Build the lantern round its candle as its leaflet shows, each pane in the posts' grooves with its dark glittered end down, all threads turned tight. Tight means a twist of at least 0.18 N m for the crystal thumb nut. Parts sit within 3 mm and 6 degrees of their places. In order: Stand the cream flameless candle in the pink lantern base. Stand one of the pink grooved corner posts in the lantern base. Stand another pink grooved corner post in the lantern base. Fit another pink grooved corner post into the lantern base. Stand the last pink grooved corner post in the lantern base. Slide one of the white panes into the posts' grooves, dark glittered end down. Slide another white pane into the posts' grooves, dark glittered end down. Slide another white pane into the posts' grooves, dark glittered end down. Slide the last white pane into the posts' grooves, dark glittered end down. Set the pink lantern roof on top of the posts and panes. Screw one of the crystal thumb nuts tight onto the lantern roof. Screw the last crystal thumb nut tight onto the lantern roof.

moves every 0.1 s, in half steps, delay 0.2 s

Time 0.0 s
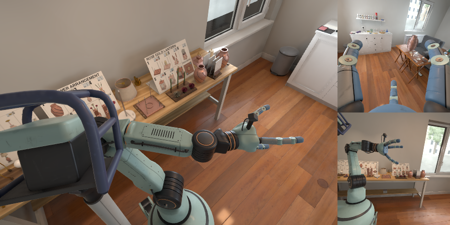C549 R587621334596507527522540411142t500418647i571541647m429541647e441623331

hold
R500496500
R500488500e500486496
R502476498e500472490
R500464498e499460484
R500456500e497458484
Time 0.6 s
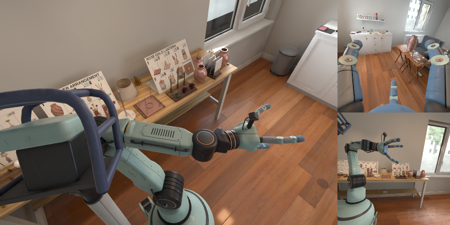C549 R587619334596507527522540411142t500418647i571541647m429541647e441622331

R500448500e498458488
R500452500e498460490
R498458502e498460490
R498460502e498460490
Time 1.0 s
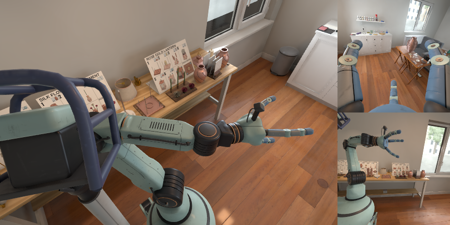C549 R588609334596507527522540411142t500418647i571541647m429541647e441613328

R500460500e498460492
R500458500e500458494
R500458500e498458496
R500458502e500458496
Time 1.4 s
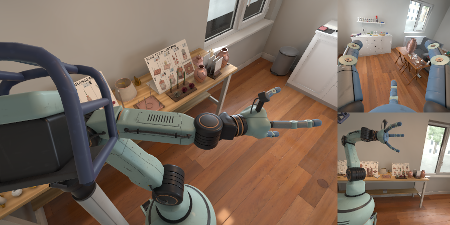C549 R587600334596507527522540411142t500418647i571541647m429541647e441605326

R500462502e500460496
R500462500e498458498
R500458500e498454500
R498458500e498452500
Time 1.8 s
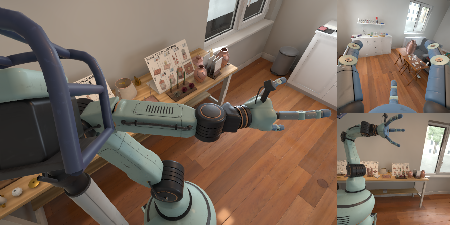C549 R587591334596507527522540411142t500418647i571541647m429541647e441596325

R498458500e498450498
R500458500e498448498
R500462502e498446496
R500476502e498452496
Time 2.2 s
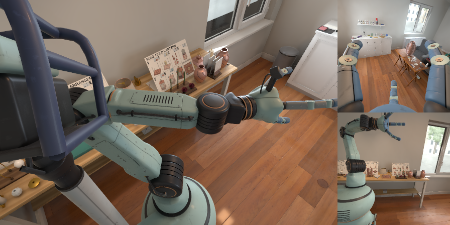C549 R587582334596507527522540411142t500418647i571541647m429541647e441585325

R500486500e498470498
hold
hold
hold
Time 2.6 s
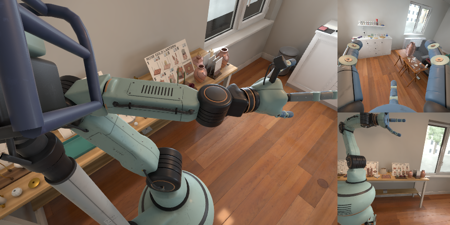C549 R587577335596507527522540411142t500418647i571541647m429541647e440576325

hold
R500502502t500501500i499500500m501500500
R510516506496498504500t500512500i490494500m510494500
R524532511490496510500
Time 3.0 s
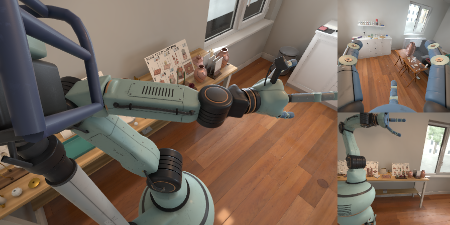C549 R587577334596507527522540411142t500418647i571541647m429541647e440576325

R535550519484492513500t500510499i491495499m509495499
R541564529477486517500t500507499i491495499m509495499
R543576541471480519500t500506500i490495500m510495500
R542584551465476517500t500505500i490494500m510494500
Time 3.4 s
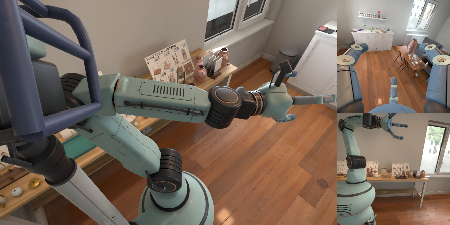C549 R593586338594517530523533409121t500431647i559534647m441534647e446572322

R534584559462472515500t500506500i489494500m511494500
R526582565460466511500t500507500i490494500m510494500
R514574570458462507500t500508500i491494500m509494500
R506568570460462505500t500509500i496497500m504497500
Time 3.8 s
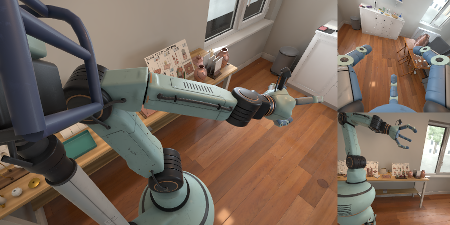C549 R601605350584537539538512408097t500439646i547527647m453527647e461563319

R498562570462460501500t500509500i496498500m504498500
R492558570462458499500t500509500i498499500m502499500
R486552568462458497500t500501500i494497499m506497499
R482548567464456495500t500510499i483490497m517490497
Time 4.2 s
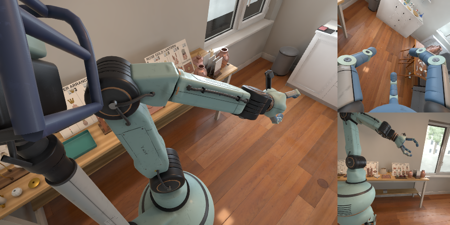C549 R601620365570552548563486423079t500450647i540523647m460523647e475559318

R478544565466456493500t500504500i495497500m505497500
R476542563468456491500t500502500i505503501m495503501
R472540563468456489500
R468538563470454489500
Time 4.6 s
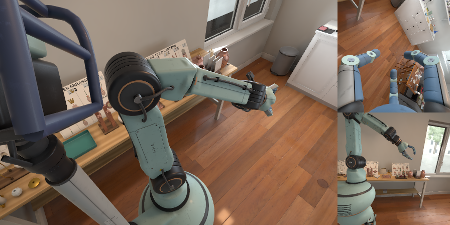C549 R596631380557563553582465454059t500457646i530518646m470518646e484557319

R464536561470452489500
R462532559472452487500
R460530557472454485500
R458528555474452485500
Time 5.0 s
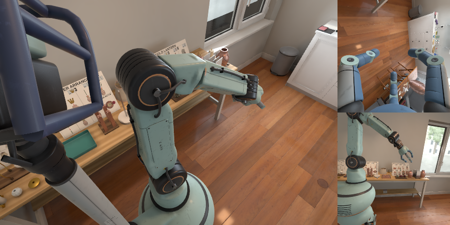C549 R589639393544571555587451493073t500456646i539522647m461522647e491557322

R456526553477452483500
R454526553477450483500
R454524551477450483500
R452522548479450481500
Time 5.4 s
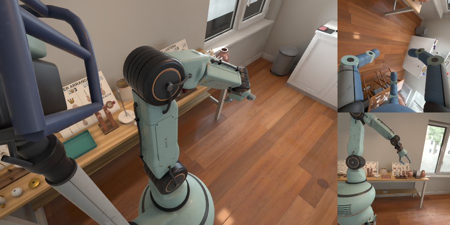C549 R579645405534576555576443532073t500456646i539522647m461522647e495557325

R453520544481452481500
R451520544481452481500
R451518542483452481500
R447518540483450481500
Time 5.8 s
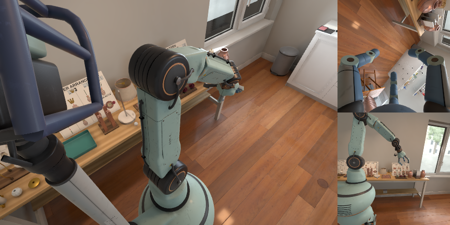C549 R569651415525581552549443566073t500455646i539522647m461522647e498557329

R445518540483450481500
R447516538485452481500
R445516538485450479500
R445516536485450479500
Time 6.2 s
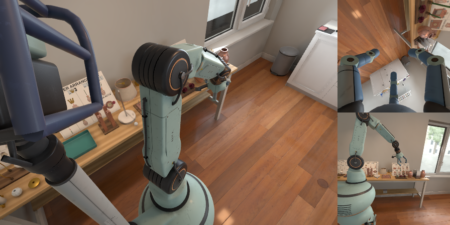C549 R557655424518585549512448585073t500455646i539522647m461522647e499558333

R445516534487450480500
R443514532487450480500
R441514530487448480500
R443514530489450480500
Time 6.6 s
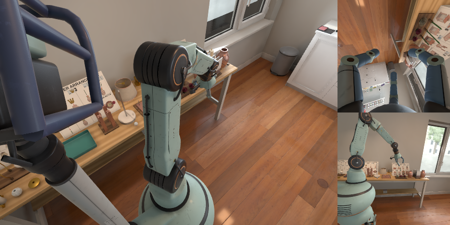C549 R545658431514588546472459587073t500455646i539522647m461522647e499559337

R449512526491456482500
R453510523493460484500
R466508515494470488500
R474506511496478492500
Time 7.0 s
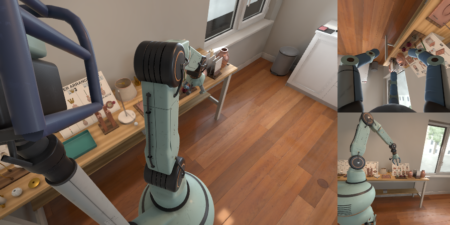C549 R533661437512590543438473574073t500455646i539522647m461522647e498560340

R486502508498488496500
hold
hold
hold
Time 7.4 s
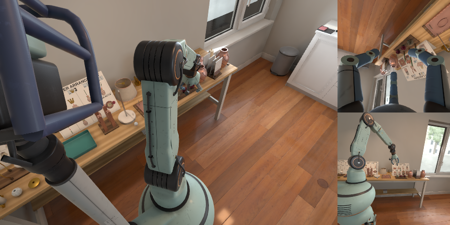C549 R529662439511590542427479565073t500455646i539522647m461522647e497561342

hold
B501498500
B503495500
B504492501
B505489501
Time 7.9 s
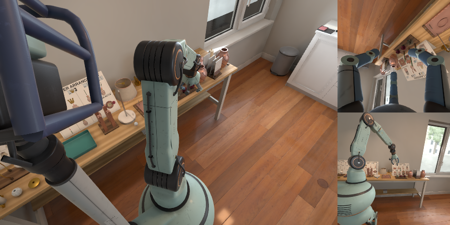C549 R529662439511590542427478565073t500455646i539522647m461522647e497561342

B507487501
B508485501
B509483502
B511480502
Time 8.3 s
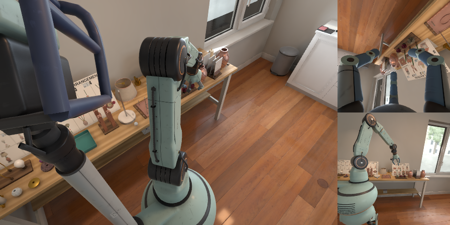C549 R531662444511590542427478565073t500455646i539522647m461522647e500561347

B512478502
B513476502
B513474503
B515472503
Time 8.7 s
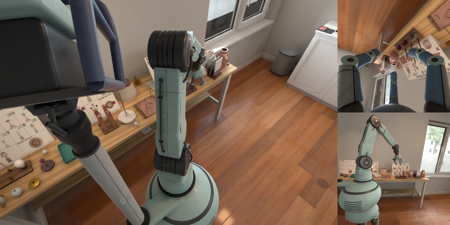C549 R535662454510590542427478564073t500455646i539522647m461522647e504561355

B516470502
B517468502
B517466503
B518466504
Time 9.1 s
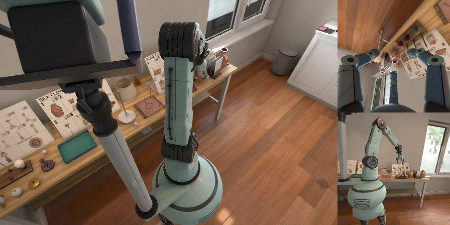C549 R541662466510590542426478564073t500455646i539522647m461522647e510561367

B519465504
B520463503
B520462503
B520461503
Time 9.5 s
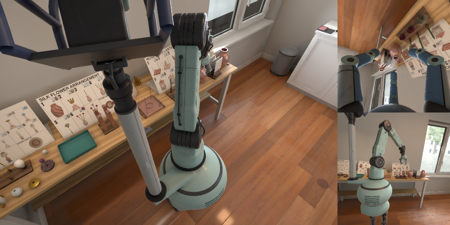C549 R547662482510590543425478563073t500455646i539522647m461522647e517561382

B521460504
B521461504
B521460504
B521460503
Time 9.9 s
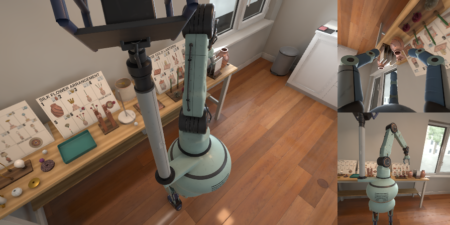C549 R554662499509590543425478562073t500455646i539522647m461522647e526561399

B522459503
B522459504
B521460504
B520461504
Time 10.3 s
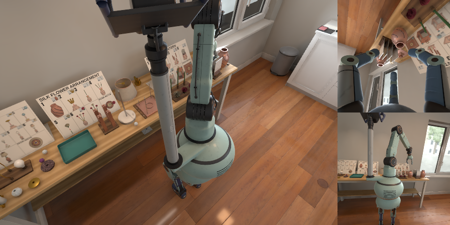C549 R562662517509590543424478561073t500455646i539522647m461522647e534561417

B520461503
B520463503
B520464503
B519465503
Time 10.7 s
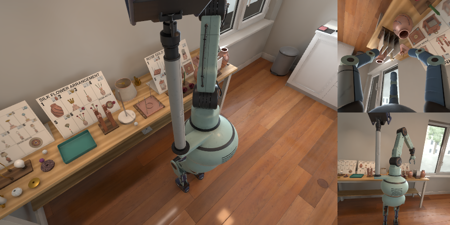C549 R569662535508590543424478561073t500455646i539522647m461522647e542561435

B518466503
B517467503
B516469503
B515470503
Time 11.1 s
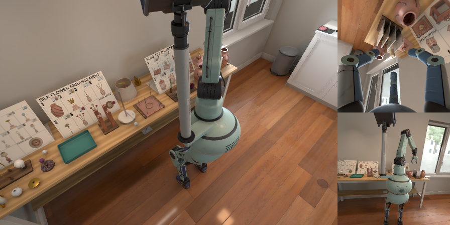C549 R574662551508590543423478560073t500455646i539522647m461522647e549561451

B515472503
B514475502
B512477502
B511479502
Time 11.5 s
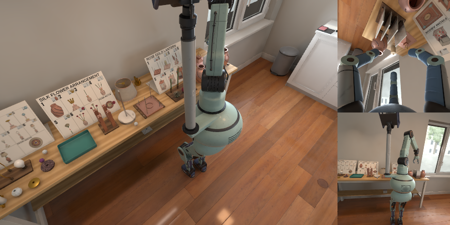C549 R579662564507590543422478559073t500455646i539522647m461522647e555561464

B510482502
B509484501
B507486501
B506488501
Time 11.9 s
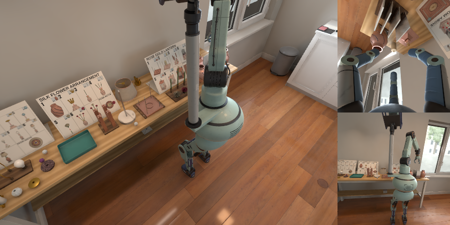C549 R582662573507590543422478559073t500455646i539522647m461522647e558561473

B504491501
B503494501
B502496500
hold
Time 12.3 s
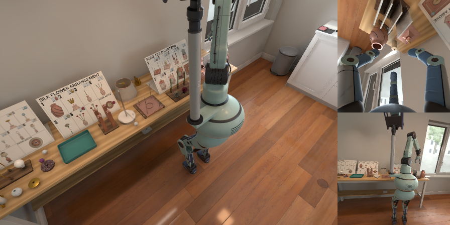C549 R584662578507590543422478559073t500455646i539522647m461522647e561561479

hold
hold
hold
hold
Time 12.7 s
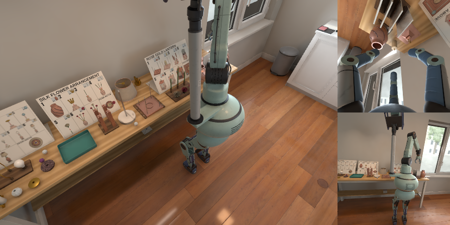C549 R584662579507590543422478559073t500455646i539522647m461522647e561561480

R503512520500508502500
R507524542500518506500
R508540566502528510500
R511552586504536512500
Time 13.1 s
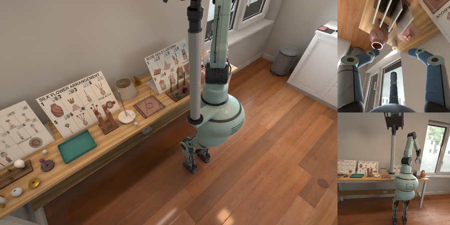C549 R585664581508590543425477562073t500455646i539522647m461522647e562561482

R515560601504544514500
R515562605506546514500
R515564607506546514500
R515564609508546514500
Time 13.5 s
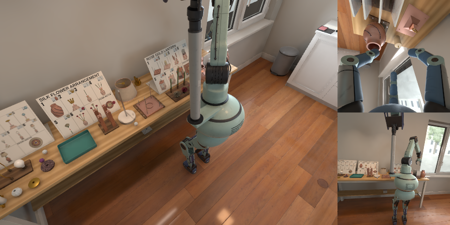C549 R588675600512591541448471580073t500455646i539522647m461522647e565570500

R515566607508546512500
R513570600508544510500
R511576588508538508500
R510574570506532506500
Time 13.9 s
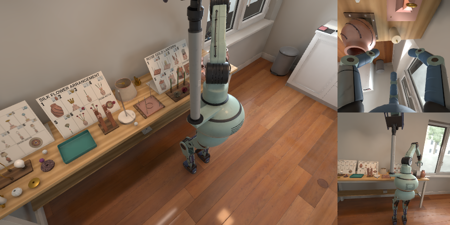C549 R591689623517590539480464591073t500455646i539522647m461522647e567588521

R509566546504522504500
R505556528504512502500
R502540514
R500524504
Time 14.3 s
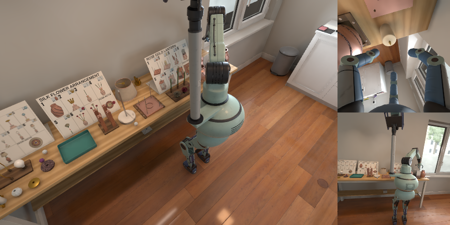C549 R593704636521590537501462592073t500455646i539522647m461522647e569608534

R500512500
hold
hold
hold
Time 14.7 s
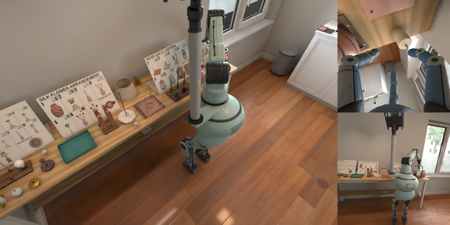C549 R593709637521590538502461592073t500455646i539522647m461522647e569613537

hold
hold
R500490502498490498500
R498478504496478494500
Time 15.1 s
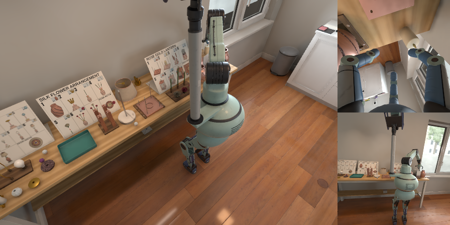C549 R593709637521590538502460592073t500455646i539522647m461522647e569613537

R498472506494466490500
R498472508492454486500
R498478510491446482500
R496484512491442480500
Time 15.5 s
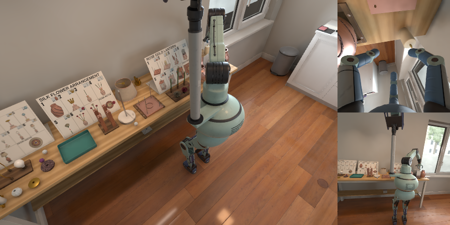C549 R592704638519590539482464591073t500455646i539522647m461522647e569611536

R496492514493442480500
R496494514493440480500
R496496512493440480500
R498496512495440480500
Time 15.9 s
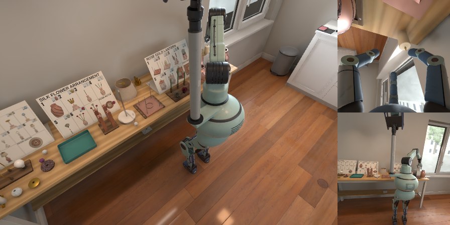C549 R591701641515590541440475576073t500455646i539522647m461522647e570611536

R498496512495440480500
R496496512497442478500
R496496510497444478500
R496498510497450482500
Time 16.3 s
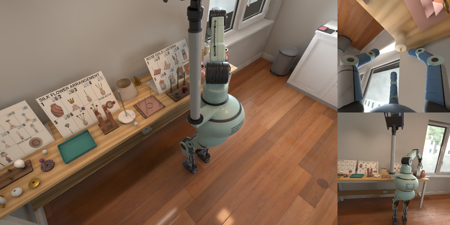C549 R590700644509590542410489543073t500455646i539522647m461522647e572613537

R498498508498460486500
R498498506500470490500
R498496504500484494500
hold
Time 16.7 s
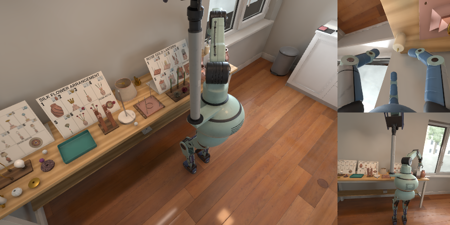C549 R590700646506590543401502510073t500455646i539522647m461522647e573615537

R500500500
hold
B501500500
B508498500
B518495500
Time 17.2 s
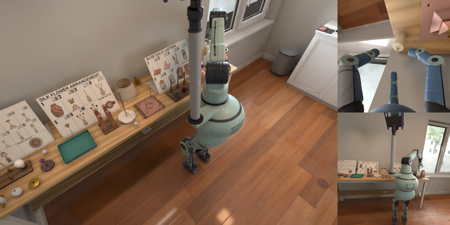C549 R589699646506590544400503506073t500455646i539522647m461522647e573615537

B522494500
B517495500
hold
hold
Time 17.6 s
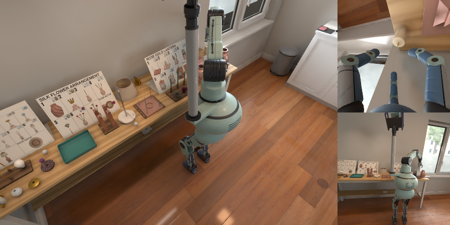C549 R586700653506590543400503506073t500455646i539522647m461522647e570615543

hold
hold
hold
hold
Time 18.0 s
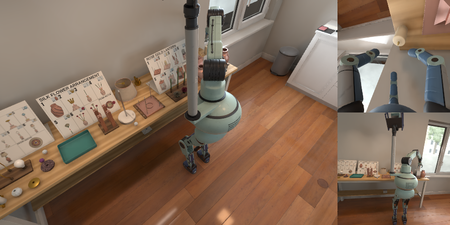C549 R587699653505590544400503506073t500455646i539522647m461522647e570615545

hold
R500508502
R500520506
R502532510
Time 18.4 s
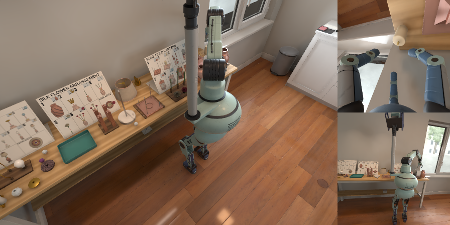C549 R586699653506590544400503506073t500455646i539522647m461522647e570615545

R502536512
R502532510
R502524508
R500514504
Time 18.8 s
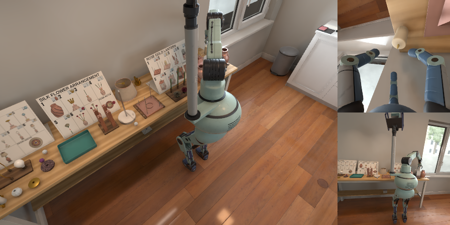C549 R587706655506590543400503506073t500455646i539522647m461522647e570620547

hold
R500500500
hold
R500502500
R500514504
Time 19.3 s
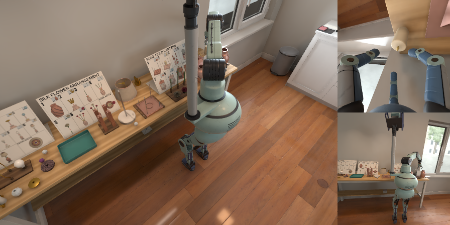C549 R587709656506590544400503506073t500455646i539522647m461522647e570624548

R498530508
R498550508
R500564508
R500568504
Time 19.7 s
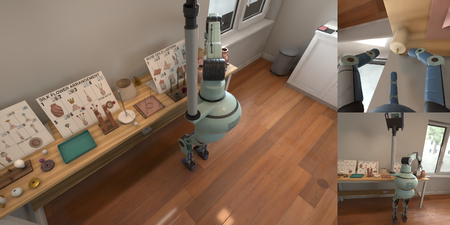C549 R586713657506590543400503506073t500455646i539522647m461522647e570627549

R500562500i499500500
R500548500t500505500i493496499m507496499
R500530500t500503500i498499500m502499500
R500512500t500507499i491495498m509495498
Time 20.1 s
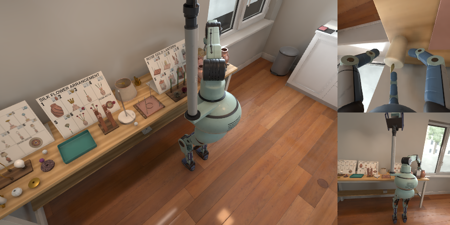C549 R586727658506590543400503506073t500456646i538522647m461522647e571637551

Rt500499500i501501500m499501500
hold
R500500500t500504501i497498501m503498501
Rt500504501i497498501m503498501
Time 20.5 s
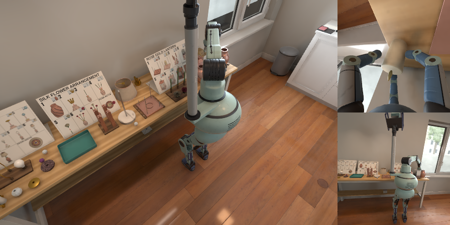C549 R586730658506590544400503506062t500460646i533520646m467519646e571640551

Rt500505500i496497500m504498500
Rt500506500i496497500m504497500
Rt500506500i496497500m504497500
Rt500506500i496498500m504497500
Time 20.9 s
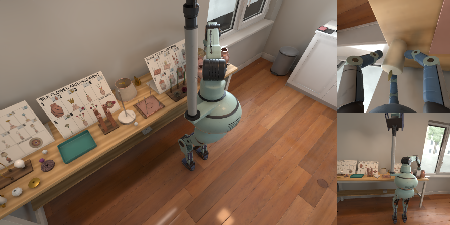C549 R586730658506590544400503506056t500464647i531518647m469518647e571640551

Rt500506500i499500500m501500500
Rt500501500i498500500m502500500
Rt500512496i484491494m516491494
Rt500523489i470482484m530482484
Rt500531484i462478475m538478475
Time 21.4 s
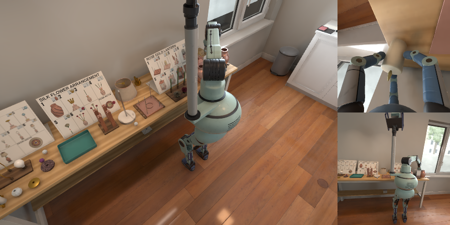C549 R586730658506590544400503506049t500470647i529517647m471517647e571640551

R500492500m536479476
R500482500t500529485i464479477m535479478
R500468500
R500462500i464479476
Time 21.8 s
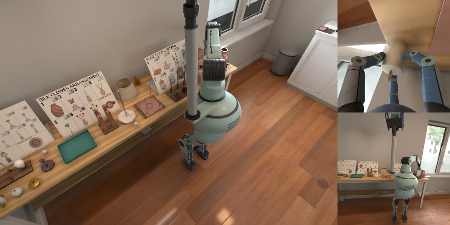C549 R586729658506590543400503506043t500472646i526515646m474516645e571640551

R500462500
R500470498
R500482500
hold
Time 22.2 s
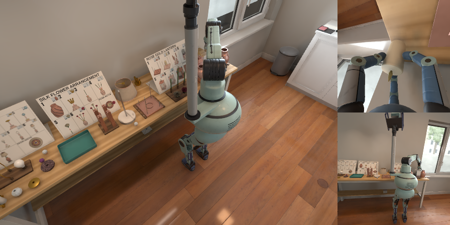C549 R586722658506590544400503506043t500472646i526515646m474516645e571635550

hold
R494480488500496498500
R485458475498494498500
R473432461498494500500
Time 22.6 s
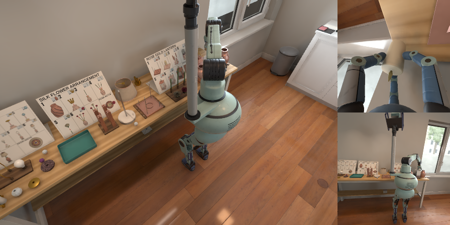C549 R586720658506590544400503506043t500472646i526515646m474516645e571633550

R466422451496492500500
R460410441496488498500m534478479
R454410432496488498500
R448414426496486500500
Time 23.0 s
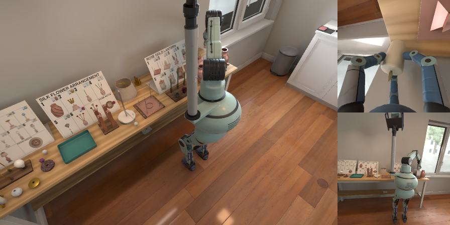C549 R581707650504590543400504501043t500472646i526515646m474516645e567615545

R447418420494486500500
R445422416494484500500
R441422414494484500500
R441426414494484500500
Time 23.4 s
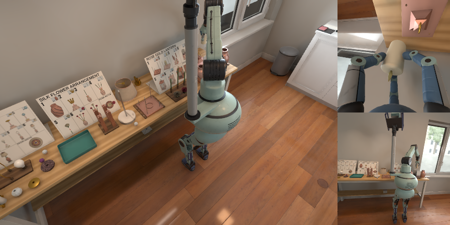C549 R571689634501591541401505491043t500472646i526515646m474516645e562592532

R443428414496484498500
R443428416496484498500
R439428412496484500500
R437436410494482500500
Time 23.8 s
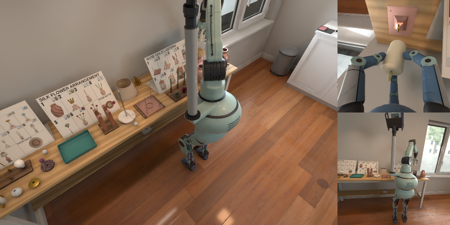C549 R558673616497592539402506479043t500472646i526515646m474516645e556575514

R437448408494482500500
R435466404496482500500
R433486402496480500500
R429504398496480502500
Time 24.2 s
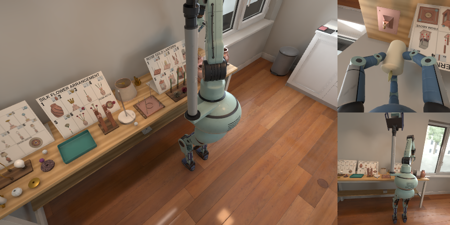C549 R545659596493593536406506467043t500472646i526515646m474516645e552564495

R429514398496480502500m533477479
R429520396496480500500
R429520396496480500500
R429520398496480502500
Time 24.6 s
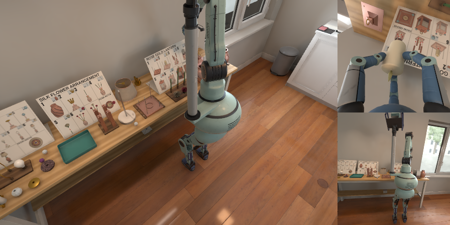C549 R531659575488594533411505454043t500472646i526515646m474515645e551559479

R429522398498480502500
R429522396498480502500
R431520396498480502500
R429520396498480502500
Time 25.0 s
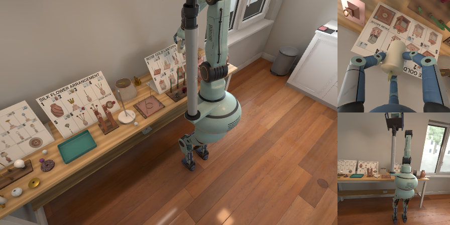C549 R516664552484594530419505442043t500472646i526515646m474515645e554557466

R429520398498480502500
R427522396498478502500
R427522396498478504500
R425522392498480504500
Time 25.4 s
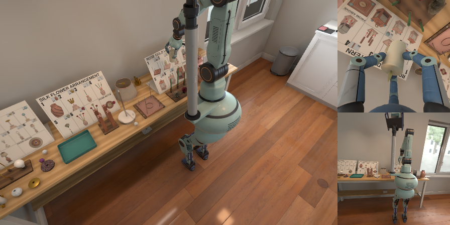C549 R501668530479594528428504431043t500472646i526515646m474515645e559556461

R427522392498480504500
R425522392498478504500
R427522394498480504500
R429528396498480502500
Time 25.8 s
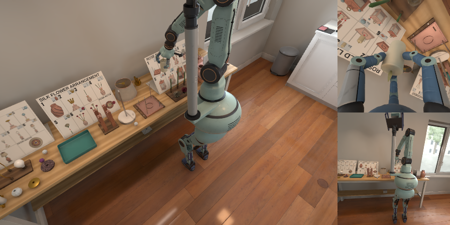C549 R486673507474593524439503421043t500472646i526515646m474515645e560556463

R433536398500480502500
R443554414500484504500
R454572432500488504500
R468586451498490502500
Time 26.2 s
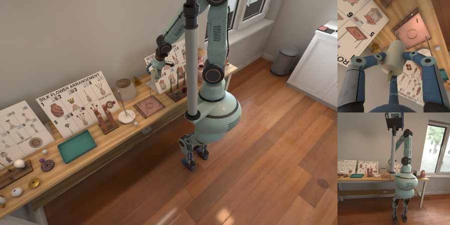C549 R472679486470593521451504413043t500472646i526515646m474515645e550557467

R479588469498494500500
R487590480498496500500
R491592482500496500500
R493592484
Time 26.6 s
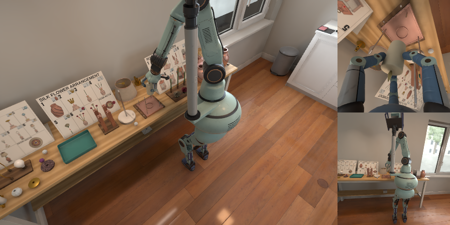C549 R464696475467592519457503410043t500472646i526515646m474515645e528562467

R492578488500498502500
R494564492i465478476m534478480
R498542496
R500522500
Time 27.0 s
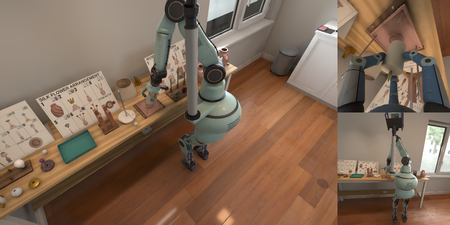C549 R462715472466592519459503409043t500472646i526515646m474515645e507573467

R500510500
R500502500
hold
hold
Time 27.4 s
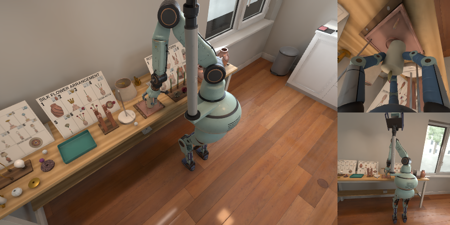C549 R462721471466592518459503409043t500472646i526515646m474515645e500578467

R498500504
R494502510500500498500
R490504514
R489506516500500498500
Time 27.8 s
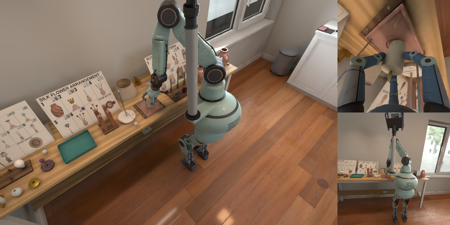C549 R461721472466592518459503409043t500472646i526515646m474515645e500578467

R492508514
R494510510
R496510504
R498512502
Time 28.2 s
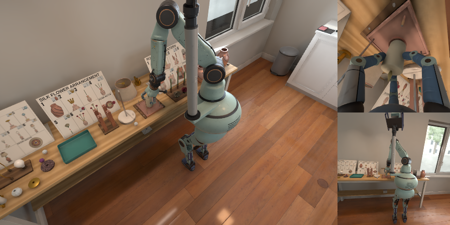C549 R460723475467593518459503409043t500472646i526515646m474515645e499580469

R500510500
R500508500500502500500
hold
hold
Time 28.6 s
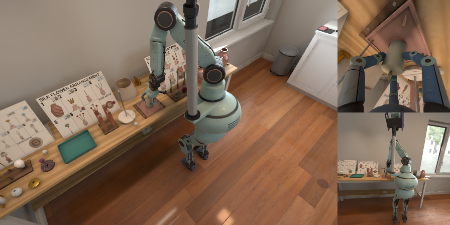C549 R459725475467593518459503409043t500472646i526515646m474515645e497582469

hold
Rt500522490i472482484m527483487
Rt500508497i490493496m510494497
Rt500499500i501500500m499500500
Rt500497500i502502500m498501500
Rt500496500i504502500m496502500
Rt500490500i507504500m492504500
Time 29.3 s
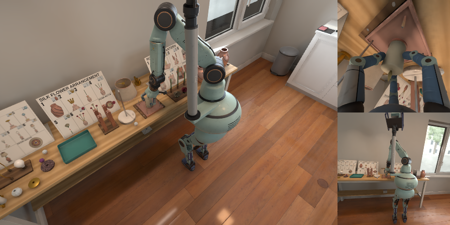C549 R459725475467593519458503409045t500471646i527516646m473516646e496582469

Rm493504500
Ri504502500m497502500
R500498500t500499500
R500486500
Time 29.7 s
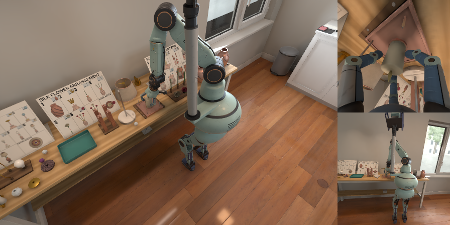C549 R459726475467593519458503409061t500462646i533519646m466519646e496582469

R500468500
R500448500
R498432500
R494426500500498498500
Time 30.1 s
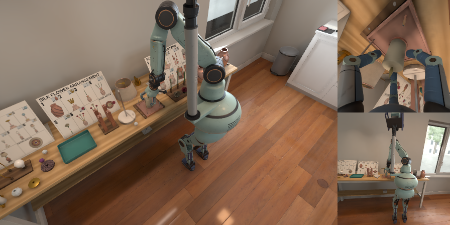C549 R459722475467593519458503409063t500460646i535520646m465520646e499580469

R490424498500496498500t500502500i498499500m501499500
R482430497500494496500t500511500i490494500m510495500
R474440497500492494500t500511500
R468448497500492492500t500501500i499499500m501499500
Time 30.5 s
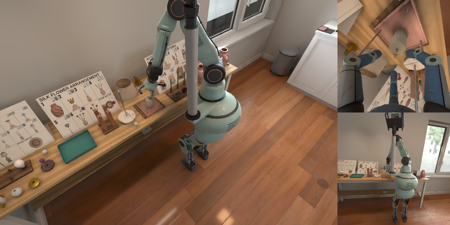C549 R458707475468593518459504409063t500461646i534520646m466520646e514569468

R460446495500490490500t500510497i487493496m512493496
R444442492498482486500t500502500i498499500m502499500
R428440488499476484500t500513496i484491494m515491494
R414438485497472480500t500498502i502501502m498501502
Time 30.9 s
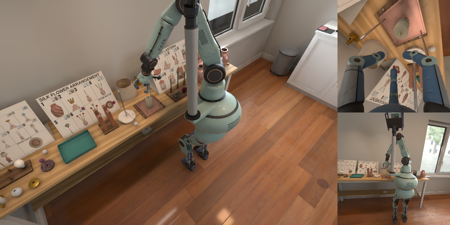C549 R451694474472595517465506406044t500470646i526515646m474515646e521565467

R408436483495470478500t500506499i492495498m508496498
R405436483493470480500t500495502i507504503m494504503
R404436485493468482500t500496501m495503502
R406438487493470482500
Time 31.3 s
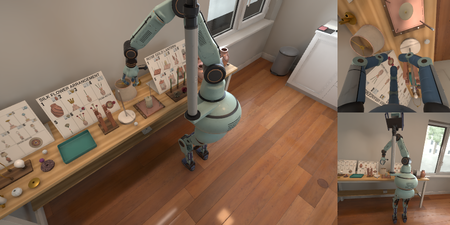C549 R434680471484598510485507401029t500476645i518510645m481511644e515568467

R414444487493472484500
R432456490494478488500
R454470495496484494500
R476484499498492498500
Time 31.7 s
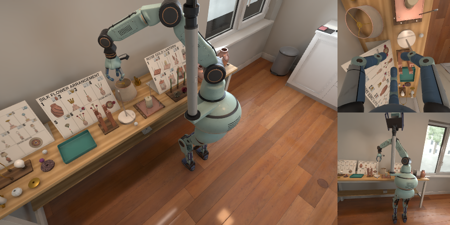C549 R415667467497600501508502400038t500473646i523513646m477514646e500579466

R492496502
hold
hold
hold
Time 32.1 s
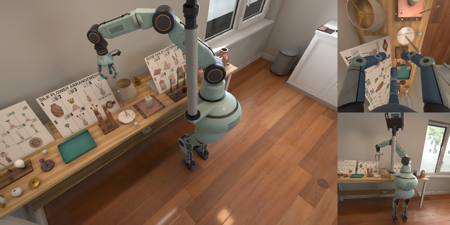C549 R409663466500600499515499401039t500472646i524513646m476514646e494584466

B498503500
B495509500
B491515500
B488521500
B485526500
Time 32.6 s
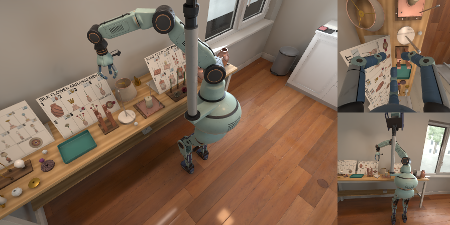C549 R408663465500600499515499401039t500472646i524513646m476514646e494584464

B483530500
B481533500
B480534501
B479535501
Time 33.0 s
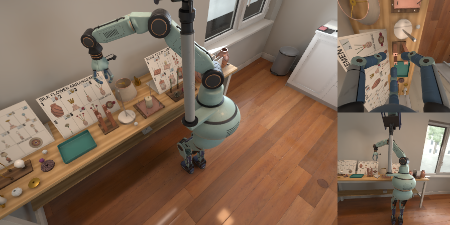C549 R404663453500600499515499401039t500472646i524513646m476514646e489584453

B480535500
B481533500
B482531500
B485525500
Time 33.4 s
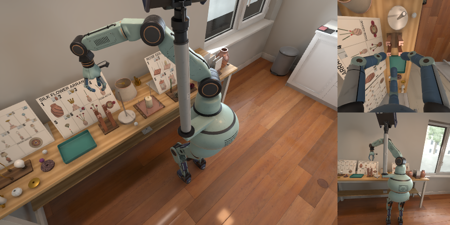C549 R398663436500600500515500401039t500472646i524513646m476514646e483584436

B488520500
B492515500
B495510500
hold
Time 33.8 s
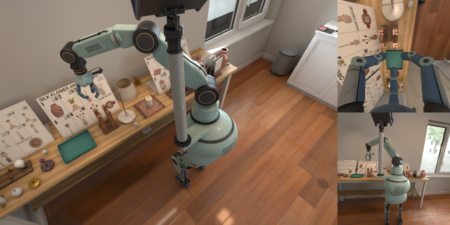C549 R393663424500600500515500401039t500472646i524513646m476514646e478584424

hold
hold
R500500500
hold
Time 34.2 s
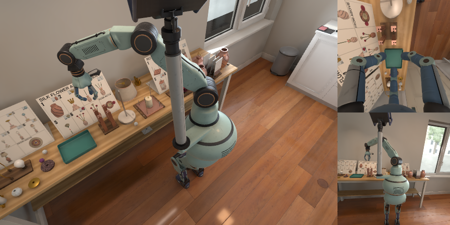C549 R392663421500600500515500401039t500472646i524513646m476514646e477584421

hold
hold
R500504500
R498520500
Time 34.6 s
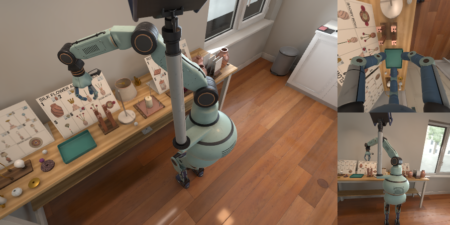C549 R392663421500600500515500401039t500472646i524513646m476514646e477584421

R498542498
R498570498
R496590496
R496596496
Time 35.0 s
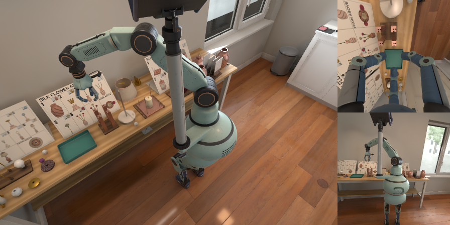C549 R391667421500600500515500401039t500472646i524513646m476514646e476585421

R496590498
R498574498
R500558498
R500536500
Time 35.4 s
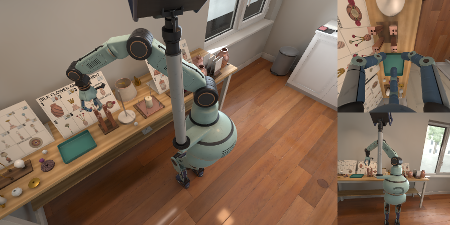C549 R391687421500600500516500401039t500472646i524513646m476514646e471591421

R500522500
R500508500
R500502500
hold
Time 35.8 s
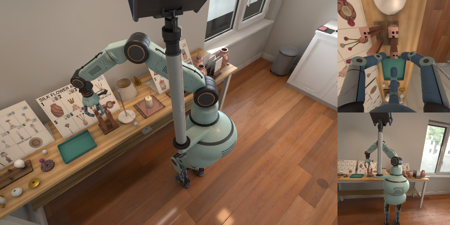C549 R391696420500600499515500401039t500472646i524513646m476514646e468594421

hold
R500512500502500500500
R502528502502498500500
R504548502
R502560502500498500500
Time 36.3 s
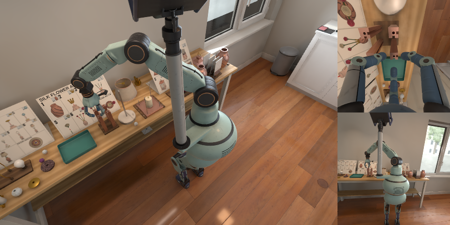C549 R391697420500600500515500401039t500472646i524513646m476514646e468595421

R500560500500498500500
R500552500t500501500
R500538500t500503499i496498499m504497499
R502524500t500503500i498499500m503498500
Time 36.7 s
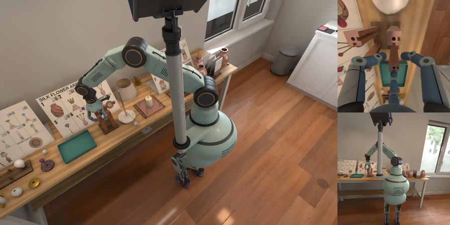C549 R391709421500600500517500401039t500472646i524513646m476514646e464600422

R500510500t500502500i496498499m504498499
R500504500t500501501i500500501m500500501
Rt500502499i497498499m503498499
Rt500504501i497499501m503498501
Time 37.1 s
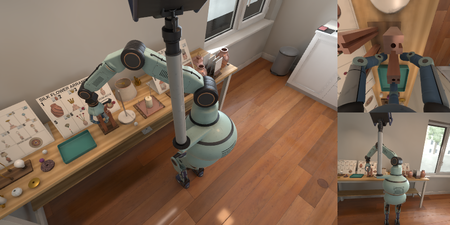C549 R391715421500600500517500402033t500475646i521512646m479512646e463603422

Rt500504500i496498500
Rt500504501m503498501
Rt500505500i496498500m505497500
Rt500501500i499500500m502499499
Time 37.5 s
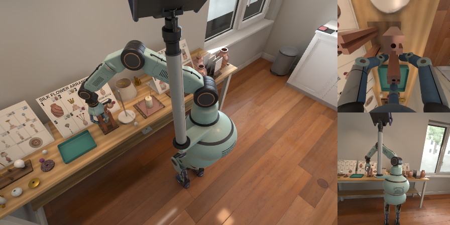C549 R391715421500600500517500401026t500479647i518511646m482511647e463603422

Rt500503498i495497498m506497497
Rt500507496i491494495m509495495
Rt500508496i490494495m510494495
R500498500
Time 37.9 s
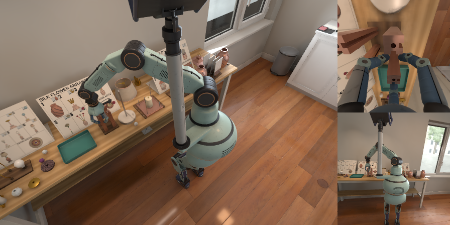C549 R391715421500600500517500401024t500480647i518510647m483510647e463603422

R500492500
R500484500m509495496
R500476500
R500470500
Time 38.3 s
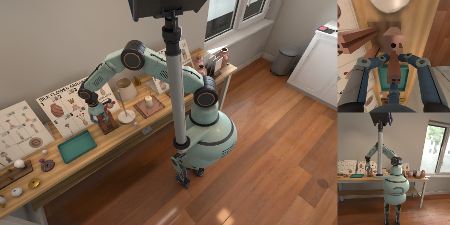C549 R391714421500600500517500401022t500481646i517510646m484509646e463603422

R500470500
R500476500
R500486500
R500494500
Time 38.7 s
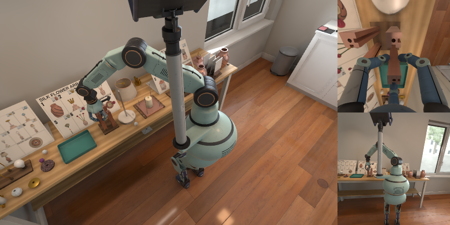C549 R391709421500600500517500401022t500481646i517510646m484509646e465600422

hold
hold
R500478500
R500452502
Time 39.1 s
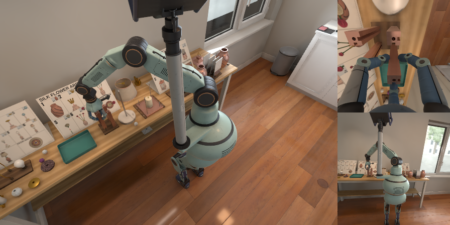C549 R391707421500600500517500401022t500481646i517510646m484509646e465599422

R504424504
R506406506t500506497i491493495m509496496
R510392510
R516388515
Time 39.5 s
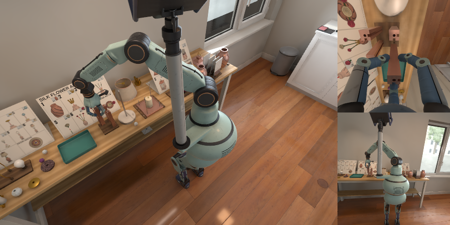C549 R392695421500600500517500401022t500481646i517510646m484509646e468594422

R523386525
R533396535500500498500
R542402547
R550410554
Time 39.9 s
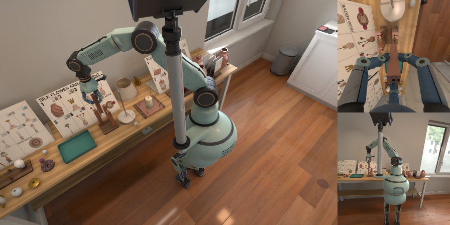C549 R395671426499600500517500401022t500481646i517509646m484509646e477584423

R556410560
R558416564500498498500
R562430568
R566448570
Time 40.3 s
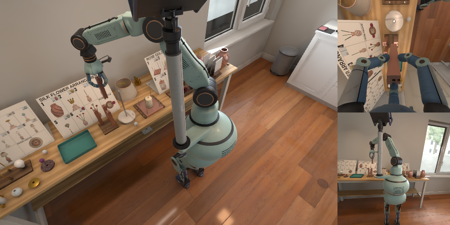C549 R407651438500600500517500402022t500481646i517509646m484509646e490574426

R572470578
R577494583
R577516583
R577528585m507495496
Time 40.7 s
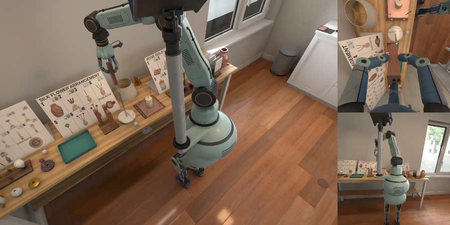C549 R421642453500600500518500402022t500481646i517509646m484509646e503567430

R577534585502498498500
R577534585
R577536583
R577536583
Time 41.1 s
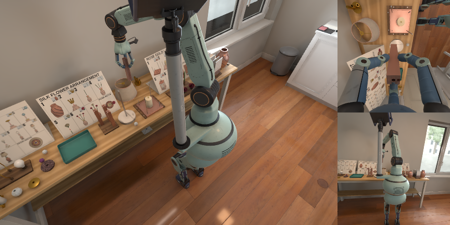C549 R438648472500600500519500402022t500480646i517509646m484509646e512564434

R570538574
R558538562
R541538543
R525534527
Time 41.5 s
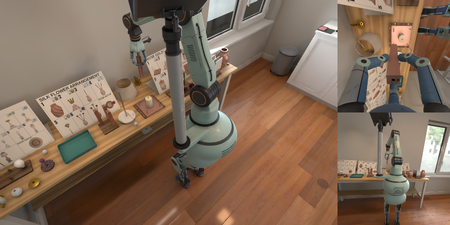C549 R454656488500600500519500402022t500480646i517509646m484509646e517563437

R510528512
R502520504
R500510500
hold
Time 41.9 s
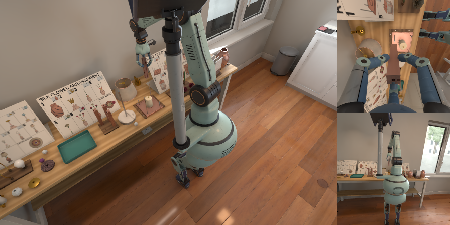C549 R458663494501600500519500402022t500480646i517509646m484509646e517564440

hold
R502508500
R506516500
R510524502
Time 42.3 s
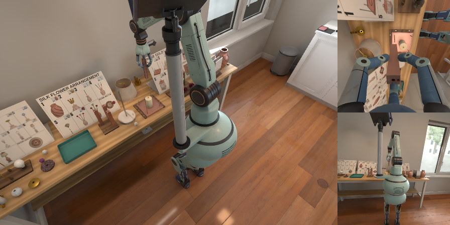C549 R458664494501600500519500402022t500480646i517509646m484509646e516564441

R510526502
R508526502
R504522500
R502518500
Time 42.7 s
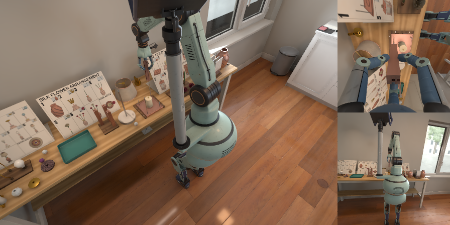C549 R460669494501600500519500402022t500480646i517509646m484509646e516565442

R500516500t501508497m507497497
R500512500
R500508500
hold
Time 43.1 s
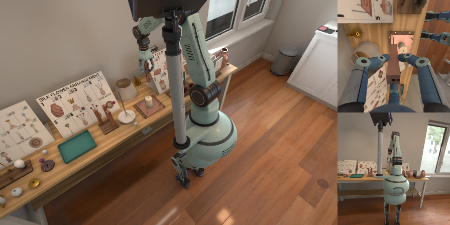C549 R461673494501600500519500402022t500481646i517509646m484509646e515566443

hold
hold
R500516500
R500532500
R500550500
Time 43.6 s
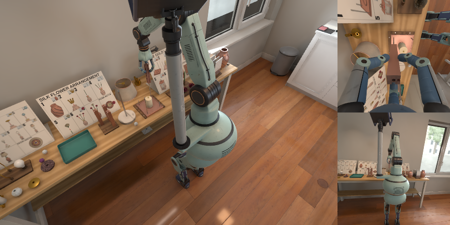C549 R461674494501600500519500402022t500481646i517509646m484509646e514566443

R500564500
R500570500
R500570500
R500572498
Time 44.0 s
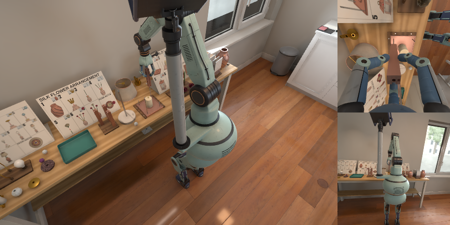C549 R461684494501600500519500402022t500481646i517509646m484509646e510569447

R500572500
R500570500
R500566500
R500556500
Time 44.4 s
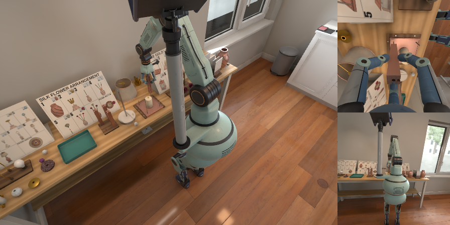C549 R461700494501600500519500402022t500481646i517509646m484509646e504575453

R500544500
R500528498
R500516498
R500506500
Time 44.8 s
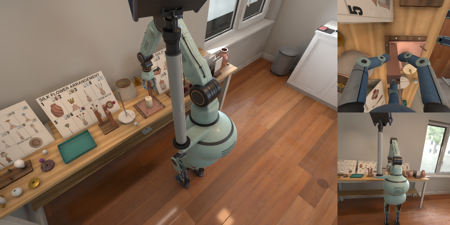C549 R461712494501600500519500402022t500481646i517509646m484509646e499581458

hold
Rt501507497m506496498
hold
Rt501506498i493495497m504497499
Rt500502499i498498499m502499499
Rt500499500i501501500m499501500
Rt500497500i503502500m497502500
Rt500495500i504502500m496502500
hold
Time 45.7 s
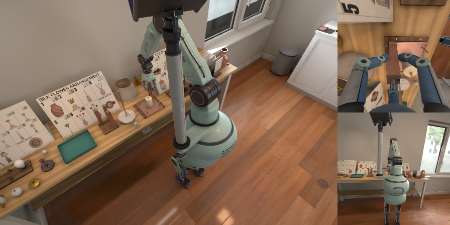C549 R461714494501600500519500402024t500480646i518510646m483509646e498582459

Ri502501500m497502500
Ri501501500
R500498500i501501500m498501500
R500484500m499501500
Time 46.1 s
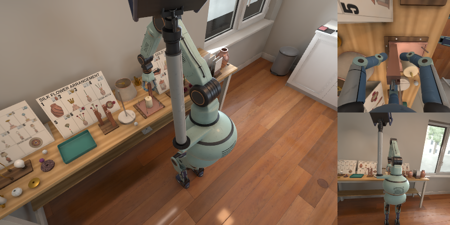C549 R461714494501600500519500402033t500475646i521512646m479512646e498582459

R500466500t500499500m499501500
R500444500
R500428498t500498500i502501500m498501500
R494420492502500502500
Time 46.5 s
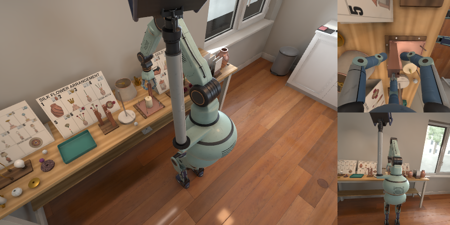C549 R461709494501600500519500402035t500474646i522513646m478513646e500580457

R485414481504500504500
R467418463508500510500
R452424446510500514500
R440434432509500518500
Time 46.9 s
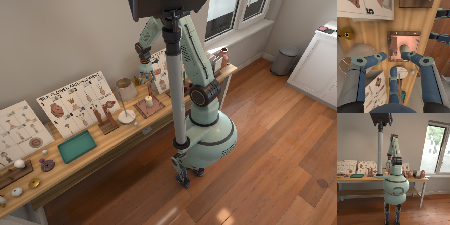C549 R458692491498600503519503402039t500473646i524513646m476514647e507571449

R432444424509500520500
R427446418505500520500
R427446418501500518500
R425446416498500514500
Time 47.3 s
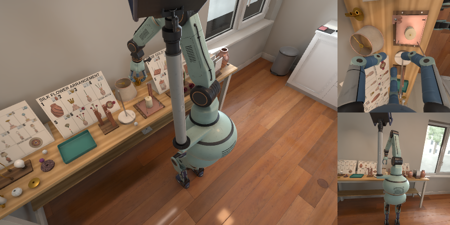C549 R445678476485598511518514403039t500473646i524514646m476514647e514564437

R425452418
R423464417492498500500
R421478415490498494500
R423504417490500488500
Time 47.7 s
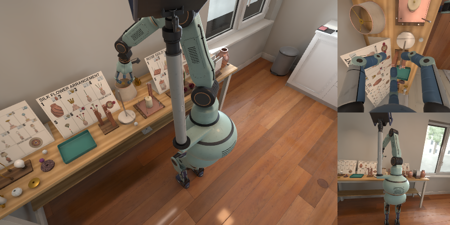C549 R428667458477597510517514402039t500473646i524514646m476514647e515562430

R428532424490500486500
R438560436491500484500
R444582442493500482500
R454592452495500484500
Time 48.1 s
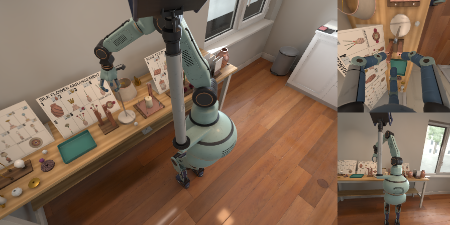C549 R413670441487599504518506402039t500473646i524514646m476514647e501568428

R465588463496500488500
R479572477498500492500
R486558486498500496500
R494540494
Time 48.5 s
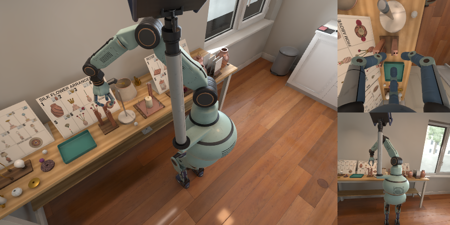C549 R404688431499600501518501402039t500473646i524514646m476514647e481581426

R498526498
hold
R500502500
hold
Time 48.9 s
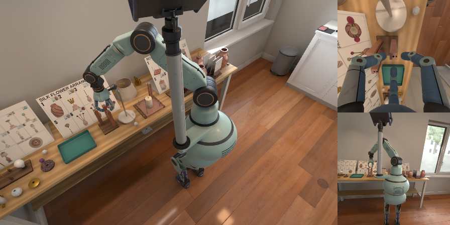C549 R403696430500600500518500402039t500473646i524514646m476514647e476586426

hold
R500514500
R500530502
R500548502
R500558500
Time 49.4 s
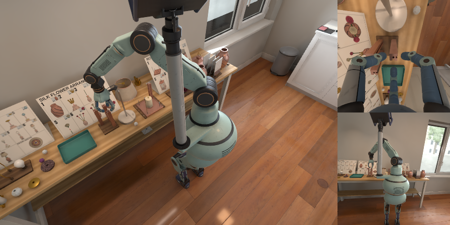C549 R403698430500600500518500402039t500473646i524514646m476514647e475587426

R502560500
R502554500t500501500
R500540500t500503499i496498498m505497498
R500524500t500503500i497499500m503499500
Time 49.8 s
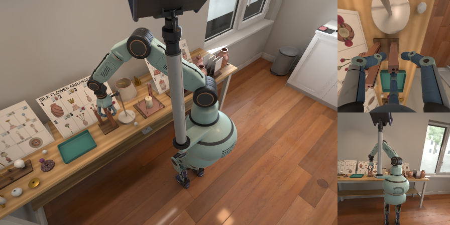C549 R403710430500600500518500402039t500473646i524514646m476514647e471592427

R500512500t500502499i497498499m504498499
Rt500501501i500500501m500500501
Rt500502499i498499499m503498499
Rt500503501i498499501m502498501
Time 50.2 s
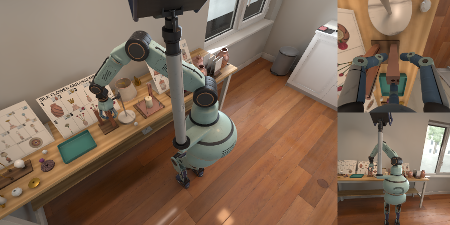C549 R403715430500600500518500402032t500476646i521512646m480512646e468595427

Rt500504501i497499501m503498501
Rt500503501i498499501m503498501
Rt500505500i496498500m504498500
Rt500503500i496497500m501500500
Rt500500499i498499500
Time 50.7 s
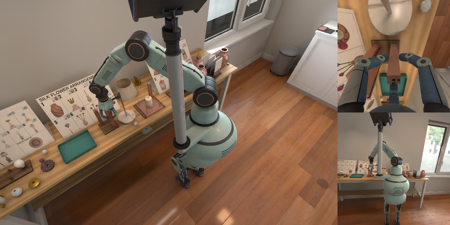C549 R403715430500600500518500402025t500479647i519511647m482510647e468595427

Rt500504498i496498498m506496497
Rt500507497i494496496m509494495
R500498500m509495496
R500492502i494496497m507496497
R500486500
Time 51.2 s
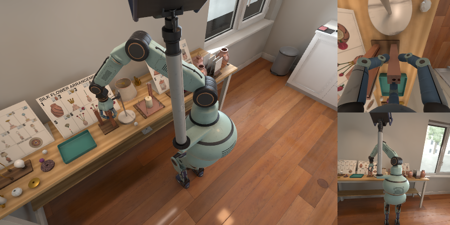C549 R403715430500600500518500402022t500481647i517510646m484509646e468595427

R500476500i493496497m507495497
R500468500i493495497
R500468500t500507497m508495496
R500476500i492495496
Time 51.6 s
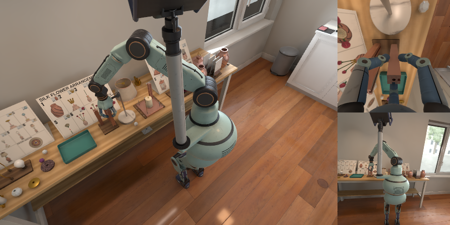C549 R403711430500600500518500402022t500481647i517510646m484509646e470594427

R500486500t500508497i491494496m509494496
hold
hold
Rm509495496
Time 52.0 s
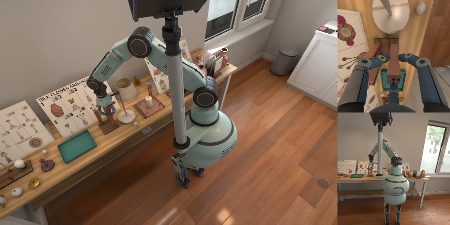C549 R403707430500600500518500402022t500481646i517510646m484509646e472591427

R500496500
R500476500
R500452502
R504424504500502500500
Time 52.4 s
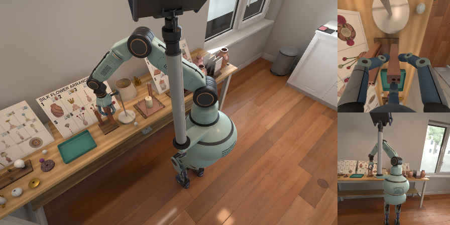C549 R403706430500600500518500402021t500481647i517510646m485509646e472591427

R510402504500504500500
R516384509498510500500
R522380513498514498500
R527380517500516498500
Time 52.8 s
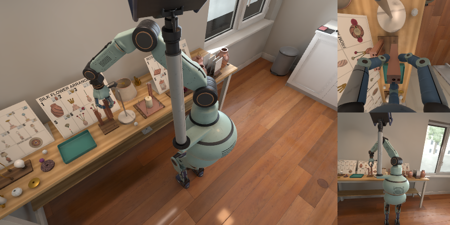C549 R404688431499600500516500401021t500481647i517510646m485509646e478584426

R531380521500518498500
R533382521500520498500
R537384523500524498500
R549402532500530500500
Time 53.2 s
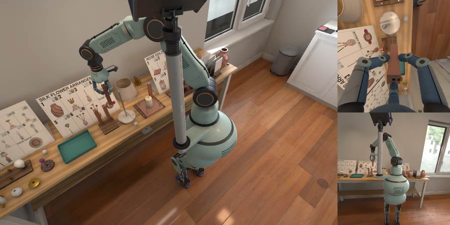C549 R410663435500600500503500400021t500481647i517510646m485509646e491573427

R563426540500538500500
R579466547500546498500
R588500551500552498500
R590532555500556498500
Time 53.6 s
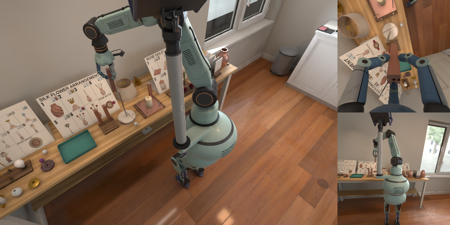C549 R422644442499600500478500402021t500481647i517510646m485509646e504566427

R590554555500556498500
R588566553500554498500
R586570551500550498500
R586576553502552498500
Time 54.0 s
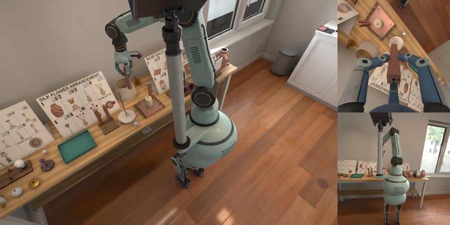C549 R442652454500600499441500420021t500481647i517510646m485509646e518561428

R586578553502552498500
R582578549502548498500i491493496
R581582547502548498500
R571580542502542498500
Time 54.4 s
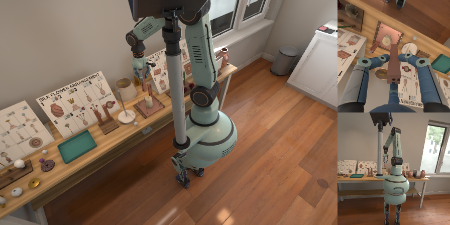C549 R460669465501600500415500448021t500481647i517510646m485509646e524559429

R559576536502536500500
R541564525502524500500
R528552515500516498500
R512536506500508498500
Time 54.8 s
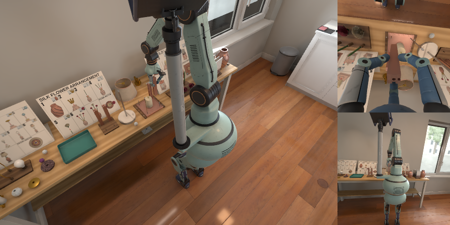C549 R475686474501600500403501475021t500481647i517510647m485509646e522561434

R502522502
R500512500
hold
hold
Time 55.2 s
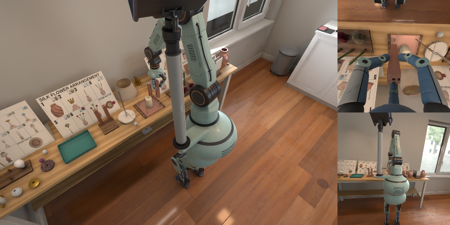C549 R477693475501600500402501480021t500481647i517510647m485509646e518563439

hold
R502508496
R506518492500502500500
R508526490
R506528490498502502500
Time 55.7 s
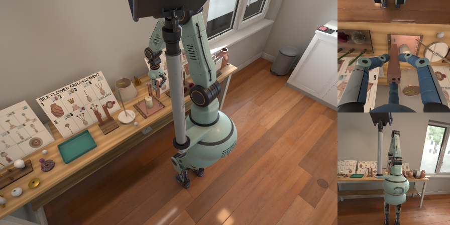C549 R477694475502600500402502480021t500481647i517510647m485509646e518563439

R504528494i491493495m507494496
R502522498
R500516500
R500512500
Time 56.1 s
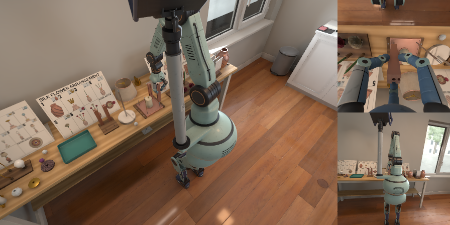C549 R479700473501600499402501482021t500481647i517510646m485509646e515565442

hold
hold
hold
R500512500
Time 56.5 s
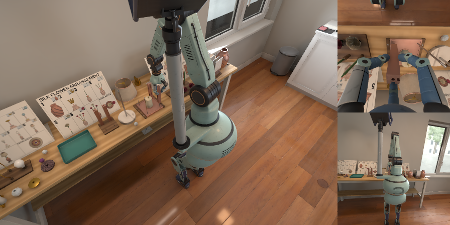C549 R479702473501600499402501482021t500481647i517510646m484508646e513566443

R500524500
R498536500
R500540500
R500536500
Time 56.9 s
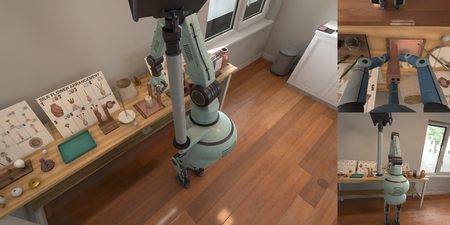C549 R479705473501600499402501482021t500481647i517510646m484508646e512567445

R500526500
R500516500m508496496
R500510500
R500506500
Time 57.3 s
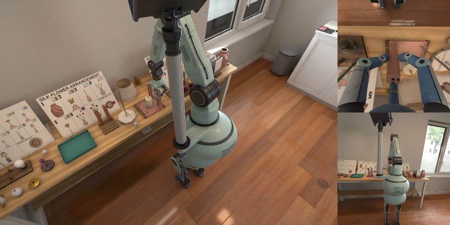C549 R478712473501600499402501482021t500481647i517510646m484508646e507571449

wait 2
Rt500506497i493494496m506496497
Rt500502499i498498499m502499499
Rt500499500i501501500m499501500
Rt500497500i503502500m497502500
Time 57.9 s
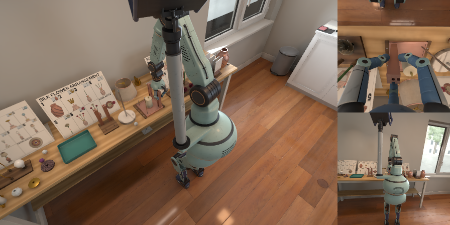C549 R478714473501600499402501482022t500481647i517510646m484509646e506572450

Rt500495500i504502500m496502500
Rt500494500i505503500m494503500
Rt500496500i503502500
Ri501501500m497502500
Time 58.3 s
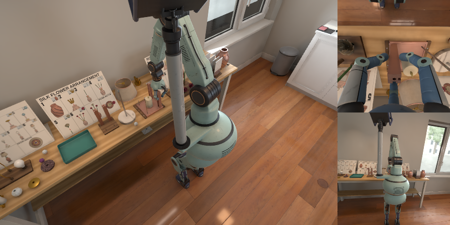C549 R478714473501600499402501482030t500476647i521512646m481511647e506572450

R500498500
R500484500
R500466500
R502444498
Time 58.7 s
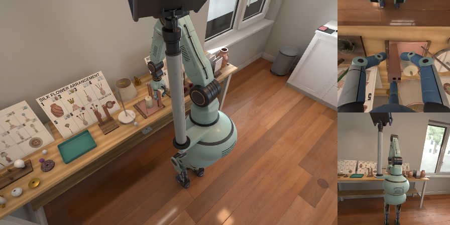C549 R478713473501600499402501482036t500474647i523513646m477513647e506572450

R498428498500502500500t500499500i501501500m499501500
R484418493502508504500
R468420487506516508500
R445424478508530514500
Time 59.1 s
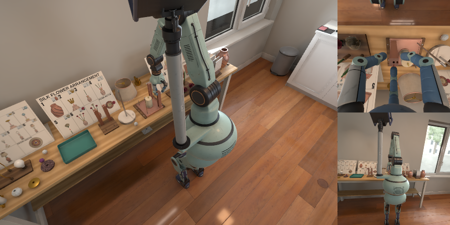C549 R478700472500600499401500483037t500473647i523514647m477513647e513566443

R423432472509540522500
R407438465507548526500
R399442461501552528500
R395444461495552528500
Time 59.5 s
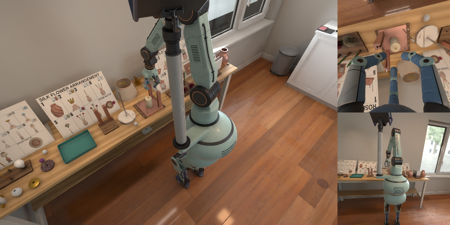C549 R464684468488599508401488507039t500473647i524514647m476514647e522560432

R393444461489554526500
R395446463485554520500
R391450462481554515500
R391462462480552509500
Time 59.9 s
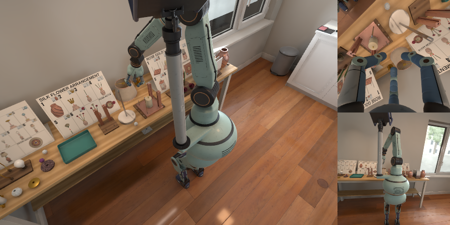C549 R441672459475596512415472545039t500473647i524514647m476514647e523559428

R391478462478552501500
R395508465478550495500
R399536467480548489500
R407564469483546483500
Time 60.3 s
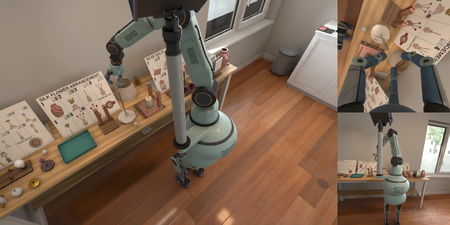C549 R418665451476597508441479578039t500473647i524514647m476514647e511563429

R417582471485542481500
R429590476489536482500
R443584480493528484500
R460572487496520488500
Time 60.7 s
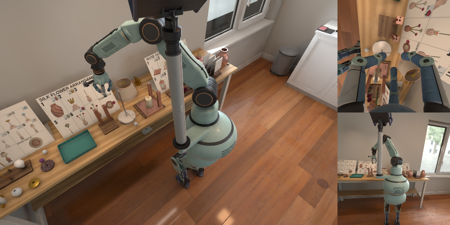C549 R399680444491600502468495595039t500473647i524514647m476514647e486578431

R474558493498514492500
R488540496
R496524498
R500510500
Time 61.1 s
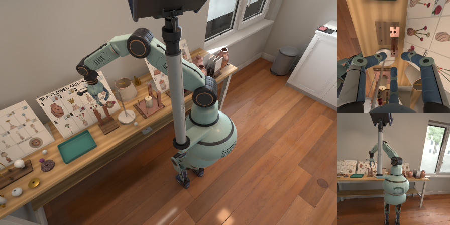C549 R391694441500600500482500598039t500473647i524514647m476514647e470594431

hold
hold
R500514502
R500530502498500500500
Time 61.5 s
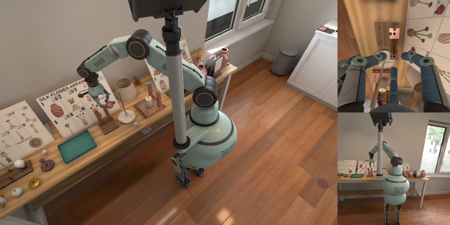C549 R391696441500600500482500598039t500473647i524514647m476514647e469596431

R498548502
R498560502
R500562500
R502554500t500501500i500499500
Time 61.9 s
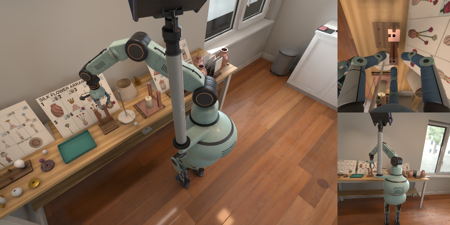C549 R391704442500600499482501598039t500473647i524514647m476514647e467598432

R502540500t500505498i496497498m505497498
R500524500t500503500i498498500m502498500
R500512500t500503499i496498499m504498499
Rt500499501i500500501m500500501
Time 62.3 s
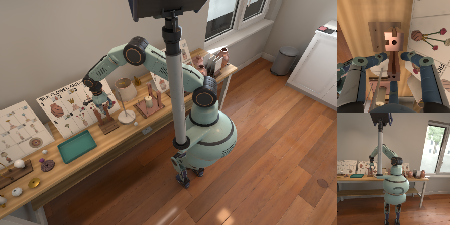C549 R391714442500600499482501598034t500475646i522513646m478513646e464604432

hold
Rt500504501i497498501m503498501
Rt500505500
Rt500506500i496498500m505497500
Rt500506500i495497500m505497500
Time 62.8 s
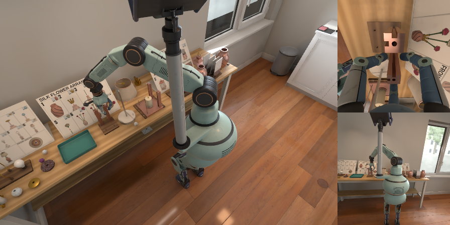C549 R391715442500600499482501598031t500476647i521512647m480512647e463605432

Rt500502499i498499499m502499499
Rt500504498i494496497m506496497
Rt500507496i490494494m510494494
Rt500508496
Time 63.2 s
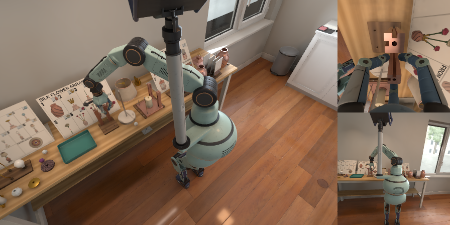C549 R391715442500600499482501598024t500481648i518511648m483510648e463605432

R500498500i490494495m510495495
R500492500
R500484500
R500476500
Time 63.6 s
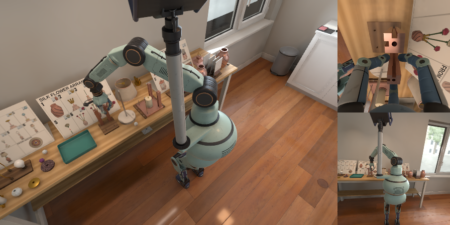C549 R391715442500600499482501598022t500481646i517510646m484509646e463605432

R500470500
R500470500
R500474500
R500486500500500498500
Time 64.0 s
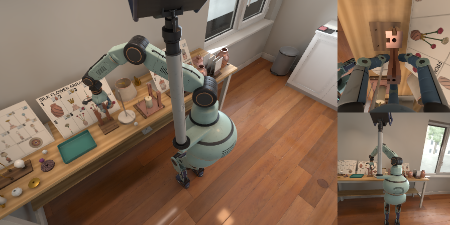C549 R391710442500600499482501598022t500481646i517510646m484509646e465602432

hold
hold
hold
R504478502500498500500
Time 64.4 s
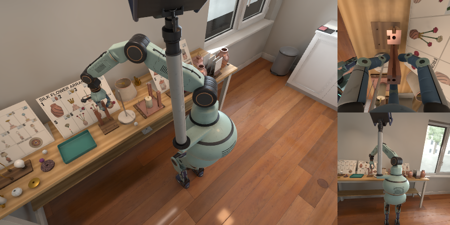C549 R391707442500600499482501598022t500481646i517510646m484509646e466601432

R506452504500494500500
R514424510500486500500
R523406517500478500500i491493496m510496496
R531390523500472500500
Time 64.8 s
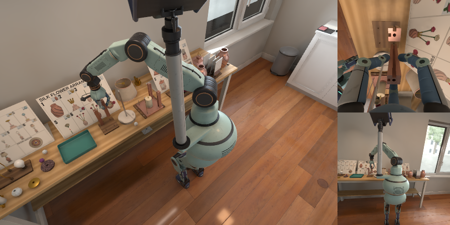C549 R392702442500600499480501598022t500481646i517510646m484509646e467598432

R537384527500466500500
R537386527500464500500
R537382529500462500500
R539386529500462498500
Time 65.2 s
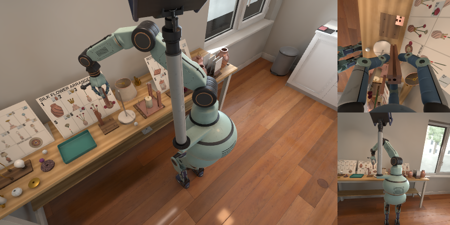C549 R398680447500600499461501592022t500482646i518510647m484510646e478586432

R541394531500460498500
R547416534500456498500
R551448538500452498500
R555494542500446500500
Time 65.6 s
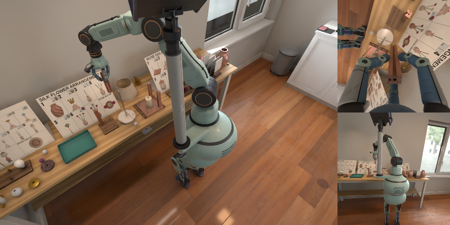C549 R407655453500600499435500576022t500482646i518510647m484510646e490576433

R559536546500442500500
R561570546500442500500
R559592544502442500500
R557598544502444500500
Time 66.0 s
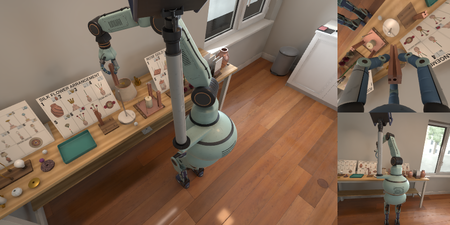C549 R419652462500600498411501546022t500482646i518510647m484510646e499570435

R557600544500446498500i489494495m508495496
R551596538500450500500
R545588531500456500500
R533572523502468500500
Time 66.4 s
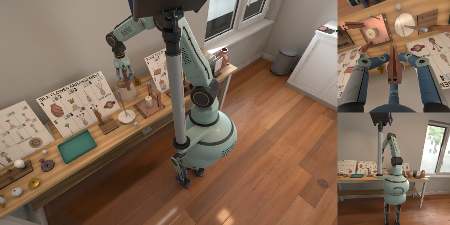C549 R431673472500600498400500505022t500482646i518510647m484510646e501571440

R520556515502482500500
R510540506500492500500
R502524502
R500512500
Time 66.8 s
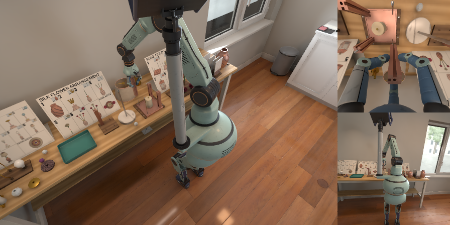C549 R439690477500600498402500480022t500482646i517510647m484509646e498574444

hold
hold
R500506498
R502516496
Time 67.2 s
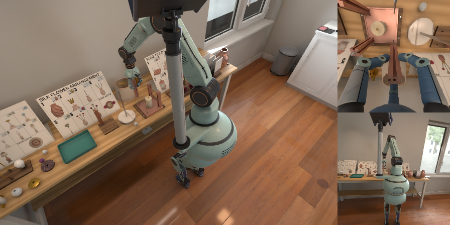C549 R439693477500600498402500479022t500482646i517510647m484509646e497575446

R504524496
R504526496
R504524498
R502520498
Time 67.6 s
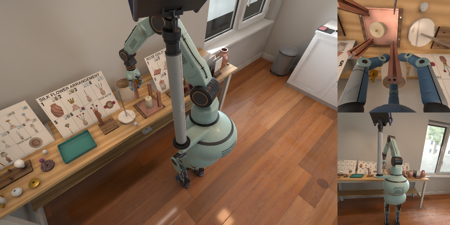C549 R439697477500600498402500479022t500482646i517510647m484509646e496576446

R502518498
R500516500
R500512500
R500508500
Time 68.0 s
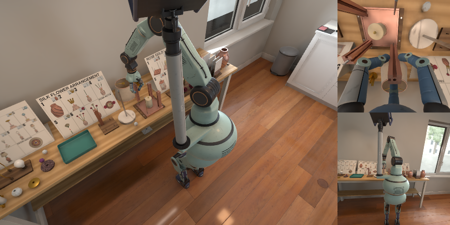C549 R440702476500600498402500479022t500482646i517510647m484509646e494578447

hold
hold
hold
R500512500i489493494
R500526500
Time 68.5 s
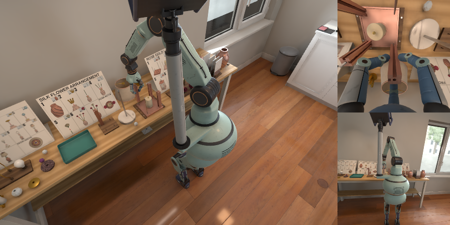C549 R440703476500600498402500479022t500482646i517510647m484509646e493579448

R500536500
R500540500
R500534500
R500526500
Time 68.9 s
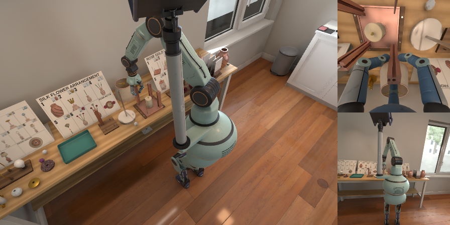C549 R440708476500600498402500479022t500481646i517510646m484509646e491581449

R500518500
R500512500
hold
hold
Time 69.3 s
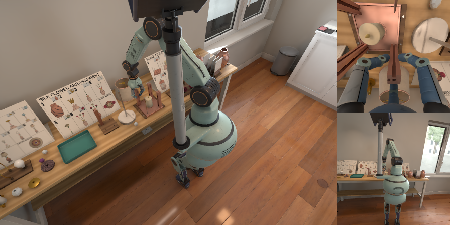C549 R440714476500600498402500479022t500481646i517510646m484509646e488584451

R502504500498498498500t500504499i495496498m504498499
Rt500500501i499500500m501500500
R500502500500500500500t500498500i502501500m498501500
Rt500496500i503502500m496502500
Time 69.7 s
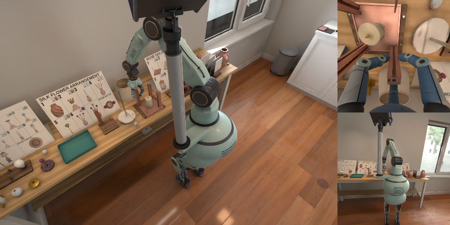C549 R440714476501600498402500479022t500481646i518510646m484509646e488585451

R500502500t500494499i505502500m494503500
Ri504502500m495503500
Rt500497500i502501500m497502500
hold
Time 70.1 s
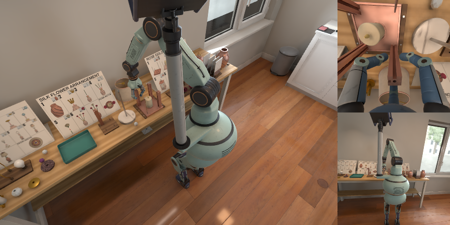C549 R440715476501600498402500479032t500476646i521512647m479512647e488585451

R500492500
R500476500
R502454500
R500436500
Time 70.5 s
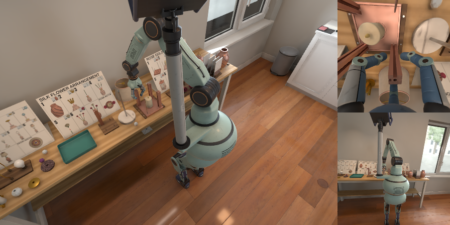C549 R440714476501600498402500479036t500474647i523513646m477513647e488584451

R496420496500496500500t500498500i501501500m499501500
R488410490502490502500
R475404479504482504500t500499500
R461400471504472508500
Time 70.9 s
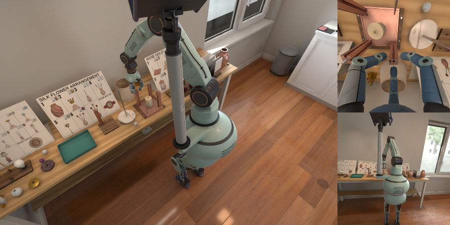C549 R439699476500600498403500477037t500473647i523513647m477513647e494578447

R449402460506462510500
R441406454508454510500
R432418450510448510500
R426436446510446510500
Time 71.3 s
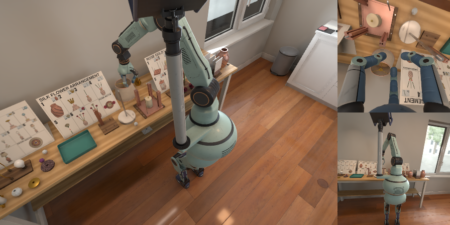C549 R430678469494600502411495455038t500473647i524513647m477514647e501570439

R420464441510442508500
R418496439508438504500
R416526439506438500500
R414548437506438496500
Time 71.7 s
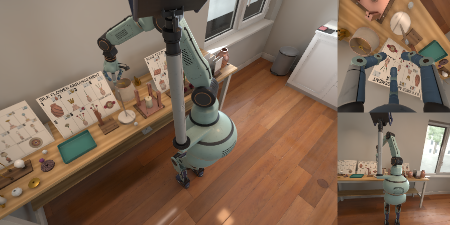C549 R414666457486599505438495422038t500473647i524514647m476514647e500569433

R416564439504438492500
R416572439502438488500
R422572443500442486500
R432568450500450486500
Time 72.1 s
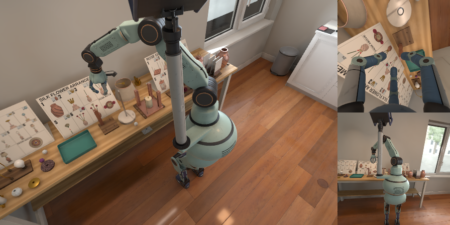C549 R396677443490599502480500402038t500473647i524514647m476514647e484579431

R445562460500460488500
R465554475500474494500
R480542487498486498500
R492528494498494500500
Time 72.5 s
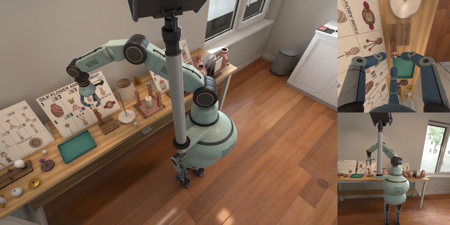C549 R382691433500600501514501401038t500473647i524514647m476514647e466599427

R498516500
hold
hold
hold
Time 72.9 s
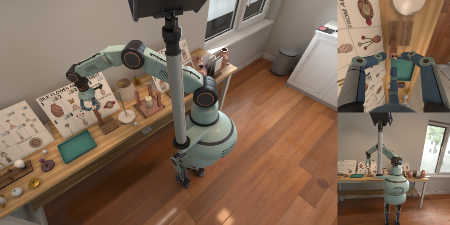C549 R381697432500600500519500402038t500473647i524514647m476514647e462605426

R500512500
R500528502
R500548502
R502560502500502500500
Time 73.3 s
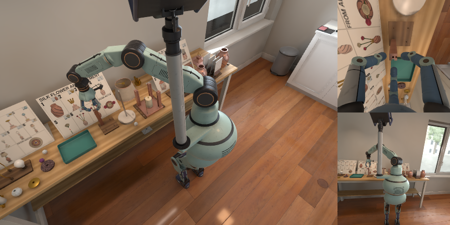C549 R381698432500600500519500402038t500473647i524514647m476514647e462605426

R502562502
R500552502t500501500
R500538500t500504499i495497498m505497498
R500526500t500503500i498499500m502499500
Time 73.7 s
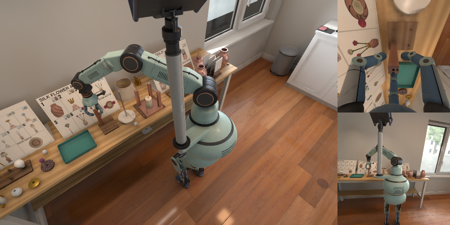C549 R381710433500600500518500402038t500473647i524514647m476514647e460610427

Rt500503499i496498499m504498499
R500502500t500499501i501501501m499501501
Rt500503499i497498499m503498499
Rt500503501i497498501m502498501
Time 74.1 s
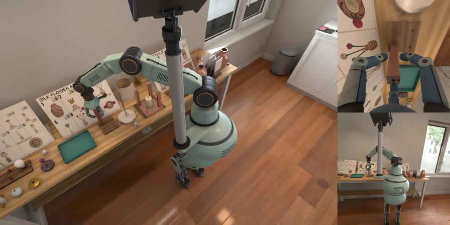C549 R381715433500600500518500402031t500476646i520512646m480512646e458613427

Rt500504501m503498501
Rt500504501i497498501m503498501
Rt500505500i496498500m504498500
Rt500502499i499499499m501499499
Rt500504498i495497497m506497497
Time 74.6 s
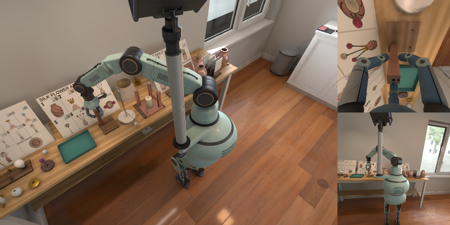C549 R381715433500600500518500402025t500480647i518510647m482510647e458613427

Rt500507496i491494495m510494495
Rt500509496i490494495m511494495
R500492500m510494495
R500484500t500508497
R500474500
R500470500m509494496
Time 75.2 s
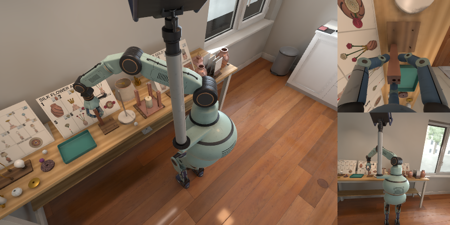C549 R381714433500600500518500402022t500481646i517510646m484510646e458613427

R500470500
R500476500
R500486500
hold
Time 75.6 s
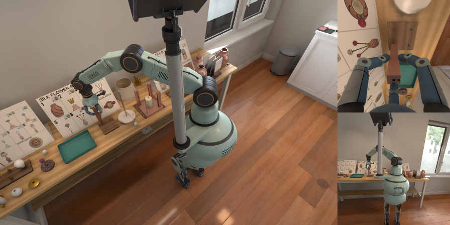C549 R381709433500600500518500402022t500481647i517510646m484510646e460610427

R500500500
hold
R502496500500502500500
R510478502500510500500
R520456507500522500500
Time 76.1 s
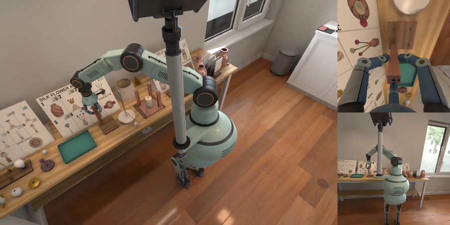C549 R381707433500600500518500402022t500481647i517510646m484510646e460609427

R532428509500538500500
R542410511500548498500
R548396516500554498500
R554386516500560498500
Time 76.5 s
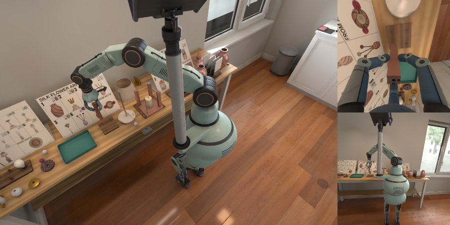C549 R385698434500600500501500400022t500481647i517510646m484510646e465601427

R554382516500562500500
R554382516498562500500
R554384516498562498500
R556386516500564496500
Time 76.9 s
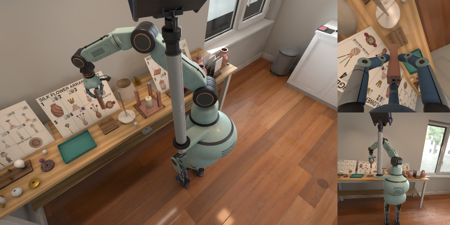C549 R396674437500600500459500409022t500481647i517510646m484510646e478584428

R556398516500566498500
R557412518500566498500
R559436518500568498500
R557460518500568498500
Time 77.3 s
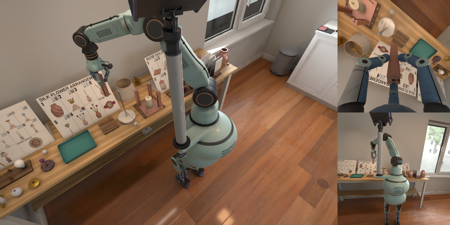C549 R407651441500600500422500438022t500481647i517510646m484510646e492573428

R559480518500570498500
R561494520500572498500
R561508518500572498500
R559516518500570500500
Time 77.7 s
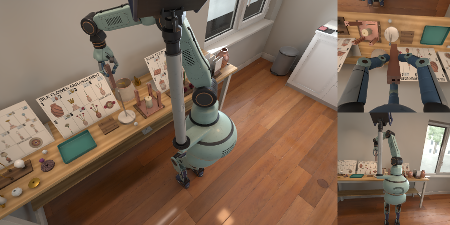C549 R420641445501600500401501485022t500481647i517510646m484510646e505566428

R559524518500570500500
R561530518500572498500
R561532518500572498500
R561532518500570500500
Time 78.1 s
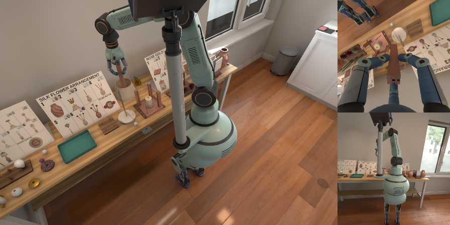C549 R434644449501600500407501537022t500481647i517510646m484510646e515562428

R563534518500572500500
R561534518500572498500
R554534516500564498500
R546536513502554498500
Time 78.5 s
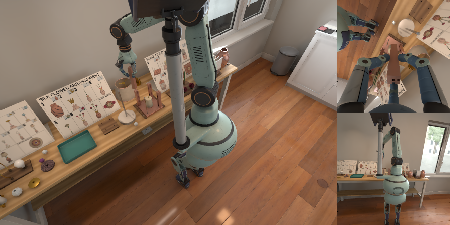C549 R447651453501600499439501579022t500481647i517510646m484510646e524559426

R534536511502540498500
R522534507500524500500
R510528502500512500500i491493496
R504522500
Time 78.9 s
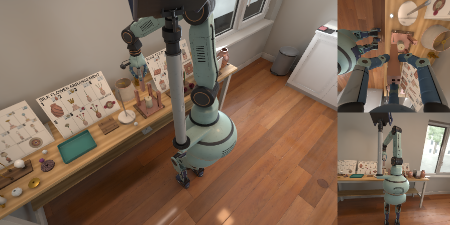C549 R457659456502600500476501597022t500481647i517510646m484510646e528558426

hold
hold
R500500500
hold
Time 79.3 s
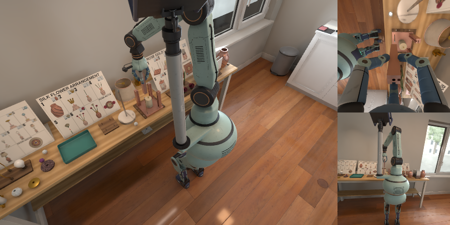C549 R459664456502600500481501598022t500481647i517509646m484510646e527558426

R498502500
R496508500
R494516498
R494522498500500502500
R494526498
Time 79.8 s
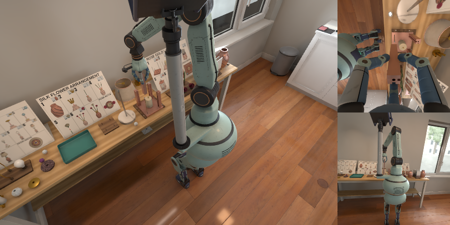C549 R458665456502600500481501598022t500481647i517509647m484510646e526559427

R494526498500500502500
R496522498
R498518498
R500516500
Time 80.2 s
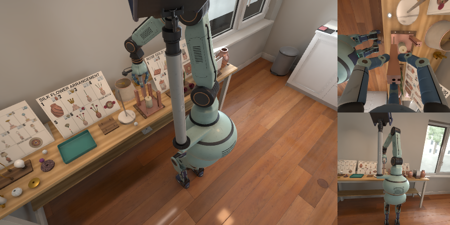C549 R457671455501600500481501598022t500481647i517509647m484510646e523559428

R500512500
R500508500
R500504500
hold
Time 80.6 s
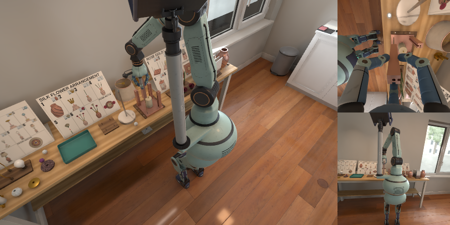C549 R457674455501600500481501598022t500481647i517509647m484510646e521560429

hold
R500516500
R500534500
R500550500
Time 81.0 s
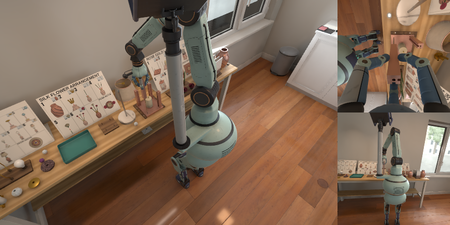C549 R457675455500600500481500598022t500481647i517509647m484510646e521560429

R500562500
R500570500
R500572500
R500572500
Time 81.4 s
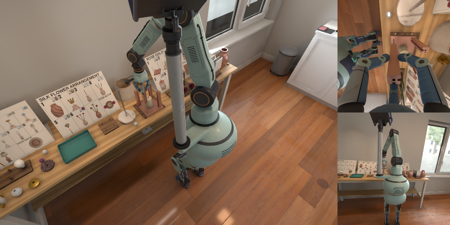C549 R457686455501600499481501598022t500481647i517509647m484510646e515562432

R500570500
R500570500
R500568500
R500556500
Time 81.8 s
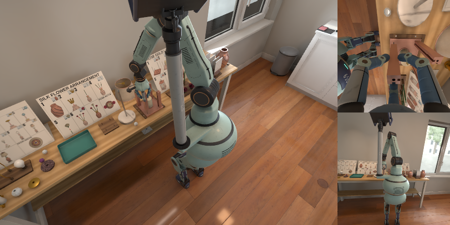C549 R457702455501600499481501598022t500481647i517509647m484510646e504568437

R500544500
R500528500
R500514500
R500506500
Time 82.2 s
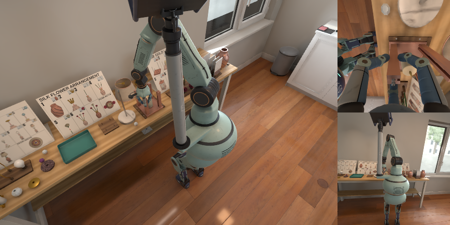C549 R457714455501600499481501598022t500481647i517509647m484510646e496574441

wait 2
Rt500504499i495497498m504497499
Rt500501500i499500500m500500501
Rt500498500i502501500m498501500
Rt500496500i504502500m497502500
Rt500494499i505503499m495503499
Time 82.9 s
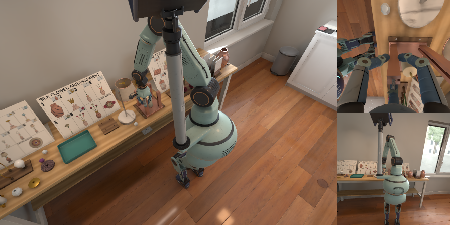C549 R457714455500600500481500598023t500480647i517510647m483510647e495575441

Rt500495500i504502500
Rt500497500m497502500
hold
R500490500
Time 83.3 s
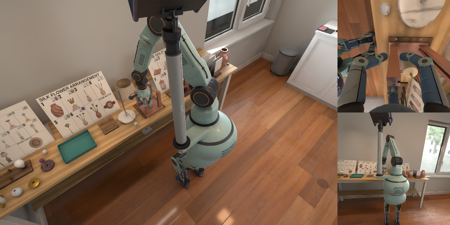C549 R457715455500600500481501598033t500475647i522512646m479512646e494575442

R500476500
R500456500
R502438500
R504424504500498500500t500506500i496498500m504498500
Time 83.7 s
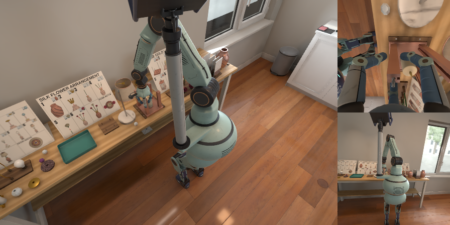C549 R456712455500600500481500598035t500474647i522513647m478513646e496574441

R510420510500494500500
R523426525500488500500t500506500i496498500m504498500
R543440541500478500500t500502500i499499500m501499500
R560458560500470498500t500505498i494497498m505497498
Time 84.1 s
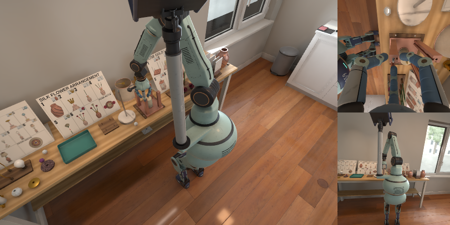C549 R458697456500600500479500598029t500478647i520511647m480512646e507566436

R576470576500462498500t500501500i498499500m502499500
R581482583500458498500t500503499i496498499m503498499
R585486585502456498500t500498501i501500501m499500501
R585486585502456498500
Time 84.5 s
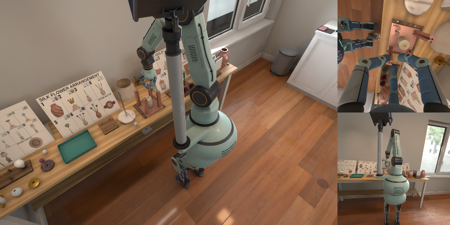C549 R470687468500600499458501591020t500483646i516509646m484509646e519562435

R587484587502454498500m499500501
R585484587502456498500
R585486587502456498500
R587486587502454498500
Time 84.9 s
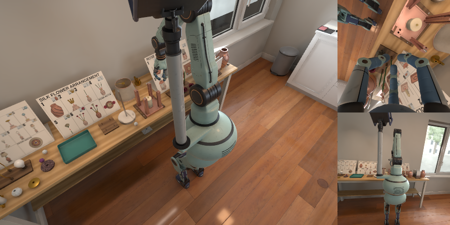C549 R488683487500600499431500572022t500481647i516509647m483509646e526561437

R585486587502456498500
R587490587500456498500
R587494587502456498500
R587498587502456498500
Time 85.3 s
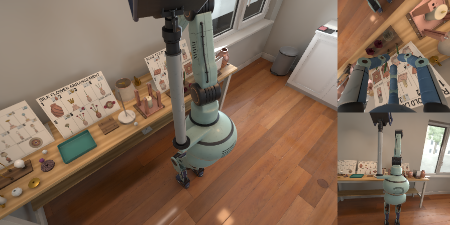C549 R506680505499600499411500546022t500481647i516509647m483509647e529562442

R587502587502454498500
R587506589502454498500
R587510587502456498500
R585510587502456498500
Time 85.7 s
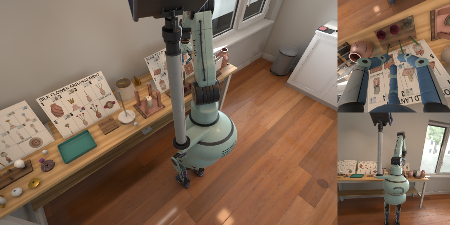C549 R525678524499600499401499514022t500481647i516509647m483509647e533566454

R579508581502458498500
R566508566502466498500
R550506550502474498500
R533504533500484498500
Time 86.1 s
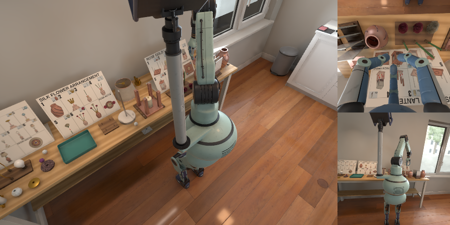C549 R543680542499600499402499481022t500481647i516509647m483509647e539573467

R514502514500494498500
hold
R498500500502500500500
hold
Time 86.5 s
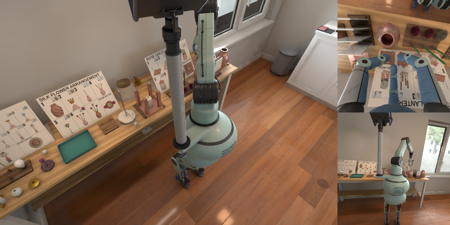C549 R550681549500600499405499468022t500481647i516509647m483509647e542578473

hold
B501498500
B502494500
B504488500
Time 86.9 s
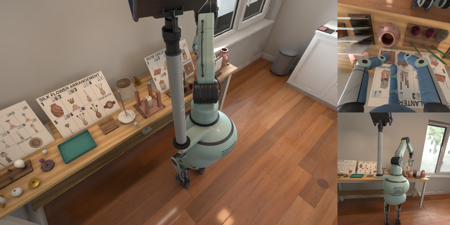C549 R550681549500600500405500468022t500481647i516509647m483509647e542577473

B506482500
B507477501
B509472501
B510469501
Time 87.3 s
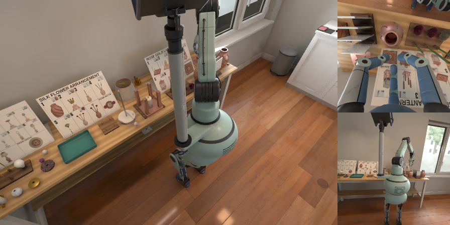C549 R553681553500600500405500468022t500481647i516509647m483509647e544577477

B511466500
B511465500
B511465501
B511466501
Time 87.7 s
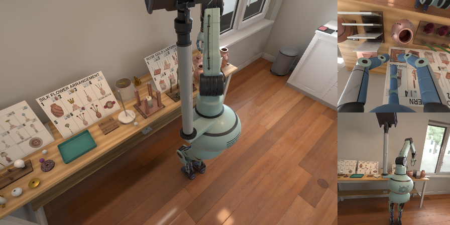C549 R560681565500600500405500468022t500481647i516509647m483509647e552577489

B511468501
B509472500
B508475500
B506480500
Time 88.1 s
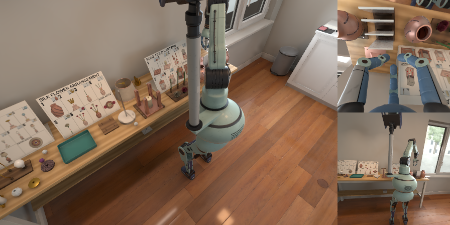C549 R568681578500600500405499468022t500481647i516509647m483509647e560577502

B504486501
B502493500
hold
hold
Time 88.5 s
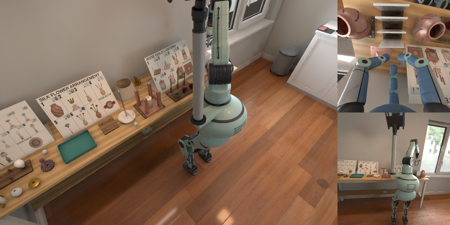C549 R573681586499600500405499468022t500481647i516509647m483509647e565577510

hold
hold
hold
hold
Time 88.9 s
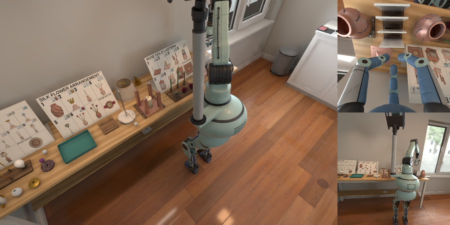C549 R573681586500600500405500468022t500481647i516509647m483509647e566577510

hold
R502508500
R504518500
R504528498
R504532498
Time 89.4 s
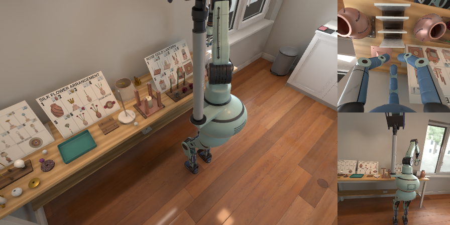C549 R573681586500600500405500468022t500481647i516509647m483509647e566578510

R504530498
R504524498
R502514498
R500504500
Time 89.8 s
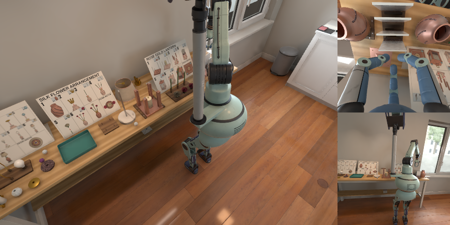C549 R574687586500600500405499468022t500481647i516509647m483509647e566580512

hold
hold
R502514502500502500500
R502530504
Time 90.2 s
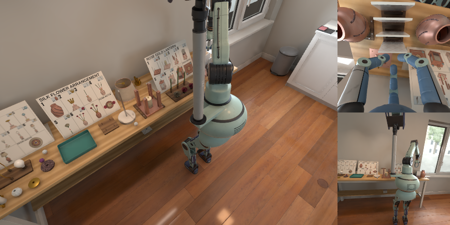C549 R575689586500600500405500468022t500481647i516509647m483509647e566580513

R502548504
R502560502
R502560500500502498500
R500554500t500501500i499500500m501500500
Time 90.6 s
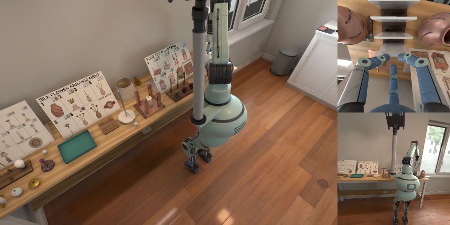C549 R575697587500600500405499469022t500481647i516509647m483509647e567583516

R500540500500500500500t500506498i493497497m507496497
R500526500t500503500i497499500m503499500
R500512500t500506497i492496496m508496496
Rt500499501i502501501m499501501
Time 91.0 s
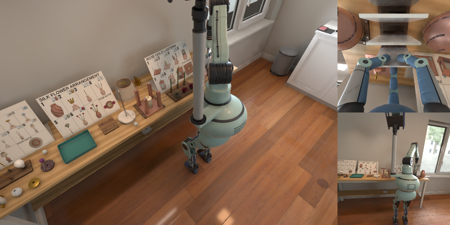C549 R575707587500600499405500469015t500484646i513508645m486508646e567588521

Ri502501501
Rt500502502i504502502m497502502
Rt500504500m498501501
Rt500505500
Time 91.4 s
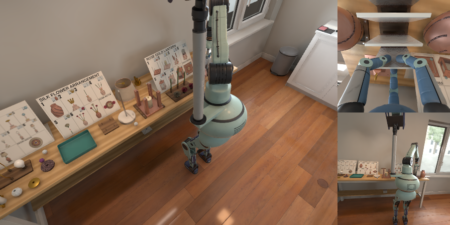C549 R575708587500600499405500469014t500484647i513508646m487508646e567589522

Rt500506500
hold
Rt500505500
Rt500504498i495497498m505497498
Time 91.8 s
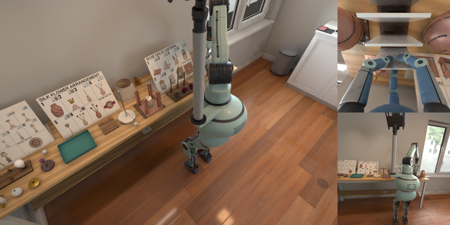C549 R575708587500600499405500469012t500491647i515508646m486508647e567589522

Rt500510494i486492493m515491493
Rt500515490i479488487m522487486
Rt500515490i481489487m522487485
R500498500i484491489
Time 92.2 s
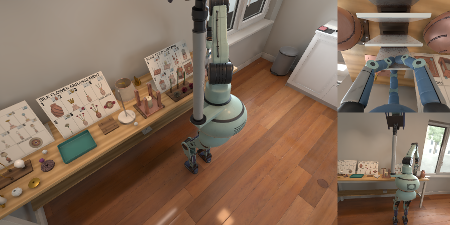C549 R575708587500600499405500469002t500496645i508505644m488507646e567589522

R500490500m520487486
R500480500
R500466500
R500454500
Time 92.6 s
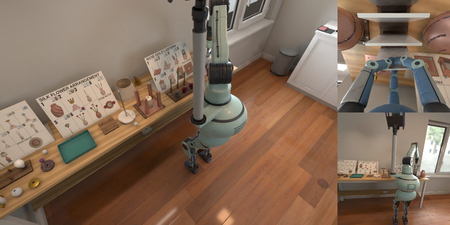C549 R575707587500600499405500469001t500496645i506505643m489507646e567588521

R500456500
R500466500
R500482500
hold
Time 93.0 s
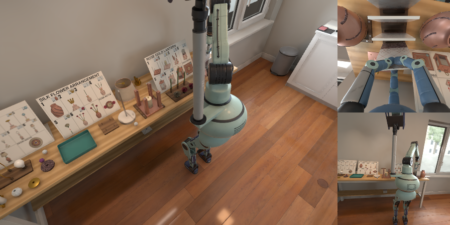C549 R575698586500600500405500469001t500496645i506504643m489508646e567584518

Rm520485486
hold
R500494500
R496478498500498500500
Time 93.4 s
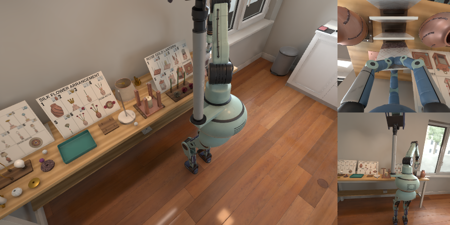C549 R575697587500600499405500469000t500496645i507504643m489507646e567584517

R492454494
R488428488500496500500
R485404483500494500500
R481392479500492500500
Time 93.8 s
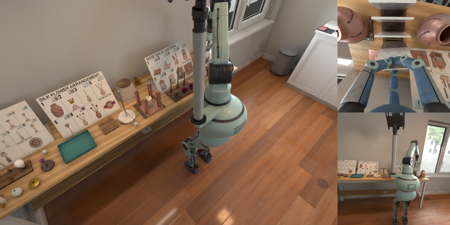C549 R574690586500600499405500468000t500496645i507504643m489507646e566581514

R475386475500490500500
R461398465498486502500
R450418452498482502500
R434442440498476500500
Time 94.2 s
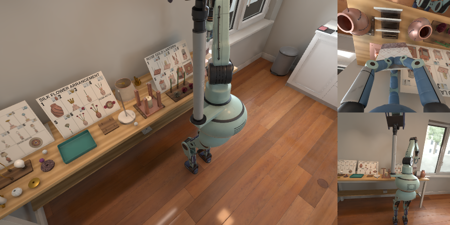C549 R569667581500600500408500462000t500496645i507504643m489507646e564572502

R422460427498470500500m519485485
R415474419498468502500
R413480415498466502500
R413484415498466502500
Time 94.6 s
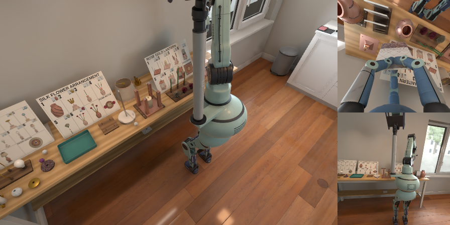C549 R554656567500600499417500445000t500496645i507504643m489507646e559564488

R413484417498468502500
R413484419498468504500
R411486417498466504500
R409486415498466504500
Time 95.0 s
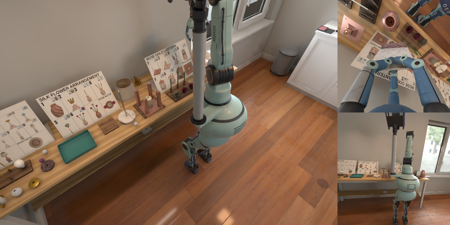C549 R536652549500600499433499426000t500496645i507504643m489507646e557559472

R411488417498468502500
R409496415498466502500t501515491m519484485
R411504417498466504500
R413510417498468504500
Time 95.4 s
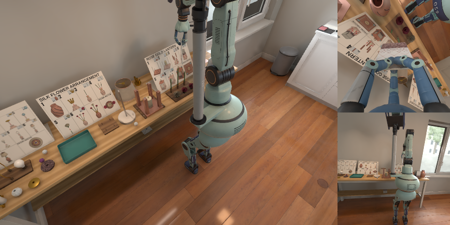C549 R516649530499600498453498412000t500496645i507504643m489507646e559557462

R411516417498468504500
R409520415498466504500
R411520415498466504500
R409522415498466504500
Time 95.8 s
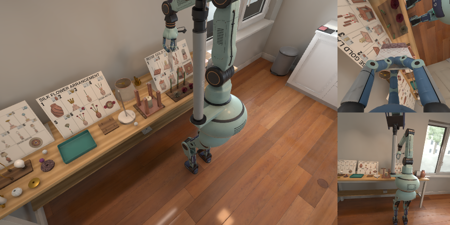C549 R498651512498600498476497403000t500495645i506504643m489506646e560557460

R413522419498468504500
R418524425498470504500
R430526436500474504500
R451530454500482502500
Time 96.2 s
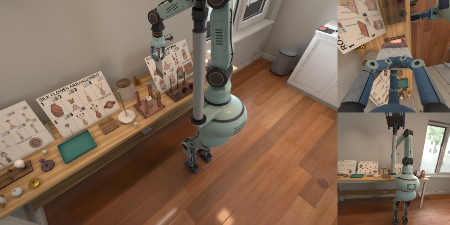C549 R479656494497600497501497400000t500495645i506504643m489506646e554558462

R469532471498490502500
R484528487498496502500
R496520498t501515491m518484485
R500512500
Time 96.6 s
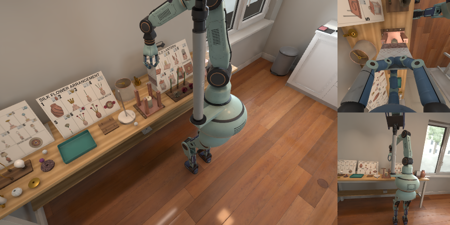C549 R470662485497600496513497401000t500495645i506504643m489506646e546560464

hold
hold
Rt501515491
Rt501515491
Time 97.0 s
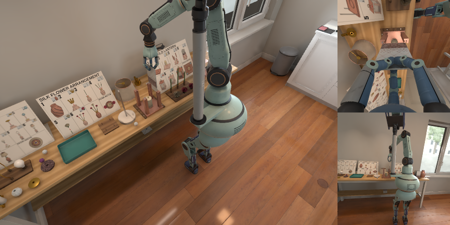C549 R470664485496600496513496401000t500495645i506504643m489506646e544560464

R502506500t501515491
R502514498t501515491
R502520498t501515491
R502522498502500500500t501515491
R502520498t501515491
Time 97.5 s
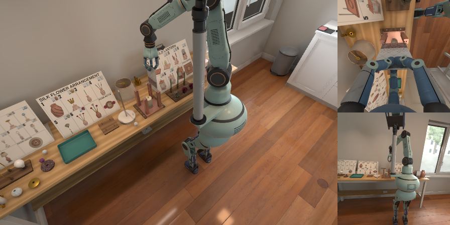C549 R470666485496600496513496401000t500495645i506504643m489506646e544560465

R500518498t501515491
R500514500t501515491
R500512500t501515491m518484486
Rt501515491
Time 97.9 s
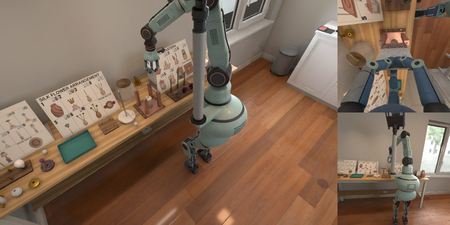C549 R470670485497600497513497401000t500495645i506504643m489506646e542561465

Rt502515491
Rt502515491
Rt502515491
R500502500t502515491
R500514500t502515491
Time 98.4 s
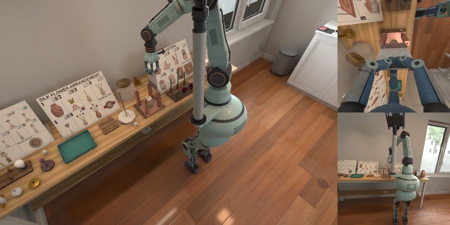C549 R470672485496600497513497401000t500495645i506504643m489506646e541561465

R500528500t502515491m518483485
R500544500t502515491
R500556500500500502500t502515491
R500564500t502515491
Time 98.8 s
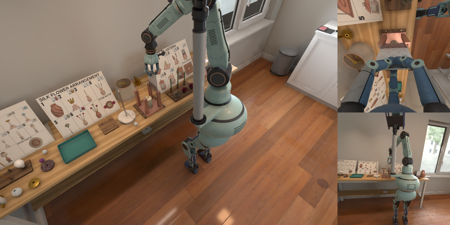C549 R470676485497600497513497401000t500495645i506504643m489506646e540562466

R500566500t502515491
R500564500t502515491
R500564500t502515491
R500562500t502515491
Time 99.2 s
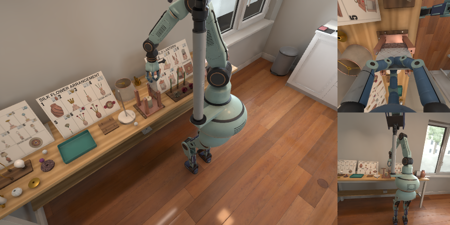C549 R470690485496600496513497401000t500495645i506504643m489506646e532565469

R500560500t502515491
R500548500t502515491
R500536500t502515491
R500522500t502515491
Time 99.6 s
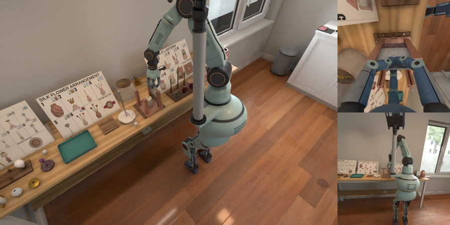C549 R470703485496600496513497401000t500495645i506504643m489506646e523570472

R500514500t502515491
Rt502515491
Rt502515491
R500502500t502515491
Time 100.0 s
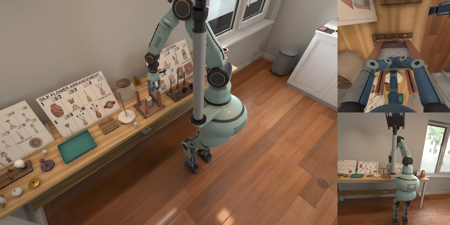C549 R470708485496600497513497401000t500495645i506504643m489506645e519573474

Rt502515491
Rt501511494i489493493m515488490
Rt500504498i496498498m505495497
Rt500499500i501501500m499500500
Rt500497500i502502500m497501500
Rt500496500i502501500m497502500
R500502500i499500500
hold
Rt500497500i499500500m502499500
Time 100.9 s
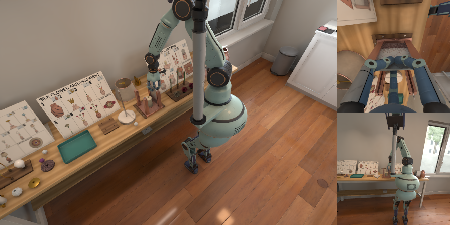C549 R470708485496600497513497401007t500492646i509505643m486508646e519573474

R500496500t500497500m503498500
R500484500
R500466502
R504448508502502502500m501499499
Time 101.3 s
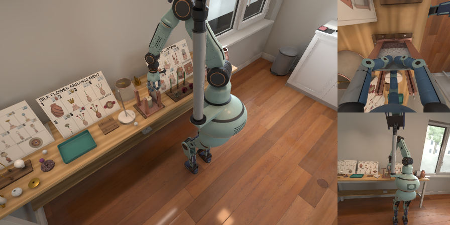C549 R470707485496600497513497401008t500488646i508505644m486507646e519573474

R509438520504506506500t500495500i504502500m498501499
R521444543508512512500i506503502m497502500
R532454565511518516500t500495501i507504503
R543468587515524521500
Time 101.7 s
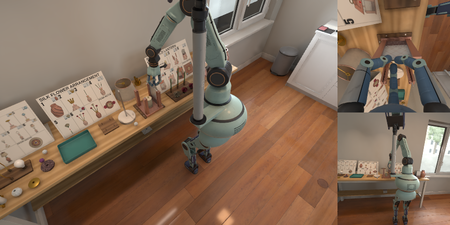C549 R471696488492600499510500401012t500485646i510506644m487507646e527568471

R551480602519528523500i503502501
R555486606519530521500t500499500
R557488608517532517500
R561488608514532512500
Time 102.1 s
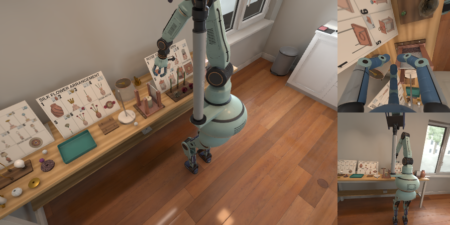C549 R480690507478597513491511401020t500482647i516509646m484509646e541562471

R567488606510532508500
R571488602506532502500
R577490601504534500500
R583494593502534500500
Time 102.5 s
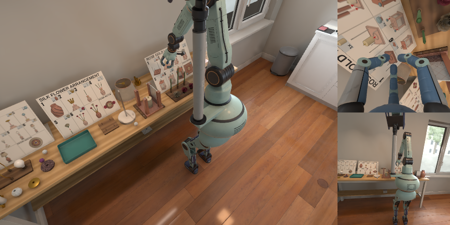C549 R493687530474593526467517407021t500481647i516509646m484509646e547561473

R589496591502534500500
R595496581502532500500
R602498575502534500500
R604500565500534500500
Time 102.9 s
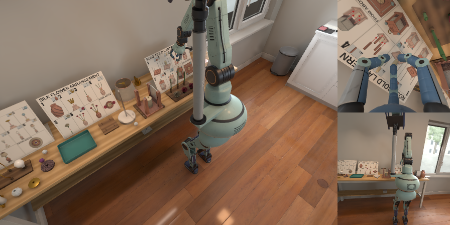C549 R511685550481592533445518418021t500481647i516509646m484509646e549562478

R608500562500534500500
R614498556498532498500
R615498546494532498500
R619498542488532498500
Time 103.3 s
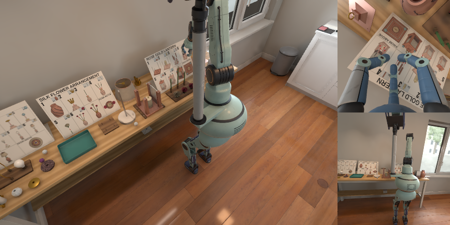C549 R534685564488592536427517434021t500481647i516509646m484509646e554563483

R619498540482532497500
R619500536474530497500
R617500532466530499500
R609504530464526499500
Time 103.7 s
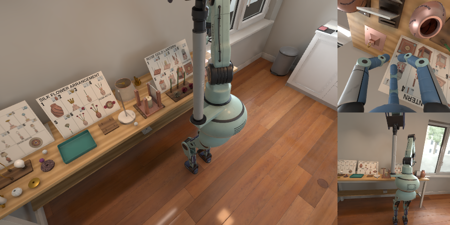C549 R559684573497596528414511451021t500481647i516509646m484509646e559565489

R593510525468522499500
R566518516476516499500
R540524509486510500500
R518524505492506500500
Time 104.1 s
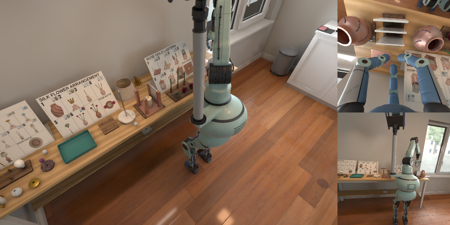C549 R581685578499600504406501466021t500481647i516509646m484509646e567572503

R504520500
R500512500
hold
hold
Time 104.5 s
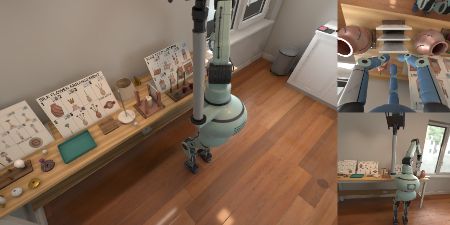C549 R584690578499600499405499469021t500481647i516509646m484509646e570577509

hold
R498514500
R498530498502498498500
R500546498
R500558498
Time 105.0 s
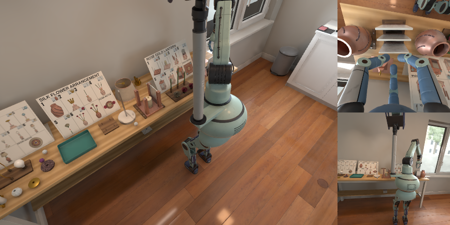C549 R584692578500600499405499469021t500481647i516509646m484509646e570577510

R500562500
R500554500t500501500
R500538500t500505498i494497498m506497498
R500524500t500503500i498499500m502499500
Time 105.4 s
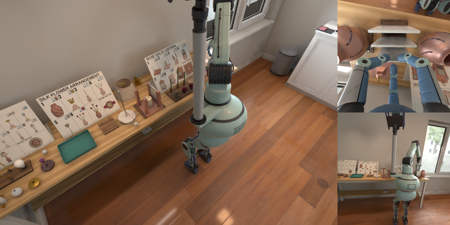C549 R584704578500600500405500468021t500481647i516509646m484509646e571582515

R500510500t500506498i493495497m507496497
Rt500498501i502500501m499501501
Rt500504498i494496497m506497497
Rt500510495i487493493m513493493
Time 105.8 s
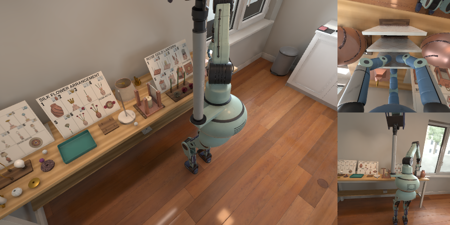C549 R584708578500600500405500469011t500486645i512506645m489506645e571585518

Rt500516491i480489487m520489487
R500494500t500513493
R500486500i486494491m518489488
R500472500t500511494
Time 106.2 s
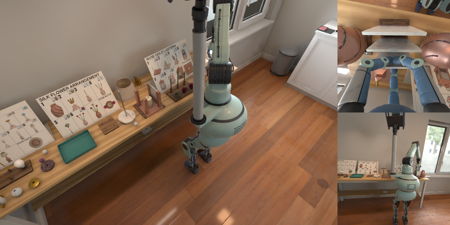C549 R584708578500600500405500469002t500490643i506501642m491506644e571585518

R500460500
R500456500
R500462498
R500472500
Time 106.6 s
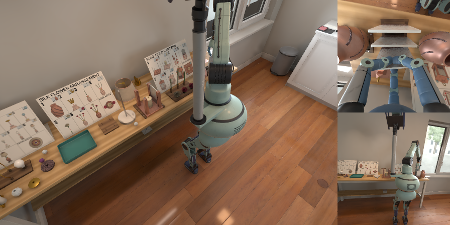C549 R584702578500600500405500469001t500491643i507500642m491506644e571582515

hold
hold
hold
R500476500
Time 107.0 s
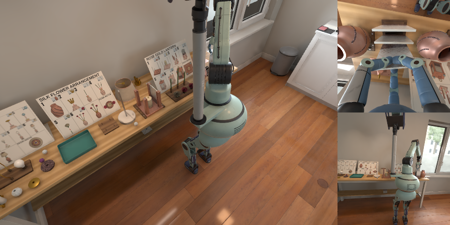C549 R584697578500600500405500469001t500491643i507500642m491506644e570579512

R500448500
R500420500
R498400498
R492386492
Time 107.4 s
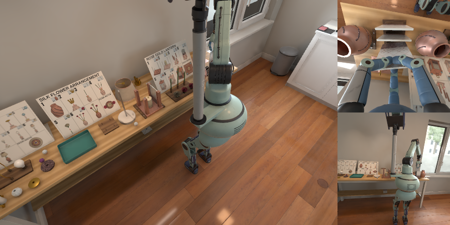C549 R584690578500600500405500469001t500491643i507500642m491506644e570577510

R484386485
R467400471500502500500
R447420454500504500500
R428446436498504502500
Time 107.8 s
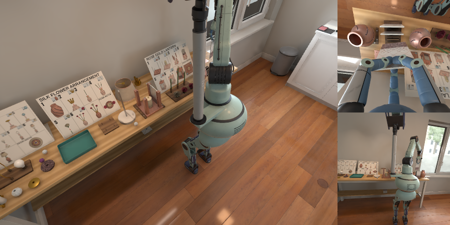C549 R582666576501600501405501469001t500491643i507500642m491506644e568569499

R414466425498504502500m517488488
R407478419500506502500
R405486415500506502500
R407490415498506502500
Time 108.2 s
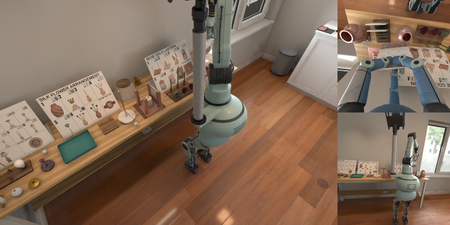C549 R566655561500600501404501472001t500491643i507500642m491506644e562562482

R407490415498506502500
R403490411
R405490413500504502500
R405490411500506502500
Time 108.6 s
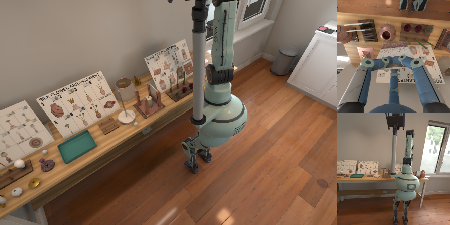C549 R546652543500600501403501476001t500491643i507500642m491506644e560557465

R405492409498506504500
R407494411498506504500
R407496409498506502500
R407500409498506502500
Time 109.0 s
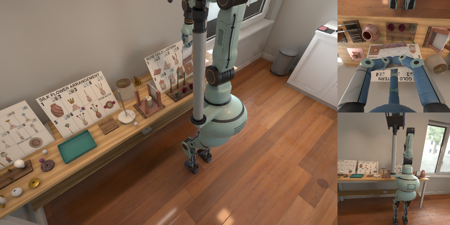C549 R526650524500600502402500480001t500491643i507500642m491506644e564556452

R407506409498506504500
R407512407
R407516407498504504500
R407518407498506502500
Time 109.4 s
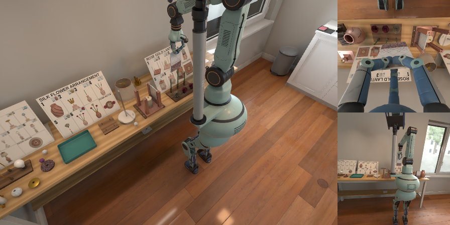C549 R506651504500600502401500485001t500491643i507500642m491506644e569556451

R409518407498506502500
R409518405498506504500
R411518407498506504500
R419520413
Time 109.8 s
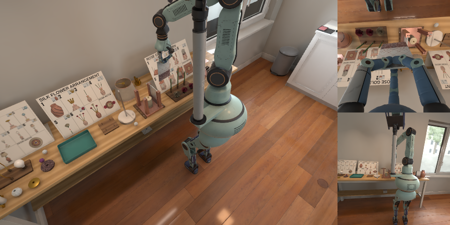C549 R487654484499600503401500489001t500491643i507500642m491506644e565556457

R428526426498504502500
R450530446
R469530467i485496491
R485528483
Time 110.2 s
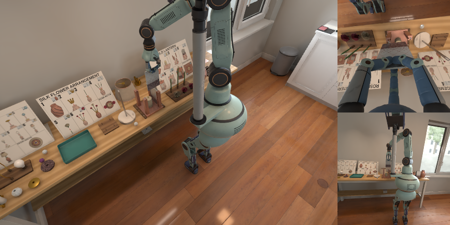C549 R471659467499600503400499492001t500491643i507500642m491506644e552558460

R494522496500500502500
R498512500
hold
hold
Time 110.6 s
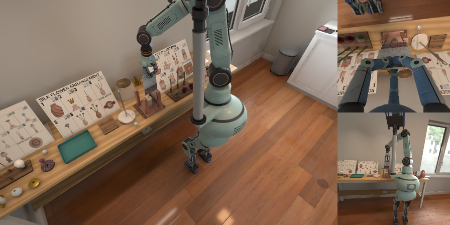C549 R468664464498600503400498492001t500491643i507500642m491506644e546559460

R500506500500502500500
R500514498
R498520498500502500500
R498522500
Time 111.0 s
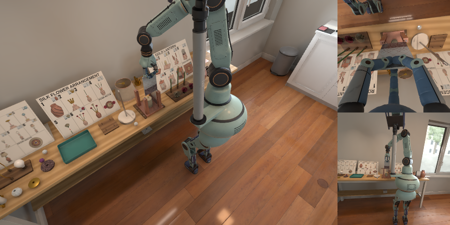C549 R468665464498600503400498493001t500491643i507500642m491506644e545559460

R500522500
R500520500
R500516500
R500510500
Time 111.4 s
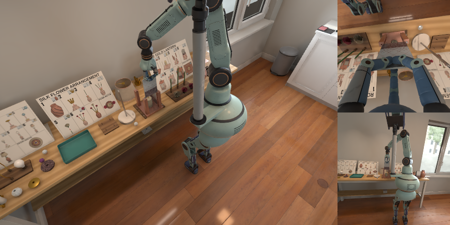C549 R468670464498600503400498494001t500491643i507500642m491506644e543560460

hold
R500502500
hold
hold
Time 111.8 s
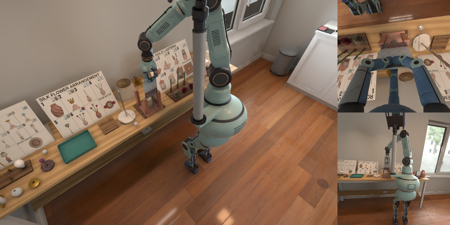C549 R468672464498600503400498494001t500491643i507500642m491506644e542560460

R500512500
R500528500
R500546500
R500558500
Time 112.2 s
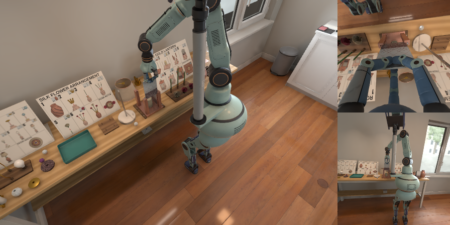C549 R468674464498600503400498494001t500491643i507500642m491506644e541560460

R502564500
R500564500
R500566498
R500562498
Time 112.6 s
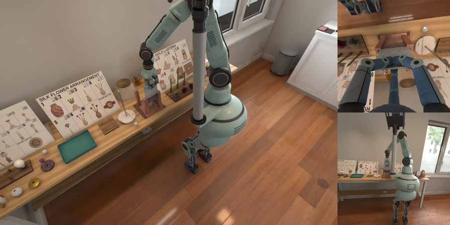C549 R468686464498600503400498494001t500491643i507500642m491506644e533563461

R500560500
R500558500502500502500
R500550500
R500536500
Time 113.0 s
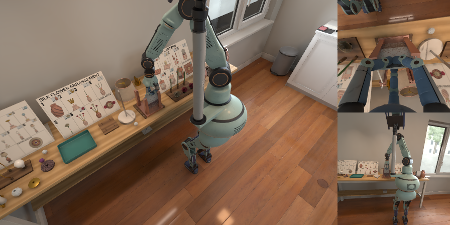C549 R468700464498600503400498494001t500491643i507500642m491506644e523568462

R502522500
R500512500
Rm517488487
hold
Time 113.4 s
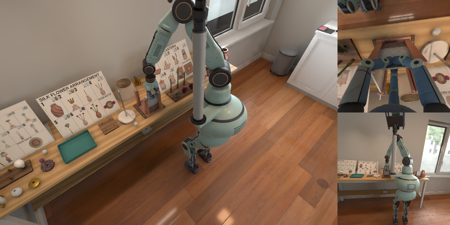C549 R468707464497600504400497494001t500491643i507500642m491506644e517571463

Ri486496491
hold
R502502500t500508496i489497494m513490491
Rt500503498i496499498m505497497
R500500500t500501500i501500500m499500500
R500486500t500501500m500499500
R500468502t500501500m501499500
R502448510500500502500i499500499
R505436524500500506500t500498499i501501500m499500499
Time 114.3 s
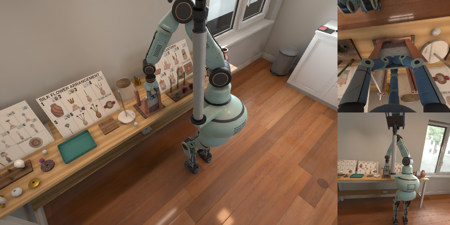C549 R468706464497600504400497494005t500490644i508501642m490507645e518571462

R510440548502498512500
R516450575505498518500
R519464601509498522500i499501499m499501500
R524476619513496524500t500501499
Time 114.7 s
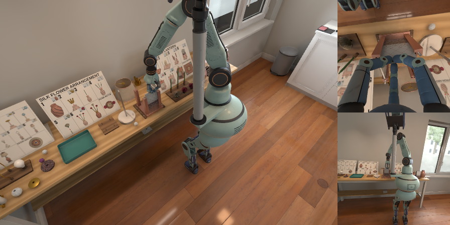C549 R469695469492600504401493493008t500487644i511501643m489507644e529565463

R528484627517496523500i495502498
R532484625519496517500t500500501i497503499
R536482621520498509500t500496502i503504502m497501501
R538482617518498505500t500495503i505505504m496501502
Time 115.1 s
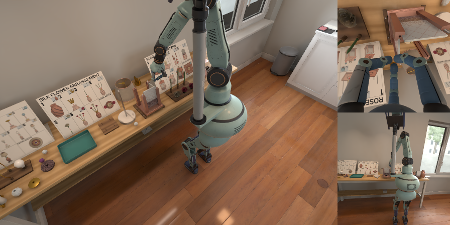C549 R474689493475596511403477489008t500488643i511502642m488508644e541561467

R542482617516498499500t500495503i505505504m496502502
R550480620516498495500i504503502
R556482612514498492500t500498501i502502501
R567482606512498490500
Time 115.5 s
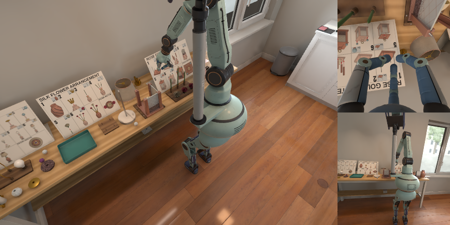C549 R482685518471593522405474484017t500483646i514507645m485509646e546561470

R577484605512498488500
R583488597510498488500i501501500
R591494585508498488500
R600498577508498488500
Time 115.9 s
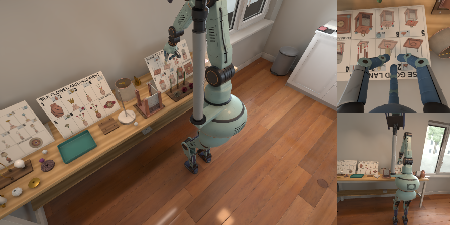C549 R495681541476592529404481480021t500481647i516509646m484509646e548561474

R608504568508498486500
R614508558509498484500
R617508546506500486500
R621508538504500486500
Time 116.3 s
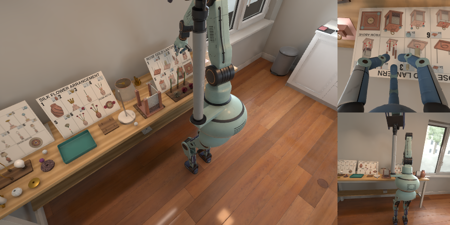C549 R516680558482592534403490477021t500481647i517510646m484509646e552562479

R623508530501498484500
R627508524495498484500
R623506520486498486500
R626506516480498485500
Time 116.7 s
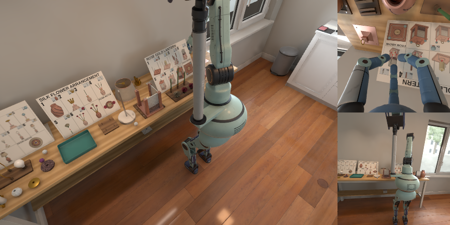C549 R542681567491593536403500475021t500481647i517510646m484509646e556562483

R628506514474498487500
R624508510468496491500
R614512508466496495500
R596516507470498497500
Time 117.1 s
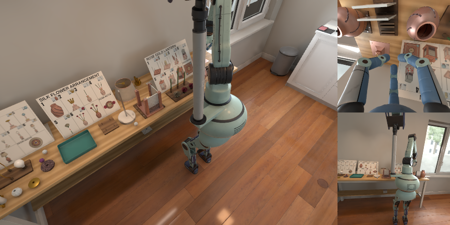C549 R569683570499597524404505473021t500481647i517510646m484510646e563565490

R570522504478498499500
R542528501486500500500
R520526501494500500500
R506520500
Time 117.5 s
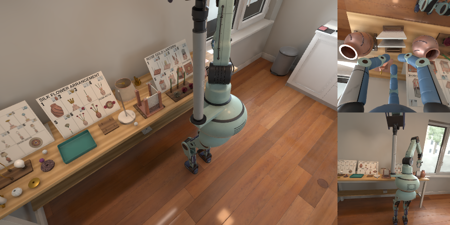C549 R590686571499600502405500469021t500481647i517510646m484510646e571572502

R500510500
hold
hold
hold
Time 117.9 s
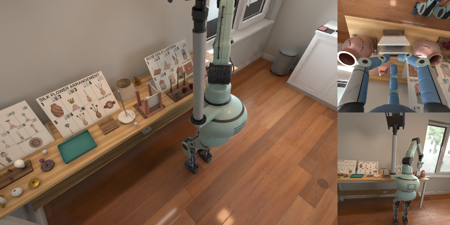C549 R592690571499600499405499470021t500481647i517510646m484510646e573574506

R496512502
R494528504498498498500
R496546506
R498558504
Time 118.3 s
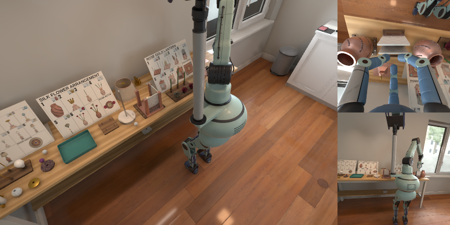C549 R592692571500600499405499469021t500481647i517510646m484510646e573574506

R498560502
R500554500t500503500i497498500m502498500
R500540498t500505498i495497498m505497498
R500524500t500511495i487493493m513492493
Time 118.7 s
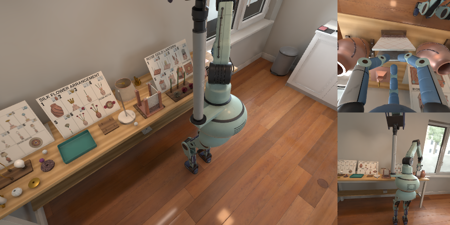C549 R591704572500600498405500469021t500481647i517510646m484510646e573580512

R500510500t500515492i482490489m519489488
Rt500499501i502501501m499501501
Rt500499501i501502502m502499500
Rt500503498i496500499m507496496
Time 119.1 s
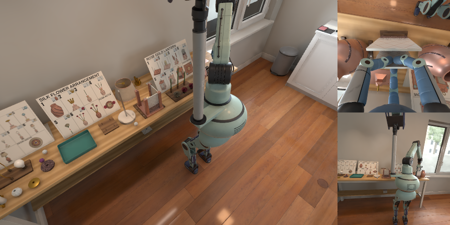C549 R591708572500600499405500469003t500490643i507502641m490506644e574582515

Rt500510495i487494492m515491491
Rt500512493i484492489m517490488
R500492500t500512493m518489488
R500480500t500511494i487495492m518489488
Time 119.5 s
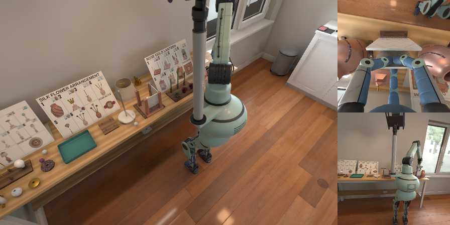C549 R591708572500600499405500469003t500490643i507502642m490506644e574582515

R500464500
R500456500
R500458500m518488488
R500466500
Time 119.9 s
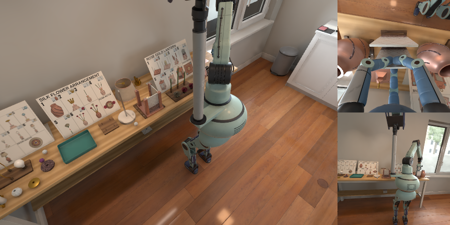C549 R591703572500600499405500469001t500491643i507501642m491506644e574580513

R500480500
Ri486497492
hold
hold
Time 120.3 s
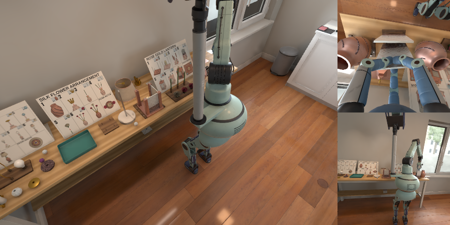C549 R591697572500600499405500469001t500491643i507501642m491506644e573577510

R500478500
R500452500
R500424500i485498492m517487487
R498404500
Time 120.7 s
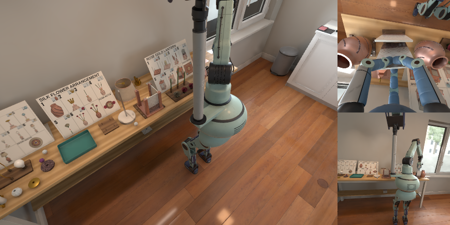C549 R591694572500600499405500469001t500491643i507501642m491506644e573577509

R494390496
R486390490
R469402479500502500500
R449418470
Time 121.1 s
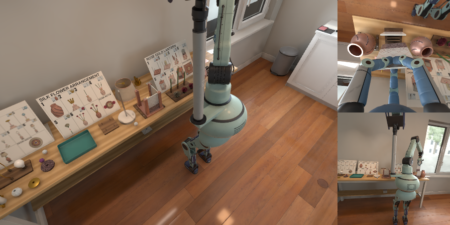C549 R590673571500600499405500469001t500491643i507501642m491506644e571570499

R425440456500504502500
R410460447500504502500
R400474441500504502500
R396482437500506502500i485499492m517486487
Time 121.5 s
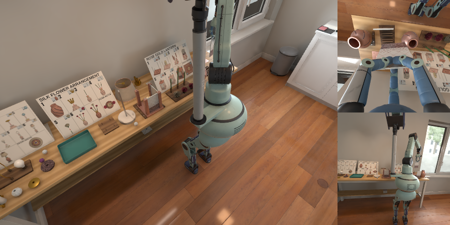C549 R578657563500600500404500471001t500491643i506501642m491506644e565563486

R394486435
R398486437498504502500
R396486439498506502500
R396486439500506502500
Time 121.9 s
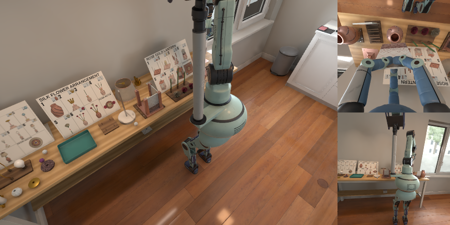C549 R555653550500600500403500474001t500491643i506501642m491506644e560558470

R394486437500504502500
R394488435500504502500i485500492m517486486
R392492434498504502500
R394496439498506502500
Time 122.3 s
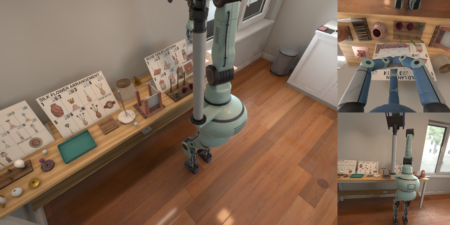C549 R533649536501600501402501478001t500491643i506501642m491506644e560557460

R392500436500506504500
R392504436500504504500
R392508434500504502500
R392514436500504502500
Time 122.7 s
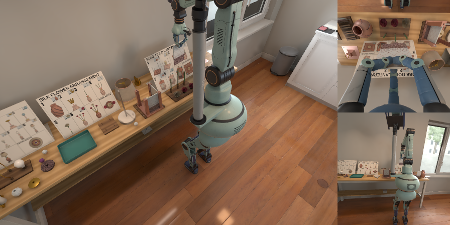C549 R511649522500600502402501482001t500491643i506501642m491505644e562556457

R394518437498506504500i484501492m517485486
R392518436498506504500
R392518436500504502500
R392520436500504502500
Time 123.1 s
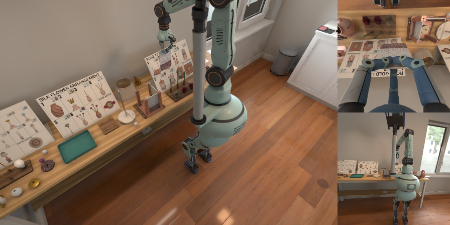C549 R489651509500600502401500486001t500491643i506501642m490505644e557557461

R392520436500504504500
R396520439500504504500
R404524441498504502500
R420528451498504502500t500510495m518486485
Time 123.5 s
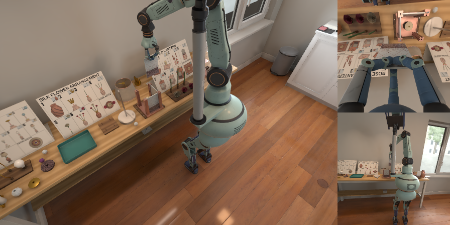C549 R466655495500600503401500489001t500491643i506501642m490505644e545560465

R443530468
R465530479500502502500
R484526489
R494520498
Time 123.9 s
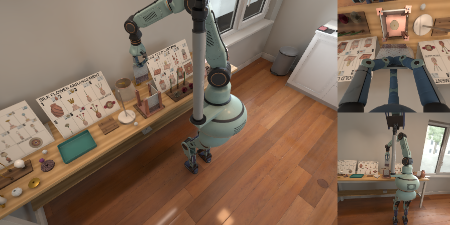C549 R451661486499600503400500491001t500491644i506502642m490505644e531565466

R500512502i485501492m519485484
hold
R500500500
hold
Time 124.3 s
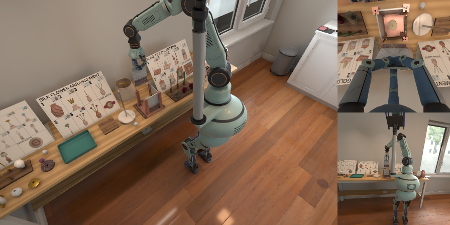C549 R450664485499600503400499492001t500491644i506502642m490505644e528566466

R500500498
R502506496500496500500
R506510494500492498500
R508516494500490498500
R506520494500492498500
R504522496i485502493
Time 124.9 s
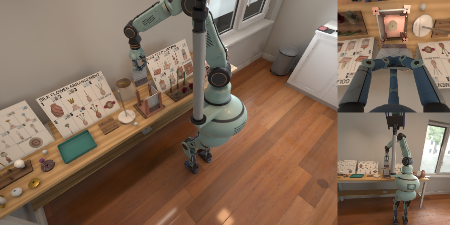C549 R451665484499600503401500489001t500491644i506502642m490505644e528566466

R502520498
R500514500
R500510500t500511493i487494491m518490488
hold
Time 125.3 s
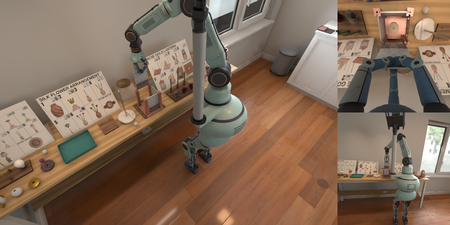C549 R452670484500600503401501485001t500491644i506502642m490505644e527567466

R500502500500498500500
hold
hold
R500512500
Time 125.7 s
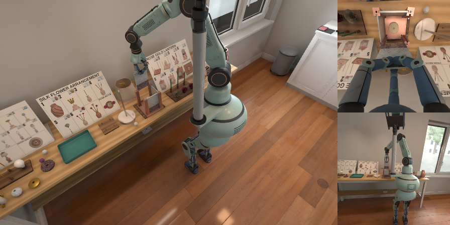C549 R452671484500600503401501485001t500492643i506501642m491506644e526567467

R500528500
R502548500500502500500
R500558500
R500562500i486496491m517488488
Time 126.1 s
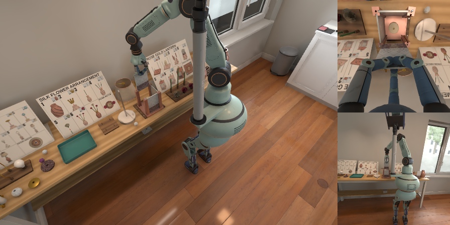C549 R452675484500600503401501484001t500492643i506501642m491506644e525568467

R500564500500502502500
R502566500
R502564500
R500562500
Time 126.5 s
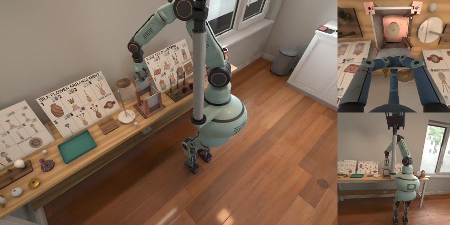C549 R452688484500600503401500486001t500492643i506501642m491506644e519572469

R500558500
R502548500500500502500
R502536500
R500524500
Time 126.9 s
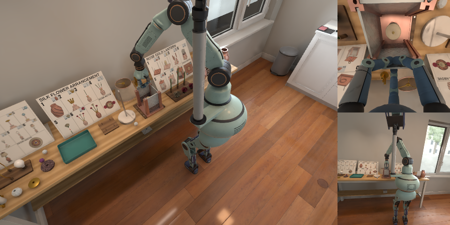C549 R452702484500600503401500486001t500492643i506501642m491506644e512577471

R498512500
R500504500
Rt500511494i487495492m517487488
hold
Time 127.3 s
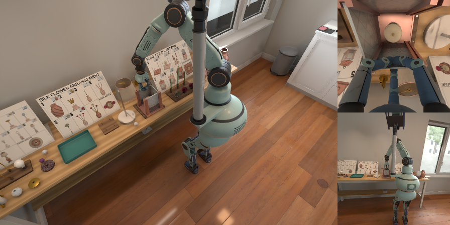C549 R452707484499600503401499486001t500492643i506501642m491506644e509579471

hold
R500502500t500506497i493498496m509493494
Rt500500499i499500500m501500500
R500492500t500499500i500501500m500501500
R500478500
R504456504m501499499
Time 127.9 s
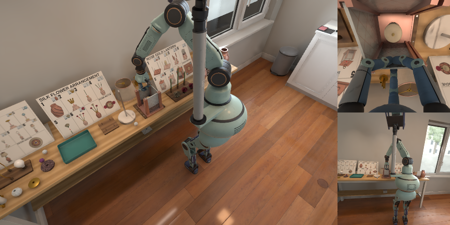C549 R452707484499600503401499486003t500490644i507501642m489506645e509579471

R510436510502500504500t500501499i499500499
R523428525504500512500t500498500i502501500m499500499
R541434543507498518500m498500499
R558450564511498524500t500497500i504503501m498501500
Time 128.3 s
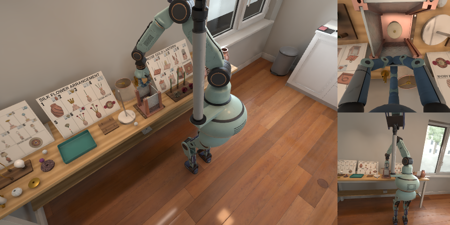C549 R453697485496600503401497486005t500489644i508502642m489507645e515575470

R571472580515498527500t500496501i505504502m497502501
R581486589519496525500t500495502i505505503m497502502
R583492589519496517500t500496502i505504503
R585496589518498509500i503503502m498501501
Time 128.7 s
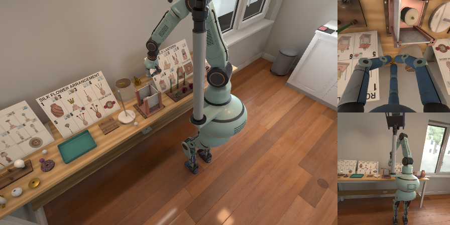C549 R466688500478597512403480483013t500485644i512505643m486508645e533565470

R589498589518500503500t500498501
R593498589516500497500i501502501
R595496585512498490500
R599496583510500488500
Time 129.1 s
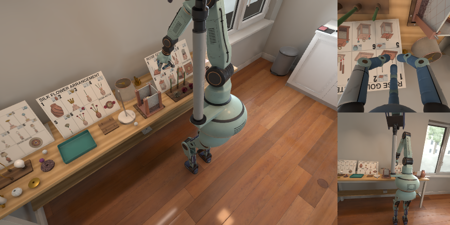C549 R484687519471593523405476479020t500482646i515508646m484509646e545561471

R600498577508500488500i501500500
R604498573508500486500
R606498569508500486500
R612498566509500484500
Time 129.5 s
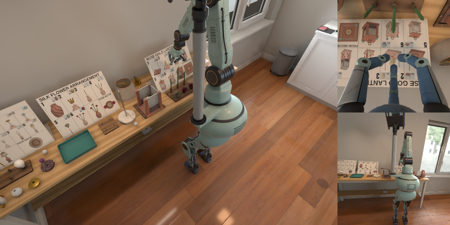C549 R505686536477593529404484476021t500481647i516509646m484509646e550560472

R614498558507498484500
R614500552506498486500
R619500548504500486500
R621500542503500484500
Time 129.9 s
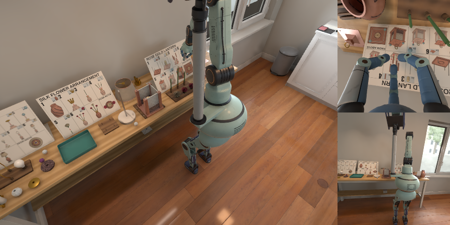C549 R529685549486593534404494474021t500481647i517509646m484509646e554560474

R623500540501500484500
R621498536497500484500
R623500532488498486500
R625500530478498487500
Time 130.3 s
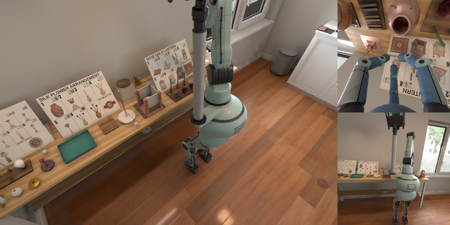C549 R554684558494593536404504474021t500481647i517509646m484509646e558561478

R623500528470498491500
R617502528466498495500
R605506523466498497500
R584514517470498499500
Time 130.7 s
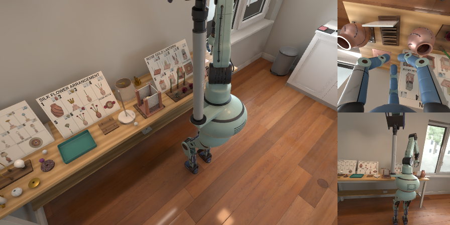C549 R580684564500598519405506471021t500481647i517509646m484509646e565563487

R556522512478498501500
R528524507488498502500
R510522502496500500500
R502514500
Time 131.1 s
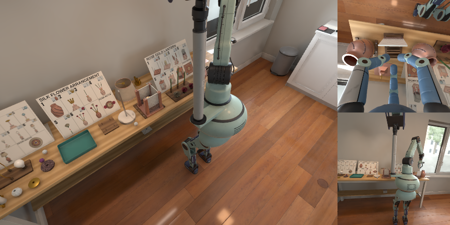C549 R596687567499600500405499469021t500481647i517509646m484509646e573571501

hold
R500502500
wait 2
R506506494
R512516488
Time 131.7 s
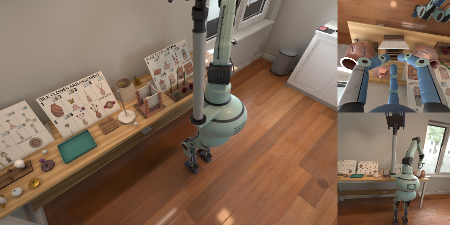C549 R597690567500600500405499469021t500481647i517509646m484509646e574573503

R512538488
R508556490500500498500
R504564494
R502562500t500501500i499500500
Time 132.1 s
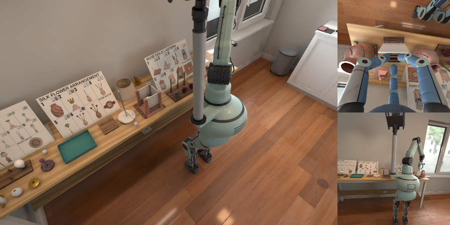C549 R599694565500600500405499469021t500481647i517509646m484509646e576574505

R500548500t500505498i494497497m506497497
R500528500t500503500i497499500m502499500
R500514498t500506498i493496497m507496497
Rt500499501i501500502m499500502
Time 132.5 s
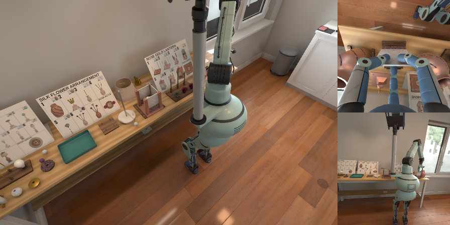C549 R599707564500600499405500469019t500483646i515509646m485509646e578579511

R500500500t500504498i495497498m505497498
Rt500506497i493496496m507496496
Rt500513494i485491491m515491491
R500498500t500514493i483491489m518489488
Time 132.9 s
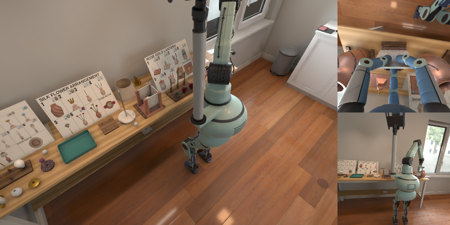C549 R599708564500600500405500469011t500486646i512507646m488507645e578580512

R500490500
R500480500i486494491m518489488
R500466500t500511494
R500456500
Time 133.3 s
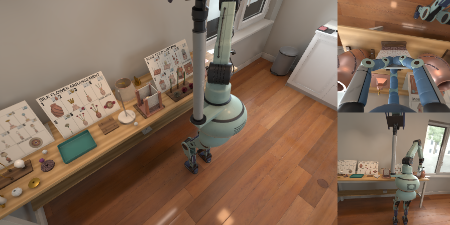C549 R599708564500600500405500469002t500491643i506502642m490506644e578579512

R500456500
R500464500
R500482500
R500494500
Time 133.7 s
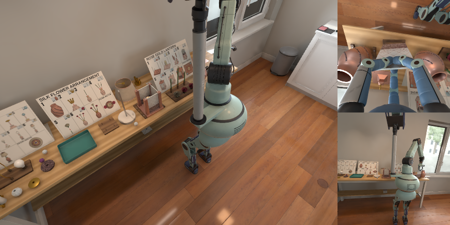C549 R599699564500600500405500469001t500492643i506501642m491506644e576576507

hold
hold
R496476500
R490450496
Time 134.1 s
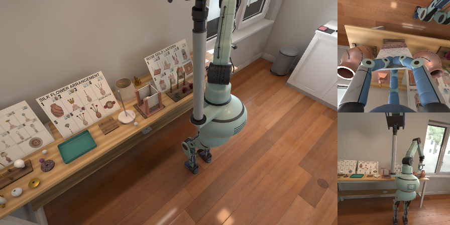C549 R599697564500600500405500469001t500492643i506501642m491506644e576575506

R486422492500496500500
R482404489
R476388489498494500500
R468386485498492502500
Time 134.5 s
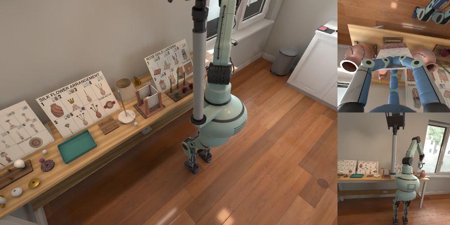C549 R597688563501600500405500468001t500492643i506501642m491506644e574570500

R453398474498488502500
R437420466498484500500
R415442455500480500500
R400464447500476502500
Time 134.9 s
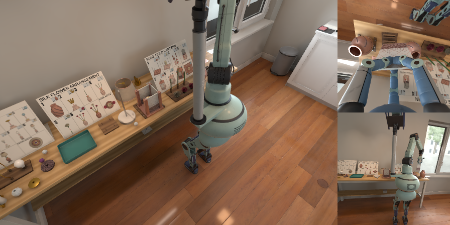C549 R590664560500600499407500462001t500492643i506501642m491506644e568563486

R392478440498474502500
R390484440498472502500
R390486438498472504500m517488488
R390488436498472504500
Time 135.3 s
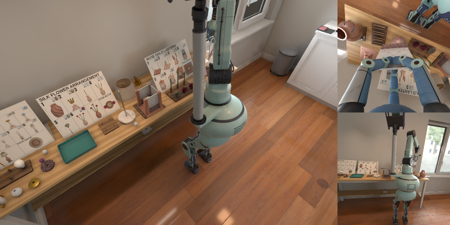C549 R570655549501600499415500447001t500492643i506501642m491506644e561558470

R390488436498472502500
R388486436500472502500
R390486434500474504500
R392488432498474504500
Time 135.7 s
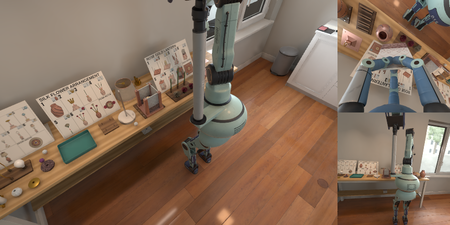C549 R547652535500600499428500430001t500492643i506501642m491506644e561556457

R392492432498472504500
R390494430498472504500
R394500431498472502500
R394506431498472502500
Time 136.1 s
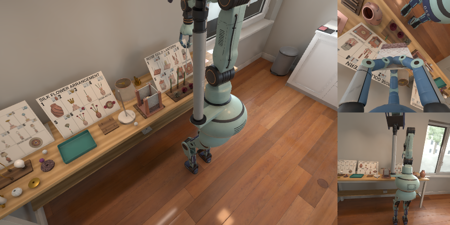C549 R524649521500600499444499417001t500492643i506501642m491506644e565556451

R394512429498474504500
R394514427498474504500
R394516425498472504500
R394518423498472504500
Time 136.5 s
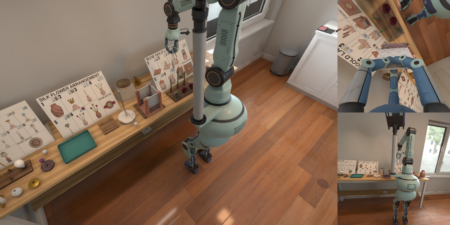C549 R501650506500600499461499408001t500492643i506501642m491506644e565556455

R396518423500472504500
R396518423500472502500
R396516423498474502500
R398518423498474504500
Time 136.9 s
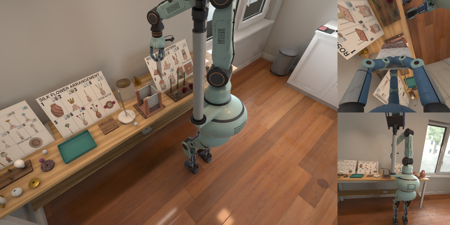C549 R479653489499600499481499402001t500492643i506501642m491506644e555557461

R406522429498474504500
R420524437498478502500
R441528454500484502500
R463532471500490502500
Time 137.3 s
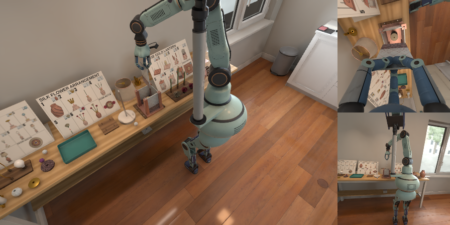C549 R459656473498600499501499400001t500492643i506501642m491506644e539561462

R482528487
R494520498
R500512500
hold
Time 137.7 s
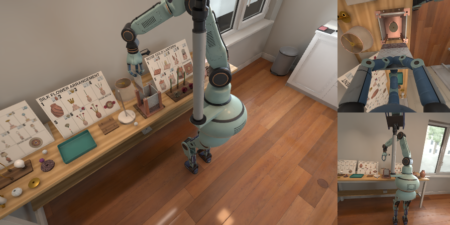C549 R450662466498600499509499400001t500492643i506501642m491506644e530564461

hold
hold
R500508500
R500514500
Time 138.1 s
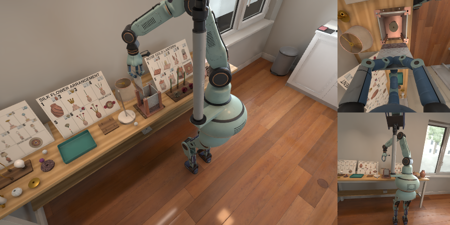C549 R450664466498600499509499400001t500492643i506501642m491506644e530565462

R500520500
R500524498500498502500
R500524498
R500520500
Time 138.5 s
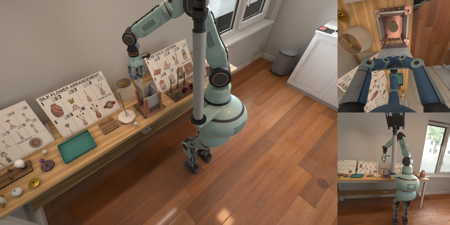C549 R450667466498600498509499400001t500492643i506501642m491506644e529565462

R500516500
R500510500
R500506500
hold
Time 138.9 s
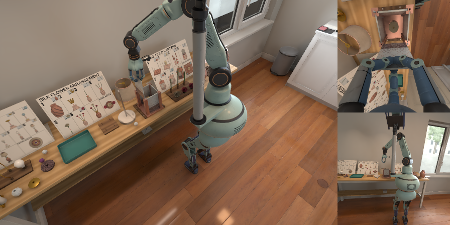C549 R450672466497600498510499400001t500492643i506501642m491506644e527566462

hold
hold
R500512500
R500528500
R500546500
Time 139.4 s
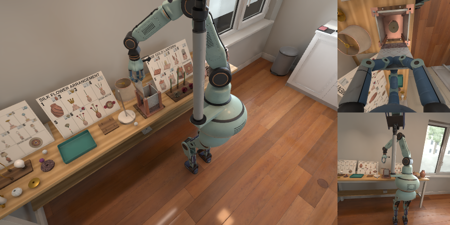C549 R450672466497600498510499400001t500492643i506501642m491506644e527566462

R500558500500502500500
R500564500
R500564500
R500566500
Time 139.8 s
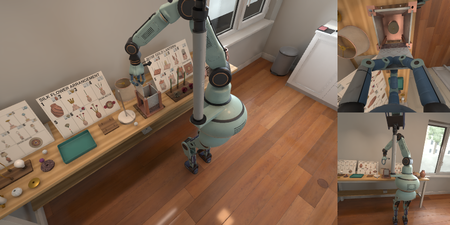C549 R450681466497600498509499400001t500492643i506501642m491506644e522568463

R500566500
R500562500500502500500
R502560500
R500546500
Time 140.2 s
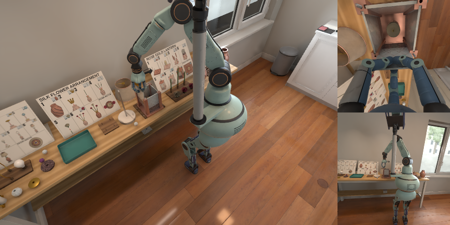C549 R450695466497600498509499400001t500492643i506501642m491506644e515573464

R500536500
R500524500
R500514500
hold
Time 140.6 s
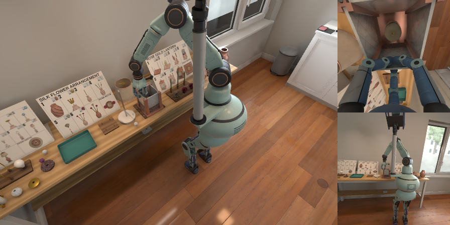C549 R450706466497600498508499400001t500492643i506501642m491506644e509578464

hold
R500502500t500508495i489496493m513491491
Rt500503498i496499498m505497497
R500500500t500499500i501500500m499500500
R500490500
R500474500
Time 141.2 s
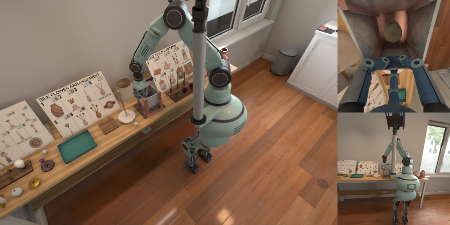C549 R450708466497600498508499400002t500491643i507501642m490507645e508579465

R500452500
R502436502t500495500i505503500m496502499
R506424504t500489501i510508502m490506500
R508416508t500488502i511509503m490505501
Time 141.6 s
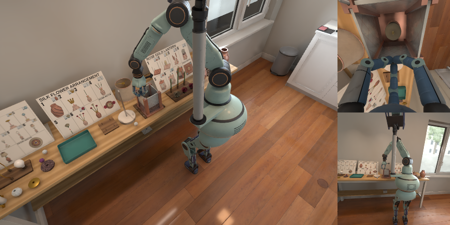C549 R450701466497600498508499400005t500490644i508502642m489507645e511576464

R512414510t500491502i509507503m493504502
R516420513i505504502
R514436512i503503502
R508456510t500499501
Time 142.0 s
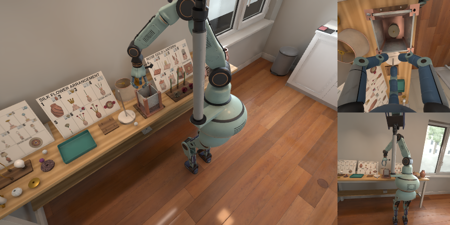C549 R452682468497600498508499400030t500477646i519510645m479512646e522569463

R502474506
Rt500499500
R500500500
hold
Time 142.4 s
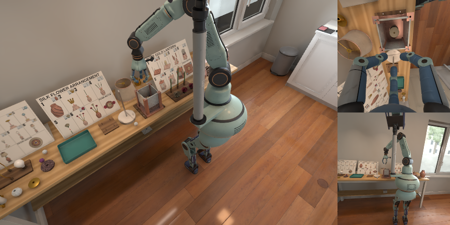C549 R453674470497600498508499400033t500476647i521512647m479513646e529565463

R502500504
R513500518502504508500
R529498539505510516500t500494501i506503500m494503501
R546496562507518524500t500489501i510506500m490505501
R557496582511524528500t500490500i509505500m491505500
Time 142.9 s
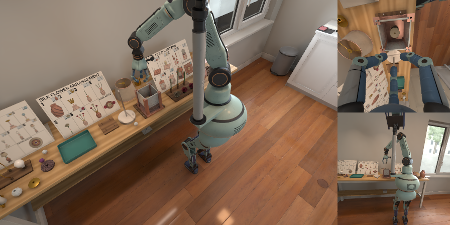C549 R454674471495600499507499400033t500475646i521512647m479513646e530565463

R565494594513526528500
R569494600513528524500
R571494602511528516500
R571494604510528510500
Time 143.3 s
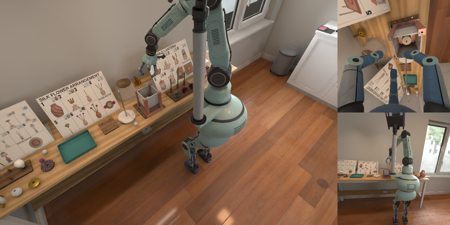C549 R465673488476597508490506401054t500464647i530518647m470517647e546559464

R571496606508530504500
R571496606504530500500
R571494608504530498500
R573494606504530498500
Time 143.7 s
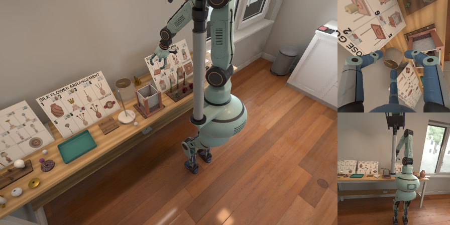C549 R480672510469593520469510405056t500464647i531518647m469518646e555558462

R573494606504530498500
R573494606502530498500
R573496606502530498500
R573496606504528498500
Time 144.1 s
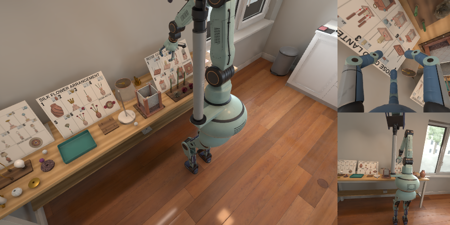C549 R495671533475593528449512414056t500464647i531518647m469518646e555558465

R575496606504528498500
R575494604504530500500
R573494602502530500500
R573496602502528500500
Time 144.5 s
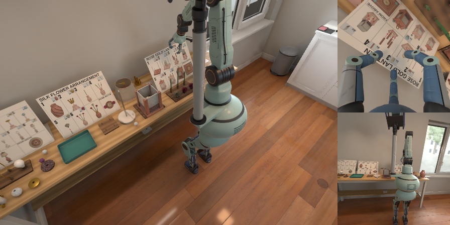C549 R511670556481592533433513427056t500464647i531518647m469518646e554560472

R575498602504528502500
R575498602504528502500
R573504600500528502500
R573514598496528502500
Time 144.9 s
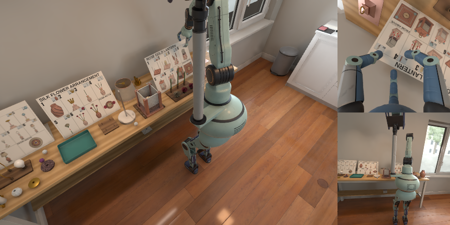C549 R528669578487592538419513443056t500464647i531518647m469518646e554563484

R569536592492526502500
R561556584488522500500
R554576574482518499500
R548590568478518499500
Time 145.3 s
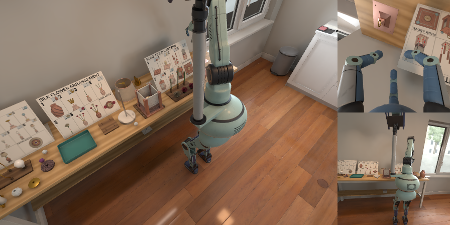C549 R543672599494593537409509460056t500464647i531518647m469518646e556571500

R546598564474518499500
R544598561470516499500
R542596557470516499500
R534588549474514499500
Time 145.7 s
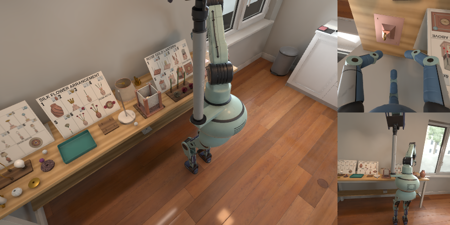C549 R554690613498598521404504472056t500464647i531518647m469518646e559590522

R525572535482508499500
R515558523490504498500
R508538510
R502524504500502500500
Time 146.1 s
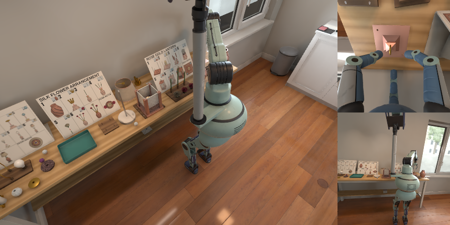C549 R562710623500600500402500481056t500464647i531518647m469518646e563621540

R500510502
hold
hold
hold
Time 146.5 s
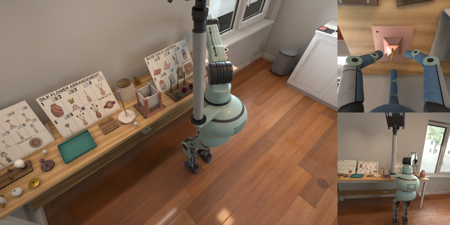C549 R563716624500600499402500482056t500464647i531518647m469518646e564629542

R500512502
R500528504
R500548506502498500500
R500560506
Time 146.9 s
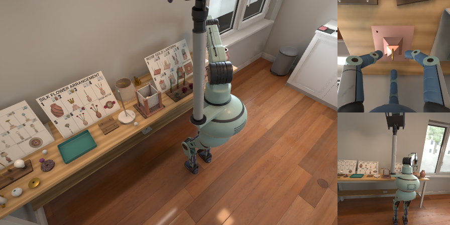C549 R563717625500600499402500482056t500464647i531518647m469518646e564629542

R500562502
R500554500t500501500i499499500
R500538500t500504499i494496498m506497499
R500526500t500503500i498499500m503499500
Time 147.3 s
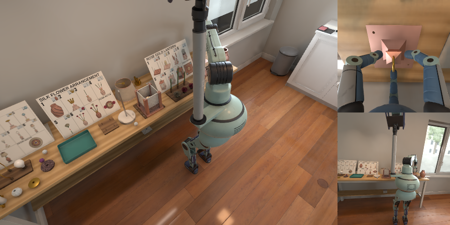C549 R563730626500600500402500482056t500464647i531518647m469518646e564638543

R500512500t500506499i493496498m507496498
Rt500499500i500500501m499500500
Rt500499501i501501501
Rt500503501i497499501m502499501
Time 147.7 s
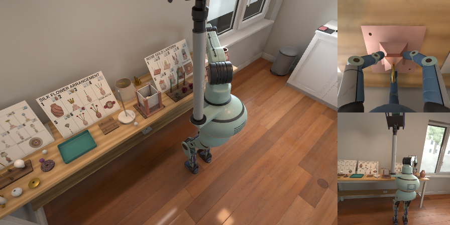C549 R563734625500600500402500482045t500469646i526515646m474515645e564642544

Rt500504500i496498500m503499501
Rt500505500i495497500m503498501
Rt500505500i495497500m504498500
Rt500505500i496497500m504497500
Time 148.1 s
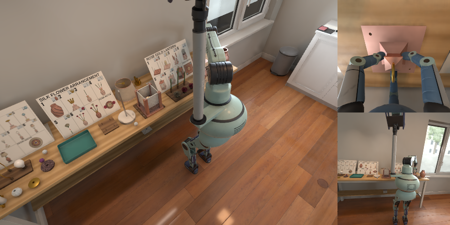C549 R563734625500600500402500482042t500471647i524514647m475515647e564642544

Rt500500499i498499500m505497500
Rt500499499i500499499m504497500
Rt500499500m505497500
Rm505497500
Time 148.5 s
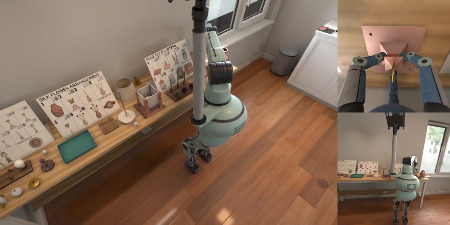C549 R563734625500600500402500482035t500472647i521513647m479512647e564642544

Rt500502499i496497498m503499498
Rt500507498i490495497m508496496
Rt500511496i486492494m512494493
Ri486492494m512493494
R500490500
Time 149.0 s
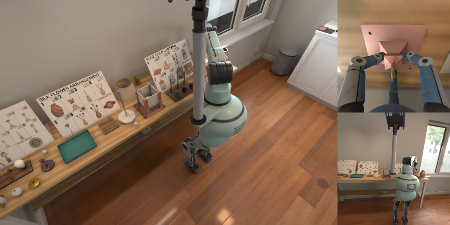C549 R563734625500600500402500482032t500472646i521512646m482510646e564642544

R500482500
R500468502m511494495
R500462500
R500460500i487491493m512494494
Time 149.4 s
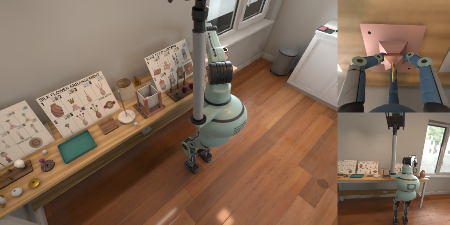C549 R563733626500600500402500482029t500474646i520512646m483509646e564640544

R500466498t500511496i485490492m514493493
R500482498t500512495i483489491m516492491
Rt500513495i482488491m517492491
Rm516492491
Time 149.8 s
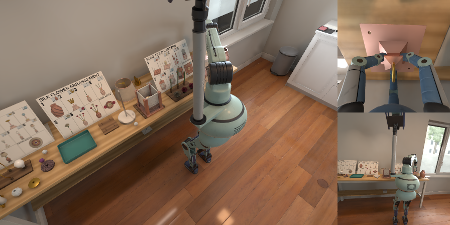C549 R563725625500600500402500482029t500474646i520512646m483509646e564635543

Ri482488490
R500496500
R498478496500502500500
R494454492
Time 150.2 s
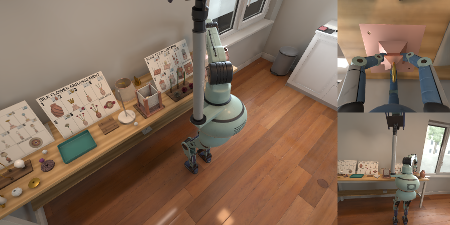C549 R563724625500600500402500482028t500475646i519512646m484509645e564634543

R490426488500504500500
R489404482500506500500
R487388480500506500500
R485380477498506500500
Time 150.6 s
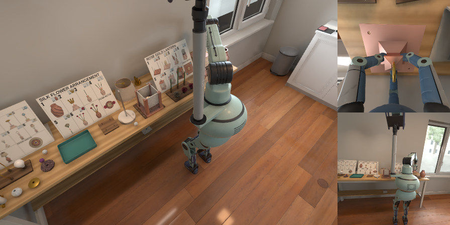C549 R562715624500600500401500483028t500475646i519512646m484509645e563626541

R485378477498508500500
R485380477498508500500
R485382477500508500500
R483384473500508500500
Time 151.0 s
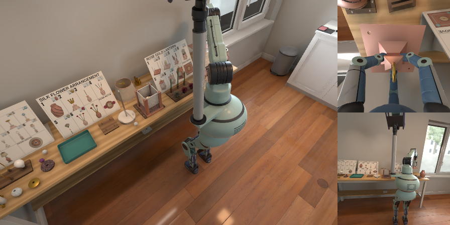C549 R559690619500600500401500489028t500475646i519512646m484509645e561609534

R473398461498510502500
R464416449498516502500
R452444430500522500500
R443466414500526500500
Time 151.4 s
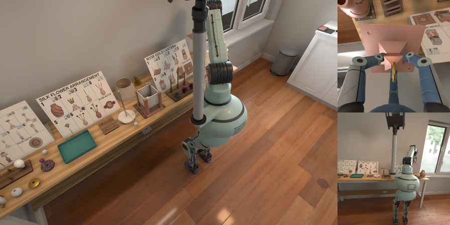C549 R555666613500600500400500495028t500475646i519512646m484509645e559595526

R433484402500530500500i482487489m515493492
R431494398500530500500
R431498398498530502500
R431498400498532502500
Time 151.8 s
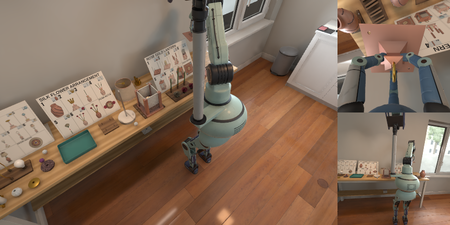C549 R543658595500600501401500514028t500475646i519512646m484509645e554579510

R431500400498532502500
R431500400498530502500
R429498398500530502500
R431498400500532502500
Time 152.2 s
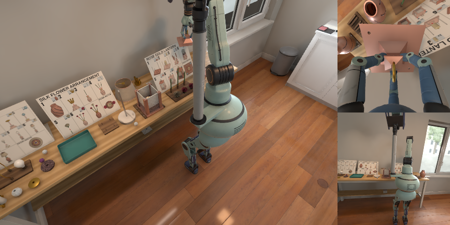C549 R528658573500600501407499537028t500474646i519511646m484509645e551568493

R429500398498532502500
R429502398498532502500
R429506400498530502500
R431508400498530502500
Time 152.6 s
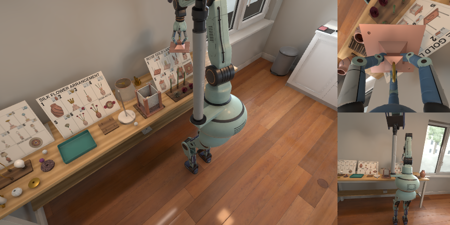C549 R513658551500600502418499558028t500475646i519511646m484509645e550562479

R431514402498530502500
R429520400498532502500
R431524402498530502500
R431526402498530502500
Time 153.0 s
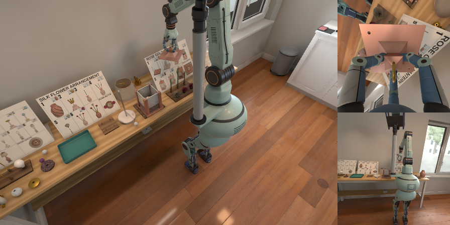C549 R498660529500600502434498575028t500475646i519511646m484509645e551560470

R431528402498530502500
R431530402498530502500
R431528402500530504500
R431528402498530502500
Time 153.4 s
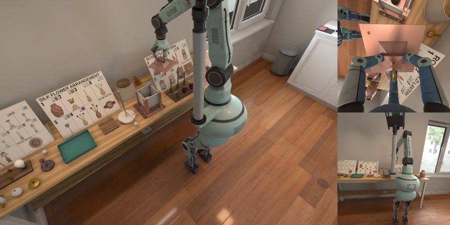C549 R484666508500600502452498588028t500475646i519511646m484509645e548559467

R439530412498528502500
R446532426498524502500
R462532449498516502500m515494493
R475532467498510502500
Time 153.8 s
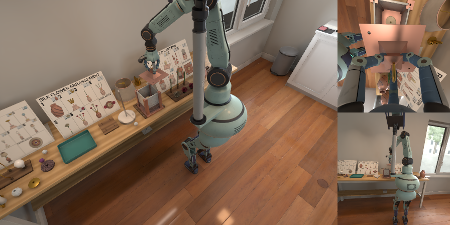C549 R470672487500600503473497596028t500475646i519511646m484509645e540561465

R486526486
R496520498
R500512502
hold
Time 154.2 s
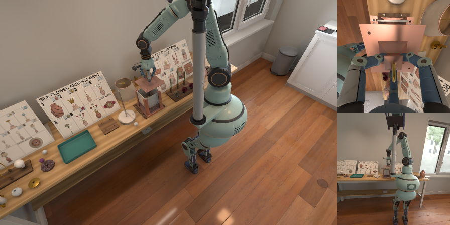C549 R465679479499600503481497598028t500475646i519511646m484509645e533564465

hold
hold
R494504494
R488510490
R485516483502502500500
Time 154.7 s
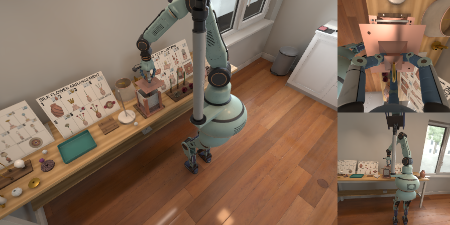C549 R465681479499600502481497598028t500475646i519511646m484509645e532564465

R483518479i481486488m514494493
R485520483
R488518490
R494518494
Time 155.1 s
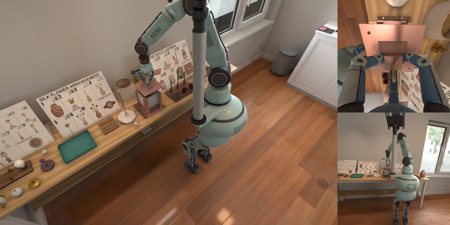C549 R461684476499600503482497598028t500475646i519511646m484509645e529566465

R498516498500500502500
R502516500
R502516500
R500512500
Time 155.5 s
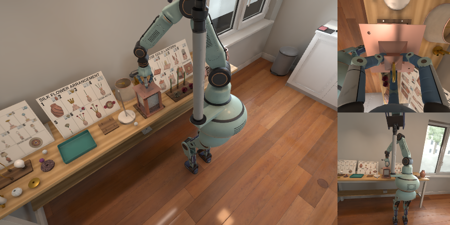C549 R460688474498600503482496598028t500474646i519511646m484509645e525567465

R500508500
hold
hold
hold
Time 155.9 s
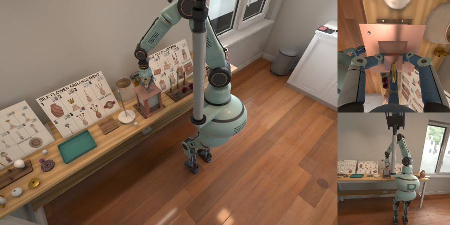C549 R460691474498600503482496598028t500474646i519511646m484509645e524568465

R500504500
R500508500
R500510500
R500510500
hold
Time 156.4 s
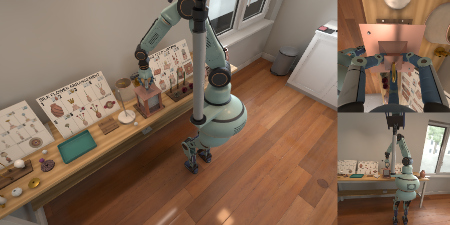C549 R460692474498600503482496598028t500474646i519511646m484509645e523569465

hold
R500502500t500509497i485489492m510495496
Rt500503499i495496498m504498499
Rt500499500i501500500m499501500
Rt500497500i503501500m497502500
Rt500495500i504502500m496503500
Rt500491500i509505500m488507500
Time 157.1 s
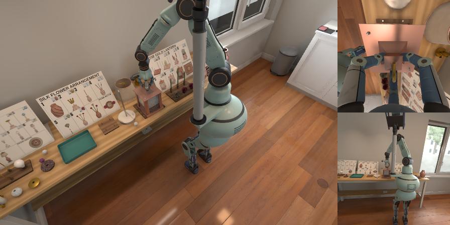C549 R460693474498600503482496598030t500473646i521512646m483509646e522569465

Rt500494500
Rt500498501i505503501m492504501
R500496500m497502501
R500482500
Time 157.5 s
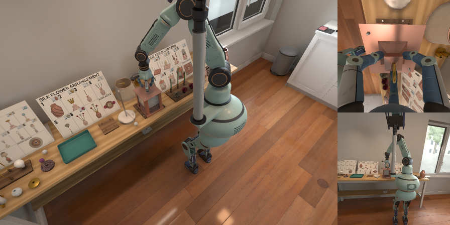C549 R460693474498600503482496598049t500465646i528516646m474515646e522569465

R500466500
R500446500
R500428498t500501500i498499500m501500500
R498424494500492498500t500505499i493496498m506497499
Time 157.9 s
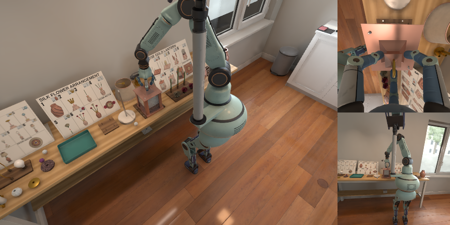C549 R460690474498600503482496598052t500466647i530517647m471517647e524568465

R494430490500480498500t500504500i497498500m503498500
R489448482500464498500t500506499i492496498m507496498
R487468474500450498500t500499500i500500501m500499500
R485484468500438496500t500499500i501501500m499500500
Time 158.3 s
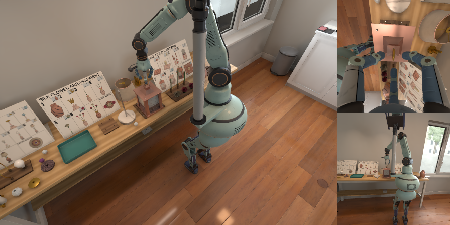C549 R459674473498600503475496597044t500470646i525515646m474515646e532564463

R481494465500432498500m498501501
R481502463500430498500
R481506463500430498500
R481508465500430498500
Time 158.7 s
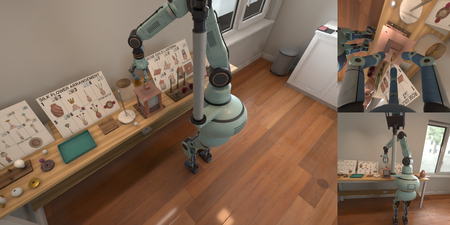C549 R456670467499600503437497577043t500470646i525515646m475514646e532564461

R481510463500430498500
R481512463500430498500
R481514463500430498500
R481516465500430498500
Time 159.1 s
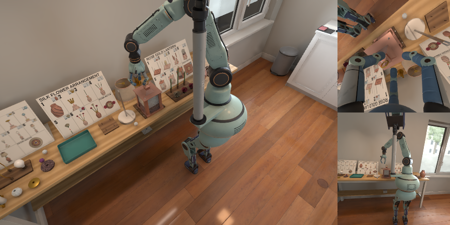C549 R452671459499600502406498535044t500470646i526515646m474515647e528565459

R481514465500432498500
R481514463500430498500
R481514463498430500500
R481516463498430500500
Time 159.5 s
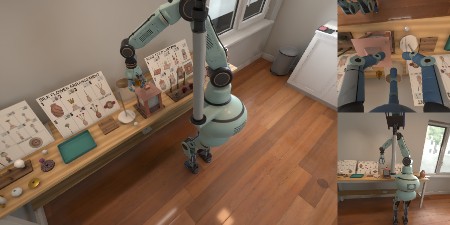C549 R448674451500600502401500484044t500470646i526515646m474515647e523568457

R481520463500430500500
R483532467500434500500
R483548469500438500500
R485574471500444498500
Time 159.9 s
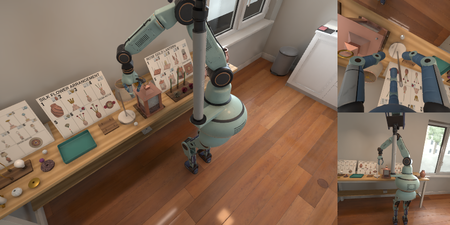C549 R444678443500600501422501437044t500470646i526515646m474515647e518570454

R487594474500452498500
R489610478498458500500
R491618480498460502500
R493616484500466502500
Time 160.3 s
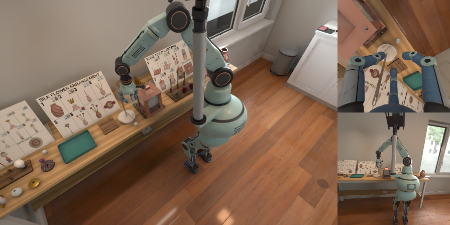C549 R441693437501600501455502411044t500470646i526515646m474515647e508577450

R492602486500474500500
R494586490500482500500
R496564496500490502500
R500544498500494502500
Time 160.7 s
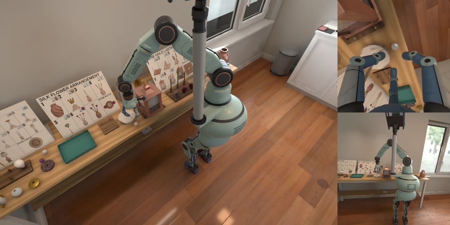C549 R439717433501600501480501402044t500470646i526515646m474515647e495590447

R500524500
hold
hold
R502500500
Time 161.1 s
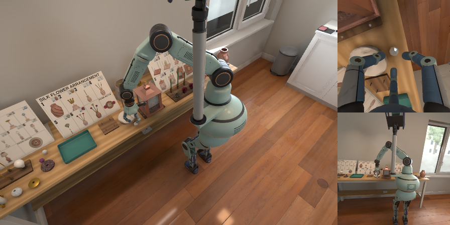C549 R438728432500600501485501401044t500470646i526515646m474515647e490597446

hold
R500502500
R502512500
R504526502498500498500
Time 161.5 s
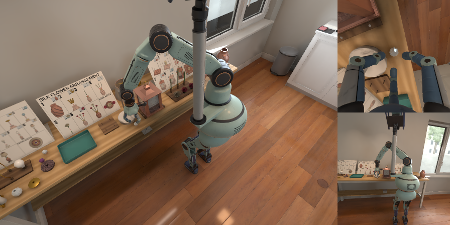C549 R439728433500600501485501401044t500470646i526515646m474515647e490597446

R504538502
R504542500t500503500i498498500m502499500
R502536498t500503499i495497498m505497498
R500524500t500503500i498499500m502499500
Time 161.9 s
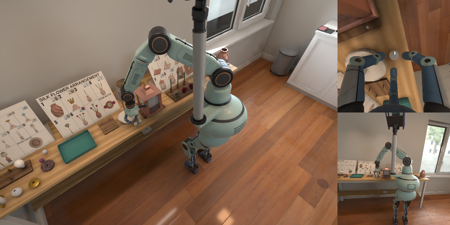C549 R439733433501600500485500401044t500470646i526515646m474515647e488600446

R500510500t500505499i494496498m507496498
Rt500499501i501501501m499501501
Rt500504499i494497498m506497498
Rt500503501i498499501m502499501
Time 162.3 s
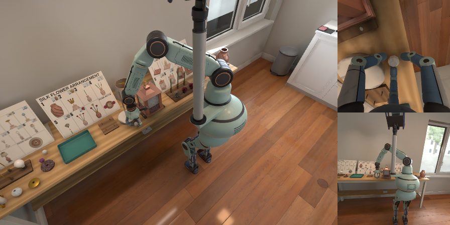C549 R440739433501600500485500401035t500474646i522513646m478513646e486604446

hold
Rt500503501i499499502m502499502
Rt500505500i497498501m503498501
Rt500505500i496498500m504498500
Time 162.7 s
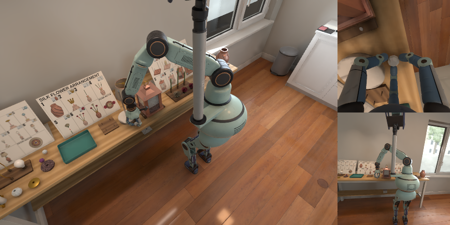C549 R440739433501600500485500401028t500477646i519511646m481511646e486604446

Rt500505500i495497500m505497500
Rt500503499i496497498m505497498
R500502500t500508496i489493494m512493494
Rt500514492i482490489m518489488
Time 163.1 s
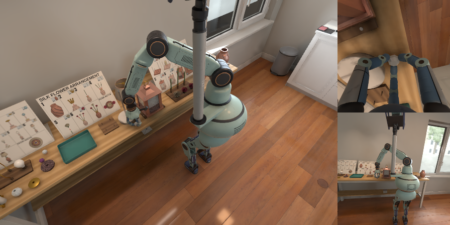C549 R440738433501600500485500401022t500481647i517510648m483510648e486604446

Rt500516492i481489489m519488488
R500498500
R500492500
R500486500
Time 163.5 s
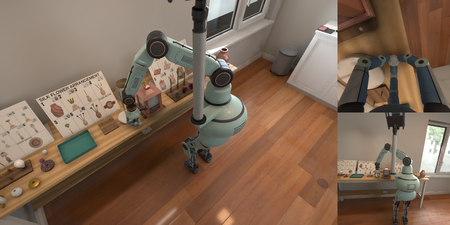C549 R440739433501600500485500401020t500482646i515509646m485509646e486604446

R500478500
R500472500
R500472500
R500478500
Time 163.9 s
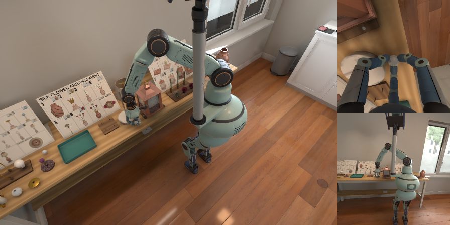C549 R440735433501600500485500401020t500482646i515509646m485509646e487602446

R500488500
hold
hold
R500478502
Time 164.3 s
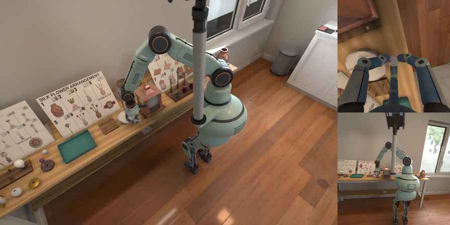C549 R440731433501600500485500401020t500482646i515509646m485509646e489599446

R502456502500496500500
R506434506500486500500
R512420512500474500500
R517414521500458500500i483489489m517488489
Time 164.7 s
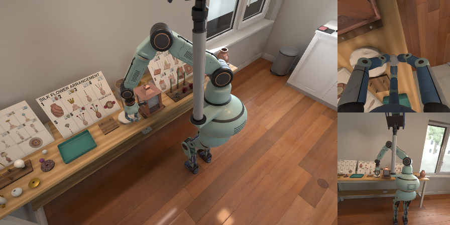C549 R440725433501600500487500401020t500482646i515509646m485509646e491595447

R523414527500446500500
R525418529500440500500
R527420531500436500500
R527426531500434498500
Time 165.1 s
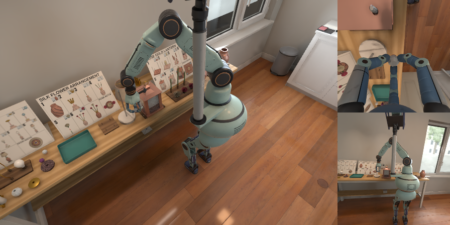C549 R444706438500600500521500402019t500482646i515509646m485509646e502583450

R527434531502434498500
R525444531502432500500
R527454531500434500500
R527464533500434500500
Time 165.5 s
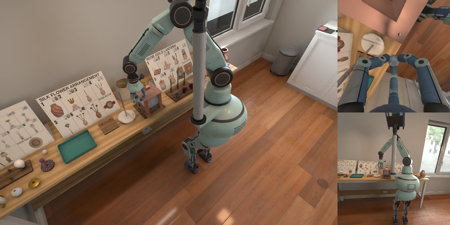C549 R450691444500600500564500423019t500482646i515509646m485509646e514573454

R527474531500434498500i484489490
R523486527502442498500
R519496523502450500500
R512508514500466500500
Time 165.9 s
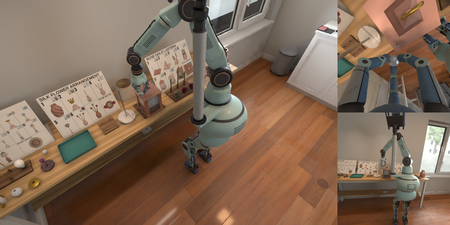C549 R456684451501600500593499463019t500482646i515509646m485509646e522568457

R508518508500480500500
R504522504
R502518502500498500500
R500510500
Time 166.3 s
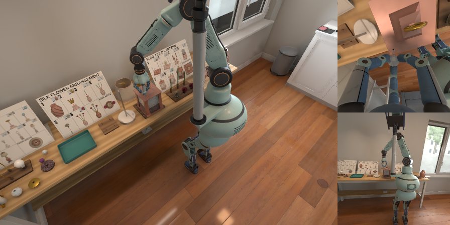C549 R458686454500600500599500484020t500482646i515509646m485509646e524567458

R500504500
hold
R500500500
hold
R500506500
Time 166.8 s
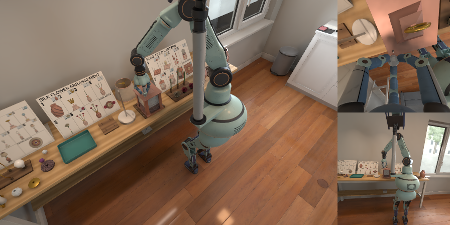C549 R458688454500600500599500485020t500482646i515509646m485509646e523568458

R498512502500498500500
R498518502i485488490m517487489
R500522502
R500520502
R500518502
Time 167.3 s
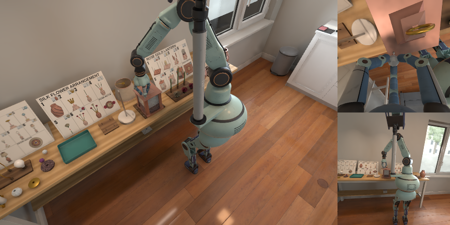C549 R458691454500600500599500485020t500482646i515509646m485509646e521569459

R500514500
R500510500
hold
hold
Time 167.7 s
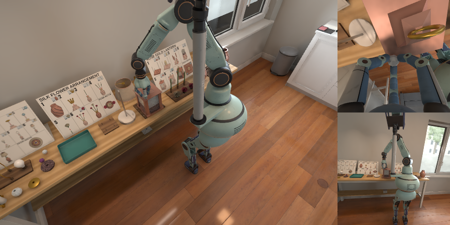C549 R458695455501600500599499485020t500482646i515509646m485508646e519570459

R500500500
hold
Ri486489492m515488491
R500504500t500514493i488490493m513489492
R500506500500508500500t500512494i489491494m512490493
R498506500500550500500i490491494m511490493
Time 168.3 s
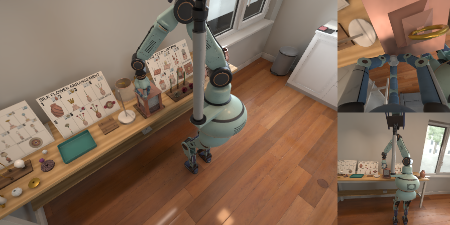C549 R458695455500600500599500485020t500482646i515509646m485508646e518570459

R498504500500594500500t500511495i490492495m510490494
R498504500500616500500i491493495
R496504500500620500500m509491494
R496504500500622500500t500510496i491493496m509491495
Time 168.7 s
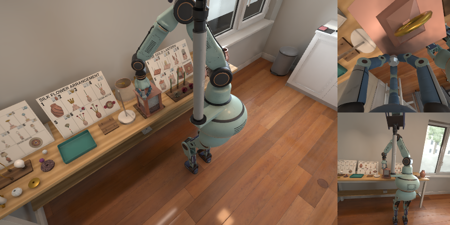C549 R458696455500600500588500452020t500481646i516509646m485509646e518571459

R496504500500622500500m508491495
R496504502498620500500
R498504502498620500500
R498504502500622500500i490494495
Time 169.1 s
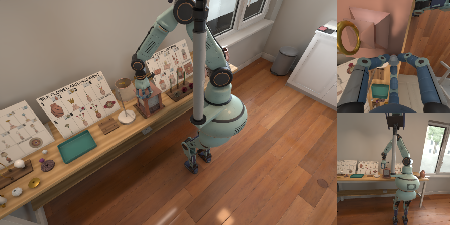C549 R458696454500600501518500402020t500481646i517509646m485509646e518571459

R498504502500622500500
R498504502500622500500
R498504504500622500500
R498504504500622500500
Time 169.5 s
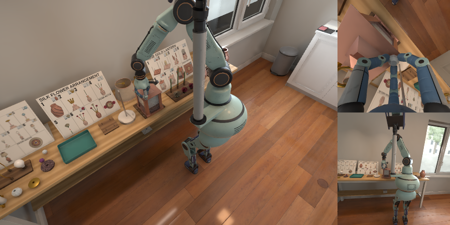C549 R457696455500600500435500424020t500481646i517508646m485509646e518571459

R498504502498622500500
R500504502498622500500i490495496m506491496
R500504504500622500500
R500504502500622500500
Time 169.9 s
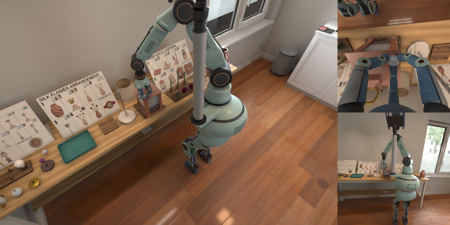C549 R457696455501600500400501502020t500481647i517508646m485509646e517571459

R500504502500622500500
R502504502500620500500
R502504502500620500500
R502504500500620500500
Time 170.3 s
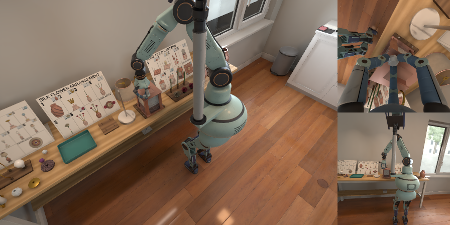C549 R458696455501600500440501580020t500481647i516508646m484508646e518571459

R502504500502622500500
R500504500502620500500
R500504500500624500500t500511495i493494496m508492495
R500504498500620500500
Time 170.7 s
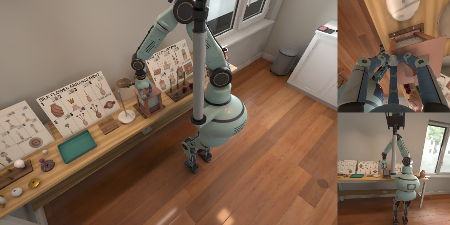C549 R458696455500600500523500597020t500481647i516508646m484508646e518571459

R500504498500612500500
R500504500500572500500
R500504500500528500500
hold
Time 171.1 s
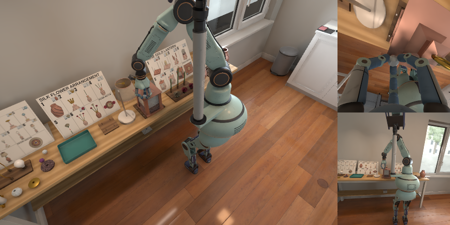C549 R458696455500600500590500544020t500481646i516509646m484508646e518571459

hold
Rt500508497i495495498m506494497
Rt500503499i498498499m502498499
Rt500499500i501501500m499500500
Rt500497500i503502500m497501500
Rt500496500i504502500m496502500
hold
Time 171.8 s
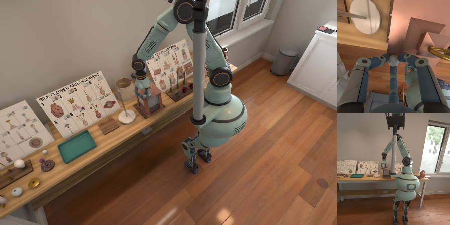C549 R458696455500600500594500533022t500480646i516510646m483509647e518571459

hold
hold
R500498500500492500500
R498490500500450500500
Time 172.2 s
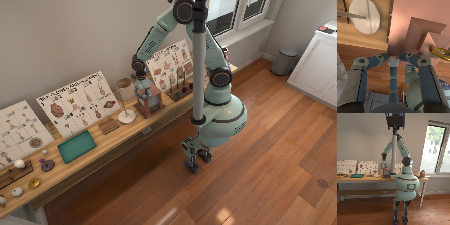C549 R458696455500600500594500533030t500477647i519511646m480511647e518571459

R496482500500406500500
R496482502500384500500i502500500
R500488500500380500500m500501500
R502496500500382498500t500499500
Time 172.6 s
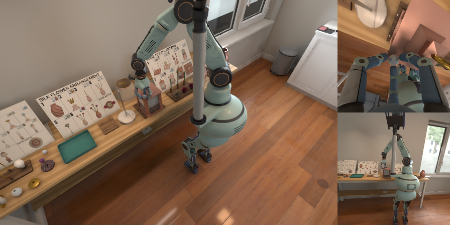C549 R458694455500600500577500564030t500476646i519512646m479511647e519570459

R500500500500380498500
R500500500500380500500i501500501
R500500500500380500500
R500500500500380500500
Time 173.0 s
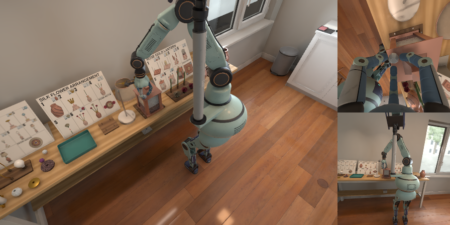C549 R458693455501600500498500600032t500476647i520512646m479512647e519570459

R500500500500380500500
R500500500500382500500
R500500500500382500500
R500502500500380500500
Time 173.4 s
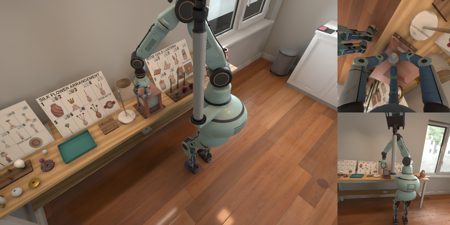C549 R458693455500600500421500561032t500476647i521512647m479512647e520570459

R500500500500382500500
R500500500500380500500
R500500500500382500500
R500500500500382500500
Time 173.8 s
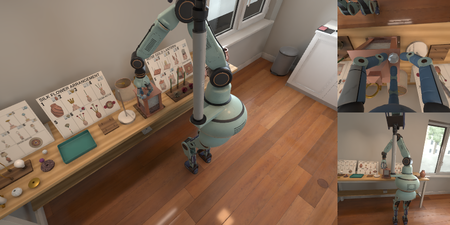C549 R458693455500600500403500477032t500476647i521512647m479512647e520570459

R500500500502380500500
R500500500502382500500
R500500500500382500500
R500500500500378500500
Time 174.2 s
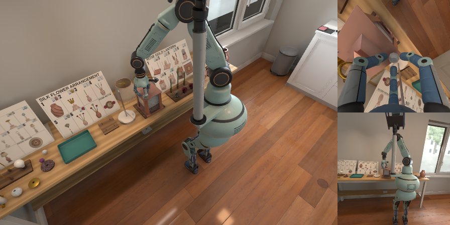C549 R458693455500600500457500410032t500476647i521512647m479512647e520570459

R500502500500380500500
R500504500500378500500
R500508500500380500500
R500512500502382500500
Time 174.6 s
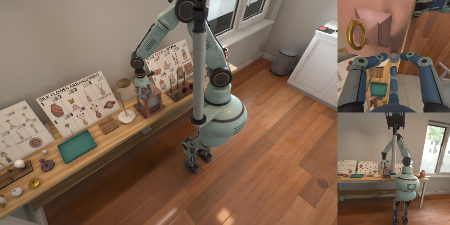C549 R458693455500600500543500410032t500476647i521512647m479512647e519570459

R500516500502390500500t500505500i495497500m504498500
R500510500500430500500
R500504500498474500500t500505500i495497500m504498500
Rt500505500i494497500m505497500
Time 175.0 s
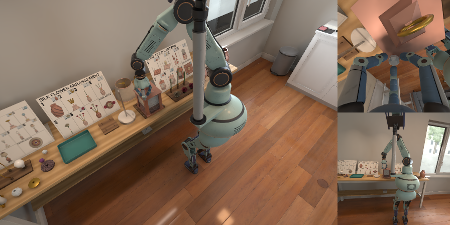C549 R458695455501600501597499474031t500477647i521512647m480511647e518571459

R500500500500500500500t500501500i499500499m502499500
Rt500503498i495497497m505498497
Rt500506497i491495495m509495495
hold
R500500500500508500500
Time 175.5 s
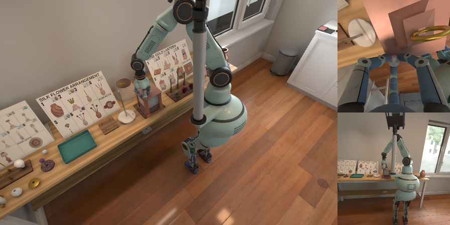C549 R458696455501600500599499486023t500481647i517510647m483510647e518571459

R500500500500550500500
R500498500500594500500
R500498500500616500500i490496495
R500500500500618500500t500507497i489495495m509494496
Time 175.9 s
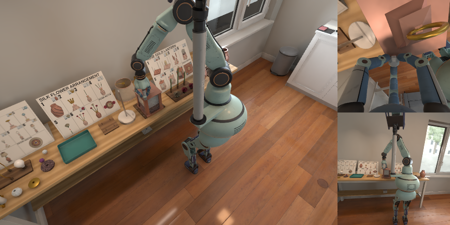C549 R458696455501600500596499471021t500482646i517508647m484510646e517571459

R500500500500620500500t500508497i488495495m510493495
R500500500500622500500
R500500500500620500500
R498498500500618500500i487495494
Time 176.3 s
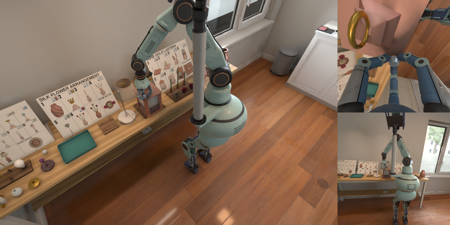C549 R458696455501600500539500408021t500482646i517508647m484510646e518571459

R498498500500618500500
R498500500500620500500
R500500500500622500500
R500500500500618500500
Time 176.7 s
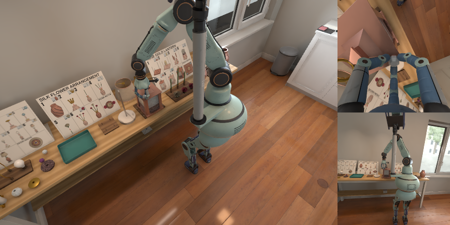C549 R458696455500600500454500411021t500482646i517508647m484509646e518571459

R500500500500618500500
R500500500500618500500
R500500500500622500500
R500498500500620500500
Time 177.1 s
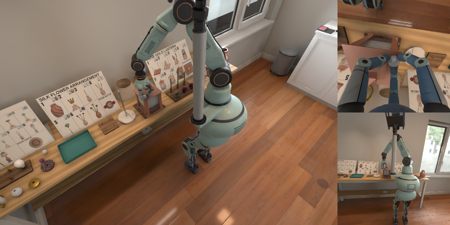C549 R458696455501600500402501481021t500482646i517508647m484509646e518571459

R500500502500620500500
R500500502500618502500t500508496i487496494m509493495
R500500500500620502500
R500500500500622500500
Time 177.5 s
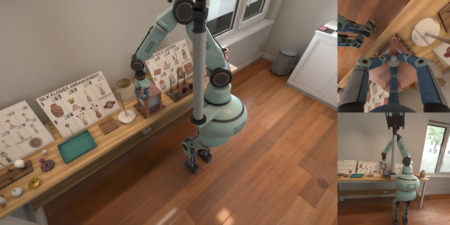C549 R458696455501600500424501565021t500482646i517508647m484509646e517571459

R500498502500620500500
R500498502500620500500
R500500500500620500500
R500500500500622500500
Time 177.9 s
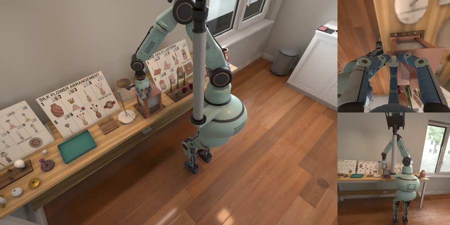C549 R457696455501600500502500600021t500482646i516508646m484509646e517571459

R502498500500618500500
R502498500500610500500
R502500500500570500500
hold
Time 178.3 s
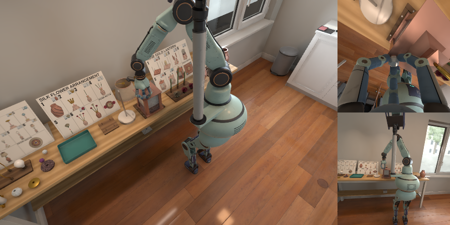C549 R457696455501600500579499561021t500482646i516509646m484509646e517571459

R500498500500504500500
hold
Rt500506497i491497496m508495496
Rt500502499i497499499m503498499
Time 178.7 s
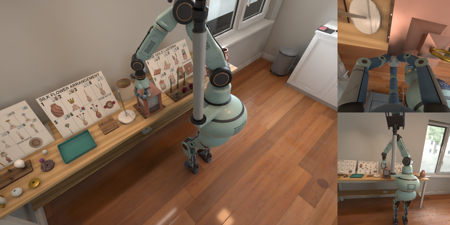C549 R457696455501600500594499533021t500482646i516509646m484509646e517571459

Rt500499500i501500500m499500500
Rt500497500i503502500m497502500
Rt500496500i503502500m496502500
hold
Ri503502500
Rt500499500m499501500
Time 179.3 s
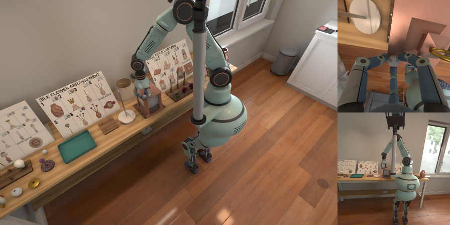C549 R457696455501600500594499533027t500478646i519510647m481510647e517571459

R500500500500492500500
R500492500500450500500i502501500
R500486500500406500500
R500486502500386500500
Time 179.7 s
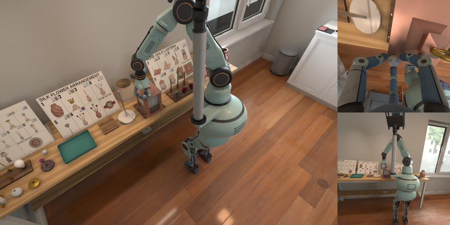C549 R458696455501600500593499535031t500476646i520512646m479512647e517571459

R500490502500382500500
R500494500500380500500
R500498500500380500500
R500500500500380500500t500499500
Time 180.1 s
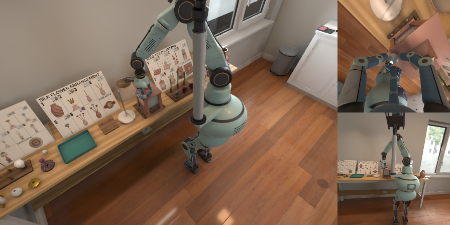C549 R458693455501600500542500591033t500476646i522512647m479512647e519570459

R500500500500380500500
R500500500500382500500
R500500500500382500500
R500500500500380500500
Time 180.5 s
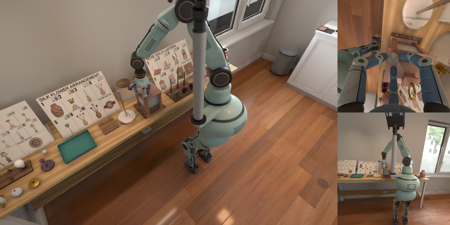C549 R457693455500600500455500589033t500476646i522512647m479512647e519570459

R500500500500380500500
R500500500500382500500i499500500
R500500500500380500500
R500500500500380500500
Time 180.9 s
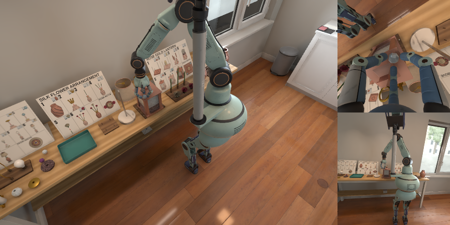C549 R457693455500600500402500522033t500475646i522512647m479512647e520570459

R500500500502380500500
R500502500502380500500
R500500500500380500500
R500500500500378498500
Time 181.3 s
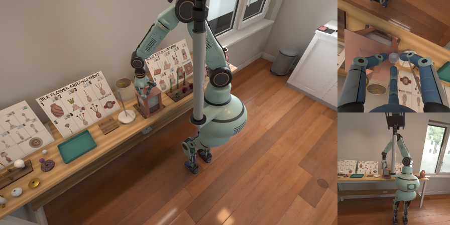C549 R457693455500600500422500437033t500475646i521512647m479512647e520570459

R500500500500378500500
R500500500500380500500
R500500500500380500500
R500504500500382500500
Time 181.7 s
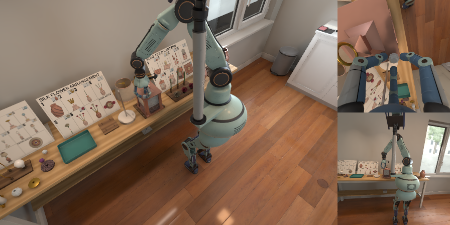C549 R457693455501600500500500400033t500475646i521512647m479512647e519570459

R500508500500382500500
R500514500500380500500
R500516500500388502500t500504500i496497500m505498500
R500510500500432502500
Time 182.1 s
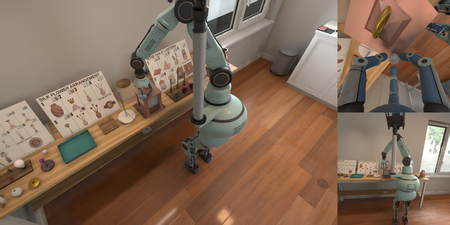C549 R458694455501600500578499437033t500475646i521512647m479512647e519570459

R500502500500474500500t500504500i496497500m505498500
R500500500t500504500i496498500m502499500
Rt500504500i495498500m500500499
Rt500499500i499500499m502499499
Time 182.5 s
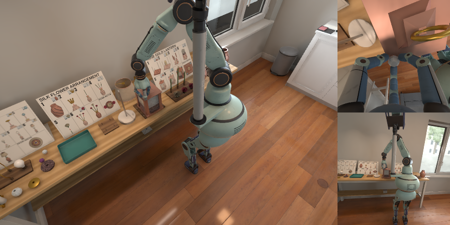C549 R458696455501600500599499486025t500479646i518510647m482510647e517571459

Rt500502499i495497497m507496497
Rt500505497i492495495m511494495
R500500500500508500500i492495496m510495496
R500500500500550500500
R500500500500594500500
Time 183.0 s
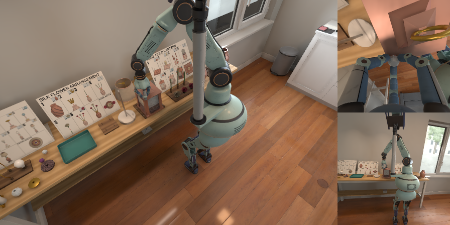C549 R458696455501600500599499485022t500481646i516509646m483509646e517571459

R500500500500614500500t500506498i491496496m508495496
R500498502500618500500i489496496m509494496
R500498502500618500500t500507497i488495495m510493495
R500500500500618500500t500507497
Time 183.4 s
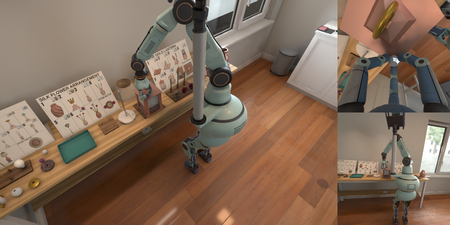C549 R458696455501600500567499426021t500481646i517508646m484510646e517571459

R500500500500618500500m511493495
R500500500500618500500
R500500500500622500500
R500500500500622500500
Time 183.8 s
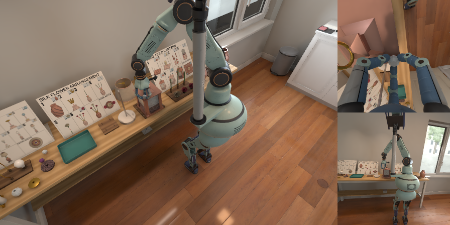C549 R458696455500600500485500401021t500481646i516508646m484509646e518571459

R500500500500620500500
R500500500500622500500
R500500500498618500500
R500500500498618500500
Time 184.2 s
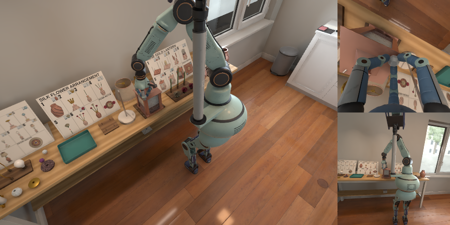C549 R458696455500600501413500450021t500481646i516508646m484509647e518571459

R500500500500618500500
R500500500500618500500
R500500500500622500500
R500500500500622500500
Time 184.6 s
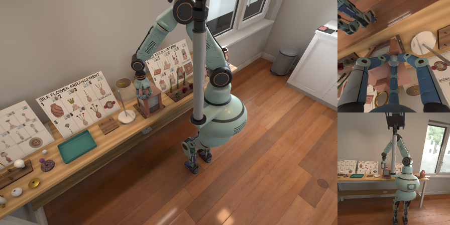C549 R458696455500600500406500535021t500481646i516508646m484509647e517571459

R498500500500618500500
R498500500500620500500
R500500500500620500500
R500500500500618502500
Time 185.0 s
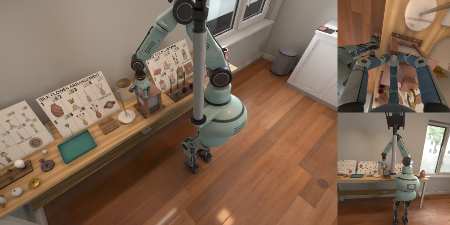C549 R458696455501600500470500595021t500481646i516508646m484509647e517571459

R498500500500620502500
R498500500500620500500
R498500500500620500500
R500500500500612500500
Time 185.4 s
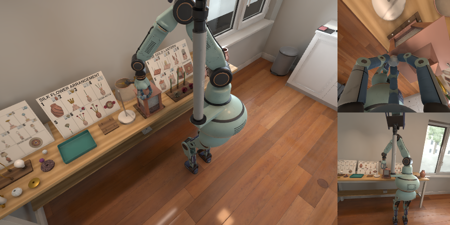C549 R458696455500600500555499584021t500481646i516508646m484509647e517571459

R500500500500570500500
R500500500500526500500
hold
hold
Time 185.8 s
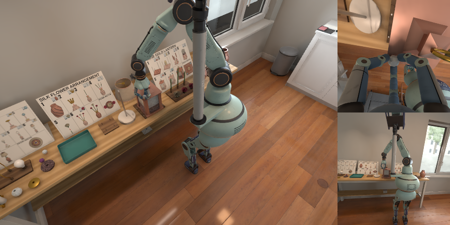C549 R458696455501600500594499534021t500481646i516508646m484509647e517571459

Rt500506498i491497496m508495496
Rt500502499i497499499m503498499
Rt500499500i501500500m499501500
Rt500497500i503501500m497502500
Rt500496500i503502500m497502500
hold
Rt500499500i503502500m497502500
Rt500499500i502502500
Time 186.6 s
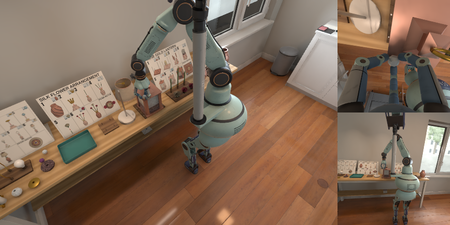C549 R458696455501600500594499534027t500478646i519509647m481511647e517571459

R500498500500492500500
R498492502500452500500
R498486502500408500500
R500486500500386500500
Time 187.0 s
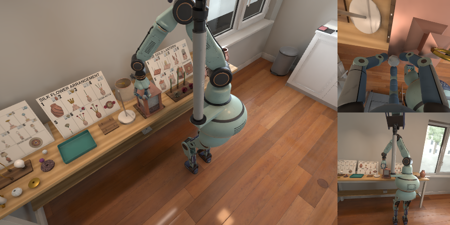C549 R458696455501600500593499536032t500476646i520512647m479512647e517571459

R500488500500380500500
R500494500500382500500
R500498500500378500500
R500500500500380500500
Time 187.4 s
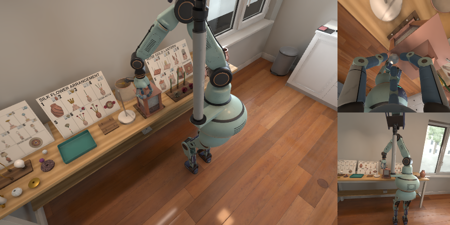C549 R457693455500600500542499591033t500476646i521512647m478513647e519570459

R500500500500378500500
R500502500500380498500
R500502500500382498500
R500500500500380500500
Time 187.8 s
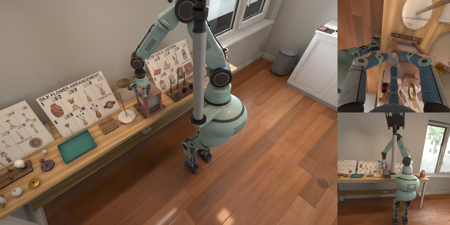C549 R457693455500600500455500589033t500476646i521512647m478513647e519570459

R500498500500382500500
R502500500500380500500
R500502500500380500500
R500500500500382500500
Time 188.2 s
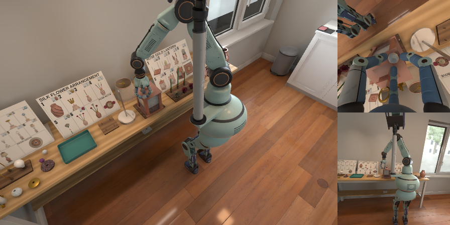C549 R457693455501600500402500522033t500476646i521512647m478513647e519570459

R500500500500380500500
R500500500500380500500
R500500500500382500500
R500500500500380500500
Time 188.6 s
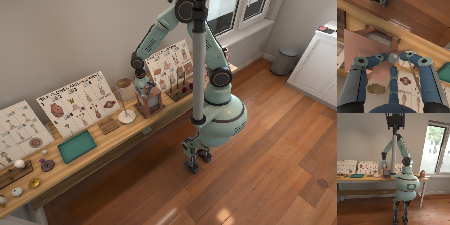C549 R457693455500600500422500437033t500476646i521512647m478513647e519570459

R500500500502382500500
R500500500502380500500
R500500500500380500500
R500504500500382500500
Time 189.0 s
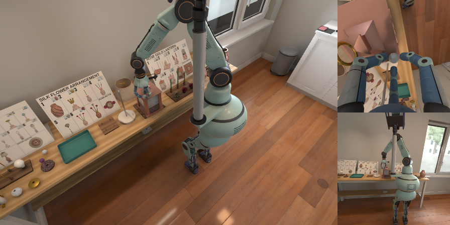C549 R457693455501600500499500400033t500476646i521512647m478513647e519570459

R500508500500380500500
R500512500500380500500
R500516500500388500500t500504501i495498500m505497500
R500510500500432500500
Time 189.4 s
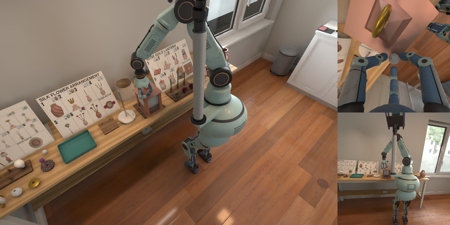C549 R457694455501600500577500437033t500476646i521512647m478513647e519570459

R500504500500476500500t500505500i495497500m505497500
Rt500506500i495497500m505497500
Rt500506500i500499500m501499500
R500500500500500500500t500502499i496498498m504498498
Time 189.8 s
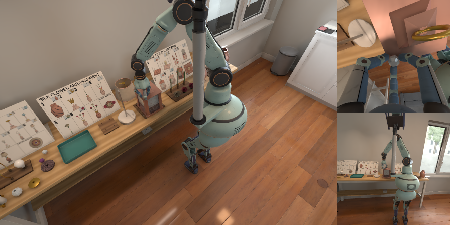C549 R457696455501600500599499485025t500480647i518511647m482510647e517571459

Rt500505496i492495495m509495495
Rt500508495i488492493m513493493
R500500500500508500500t500509496i488493494m512493494
R498498500500550500500
R498498500500594500500i489494495
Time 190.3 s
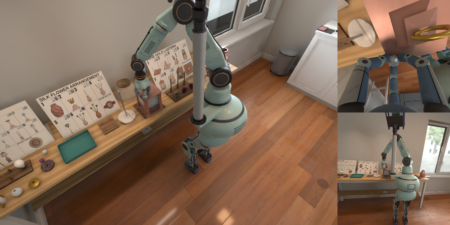C549 R458696455501600500599499486021t500482646i516510646m484509647e517571459

R500500500500614502500
R500500500500620500500
R500498500500618500500
R500500500500618500500
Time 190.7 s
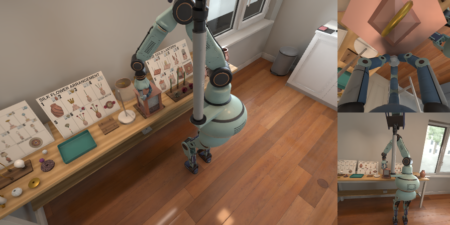C549 R457696455500600500574500433021t500482646i516509646m485510646e517571459

R500500500500620500500
R500498500500620500500m510492494
R500498500500622500500
R500500500500620500500
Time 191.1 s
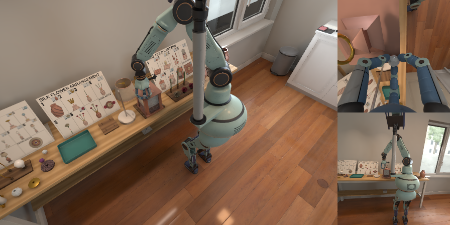C549 R457696455500600500496500400021t500482646i517509646m485510646e517571459

R500500500500620500500
R500498500500618500500
R500498500498622500500
R500500500498620500500
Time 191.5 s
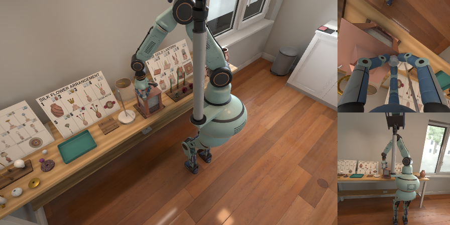C549 R457696455501600501420501440021t500482647i516509646m485510646e517571459

R500500500500618500500
R500498500502618500500i488495495m509492495
R500498500500622500500
R500500500500620502500
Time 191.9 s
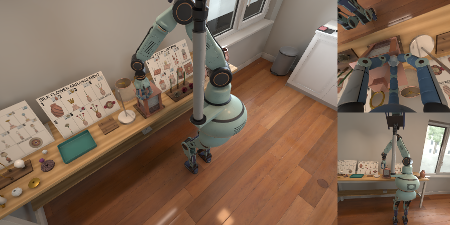C549 R457696455501600500403501525021t500482647i516509646m485509646e517571459

R500500500500620500500
R500500500500620500500
R500500500500620500500
R500498500500620500500
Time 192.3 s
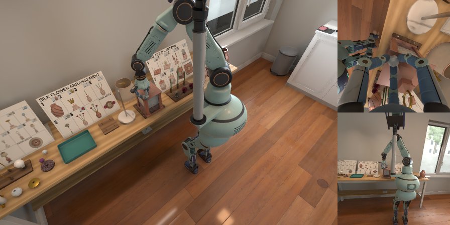C549 R457696455501600500459500591021t500482647i516510646m484509647e517571459

R500500500500620500500
R500500500500622500500
R500498500500620500500
R500500500500610500500
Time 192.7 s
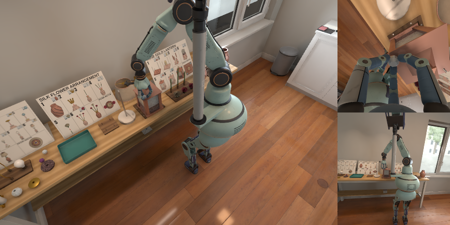C549 R457696455501600500545500589021t500482647i515510646m484509647e517571459

R500500500500570500500
hold
Rt500508497i492495496m509494496
Rt500506497i493495496m507495496
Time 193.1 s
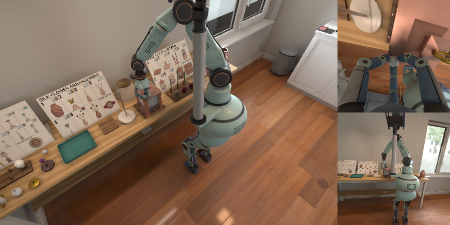C549 R458696455501600500594500535021t500482647i515510646m484509647e517571459

R500500500500500500500t500505498i495496498m506496498
Rt500502499i498499499m502499499
Rt500499500i501501500m499500500
Rt500497500i502502500m497501500
Rt500495500i504502500m496502500
Rt500495500i504502500m496503500
Rt500497500i503501500m498502500
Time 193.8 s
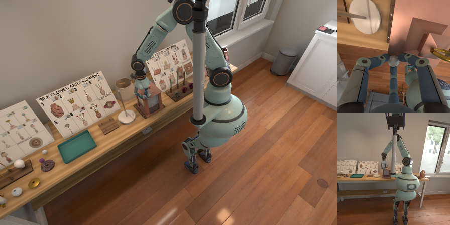C549 R458696455501600500594499533025t500480647i517511647m482510647e517571459

hold
R500498500500492500500i503500500
R498492500500450500500
R498486500500406500500
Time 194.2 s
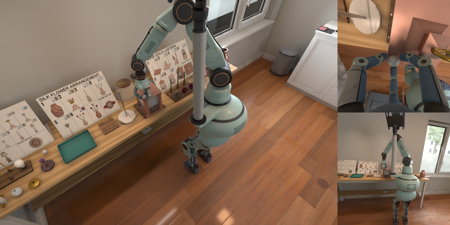C549 R458696455501600500594499533032t500475647i519512646m479512647e517571459

R500486500500386500500
R500488500500380500500
R500494500500378500500i499500500
R500498500500380500500
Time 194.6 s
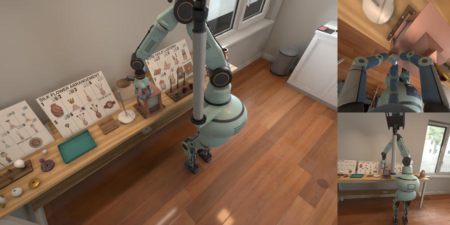C549 R457694455501600500561500579033t500475647i522512646m479512647e519570459

R500500500500378500500
R500500500500382500500
R500500500500380500500
R500500502500382500500
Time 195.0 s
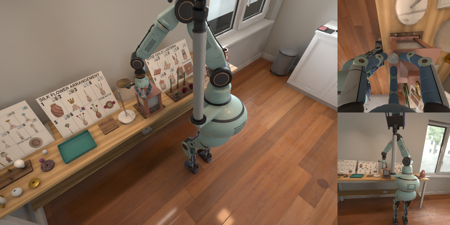C549 R457693455500600500477500597033t500475647i521512646m479512647e519570459

R500500502500382500500
R500500500500378500500
R500500500500378500500
R500500500500378500500
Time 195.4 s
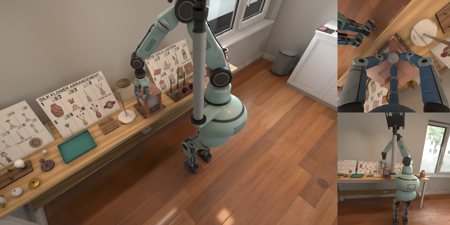C549 R457693455500600500410500544033t500475647i521512646m479512647e519570459

R500500500502382500500
R500500500502380500500
R500500500500382500500
R500500500500380498500
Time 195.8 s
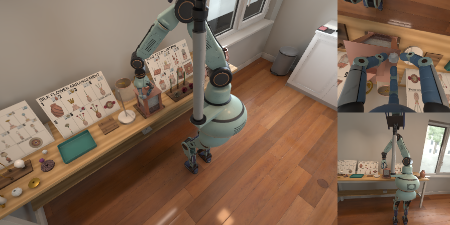C549 R457693455500600500410500456033t500475647i521512646m479512647e519570459

R500500500500380500500
R500500498500378500500
R500500500500380500500
R500502500500382500500
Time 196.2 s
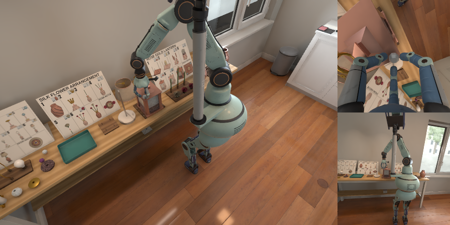C549 R457693455501600500478500403033t500475647i521512646m479512647e519570459

R500504500500382500500
R500508500500380500500
R500512500500382502500
R500516500500388502500t500505500i496498500m505497500
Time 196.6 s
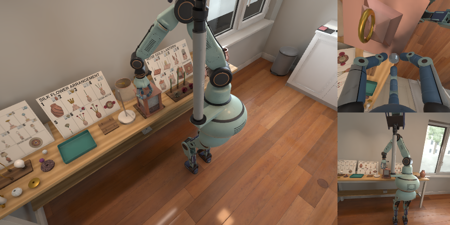C549 R457694455501600500562499422033t500475647i521512646m479512647e519570459

R500510500500428500500
R500504500500474500500t500506500i496498500m505497500
Rt500506500i496498500m506497499
Rt500501500i499500500m502499499
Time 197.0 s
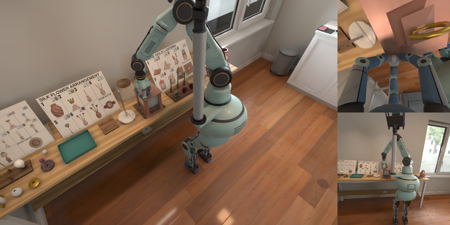C549 R457696455501600500599499483026t500479647i519511647m482511647e517571459

R500500500500500500500t500507497i491495496m510494495
Rt500514492i483490490m518489489
Rt500519490i478487486m524486485
R500500500500508500500m523487485
R500500500500546500500t500517491
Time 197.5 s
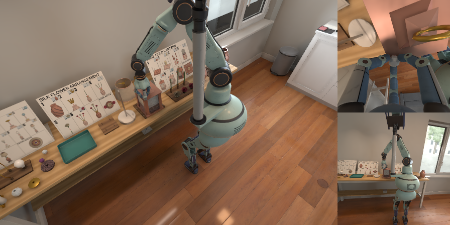C549 R457696455501600500599499486020t500482646i516509646m484509647e517571459

R500498500500586500500
R500498500500602500500i478489487
R500498500500608500500
R500498500500608500500i477490487m521485486
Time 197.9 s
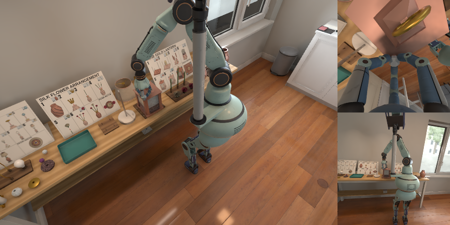C549 R457696455500600500584500445019t500483646i517508646m486510646e517571459

R500498500500608500500
R500498500500608500500
R500498500500608500500
R500498500500608500500i477491487
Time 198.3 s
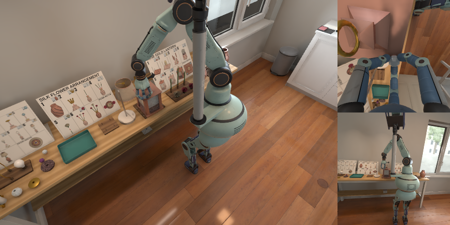C549 R457697455500600500518500402019t500483646i517508646m486510646e517571459

R500498498500608500500
R500498498498610500500
R498498500498610500500
R498498500500608500500
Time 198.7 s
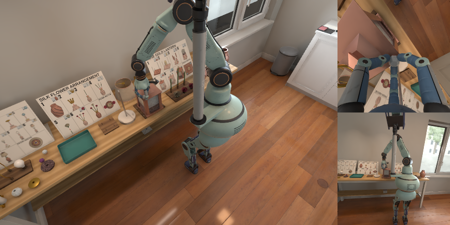C549 R458697455500600500441501419019t500482646i516508646m485509646e517571459

R498498500500610500500i477492487m520485486
R498500500500608500500
R498500500500608500500
R498498500500608500500
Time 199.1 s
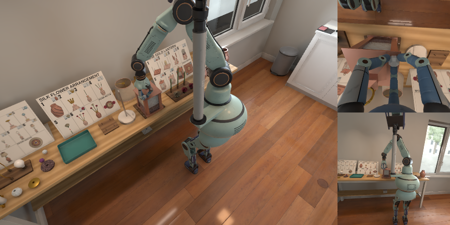C549 R458697455501600500401501487019t500482646i516508646m485509646e517571459

R498498500500610500500
R498498500500610502500
R498498500500610502500i476493487
R498498500500610500500
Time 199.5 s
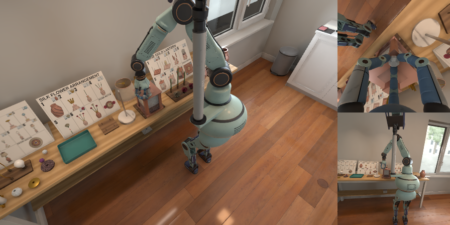C549 R458697455501600500422501562019t500482646i516508646m485509646e517571459

R498498500500604500500
R498498500500564500500
Ri474496487m519481486
hold
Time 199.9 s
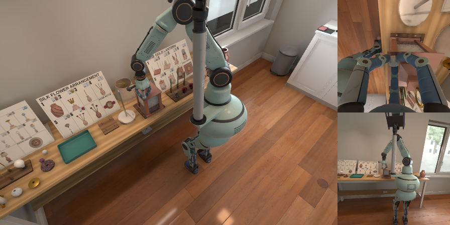C549 R458697455501600500486500599019t500483646i517506646m486511646e517571459

R500498502500502502500i473498487m517479486
hold
Ri473499487m517479486
R498498500500508500500
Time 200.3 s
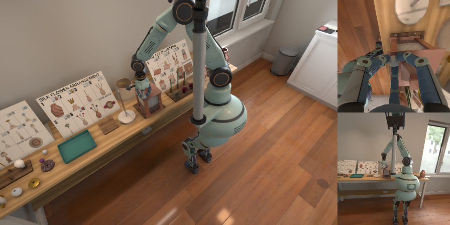C549 R457697455500600500490500600019t500483646i517506646m486511646e517571459

R500498500500550500500i472500486m517479486
R500498502500588500500
R500498502500566500500
R500498500500528500500i472501486m517478486
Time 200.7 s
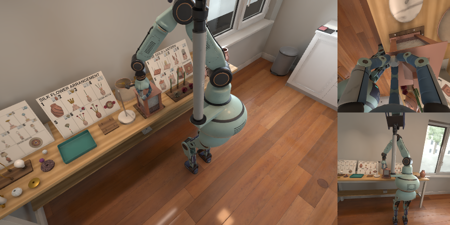C549 R457697455500600500514500599019t500483646i517506646m486511646e517571459

hold
Rm516477485
hold
hold
Rt501516492i472502486m516476485
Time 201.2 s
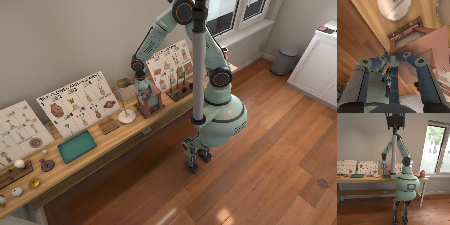C549 R457697455501600500534500594019t500483646i517506646m486511646e517571459

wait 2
R500498500500534500500
R500498500500562500500t501516492m515475485
R502498500500548500500
hold
Rt501516492m515473485
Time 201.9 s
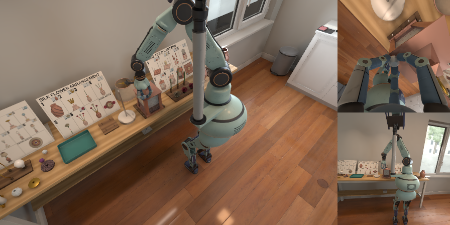C549 R457697455501600500553499585019t500483646i517506646m486511646e517571459

hold
Rt501512494i478499490m514481489
R500498500t500504498i493500497m505494497
Rt500499500i501501500m499500500
Rt500497500i502503500m497501500
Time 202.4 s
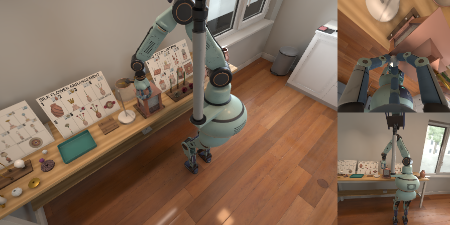C549 R457697455501600500559499581020t500483646i517506646m486512646e517571459

Rt500495500i503504500m495501500
Rt500492500i505507500m491502500
Rm492501500
Ri502504501m495500500
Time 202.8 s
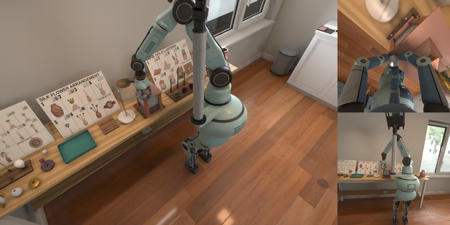C549 R457696455501600500560499580028t500478646i520508646m482513647e517571459

R500496500
R500484500
R500468500t500497500i502502500m498501500
R500446500
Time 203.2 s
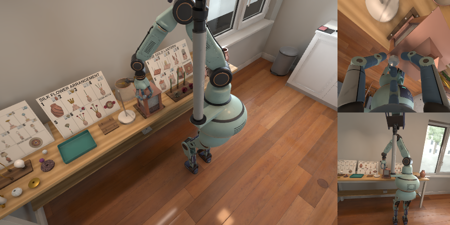C549 R457696455501600500560499580038t500473646i524513647m476514647e517571459

R496430502
R480424503500504500500
R460424505500506500500
R438436508500510500500
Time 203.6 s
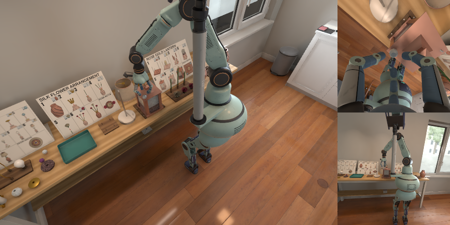C549 R457683455500600500560500580043t500470646i525515647m474515647e524567459

R418446511500512500500
R406458513500514500500
R401468515500516500500
R397482515500516500500
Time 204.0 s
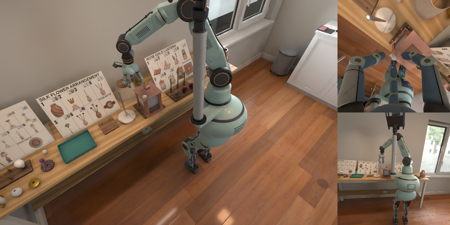C549 R442670457501600500566500575043t500470646i526515647m474515647e521569459

R395494515500516500500
R400508513500516502500
R410518513500514502500
R426518510500510502500
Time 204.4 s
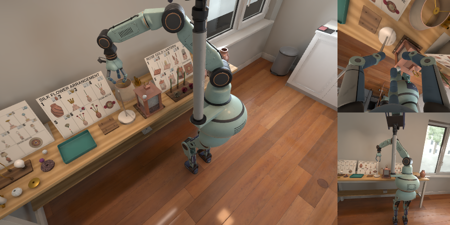C549 R420666460502600500575499567043t500470646i526515647m474515647e505580459

R448514506500508502500
R474508503
hold
hold
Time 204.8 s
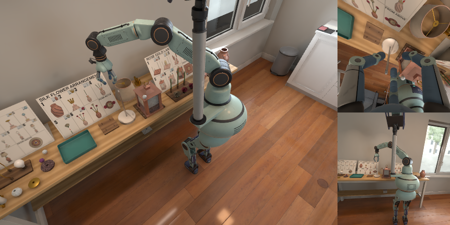C549 R406670462501600500579499561043t500470646i526515647m474515647e492595459

hold
hold
hold
R498500500
hold
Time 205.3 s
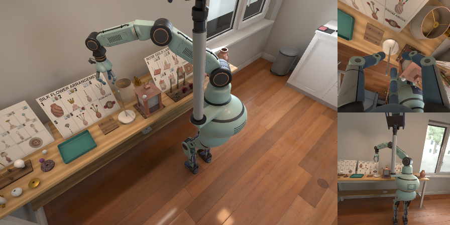C549 R406670462501600500579500561043t500470646i526515647m474515647e491596459

R498502500
hold
hold
hold
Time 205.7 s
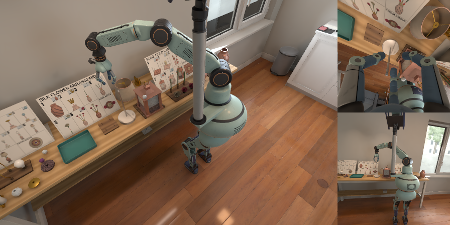C549 R405670462501600500579500561043t500470646i526515647m474515647e491596459

B500501500
B500503500
B500505500
B500507500
B500510500
B500513500
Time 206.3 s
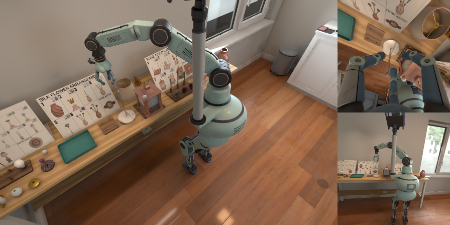C549 R404670461500600500579500561043t500470646i526515647m474515647e490596458

B500516500
B500518500
B500520500
B499523500
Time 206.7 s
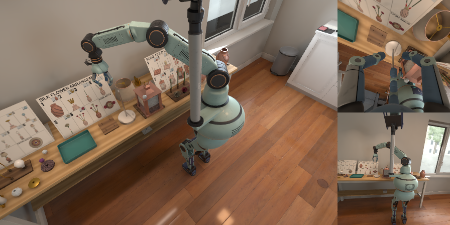C549 R400670458500600500579500561043t500470646i526515647m474515647e486596455

B499525500
B500526500
B500528500
B500531499
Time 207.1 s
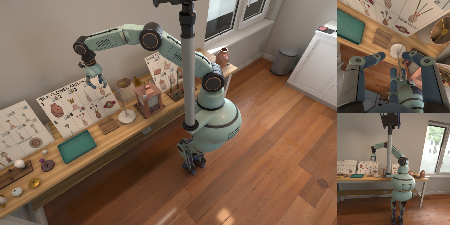C549 R393670451500600500579500561043t500470646i526515647m474515647e479596448

B500533499
B500534500
B500535500
B500536500
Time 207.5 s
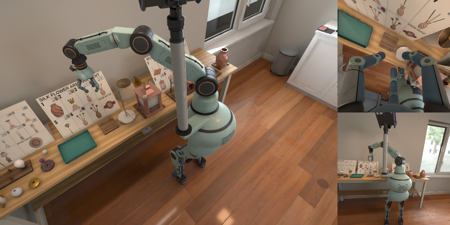C549 R383670443500600500580500561043t500470646i526515647m474515647e469596440

B499537500
B499538500
B500539500
B500539500
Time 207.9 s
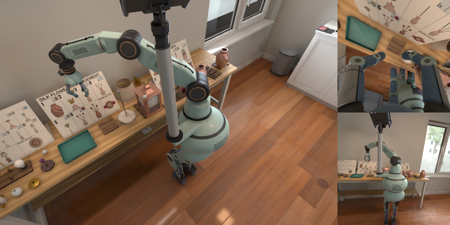C549 R371670433500600500580500561043t500470646i526515647m474515647e456596430

B500540499
R500500500 B500540499
B499541500
B499541500
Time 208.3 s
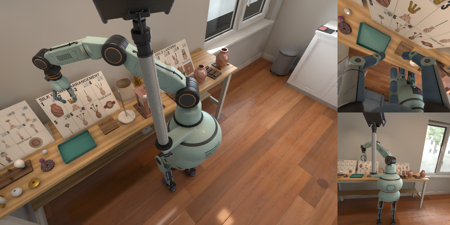C549 R358670423501600500580500561043t500470646i526515647m474515647e443596419

B500540500
B500539500
B500539500
B500537500
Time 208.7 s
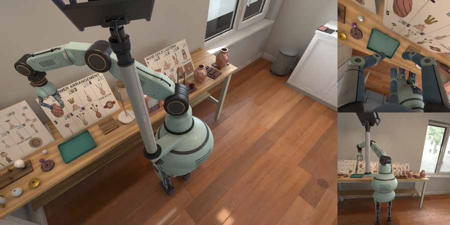C549 R344670411501600500580500560043t500470646i526515647m474515647e430596408

B500536500
B499535499
B499535499
B500533500
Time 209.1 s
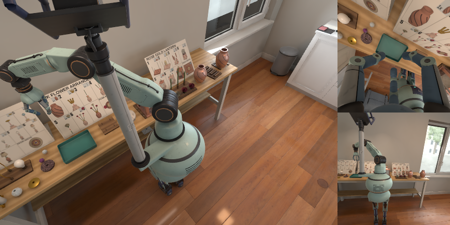C549 R331670401501600500580500560043t500470646i526515647m474515647e417596398

B500531500
B500528500
B500527500
B500525500
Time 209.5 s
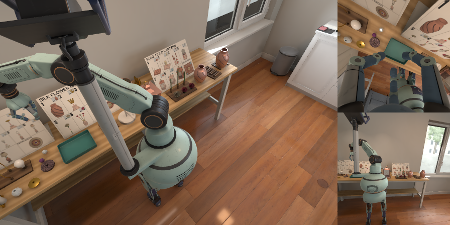C549 R320670392501600500580500560043t500470646i526515647m474515647e406596389

B500523500
B500521500
B500518500
B499515500
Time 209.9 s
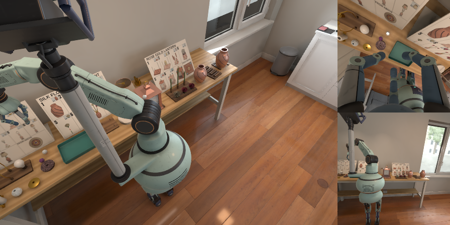C549 R312670385501600500580500560043t500470646i526515647m474515647e398596382

B499513500
B500511500
B500508500
B500506500
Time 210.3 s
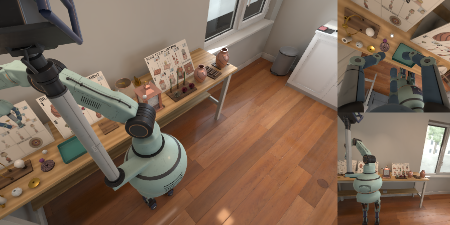C549 R307670380501600500580500560043t500470646i526515647m474515647e392596377

hold
hold
hold
R502520500
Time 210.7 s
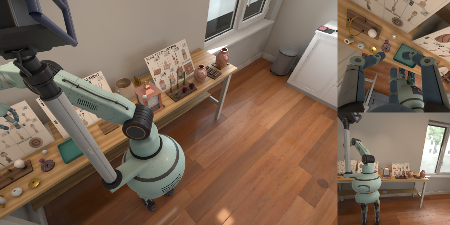C549 R304670379501600500580500560043t500470646i526515647m474515647e390596375

R500544500
R500570500
R502590500
R502606500
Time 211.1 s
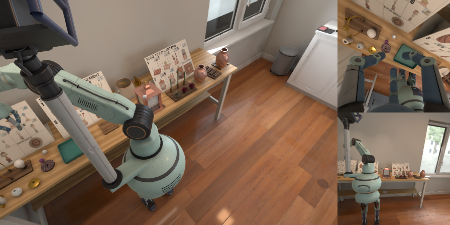C549 R305675379501600500580500560043t500470646i526515647m474515647e390597376

R502610500
R502612500
R502612500
R502604500
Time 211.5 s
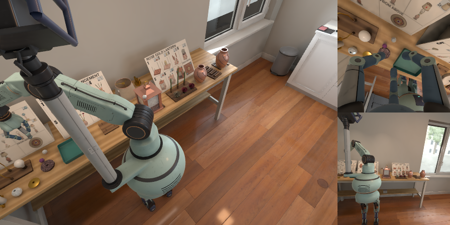C549 R305696379501600500580499560043t500470646i526515647m474515647e386603376

R502592500
R502574500
R500556500
R500536500
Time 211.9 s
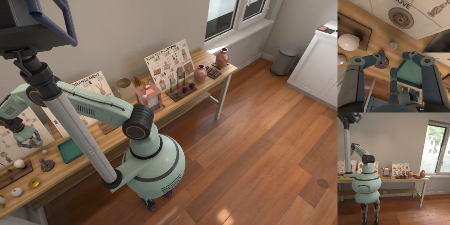C549 R305718379501600500580499560043t500470646i526515647m474515647e381613377

R500524500
hold
R500502500
hold
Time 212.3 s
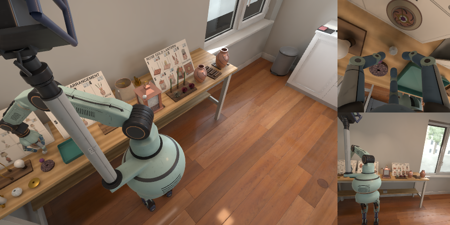C549 R306728379501600500580500560043t500470646i526515647m474515647e379619377

hold
R498512500
R494526502
R494540502502500500500
R494544500t500503500i498498500m502499500
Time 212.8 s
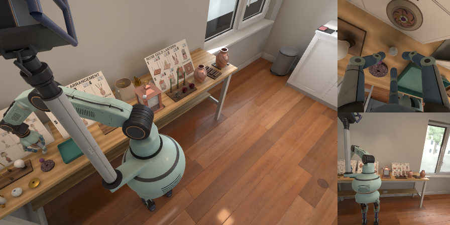C549 R305729379500600500580500560043t500470646i526515647m474515647e378620377

R498538500t500503499i495497498m506497498
R498524500t500502500i498499500m502499500
R500510500t500504499i493496498m507496498
Rt500500501i501500501m499501501
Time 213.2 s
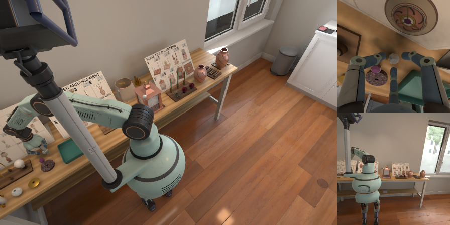C549 R304737379501600501580499560039t500472646i524514646m476514646e376627377

Rt500503499i495497498m505497498
Rt500503501i498499501m502499501
hold
Rt500503501i498499501m502499501
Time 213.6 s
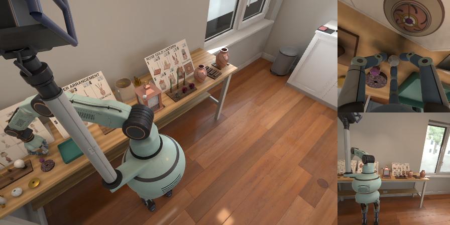C549 R304739379500600501580499560033t500474646i521512646m479512646e376627377

Rt500504500i497498500m503498500
Rt500505500i496498500m504497500
Rt500505500i496498500m504498500
Rt500503498i496498498m504498498
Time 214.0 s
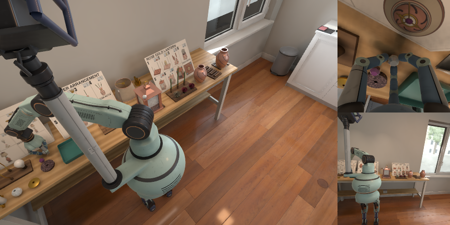C549 R304739379500600501580499560025t500479647i517510646m483510646e376627377

Rt500508496i489493494m511494494
Rt500513493i483490489m517490489
Rt500514493i482489489m518489489
Rm517490490
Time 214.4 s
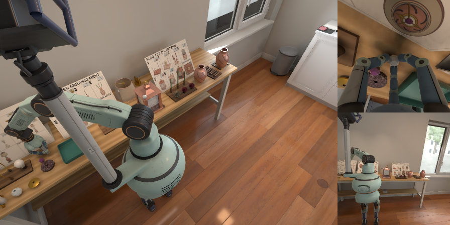C549 R304739379500600501580499560022t500481646i516509646m484509646e376627377

R500494500i483490490m517491490
R498486500
R498476500
R500470500
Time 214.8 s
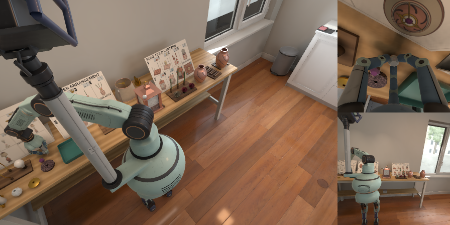C549 R304738379500600501580499560020t500481646i515509646m485508646e376627377

R500472500
R500478500
R500488500
hold
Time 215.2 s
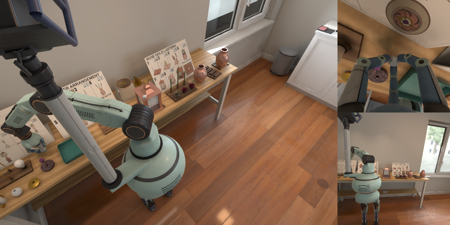C549 R304733379500600501580499560020t500481646i515509646m485508646e377623377

hold
hold
Rm518492491
R504488502500498500500
R508470506500494500500
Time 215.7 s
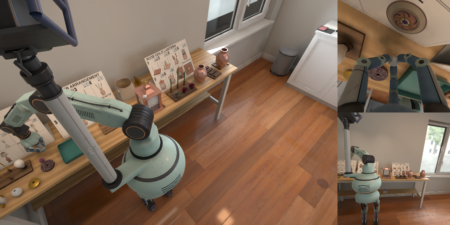C549 R304731379500600501580499560020t500481646i515509646m485508646e377622377

R518446513500488500500
R529422523500480498500
R543410533500470498500
R557408542500460500500
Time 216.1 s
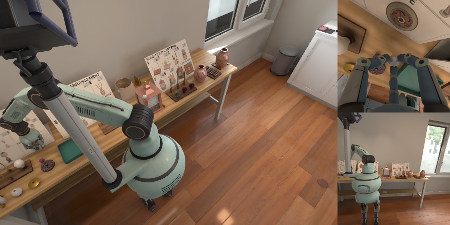C549 R307723381500600501575499566020t500481646i516509646m485509646e380616377

R568414550500452500500
R576428556500448498500
R584438563500440498500
R590452567500438498500
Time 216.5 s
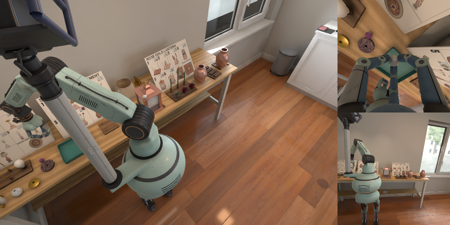C549 R320704391500600501551500586020t500481646i516509646m485509646e391597382

R596458571500434498500
R598462571500432496500
R598462571500432496500
R596462571500434498500
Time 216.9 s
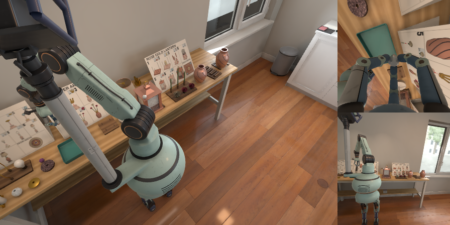C549 R339694405500600500507500600020t500481646i516509646m485509646e406582388

R598462573500432498500
R596464571500432498500
R596462571500432498500
R598462573500434498500
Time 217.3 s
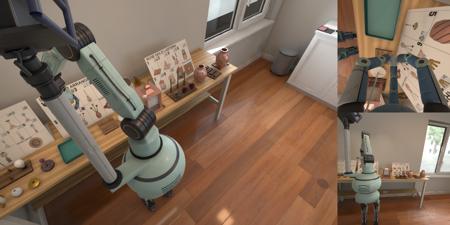C549 R360686420500600500458500591020t500481646i516509646m485509646e422571392

R596462573500434498500
R596462573502432498500
R596462571502432498500
R598462573500432498500
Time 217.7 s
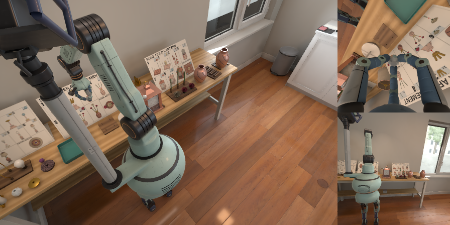C549 R381677435500600499419500559020t500481646i516509646m485509646e436565393

R600464575500432498500
R596468573502434498500
R598476573502432498500
R600486575500432498500
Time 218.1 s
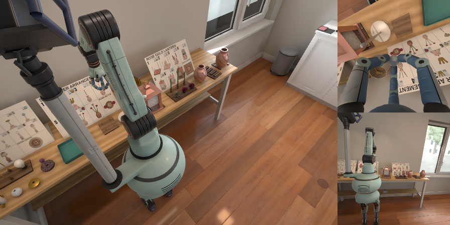C549 R402669451500600499401500513020t500481646i516509646m485509646e446562392

R598500575500432498500
R598514575502432498500
R600522575502432498500t500513494i483489490m518492490
R600522575502432498500
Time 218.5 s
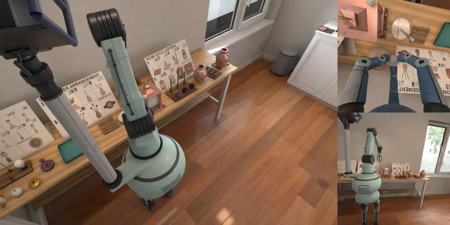C549 R423668466500600499408499462020t500481646i516509646m485509646e451562396

R598524575502432498500
R598530573500432498500
R592538567500438498500
R576546558502448498500
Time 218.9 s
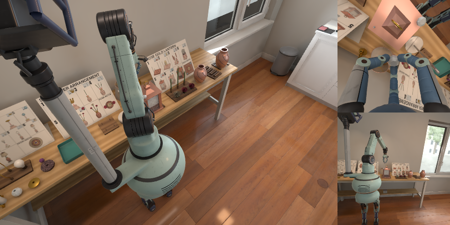C549 R444673482500600499438499421020t500481646i516509646m485509646e454566406

R557550544502460498500
R537552527502474498500
R520544515502488500500
R508532506500496500500
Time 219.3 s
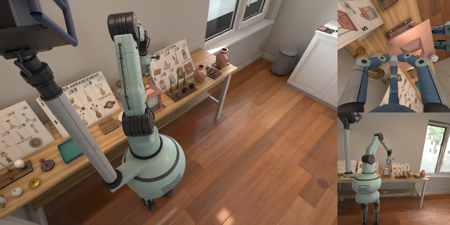C549 R459682493500600499469499405020t500481646i516509646m485509646e459572419

R502518502
R498508500
hold
R500500500
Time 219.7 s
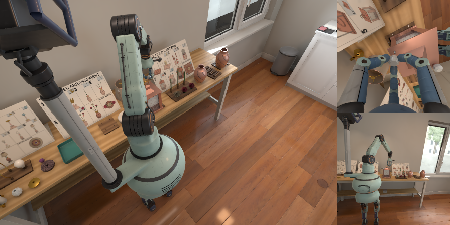C549 R461688494500600499473499404020t500481646i516509646m485509646e460576423

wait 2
R500506500502500500500
R500514498
R500520496i482490489
R500522496
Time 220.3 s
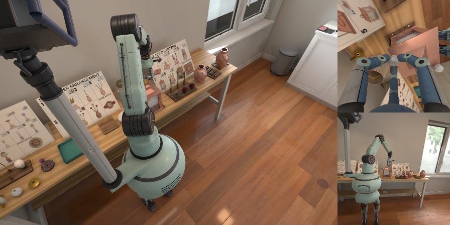C549 R461689494500600499473500404020t500481646i516509646m485509646e460576423

R500520498
R500518498
R500514500
R500510500
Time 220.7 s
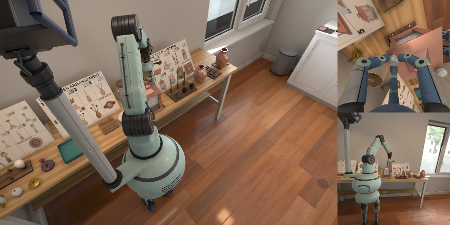C549 R461693493500600500473500404020t500481646i516509646m485509646e459577425

hold
R500502500
hold
hold
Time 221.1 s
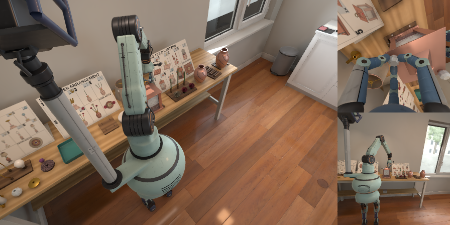C549 R461695493500600500473500404020t500481646i516509646m485509646e459578426

R500504500t500511495i483491490m517493491
R500506502500510500500t500510496i485492492m515494492
R500504502500550500500t500509496i486492492m514495493
R500504502500594500500t500508497i487493493m512495494
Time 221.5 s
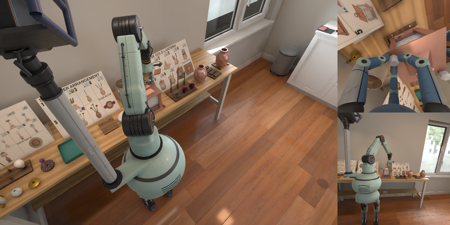C549 R461696493500600500472500404020t500481646i516509646m485509646e459578426

R502504502500616502500t500507497i487494494m511494495
R502504502502622502500m510494495
R502504502500622500500i487495494m509494495
R502504502500620500500
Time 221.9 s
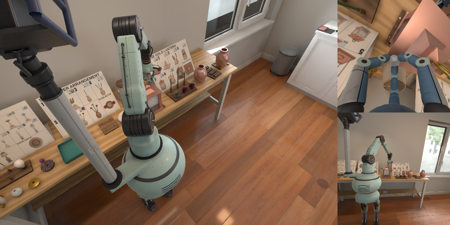C549 R461696493500600500418500443021t500481646i517509646m486510646e460578427

R502504502500622500500t501506497
R502504502500622500500t501506498
R502504502500624500500t501506498i488495495m508494496
R502504502500622500500t501506498
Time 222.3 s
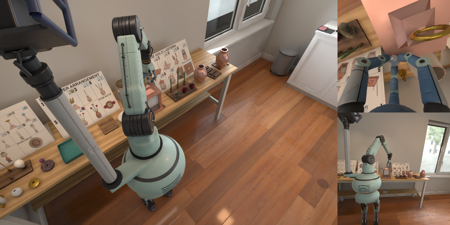C549 R461696493500600500404500527021t500481646i517509646m486510645e460578427

R502504502502620502500
R502504500502620502500
R502504500500622500500
R502504500500624500500t501507497i487497495
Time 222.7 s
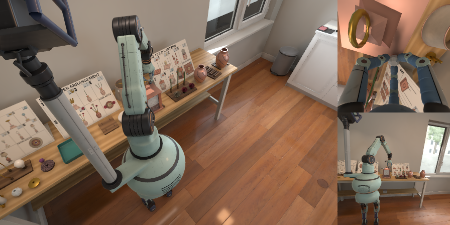C549 R461696493500600500461500592021t500481646i517509646m486509645e460578427

R502504500500622500500
R502504500500622500500
R502504500500620500500
R500504500502622500500
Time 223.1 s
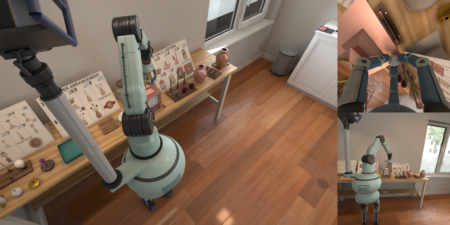C549 R461696493500600500548500588021t500481646i517509646m485509645e460578426

R500504500502622500500
R500504500500618502500
R500504500500622502500
R500504500500620500500
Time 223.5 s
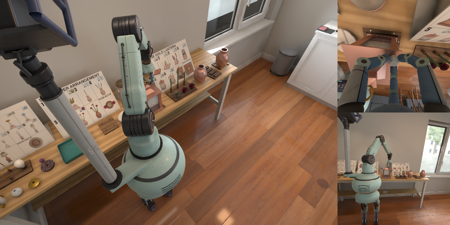C549 R461696493500600500598500518021t500481646i516509645m485509646e460578426

R500504500500620500500t501506498i488495495
R500504502500624500500
R500504502500620500500
R500504502500614500500
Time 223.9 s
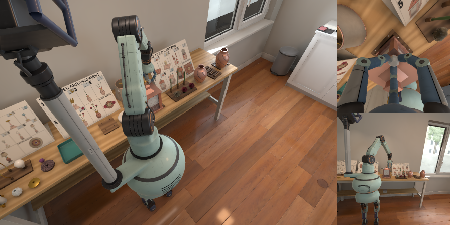C549 R461696493500600500576500435021t500481646i516509645m485509646e460578426

R500504502500574500500
hold
hold
hold
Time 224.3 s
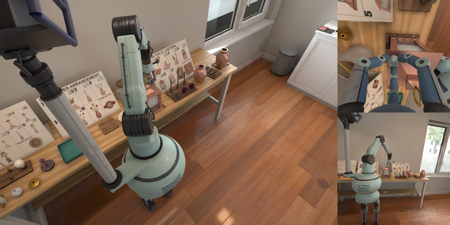C549 R461696493500600500521500402021t500481646i516509646m485509646e460578426

Rt500503499i494497498m505498498
Rt500499500i499500500m501500500
Rt500498500i502501500m498501500
Rt500496500i503502500m497502500
hold
R500500500
Ri501501500m498501500
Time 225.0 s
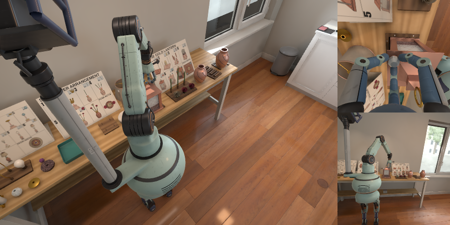C549 R461697493500600500520500402027t500478646i518511646m482511646e459578427

Ri502501500
R500494500500474500500t500499500
R502486502500426500500i502500501m499500501
R502482502500392500500
R500486500500382500500
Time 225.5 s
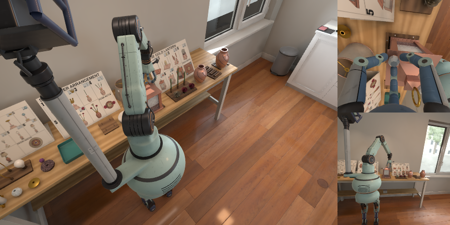C549 R461696493500600500535500406031t500476646i520512646m480512646e459578426

R500492498500382500500
R500498500500382498500
R500500500500382498500
R500500500500382500500
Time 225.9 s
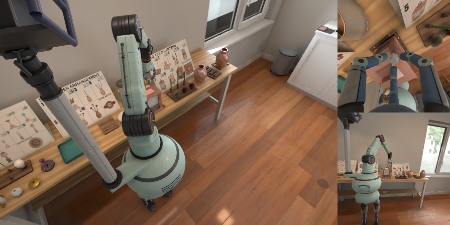C549 R461693493500600500594500467033t500476646i522512647m479512647e460577425

R500500500498380500500
R500500500500382500500
R500500500500382500500
R500500500500382498500
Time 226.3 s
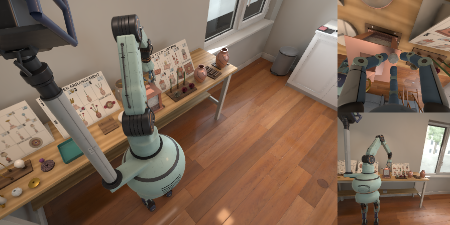C549 R461693493500600500585500553033t500476646i522512647m479512647e460577425

R500500500500378498500
R500500500500382500500
R500500500498382500500
R500500500498380498500
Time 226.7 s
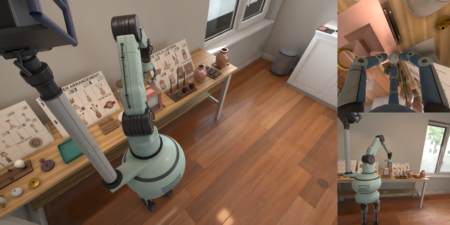C549 R461693493500600500513500599033t500476646i522512647m479512647e460577425

R500500500500380500500
R500500500500380500500
R500500500500382500500
R500500500500378498500
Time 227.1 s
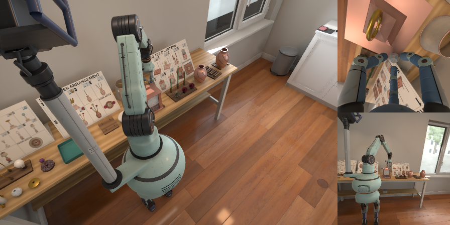C549 R461693493500600500432500573033t500476646i522512647m479512647e460577425

R500500500500378498500
R500500500500382500500
R500502500500380500500
R500506500500382500500
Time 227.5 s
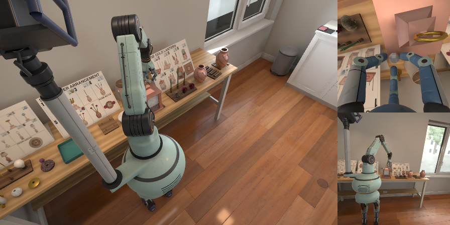C549 R461693493500600500400500491033t500476646i522512647m479512647e460577425

R500512500500380498500
R500516500500378498500
R500514500500406500500t500504501i495497500m505497500
R500506500500456500500
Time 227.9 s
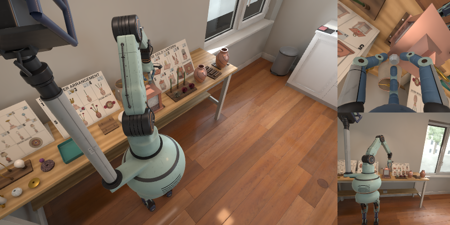C549 R461695493500600500444500417033t500476646i522512647m479512647e460577426

Rt500505500i495497499m505497499
Rt500506500i495497500m501500500
Rt500506499i499500499m501500499
Rt500501499i497499499m503499499
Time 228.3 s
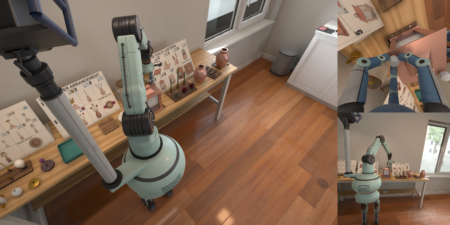C549 R461696493500600500472500404024t500480647i518510647m482510647e460578426

Rt500503498i493496497m508495497
Rt500506496i489493494m512493494
Rt500507497
Rt500506498i491495496m509495496
R500498502500526500500
R500500500500574500500
R500500500500608500500
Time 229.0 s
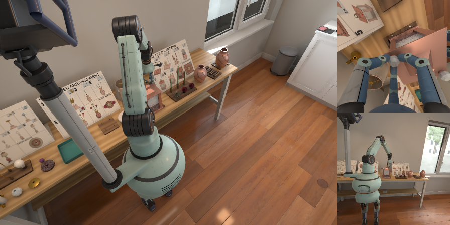C549 R461696493500600500472500404021t500482646i517509646m483509647e460578426

R500500500500618502500
R500500500500620502500t500507497i489495495m510493495
R502500500500618500500t500508496i487495494m511493494
R500500500500618500500m511492494
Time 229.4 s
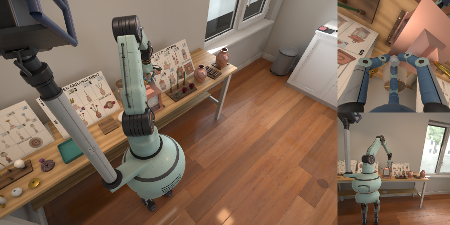C549 R461696493500600500417500444021t500482647i517509647m484510647e460578426

R500500500500620500500
R500500500500620500500
R500498502500622500500
R500498502500622500500
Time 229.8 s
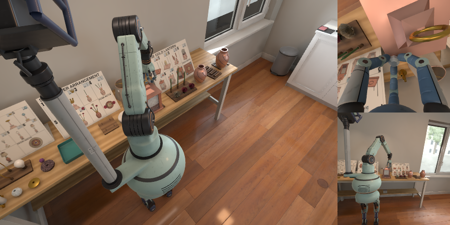C549 R461696493500600500404500528021t500482646i517509647m484510647e460578426

R500500502502622502500
R500500500502618502500
R500498500500618500500
R500500502500618500500
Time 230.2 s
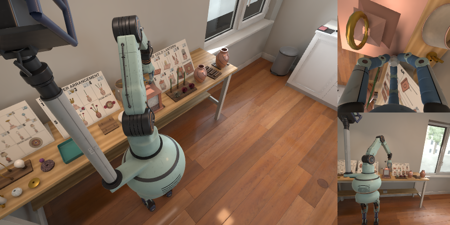C549 R461696493500600500463500593021t500482646i517508647m484509647e460578427

R500500502500620500500
R500498500502622500500
R500500502502620500500
R500500502500618502500
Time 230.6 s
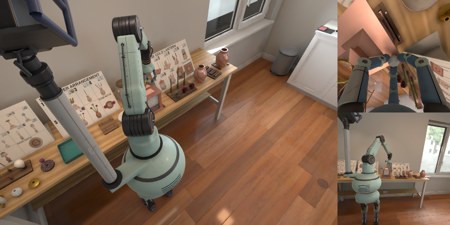C549 R461696493500600499548500588021t500482646i517508646m484509647e460578427

R500498502500622502500
R500500502500622500500
R500500500502622500500
R500498500502620500500
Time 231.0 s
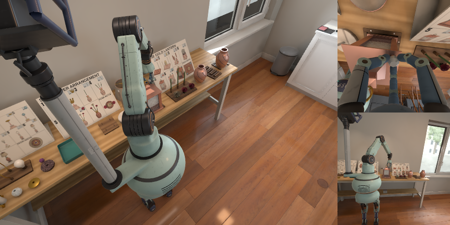C549 R461696493500600499598500518021t500482646i516509646m483509647e460578427

R500498502500618500500
R500500502500618500500
R500500502500620500500
R500498500500592500500
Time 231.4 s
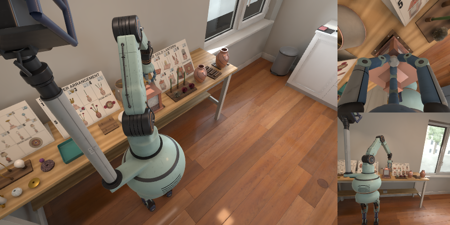C549 R461696493500600500575500434021t500482646i516509646m483509647e460578427

R500498500500546500500
R500500500500512500500
Rt500505498i492496496m508495496
hold
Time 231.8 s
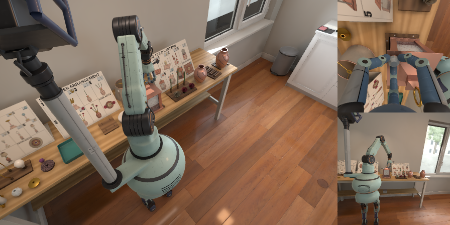C549 R461696493500600499521499402021t500482646i516509646m483509647e460578427

Rt500503499i496498498m504497498
Rt500501500i499500500m501500500
Rt500498500i501501500m498501500
Rt500496500i503502500m497502500
Rt500496500i503502500m497502500
Rt500497500
Rt500498500i502501500
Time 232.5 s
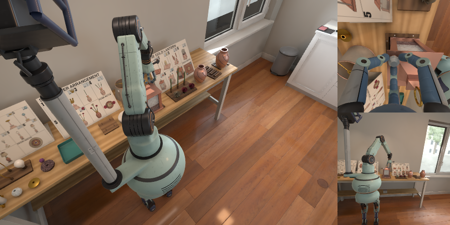C549 R461696493500600499520499402027t500479646i519511647m481511647e460578427

hold
R500494500500474500500t500499500
R500488500500426500500
R502486500500394500500
R502488500500384500500
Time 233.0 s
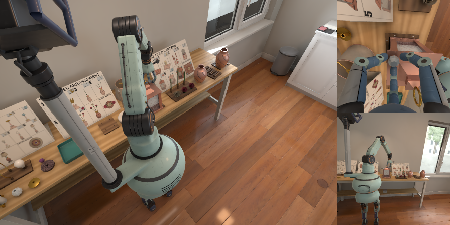C549 R461696493500600499528499404032t500476647i521512647m479512647e460578426

R500492500500380500500
R498496500500382500500
R500500500500382500500
R500500500500380500500
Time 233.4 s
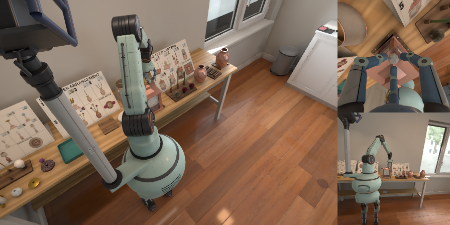C549 R461693493500600500590500456032t500476647i521512647m479512647e460577425

R500500500500378498500
R500500500500380498500
R500500500500382500500
R500500502500380500500
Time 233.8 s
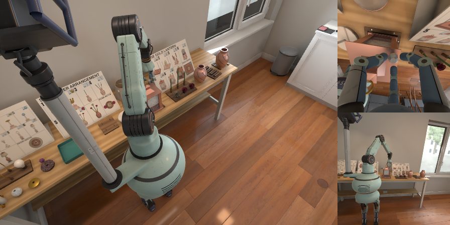C549 R461693493500600500591500543032t500476647i521512647m479512647e460577425

R500500502500382500500
R500500500498380500500
R500500500498382498500
R500500500500382498500
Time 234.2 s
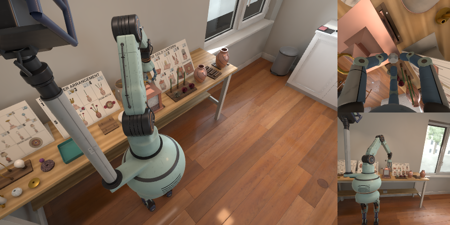C549 R461693493500600500523500597032t500476647i521512647m479512647e460577425

R500500500500380500500
R500500500500382500500
R500500500500382500500
R500500500500378500500
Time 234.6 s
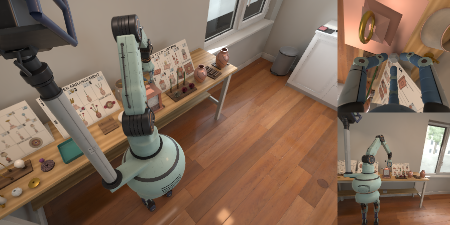C549 R461693493500600500439500579032t500476647i521512647m479512647e460577425

R500500500500380498500
R500500500500382498500
R500502500500380500500
R500506500500382500500
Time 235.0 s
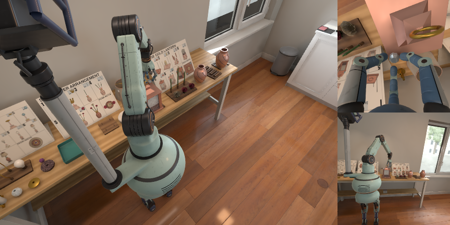C549 R461693493500600500400500503032t500476647i521512647m479512647e460577425

R500512500500382498500
R500516498500378498500
R500514498500406500500t500505500i495497500m505497500
R500506500500454500500
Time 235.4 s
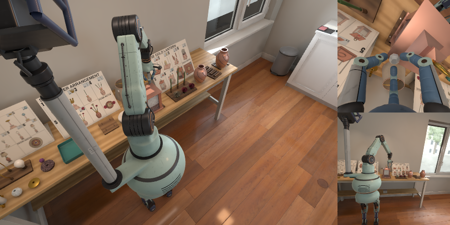C549 R461694493500600500434500425032t500476647i521512647m479512647e460577426

R500500502500488500500t500505500i495497500m506497500
Rt500505500i495497499m506497499
R500500500t500501500i498499499m502498499
Rt500503498i494496497m506496497
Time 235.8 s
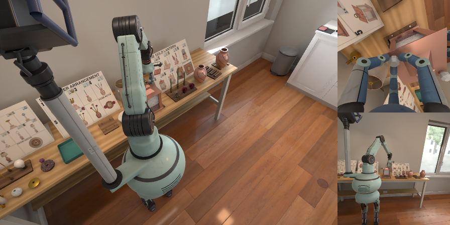C549 R461696493500600500472500404024t500480647i518510647m483510648e460578427

Rt500506497i490494495m510494495
Rt500509496i487493494m513493493
R500500500500526500500
R500500500500574500500i488494494
R500498500500606500500
R500498500500618500500m512492494
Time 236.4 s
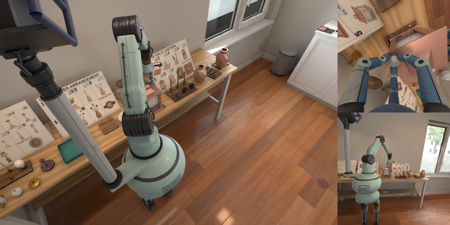C549 R461696493500600500465500406021t500482646i517509647m484509647e460578427

R500500502500620500500
R500500502500620500500
R500498500502620500500
R500498500502620502500
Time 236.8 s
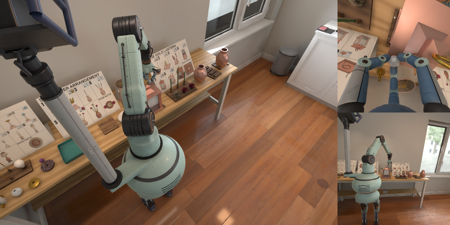C549 R461696493500600499407500463021t500482646i517508647m485509647e460578427

R500500502500618502500i487496494m511492494
R500500502500620500500
R500498502500620500500
R500498502500620502500
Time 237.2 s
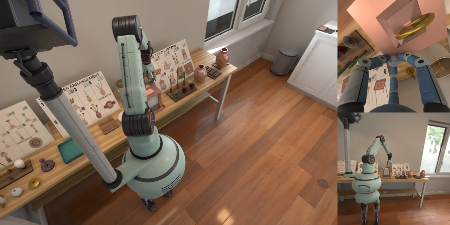C549 R461696493500600500413500549021t500482646i517508647m485509647e460578427

R502500502500618502500
R502500502502620500500
R500498502502620500500
R500498502500620500500
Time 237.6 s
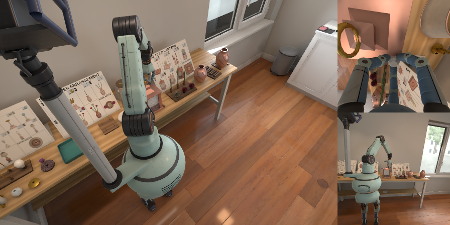C549 R461696493500600499484501599021t500482646i517508647m484509647e460578427

R502500502500618500500
R502500502500620500500
R502498502502620500500i487497495
R502498502502622500500
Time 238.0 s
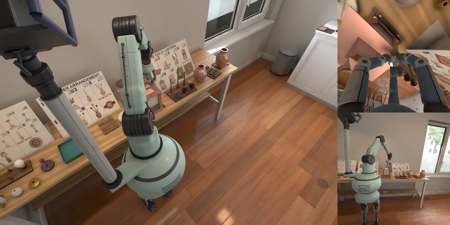C549 R461696493500600499567500575021t500481647i516508646m484508647e460578427

R500500500500622500500
R500500500500618502500
R502500500502620500500
R502500500500618500500
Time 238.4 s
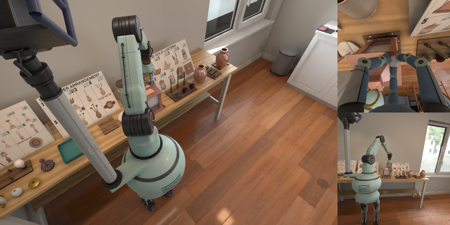C549 R461696493500600499600500495021t500481646i516509647m484508647e460578427

R500498500500618500500
R500500500500618500500
R500500500500594500500
R500498500500546500500
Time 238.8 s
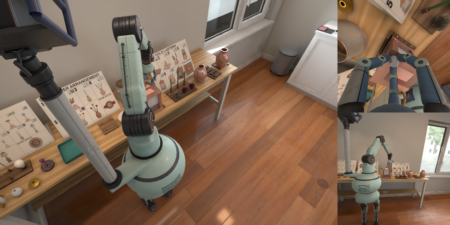C549 R461696493500600500559500419021t500482646i515509647m483509647e460578427

hold
hold
Rt500506497i491497496m510495495
Rt500502499i497499499m503498499
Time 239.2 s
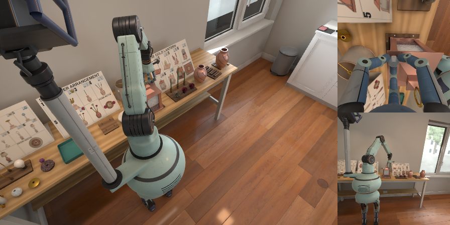C549 R461696493500600500520500402021t500482646i516509647m483509647e460578427

Rt500499500i501501500m499500500
Rt500497500i503502500m497501500
R500500500t500495500i504502500m496502500
Rt500494500i505503499m496503499
Rt500497500i503502499
Rm499501499
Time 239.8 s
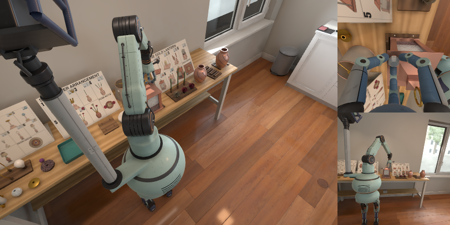C549 R461696493500600500520500402029t500477646i519511647m480510647e460578427

R500498500500492500500
R500492500500450500500
R500486500500406500500
R500486500500386500500
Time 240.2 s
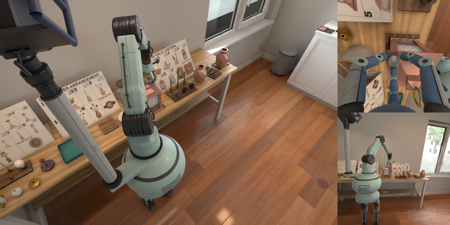C549 R461696493500600500527500404033t500475647i521513646m478512646e460578427

R500490500500380500500i500499500
R500496500500382500500
R500498500500380498500
R500500500500380498500
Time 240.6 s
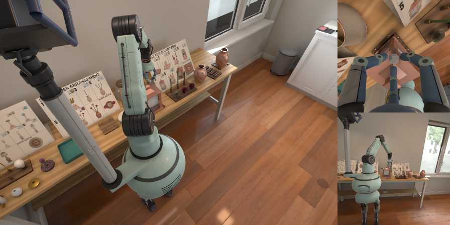C549 R461693493500600500590500456033t500475647i521512646m478512646e460577425

R500500500500378500500
R500500500498378500500
R500500500500380500500
R500500500500380500500
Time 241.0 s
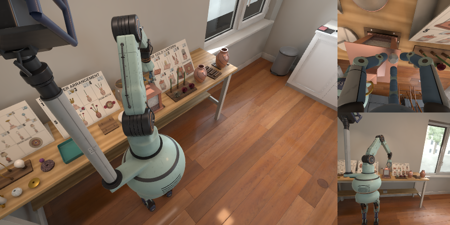C549 R461693493500600500591500542033t500475647i521512646m478512646e460577425

R500500500500380500500
R500500500500380498500
R500500500500382498500
R500500500500380500500
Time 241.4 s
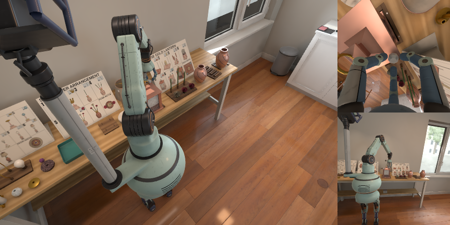C549 R461693493500600500524500597033t500475647i521512646m478512646e460577425

R500500500498382500500
R500500500500380498500
R500500500500380498500
R500500500500382500500
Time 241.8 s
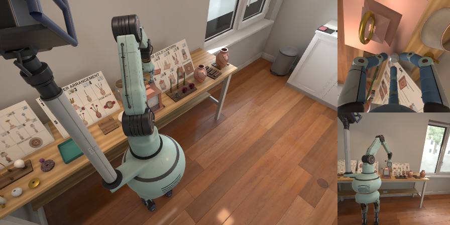C549 R461693493500600500439500579033t500475647i521512646m478512646e460577425

R500500500500382500500
R500500500500380498500
R500500500500380498500
R500504500500382500500
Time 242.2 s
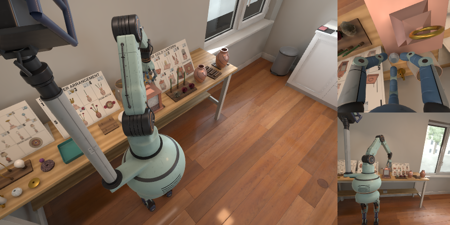C549 R461693493500600500400500502033t500475647i521512646m478512646e460577425

R500508500500382500500
R500514500500380498500
R500516500500390498500t500505500i497499500m504498500
R500510500500430500500
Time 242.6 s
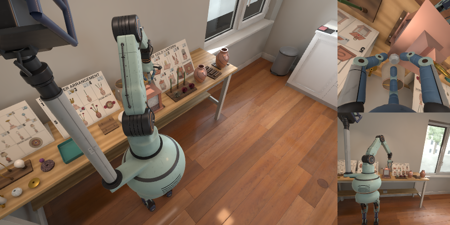C549 R461694493500600500435500424033t500475647i521512646m478512646e460577425

R500504500500472500500t500505500i497498500m504498500
Rt500505500i497498500m504498500
Rt500505500i497498500m500501500
Rt500499500i497498501
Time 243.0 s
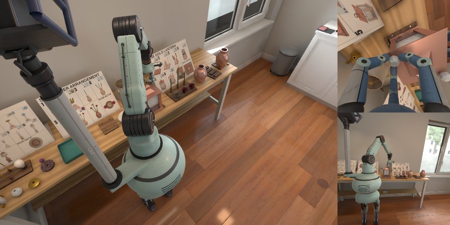C549 R461696493500600500473500404025t500481647i519511646m482510646e460578427

Rt500502499i499499500m503499499
Rt500506497i495497497m508495497
R500500500500510500500t500508497i493496496m509494496
R500500500500550500500
R500500500500594500500i493497497
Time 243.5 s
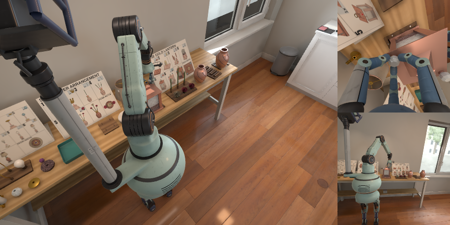C549 R461696493500600500472500404022t500482647i517509646m483510646e460578427

R500500500500614500500
R500498500500620502500t500508497i491496496m508494496
R500500500500620502500t500509496i490495495m509493495
R500500500500620500500m510493495
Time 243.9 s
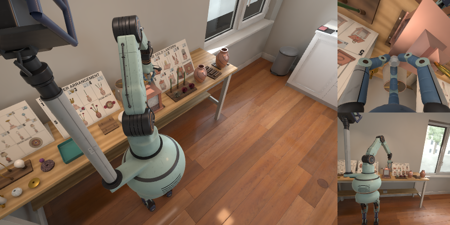C549 R461696493500600500417500444021t500482647i517509646m484510646e460578427

R500498500500620500500i489495495
R498498500500618500500
R498500502500618500500
R500500502500620500500
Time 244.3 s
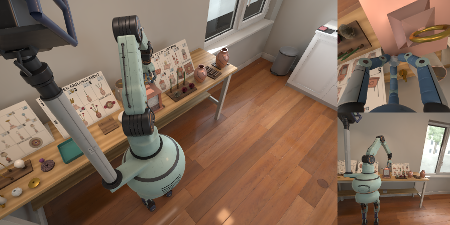C549 R461696493500600500404500529021t500483646i517509646m484509646e460578427

R500498502502620502500
R500498502502620502500
R500500502500620500500
R500500502500618500500i489496495m508493496
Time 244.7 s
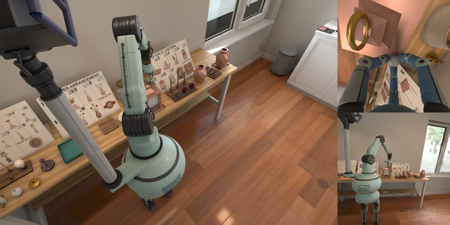C549 R461696493500600500463500593021t500482647i517509646m484509646e460578427

R500498502502620500500
R500498502502620500500
R502500502500620502500
R502500502500618502500
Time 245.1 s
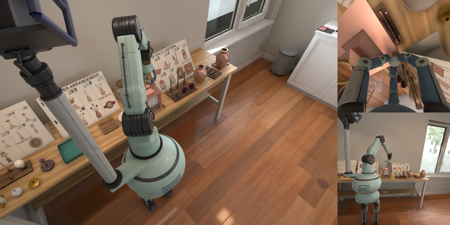C549 R461696493501600500549500587021t500482647i517509646m484509646e459578427

R502500502500620500500
R502500502502620500500
R502500502502618500500
R502498502500618500500
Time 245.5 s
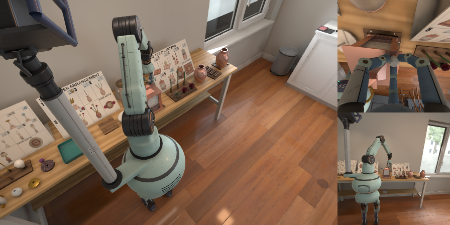C549 R461697493500600499599500517021t500482647i516509646m483508646e460578427

R502500500500622500500
R502500500500618500500m510495495
R502500500500618500500
R502500500500612500500
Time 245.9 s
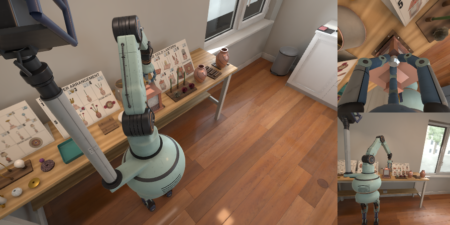C549 R461697493500600500575500434021t500482647i516509646m483508646e460578427

R502498500500572500500
hold
R502500500500504500500
hold
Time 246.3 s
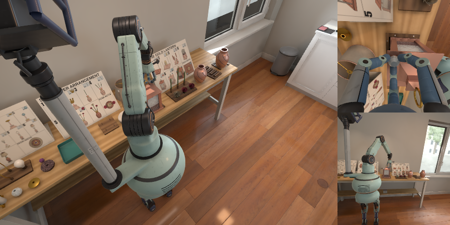C549 R461697493500600500520500402021t500482646i516509646m483509646e460578427

Rt500507497i493496496m508495496
Rt500502499i498498499m503498499
Rt500499500i501501500m499501500
Rt500497500i503502500m497502500
Rt500495500i504502500m496502500
hold
Rt500497500i501501500m499501500
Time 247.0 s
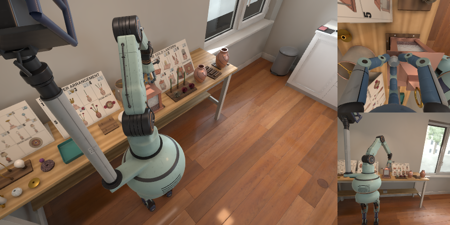C549 R461697493500600500520500402025t500481647i518510646m481510647e460578427

Ri501501500
R500498500500492500500t500499500m500501500
R500492500500450500500
R500486500500406498500
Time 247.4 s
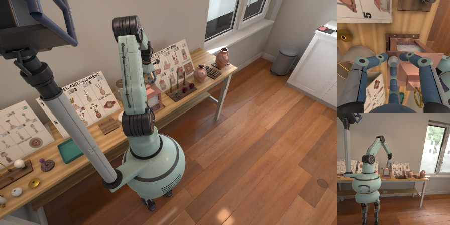C549 R461697493500600500520500402031t500476647i520512646m479511647e460578427

R498484500500384498500
R498490500500382500500
R500496500500382500500
R502498500500382500500
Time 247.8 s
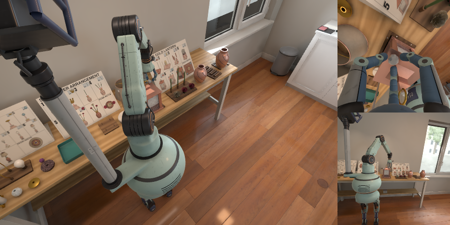C549 R461694493501600500571499429032t500476647i521512646m479512647e460577426

R500500500500380500500
R500500500500380500500
R500500500498380498500
R500500500500380498500
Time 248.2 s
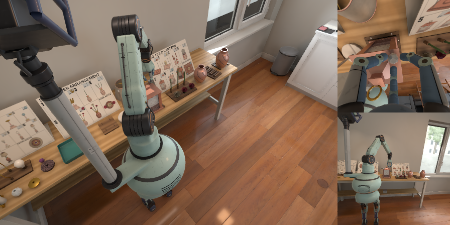C549 R461693493500600500599500510033t500476647i521512646m479512647e460577425

R500500500500380500500
R500500500500382500500
R500500500500382500500
R500500500498380498500
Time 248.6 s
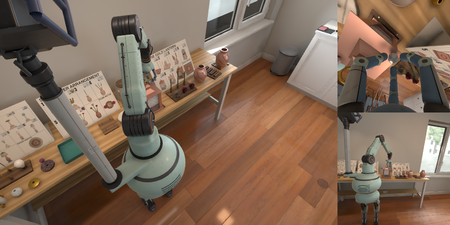C549 R461693493500600500554500584033t500476647i521512646m479512647e460577425

R500500500498380498500
R500500500500382500500
R500500500500382500500
R500500500500380500500
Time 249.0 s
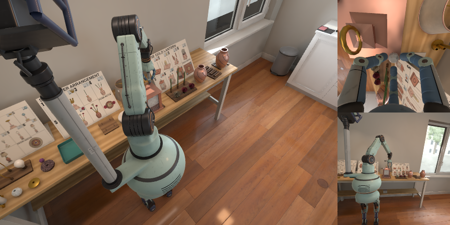C549 R461693493501600500469501595033t500476647i521512646m479512647e460577425

R500500500500380500500
R500500500500378498500
R500500500500380498500
R500502500500378500500
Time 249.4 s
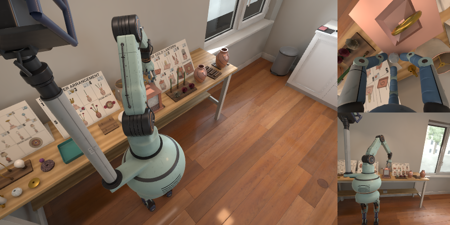C549 R461693493500600500407500536033t500476647i521512646m479512647e460577425

R500504500500380500500
R500508500500382498500
R500514500500382498500
R500516500500388500500t500505500i497498501m505498500
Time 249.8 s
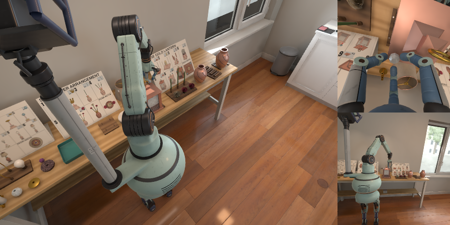C549 R461694493500600500414500449033t500476647i521512646m479512647e460577425

R500510500500430500500
Rt500505500i496498500m505497500
R500500500500496500500t500505500i495497500m505497500
Rt500505500i495497500m500500499
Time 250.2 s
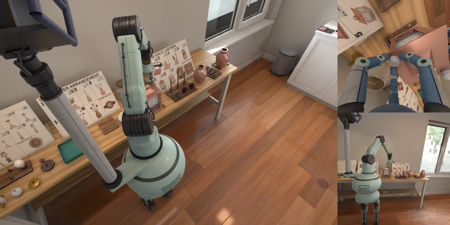C549 R461697493500600500470500404027t500479647i519511647m482511647e460578427

Rt500503499i495497498m505497498
R500500500t500510495i487492492m514492492
Rt500513493i483490490m519489490
R500500500500508500500
R500498500500546500500t500512494m517490491
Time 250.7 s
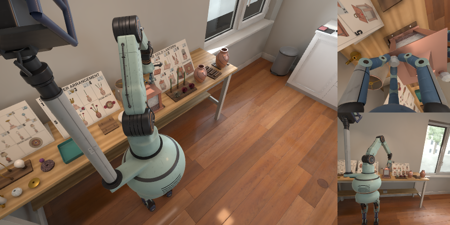C549 R461697493500600500472500404021t500483647i517509647m483510647e460578427

R500498500500586500500i484492491
R500498500500602500500i482491490m517489490
R500498500500606500500t500514492i480490488m519488488
R500498500500610500500t500516491i478489486m521487486
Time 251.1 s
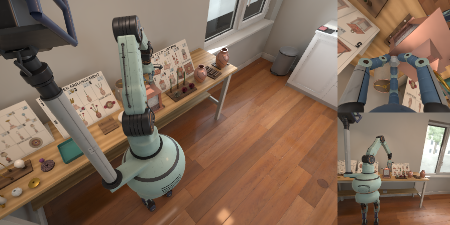C549 R461697493500600500435500424020t500483646i517509647m484510646e460578427

R500498502502612500500t500517491i477488486m522486486
R500498502502610500500t500514493i480491488m519488489
R500498502500610500500t500516492i478490487m521486488
R500498502500608502500t500517491i477489486m522486486
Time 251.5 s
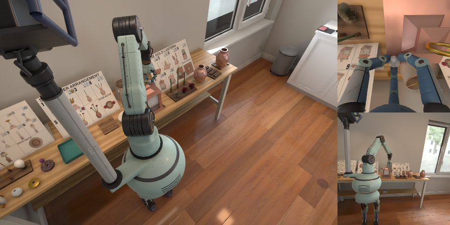C549 R461697493501600500400501495020t500484646i517509646m484510646e460578427

R500498502502608502500
R500498502502610500500m521486486
R500498502500608500500
R500498502500610500500
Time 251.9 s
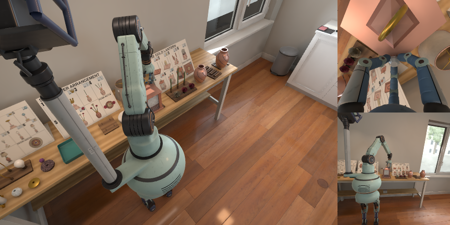C549 R461697493500600500428500569020t500483646i517509646m485510646e460578427

R500498502500610500500i476490486
R500498502500612500500
R502498502502608502500
R502498502502610502500i475491486m520484487
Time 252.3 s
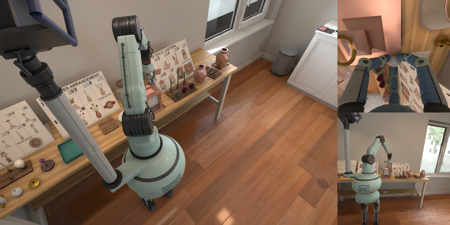C549 R461697493501600499500501600020t500483646i517508646m485510646e459578427

R500498502500610500500
R500498502500610500500
R500498502502610500500
R502498502502608500500i474493486m518483487
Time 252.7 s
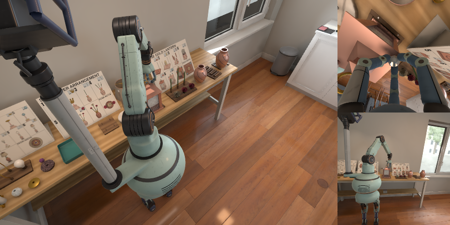C549 R461697493500600499573500568020t500483646i517508646m486511646e460578427

R502498504500604500500
R502498504500566500500i473495485m516481487
hold
Rm515479487
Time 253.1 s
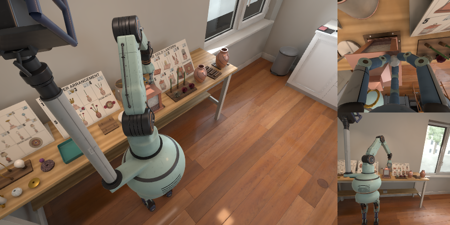C549 R461697493500600499600500501020t500483646i518507646m487512646e460578427

hold
R502498504500510500500i472496485
R502498504502552500500
R502498504502588500500i472497485m515478487
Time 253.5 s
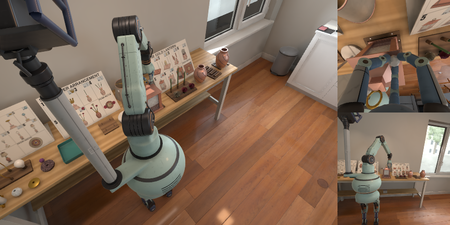C549 R461697493500600499600500496020t500483646i518507646m487511646e459578427

R502498504500568500500
R502498504500526500500t501517491i471498485m514477487
hold
Rt501517491i471499485m514476487
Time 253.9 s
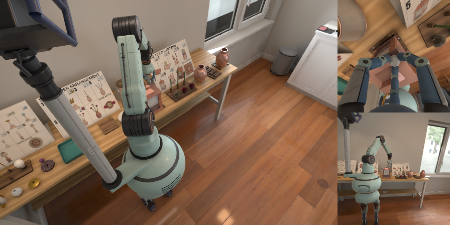C549 R461697493500600499589500455020t500483646i518507646m487512646e459578427

Rt501513494i478495489m513483490
R504498502t500504498i492499497m506499498
Rt500498500i501500500m501506500
Rt500496500i502502500m499507500
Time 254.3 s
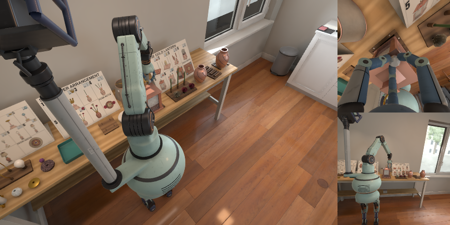C549 R461697493500600499589500454019t500483646i518507646m484505646e459578427

Rt500495500i504503500m497505500
Rt500492500i506505500m495507500
Rt500493500i504504500m494505500
Rt500496500i501503500m496502500
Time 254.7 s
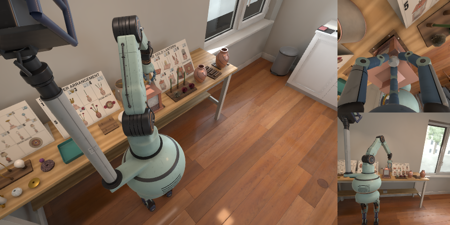C549 R461697493500600500588500453029t500478646i521509647m481512646e460578427

R500498500i500502500m498499500
R500484500
R500464500t500497500i503503500m496500500
R500440496
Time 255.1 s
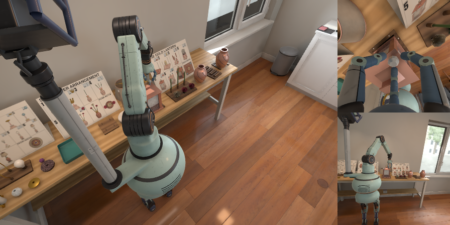C549 R461696493500600500589500453038t500473646i524513647m477515646e460578427

R500422492504500500500
R501412478512500500500m499501500
R501412458520500501500
R502426436532500501500
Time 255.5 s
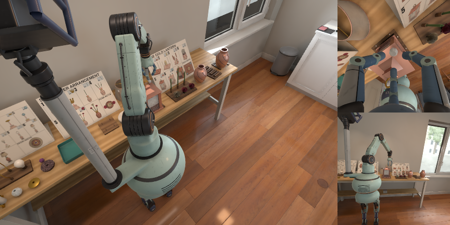C549 R461682492500600502589501454045t500470646i526515647m473515646e460573420

R502448424540500501500
R502468428538500501500
R502484442530500501500
R503496470516500501500
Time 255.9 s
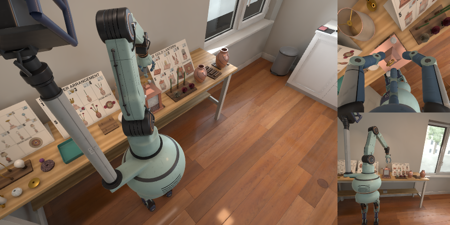C549 R462668479499596527588514455045t500470646i527515647m473515646e460560394

R502500492
hold
hold
hold
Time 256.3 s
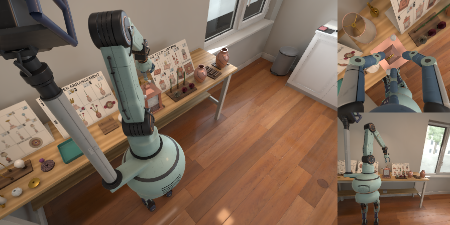C549 R462667474499593538588519457045t500470646i527515647m473515646e460557380

hold
hold
hold
hold
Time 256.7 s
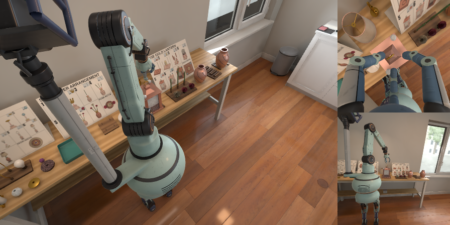C549 R462667474499593537588519457045t500470646i527515647m473515646e460557380

hold
hold
hold
hold
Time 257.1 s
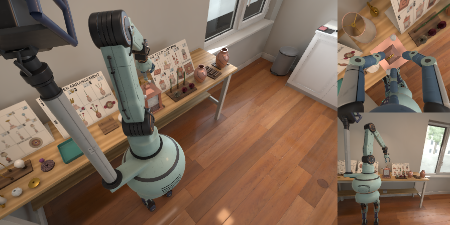C549 R462667474499593537588519457045t500470646i527515647m473515646e460557380

done
